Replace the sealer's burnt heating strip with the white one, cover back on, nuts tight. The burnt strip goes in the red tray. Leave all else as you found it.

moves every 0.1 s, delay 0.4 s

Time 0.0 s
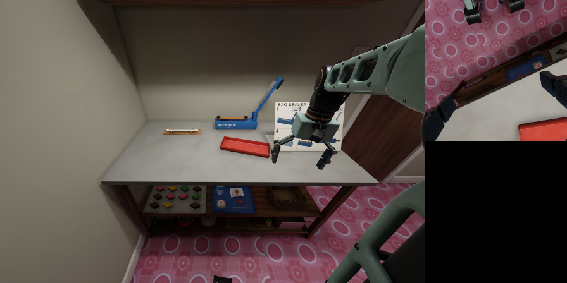C535 R576589337501600501402501521138e544505256

hold
R500498500
R500494500e500494500
R500488500e500487500
R500483500e500481500
R500479500e500479500
R500474500e500478499
R500474500e500479499
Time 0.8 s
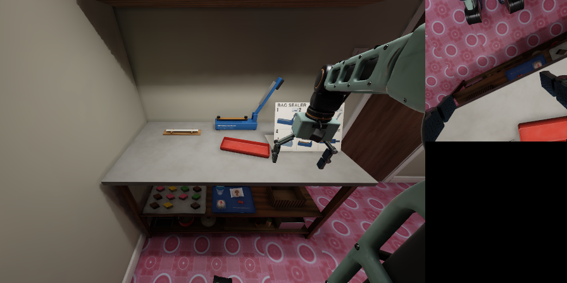C535 R576589337501600501402501521138e544505256

R500478500e500480500
R500480500e500480500
R500480500e500480500
R500479500e500480500
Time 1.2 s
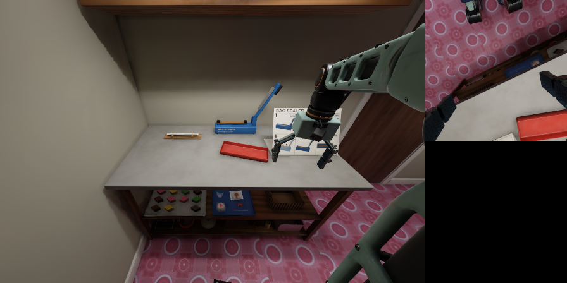C535 R576587337501600501402501521138e544506256

R500481500e500480500
R500481500e500480500
R500480500e500480500
R500480500e500480500
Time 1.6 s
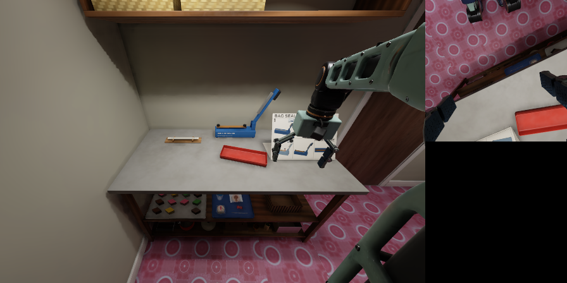C535 R576587337501600501402501521138e544506255

R500481500e500480500
R500480500e500480500
R500481500e500480500
R500481500e500480500
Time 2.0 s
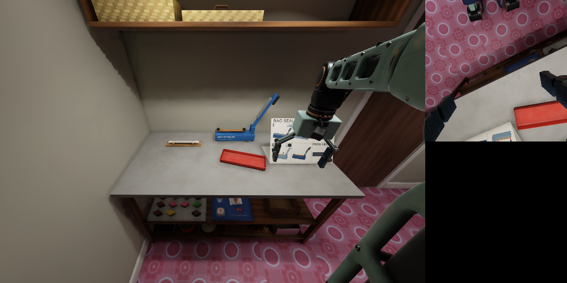C535 R576587337501600501402501521138e544505255

R500481500e500480501
R500484500e500480501
R499489500e500483501
R500496500
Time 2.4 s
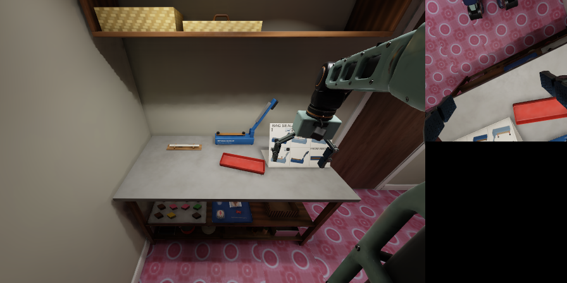C535 R576587337501600501402501521138e544506255

hold
hold
hold
hold
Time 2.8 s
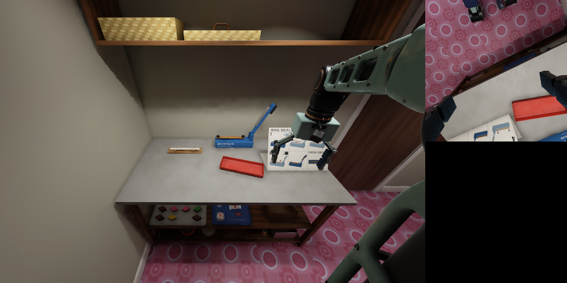C535 R575589337501600501402501521138e544505256

R500499500
B506500504
B517501510
B530502518
B541504525
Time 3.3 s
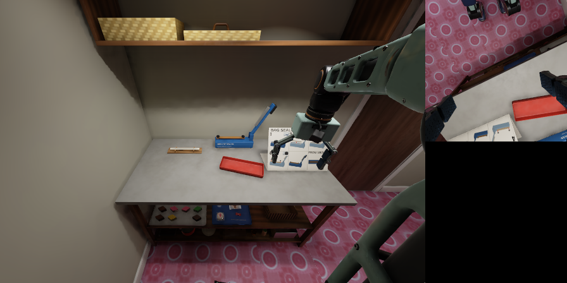C535 R576589337501600501402501521138e544505256

B550505532
B557505536
B562505538
B562506538
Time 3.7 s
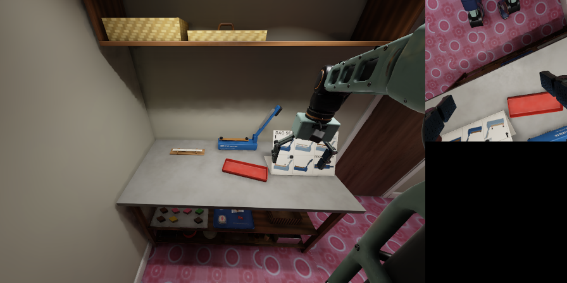C535 R576589337501600501402500521138e544505254

B561506538
B557506536
B549505531
B539503525
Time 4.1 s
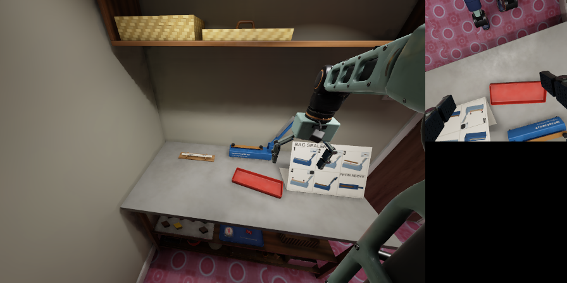C535 R576589337501600501402501521138e544505252

B529502518
B516501510
hold
hold
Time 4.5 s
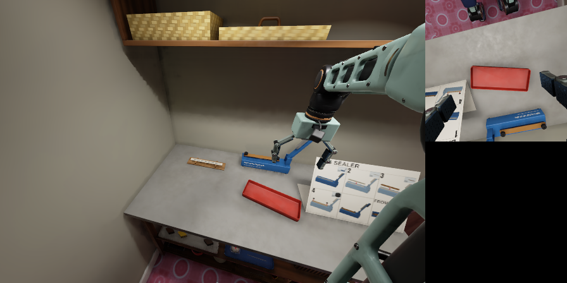C536 R576589337501600500402501521138e544505253

hold
hold
hold
hold
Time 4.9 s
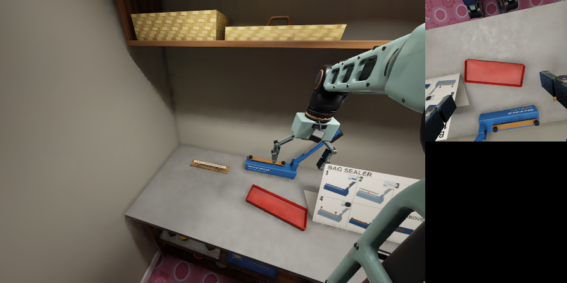C536 R576589337501600500402501521138e544505256

R504506507500500500491
R508512516500502500475
R513519525501515500500
R516523531502529499461
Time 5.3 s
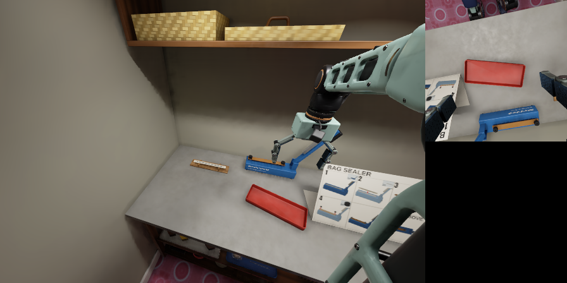C535 R576589337501600501402501521138e544505256

R519525536503537499500
R520526540504542499466
R521526542505544499500
R521525541505543499469
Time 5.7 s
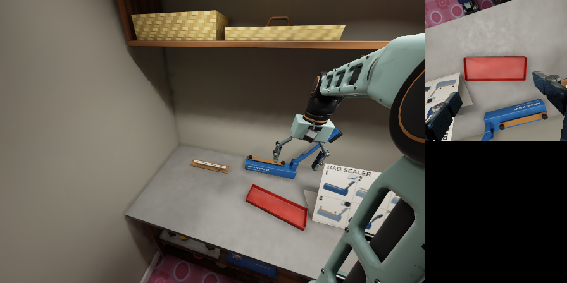C535 R580595345501600501407500536115e547506263

R521525541505543500500
R522525543506544501478
R522525543506544501500
R521525542507544501500
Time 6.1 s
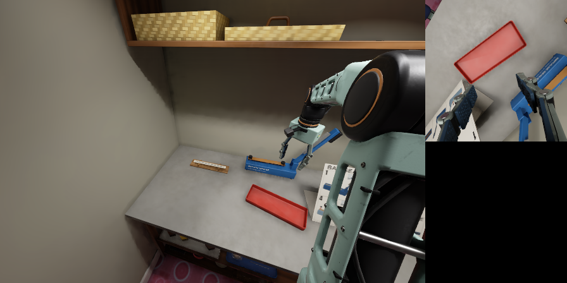C535 R589606363503600505446498584071e551512279

R521526542507544502500
R522526542507543503500
R522527542507543503500
R521528541508544503500
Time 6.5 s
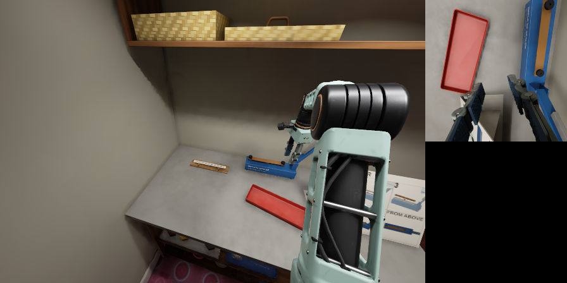C535 R597616379506600508501492600045e554523297

R519529540508543503500
R519531538508542504500
R517534534508539504500
R515534528508534504500
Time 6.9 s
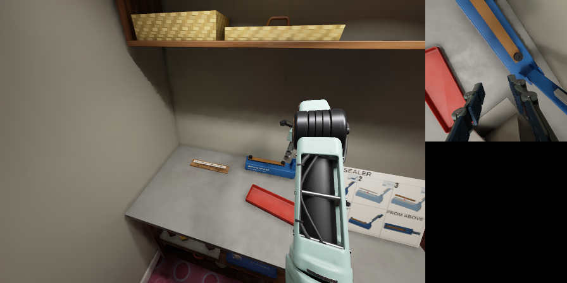C535 R608629399508599513568485572045e558540313

R509529518505520502500
R505522510503507500500
R502512505
R500504501501500500500
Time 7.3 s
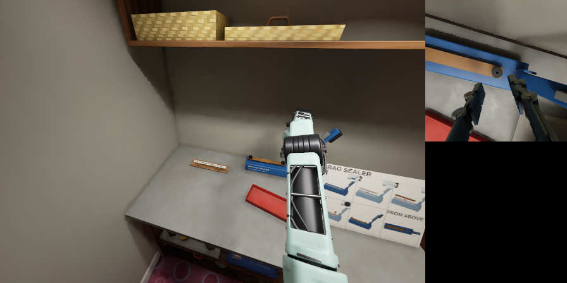C535 R615643414511598517597486518045e564564324

R500500501
R500499501
hold
R500501500500500500495
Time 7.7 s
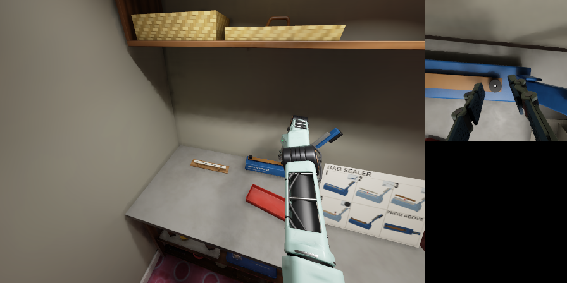C535 R618651417512597519599486506045e568576326

R500508497
R500515495
R499518497
R499517499
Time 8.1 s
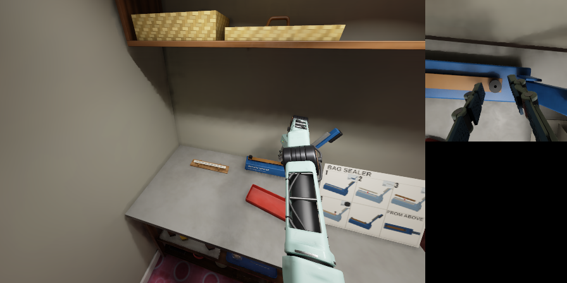C535 R618651417512597519599486506045e568576326

R500511499
hold
hold
R500500501500500500460
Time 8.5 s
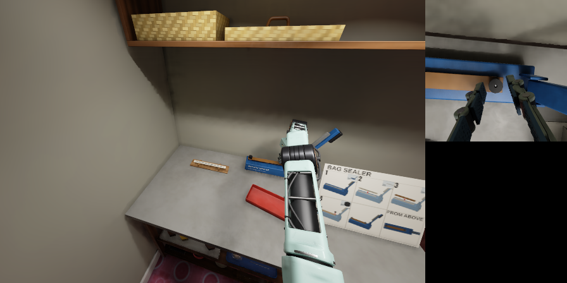C535 R618656416512597519599487506040e567575327

hold
hold
hold
hold
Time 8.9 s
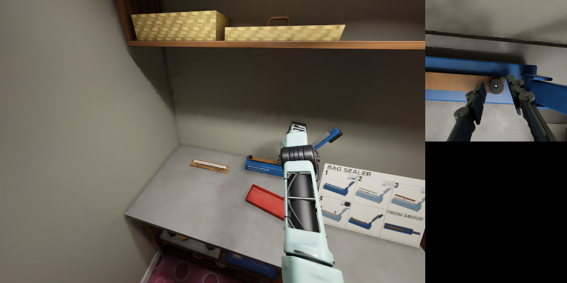C535 R617659416512597519599487506040e567576327

hold
hold
hold
hold
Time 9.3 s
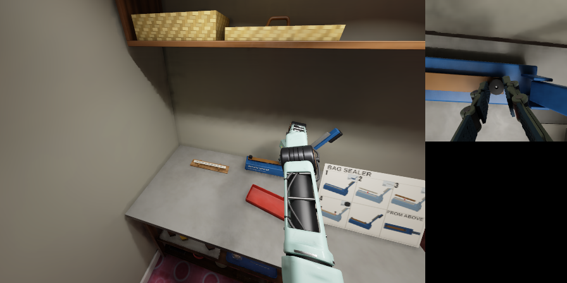C535 R617659416512597519599487506026e567576327

hold
R500499499
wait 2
R500499499497478495500
R500499499495456491500
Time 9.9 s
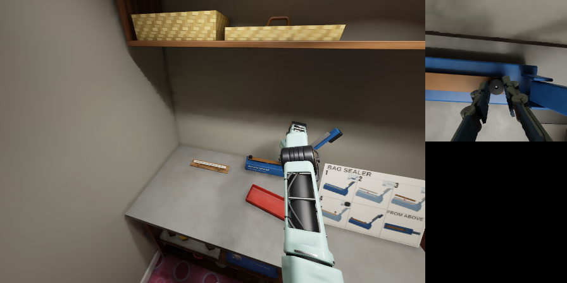C535 R617659416512597519599487506025e567576327

R500500499494447489500
R500500499494446488500
R501500499494446488500
R501500499494446489500
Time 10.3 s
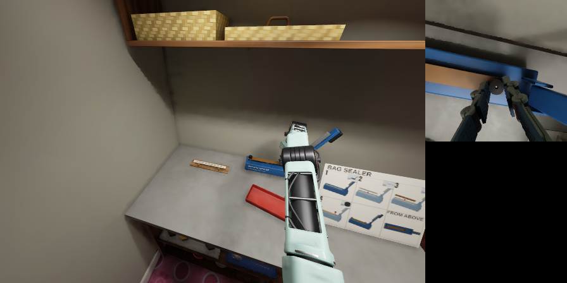C535 R617659416511598519595484528026e567576326

R501500500494446489500
R501500500494447489500
R501500500494447490500
R501501500494447490500
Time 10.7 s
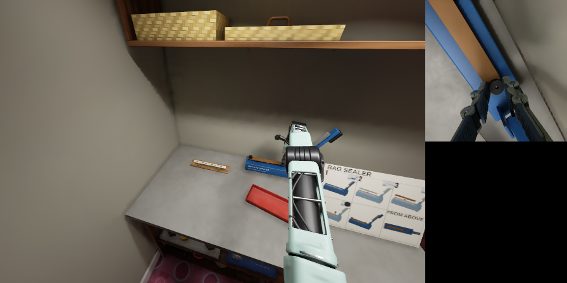C535 R617659416512597519542478588026e569575326

R500501500494447490500
R500501501493447490500
R500501501493447490500
R500501501494446489500
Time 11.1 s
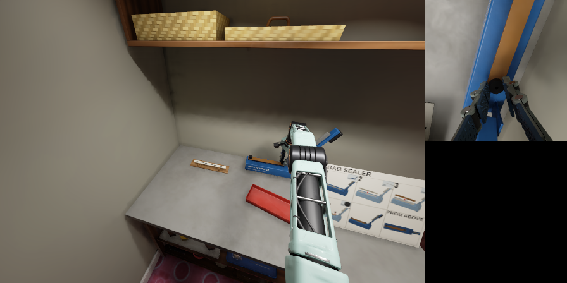C535 R617659416512597519462487591025e571574325

R500500501494447489500
R500500501493447489500
R499500501494447488500
R499501501495447488500
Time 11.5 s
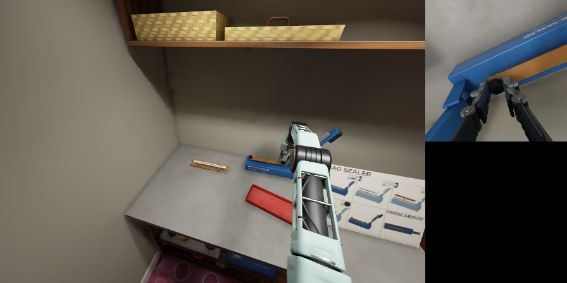C535 R617659416511597519407503536025e573574324

R499501501494446488500
R499501501494447488500
R498501501495447489500
R498501501495447490500
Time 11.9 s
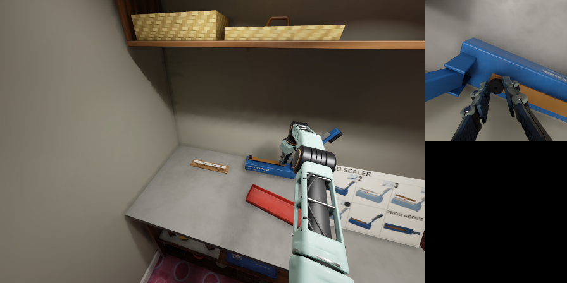C535 R618659416511598519411518457025e575575323

R498502501494447490500
R498502500494447490500
R498502500494446490500
R498502500494450491510
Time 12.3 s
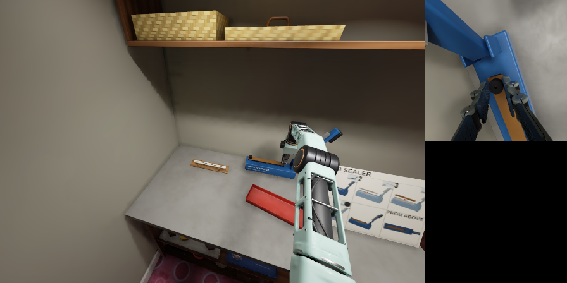C535 R618659416512598519474521406026e576575323

R498502500496469495500
hold
hold
R501499500500504501500
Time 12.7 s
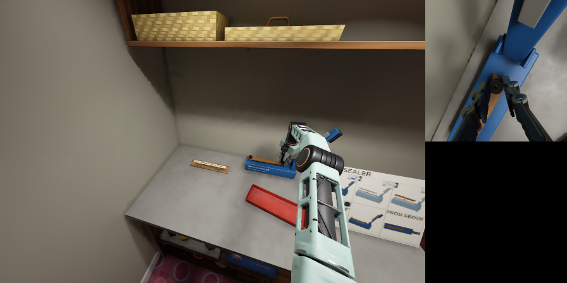C535 R618659416513597519552510415025e578574322

R501500500503522504500
R500501500505542508500
R499500500506551510500
R500500500506553510500
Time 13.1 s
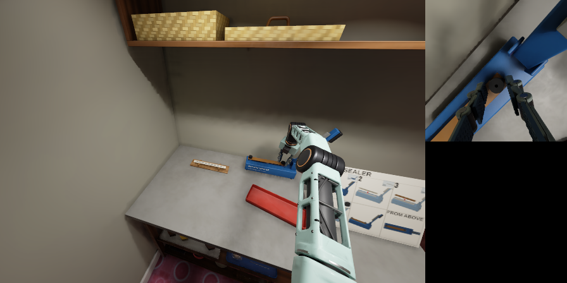C535 R617659416512597519566506426035e579575322

R500500500506554510500
R500499500506553510500
R500499500506553510500
R500500500506553510500
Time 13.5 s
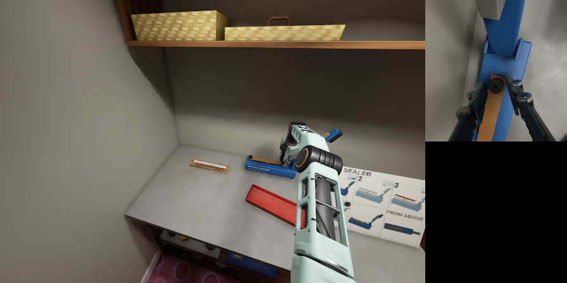C535 R617659416512597519509518402035e578574322

R500500500506553510500
R500500500506553510500
R500500500506553510500
R500500500506553510500
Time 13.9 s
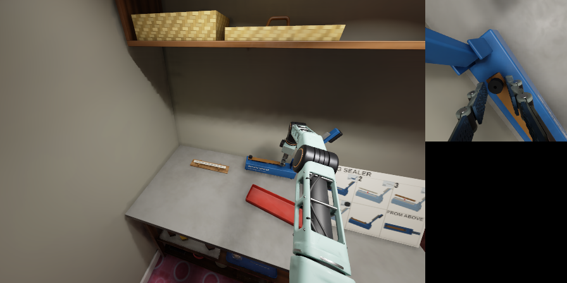C535 R618659416512597519441522422035e576574323

R500500500506553510500
R500500500506553510500
R500500499506553510500
R500500500506552509500
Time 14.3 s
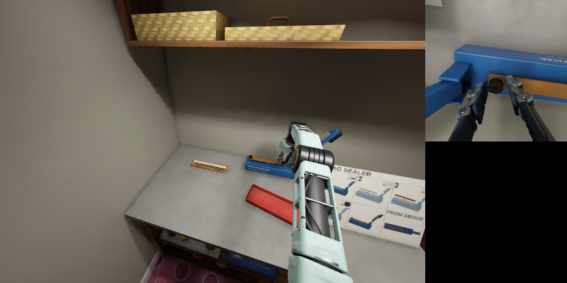C535 R617659416512597519401514492035e574574324

R500500500506553509500
R500500500507553510500
R501500500507553510500
R501499500506553510500
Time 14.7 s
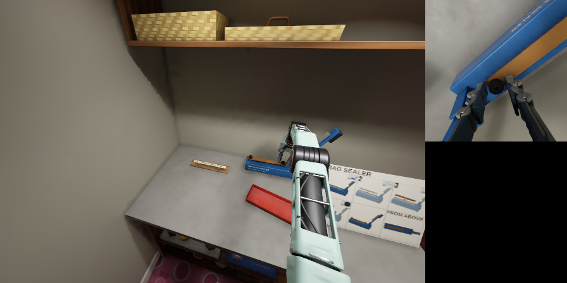C535 R617659416512598519425496566035e572574325

R500501500506553510500
R500501500506553510500
R500500500506553510500
R500500500507553510500
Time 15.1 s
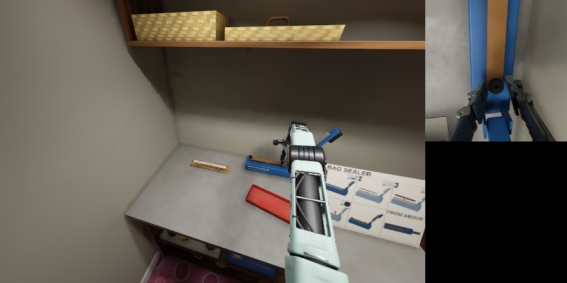C535 R617659416512597519507480598035e570574325

R500500500507553510500
R501499500506550509500
R500500500503531506500
hold
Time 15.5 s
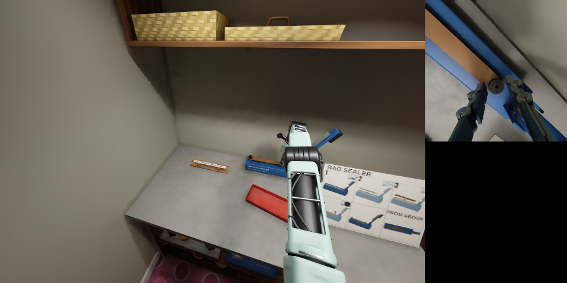C535 R617659416512597519578479559035e569576326

R500500500500501500500
hold
R500500500500500500465
hold
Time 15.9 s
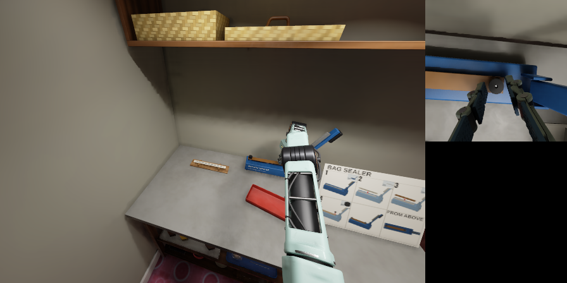C535 R617659416512597519599487505035e567575327

hold
hold
hold
hold
R500500500500496499500
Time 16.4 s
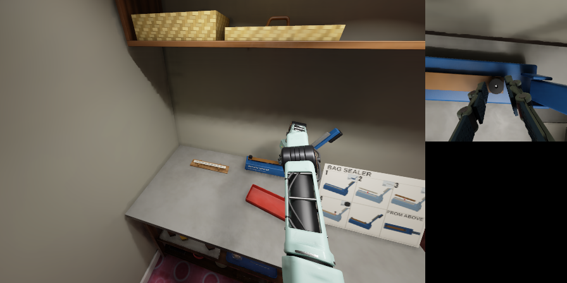C535 R617659416512597519599487505029e567576327

R500500500498477495500
R500500500495458491500
R500500500494449489500
R500501500494447488500
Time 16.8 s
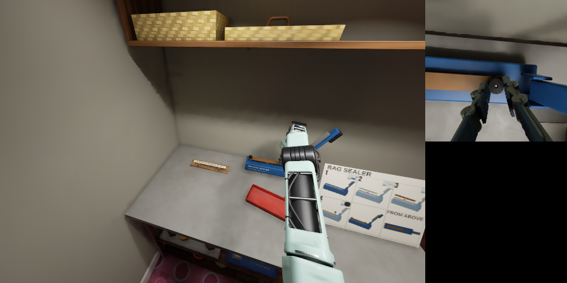C535 R617659416512597519599487505025e567576327

R500501500494446488500
R500501500494447489500
R500501500494447490500
R500501500494446490500
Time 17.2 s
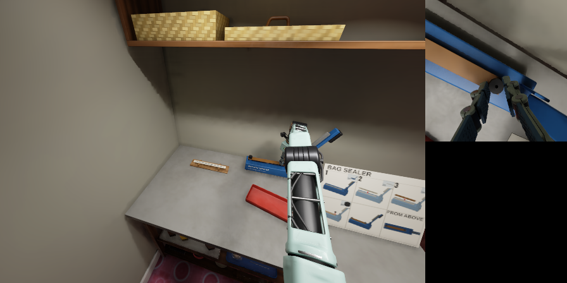C535 R617659416511598519581480555026e569575326

R500501500494447490500
R500502500494447490500
R499502500494447490500
R500502500494447490500
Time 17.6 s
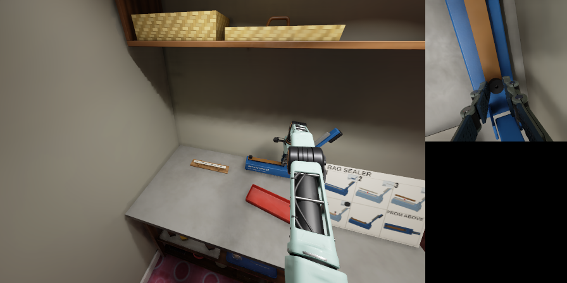C535 R618659416512598519522479595026e570575325

R500501500493447490500
R500501500493447490500
R500501500493446489500
R499500500494447488500
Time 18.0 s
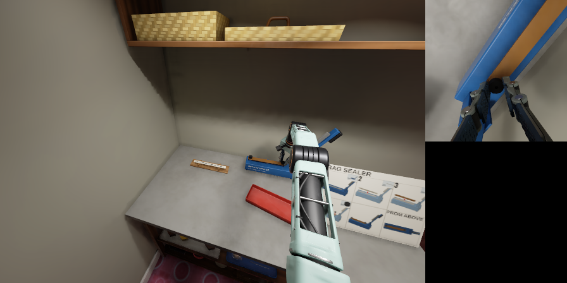C535 R618659416512597519444491582025e572574325

R499500500494447488500
R499500500494447488500
R499500501494447488500
R499501501494446488500
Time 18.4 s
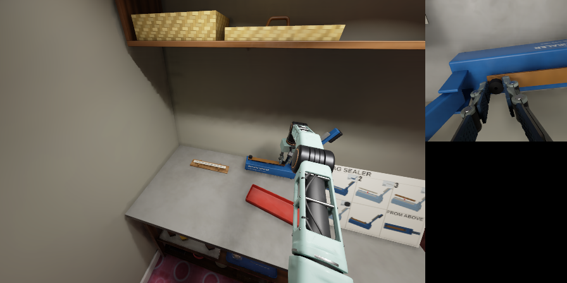C535 R618659416510598519401509506025e575574324

R499501500494447488500
R499501500495447489500
R498501500495447490500
R498501500494447490500
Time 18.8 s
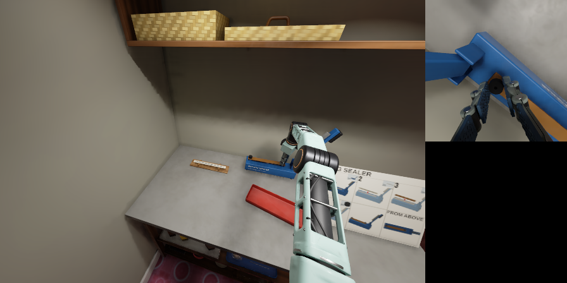C535 R618659416511598519430521432026e576575323

R498501500494447490500
R498502500494450491510
R499502500496469495500
R500500500498489498500
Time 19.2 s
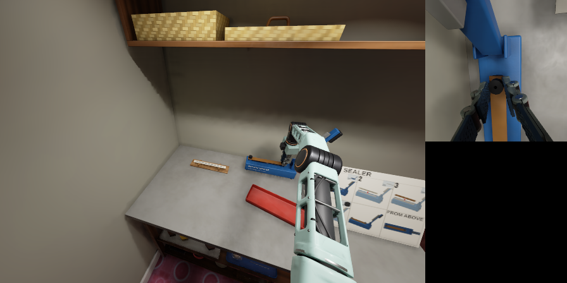C535 R618659416512597519504519402026e578574322

R500499500
R499500500501504501500
R500501500503523504500
R501500500505542508500
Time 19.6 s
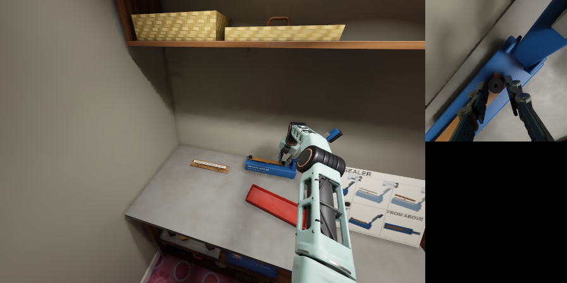C535 R617659416512597519566506425036e579575322

R500499501506552510500
R500499500506554510500
R500500500506553510500
R500500500506552510500
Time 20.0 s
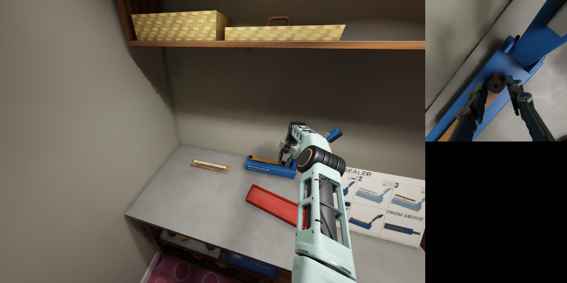C535 R617659416512597519556509417036e579575322

R500500500506553510500
R500500500506553509500
R500500500506553509500
R500500500506552510500
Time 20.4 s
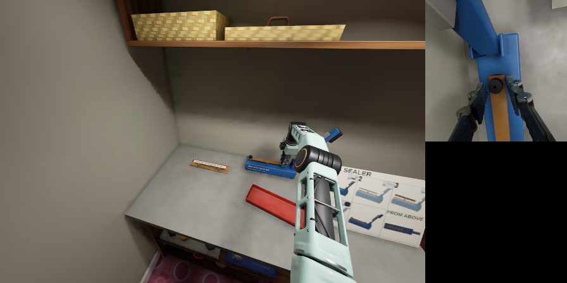C535 R618659416512597519478521405036e577575322

R500500500507553510500
R500500500506553510500
R500499500506553510500
R500501500506553510500
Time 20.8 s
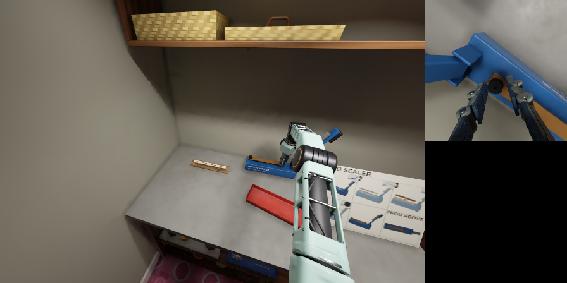C535 R617659416512597519420521444036e575574323

R500500500507553510500
R500500500507553510500
R500500500506552510500
R500500500506553510500
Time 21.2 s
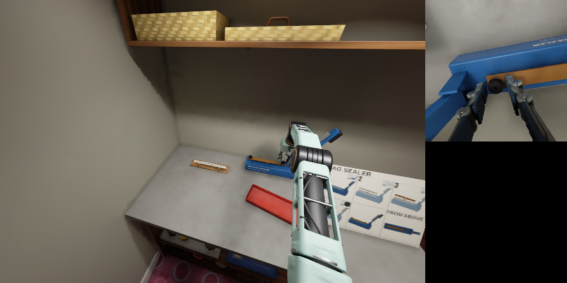C535 R617659416512597519405506532036e573574324

R500500500506553510500
R500500500506553510500
R500500500506553510500
R500500500507553510500
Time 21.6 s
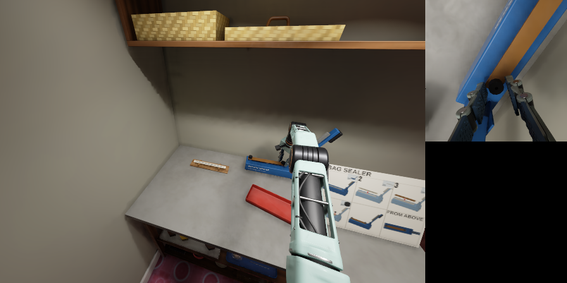C535 R617659416512597519458488590036e571574325

R501500500507553510500
R501500500506553510500
R500500500506553510500
R499500500506549509500
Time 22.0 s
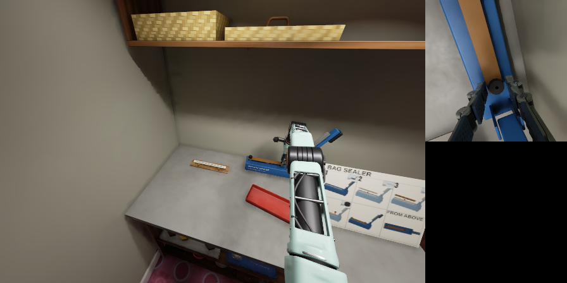C535 R617659416512598519537478590036e570575326

R500500500504531505500
hold
hold
hold
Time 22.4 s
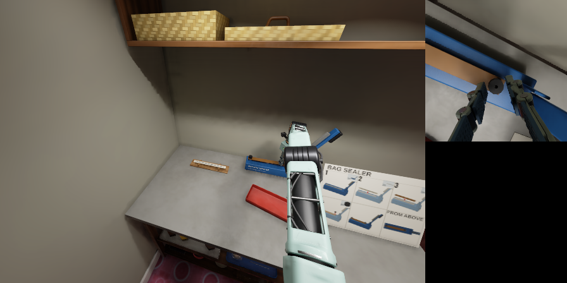C535 R617659416512597519593482532036e568575326

R500500500500500500465
hold
hold
hold
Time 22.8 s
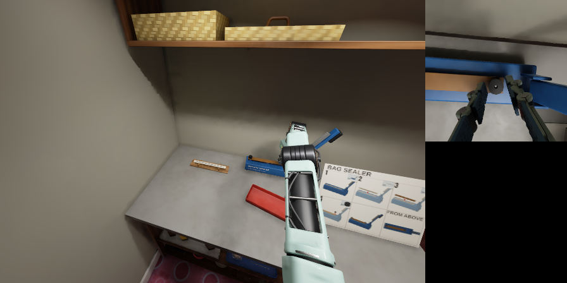C535 R618659416513597519599486505036e567575327

hold
hold
R500500500499496500500
R500500500497477496500
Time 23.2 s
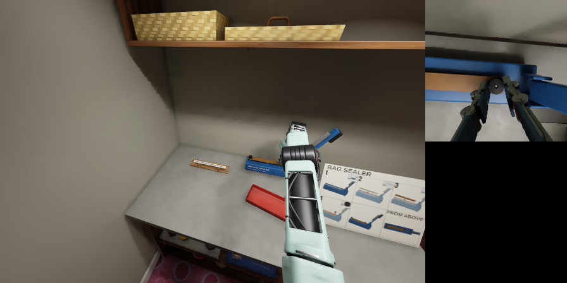C535 R617659416512597519599486505026e567575327

R500500500495458492500
R500500500494449489500
R500500500494446488500
R500501500495446488500
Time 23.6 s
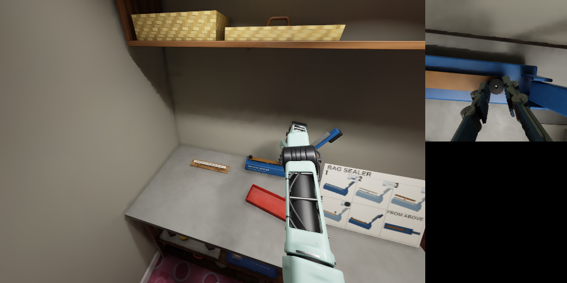C535 R617659416511598519598486512025e568576326

R500501500495447488500
R500501500495447489500
R500501500494446489500
R500501500494446490500
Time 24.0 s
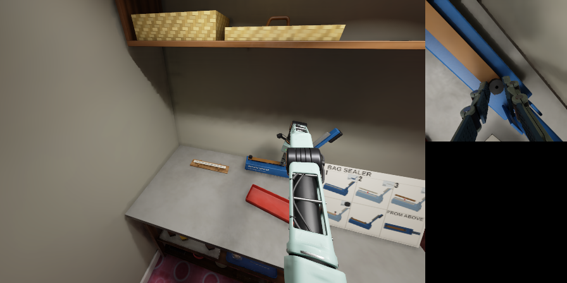C535 R617659416511598518560479577026e570576326

R500501500494447490500
R500501500494447490500
R500502500493447490500
R500501500493448490500
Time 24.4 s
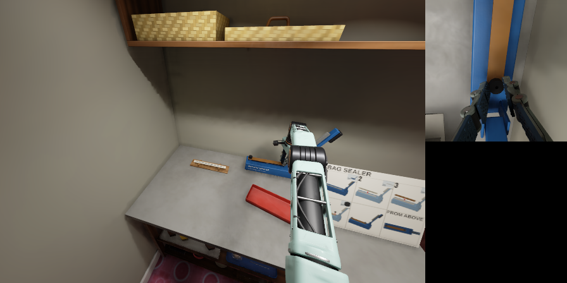C535 R618659416512597519481483597026e571574325

R500501500493447490500
R500501500493447489500
R499500500494447488500
R499500500494446488500
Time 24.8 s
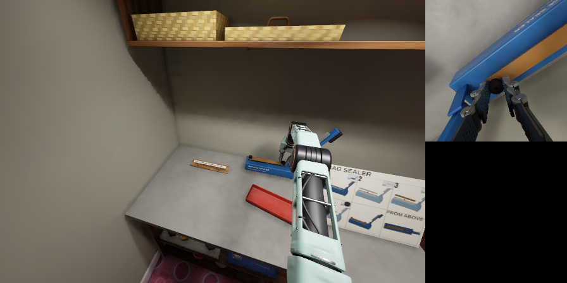C535 R618659416512597519421497562025e573574324

R499500500494447488500
R499500500494446488500
R499501500494446488500
R499501500494446488500
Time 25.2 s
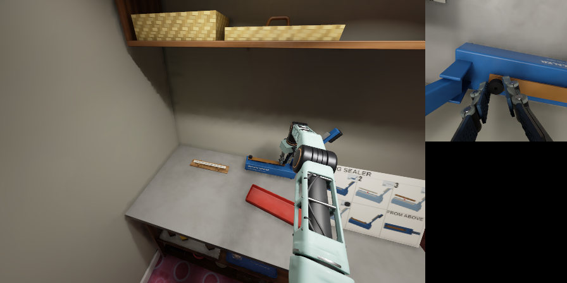C535 R618659416510598520402513486025e575574323

R498501500494446489500
R498501500494447490500
R498501500494447490500
R498501500494446490500
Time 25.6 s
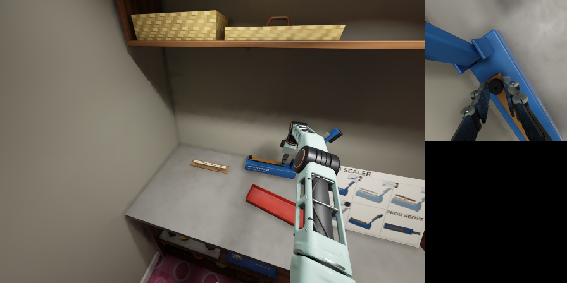C535 R618659416511598519455522414026e577575323

R498500500494450491510
R499500500496469494500
hold
hold
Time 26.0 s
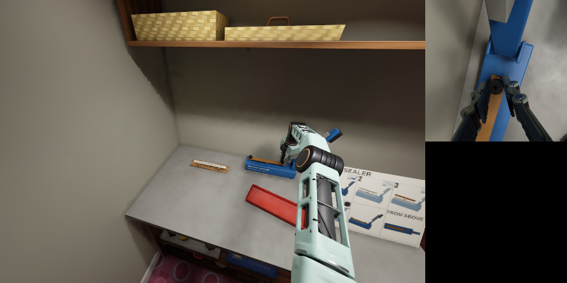C535 R618659416512597519535514407025e578575322

R500500500501504501500
R500500500503522505500
R500500500505542508500
R499500500506552510500
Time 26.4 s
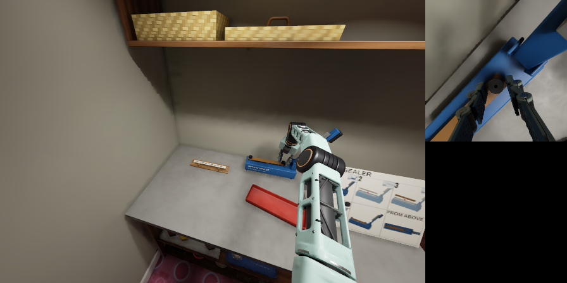C535 R618659416512597519567506426036e579575322

R499500500506553510500
R501499500506553510500
R500500500506553510500
R500500500506553510500
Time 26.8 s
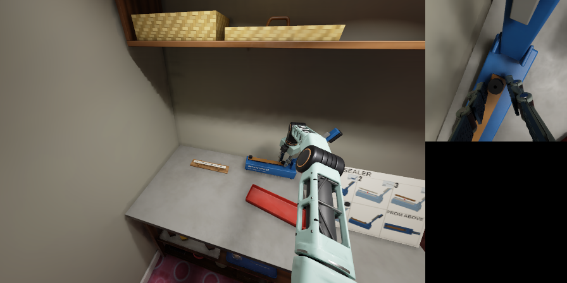C535 R617659416512597519530515406036e579575322

R500500500506553510500
R500500500506553510500
R500500500506553510500
R500500500506553510500
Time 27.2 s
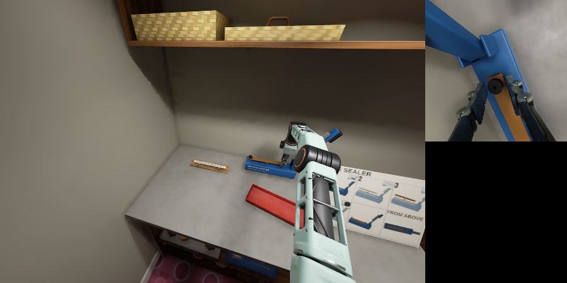C535 R617659416512597519450522416036e577574323

R501500500506553510500
R500500500506553510500
R500500500506553510500
R500500500506553510500
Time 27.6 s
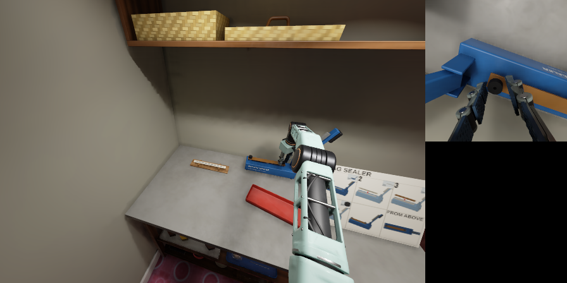C535 R617659416512597519403515481036e575574323

R500500500506553510500
R500500500506553509500
R500500500507553509500
R500500500507552510500
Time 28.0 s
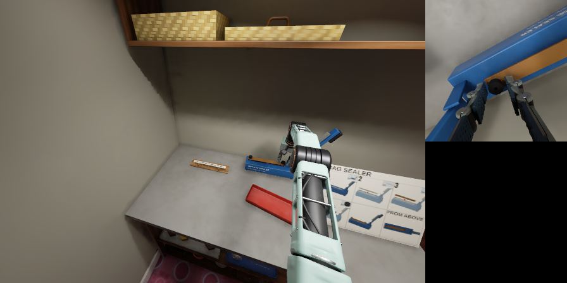C535 R618659416512598519419498559036e573575324

R501499500506553510500
R500500500506553510500
R499501500506552510500
R501500499507553510500
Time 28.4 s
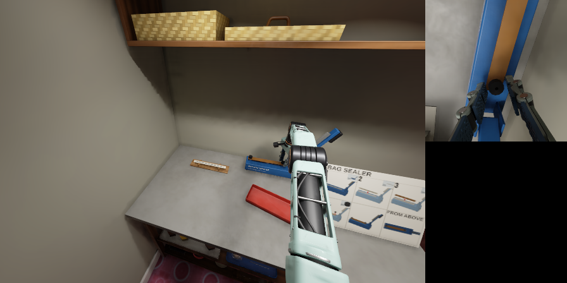C535 R617659416512597519477484596036e571574325

R501500500506553510500
R500500500506553510500
R500500501506550509500
R500500500504531505500
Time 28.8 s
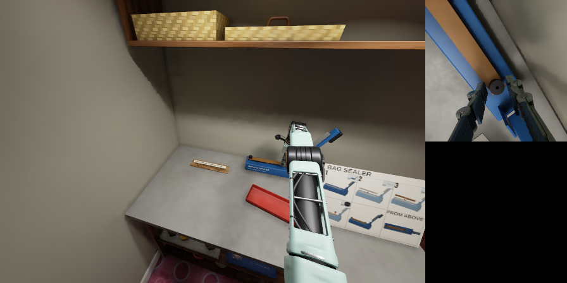C535 R617659416512597519564478574036e569575326

R500500500
R500500500500501500500
hold
R500500500500500500465
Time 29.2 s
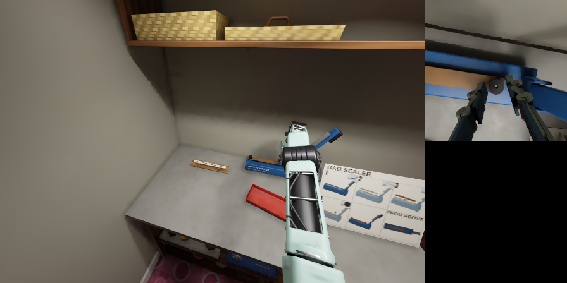C535 R618659416512597519599486509036e568575326

hold
hold
hold
hold
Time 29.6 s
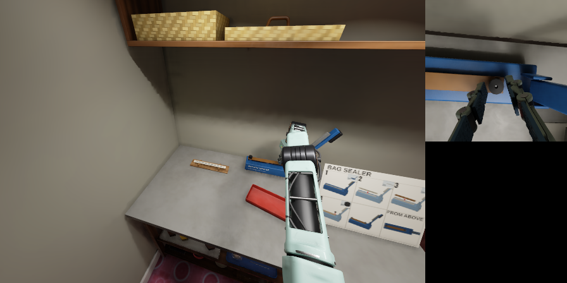C535 R617659416512597519599486505036e567575327

hold
R500500500499496499500
R500500500497477496500
R500500500495457492500
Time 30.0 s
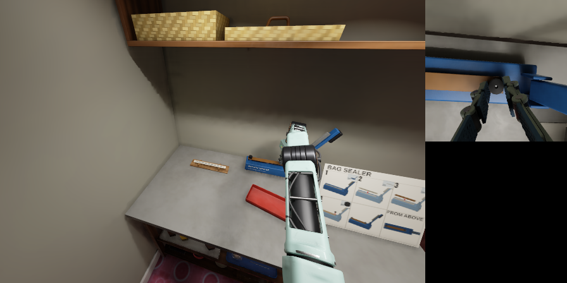C535 R617659416512597519599487505025e567575326

R500500500494449489500
R500501500494447487500
R500501500495447488500
R500501500495446489500
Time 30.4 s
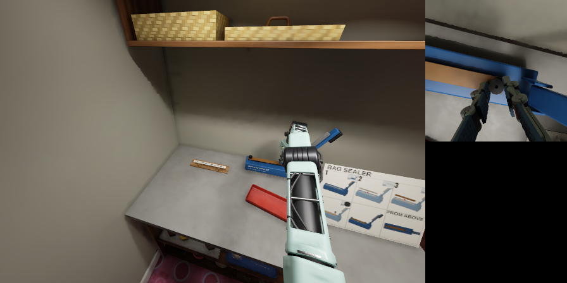C535 R617659416510598519595485529025e568576326

R500501500494446489500
R500501500494446489500
R500501500494447490500
R499501500494448490500
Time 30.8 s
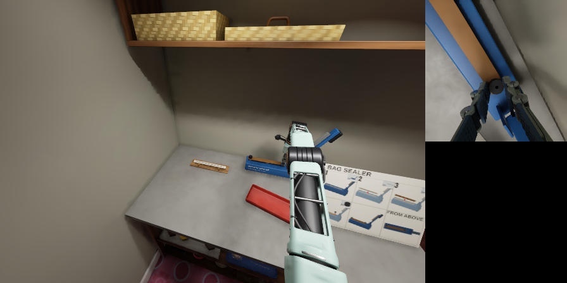C535 R618659416511598519542478588026e570575326

R499502500494447490500e500499501
R499502500493447490500
R500501500493447490500
R500501500494447490500
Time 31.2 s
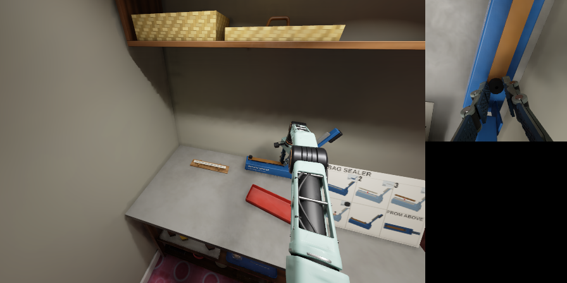C535 R618659416512597519461487591025e571574325

R500500500493446489500
R499500500493447488500
R499500500493447488500
R499500500494447488500
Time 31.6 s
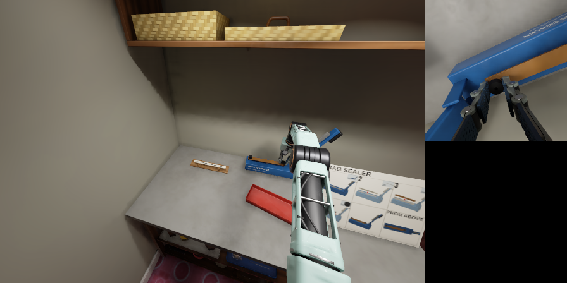C535 R618659416511597520407504535025e572574324

R499501500494447488500
R499501500494446488500
R498501500494446489500
R498501500494446489500
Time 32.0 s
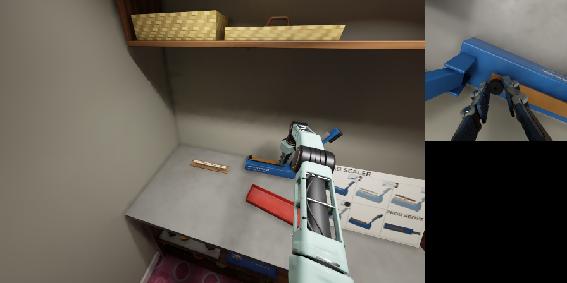C535 R618659416510598519412518457026e575575323

R498501500494447490500
R498501500494447490500
R498500500494446490500
R498500500494450491510
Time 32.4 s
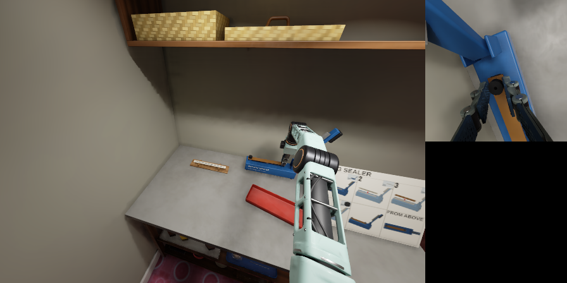C535 R618659416512598519465522409026e576575323

R498500500496469495500
R499500500499490498500
R501500500
R501500500500504501500
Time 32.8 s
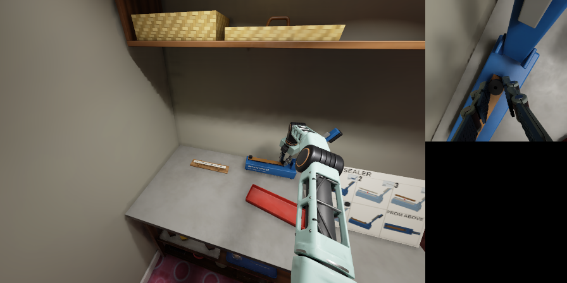C535 R618659416512597519553510416025e578574322

R500500500502522505500
R500500500505542508500
R500500500506552509500
R500500500506553510500
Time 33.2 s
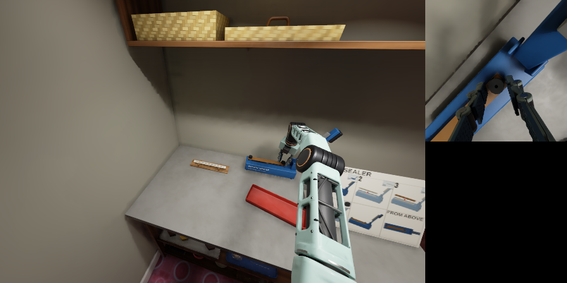C535 R617659416512597519567506426036e578574322

R500500500506553510500
R500500500506553510500
R500500500506553510500
R500500500506553510500
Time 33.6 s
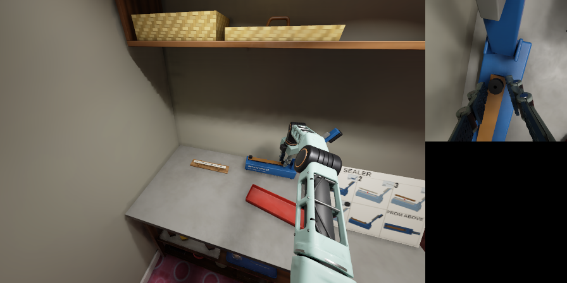C535 R617659416512597519509518402036e577575322

R500500500506553510500
R500500500506553510500
R500500499506553510500
R500500500506553509500
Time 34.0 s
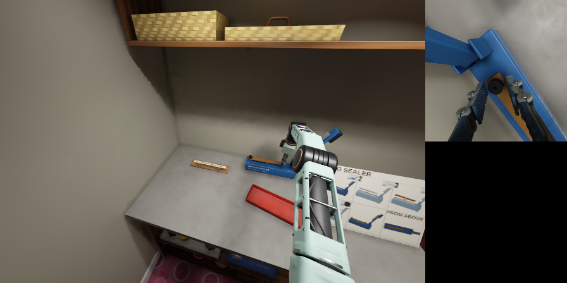C535 R618659416512597519434522428036e576575323

R500499500506553509500
R500500500506553510500
R501500500507553510500
R500500500507553510500
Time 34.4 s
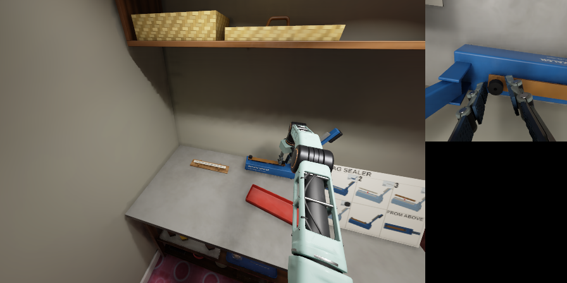C535 R617659416512597519401512501036e574574324

R499500500506553510500
R500500500506553510500
R500500500507553510500
R500500500507553510500
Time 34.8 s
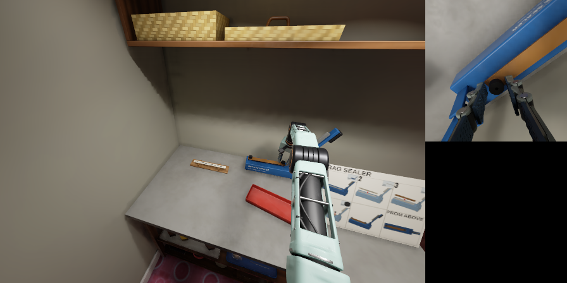C535 R617659416512597519432494573036e572574325

R500499500506553510500
R501500500506553510500
R500500501506552510500
R500501500507553510500
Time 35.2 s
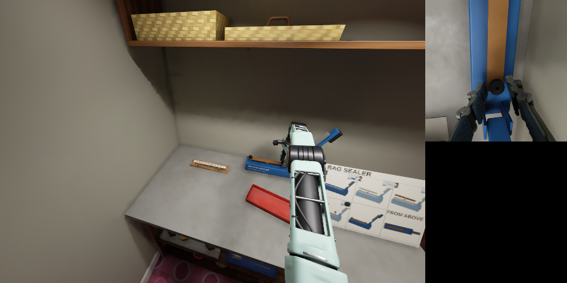C535 R617659416512597519507480598036e570574325

R500501500507554510500
R500499500506549509500
R500500500503530506500
R500500500501511502500
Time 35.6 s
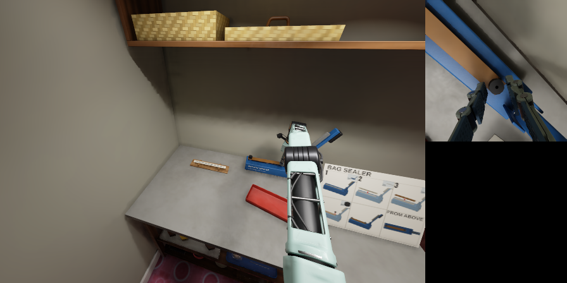C535 R617659416512597519578479559036e568575326

hold
hold
R500500500500499500465
hold
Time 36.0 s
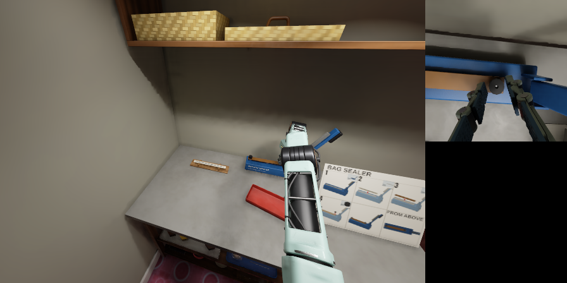C535 R617659416512597519599487507036e567576327

hold
hold
hold
hold
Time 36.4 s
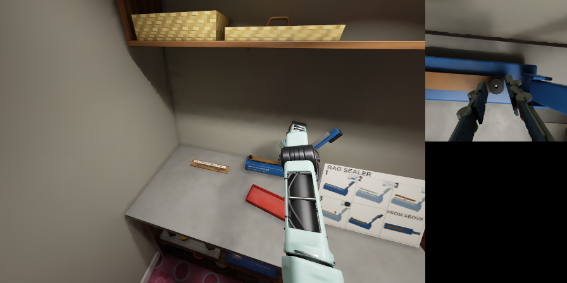C535 R617659416512597519599487506030e567575327

R500500500499496499500
R500500500497478495500
R500500500495458491500
R500501500494448489500
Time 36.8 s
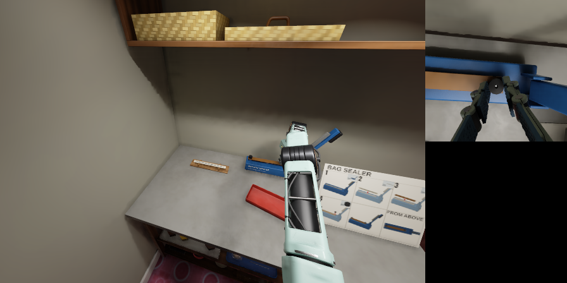C535 R617659416512597519599487506025e567575327

R500501500494447488500
R500501500494446488500
R499501500494447489500
R499501500494447489500
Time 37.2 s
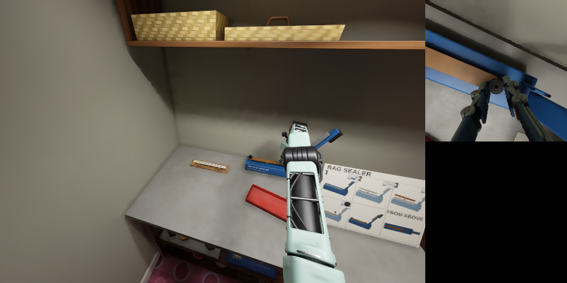C535 R617659416511598519587482547026e568576326

R499501500494447490500
R499501500494447490500
R499501500493446490500
R499501500493447490500
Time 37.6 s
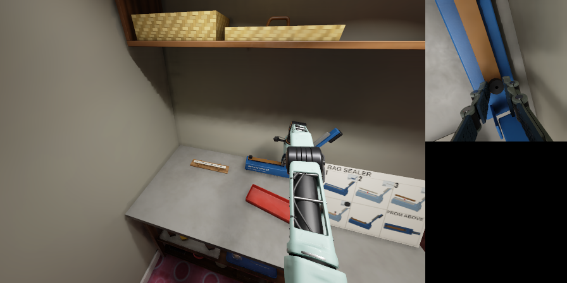C535 R618659416512597519522479595026e570575326

R499500500493447491500
R500500500494447491500
R500500500494447490500
R499499500494447489500
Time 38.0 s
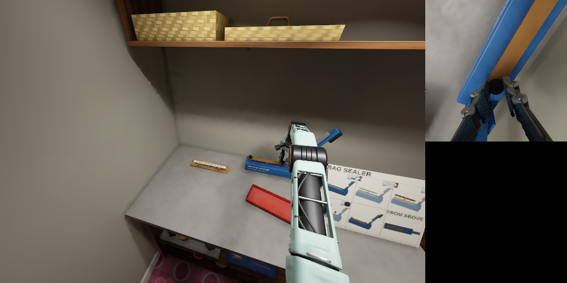C535 R617659416513597519452489587025e571574325

R499499500493447488500
R499499500493446487500
R499498500494446488500
R498498500494447488500
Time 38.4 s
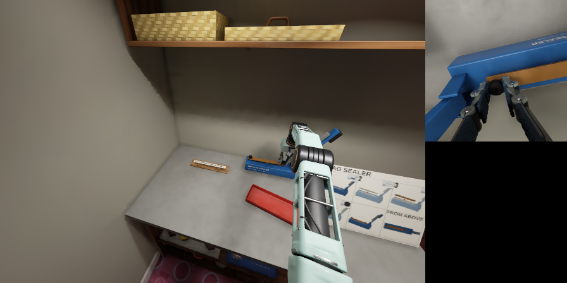C535 R617660416511597520403505526025e574574324

R498499500495447488500
R498499500495447489500
R498499500494446489500
R498499500493447490500
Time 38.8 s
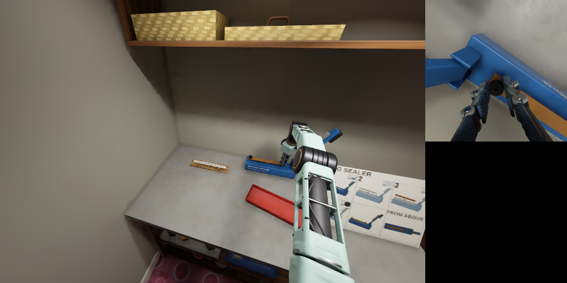C535 R618660415511598519423520439025e576575323

R498500500493447490500
R498500499494447490500
R498500499494450491500
R498498499496469495500
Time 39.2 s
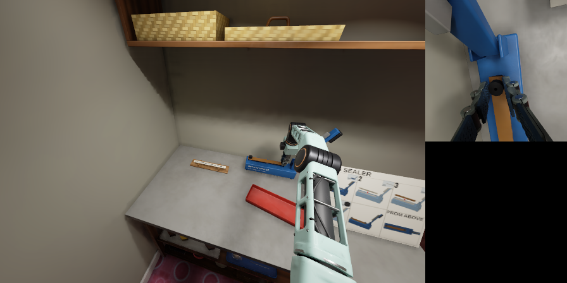C535 R618659416513597519495520402026e577574322

R498497499
R498496499
R499498499499500500500
hold
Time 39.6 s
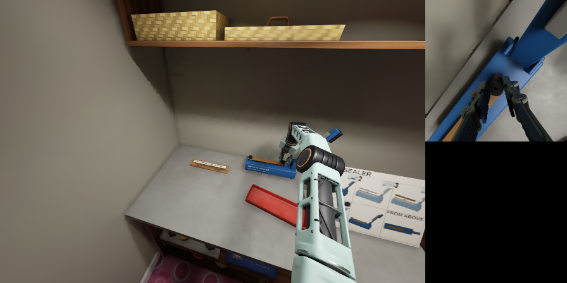C535 R618659416512597519564507424025e579575321

R499500499
hold
hold
R498493497
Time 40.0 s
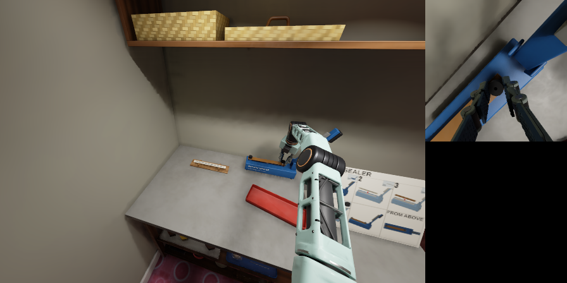C535 R618658416512597519568506427025e579574321

R496486494500504501500
R493487486501520504500
R490495479501537508500
R487501475501546510500
R487503474500549510500
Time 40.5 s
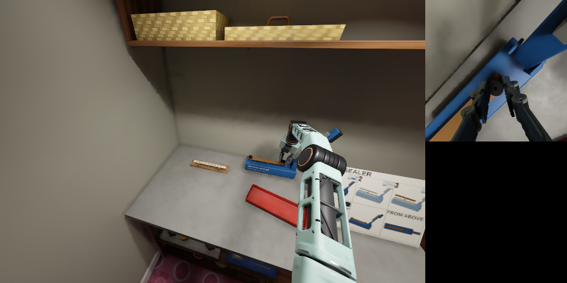C535 R617656415512597519567506426025e579573321

R486506475499551509500e487481497
R487509476499552509500e485485499
R488512477499552508500
R488514478499553507500
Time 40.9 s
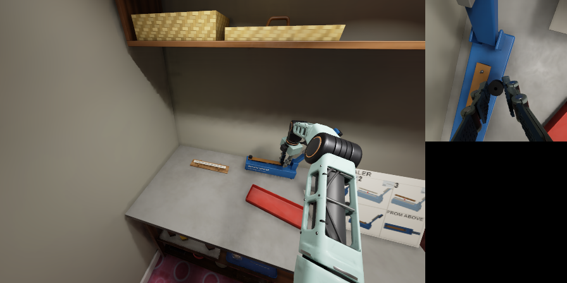C535 R612655406510598515517514402025e578560317

R489517481498553506500
R491520483497552506500
R493524486497551505500
R494526489497550504500
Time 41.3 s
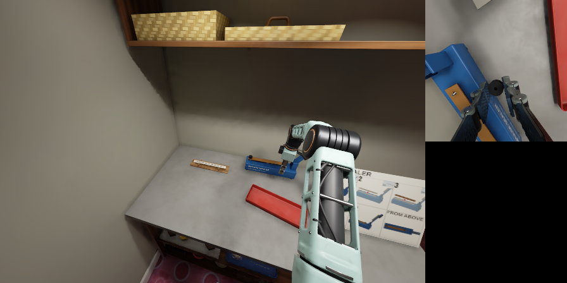C535 R606659396506599509441511420025e572553316

R496526493497542502500
R498525497498530501500
R499522499499516501500
R500517500500506500517
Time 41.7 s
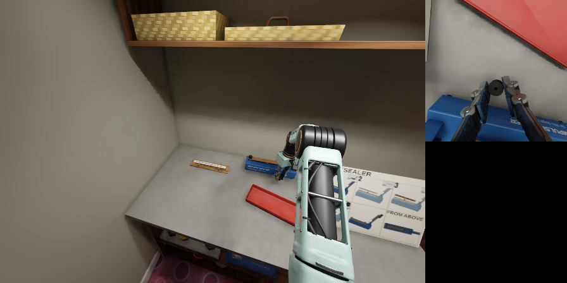C535 R602668389502600503401502486025e568554319

R500509500
hold
R500500500
hold
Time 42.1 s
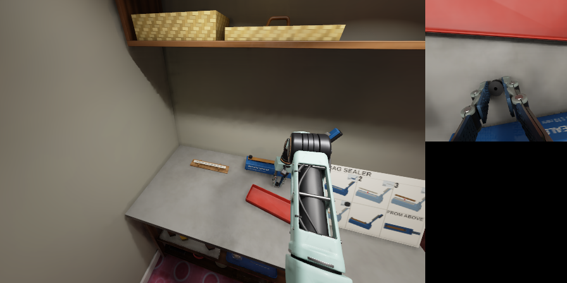C535 R602678388500600499403500524025e566561323

hold
R500491500
R500482500500501500500
R498473502501508500500
R496469505502519500500
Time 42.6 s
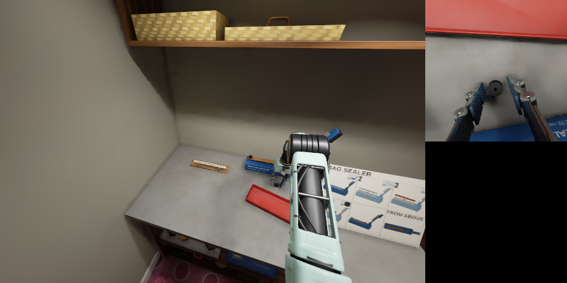C535 R602680388500600500403500525042e566563323

R491467511503533500500
R485469517503545501503
R481473524504551502500
R478478527504552503500
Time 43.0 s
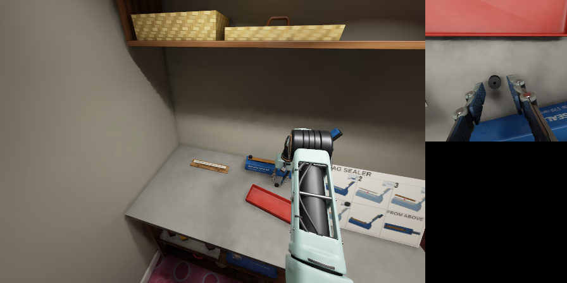C535 R601672389500600501406500533042e565558322

R477482530505552503500
R476486531505552504500
R475489531505552505500
R475492531505551506500
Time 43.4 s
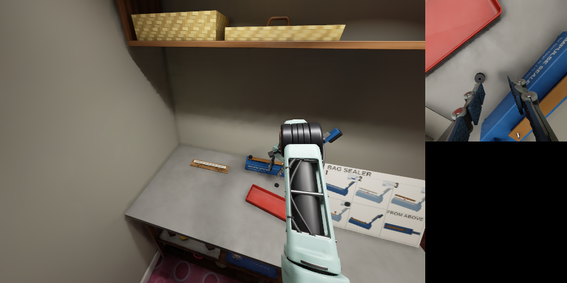C535 R594659397501600507448494585045e557553321

R474494533506552507500
R474496533506551508500
R475498532505549509500
R476500529505545509500
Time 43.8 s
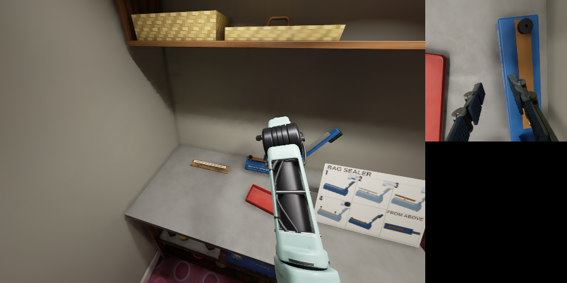C535 R584653410501599513524487596045e547556324

R481503524504530506500
R486504517502514503500
R494504509501505501500
hold
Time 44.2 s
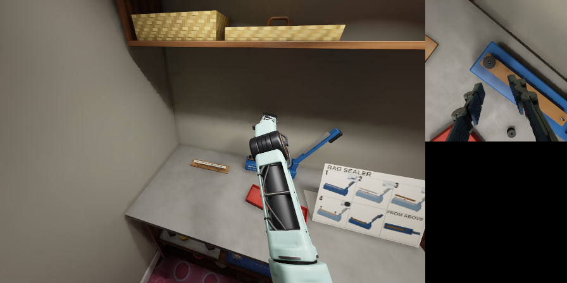C535 R574651423502598519580487559045e542565328

R501499501501500500500
hold
R500501500500500500495
R499507501
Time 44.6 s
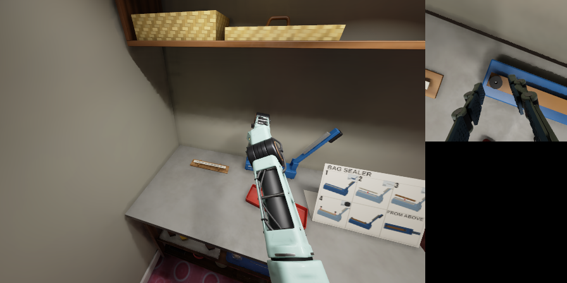C535 R567652430502598522594491533045e542574331

R499513502
R500515501
R500513500
R500508500
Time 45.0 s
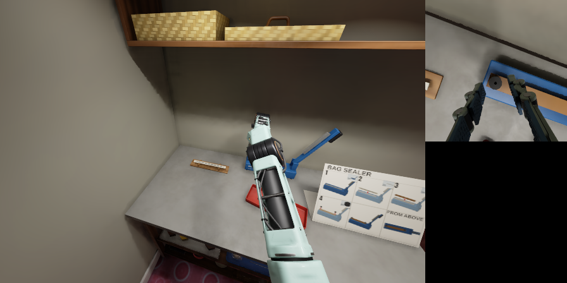C535 R567653430502597522594491533040e542574331

hold
hold
R500499500500500500460
hold
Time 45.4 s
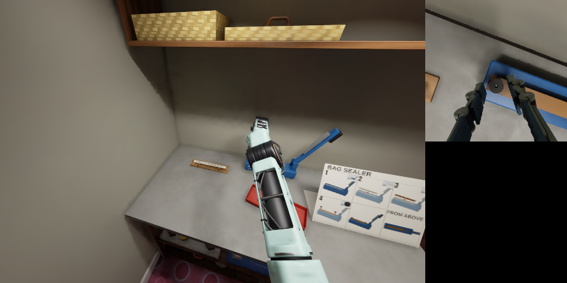C535 R567659431502597522594491533040e542577331

hold
hold
hold
hold
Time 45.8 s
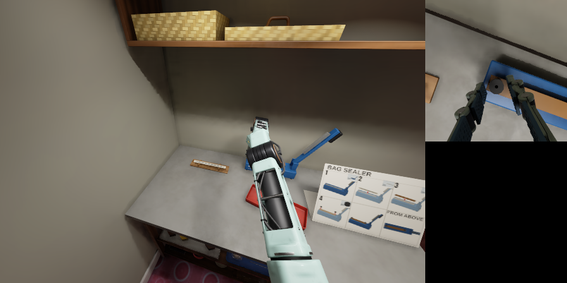C535 R567659431502597522594491533035e542577331

hold
hold
R500500500500478495500
R500500500499455490500
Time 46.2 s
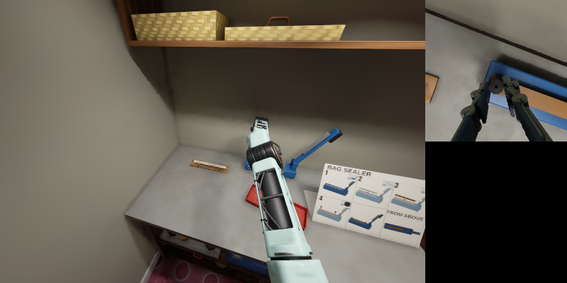C535 R567659431502597522594491533025e542577331

R500501500499447488500
R500501500500447487500
R500501500500447487500
R500501500500447487500e498497501
R500501500500447488500
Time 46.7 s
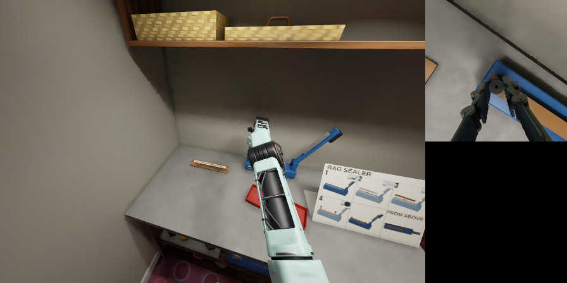C535 R567659431501597522583487553025e543577331

R500501501500448488500
R500501501500448488500
R500501501500447488500
R500501501499447488500
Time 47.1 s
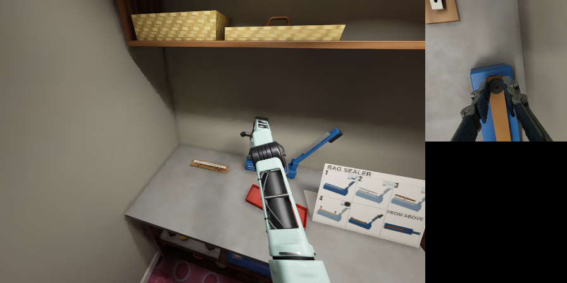C535 R567659431502598522505478597025e544577331

R500501501499447488500
R500501501499446488500
R500501501499446488500
R499501502499447488500
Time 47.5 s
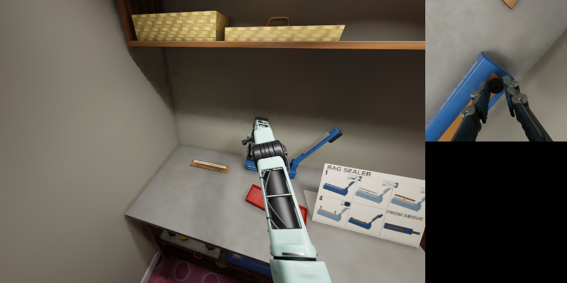C535 R567659431502597523431485570025e545575331

R499500502499447487500
R499500502500447487500
R498500501500446487500e498497500
R498500501500446487500
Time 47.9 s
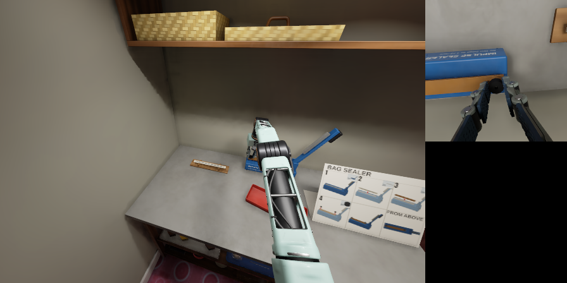C535 R567659431501597522400502498025e548574331

R498501501500447487500
R498501501500447488500
R498501501500447488500
R497501500500447489500
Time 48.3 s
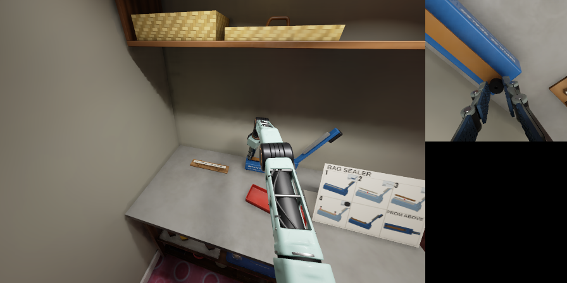C535 R568659431501598522434517427025e550575330

R497501500500446489500
R497501500499446489500
R498502500499451489510
R498502500499469494500
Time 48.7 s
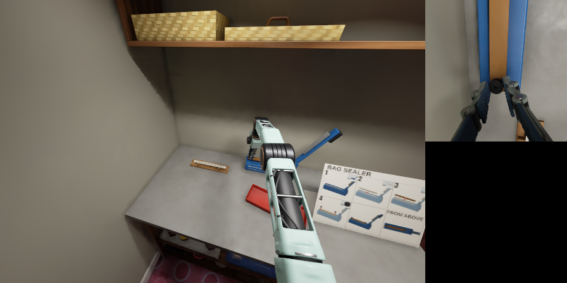C535 R568659431502598522500522402025e551575330

R499500500500489498500
hold
R500499500500504501500
R500500500500523505500
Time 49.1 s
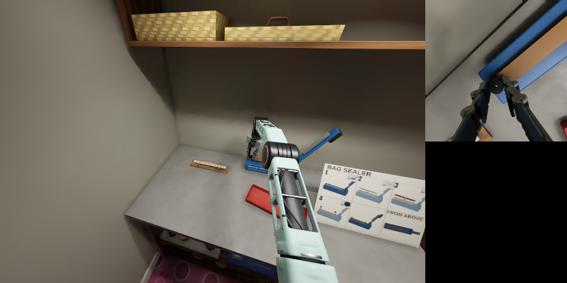C535 R567659431502597522579512440028e553574330

R500501500501543509500
R500500500501552511500
R500500500501553512500
R500500500501553512500
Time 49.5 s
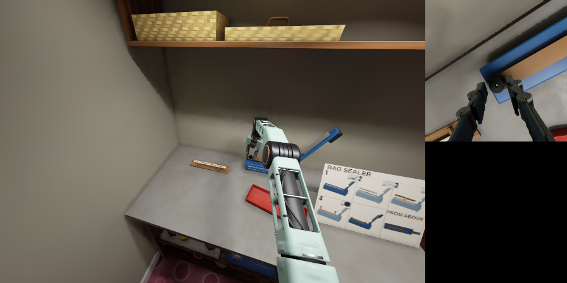C535 R567659431502597522584511446035e553574330

R500500500501553512500
R500499500501553512500
R500500500501553512500
R500500500501553512500
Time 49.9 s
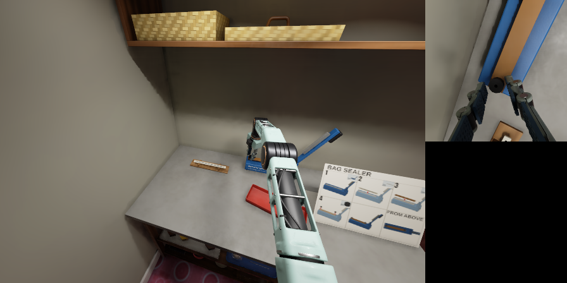C535 R567659431502597522525521406035e552574330

R500500500501552512500e491501501
R500500500501553512500
R499500500500553512500
R500500500500553512500
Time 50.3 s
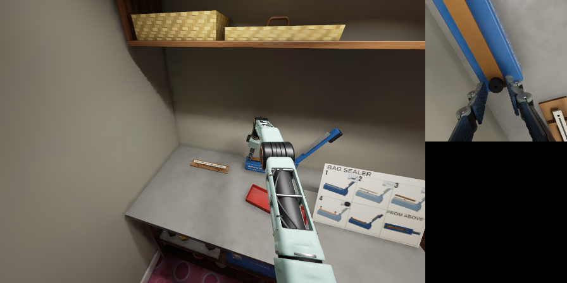C535 R567659431502597523445520419035e550574330

R500500500501553512500
R500500500501553511500
R501500500501553511500
R500501500501553512500
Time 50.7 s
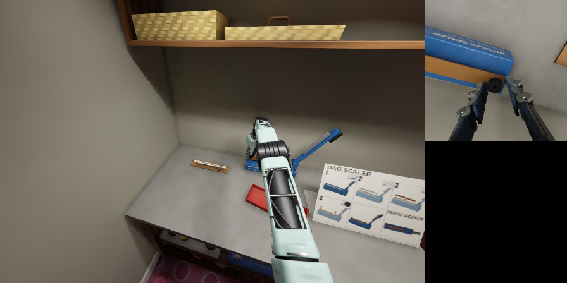C535 R567659431502597522402506484035e547575331

R500500500501552512500
R500500500501552512500
R500500500501553512500
R500500500501554512500
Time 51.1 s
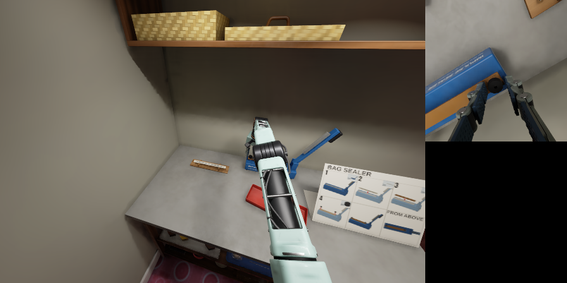C535 R567659431502597522421488560035e545575331

R500500500501553512500
R500500500501553512500
R500500500501553512500
R500500501501553511500
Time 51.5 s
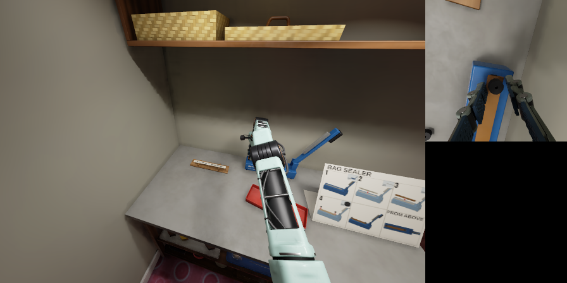C535 R567659431502597522481478596035e544576331

R501500501501549511500
R500500500500531507500
hold
R500500500500501500500
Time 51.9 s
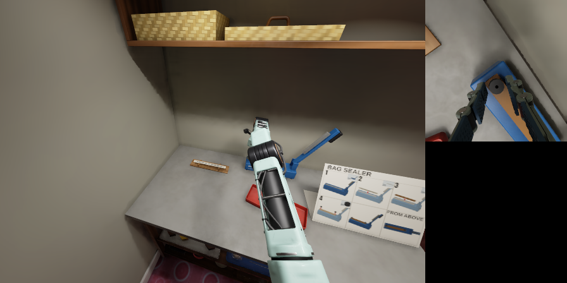C535 R567659431502597523560481578035e542576331

hold
hold
R500500500500500500465
hold
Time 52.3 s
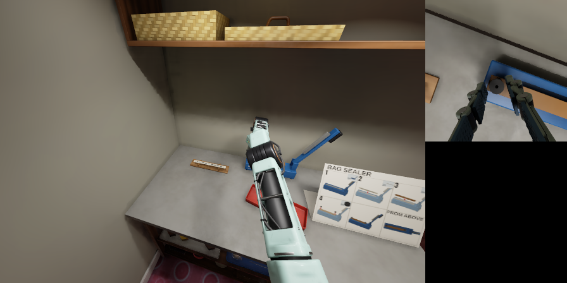C535 R567659431502598522594491532035e542578331

hold
hold
hold
hold
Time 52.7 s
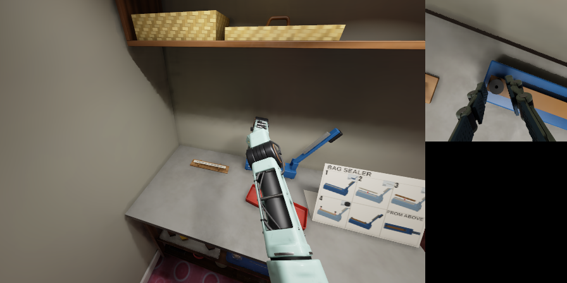C535 R567659431502597522594491532032e542577331

R500500500500496499500
R500500500500477495500
R500500500499458490500
R500500500499449487500
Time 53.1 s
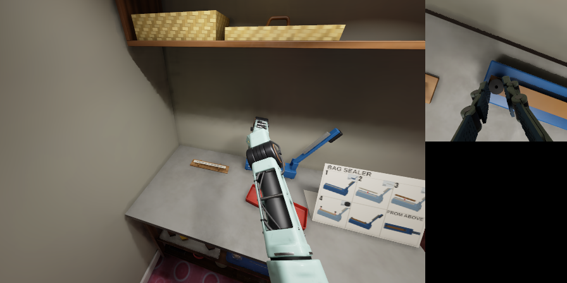C535 R567659431502597522594490532025e542577331

R500501500500447487500
R500501500500447487500
R500501500500447487500e496495499
R500501500500446488500
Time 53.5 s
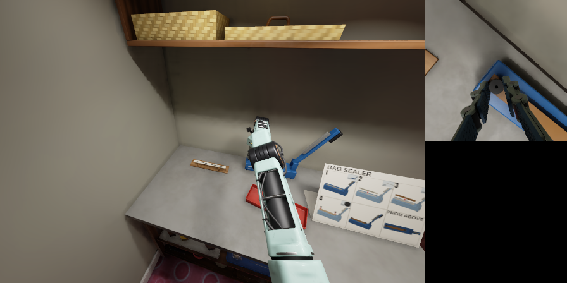C535 R567659431501598522578486561025e544578331

R500501500500447488500
R500501501500447488500
R500501501499447488500
R500501501499446488500
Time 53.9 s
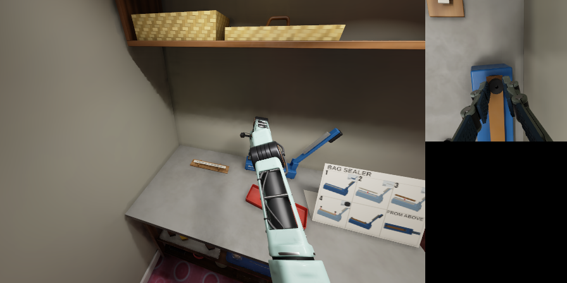C535 R567658431502598522496478598025e544577331

R500502501499446488500
R500501501499447488500
R500501501499447488500
R499501501499447488500
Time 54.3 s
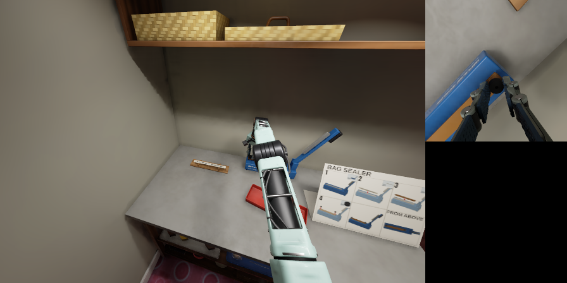C535 R567658431502597522424487564025e545575331

R499500502499446487500
R499500501500447487500
R498500501500447487500
R498500501500446487500e498497500
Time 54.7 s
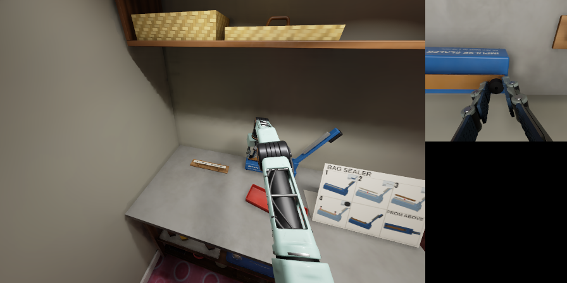C535 R567659431501597522400502499025e548574330

R498501501500446487500
R498501501501446488500
R497501501500446488500
R497501500500447488500
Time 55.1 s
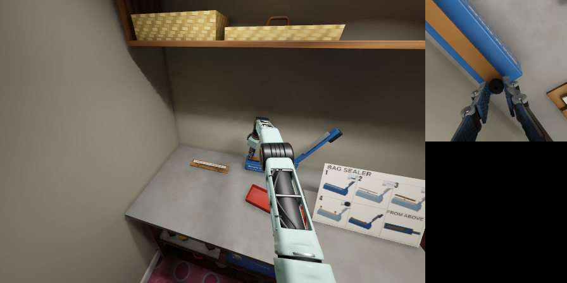C535 R568659431501598522434517427025e550575330

R497501500500447488500
R497501500499447489500
R498502500498450490510
R498502500499469494500
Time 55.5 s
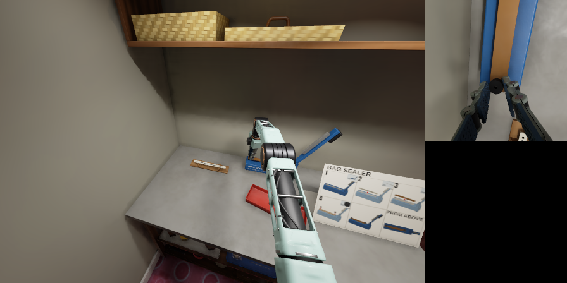C535 R568659431502598522521521404025e551575330

R499501500500489498500
hold
R500499500500504501500
R500500500500523505500
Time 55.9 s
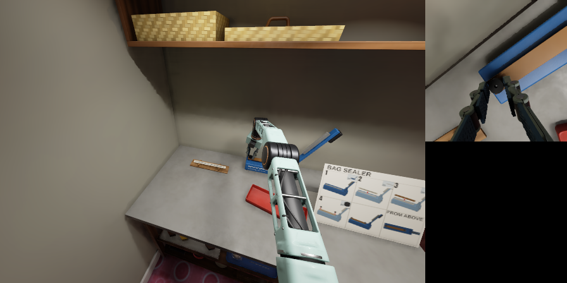C535 R567659431502598522582511444032e553575330

R500500500501543509500
R500500500501552511500
R500500500501553512500
R500500500501553512500
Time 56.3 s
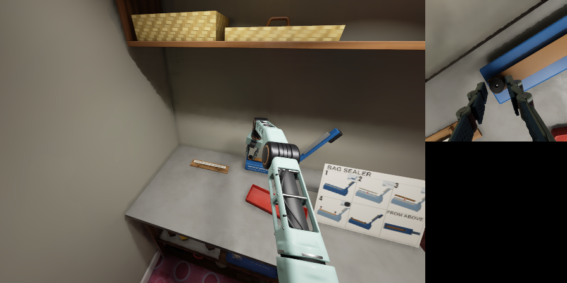C535 R567659431502597522581512442036e553574330

R500500500501553512500
R500500500501552512500
R500500500501553512500
R500500500501554512500e492501501
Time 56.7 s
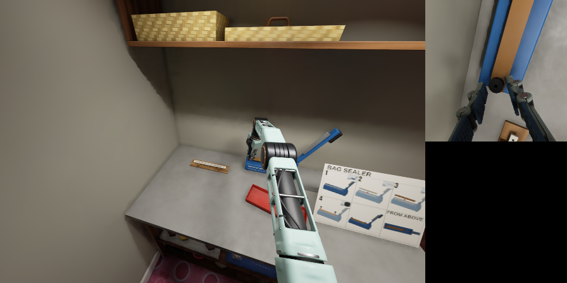C535 R567659431502597522515522404035e551574330

R500500500501553511500
R500500500500552511500
R501499500501553512500
R501500500501553512500
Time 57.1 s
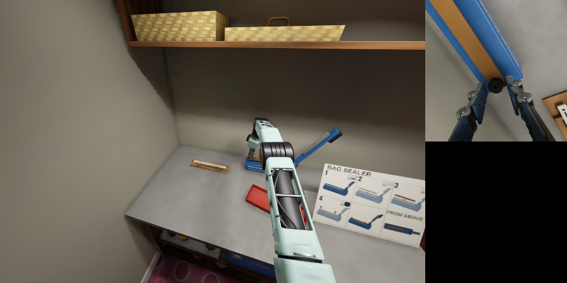C535 R567659431502597523446520419035e550574330

R500500500501552512500
R499501500501553512500
R500500500501553512500
R500500500501553512500
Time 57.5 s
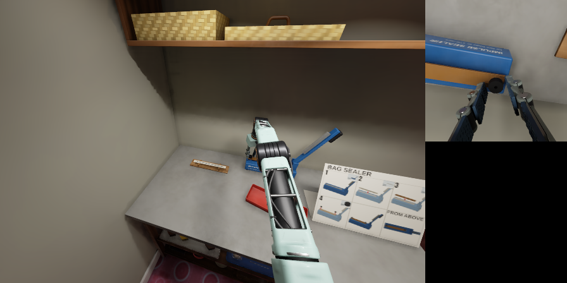C535 R567658431502597523400504494035e547575331

R500500500501553512500
R500500500501552512500
R500500500501553512500
R500500500500553511500
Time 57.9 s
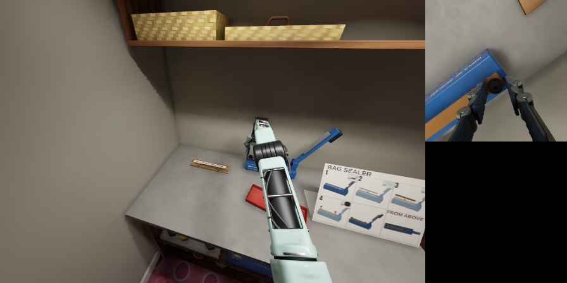C535 R567658431502597523428486568035e546575331

R500500500500553512500
R500500500501553512500
R501500500501554512500
R500500500501553511500
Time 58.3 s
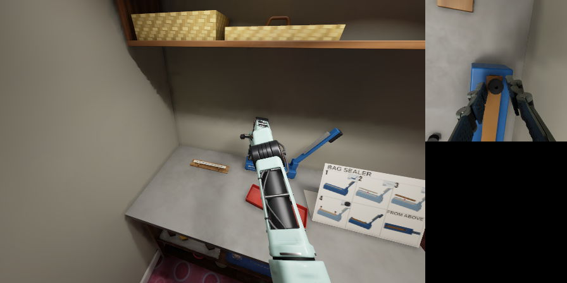C535 R567659431502597522502477597035e544575331

R500500500501549510500
R500500500501531507500
hold
hold
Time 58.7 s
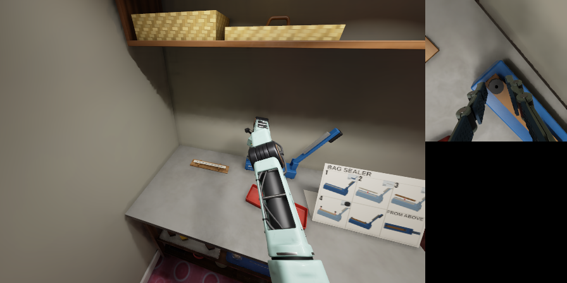C535 R567658431502597522575484565035e543577331

hold
R500500501500500500465
hold
R500500500
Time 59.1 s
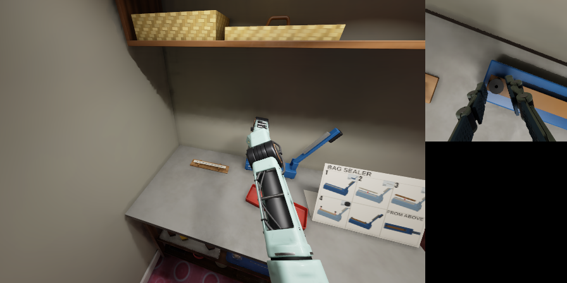C535 R567659431502597522594491533036e542577331

hold
hold
hold
R500500499500496499500
R500500499500478495500e497499501
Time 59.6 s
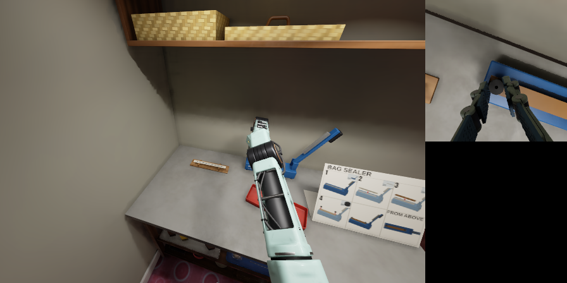C535 R567659431502597522594491532025e542577331

R500500499499458490500
R500500499499448486500
R500500500500446486500
R500501500500446487500
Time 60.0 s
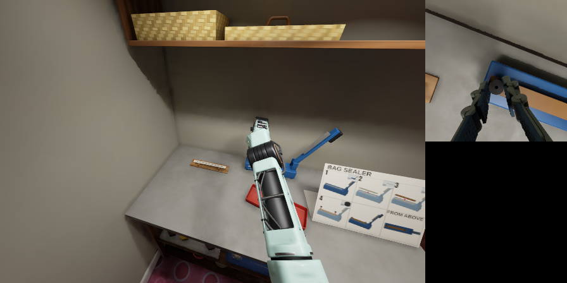C535 R567659431501597523593491535025e543577331

R500501500500446487500
R500501500500446488500
R501501500500447488500
R501501501500447488500
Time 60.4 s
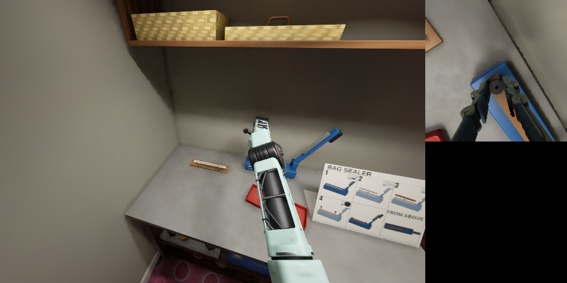C535 R567658431501598522546480586025e544577331

R500501501499447488500
R500501501499447488500
R500501501499447488500
R500501501499447488500
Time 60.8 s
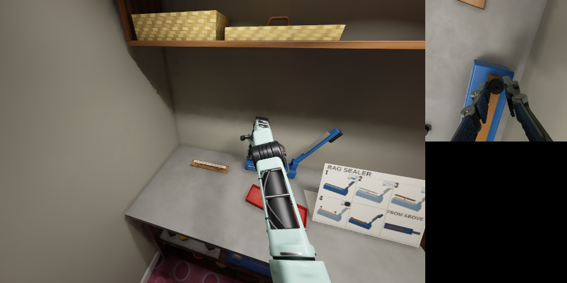C535 R567658431502597522466480592025e545576331

R500501501499447488500
R499500501499447488500e501500500
R499500502499446488500
R499500501500447487500
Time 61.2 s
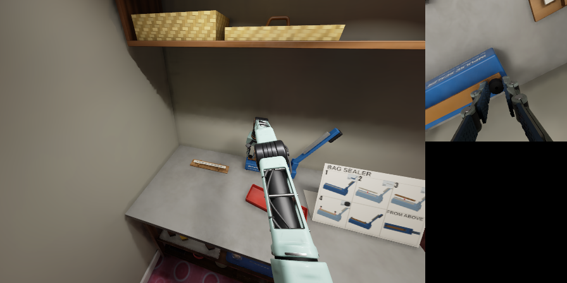C535 R567658431502597522407494537025e546574331

R498500501501447487500
R498500501500447487500
R498501501500447487500
R498501501500446488500
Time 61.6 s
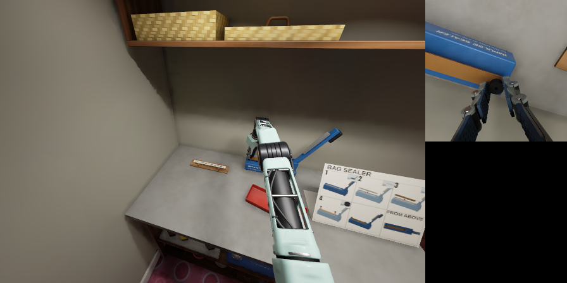C535 R567659431501598521409510459025e549576331

R497501501500446488500
R497501500500447488500
R497501500500446488500
R497502500499446489500
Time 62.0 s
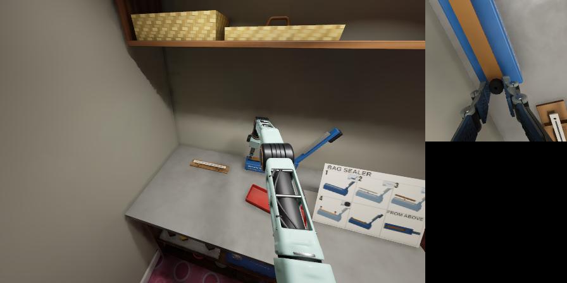C535 R568659431501598521459520411025e550575330

R498502500499450490510
R498502499499469494500
hold
R500500500500499500500
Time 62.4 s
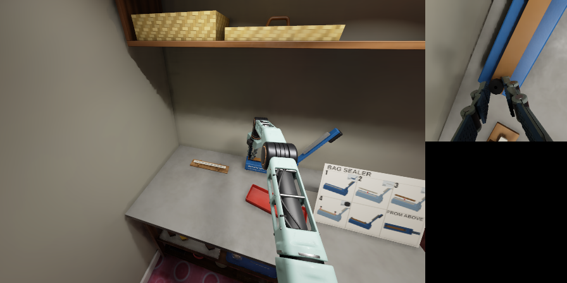C535 R568658431503597522550518415025e552574330

R500499500500504501500
R500500500501522505500
R500500500501542509500e493499501
R500499500501552511500
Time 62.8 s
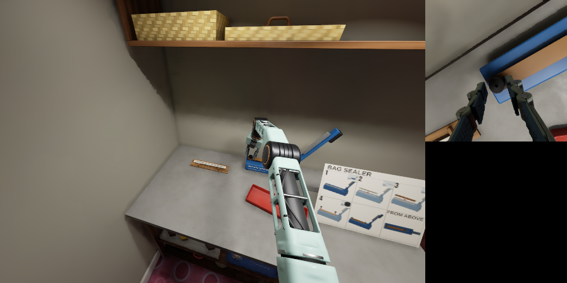C535 R567659431502597522585510448036e553574330

R499500501501553512500
R501500500501552512500
R501500500501553512500
R500500500501553512500
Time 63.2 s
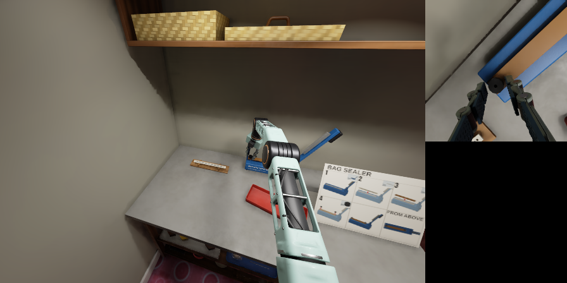C535 R567659431502597522562516423036e552574330

R499500500501553512500
R500500500500553512500
R500499500500552511500
R500500500501552511500
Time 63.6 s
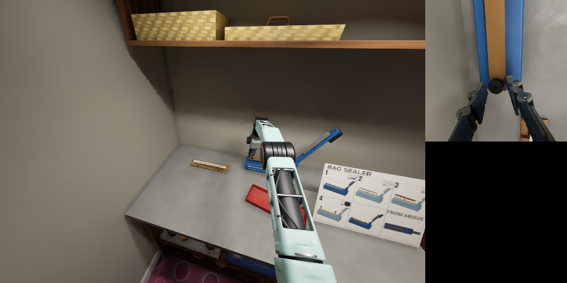C535 R567659431502597523484523404036e550574330

R500500500501553512500
R501500500501553512500
R501501500501553512500
R499501500501553512500
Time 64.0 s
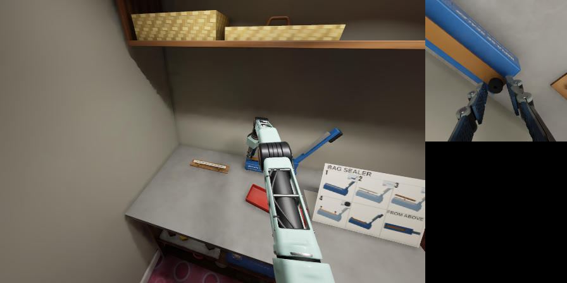C535 R567658431502598522417514446036e548575330

R499500500501554512500
R500500500501553512500
R501500500501553512500
R501500500501553512500
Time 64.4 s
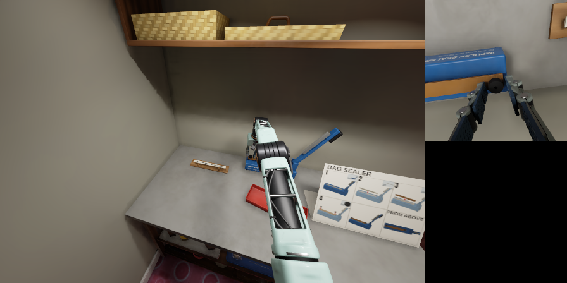C535 R567659431502597522403497523036e547575331

R500500500501553512500
R500500500501553512500e493503502
R500500500501553512500
R499500500501553512500
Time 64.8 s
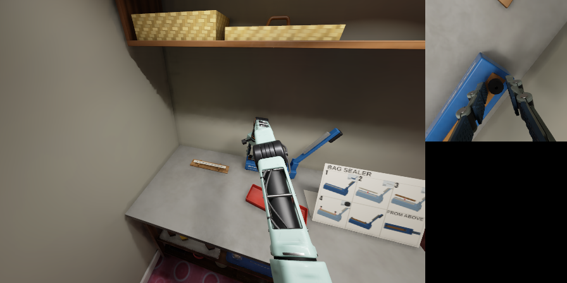C535 R567659431502597523452481586036e545575331

R500499500501553511500
R501500500500553512500
R500500501501549511500
R501500500501531507500
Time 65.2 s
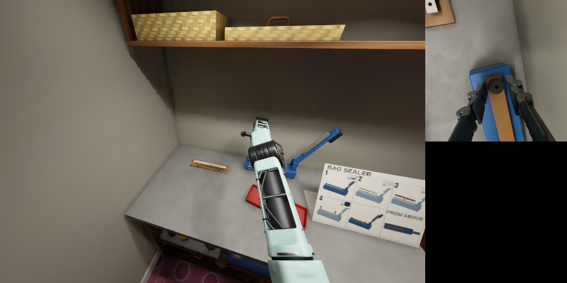C535 R567659431502597523532478592036e543576331

hold
R500500500
hold
hold
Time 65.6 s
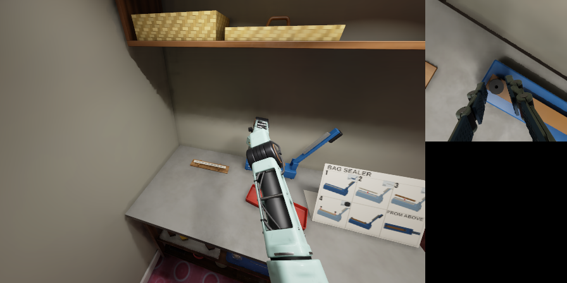C535 R567659431502597522590489541036e542577331

hold
R500500500499500500465
hold
hold
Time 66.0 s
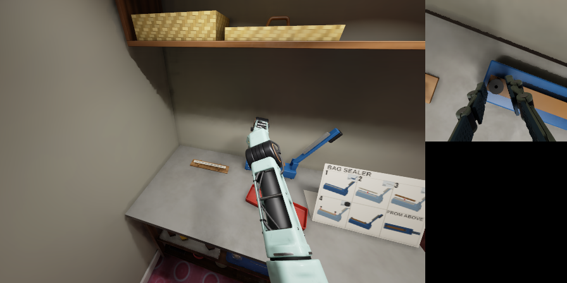C535 R567659431502597523594491533036e541577331

hold
hold
hold
R500500500500488497500
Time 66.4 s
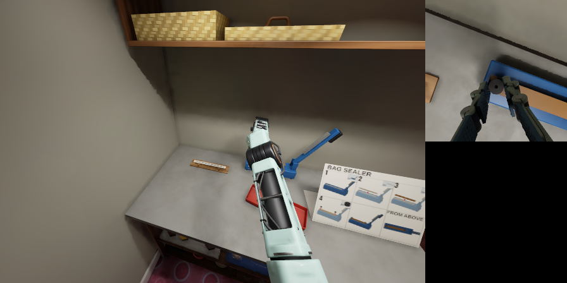C535 R567659431502598522594491533026e542578331

R500500500500467492500
R500500500500452488500
R500500500500447487500
R500500500500447487500
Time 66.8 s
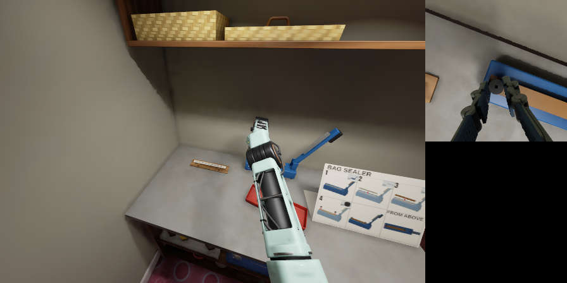C535 R567659431502598522593490535025e542578332

R500501500500447487500
R500501500500447487500
R500501500500446488500
R500501501500447488500
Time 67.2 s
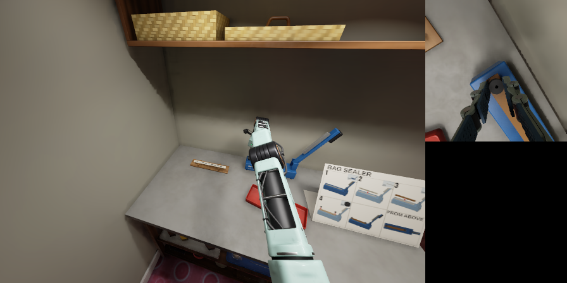C535 R567659431501598522546480587025e544577331

R500501501500447488500e499499501
R500501501499446488500
R499501501499447488500
R499502501499447488500
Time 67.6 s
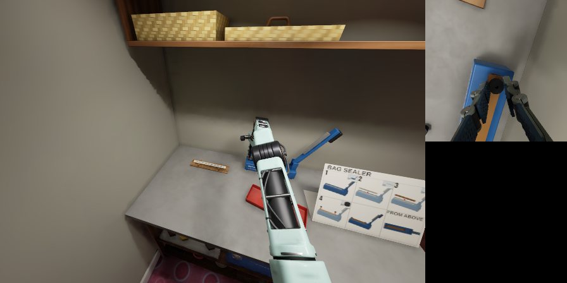C535 R567659431502597522466480592026e545576331

R499502501499446488500
R499501501499446488500
R499501501499446488500
R499500501499447487500
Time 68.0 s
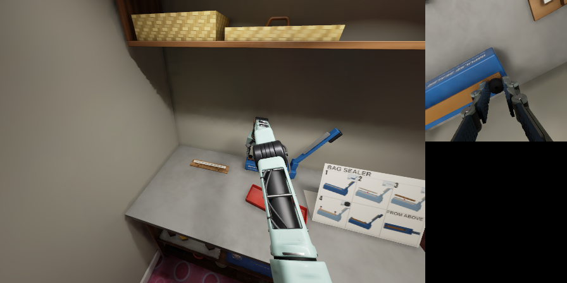C535 R567659431502597522408493538025e545575331

R499500501500447487500
R498500501500447487500
R498501501500447487500
R498501500501446487500
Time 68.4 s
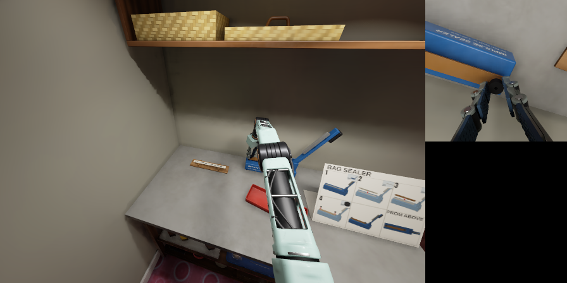C535 R567659431501598522409510459025e548575331

R498501500501447488500
R498501500500447488500
R498501500499447488500
R498501500499446489500
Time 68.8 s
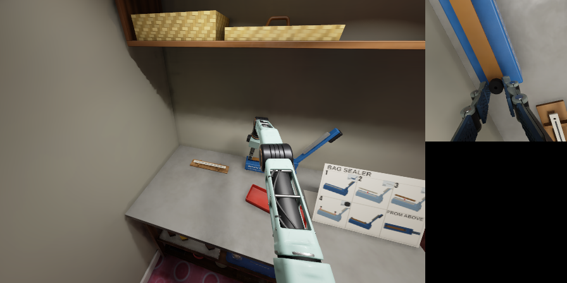C535 R568659431502598521469521407026e550576331

R498502500499447489500
R498502500499458492510
R498502500499480496500
hold
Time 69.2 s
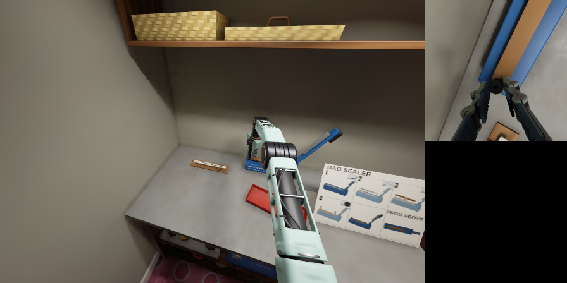C535 R568658431503597522549518415025e551574330

hold
R501499500501513503500
R501500500501534508500
R500500500501548511500
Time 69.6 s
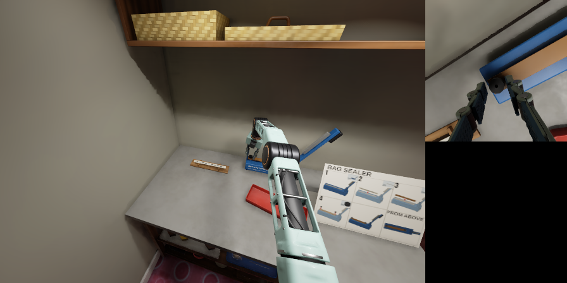C535 R567659431502598522585510448036e553575330

R500500500501552512500
R500499500501553512500
R500499500501553511500e491500502
R500500500500553511500
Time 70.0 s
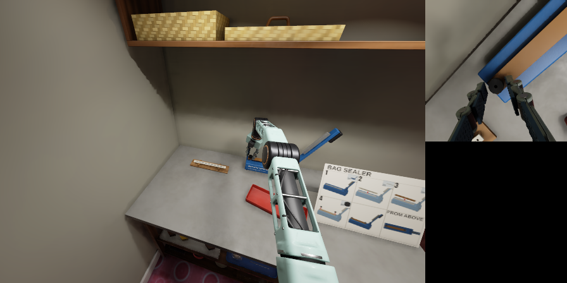C535 R567659431502597523562517423036e553574330

R499501500501553512500
R501500500501554512500
R500499500501553512500
R499500500501553512500
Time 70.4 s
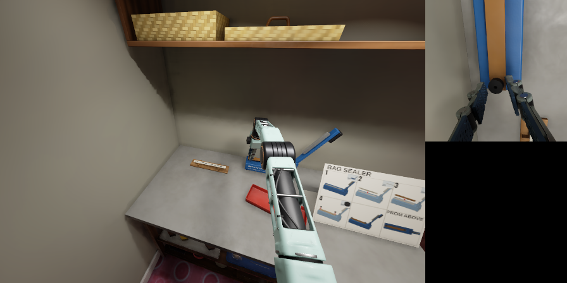C535 R567659431502597523485523404036e550574330

R500500500501553512500
R501500500501552512500
R501500500501553512500
R500500500500553512500
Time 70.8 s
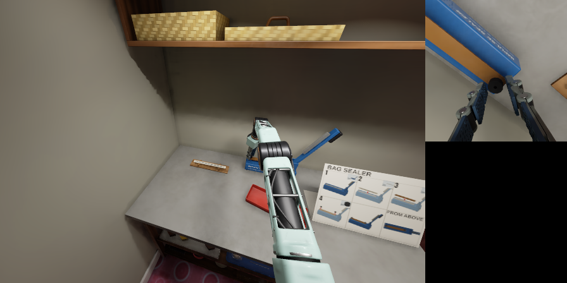C535 R567659431502597523416514447036e548574330

R499500500500552512500
R500501500501553511500
R501500500501554511500
R500500500501552512500
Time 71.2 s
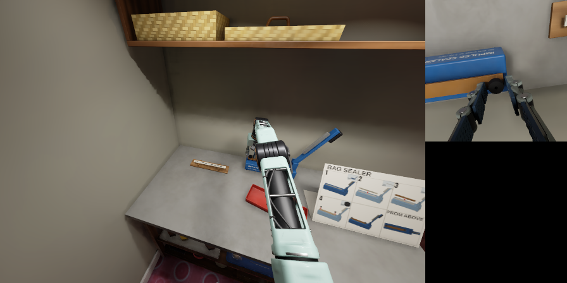C535 R567659431502597523401499515036e547574331

R500501500501553512500
R500500500501553512500
R500499500501553512500
R501499500501553512500e493502500
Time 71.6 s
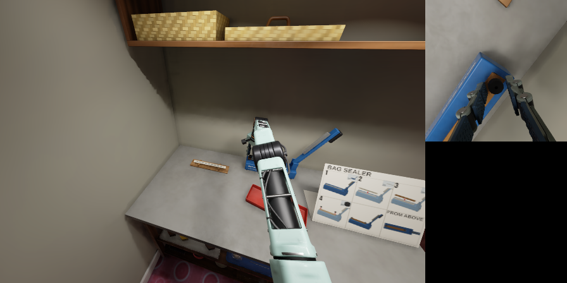C535 R567659431502597522452482586036e545576331

R500500500501553511500
R499501500501553511500
R500501500501554512500
R501500500501541509500
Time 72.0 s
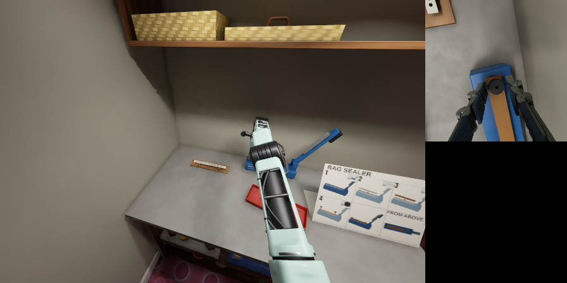C535 R567659431502597522522478595036e544576331

R500500501500519504500
hold
hold
R500499500
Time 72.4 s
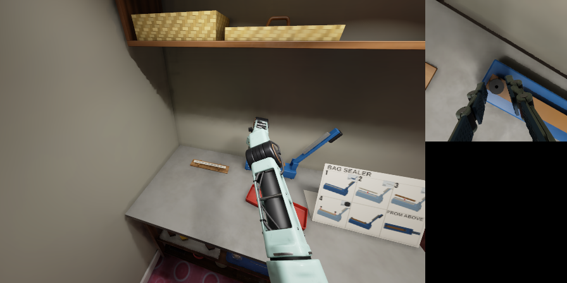C535 R567659431502597522591489541036e542577331

hold
hold
R500500500501500500465
hold
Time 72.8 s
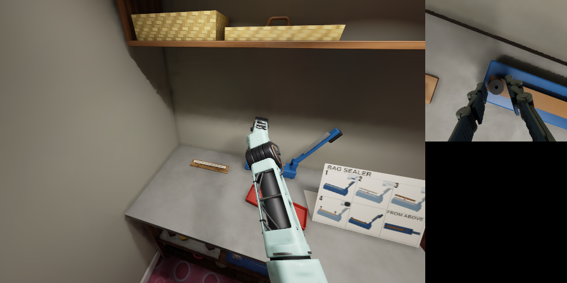C535 R567659431502598522594491532036e542578332

hold
hold
hold
hold
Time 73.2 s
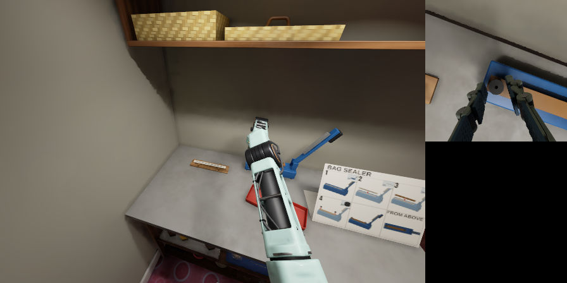C535 R567659431502597523594490532034e541577331

R500501500499488497500
R500501500499466493500
R500501500499452489500
R500501500500447487500
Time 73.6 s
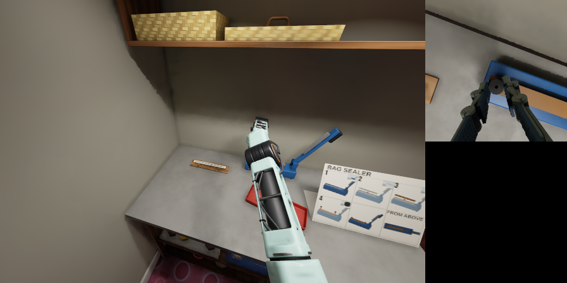C535 R567659431502597523594490532025e541577331

R500501500500446486500
R500501500500446487500
R500501500500447487500
R500501500500446488500
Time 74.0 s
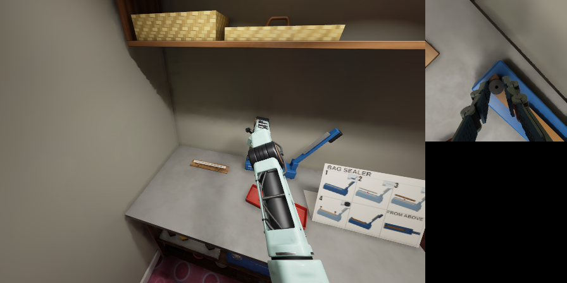C535 R567659431500598522571484568025e543578331

R500501500500446488500
R500501501500447488500
R500502501500447488500
R500502501499446488500
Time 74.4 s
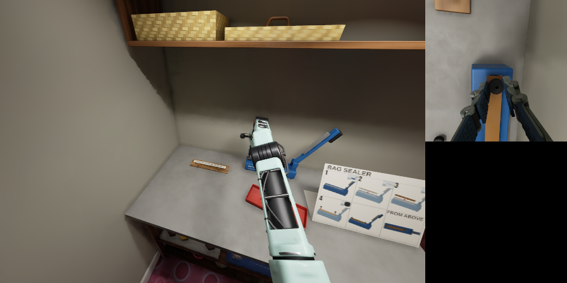C535 R567658431502598522486479597026e545577331

R500502501499447488500e500501500
R499501501499447488500
R499501501499447488500
R499501501499447488500
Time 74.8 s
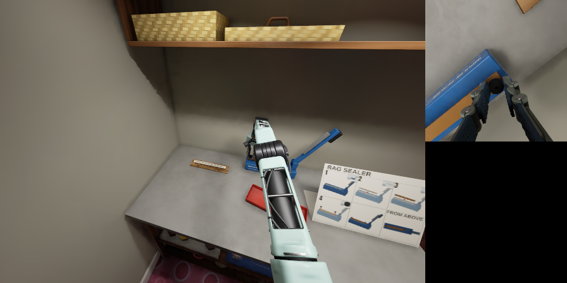C535 R567658431502597523417489555025e546575331

R499500501499447487500
R499500501500446487500
R498500501500446487500
R498501501500447487500
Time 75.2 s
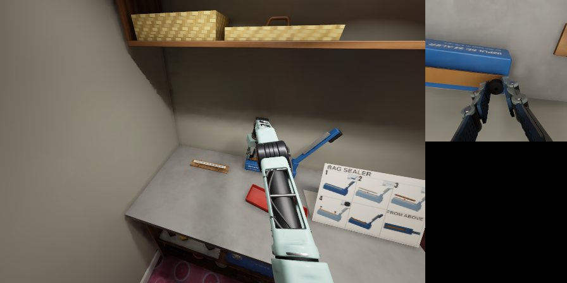C535 R567659431501598522403506478025e547575331

R498501501501447487500
R498501500501447488500
R497501500500447488500
R498501500500446488500
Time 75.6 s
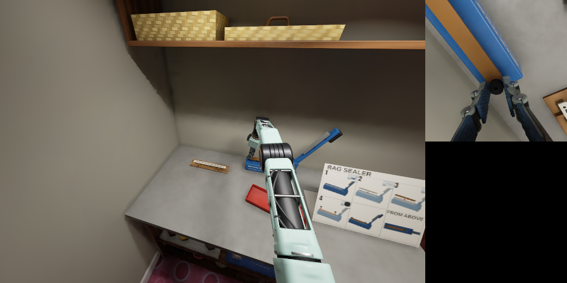C535 R568659431501598521451519415026e550576330

R498502500499446489500
R498503500499446489500
R498502500499459491500
R498500500499480496500
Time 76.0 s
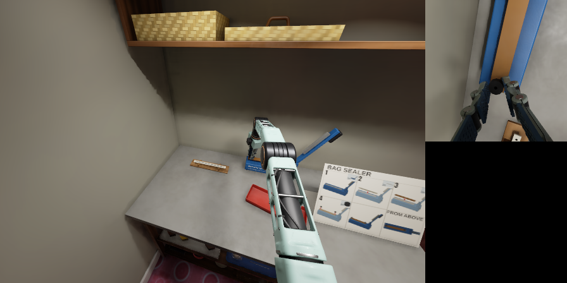C535 R568658431503597523530521407025e551574330

R498499500
hold
hold
hold
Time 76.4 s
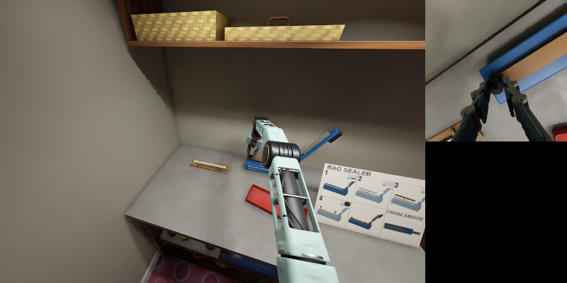C535 R567658431502597523584510447025e553574330

R498492499
R496485496500502501500
R487488486497509502500
R478499476494518503500e483476495
R472512471492523504500
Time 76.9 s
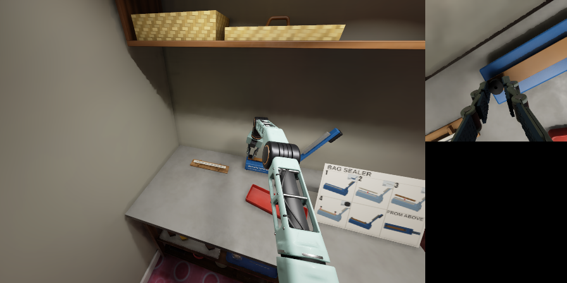C535 R567658431502597522585510448025e553574330

R471522471491526504500
R478534477490527503500
R484540484490525503500
R491539491493519502500
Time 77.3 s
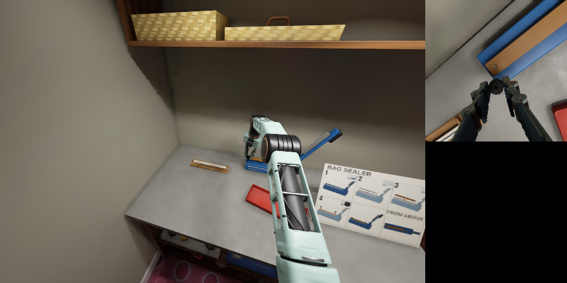C535 R562655425502598518577510437025e550565328

R496531497496513501500
R499523499
R500517500500501500517
R501508500
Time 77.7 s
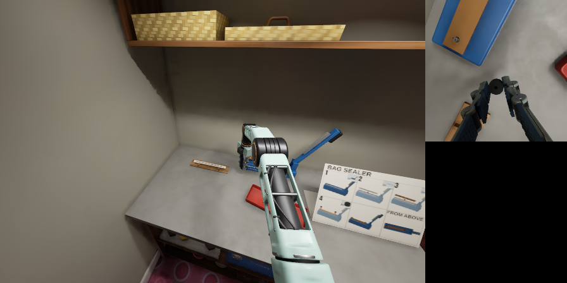C535 R552668415501600504546503411025e543570330

R500502500500500500500
R500500500
hold
hold
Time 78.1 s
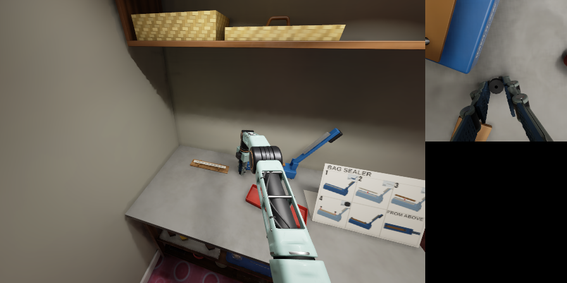C535 R551680414500600500536500407031e543580332

R500492500
R501483499
R503474495501502500503
R508470489502505500505
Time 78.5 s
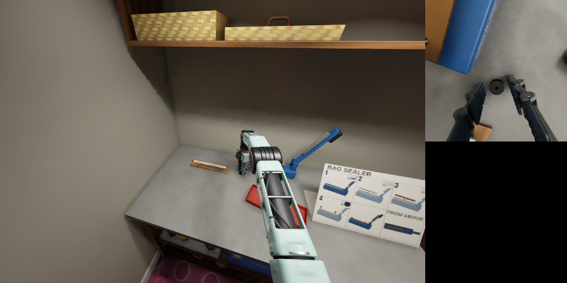C535 R551680414500600500536500407042e543580332

R519466486503510499500
R529466487504514499500
R537471491504515500500
R543476496504516500503e512481490
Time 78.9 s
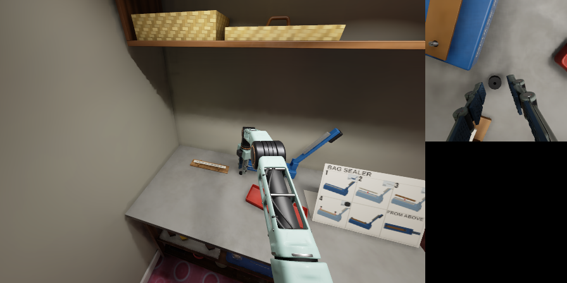C535 R552672413500600501534501406045e543573330

R547482500504516500500
R548487504505515500500
R550491509505515500500
R548494513505516500500
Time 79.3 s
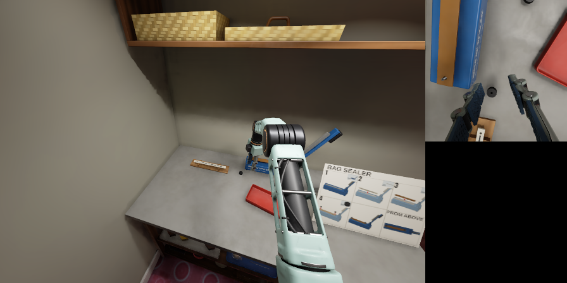C535 R565658408502600508513508401049e547555324

R544499518505515501500
R539502522505513501500
R526503523504509500500
R512504520
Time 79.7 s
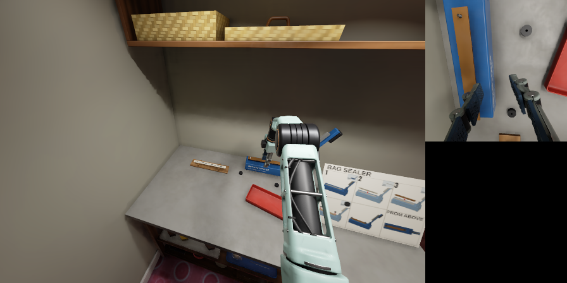C535 R587652411504599514490515402050e555553322

R504503512
R501501504501500500500
hold
hold
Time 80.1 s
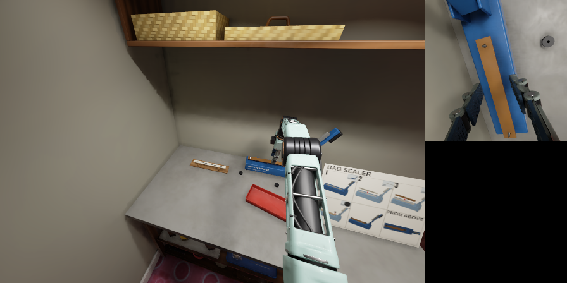C535 R601653419505598519473520406050e563566325

hold
hold
hold
hold
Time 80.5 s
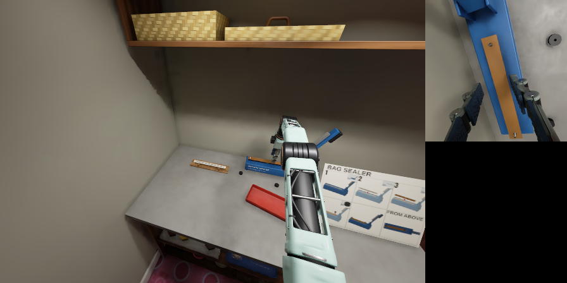C535 R602653421506598520473521406050e565572327

hold
R500510500500501500494
R501520500
R501523500
R501519500
R500510500
R500504500
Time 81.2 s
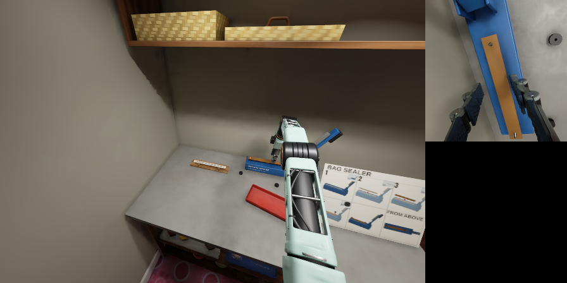C535 R601655421506598520472521406050e565572327

hold
R500500500500500500460
R500500500500500500460
R500500500500500500460
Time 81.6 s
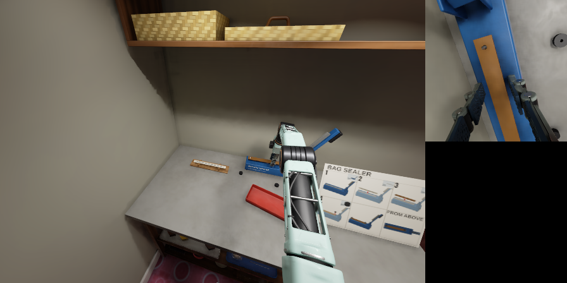C535 R602663421506598520472521406044e565576327

R500500500500500500463
hold
hold
hold
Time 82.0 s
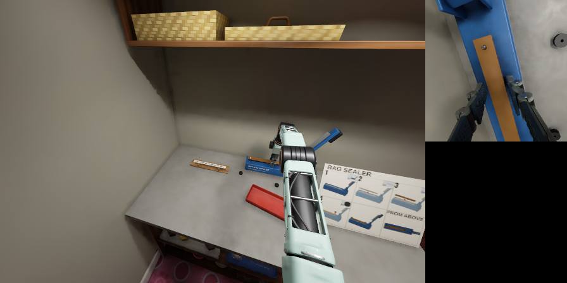C535 R602663421506598520472521406032e565576327

hold
R500492500
R499485501
R493481505
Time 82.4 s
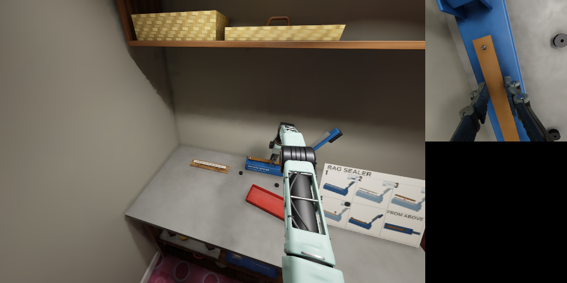C535 R602663421506598520472521406029e565576327

R484482508
R469484505498500500500
R455486499496500501500
R449492492496500501500
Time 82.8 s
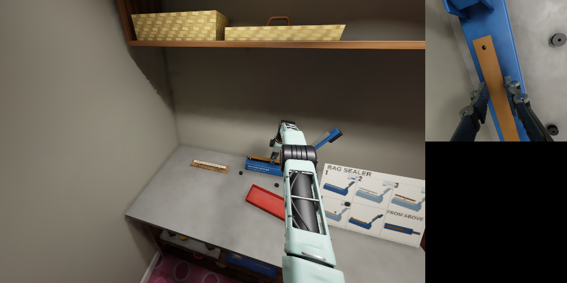C535 R601659422506598520472521406029e565575327

R447497486496500501500
R449501482495500501500e468474494
R450505480495500502500e470479495
R451509478495500502500
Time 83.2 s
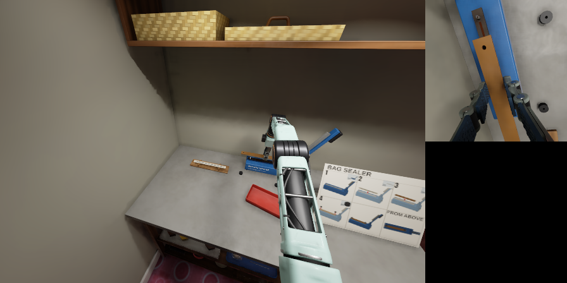C535 R586652423505598517472517406029e559571328

R453512476495500501500
R456518474495500501500
R460524473496500502500
R467530473496500502500
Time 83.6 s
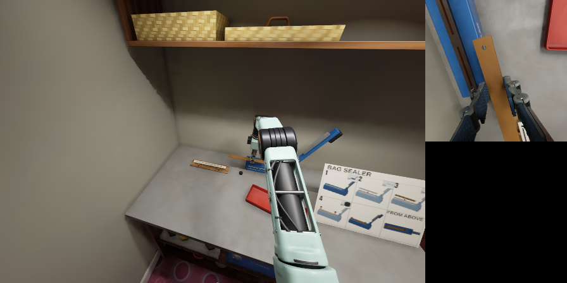C535 R563654415503599511472511405029e545559326

R475535473496500502500
R485537477496500501500
R495533483
R499527491
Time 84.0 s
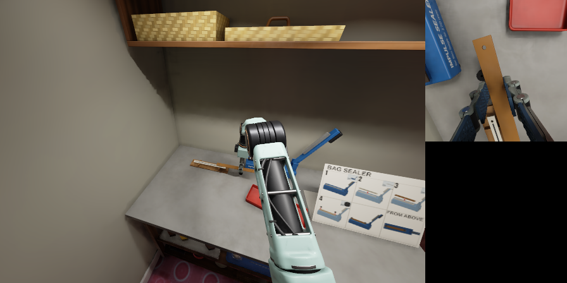C535 R545663404502600505472505404029e534553323

R500519497500500501518
R500510500
hold
hold
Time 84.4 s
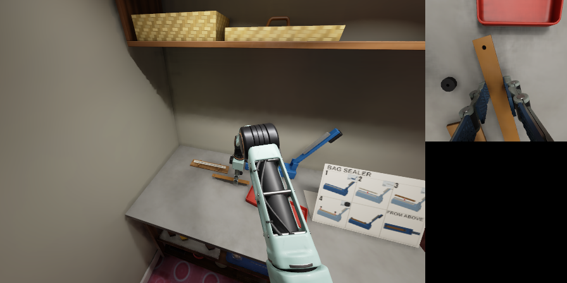C535 R539678395501600500472500404029e531555324

hold
hold
R500492500
R501483500
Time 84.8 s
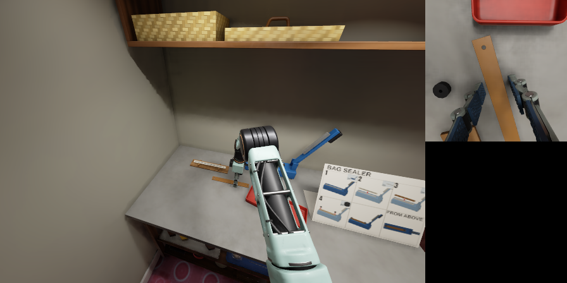C535 R539682395500600500472500404046e532558325

R504474501e496486492
R508470503501500499497e499484491
R518467508502500499500e508484492
R530467513503500499495
R538473517504500499500
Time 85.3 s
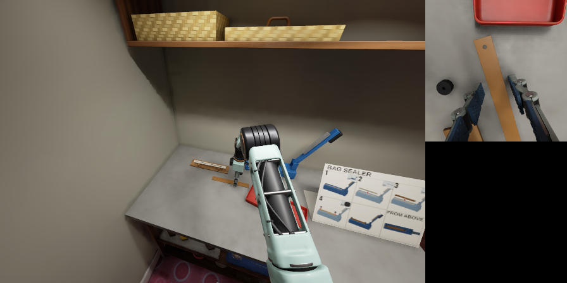C535 R539678395500600500472500404047e532556324

R541479518504500499500
R543484518504500499500
R545487520504500499500
R545491520504500499500
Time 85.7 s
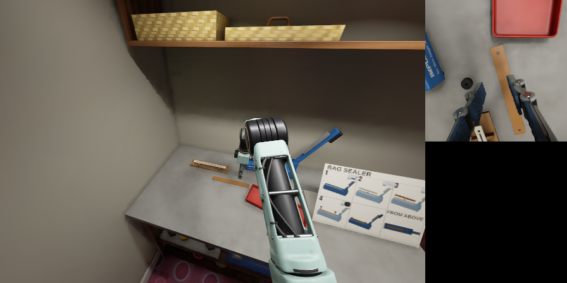C535 R547664398501600504472504404042e534549321

R545493520505500498500
R546495520505500498500
R546497520505500499500
R545500520505500499500
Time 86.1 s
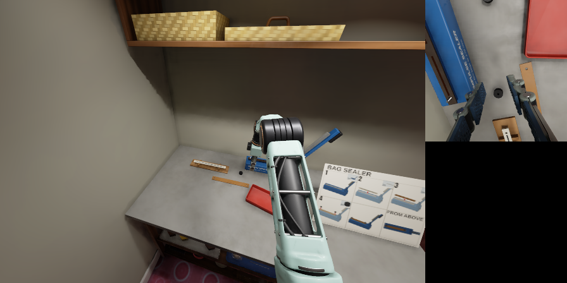C535 R566656406503600510472510405042e544550322

R542501519504500498500
R532502514503500499500
R521504510
R510503506
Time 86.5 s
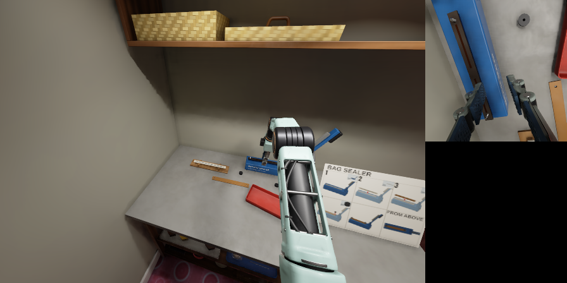C535 R586654415504599516472516405042e556558324

hold
hold
hold
R501509500500500499493
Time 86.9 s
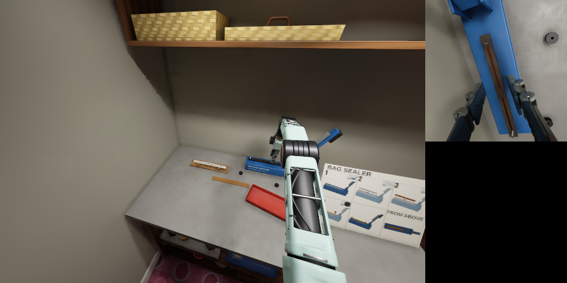C535 R601654421505598520472520406042e565571326

R501518500
R500522500
R500518500
R500510500
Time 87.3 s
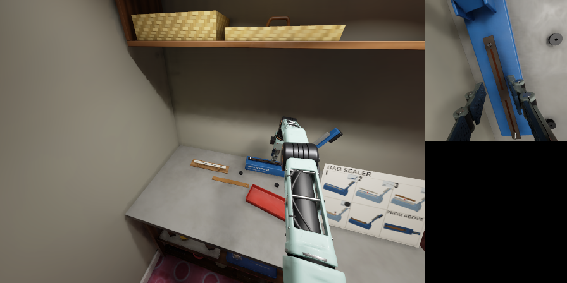C535 R602655421506598520472521406042e565572327

R500504500
hold
R500500500500500500466
hold
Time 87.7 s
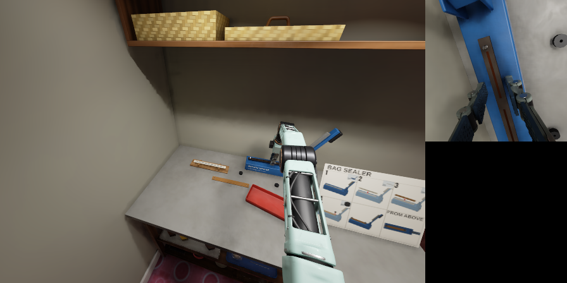C535 R602663421506598520472521406035e565576327

hold
hold
hold
hold
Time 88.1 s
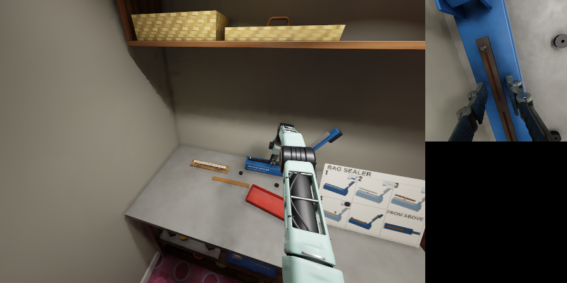C535 R602664421506598520472521406032e565576327

hold
hold
R500492500
R499485500
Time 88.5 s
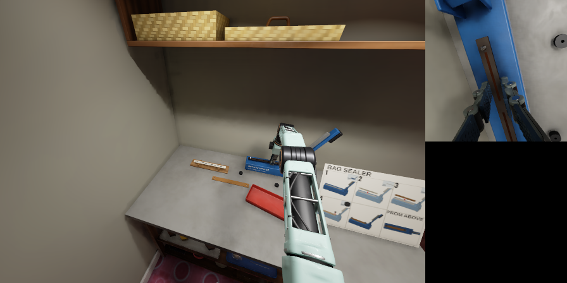C535 R602664421506598520472521406019e565576327

R494483498
R488487493
R481490478499502501500e482457492
R479493461497505502500e479448485
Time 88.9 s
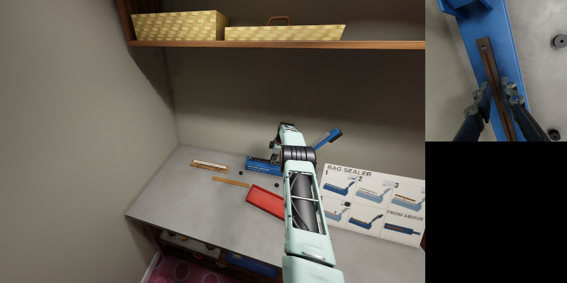C535 R602662421506598520472521406019e565576327

R482496450496506503500e484451482
R486499446495506503500
R490501444494506502500
R492502444494506502500
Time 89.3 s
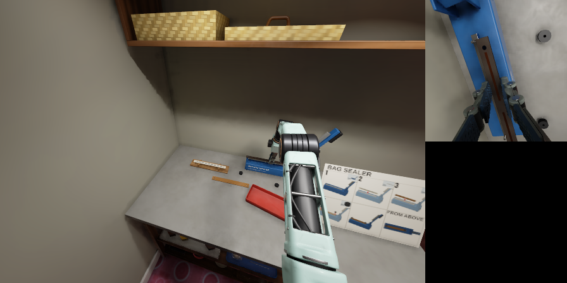C535 R596657414506598519470520407019e561563325

R495503445494506503500
R498505444494506503500
R500506445494506502500
R503508445494507502500
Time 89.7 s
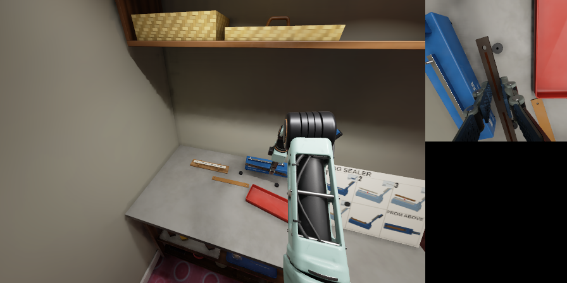C535 R590656391504599513461514409019e554543315

R508511447494506502500e503490489
R512515453495505502500
R513515468497504501500
R514514482
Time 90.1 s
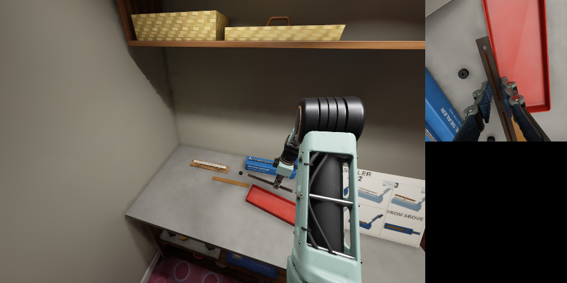C535 R589658367502600506453506412019e554531306

R509509493
R503503498499500500500
hold
hold
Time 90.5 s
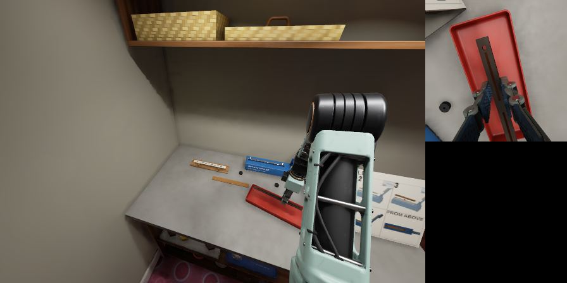C535 R593663351500600501447501416019e557529303

R501509503
R502519505
R502524503
R501523501
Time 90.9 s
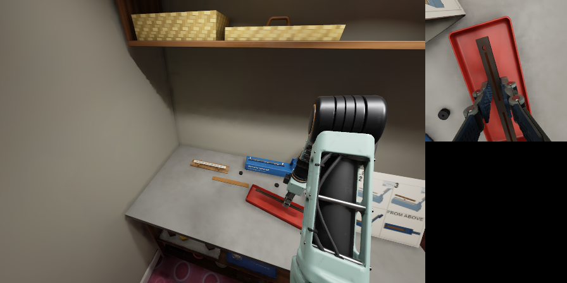C535 R595666349500600500446500416019e559530303

R500521500
R501518500501500500517
R500510500
hold
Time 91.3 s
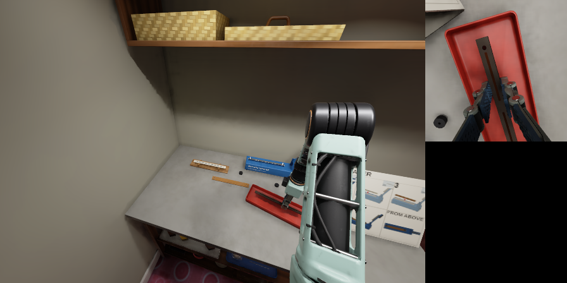C535 R596674350500600500446500416019e561534307

hold
hold
hold
R500492500
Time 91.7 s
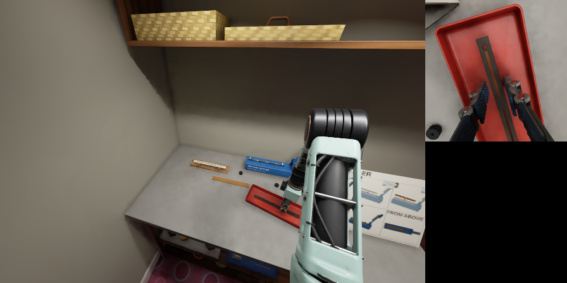C535 R596680350500600500446500416036e563539310

R500483500
R499477502
R495477505
R483482515500499499500
R471487525501498499503e475497505
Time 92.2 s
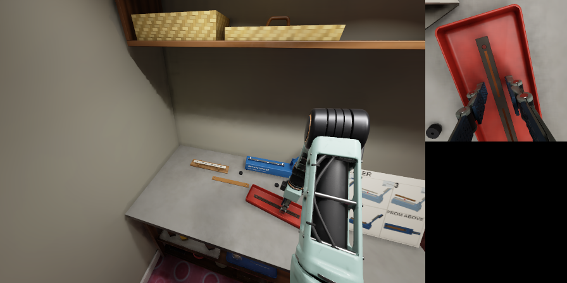C535 R596679350500600500446500416036e563538309

R463492532501497499503
R461494534502497499500
R461496534503497499500
R461496535503496499500
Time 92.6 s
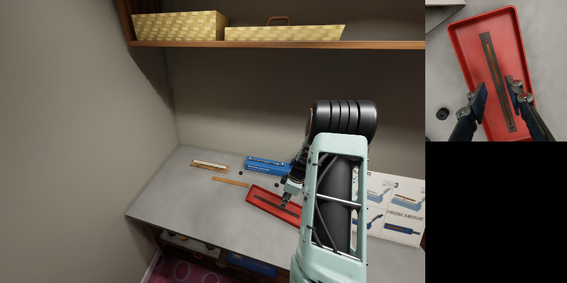C535 R594670352500600501446501416036e558533306

R461497534503496499500
R460498534503496499500
R460499534503496499500
R461499535504496499500e477513509
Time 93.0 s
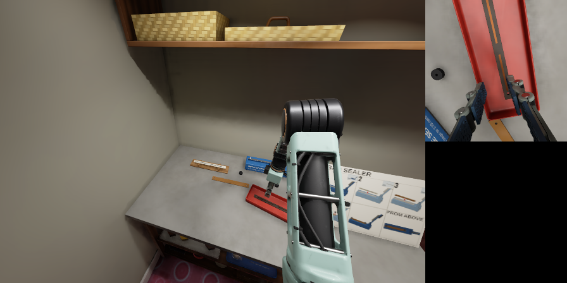C535 R576666368502600504451504413039e547534310

R460499535504496499500e477514509
R460499534503496499500e478516509
R461499534503496499500e479518509
R461500534503496499500e480520510
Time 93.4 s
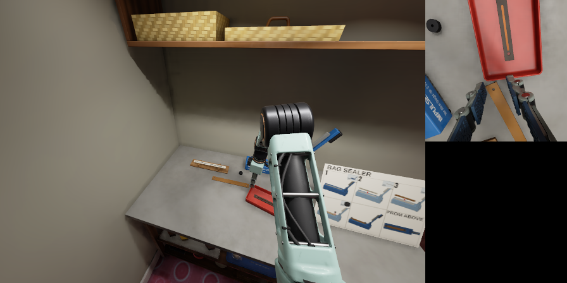C535 R559665383503600508456509411039e538538314

R461500534504496499500e481522510
R460501535504496499500
R461502534503496499500
R460502535503496499500
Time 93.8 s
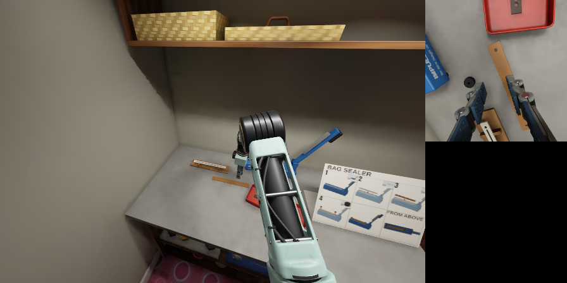C535 R541665398505599512462513408039e527545318

R462502534504496499500
R464502532504497499500
R472503525
R481505518501499500500
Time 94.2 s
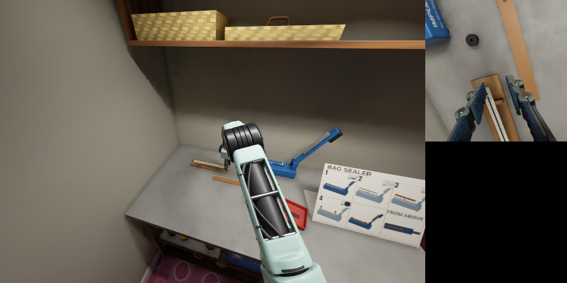C535 R523665414506598517468518407039e519557323

R491503510
hold
hold
hold
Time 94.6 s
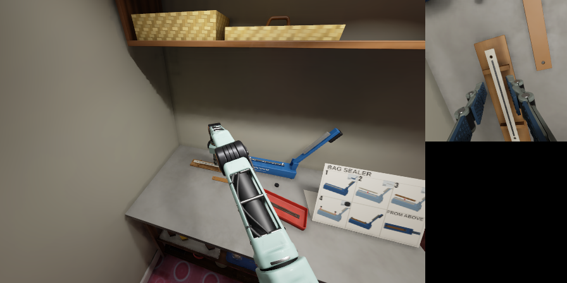C535 R509666426507598520472521406039e515576328

R498506501501500500497
R497512501501500500495
R497518500
R498520500
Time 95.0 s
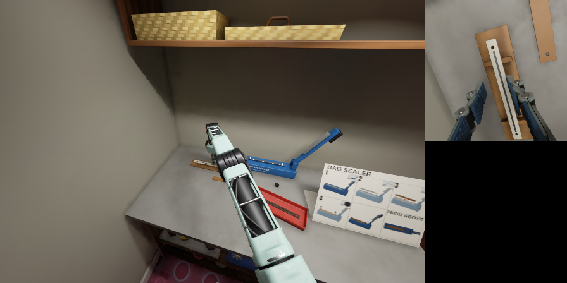C535 R506667429507598521472522406039e516583329

R499519500
R500514500
R500507500
R500502500
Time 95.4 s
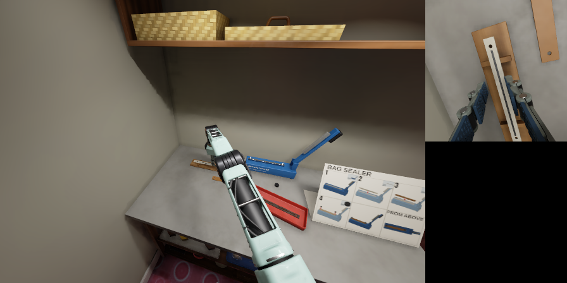C535 R505671429507597521472522407034e515585329

hold
R500500500500500500466
hold
R500500500
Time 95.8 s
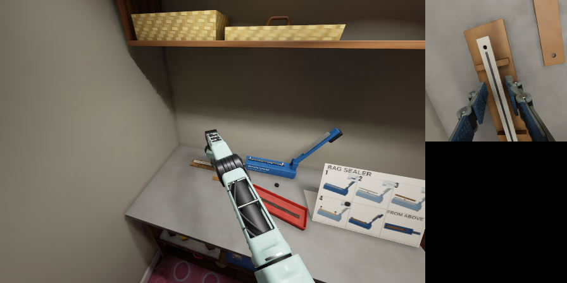C535 R505677429507597521472522407034e515589330

hold
hold
hold
hold
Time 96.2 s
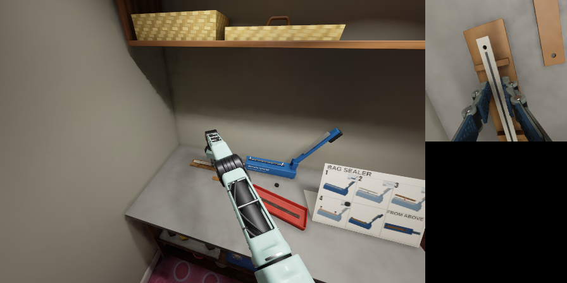C535 R505677429507597521472522407020e515589330

hold
R500491500
R502480500
R510468499
R520462498
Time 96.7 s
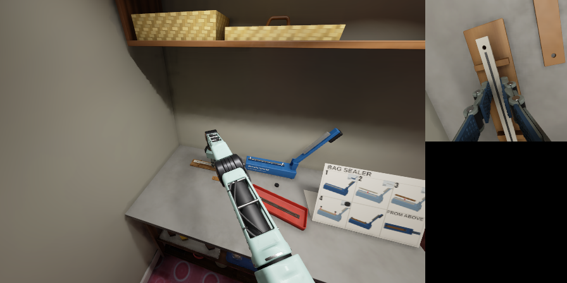C535 R505677429507597521472522407019e515589330

R533464497
R543470496
R549477496
R551481496e522477497
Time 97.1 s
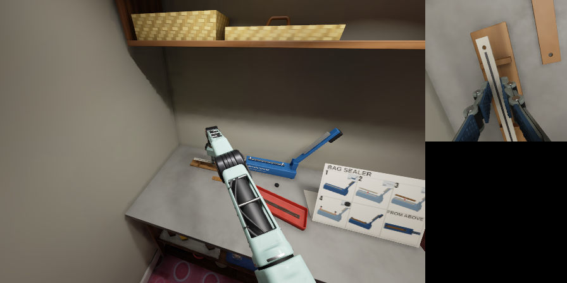C535 R506672429507597522472523407019e515582329

R553485496499500500500e523483498
R555488496e525488499
R555492496e527492499
R555494496e528495500
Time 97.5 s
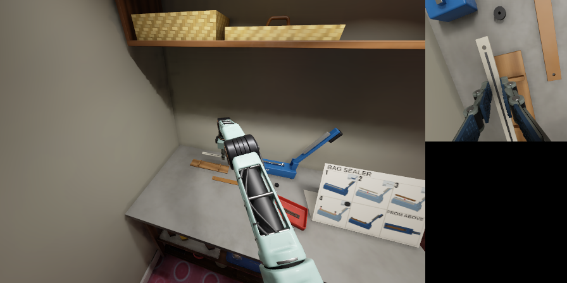C535 R524656427506597522472523407019e523566327

R555494497e528498500
R555496496e529500500
R555499496e530505501
R554501497500500500500e530510502
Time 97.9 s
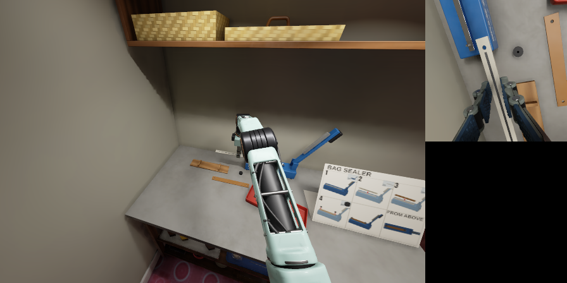C535 R548651426506598521472522406019e534560326

R554503497e531513501
R554506496500500500500e531517501
R549510496
R540514497
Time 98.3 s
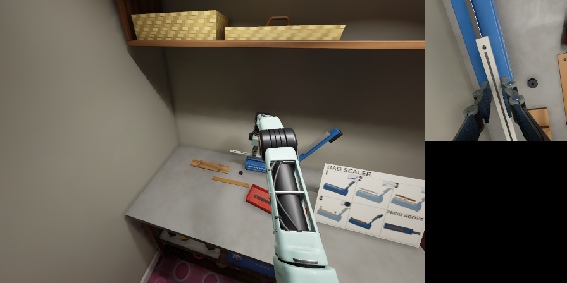C535 R572649424507598521472522406019e547560326

R524517499
R509517500
R501510501
hold
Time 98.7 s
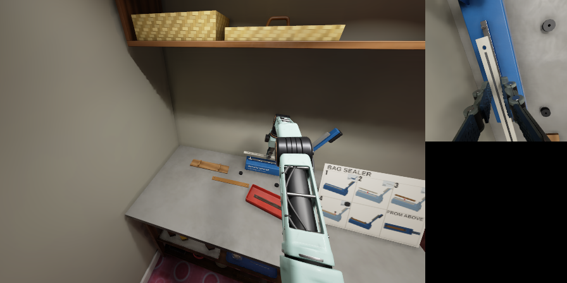C535 R595652422506598520472521406019e560568327

hold
hold
R500500499
R500501498499500501500
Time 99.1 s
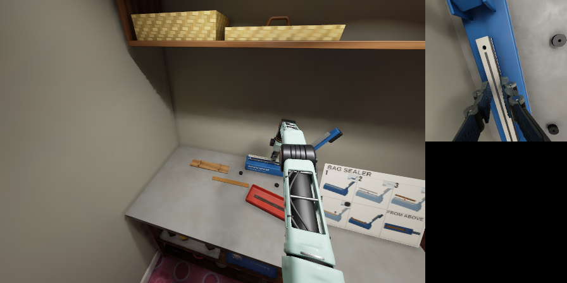C535 R602658421506598520472521406019e565574327

R500502498
R500504499
R499504500
R499504500
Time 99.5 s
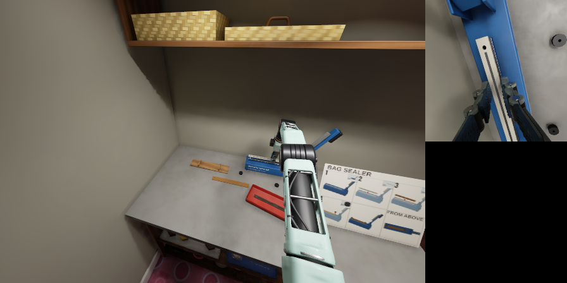C535 R602658421506598520472521406019e564574327

R500503500
hold
hold
hold
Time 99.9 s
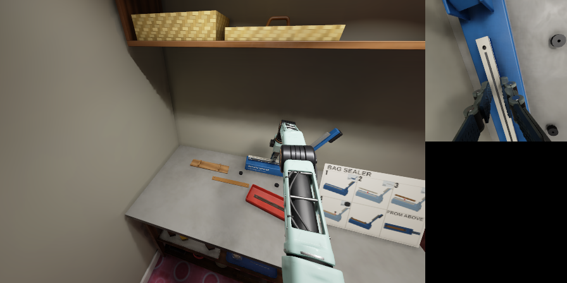C535 R602660421506598519472520406019e565575327

R500503500
R500507500
R500508500
R500507500500500500516
R500504500
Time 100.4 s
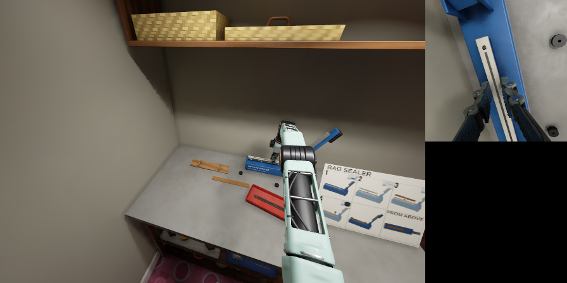C535 R602661421506598519472520406019e565576327

hold
hold
hold
hold
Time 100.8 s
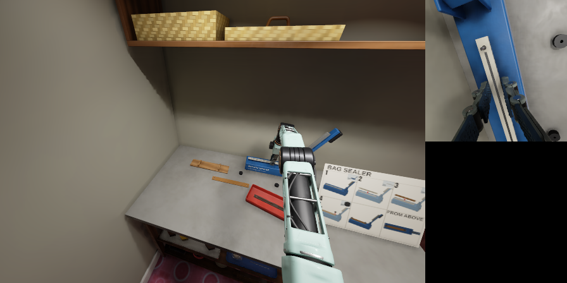C535 R602664421506598519472520406026e565577328

R500492500
R498484500
R491480496500500500503
R481483491499500500507
R469487487498500500500
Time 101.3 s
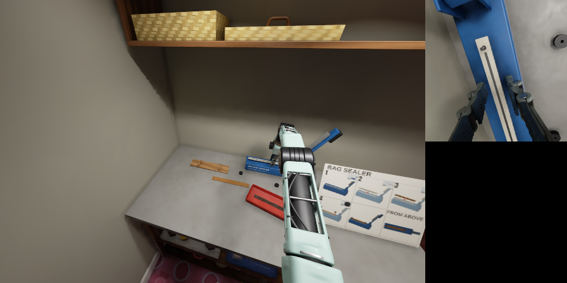C535 R602664421506598519472520406035e565577328

R459493482496500501504
R454497480495500502500
R454500480495500501504
R455502480495500501500e472482495
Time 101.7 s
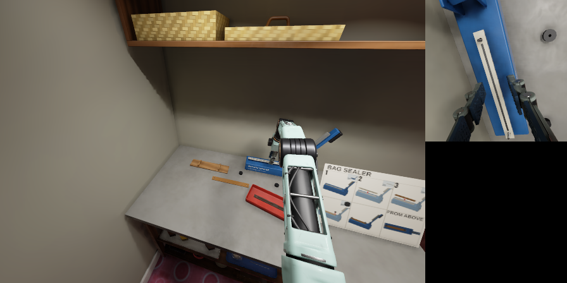C535 R596656419506598519472520406042e562568326

R454504481495500502500e473486495
R454507481495500502500
R455510480495499501500
R456512481495499501500
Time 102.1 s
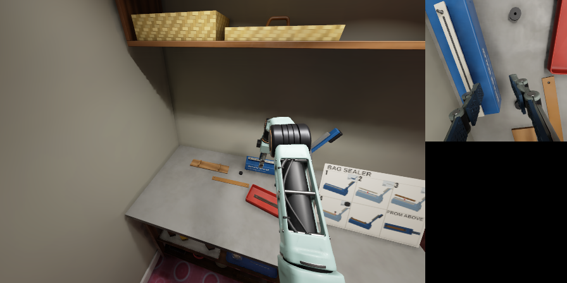C535 R576655410504599513472514405050e551554323

R457516482495500502500
R462523484496500502500
R469527487496500501500
R480525492
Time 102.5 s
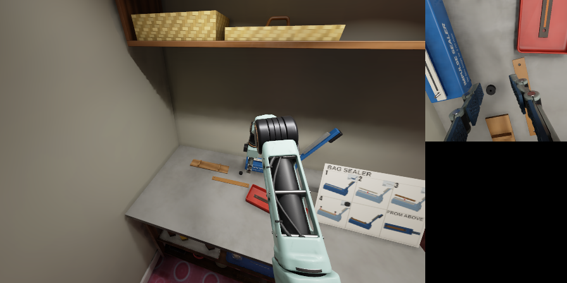C535 R556659402502600507473507404051e539549321

R490521496
R497512498
hold
hold
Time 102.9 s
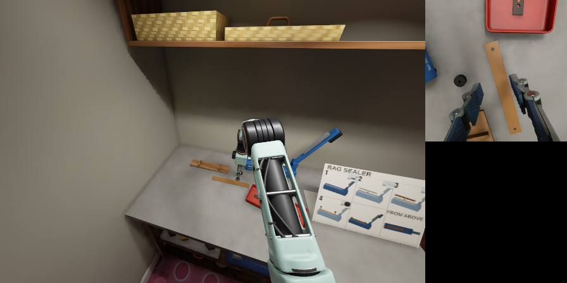C535 R540669396500600501473501404051e532550321

hold
hold
hold
R500509501499500500494
R500518501
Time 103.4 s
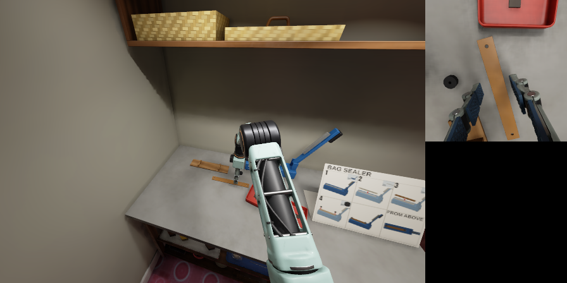C535 R539673395500600500472500404051e531553323

R500522500
R501518500
R501511500
hold
hold
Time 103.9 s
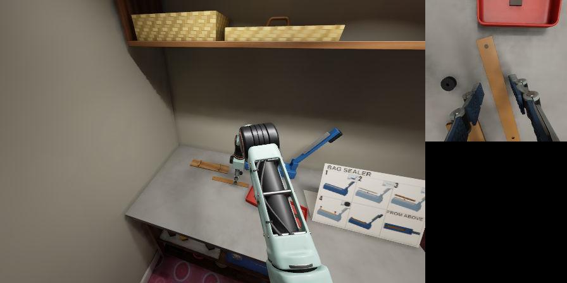C535 R539677395500600499472499404045e531556324

R500502499500500500460
R500502499500500500460
R500502499500500500460
R499502499499500500464
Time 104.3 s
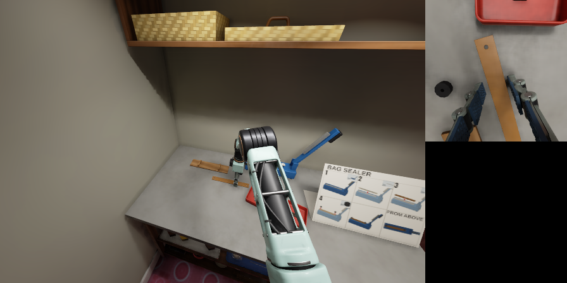C535 R539682395500600500472500404044e531559326

hold
hold
hold
hold
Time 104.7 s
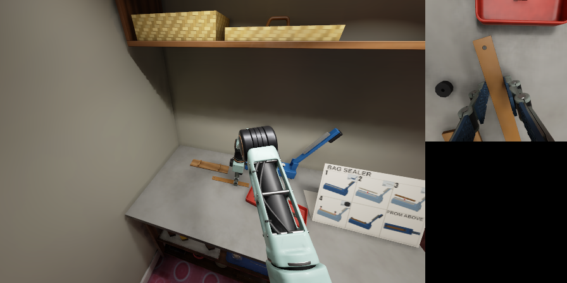C535 R539682395500600501472501404030e531558325

R500494500
R500484501e497492496
R501472508501500500500e497488494
R503465515502500500500
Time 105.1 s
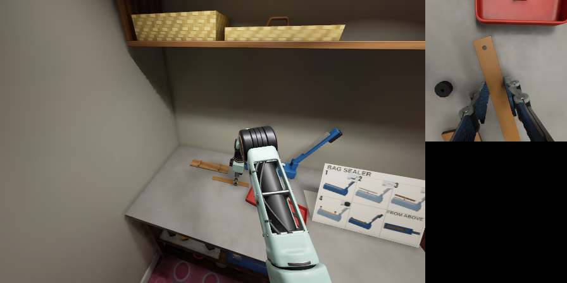C535 R539682395500600500472500404029e531559326

R511464520502500500500
R521465524503500499500
R530470525504500499500
R536475525504500499500
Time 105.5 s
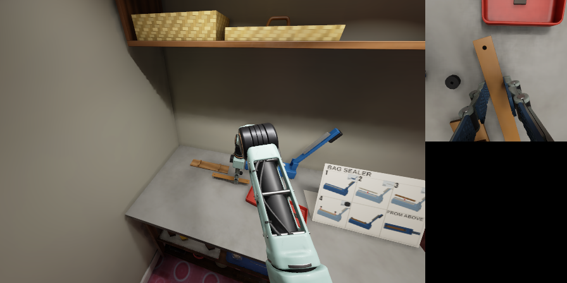C535 R539673397500600501472501404029e530555324

R539481524504500499500
R542485523504500499500
R544488521505500499500
R545491519505500499500
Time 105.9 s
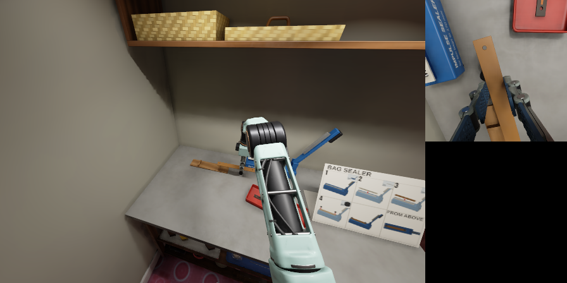C535 R548660406501600505473505404029e535554324

R547494518504500499500
R548497517504500498500
R549501513505501498500
R548503508505501499500
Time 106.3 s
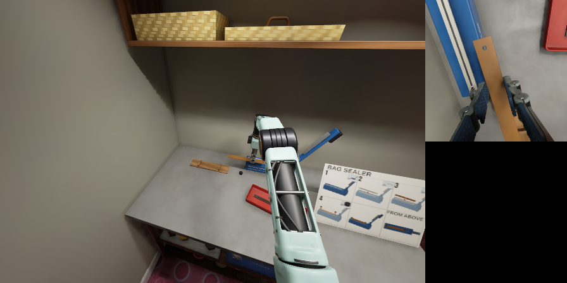C535 R569652417503599511473512405029e545559326

R542506500
R533509494502500499500
R518512495502500499500
R506512497
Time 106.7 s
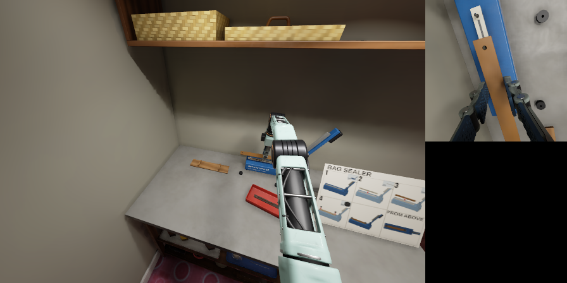C535 R590651423505598517472518406029e558571328

R501508499
R500502500
hold
hold
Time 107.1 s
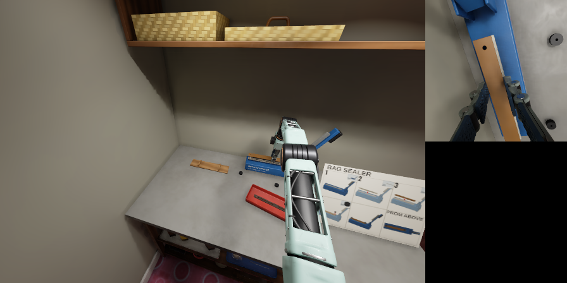C535 R602656421505598520472521406029e565574327

R499501499
R499501498500501500500
R499502499
R500503500
R500505500
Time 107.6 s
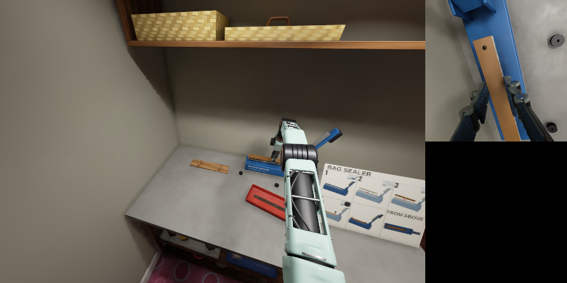C535 R602657421506598520472521406029e565574327

R500505500
hold
hold
hold
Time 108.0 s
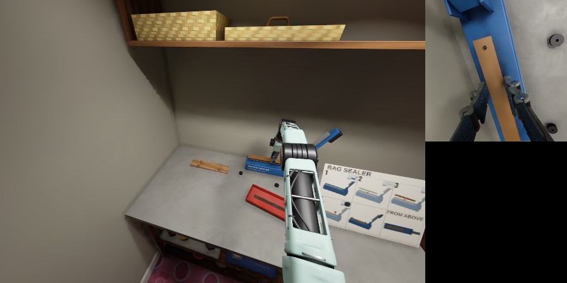C535 R602658421506598520472521406029e565573327

R500503500
R500507500500500500516
R500506500
hold
hold
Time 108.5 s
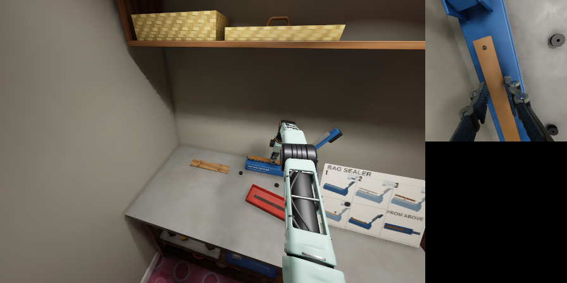C535 R602659421506598520472521406029e565573327

hold
hold
R500492500
R499484500
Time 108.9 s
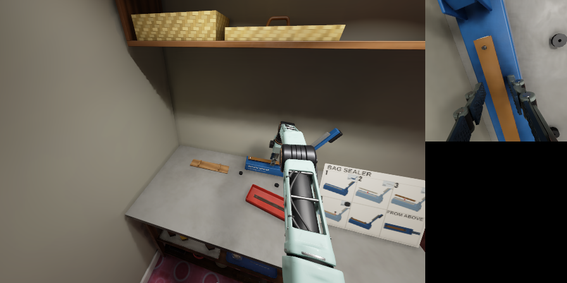C535 R602661421506598520472521406046e565574327

R492481499500499500500
R482483497499496499500e484479498
R468487496499491497500
R457493494498487495500
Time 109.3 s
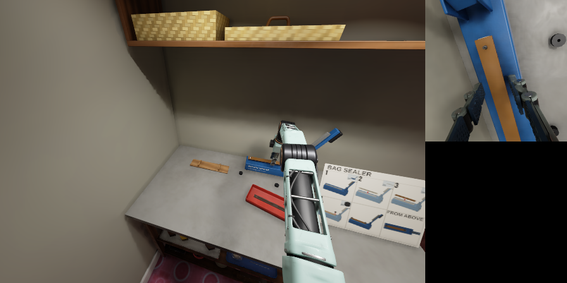C535 R602659421506598520472521406045e565574327

R453499492498485494500
R452502492498484495500
R453506493497484495500
R453510493497484495500
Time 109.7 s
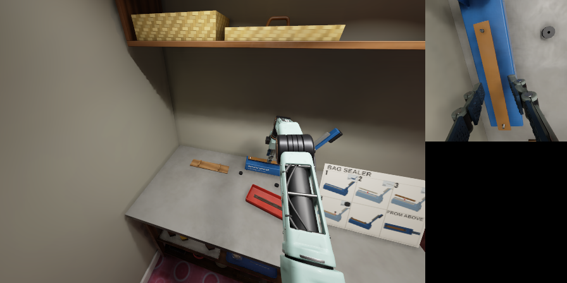C535 R591653419507598520481521404045e559564326

R454516493497484495500
R457520494497485495500
R464526495497486495500
R472531496497487496500
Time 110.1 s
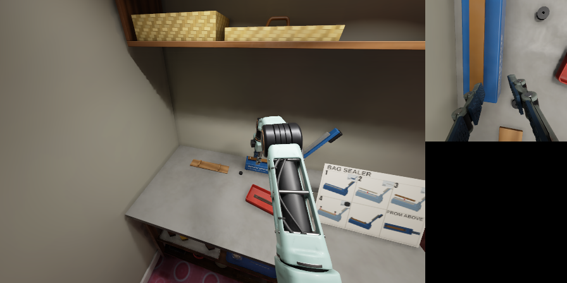C535 R570654417511598519507518402045e545554324

R484529497498491497500
R493521499499496499500
R498511500500498500500
hold
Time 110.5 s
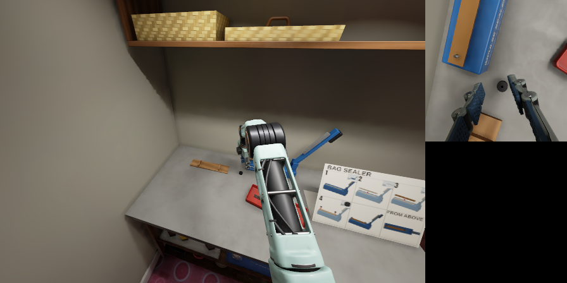C535 R553664414514597517530512405045e535555324

hold
hold
R499508500500500500495e496506502
R498516500
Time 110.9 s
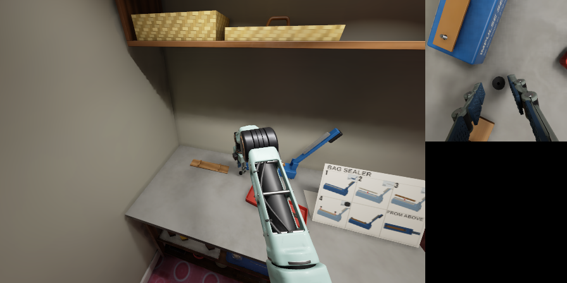C535 R550672414515597517536510407045e532560326

R499518501
R500515501500501500500
R500510500
hold
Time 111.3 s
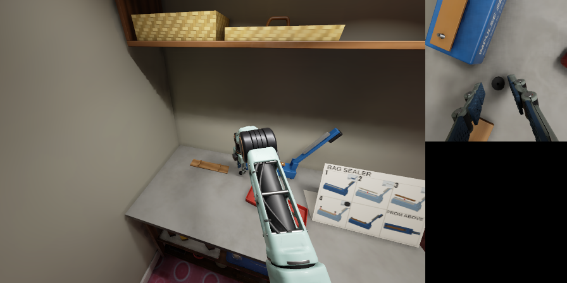C535 R549674414515597517536510407042e532560326

hold
R501499500500500500460
hold
R500500500
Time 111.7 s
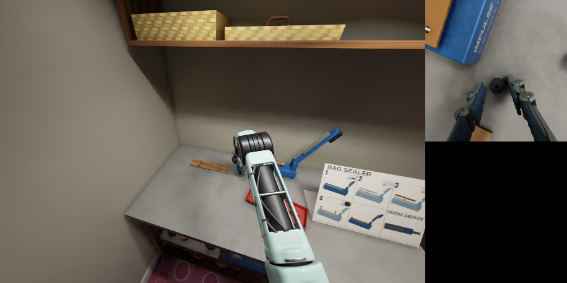C535 R549680414515597516536510407040e531565328

hold
hold
hold
hold
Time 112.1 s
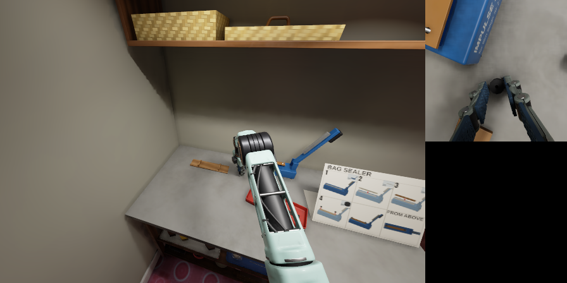C535 R549680414515597516536510407030e531565328

hold
R500491500
R501481500500498500500
R502469501500491501500
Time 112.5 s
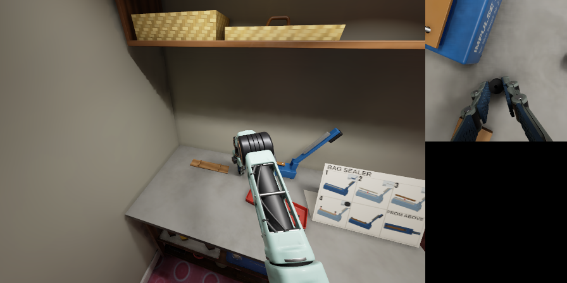C535 R549680414515597516536510407025e531565328

R505463503499483501500
R510457509499476501500
R516456514499472501500
R524464520500472501500
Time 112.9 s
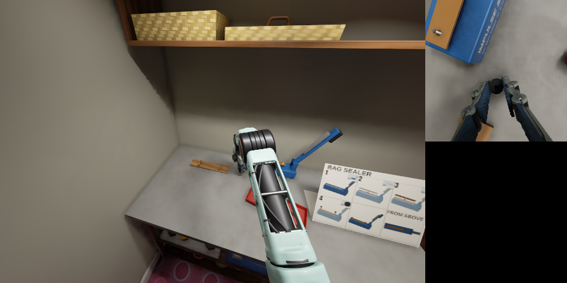C535 R549674414515597517539510408025e532562327

R528477524501474501500
R524492521501482500500
R517502515501490500500
R508504508501495500500
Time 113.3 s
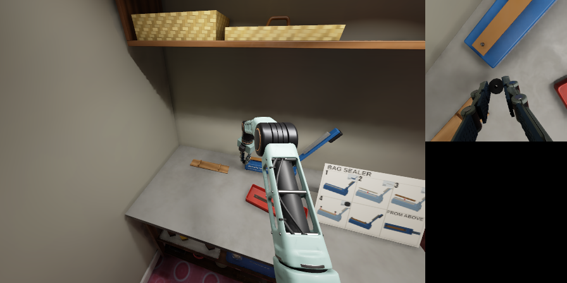C535 R555655419507598520569510428025e541553324

hold
hold
hold
R503502506
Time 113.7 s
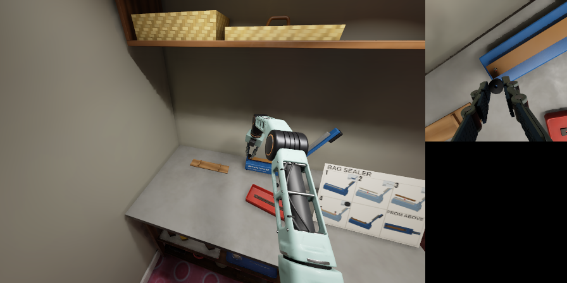C535 R565652426502598522584510447025e552562326

R506504512
R507507513
R506508510501500499500
R503505506
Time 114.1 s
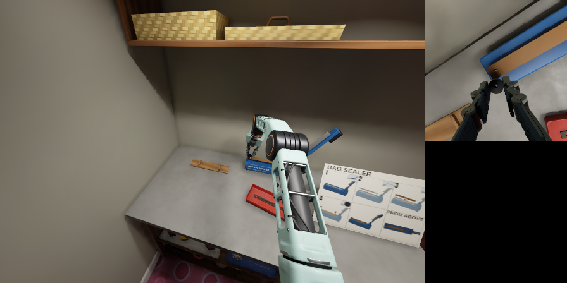C535 R565652427502597522584511447025e553562326

hold
R500500500
hold
hold
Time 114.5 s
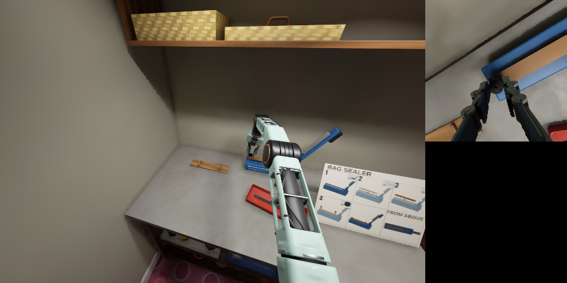C535 R567655431502597522584510447025e553573329

R500501500
R501502499
R500503499
R500502500
R500502501
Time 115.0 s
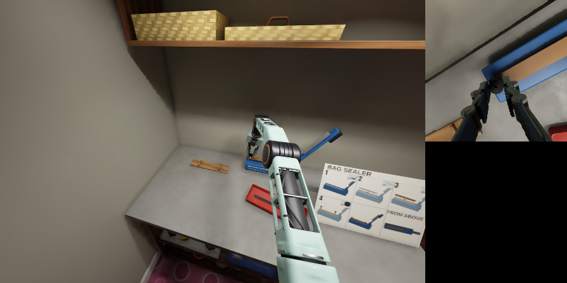C535 R568655431502597523584510447025e553573330

R501502501
R501502500
R501502499
R500503499
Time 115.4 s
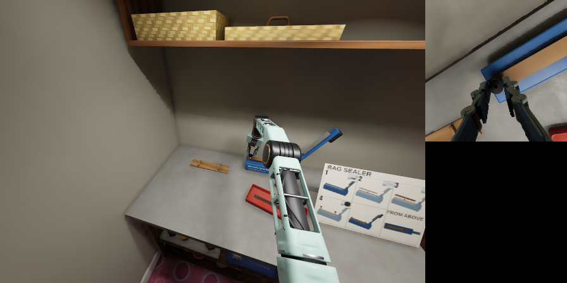C535 R568656431502597523584510447025e553573330

hold
R499501500
R499502501
R500503501
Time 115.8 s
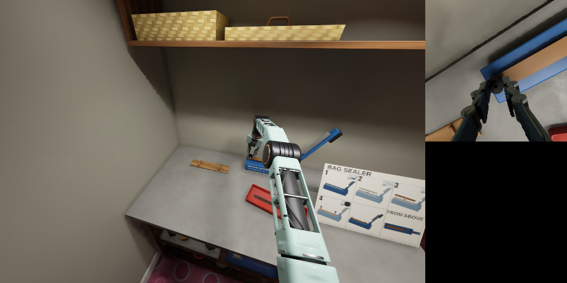C535 R568657431502597523584510447025e553573330

R500504500
hold
hold
R500503501500522506500
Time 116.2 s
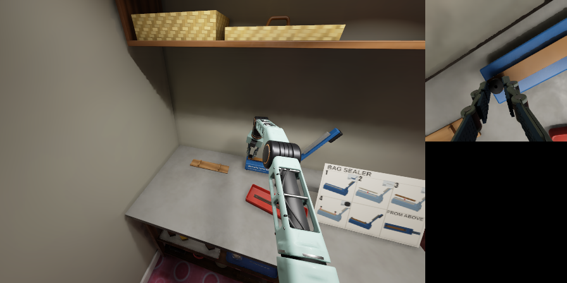C535 R568657431503597523584510447025e553574330

R500503501501545511500
R500503501502554512500
R500503501502553512500
R500503501502553513500
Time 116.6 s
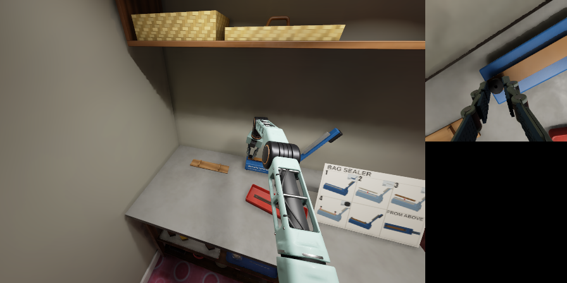C535 R568658431503597522582510444025e553574330

R500503501503554513500
R500503501502555512500
R500503501502553512500
R500503501502554512500
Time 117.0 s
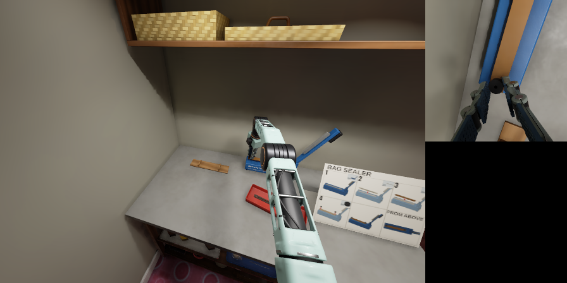C535 R568658431503598521516520403025e551576330

R500503502501554512500
R501502502501554512500e493504501
R501502502502554512500
R501502502502554512500
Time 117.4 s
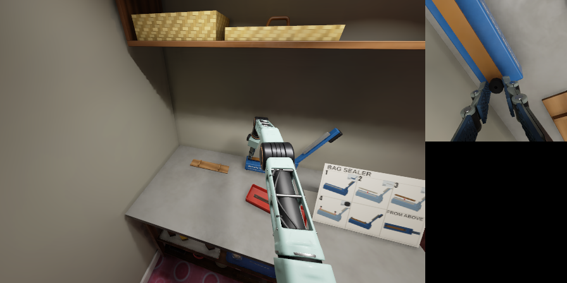C535 R568658431502597522438519424025e550575331

R501502502501554512500
R501501502501554512500
R501501502502554513500
R502500502503554513500
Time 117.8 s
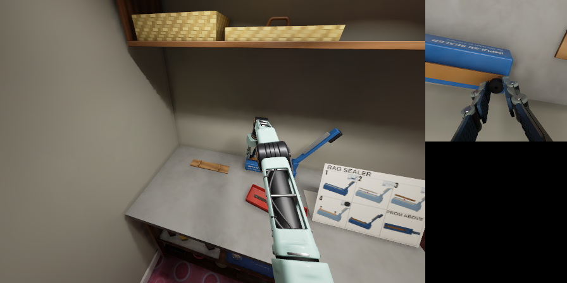C535 R568658431503597522400504493025e548575331

R502500502503554513500
R502500502503554513500
R502500501503554513500
R502501501503554512500
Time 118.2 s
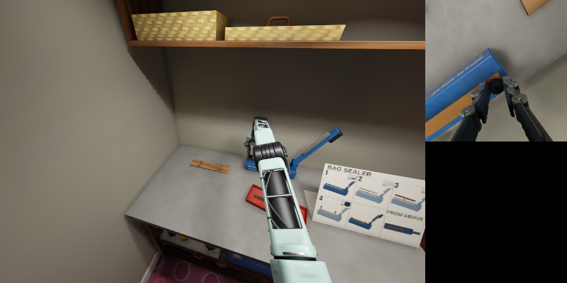C535 R567658431503598521427488567025e546576331

R502501501502554512500
R502501501502554512500
R502501501502553512500
R502501501502553511500
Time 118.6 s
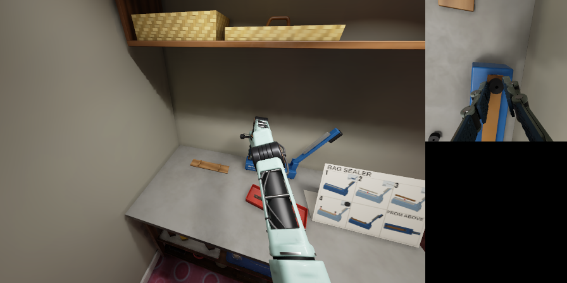C535 R567658431502598521501479598026e545577331

R502501501501549510510
R502501501500531506500
R501501501500511502500
hold
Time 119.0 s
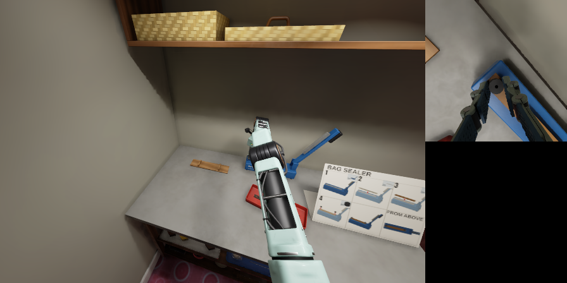C535 R567658431501597522575484564025e544577331

R499499500500496499500
R500499500500477495500
R501500500499457490500
R500500500499449488500
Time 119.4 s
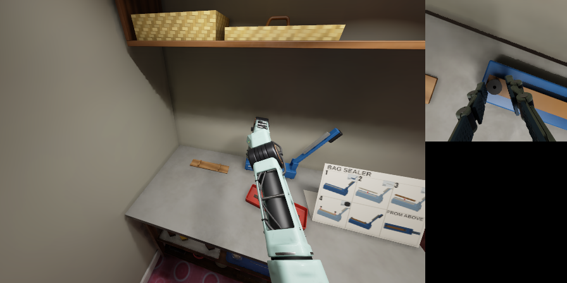C535 R568659431502597522594491532036e543578331

R499501500499448489500e500500500
R500500500499447489500
R500500500499447488500
R500500500499447488500
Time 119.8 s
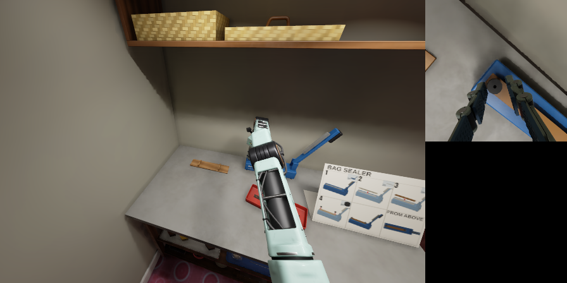C535 R568659431503597522571482569036e543577331

R500500500499447488500
R500500500499447488500
R500500500499447488500
R500500500499447489500
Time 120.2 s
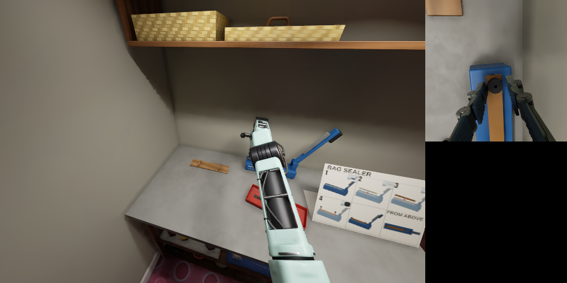C535 R568659431502597522496478597036e544577331

R500500500498447489500
R500500500499447488500
R499500500499446488500
R499499499499447488500
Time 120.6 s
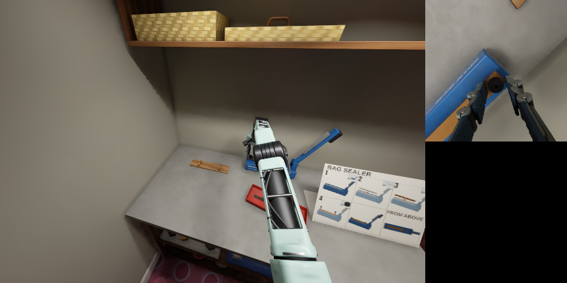C535 R568659431503597523431485571036e546576331

R500501500499448488500
R500500500499447488500
R500500500499447488500
R500500500499447489500
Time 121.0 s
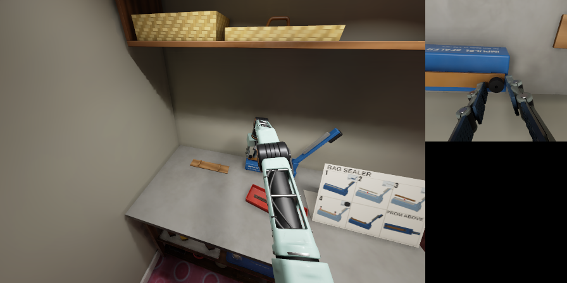C535 R568659431502597522401505488036e548575331

R500500500499447489500
R500500500499448488500e501500500
R499500500499447488500
R499500500499447488500
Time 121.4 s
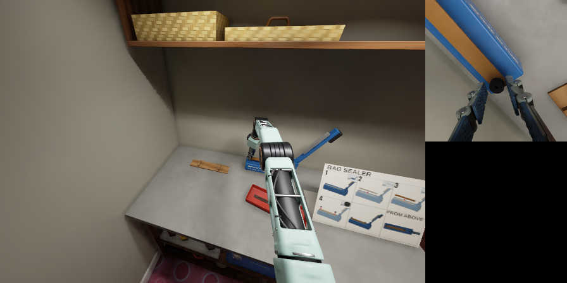C535 R568659431502597523442520421036e550575330

R501500500499447488500
R501500500499446488500
R500500500499450489500
R500500500500469494500
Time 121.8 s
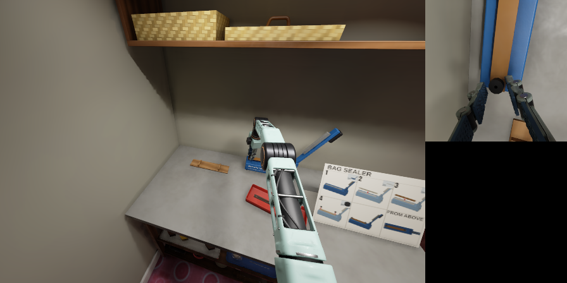C535 R568659431502597522520521404036e551575330

R500500500500490498500
R500500500
hold
hold
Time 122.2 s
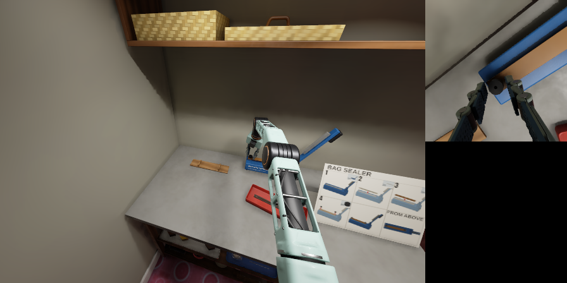C535 R568659431502597522582511445036e553575330

R499500500
R499501501500500500465
R499501501
hold
hold
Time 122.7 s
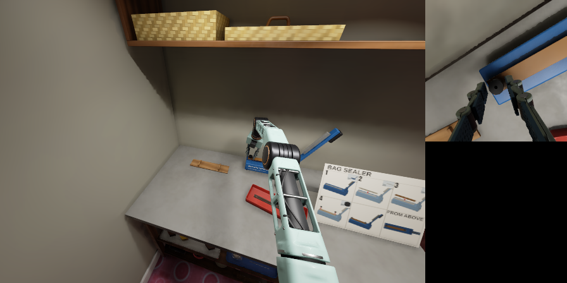C535 R568659431502597522584510447036e553575330

hold
hold
R499500500500504501500
R499500500501522505500
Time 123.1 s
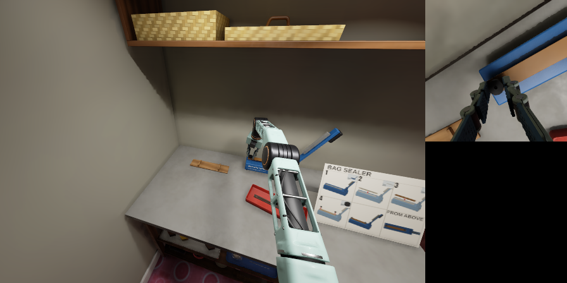C535 R568659431503597522584510447026e553575330

R499500500501542510500
R499500500502551513500
R498500501503554514500
R499500501503553514500
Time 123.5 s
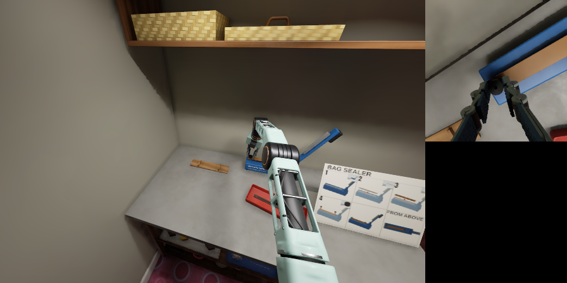C535 R568659431503597522583510445025e553575330

R499500501503553513500
R499500501503553513500
R499500501502554512500
R499500502502553512500
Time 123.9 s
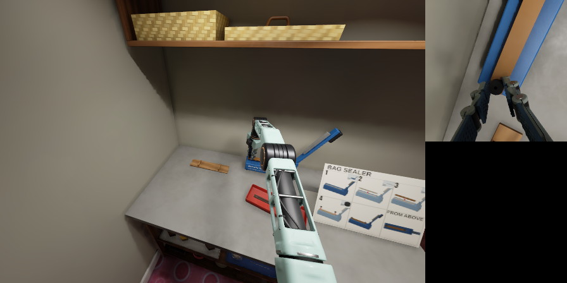C535 R568659431504598521525520405026e551576330

R499500502502553512500
R499500502502553512500
R499500502502553512500e492500501
R500500502502553512500
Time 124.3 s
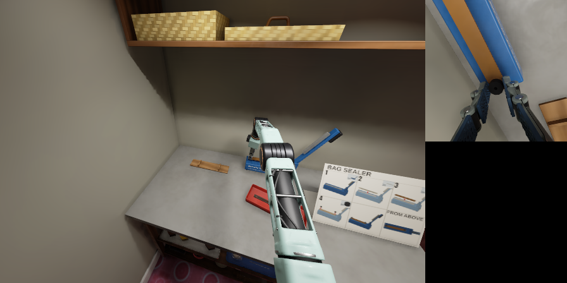C535 R568659431503598522446520418026e550575331

R500500502501553512500
R500501502501553512500
R500501501502553513500
R500501501503553513500
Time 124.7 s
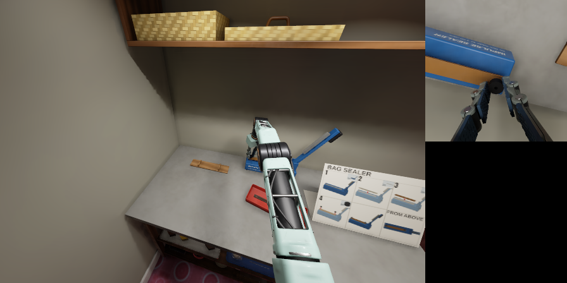C535 R567659431502597522401506484025e548575331

R500501502503554513500
R500501502502553513500
R500501502503553513500
R500501502503553513500
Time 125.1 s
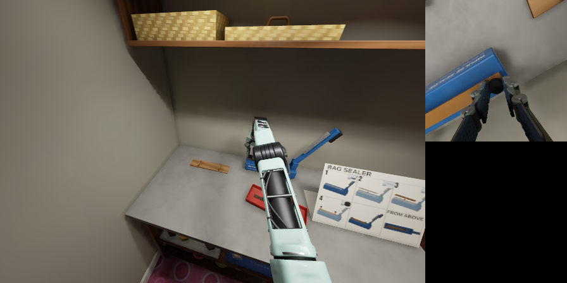C535 R567659431504598521420490560025e545577331

R500501502503553512500
R500501502503553512500
R500501502503553512500
R500501502502553512500
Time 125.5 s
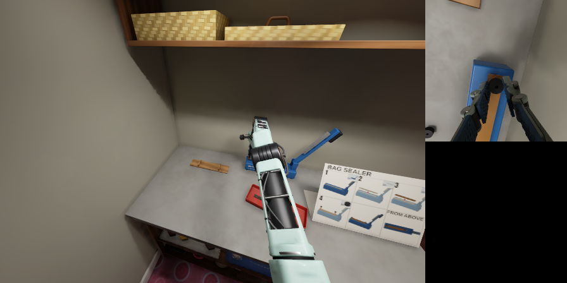C535 R567658431503598521492480598026e545578331

R500501502501549511510
R500501502501530506500
R500501502501511502500
R501500500
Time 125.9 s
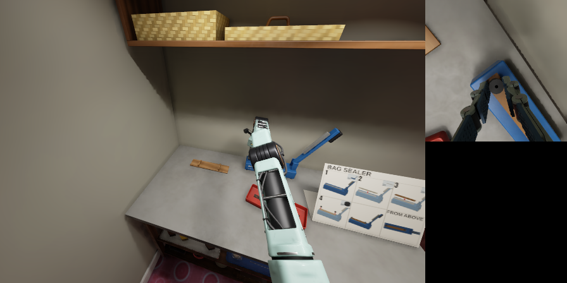C535 R567658431502598522560481578025e544577332

R501499499500496499500
R501500500499477495500
R500500500499457490500
R500501500499449488500
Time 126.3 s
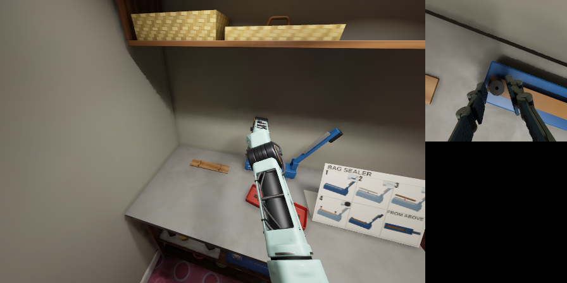C535 R567659431502597522594491532036e543578331

R499499500499447488500
R500500500499446488500e501498500
R501500500499447489500
R500500500499448489500
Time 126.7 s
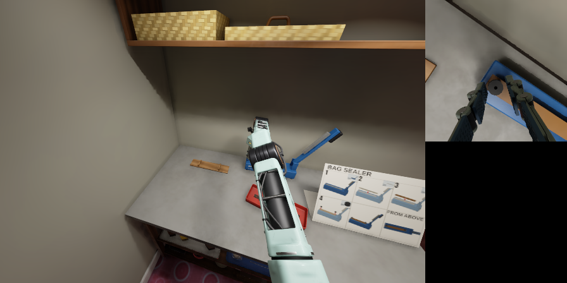C535 R567659431502597522578484561036e543578331

R501500500499447488500
R500500500499447488500
R499500499499447488500
R500500500499446488500
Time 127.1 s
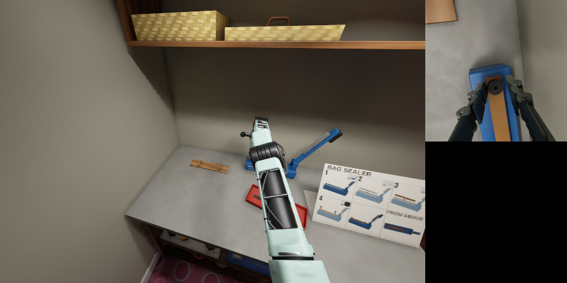C535 R567659431502597522516478596036e544577331

R500500500499446488500
R501501499499447488500
R500500500499447488500
R500500500498447488500
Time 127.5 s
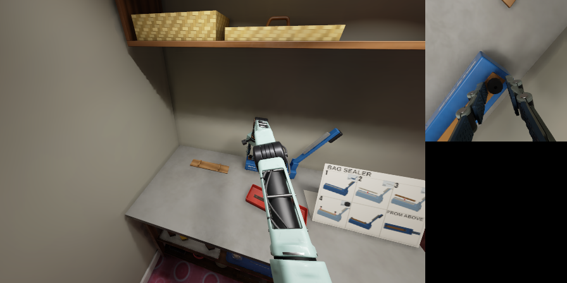C535 R567659431502597523431485571036e546576331

R500501500498447488500e501503499
R500500500499448489500
R499499500499447489500
R500500500499447488500
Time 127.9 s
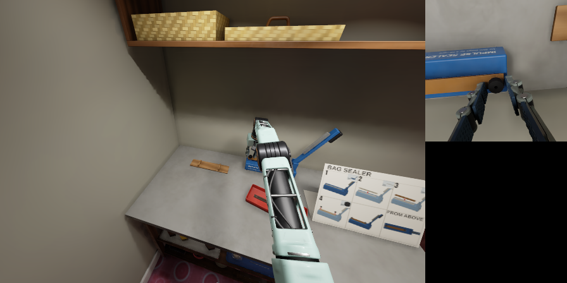C535 R567659431502597523400503499036e548575331

R500501500499447488500
R500500500499447488500
R500500500499447488500
R500500500499447489500
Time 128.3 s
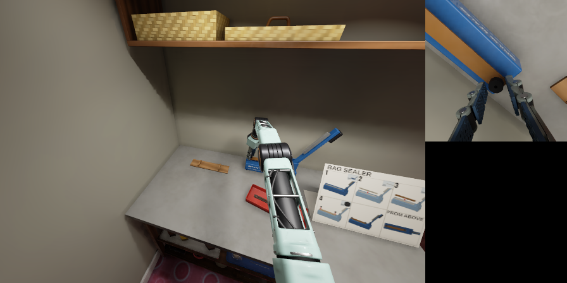C535 R567659431502597522433518428036e549576331

R500500500499447489500
R500500500499447488500
R500500500499451489500
R500500500500469493500
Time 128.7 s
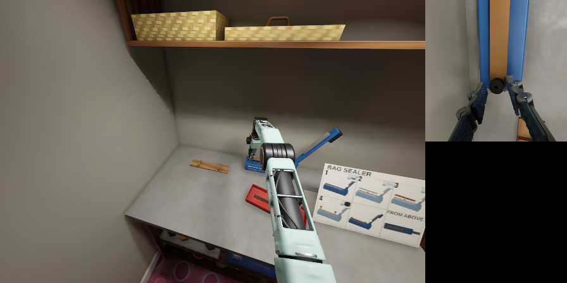C535 R567659431503597522510522403036e551575330

hold
R499500500500499500500
hold
R500500500
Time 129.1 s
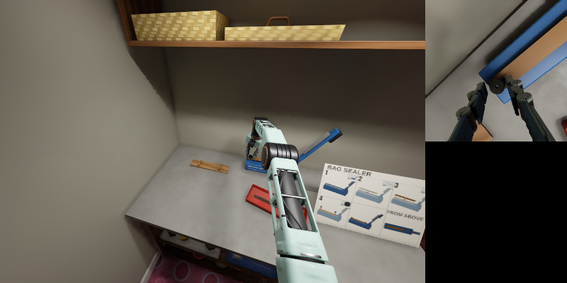C535 R567659431502597522579512440036e553576330

hold
hold
hold
hold
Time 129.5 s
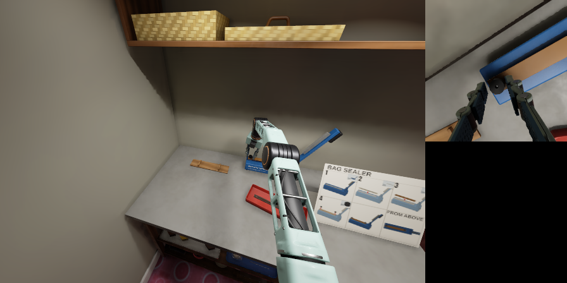C535 R567659431502597522584510447036e553575330

R501500500
hold
R500500500
hold
R500500500500500500465
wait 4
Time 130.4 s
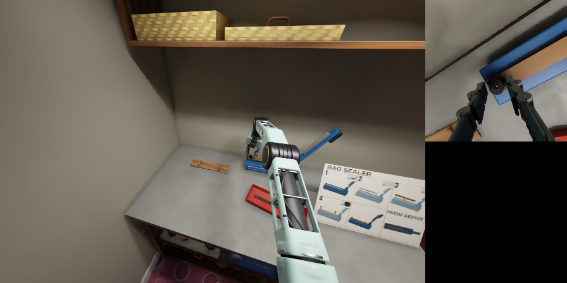C535 R568659431502597522584510447036e553575330

hold
R499500500500512503500
R499500500501533508500
R499500500502548511500
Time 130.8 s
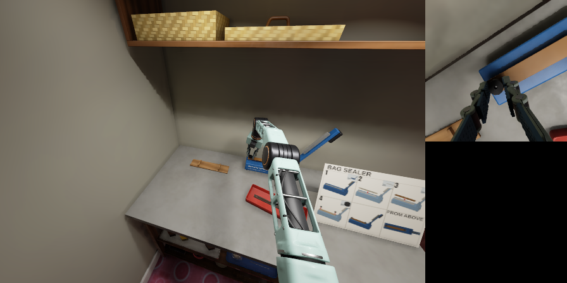C535 R568659431502597522584510447025e553575330

R499500500502553513500
R499500501502553514500
R499500501503553514500
R499500501503553512500
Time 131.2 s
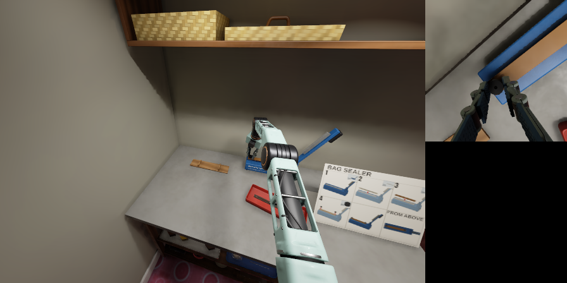C535 R568659431504598522569513429025e552575330

R499500501503554512500
R499500502502553512500
R500500502502553512500e493501500
R500500502502553512500
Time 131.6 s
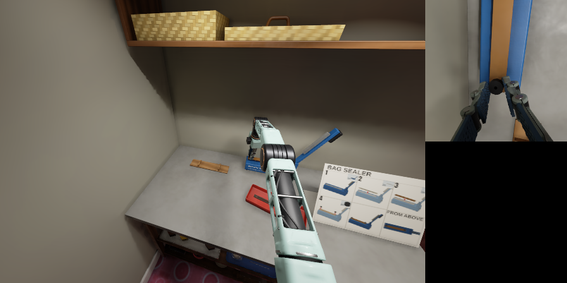C535 R568659431503598521495521402026e551576330

R500500502502553512500
R500500502502553512500
R500501502501553512500
R500500502501553512500
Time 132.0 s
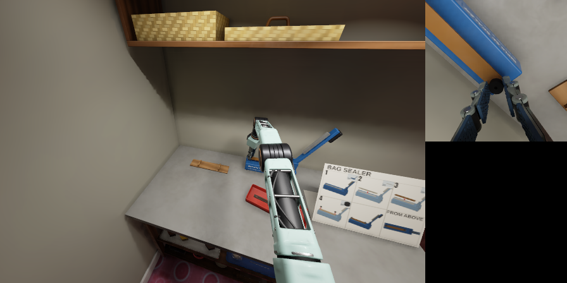C535 R567659431502598522423515439025e549576331

R500501502502554512500
R501500501502553513500
R501500501503553513500
R501501501503553513500
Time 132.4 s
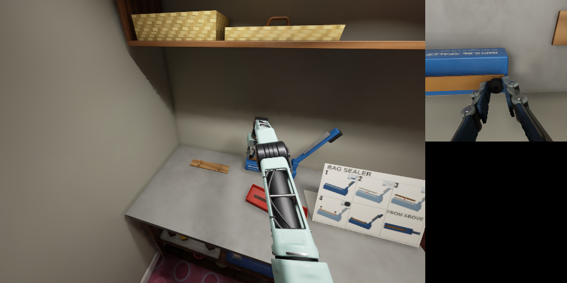C535 R568659431503598522401500514025e547576331

R501501502503554513500
R501501502502553513500
R501501502502553512500
R501501502503554512500
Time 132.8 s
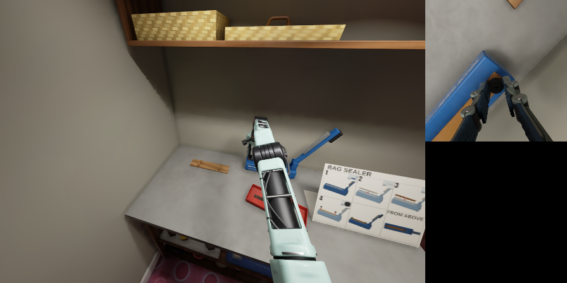C535 R567658431503598521443484581025e545577331

R501501502503554511500
R501501502502554511500
R501501502502553511500
R501501502501540509510
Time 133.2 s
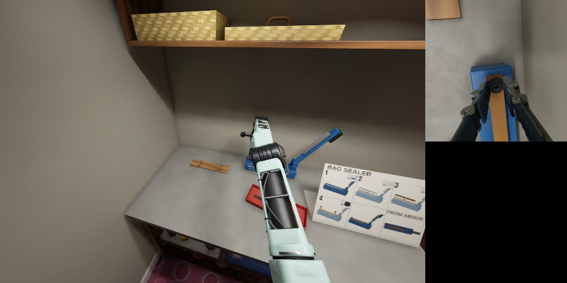C535 R567658431502598521522479595025e545578332

R501501502501519505500
hold
hold
R499499500500488497500
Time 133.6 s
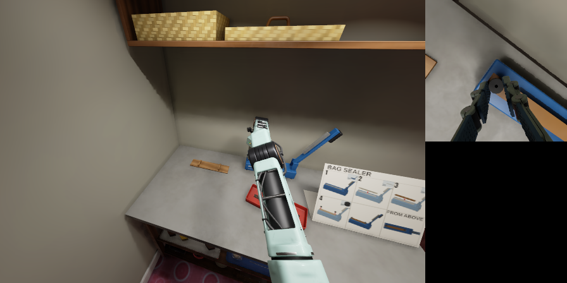C535 R567658431502597522587487548025e543577332

R500500500499467492500
R500500500499452489500e500501500
R500501500499447488500
R500501500499447488500
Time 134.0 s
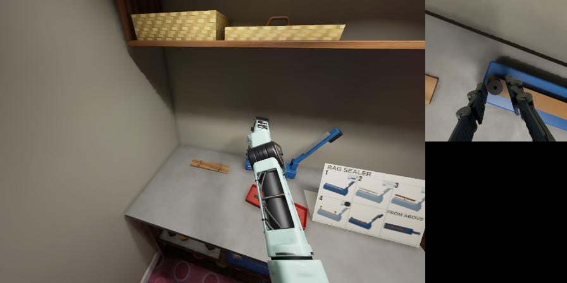C535 R568659431502597523594491532035e543577332

R501500500499447488500
R500499500499447488500
R499500500499447488500
R500500500499447489500
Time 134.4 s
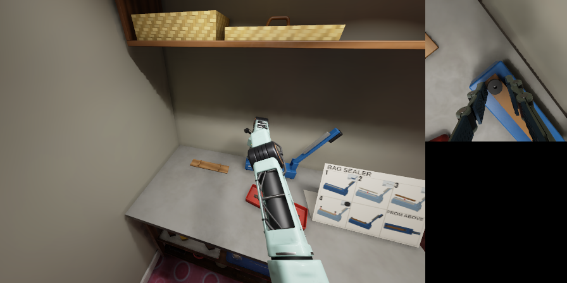C535 R567659431502597522555480581035e543577331

R501500499499447489500
R500499499499447488500
R499500500499448488500
R500501500499448488500
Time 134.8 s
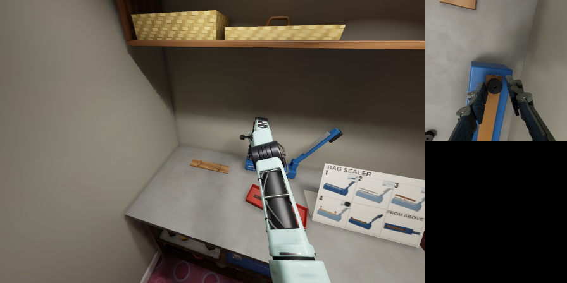C535 R567659431503597523475479595035e545576331

R501501500499447488500
R500499500499447488500
R500500500499447488500
R500500500499447488500
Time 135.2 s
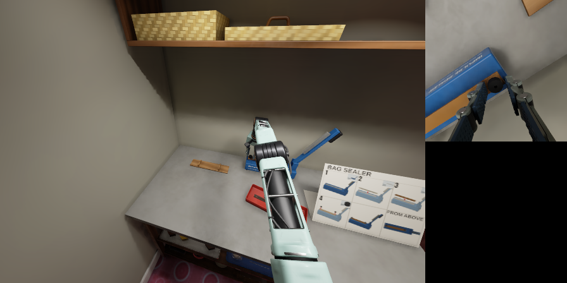C535 R567658431502597523412491547035e547575331

R500500500499447488500e501500500
R499500500499447488500
R499501500498447488500
R500500500499447488500
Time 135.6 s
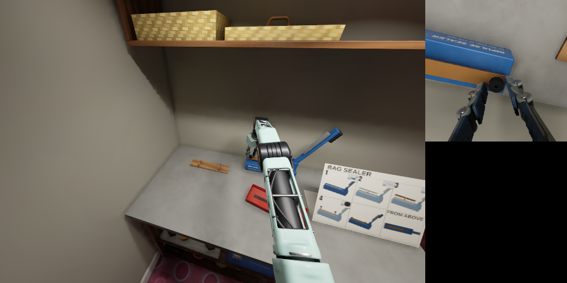C535 R568659431502597523405509469035e549575330

R500500500499447488500
R500500499499447488500
R500500500499447489500
R500500500499447489500
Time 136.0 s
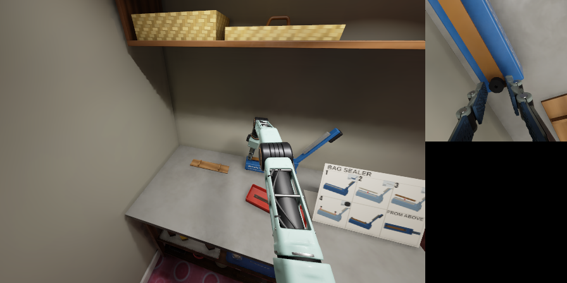C535 R567659431502597522460521411035e550575331

R500500500499447488500
R500500500499459491500
R500500500500481496500
hold
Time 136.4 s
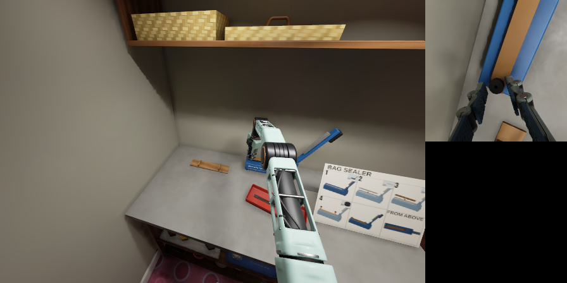C535 R567659431502597522540520411035e552575330

R500500500500500500500
hold
hold
R500500500500500500465
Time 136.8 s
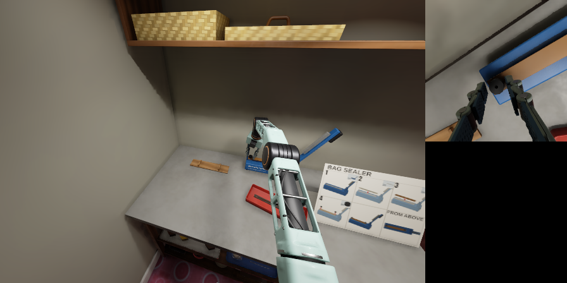C535 R568659431502597522584510447035e553575330

hold
hold
hold
hold
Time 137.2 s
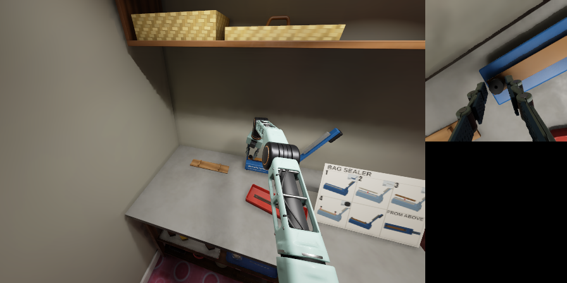C535 R568659431502597522584510447035e553575330

hold
R499499501501512503500
R499499501501534507500
R500500501501548511500
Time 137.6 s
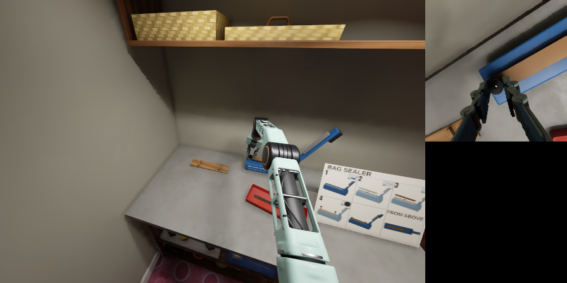C535 R568659431502598522584510447026e553575330

R500500501502552513500
R500500501503553513500
R500500501503553513500
R499500501503553513500
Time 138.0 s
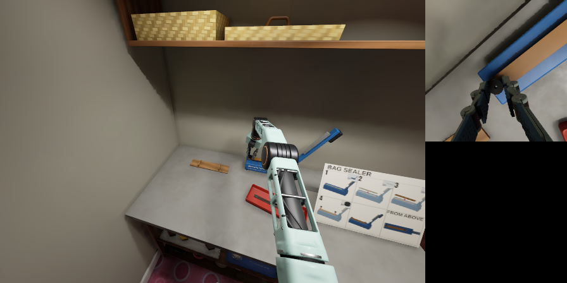C535 R568659431504598522569513429025e552575330

R499500501503553512500
R499500502502553511500
R500500502502554512500e492499501
R500500502502553512500
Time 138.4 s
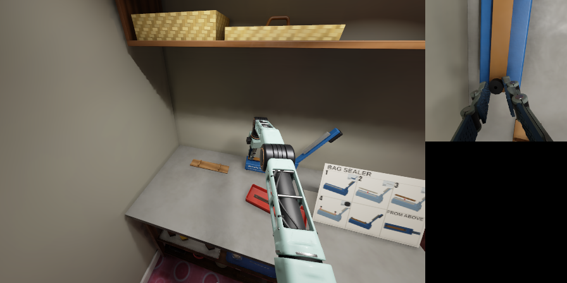C535 R568659431503598521494521402026e551576331

R500500502502553511500
R500501502501553511500
R500501502501553512500
R500501501502553512500
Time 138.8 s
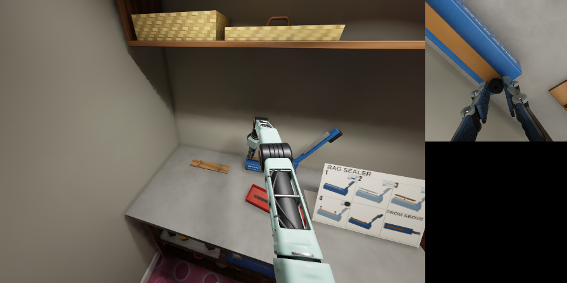C535 R567659431502598522422515439025e549576331

R500500501502553512500
R501500502502553513500
R501500501502553514500
R501500501503553513500
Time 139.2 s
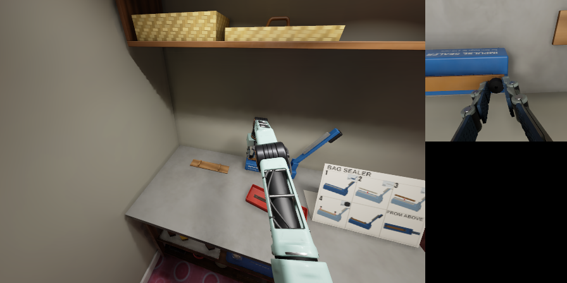C535 R567659431503598522401500514025e547576331

R501500501503554513500
R500501502503554512500
R500501502502553512500
R501500502502553512500
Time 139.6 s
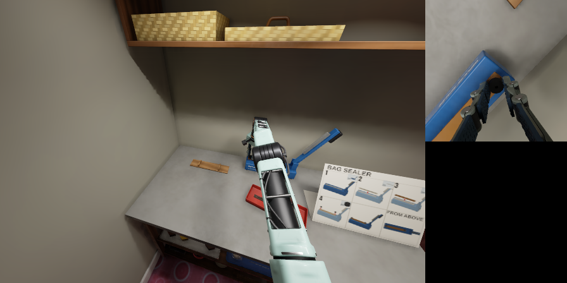C535 R567659431503598521443484581025e545577331

R501500502503553512500
R501500502502553511500
R501500502502553511500
R501500502501541509510
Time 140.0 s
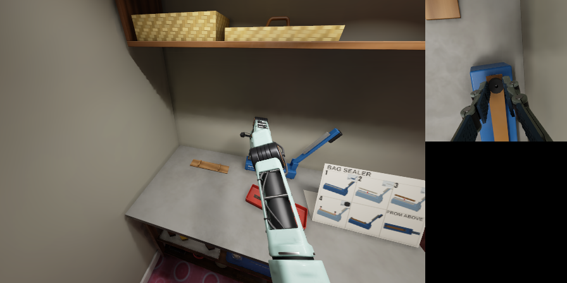C535 R567659431503598521522479595025e545578332

R501500502501520504500
hold
hold
R500500500500487497500
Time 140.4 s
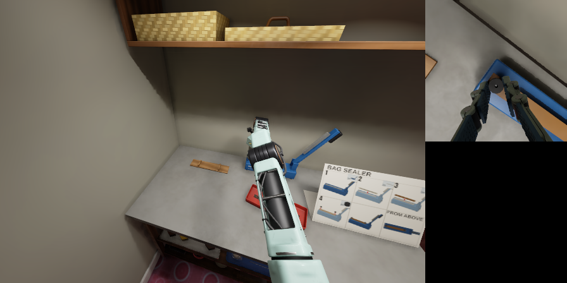C535 R567659431502598522587487548025e543577332

R500501500499466493500
R500500500499452489500e500501501
R500500500499448488500
R499500500499447488500
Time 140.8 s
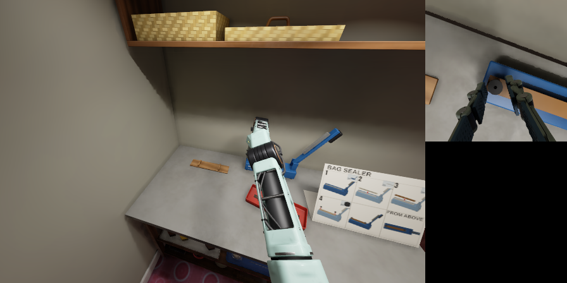C535 R568659431502597522594490532035e543578332

R500500500499447489500
R500500500499447489500
R500500500499448488500
R500500500499447488500
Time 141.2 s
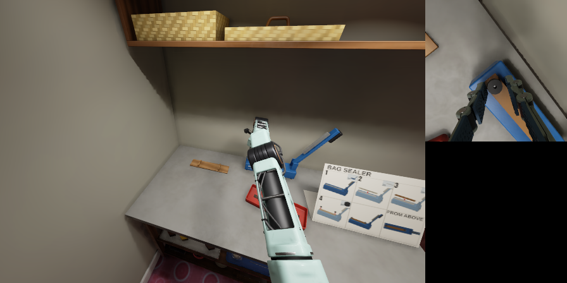C535 R568659431503597522555480581035e543578331

R500500500499447488500
R500500500499447488500
R500500499499446488500
R500500499499447488500
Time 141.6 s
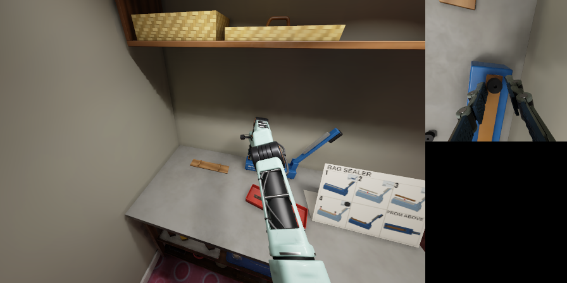C535 R567659431502597523476479595035e545577331

R500500500499448488500
R500500500498447488500
R500500500498447488500
R500501500499447489500
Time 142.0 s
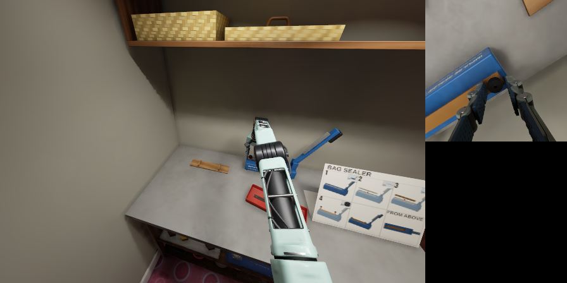C535 R567659431502597523412491546035e546575331

R500500500499447489500
R500500500499447488500
R500500500499447488500
R500500500499448488500e500499500
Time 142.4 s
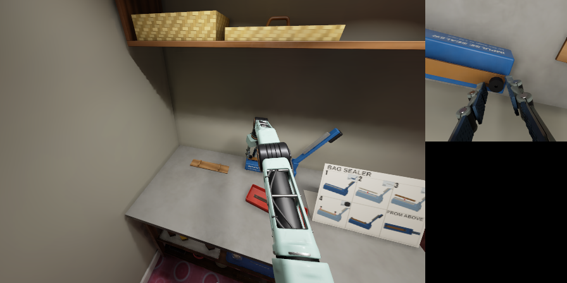C535 R568659431502597522405509469035e548576331

R500500500499448489500
R499500500499447489500
R500501500499447488500
R500500500499447488500
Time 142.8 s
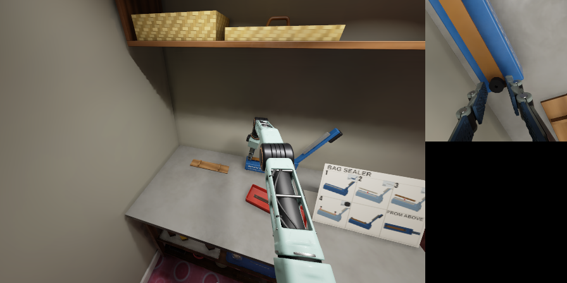C535 R568659431502597522460521411035e551576330

R500500500499447489500
R500500500500459491500
R500500500500481496500
hold
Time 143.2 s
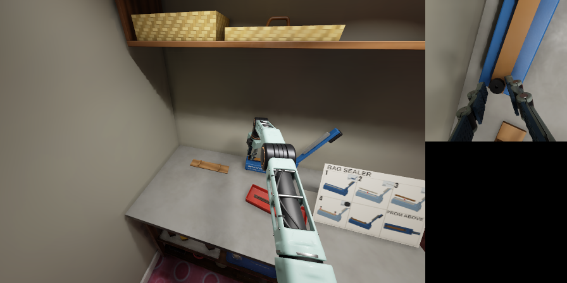C535 R567659431502597522540519411035e551576330

R501500500500500500500
hold
R500500500
R500500500500500500465
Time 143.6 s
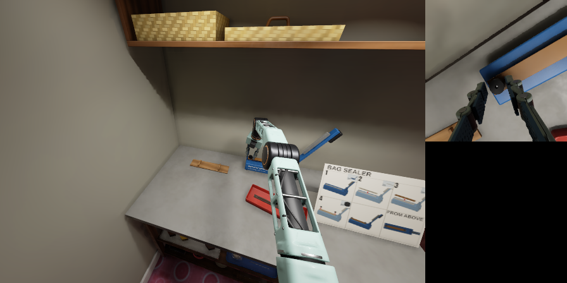C535 R567659431502597523584510447035e553575330

hold
hold
hold
hold
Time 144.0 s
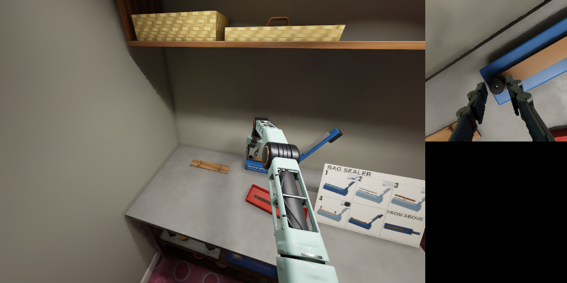C535 R568659431502597523584510447035e553575330

hold
R499500500500512503500
R499500500501532507500
R499500500501545511500
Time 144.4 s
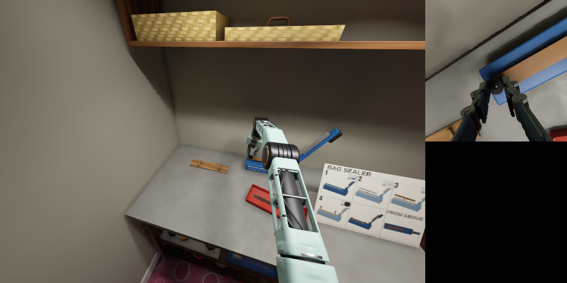C535 R568659431502597522584510447025e553575330

R499500500502550513500
R499500501502551513500
R499500501502551512500
R499500501503551512500
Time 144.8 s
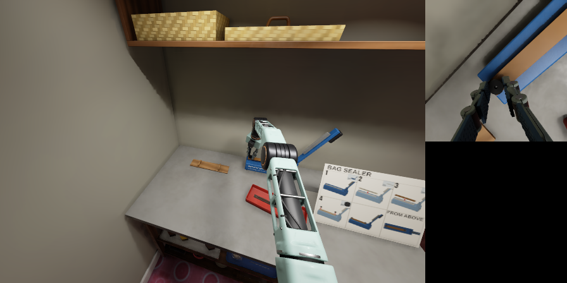C535 R568659431504597522570513430025e552575330

R499500501503550512500
R499500502502550512500
R499500502502550511500
R499500502502550511500
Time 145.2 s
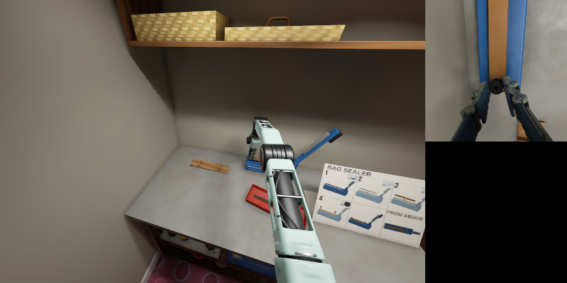C535 R568659431503598521489521403026e551577331

R500500502502551511500
R500500502501551511500
R500500502501551511500
R500501502502550512500e494502501
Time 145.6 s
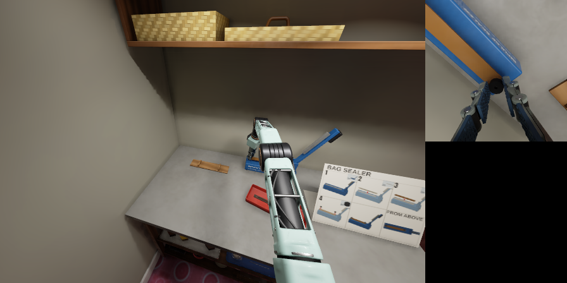C535 R568659431502598522422516439025e549575331

R500501502502551512500
R500500502502550512500
R501500502502550512500
R501500502503550512500
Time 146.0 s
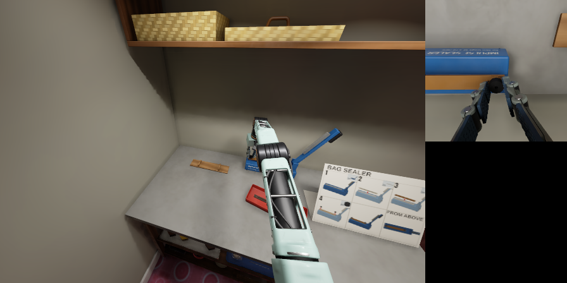C535 R567659431503598521401501511025e548576331

R501501502503551512500
R501501502503551512500
R501501502502551512500
R501501502503551512500
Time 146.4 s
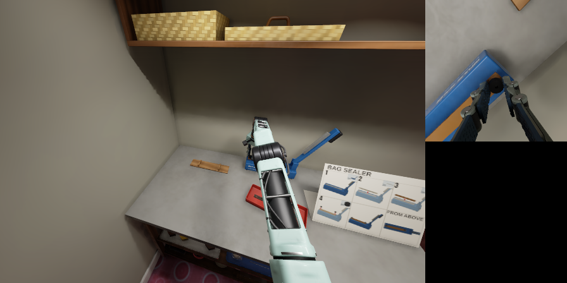C535 R567659431503598521437486576025e545577331

R501501502503551511500
R501501502502551511500
R501501502502551511500
R501501502501540509500
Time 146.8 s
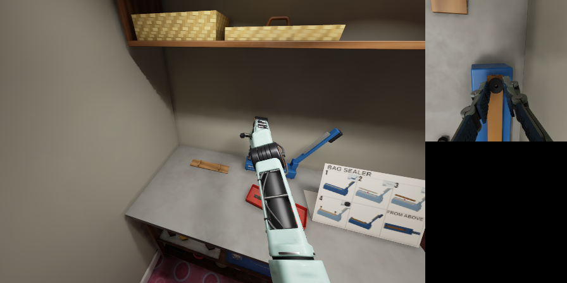C535 R567659431502598521511479597025e545578332

R501501502501520504500
hold
hold
R501501502501508501500
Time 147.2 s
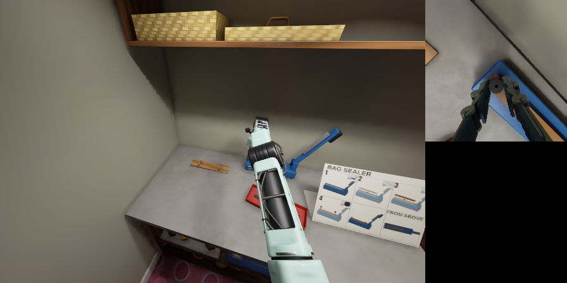C535 R567658431502598522576484563025e543577332

R501501502501515503500
R501501502501518504500
R502501501501517503500
R502501500500511502500
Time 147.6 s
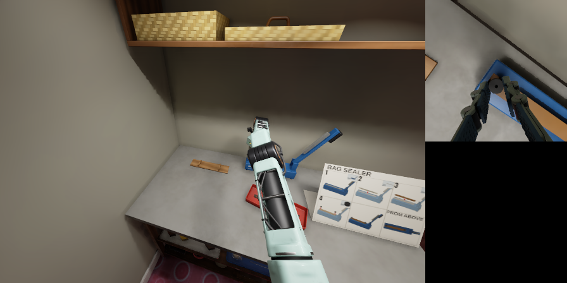C535 R567658431502598522582486556025e543578332

hold
hold
R501501501500501499515
hold
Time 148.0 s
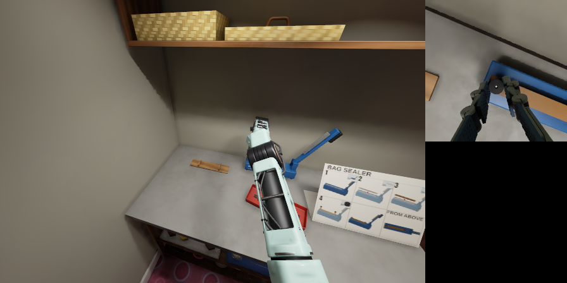C535 R567658431502597523594490534025e543577332

hold
hold
hold
R500500500
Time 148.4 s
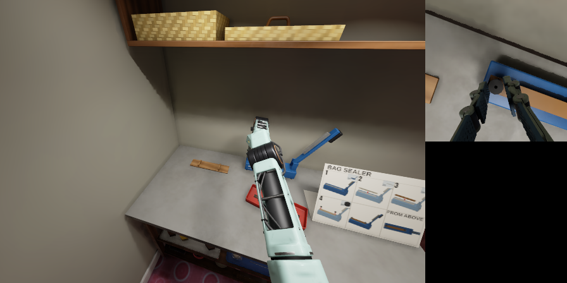C535 R568659431502598522594491532032e543578332

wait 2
R500491500
R501483498500499500500
R507483491499492499500
R514489482497483497503
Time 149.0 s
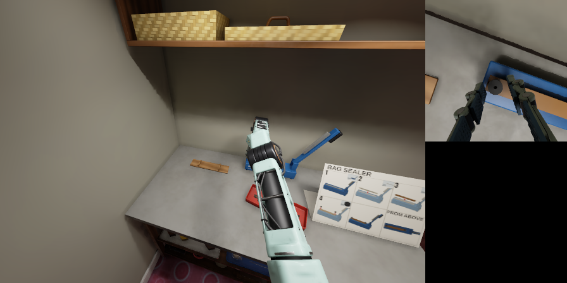C535 R568659431502597522594490532040e543578332

R521494475494468494500
R525498470491455493504e510491497
R526502469490450494500
R525504470489448495500
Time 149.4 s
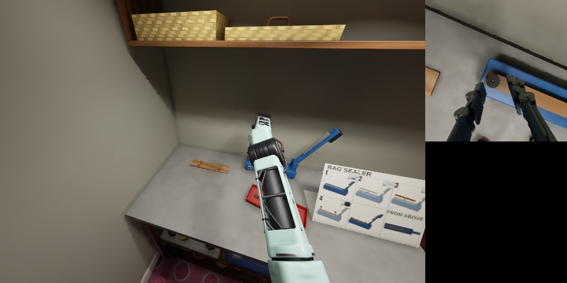C535 R570653429502598521591490540040e543574331

R525505470490448497500
R525507469490448499500
R525509469490447501500
R524512471490448502500
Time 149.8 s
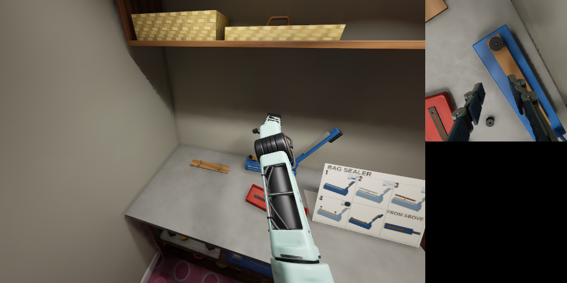C535 R579652417501599511554490584045e546567329

R524516472490448504500
R522519474490449506500
R520524478491451508500
R515527482492455508500
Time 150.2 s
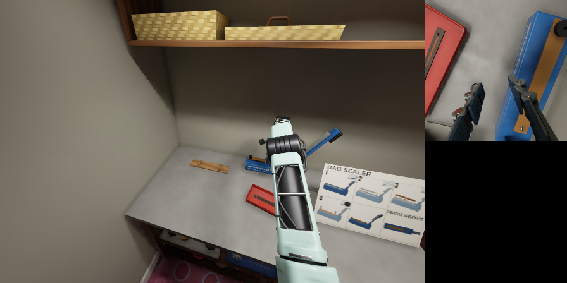C535 R591656403501600495468505595045e554567328

R509526489494469506500
R504521495497485503500
R502512498499495501500
hold
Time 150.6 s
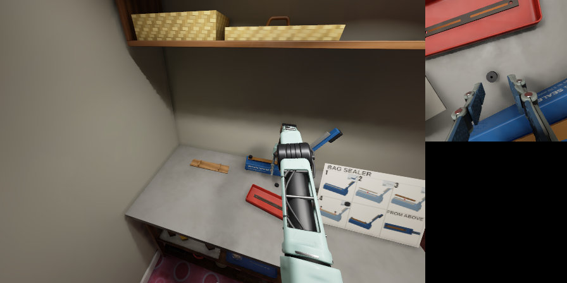C535 R600665392500598482411509545045e563573328

R499500500500500500500
hold
hold
hold
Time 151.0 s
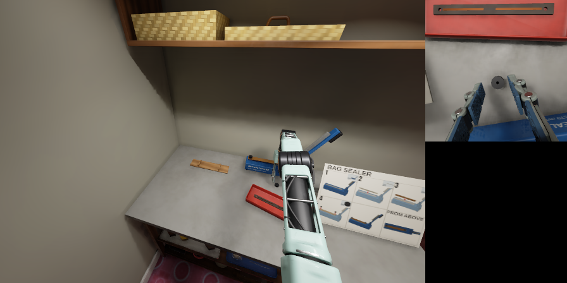C535 R602672390500597477403506525045e566582328

R500508500500500500496
R501516500
R501519500
R500516500
R500509500
R500503500
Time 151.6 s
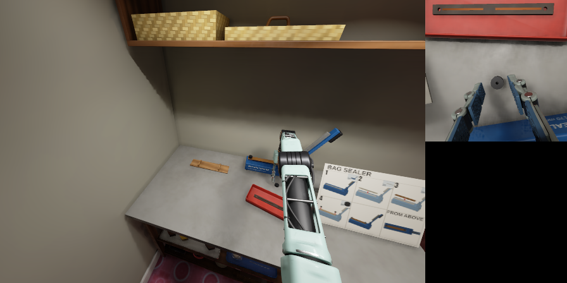C535 R602673390500597477403506525045e566583328

hold
R500500500500500500460
R500500500
hold
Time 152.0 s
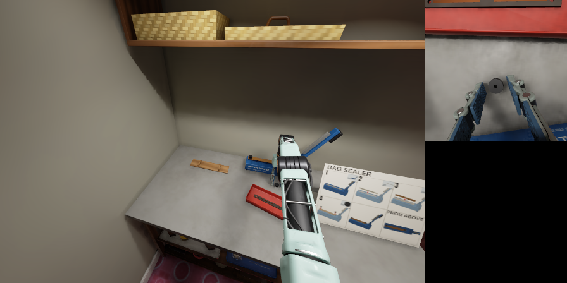C535 R602680389500597477403506525041e567588329

hold
hold
hold
hold
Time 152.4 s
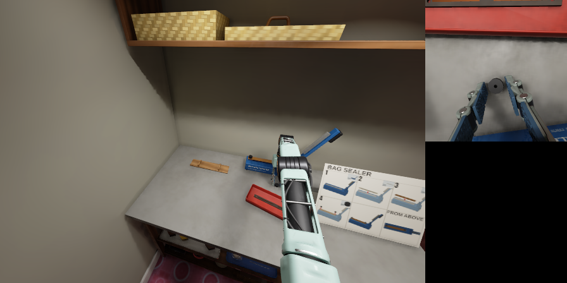C535 R602680389500597477403506525030e567588329

hold
R500491500
R500483500501497500500
R500477500502486502500
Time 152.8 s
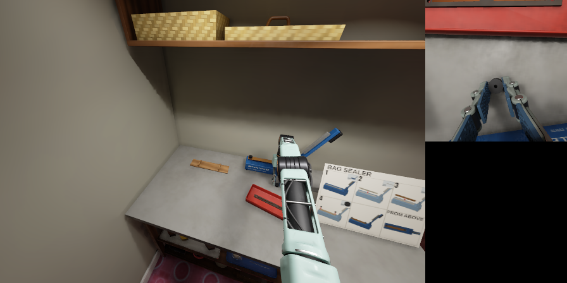C535 R602680389500597477403506525025e567588329

R500476501504473504500
R502475503505462506500e494462492
R502475504506455506500
R504476507506452504500
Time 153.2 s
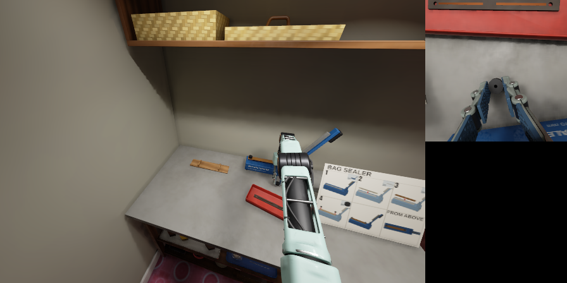C535 R602675389501598478402505520025e566584328

R505477510506452503500
R506480513505452502500
R507482515505451500500
R507485517505451499500
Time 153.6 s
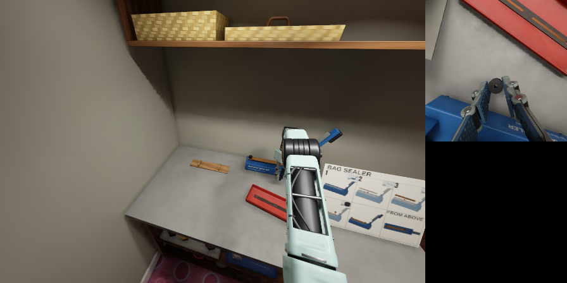C535 R603665391504599488408499461025e564568325

R508486518505452497500
R509489520504452496500
R510492521504452494500
R510496522504452493500
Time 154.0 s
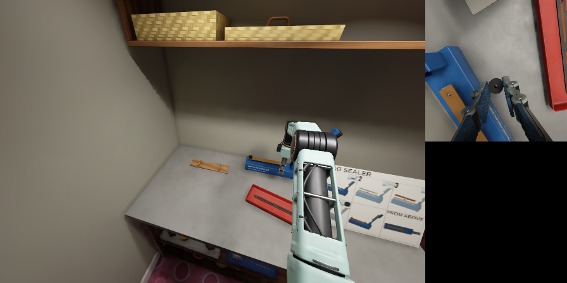C535 R606656397507600500459503409025e567559321

R509498520503456492500
R508502517502469494500
R506505514501483496500
R504504507501492498500
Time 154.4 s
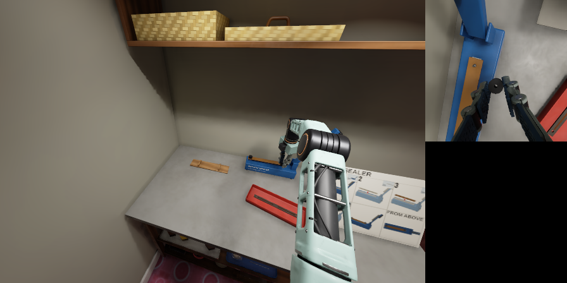C535 R610652406511599512531508405025e571558319

R501501502
hold
hold
hold
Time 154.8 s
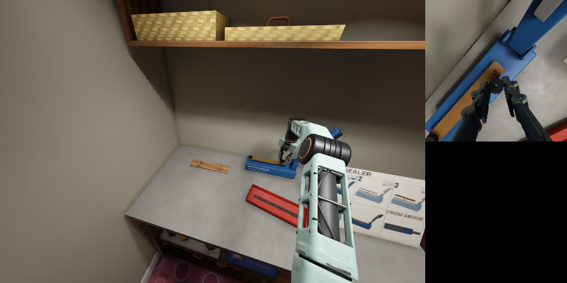C535 R613653412512598518566506425025e575562319

hold
R504502504
R509504508
R510507509
R509508507500500500500
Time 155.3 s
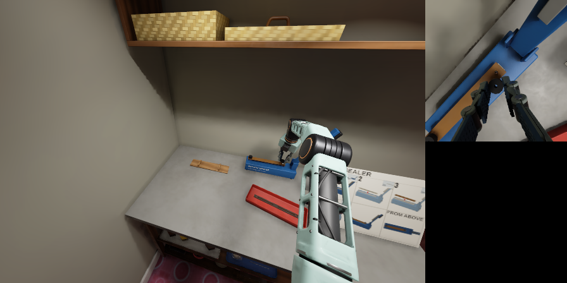C535 R613652413512597519567506426025e575562319

R505506504
hold
hold
hold
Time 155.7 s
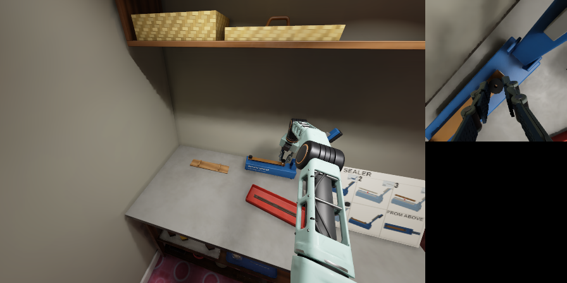C535 R617655415512597519567506426025e576570322

R500501499
hold
R500502500
R500503501
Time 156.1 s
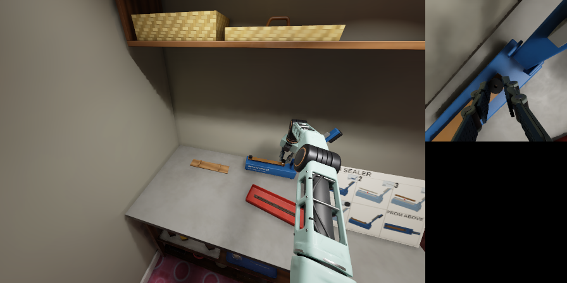C535 R618656416512597519567506426025e576573322

R500503500
R501501500
R501501499
hold
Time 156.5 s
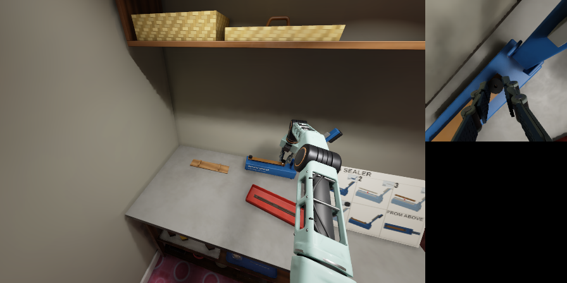C535 R618656416512597519567506426025e577573322

R499502499
hold
R499501501
hold
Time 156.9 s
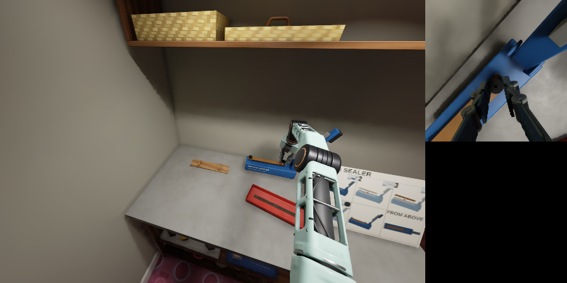C535 R618657416512597519567506426025e577574322

R500503501
R501504500
hold
hold
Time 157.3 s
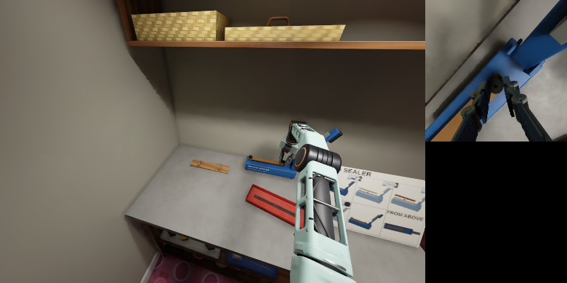C535 R618657416512597519567506426025e577573322

R500501500503522504500
R500501500505545508500
R501501500507553511500
R501501500508553511500
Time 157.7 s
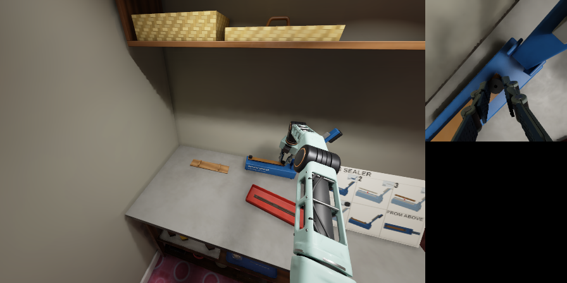C535 R618658416512597519567506426025e577574323

R501501500508553511500
R501502500508553510500
R501502500508553510500
R501502500507554510500
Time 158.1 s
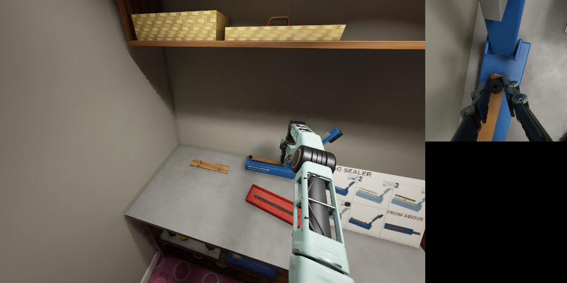C535 R618658416513598518509517402025e575575323

R501502500507554510500
R501502500506554510500
R501502500506553510500
R501502500506553509500
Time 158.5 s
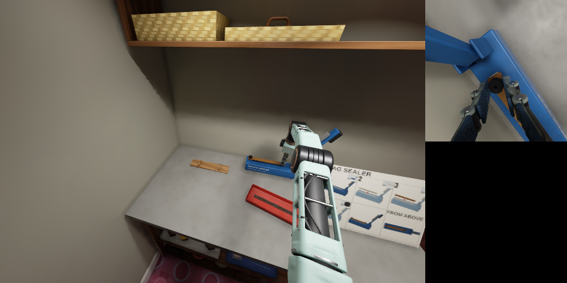C535 R618658416512598519434522428026e574574324

R501502500506554510500
R501501500506553510500
R501501500507553510500
R501500500507553510500
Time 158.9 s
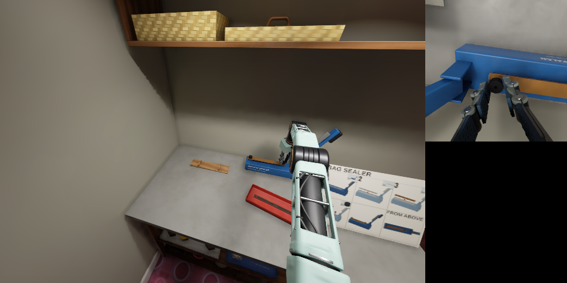C535 R618658416512597519401512501025e572575325

R501500500507553511500
R501500500508553511500
R501500500508553510500
R501500500508553510500
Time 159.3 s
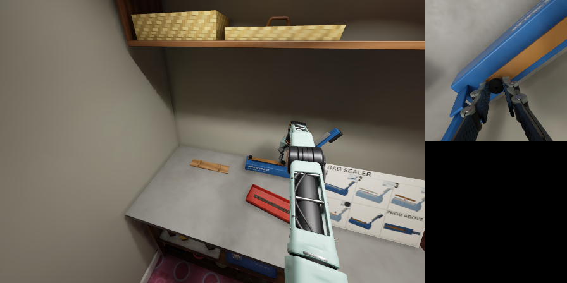C535 R618659416513597518432495573025e570575325

R501500500508554510500
R501500500508553510500e493497501
R501500500508553510500
R501500500508554509500
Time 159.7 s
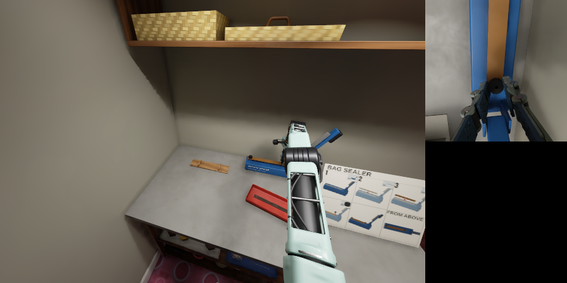C535 R618659416513598517507482598025e569577326

R501500500507553509500
R501500500506549509510
R501500500504531506500
hold
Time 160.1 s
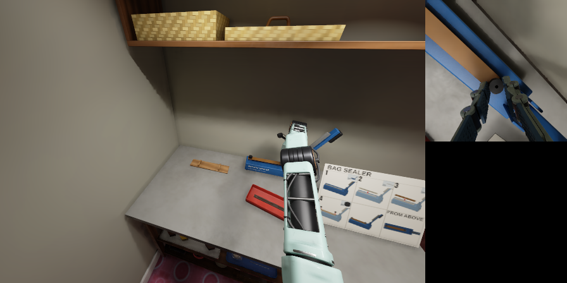C535 R617659416511598518578480559026e567577327

R499500501
R500500501499496499500
R500500500497478495500
R500501500495458492500
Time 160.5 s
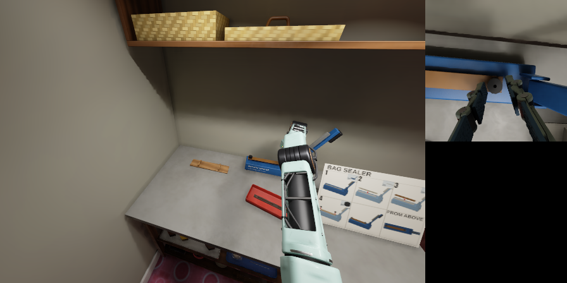C535 R618659416512597519599487505036e566576327

R499500500494449491500
R501500500494447490500
R501500500494447490500
R500500500494447490500
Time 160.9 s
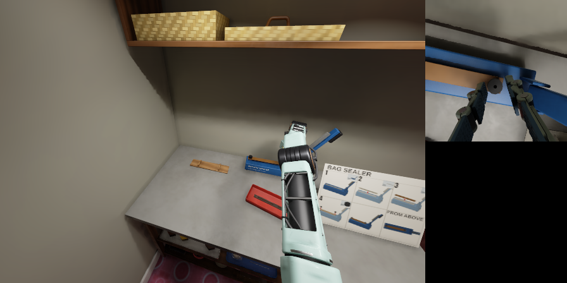C535 R618659416512597519594483529036e566577327

R499500500494447490500
R500500500493447490500
R500500500493447490500
R500501500494448490500
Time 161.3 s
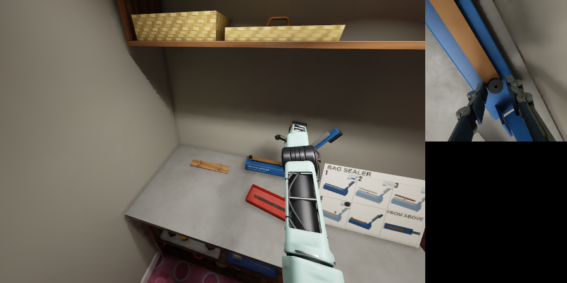C535 R618659416512597519541478588036e567576327

R499500500494447490500
R500500499493447490500
R500500500493447490500
R500500500494447491500
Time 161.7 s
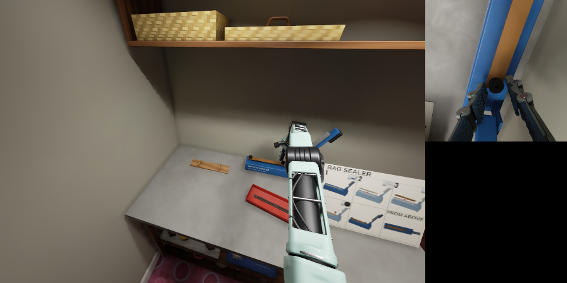C535 R618659416512597519461487591036e569576326

R499500500494447491500
R500500500494447490500
R500500500494447490500
R500500500493447490500
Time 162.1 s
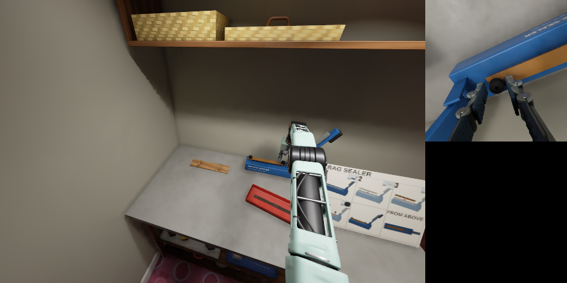C535 R618659416512597519407505536036e571575325

R500500500494447490500
R500500500494447490500
R500499500494447490500e500499500
R499500500493446490500
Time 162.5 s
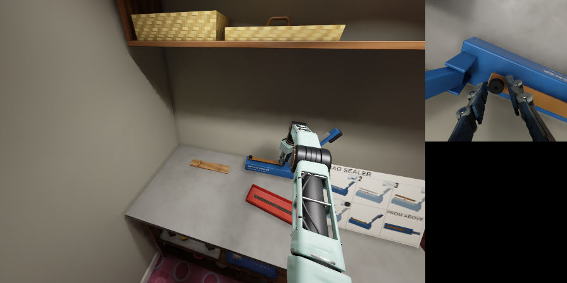C535 R618659416512597519412519457036e573574324

R499501500494447490500
R500500500494447490500
R500499500494447490500
R500500500494451491500
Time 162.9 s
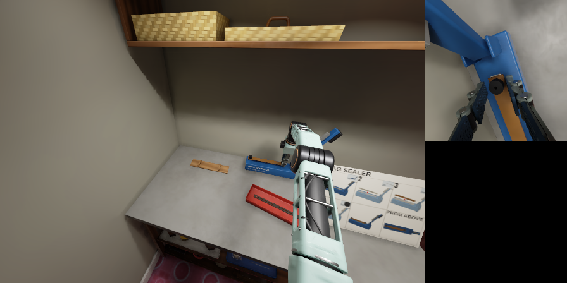C535 R618659416512597519474521406036e574574324

R501501500496470494500
R500500500499490498500
hold
hold
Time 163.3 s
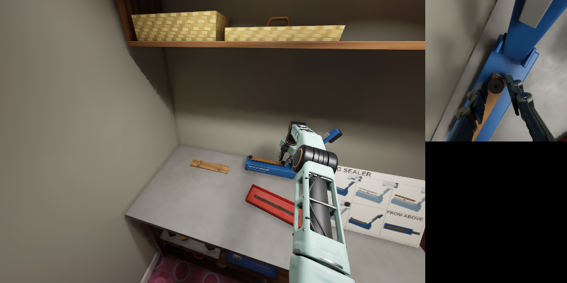C535 R618659416512597519553510416036e576574323

R500501500500500500465
hold
R500500500
hold
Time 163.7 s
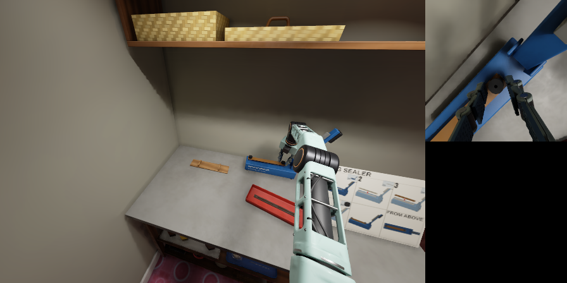C535 R618659416512597519567506426036e576574323

hold
hold
R500499500501504501500
R500499500503523504500
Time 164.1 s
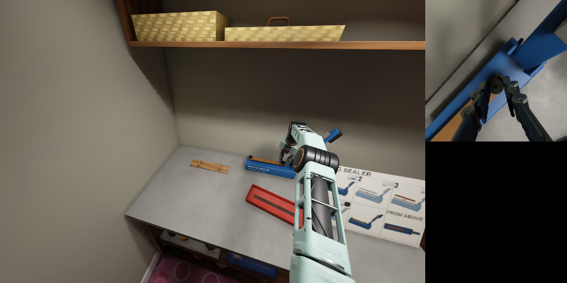C535 R618659416512597519567506426025e576574323

R500499500505542508500
R500500500507551511500
R501500500509553511500
R501500500509554511500
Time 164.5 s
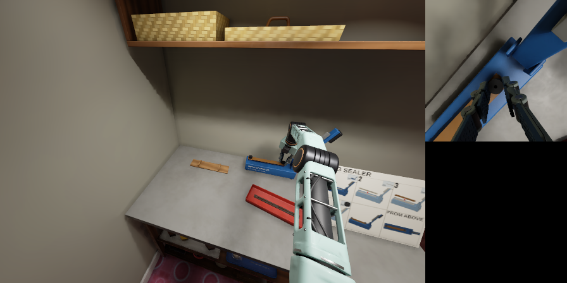C535 R618659416512597519565506425025e576574323

R501500500508554510500
R501501500507554510500
R501501500507553510500
R501501500507553510500
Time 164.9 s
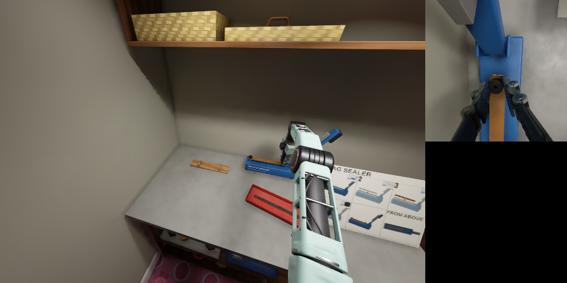C535 R618659416512598518489519402026e574575324

R501501500507553509500
R501501500507554509500
R501501500506553510500
R501501500506553510500
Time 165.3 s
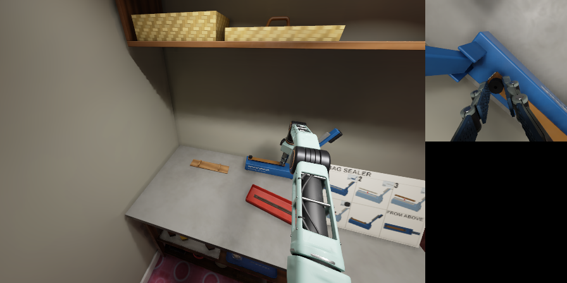C535 R618659416511598518420520444026e573576324

R501501500506553510500
R501500500506554510500
R501500500507553510500
R501500500508553510500
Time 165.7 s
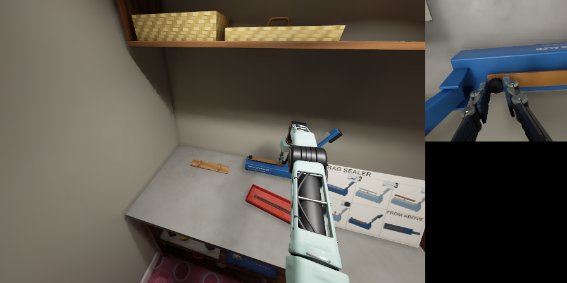C535 R618659416512597519403508521025e571574325

R501499500508553511500
R501499500508554511500
R501500500508553511500
R501500500508553510500
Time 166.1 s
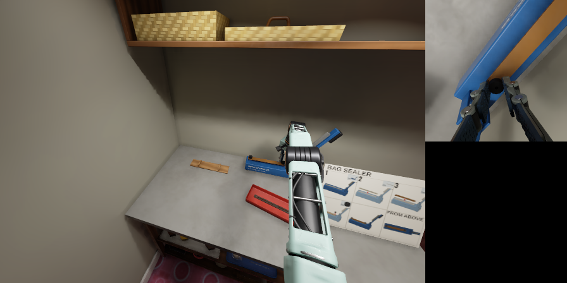C535 R618659416513597518448491585025e569575326

R501500500508553510500
R501500500508554510500
R501500500507553509500
R501500500506553509500
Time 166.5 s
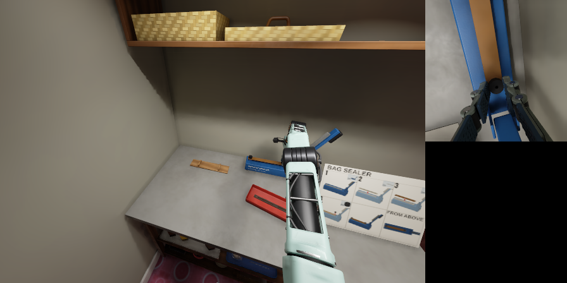C535 R617659416512598518527480594026e568577326

R501500500506549509510
R501500500504531506500
hold
R500500501500502500500
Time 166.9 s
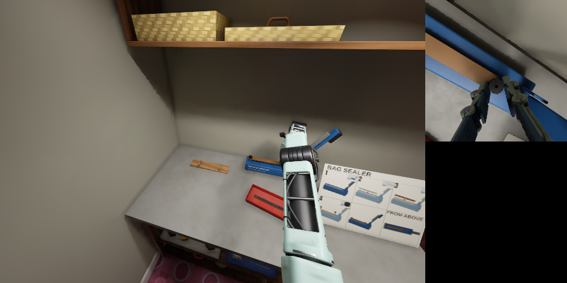C535 R617659416512598519589481542025e567576327

R500500501500496499500
R500500500497477495500
R500500500495458492500
R499500500494448491500
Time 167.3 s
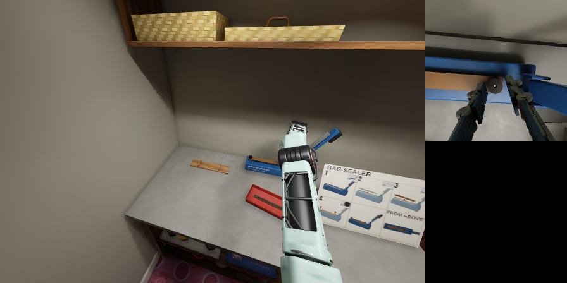C535 R618659416512598519599487505036e566577327

R500500500494446490500
R500500500494447490500
R499500500494448490500
R500500500494447490500e500500500
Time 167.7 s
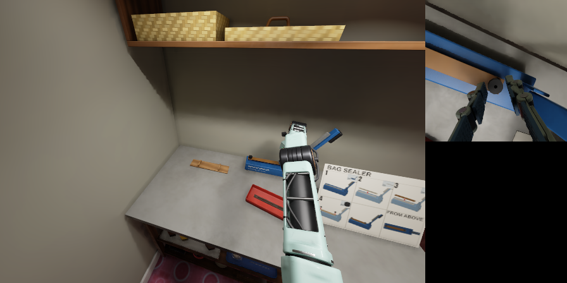C535 R618659416512597519586480547036e567577327

R500500500493447490500
R499500500493447490500
R500500500494448490500
R500500500494448490500
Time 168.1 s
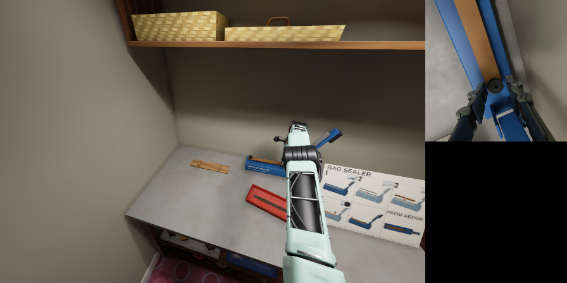C535 R618659416512597519522478595036e568575326

R500501500494447490500
R500500500493447490500
R500499499493447490500
R500500500494447491500
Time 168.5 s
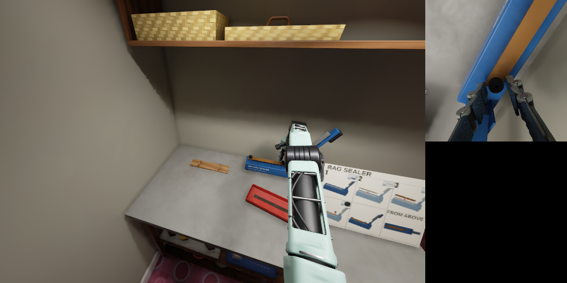C535 R618658416512597519452489587036e569575326

R500500500494447491500
R500500500494447490500
R500500500494447490500
R499500500494448490500
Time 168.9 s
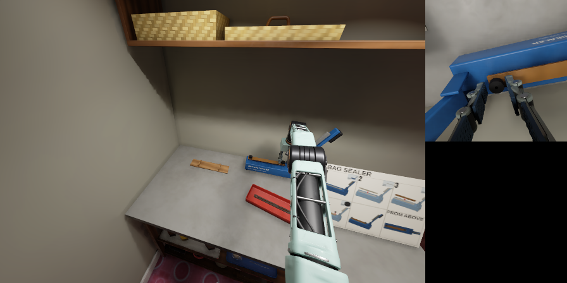C535 R618658416512597519402509516036e571574325

R500500500493447490500
R500500500493446490500
R500501500494447490500
R500500500494447490500
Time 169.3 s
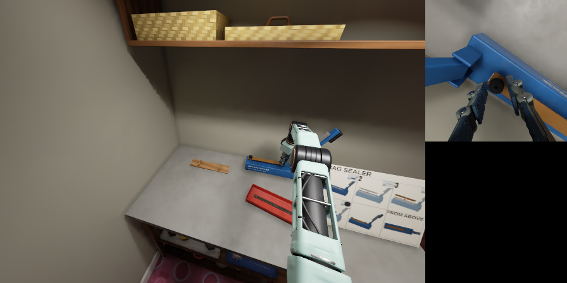C535 R618658416512597519423521440036e573574324

R500499500494448490500
R500500500494448490500
R500500501495451491500
R500500500497469495500
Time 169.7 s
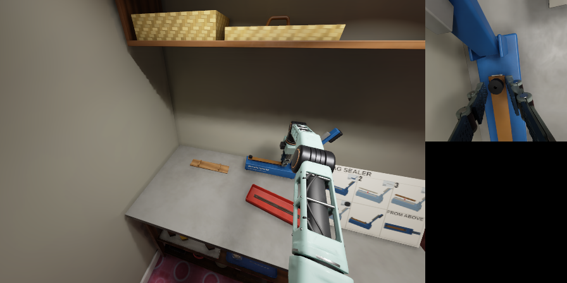C535 R618659416512598519485520403036e575574323

R500501500499490498500
R500500500
R499500500500500500500
hold
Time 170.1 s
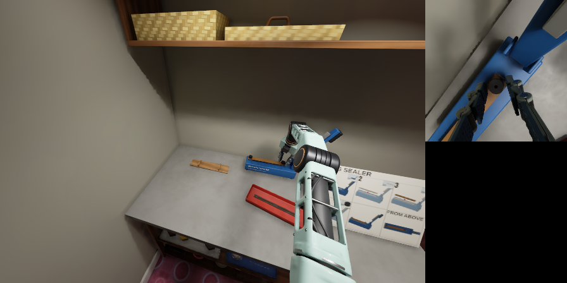C535 R618658416512597519564507424036e576574323

R500500500500500500465
hold
hold
hold
hold
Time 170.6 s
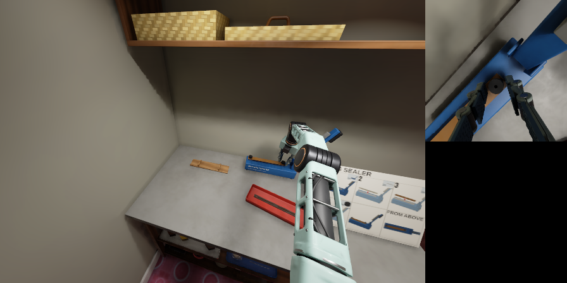C535 R618659416512597519567506426036e577574323

hold
R500500500500504501500
R500500500502523505500
R500500500505542508500
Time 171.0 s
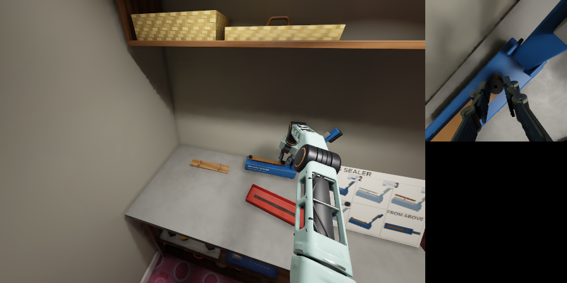C535 R618659416512597519567506426025e577574322

R500500500507551510500
R500500500508553511500
R500500500508553511500
R500501500508553510500
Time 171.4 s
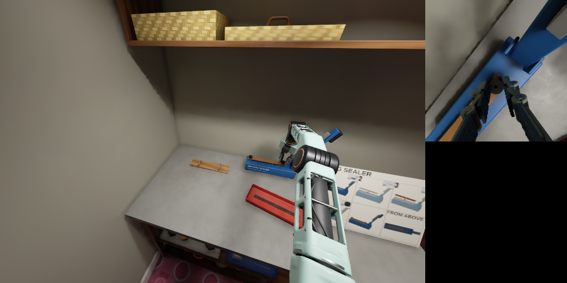C535 R618659416513597518562507422025e576575323

R500501500508554510500
R500501500508554510500
R500501500507553510500
R501501500506552510500
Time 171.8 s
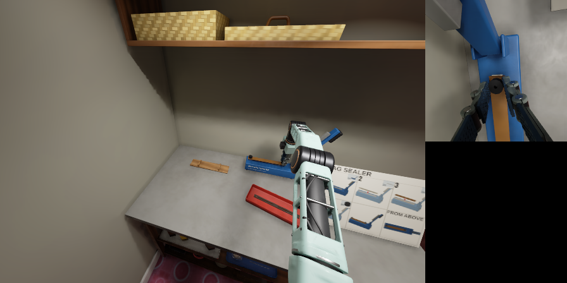C535 R618658416512598518479520404026e574575324

R501501500506553510500
R501501500506554510500
R501501500506553509500
R501501500506553510500
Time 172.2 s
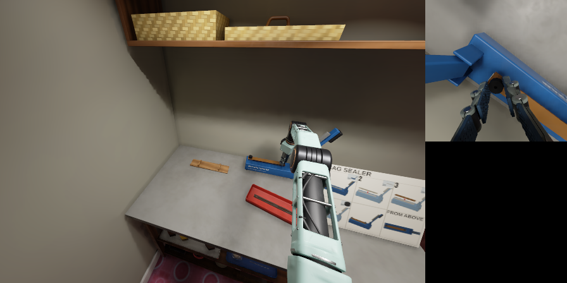C535 R618658416512597519414520453026e573574324

R501500500507553510500
R501500500507553510500
R501499500507554510500
R501500500508554511500
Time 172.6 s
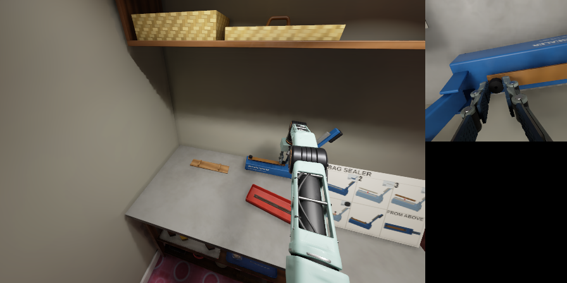C535 R618658416512598519405506531025e571575325

R501500500508553511500
R501500500508553511500
R501500500508554510500
R501500500508554510500
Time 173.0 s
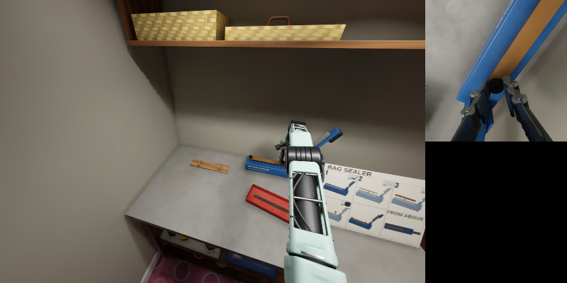C535 R617658416513598518457490590025e569575326

R502500500507553510500
R502500500507553509500
R501500500507554509500
R501500500506550509510
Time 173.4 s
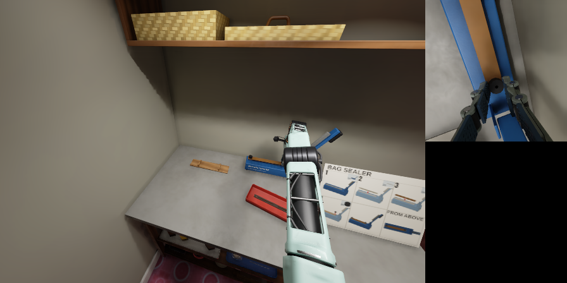C535 R617658416512598518527479594025e568576326

R501500500504531506500e496503503
hold
R499500501500501500500
R500500501499496499500
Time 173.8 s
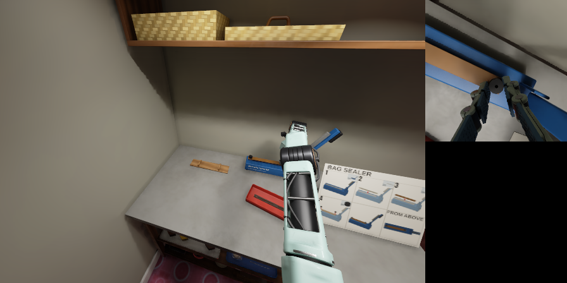C535 R618658416512597519593482533025e566576327

R501501500497478495500
R500501499495458492500
R499499500494448491500
R500500500494447490500
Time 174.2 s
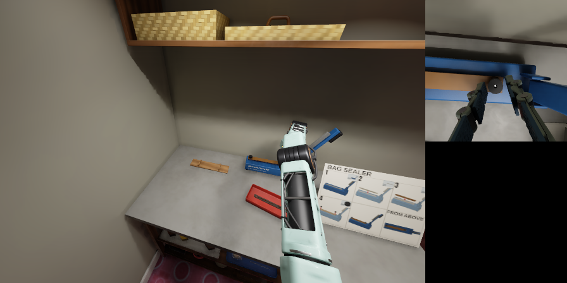C535 R618658416512597519599487505036e565577327

R500500500494447490500
R499500500494447490500
R500500500494447490500
R500500500493447490500
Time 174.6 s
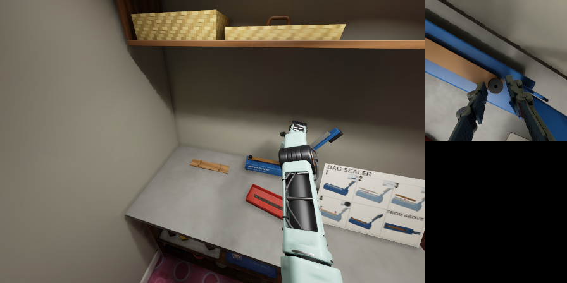C535 R618658416512597519586480547036e567576327

R500500500493447490500
R500500500494447490500
R500500500494447490500
R500500500493447490500
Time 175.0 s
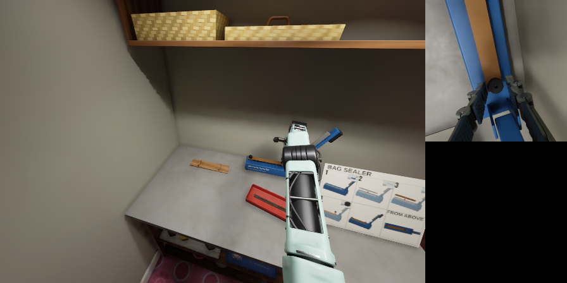C535 R618658416512597519522478595036e568575326

R500500500493448490500
R500500499494448491500
R500500500494447491500
R500500500494446490500
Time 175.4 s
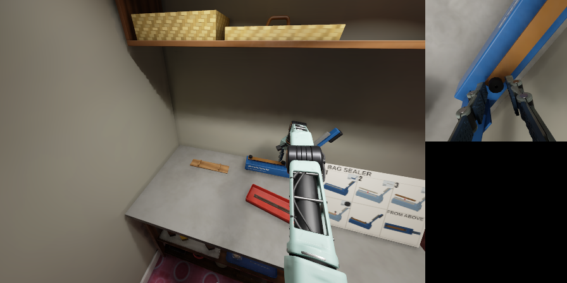C535 R618658416512597519435493576036e570574326

R500501500494447490500
R500500500494447490500
R500500500493447490500
R500500500494448490500
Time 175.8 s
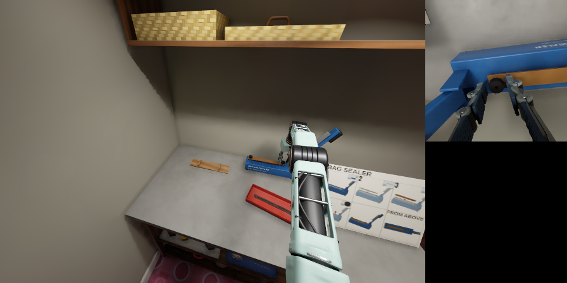C535 R618658416512597519401511506036e572574325

R500500500494447490500
R500499500494447490500
R499500500494447490500
R500500500494448490500
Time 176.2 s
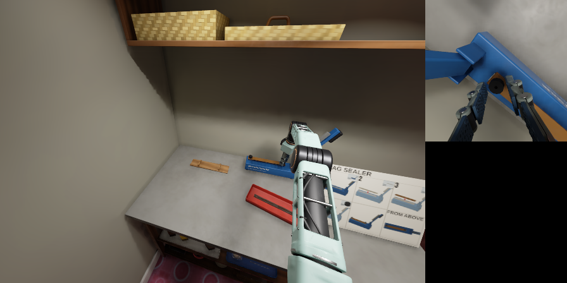C535 R618658416512598519430522432036e574575324

R500500500494447490500
R500500500494450491500
R500500500496469494500
hold
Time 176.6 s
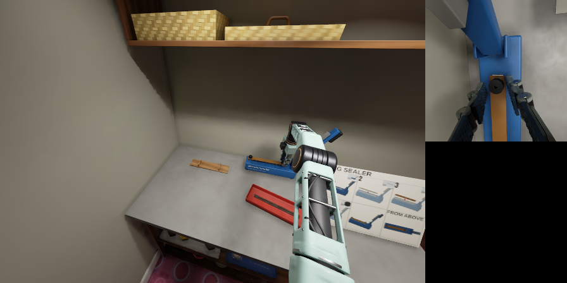C535 R618658416512597519505519402036e575574323

R499501500500499500500
hold
hold
R500500501
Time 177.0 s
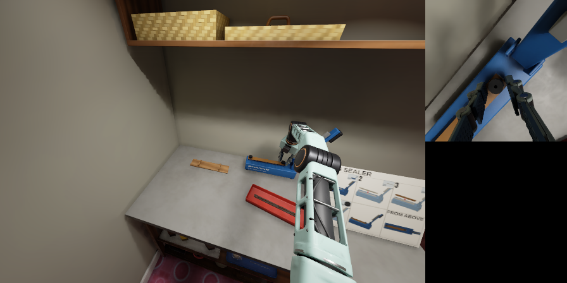C535 R618658416512597519566506425036e577574322

R500500501500500500465
hold
hold
hold
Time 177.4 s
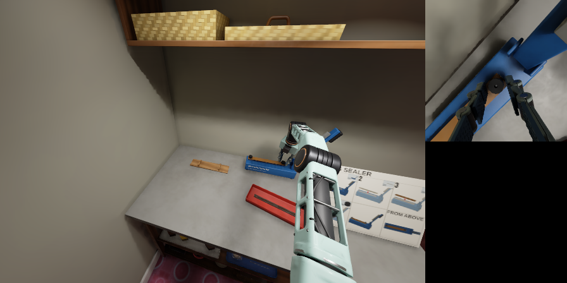C535 R618659416512597519567506426036e577574322

hold
hold
R499500501501504501500
R499500501503522504500
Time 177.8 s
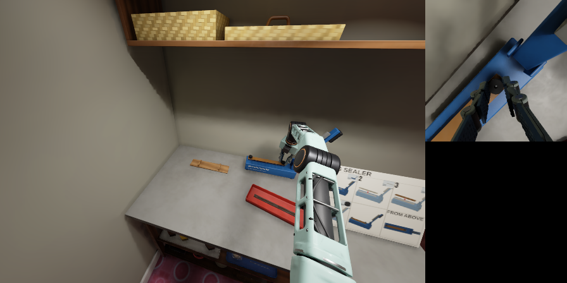C535 R618659416512597519567506426025e577575323

R500500501506542508500
R500500501507551511500
R500500501508553511500e495498502
R500501501508553510500
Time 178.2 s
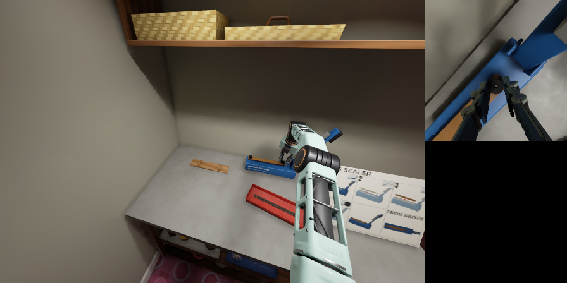C535 R618659416513597518565506424025e577575323

R500501501508554510500
R500501501508553510500
R500501501508553510500
R500501501508553509500
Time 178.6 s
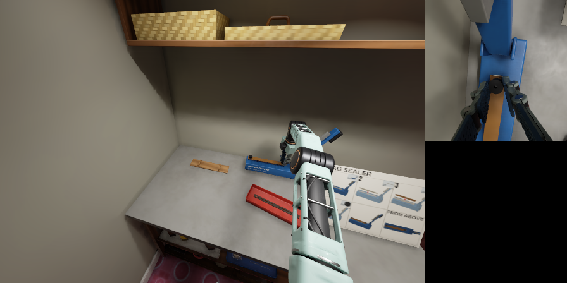C535 R617659416512598517499517402025e574576324

R500501501507553509500
R500501502507553510500
R500501502507553510500
R500501501507554510500
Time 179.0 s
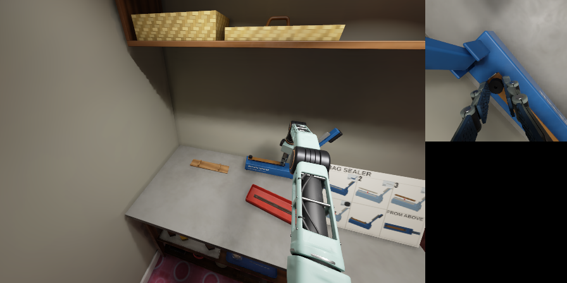C535 R618659416512598518426521436026e573576325

R500501501506553510500
R500501501507553511500
R500501501507553511500
R501500501507553511500
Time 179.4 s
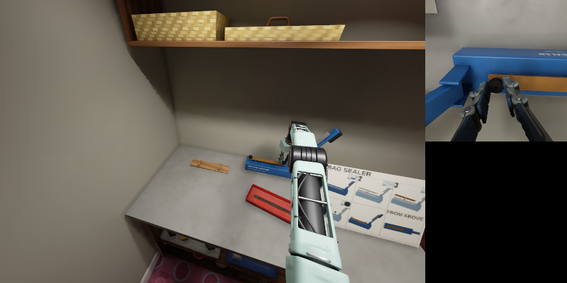C535 R617659416512597519401510512025e571575325

R501500501508554511500
R501500501508553510500
R501500501508553510500
R501500501508553510500
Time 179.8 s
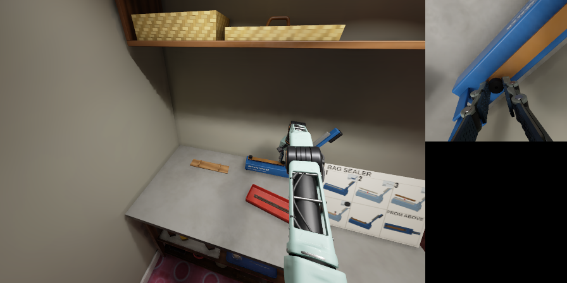C535 R617659416513598518440493579025e569576326

R501500501508554510500
R501500501508554509500
R501500501508553509500
R501500502507553509500
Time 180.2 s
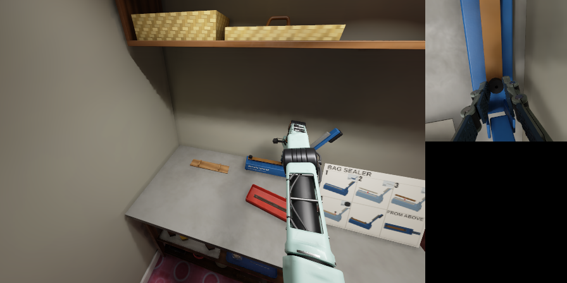C535 R617659416512598517517481597025e568577326

R501500502506549509510
R501500502504531505500
R501501501
hold
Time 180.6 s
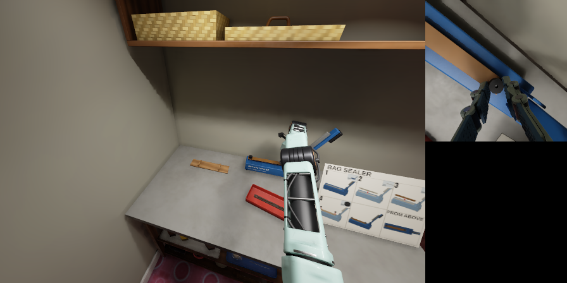C535 R618659416512598519584480551025e567577327

R500500500500496499500
R500499500497478496500
R500500500495458492500
R500500500494449490500
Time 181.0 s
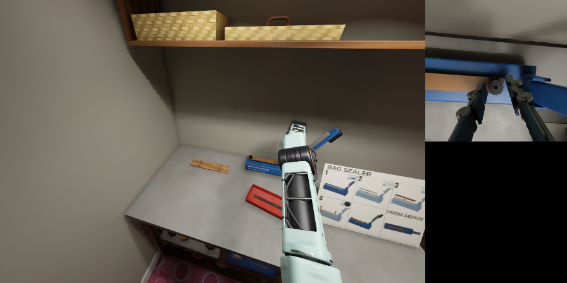C535 R618659416512597519599487505036e566577327

R500500500494447490500
R500500500493447490500
R500500500493446490500
R499500500494446491500
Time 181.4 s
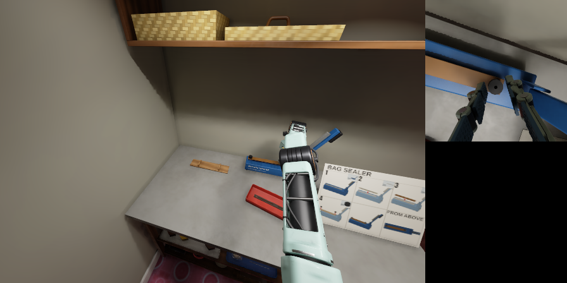C535 R618659416512597519591481538036e567577327

R500500500494447491500
R500500500494447490500
R499500500494447490500
R500500500494447490500e500500500
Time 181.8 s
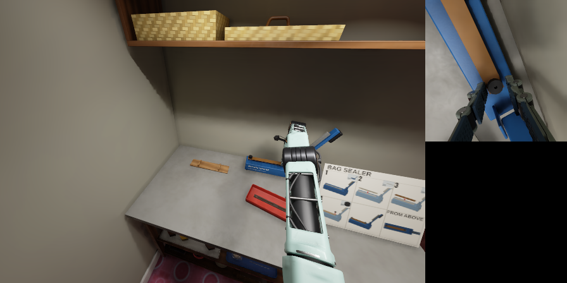C535 R618659416512597519532478592036e568576326

R501501500493448490500
R499501500493447490500
R500500499494447490500
R500499499494447490500
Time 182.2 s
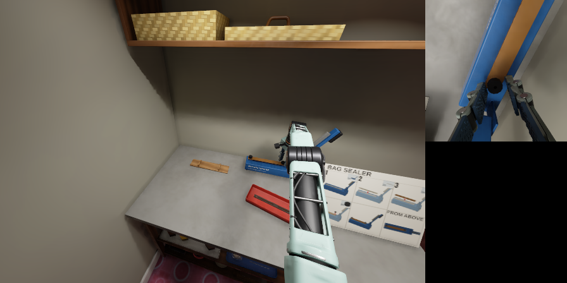C535 R617659416512597519452489587036e570575325

R500500500494447490500
R500500501494448490500
R500500500494448490500
R500500500493447490500
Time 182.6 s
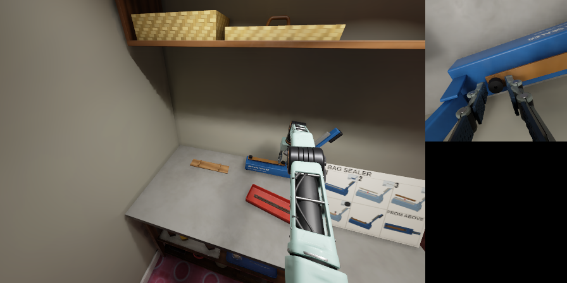C535 R618659416512597519404507526036e571575325

R500500500493447490500
R500500500494447490500
R500500500494447490500
R500500500494447490500
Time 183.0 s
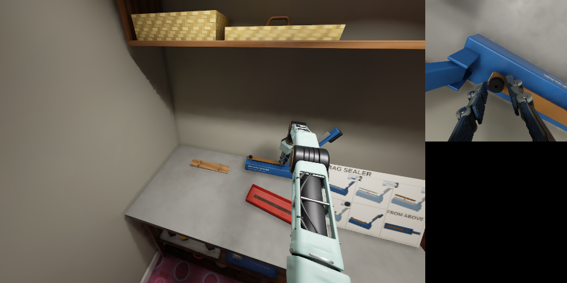C535 R618659416512597519417521448036e572574324

R499500500494447490500
R500500500494447490500
R500500500494451491500
R500500500496469495500
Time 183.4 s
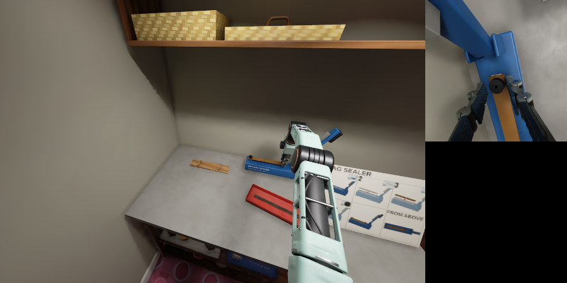C535 R618659416512597519484521403036e574575324

hold
R500500500
hold
R500500500500500500500
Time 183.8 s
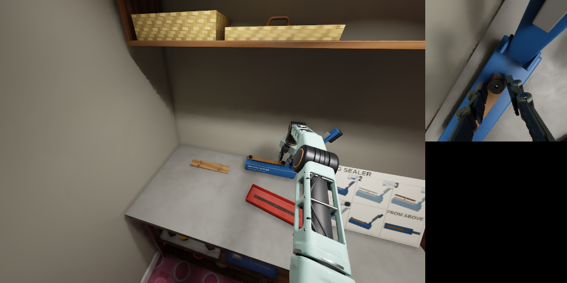C535 R618659416512597519552510415036e576575323

R500500500
R500500500500500500465
hold
hold
hold
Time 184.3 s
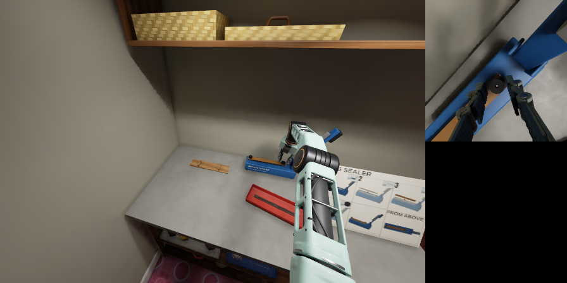C535 R618659416512597519567506426036e576575323

hold
hold
R499500501502512502500
R500500501504532506500
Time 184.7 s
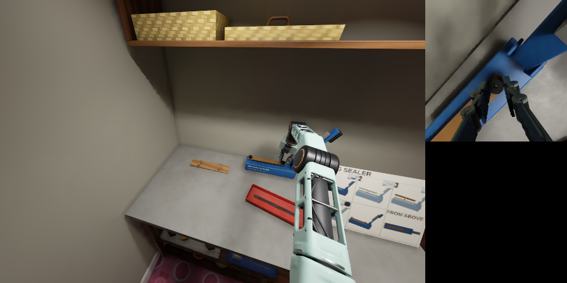C535 R618659416512598519567506426025e576575323

R500500501506545509500
R499500501507550510500
R499500501508551510500
R500500501508551510500
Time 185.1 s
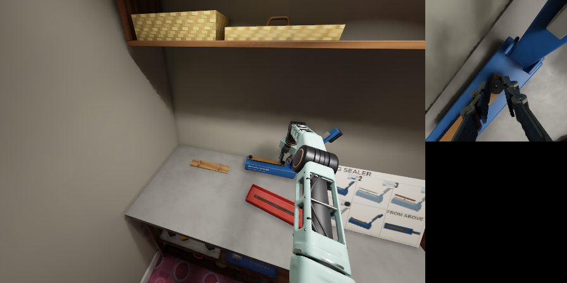C535 R618659416513597518556508417025e576575323

R500501501508551510500
R500501501508551510500
R500501502507550509500
R500501502507550509500
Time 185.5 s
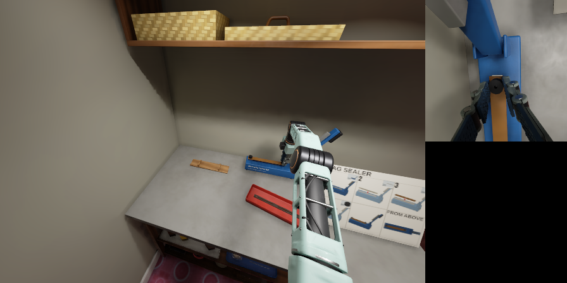C535 R618659416513598518483520403025e574576324

R500501502507551509500
R500501502507550509500
R500501502506550509500
R500501502506551510500
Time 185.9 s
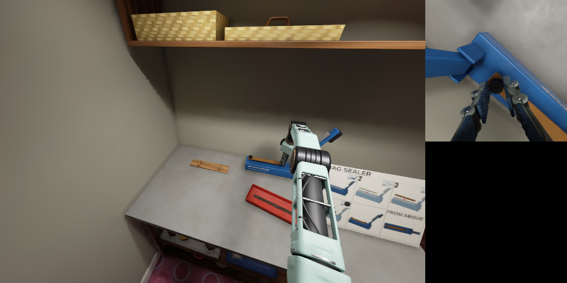C535 R618659416512598518419520445025e573576325

R500501501507551510500
R500501501507550509500
R500500502507550510500
R501500502507550510500
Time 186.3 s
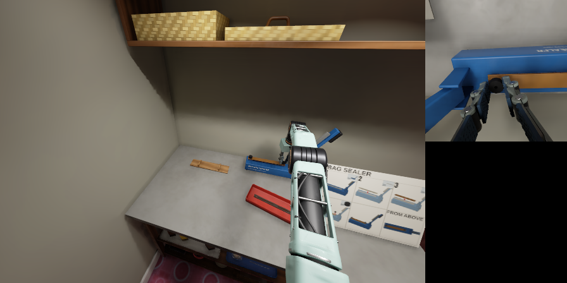C535 R618659416512598518402509519025e571575325

R501500501507550510500
R501500501508550510500
R501500501508551510500
R501501501508551510500
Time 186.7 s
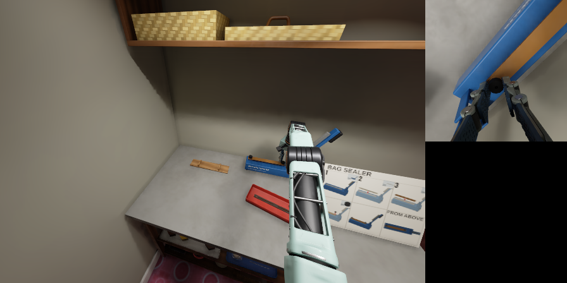C535 R617659416513598518443493582025e570575326

R501501501508550509500
R501501501508551509500
R501501502507551509500
R501501502507551509500
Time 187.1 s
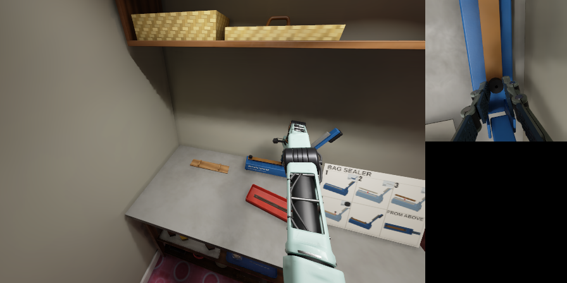C535 R617659416512598517517481597025e569577326

R501501502505540507500
R501501501503520503500
R501501501
hold
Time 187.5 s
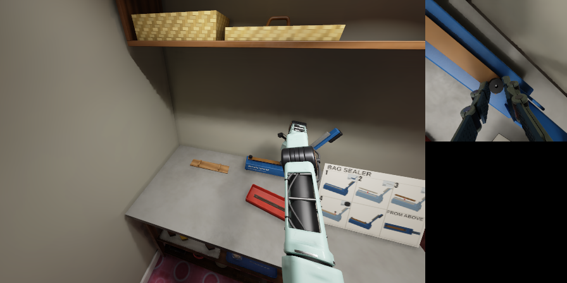C535 R617659416512598518581480555025e568577327

hold
R501501501501508501500
R501501501502515502500
R501501501502518503500
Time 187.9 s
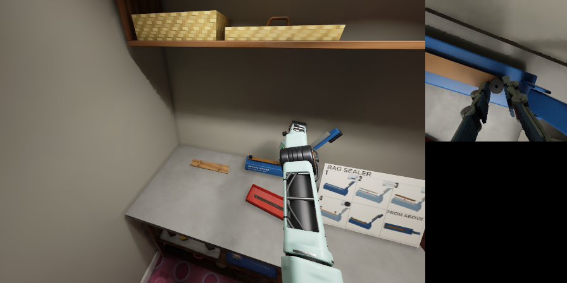C535 R617658416512598519593483531025e567576327

R501501501502517503500
R501501501502511502500
hold
hold
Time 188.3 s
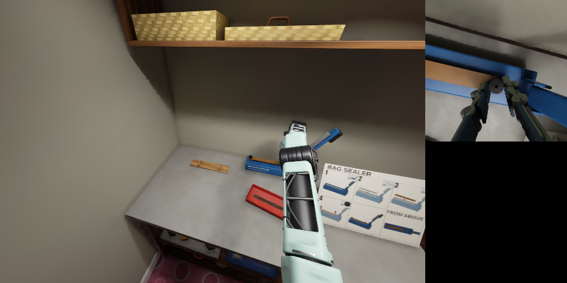C535 R617658416512598519597484519025e567577327

R501501500500501499515
hold
R501501500
hold
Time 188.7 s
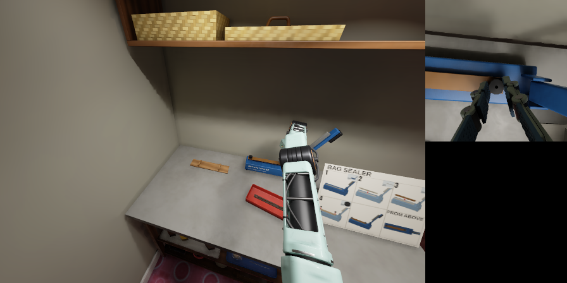C535 R617658416511597519599487507025e567577327

hold
hold
R500500500497479496500
R500500500495457492500
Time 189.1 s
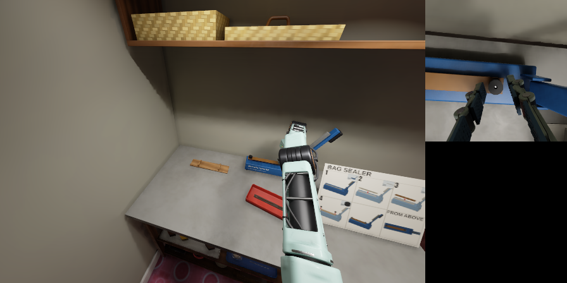C535 R618659416512597519599486506040e566577327

R500500500494449491500e501500500
R500500500494452491500
R499500500496469494500
R500500500
hold
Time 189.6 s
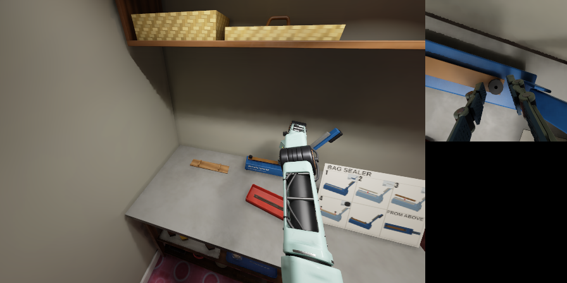C535 R618659416512597519591481537041e567576327

R500500500500500500460
R500500500
hold
hold
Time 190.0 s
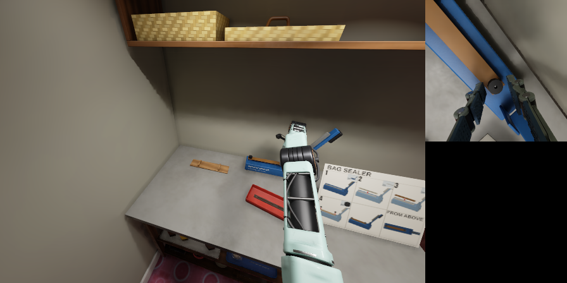C535 R618659416512597519563478575041e567577327

hold
hold
R501500501501503500500
R501500501502515503500
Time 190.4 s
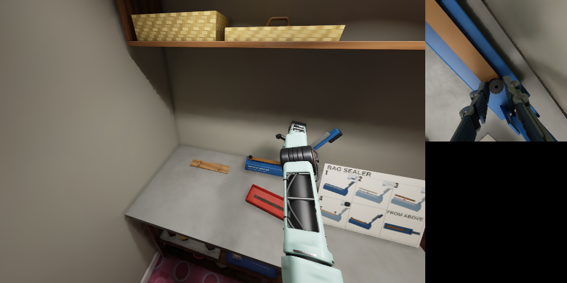C535 R617659416512598519563478575027e567577327

R501500501504528505500
R501500501505535506500
R501500502505535506500
R501500502503522503500
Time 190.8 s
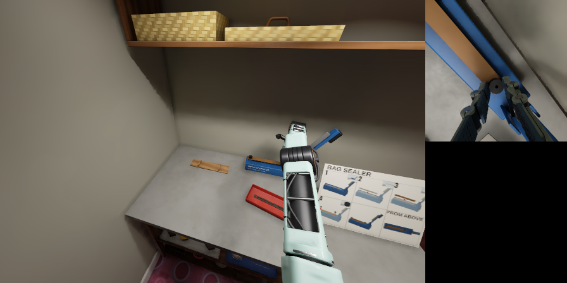C535 R617659416512598518563478574026e567577327

hold
R501500501501502499500
hold
hold
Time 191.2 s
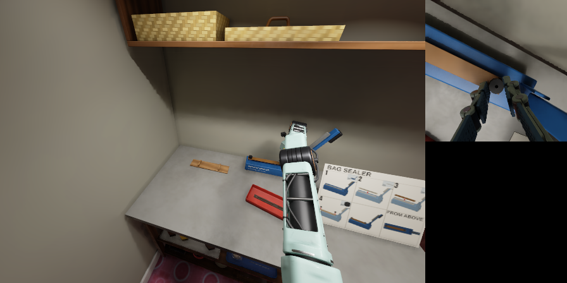C535 R617659416511598518591483537026e567578327

R501500501501507501500
R501500501502514502500
R501500500503517502500
R501501501503517502500
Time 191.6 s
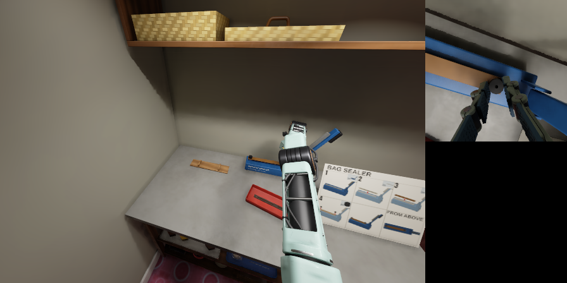C535 R617659416511598518594483531025e567578327

R501501501501512501500
hold
hold
R501501500501501500515
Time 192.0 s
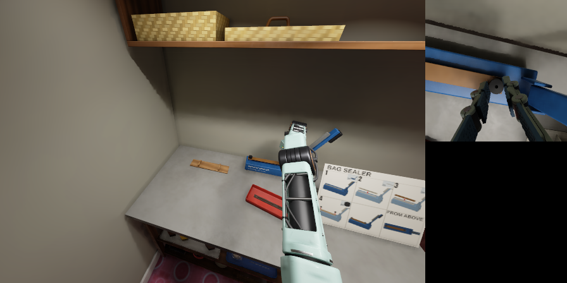C535 R617659416511598519598486516025e566577327

hold
hold
R499500501
hold
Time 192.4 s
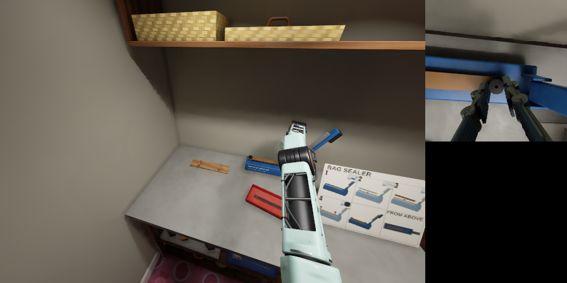C535 R617659416512598518599487507025e566578328

hold
hold
hold
R500492500
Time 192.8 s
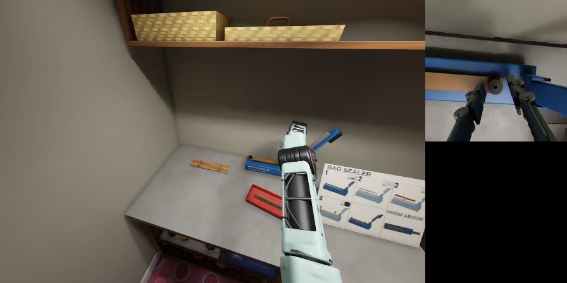C535 R618659416512597519599487506040e566577327

R500483500500499500505
R499475499498493499500
R498471499496485498510
R494467496494471497500
R489464492492459496509
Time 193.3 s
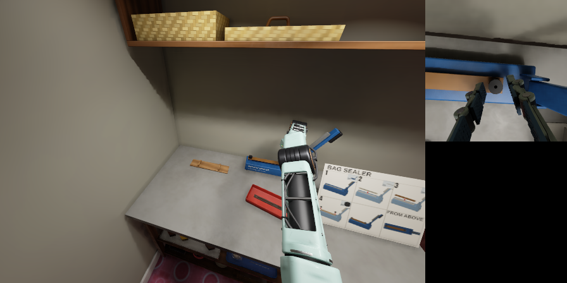C535 R618657416512597519599487506041e566577327

R482464487491454497500
R477468484490453499500
R472476480490452500500
R469482478491452501500
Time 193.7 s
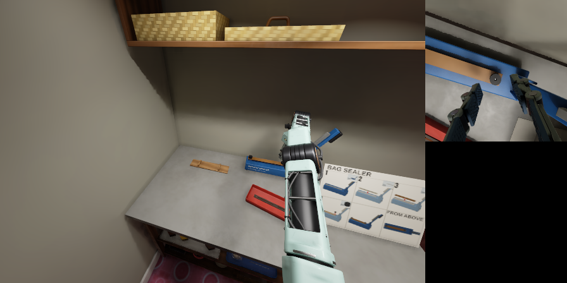C535 R616643415510598516591485538055e568574326

R468488477493455501500
R472495478494461502500
R477501483495473502500
R485504489497486501500
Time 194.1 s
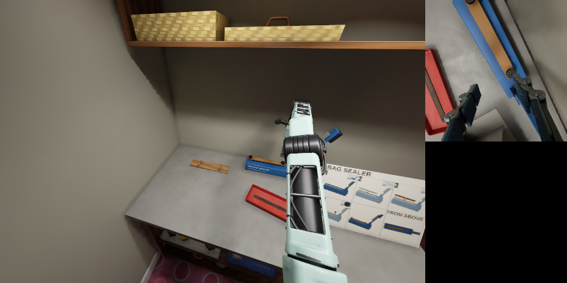C535 R605631408504600507542492591060e564564324

R492504494499494501500
hold
R500500500
R500500500
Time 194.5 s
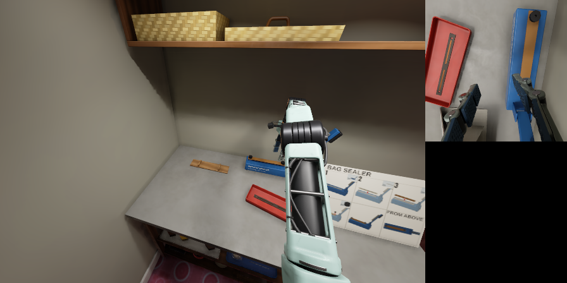C535 R594629400501600501493499600060e557551320

hold
hold
hold
hold
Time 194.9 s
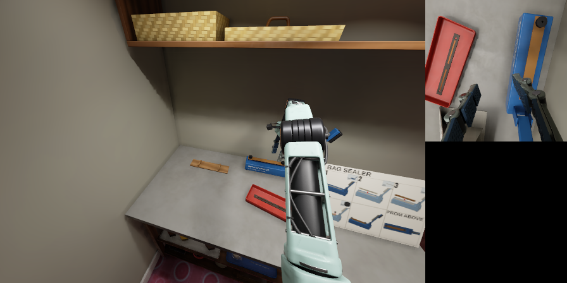C535 R593630399500600500490500600060e555549319

hold
hold
hold
hold
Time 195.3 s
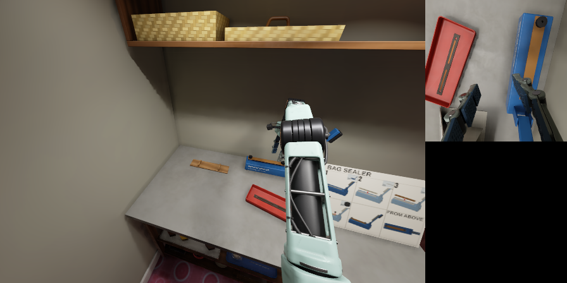C535 R593630399500600500490500600060e556549319

hold
hold
hold
hold
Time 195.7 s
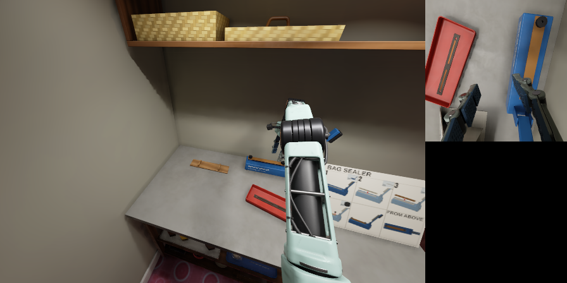C535 R593630399500600500490500600060e556549319

done
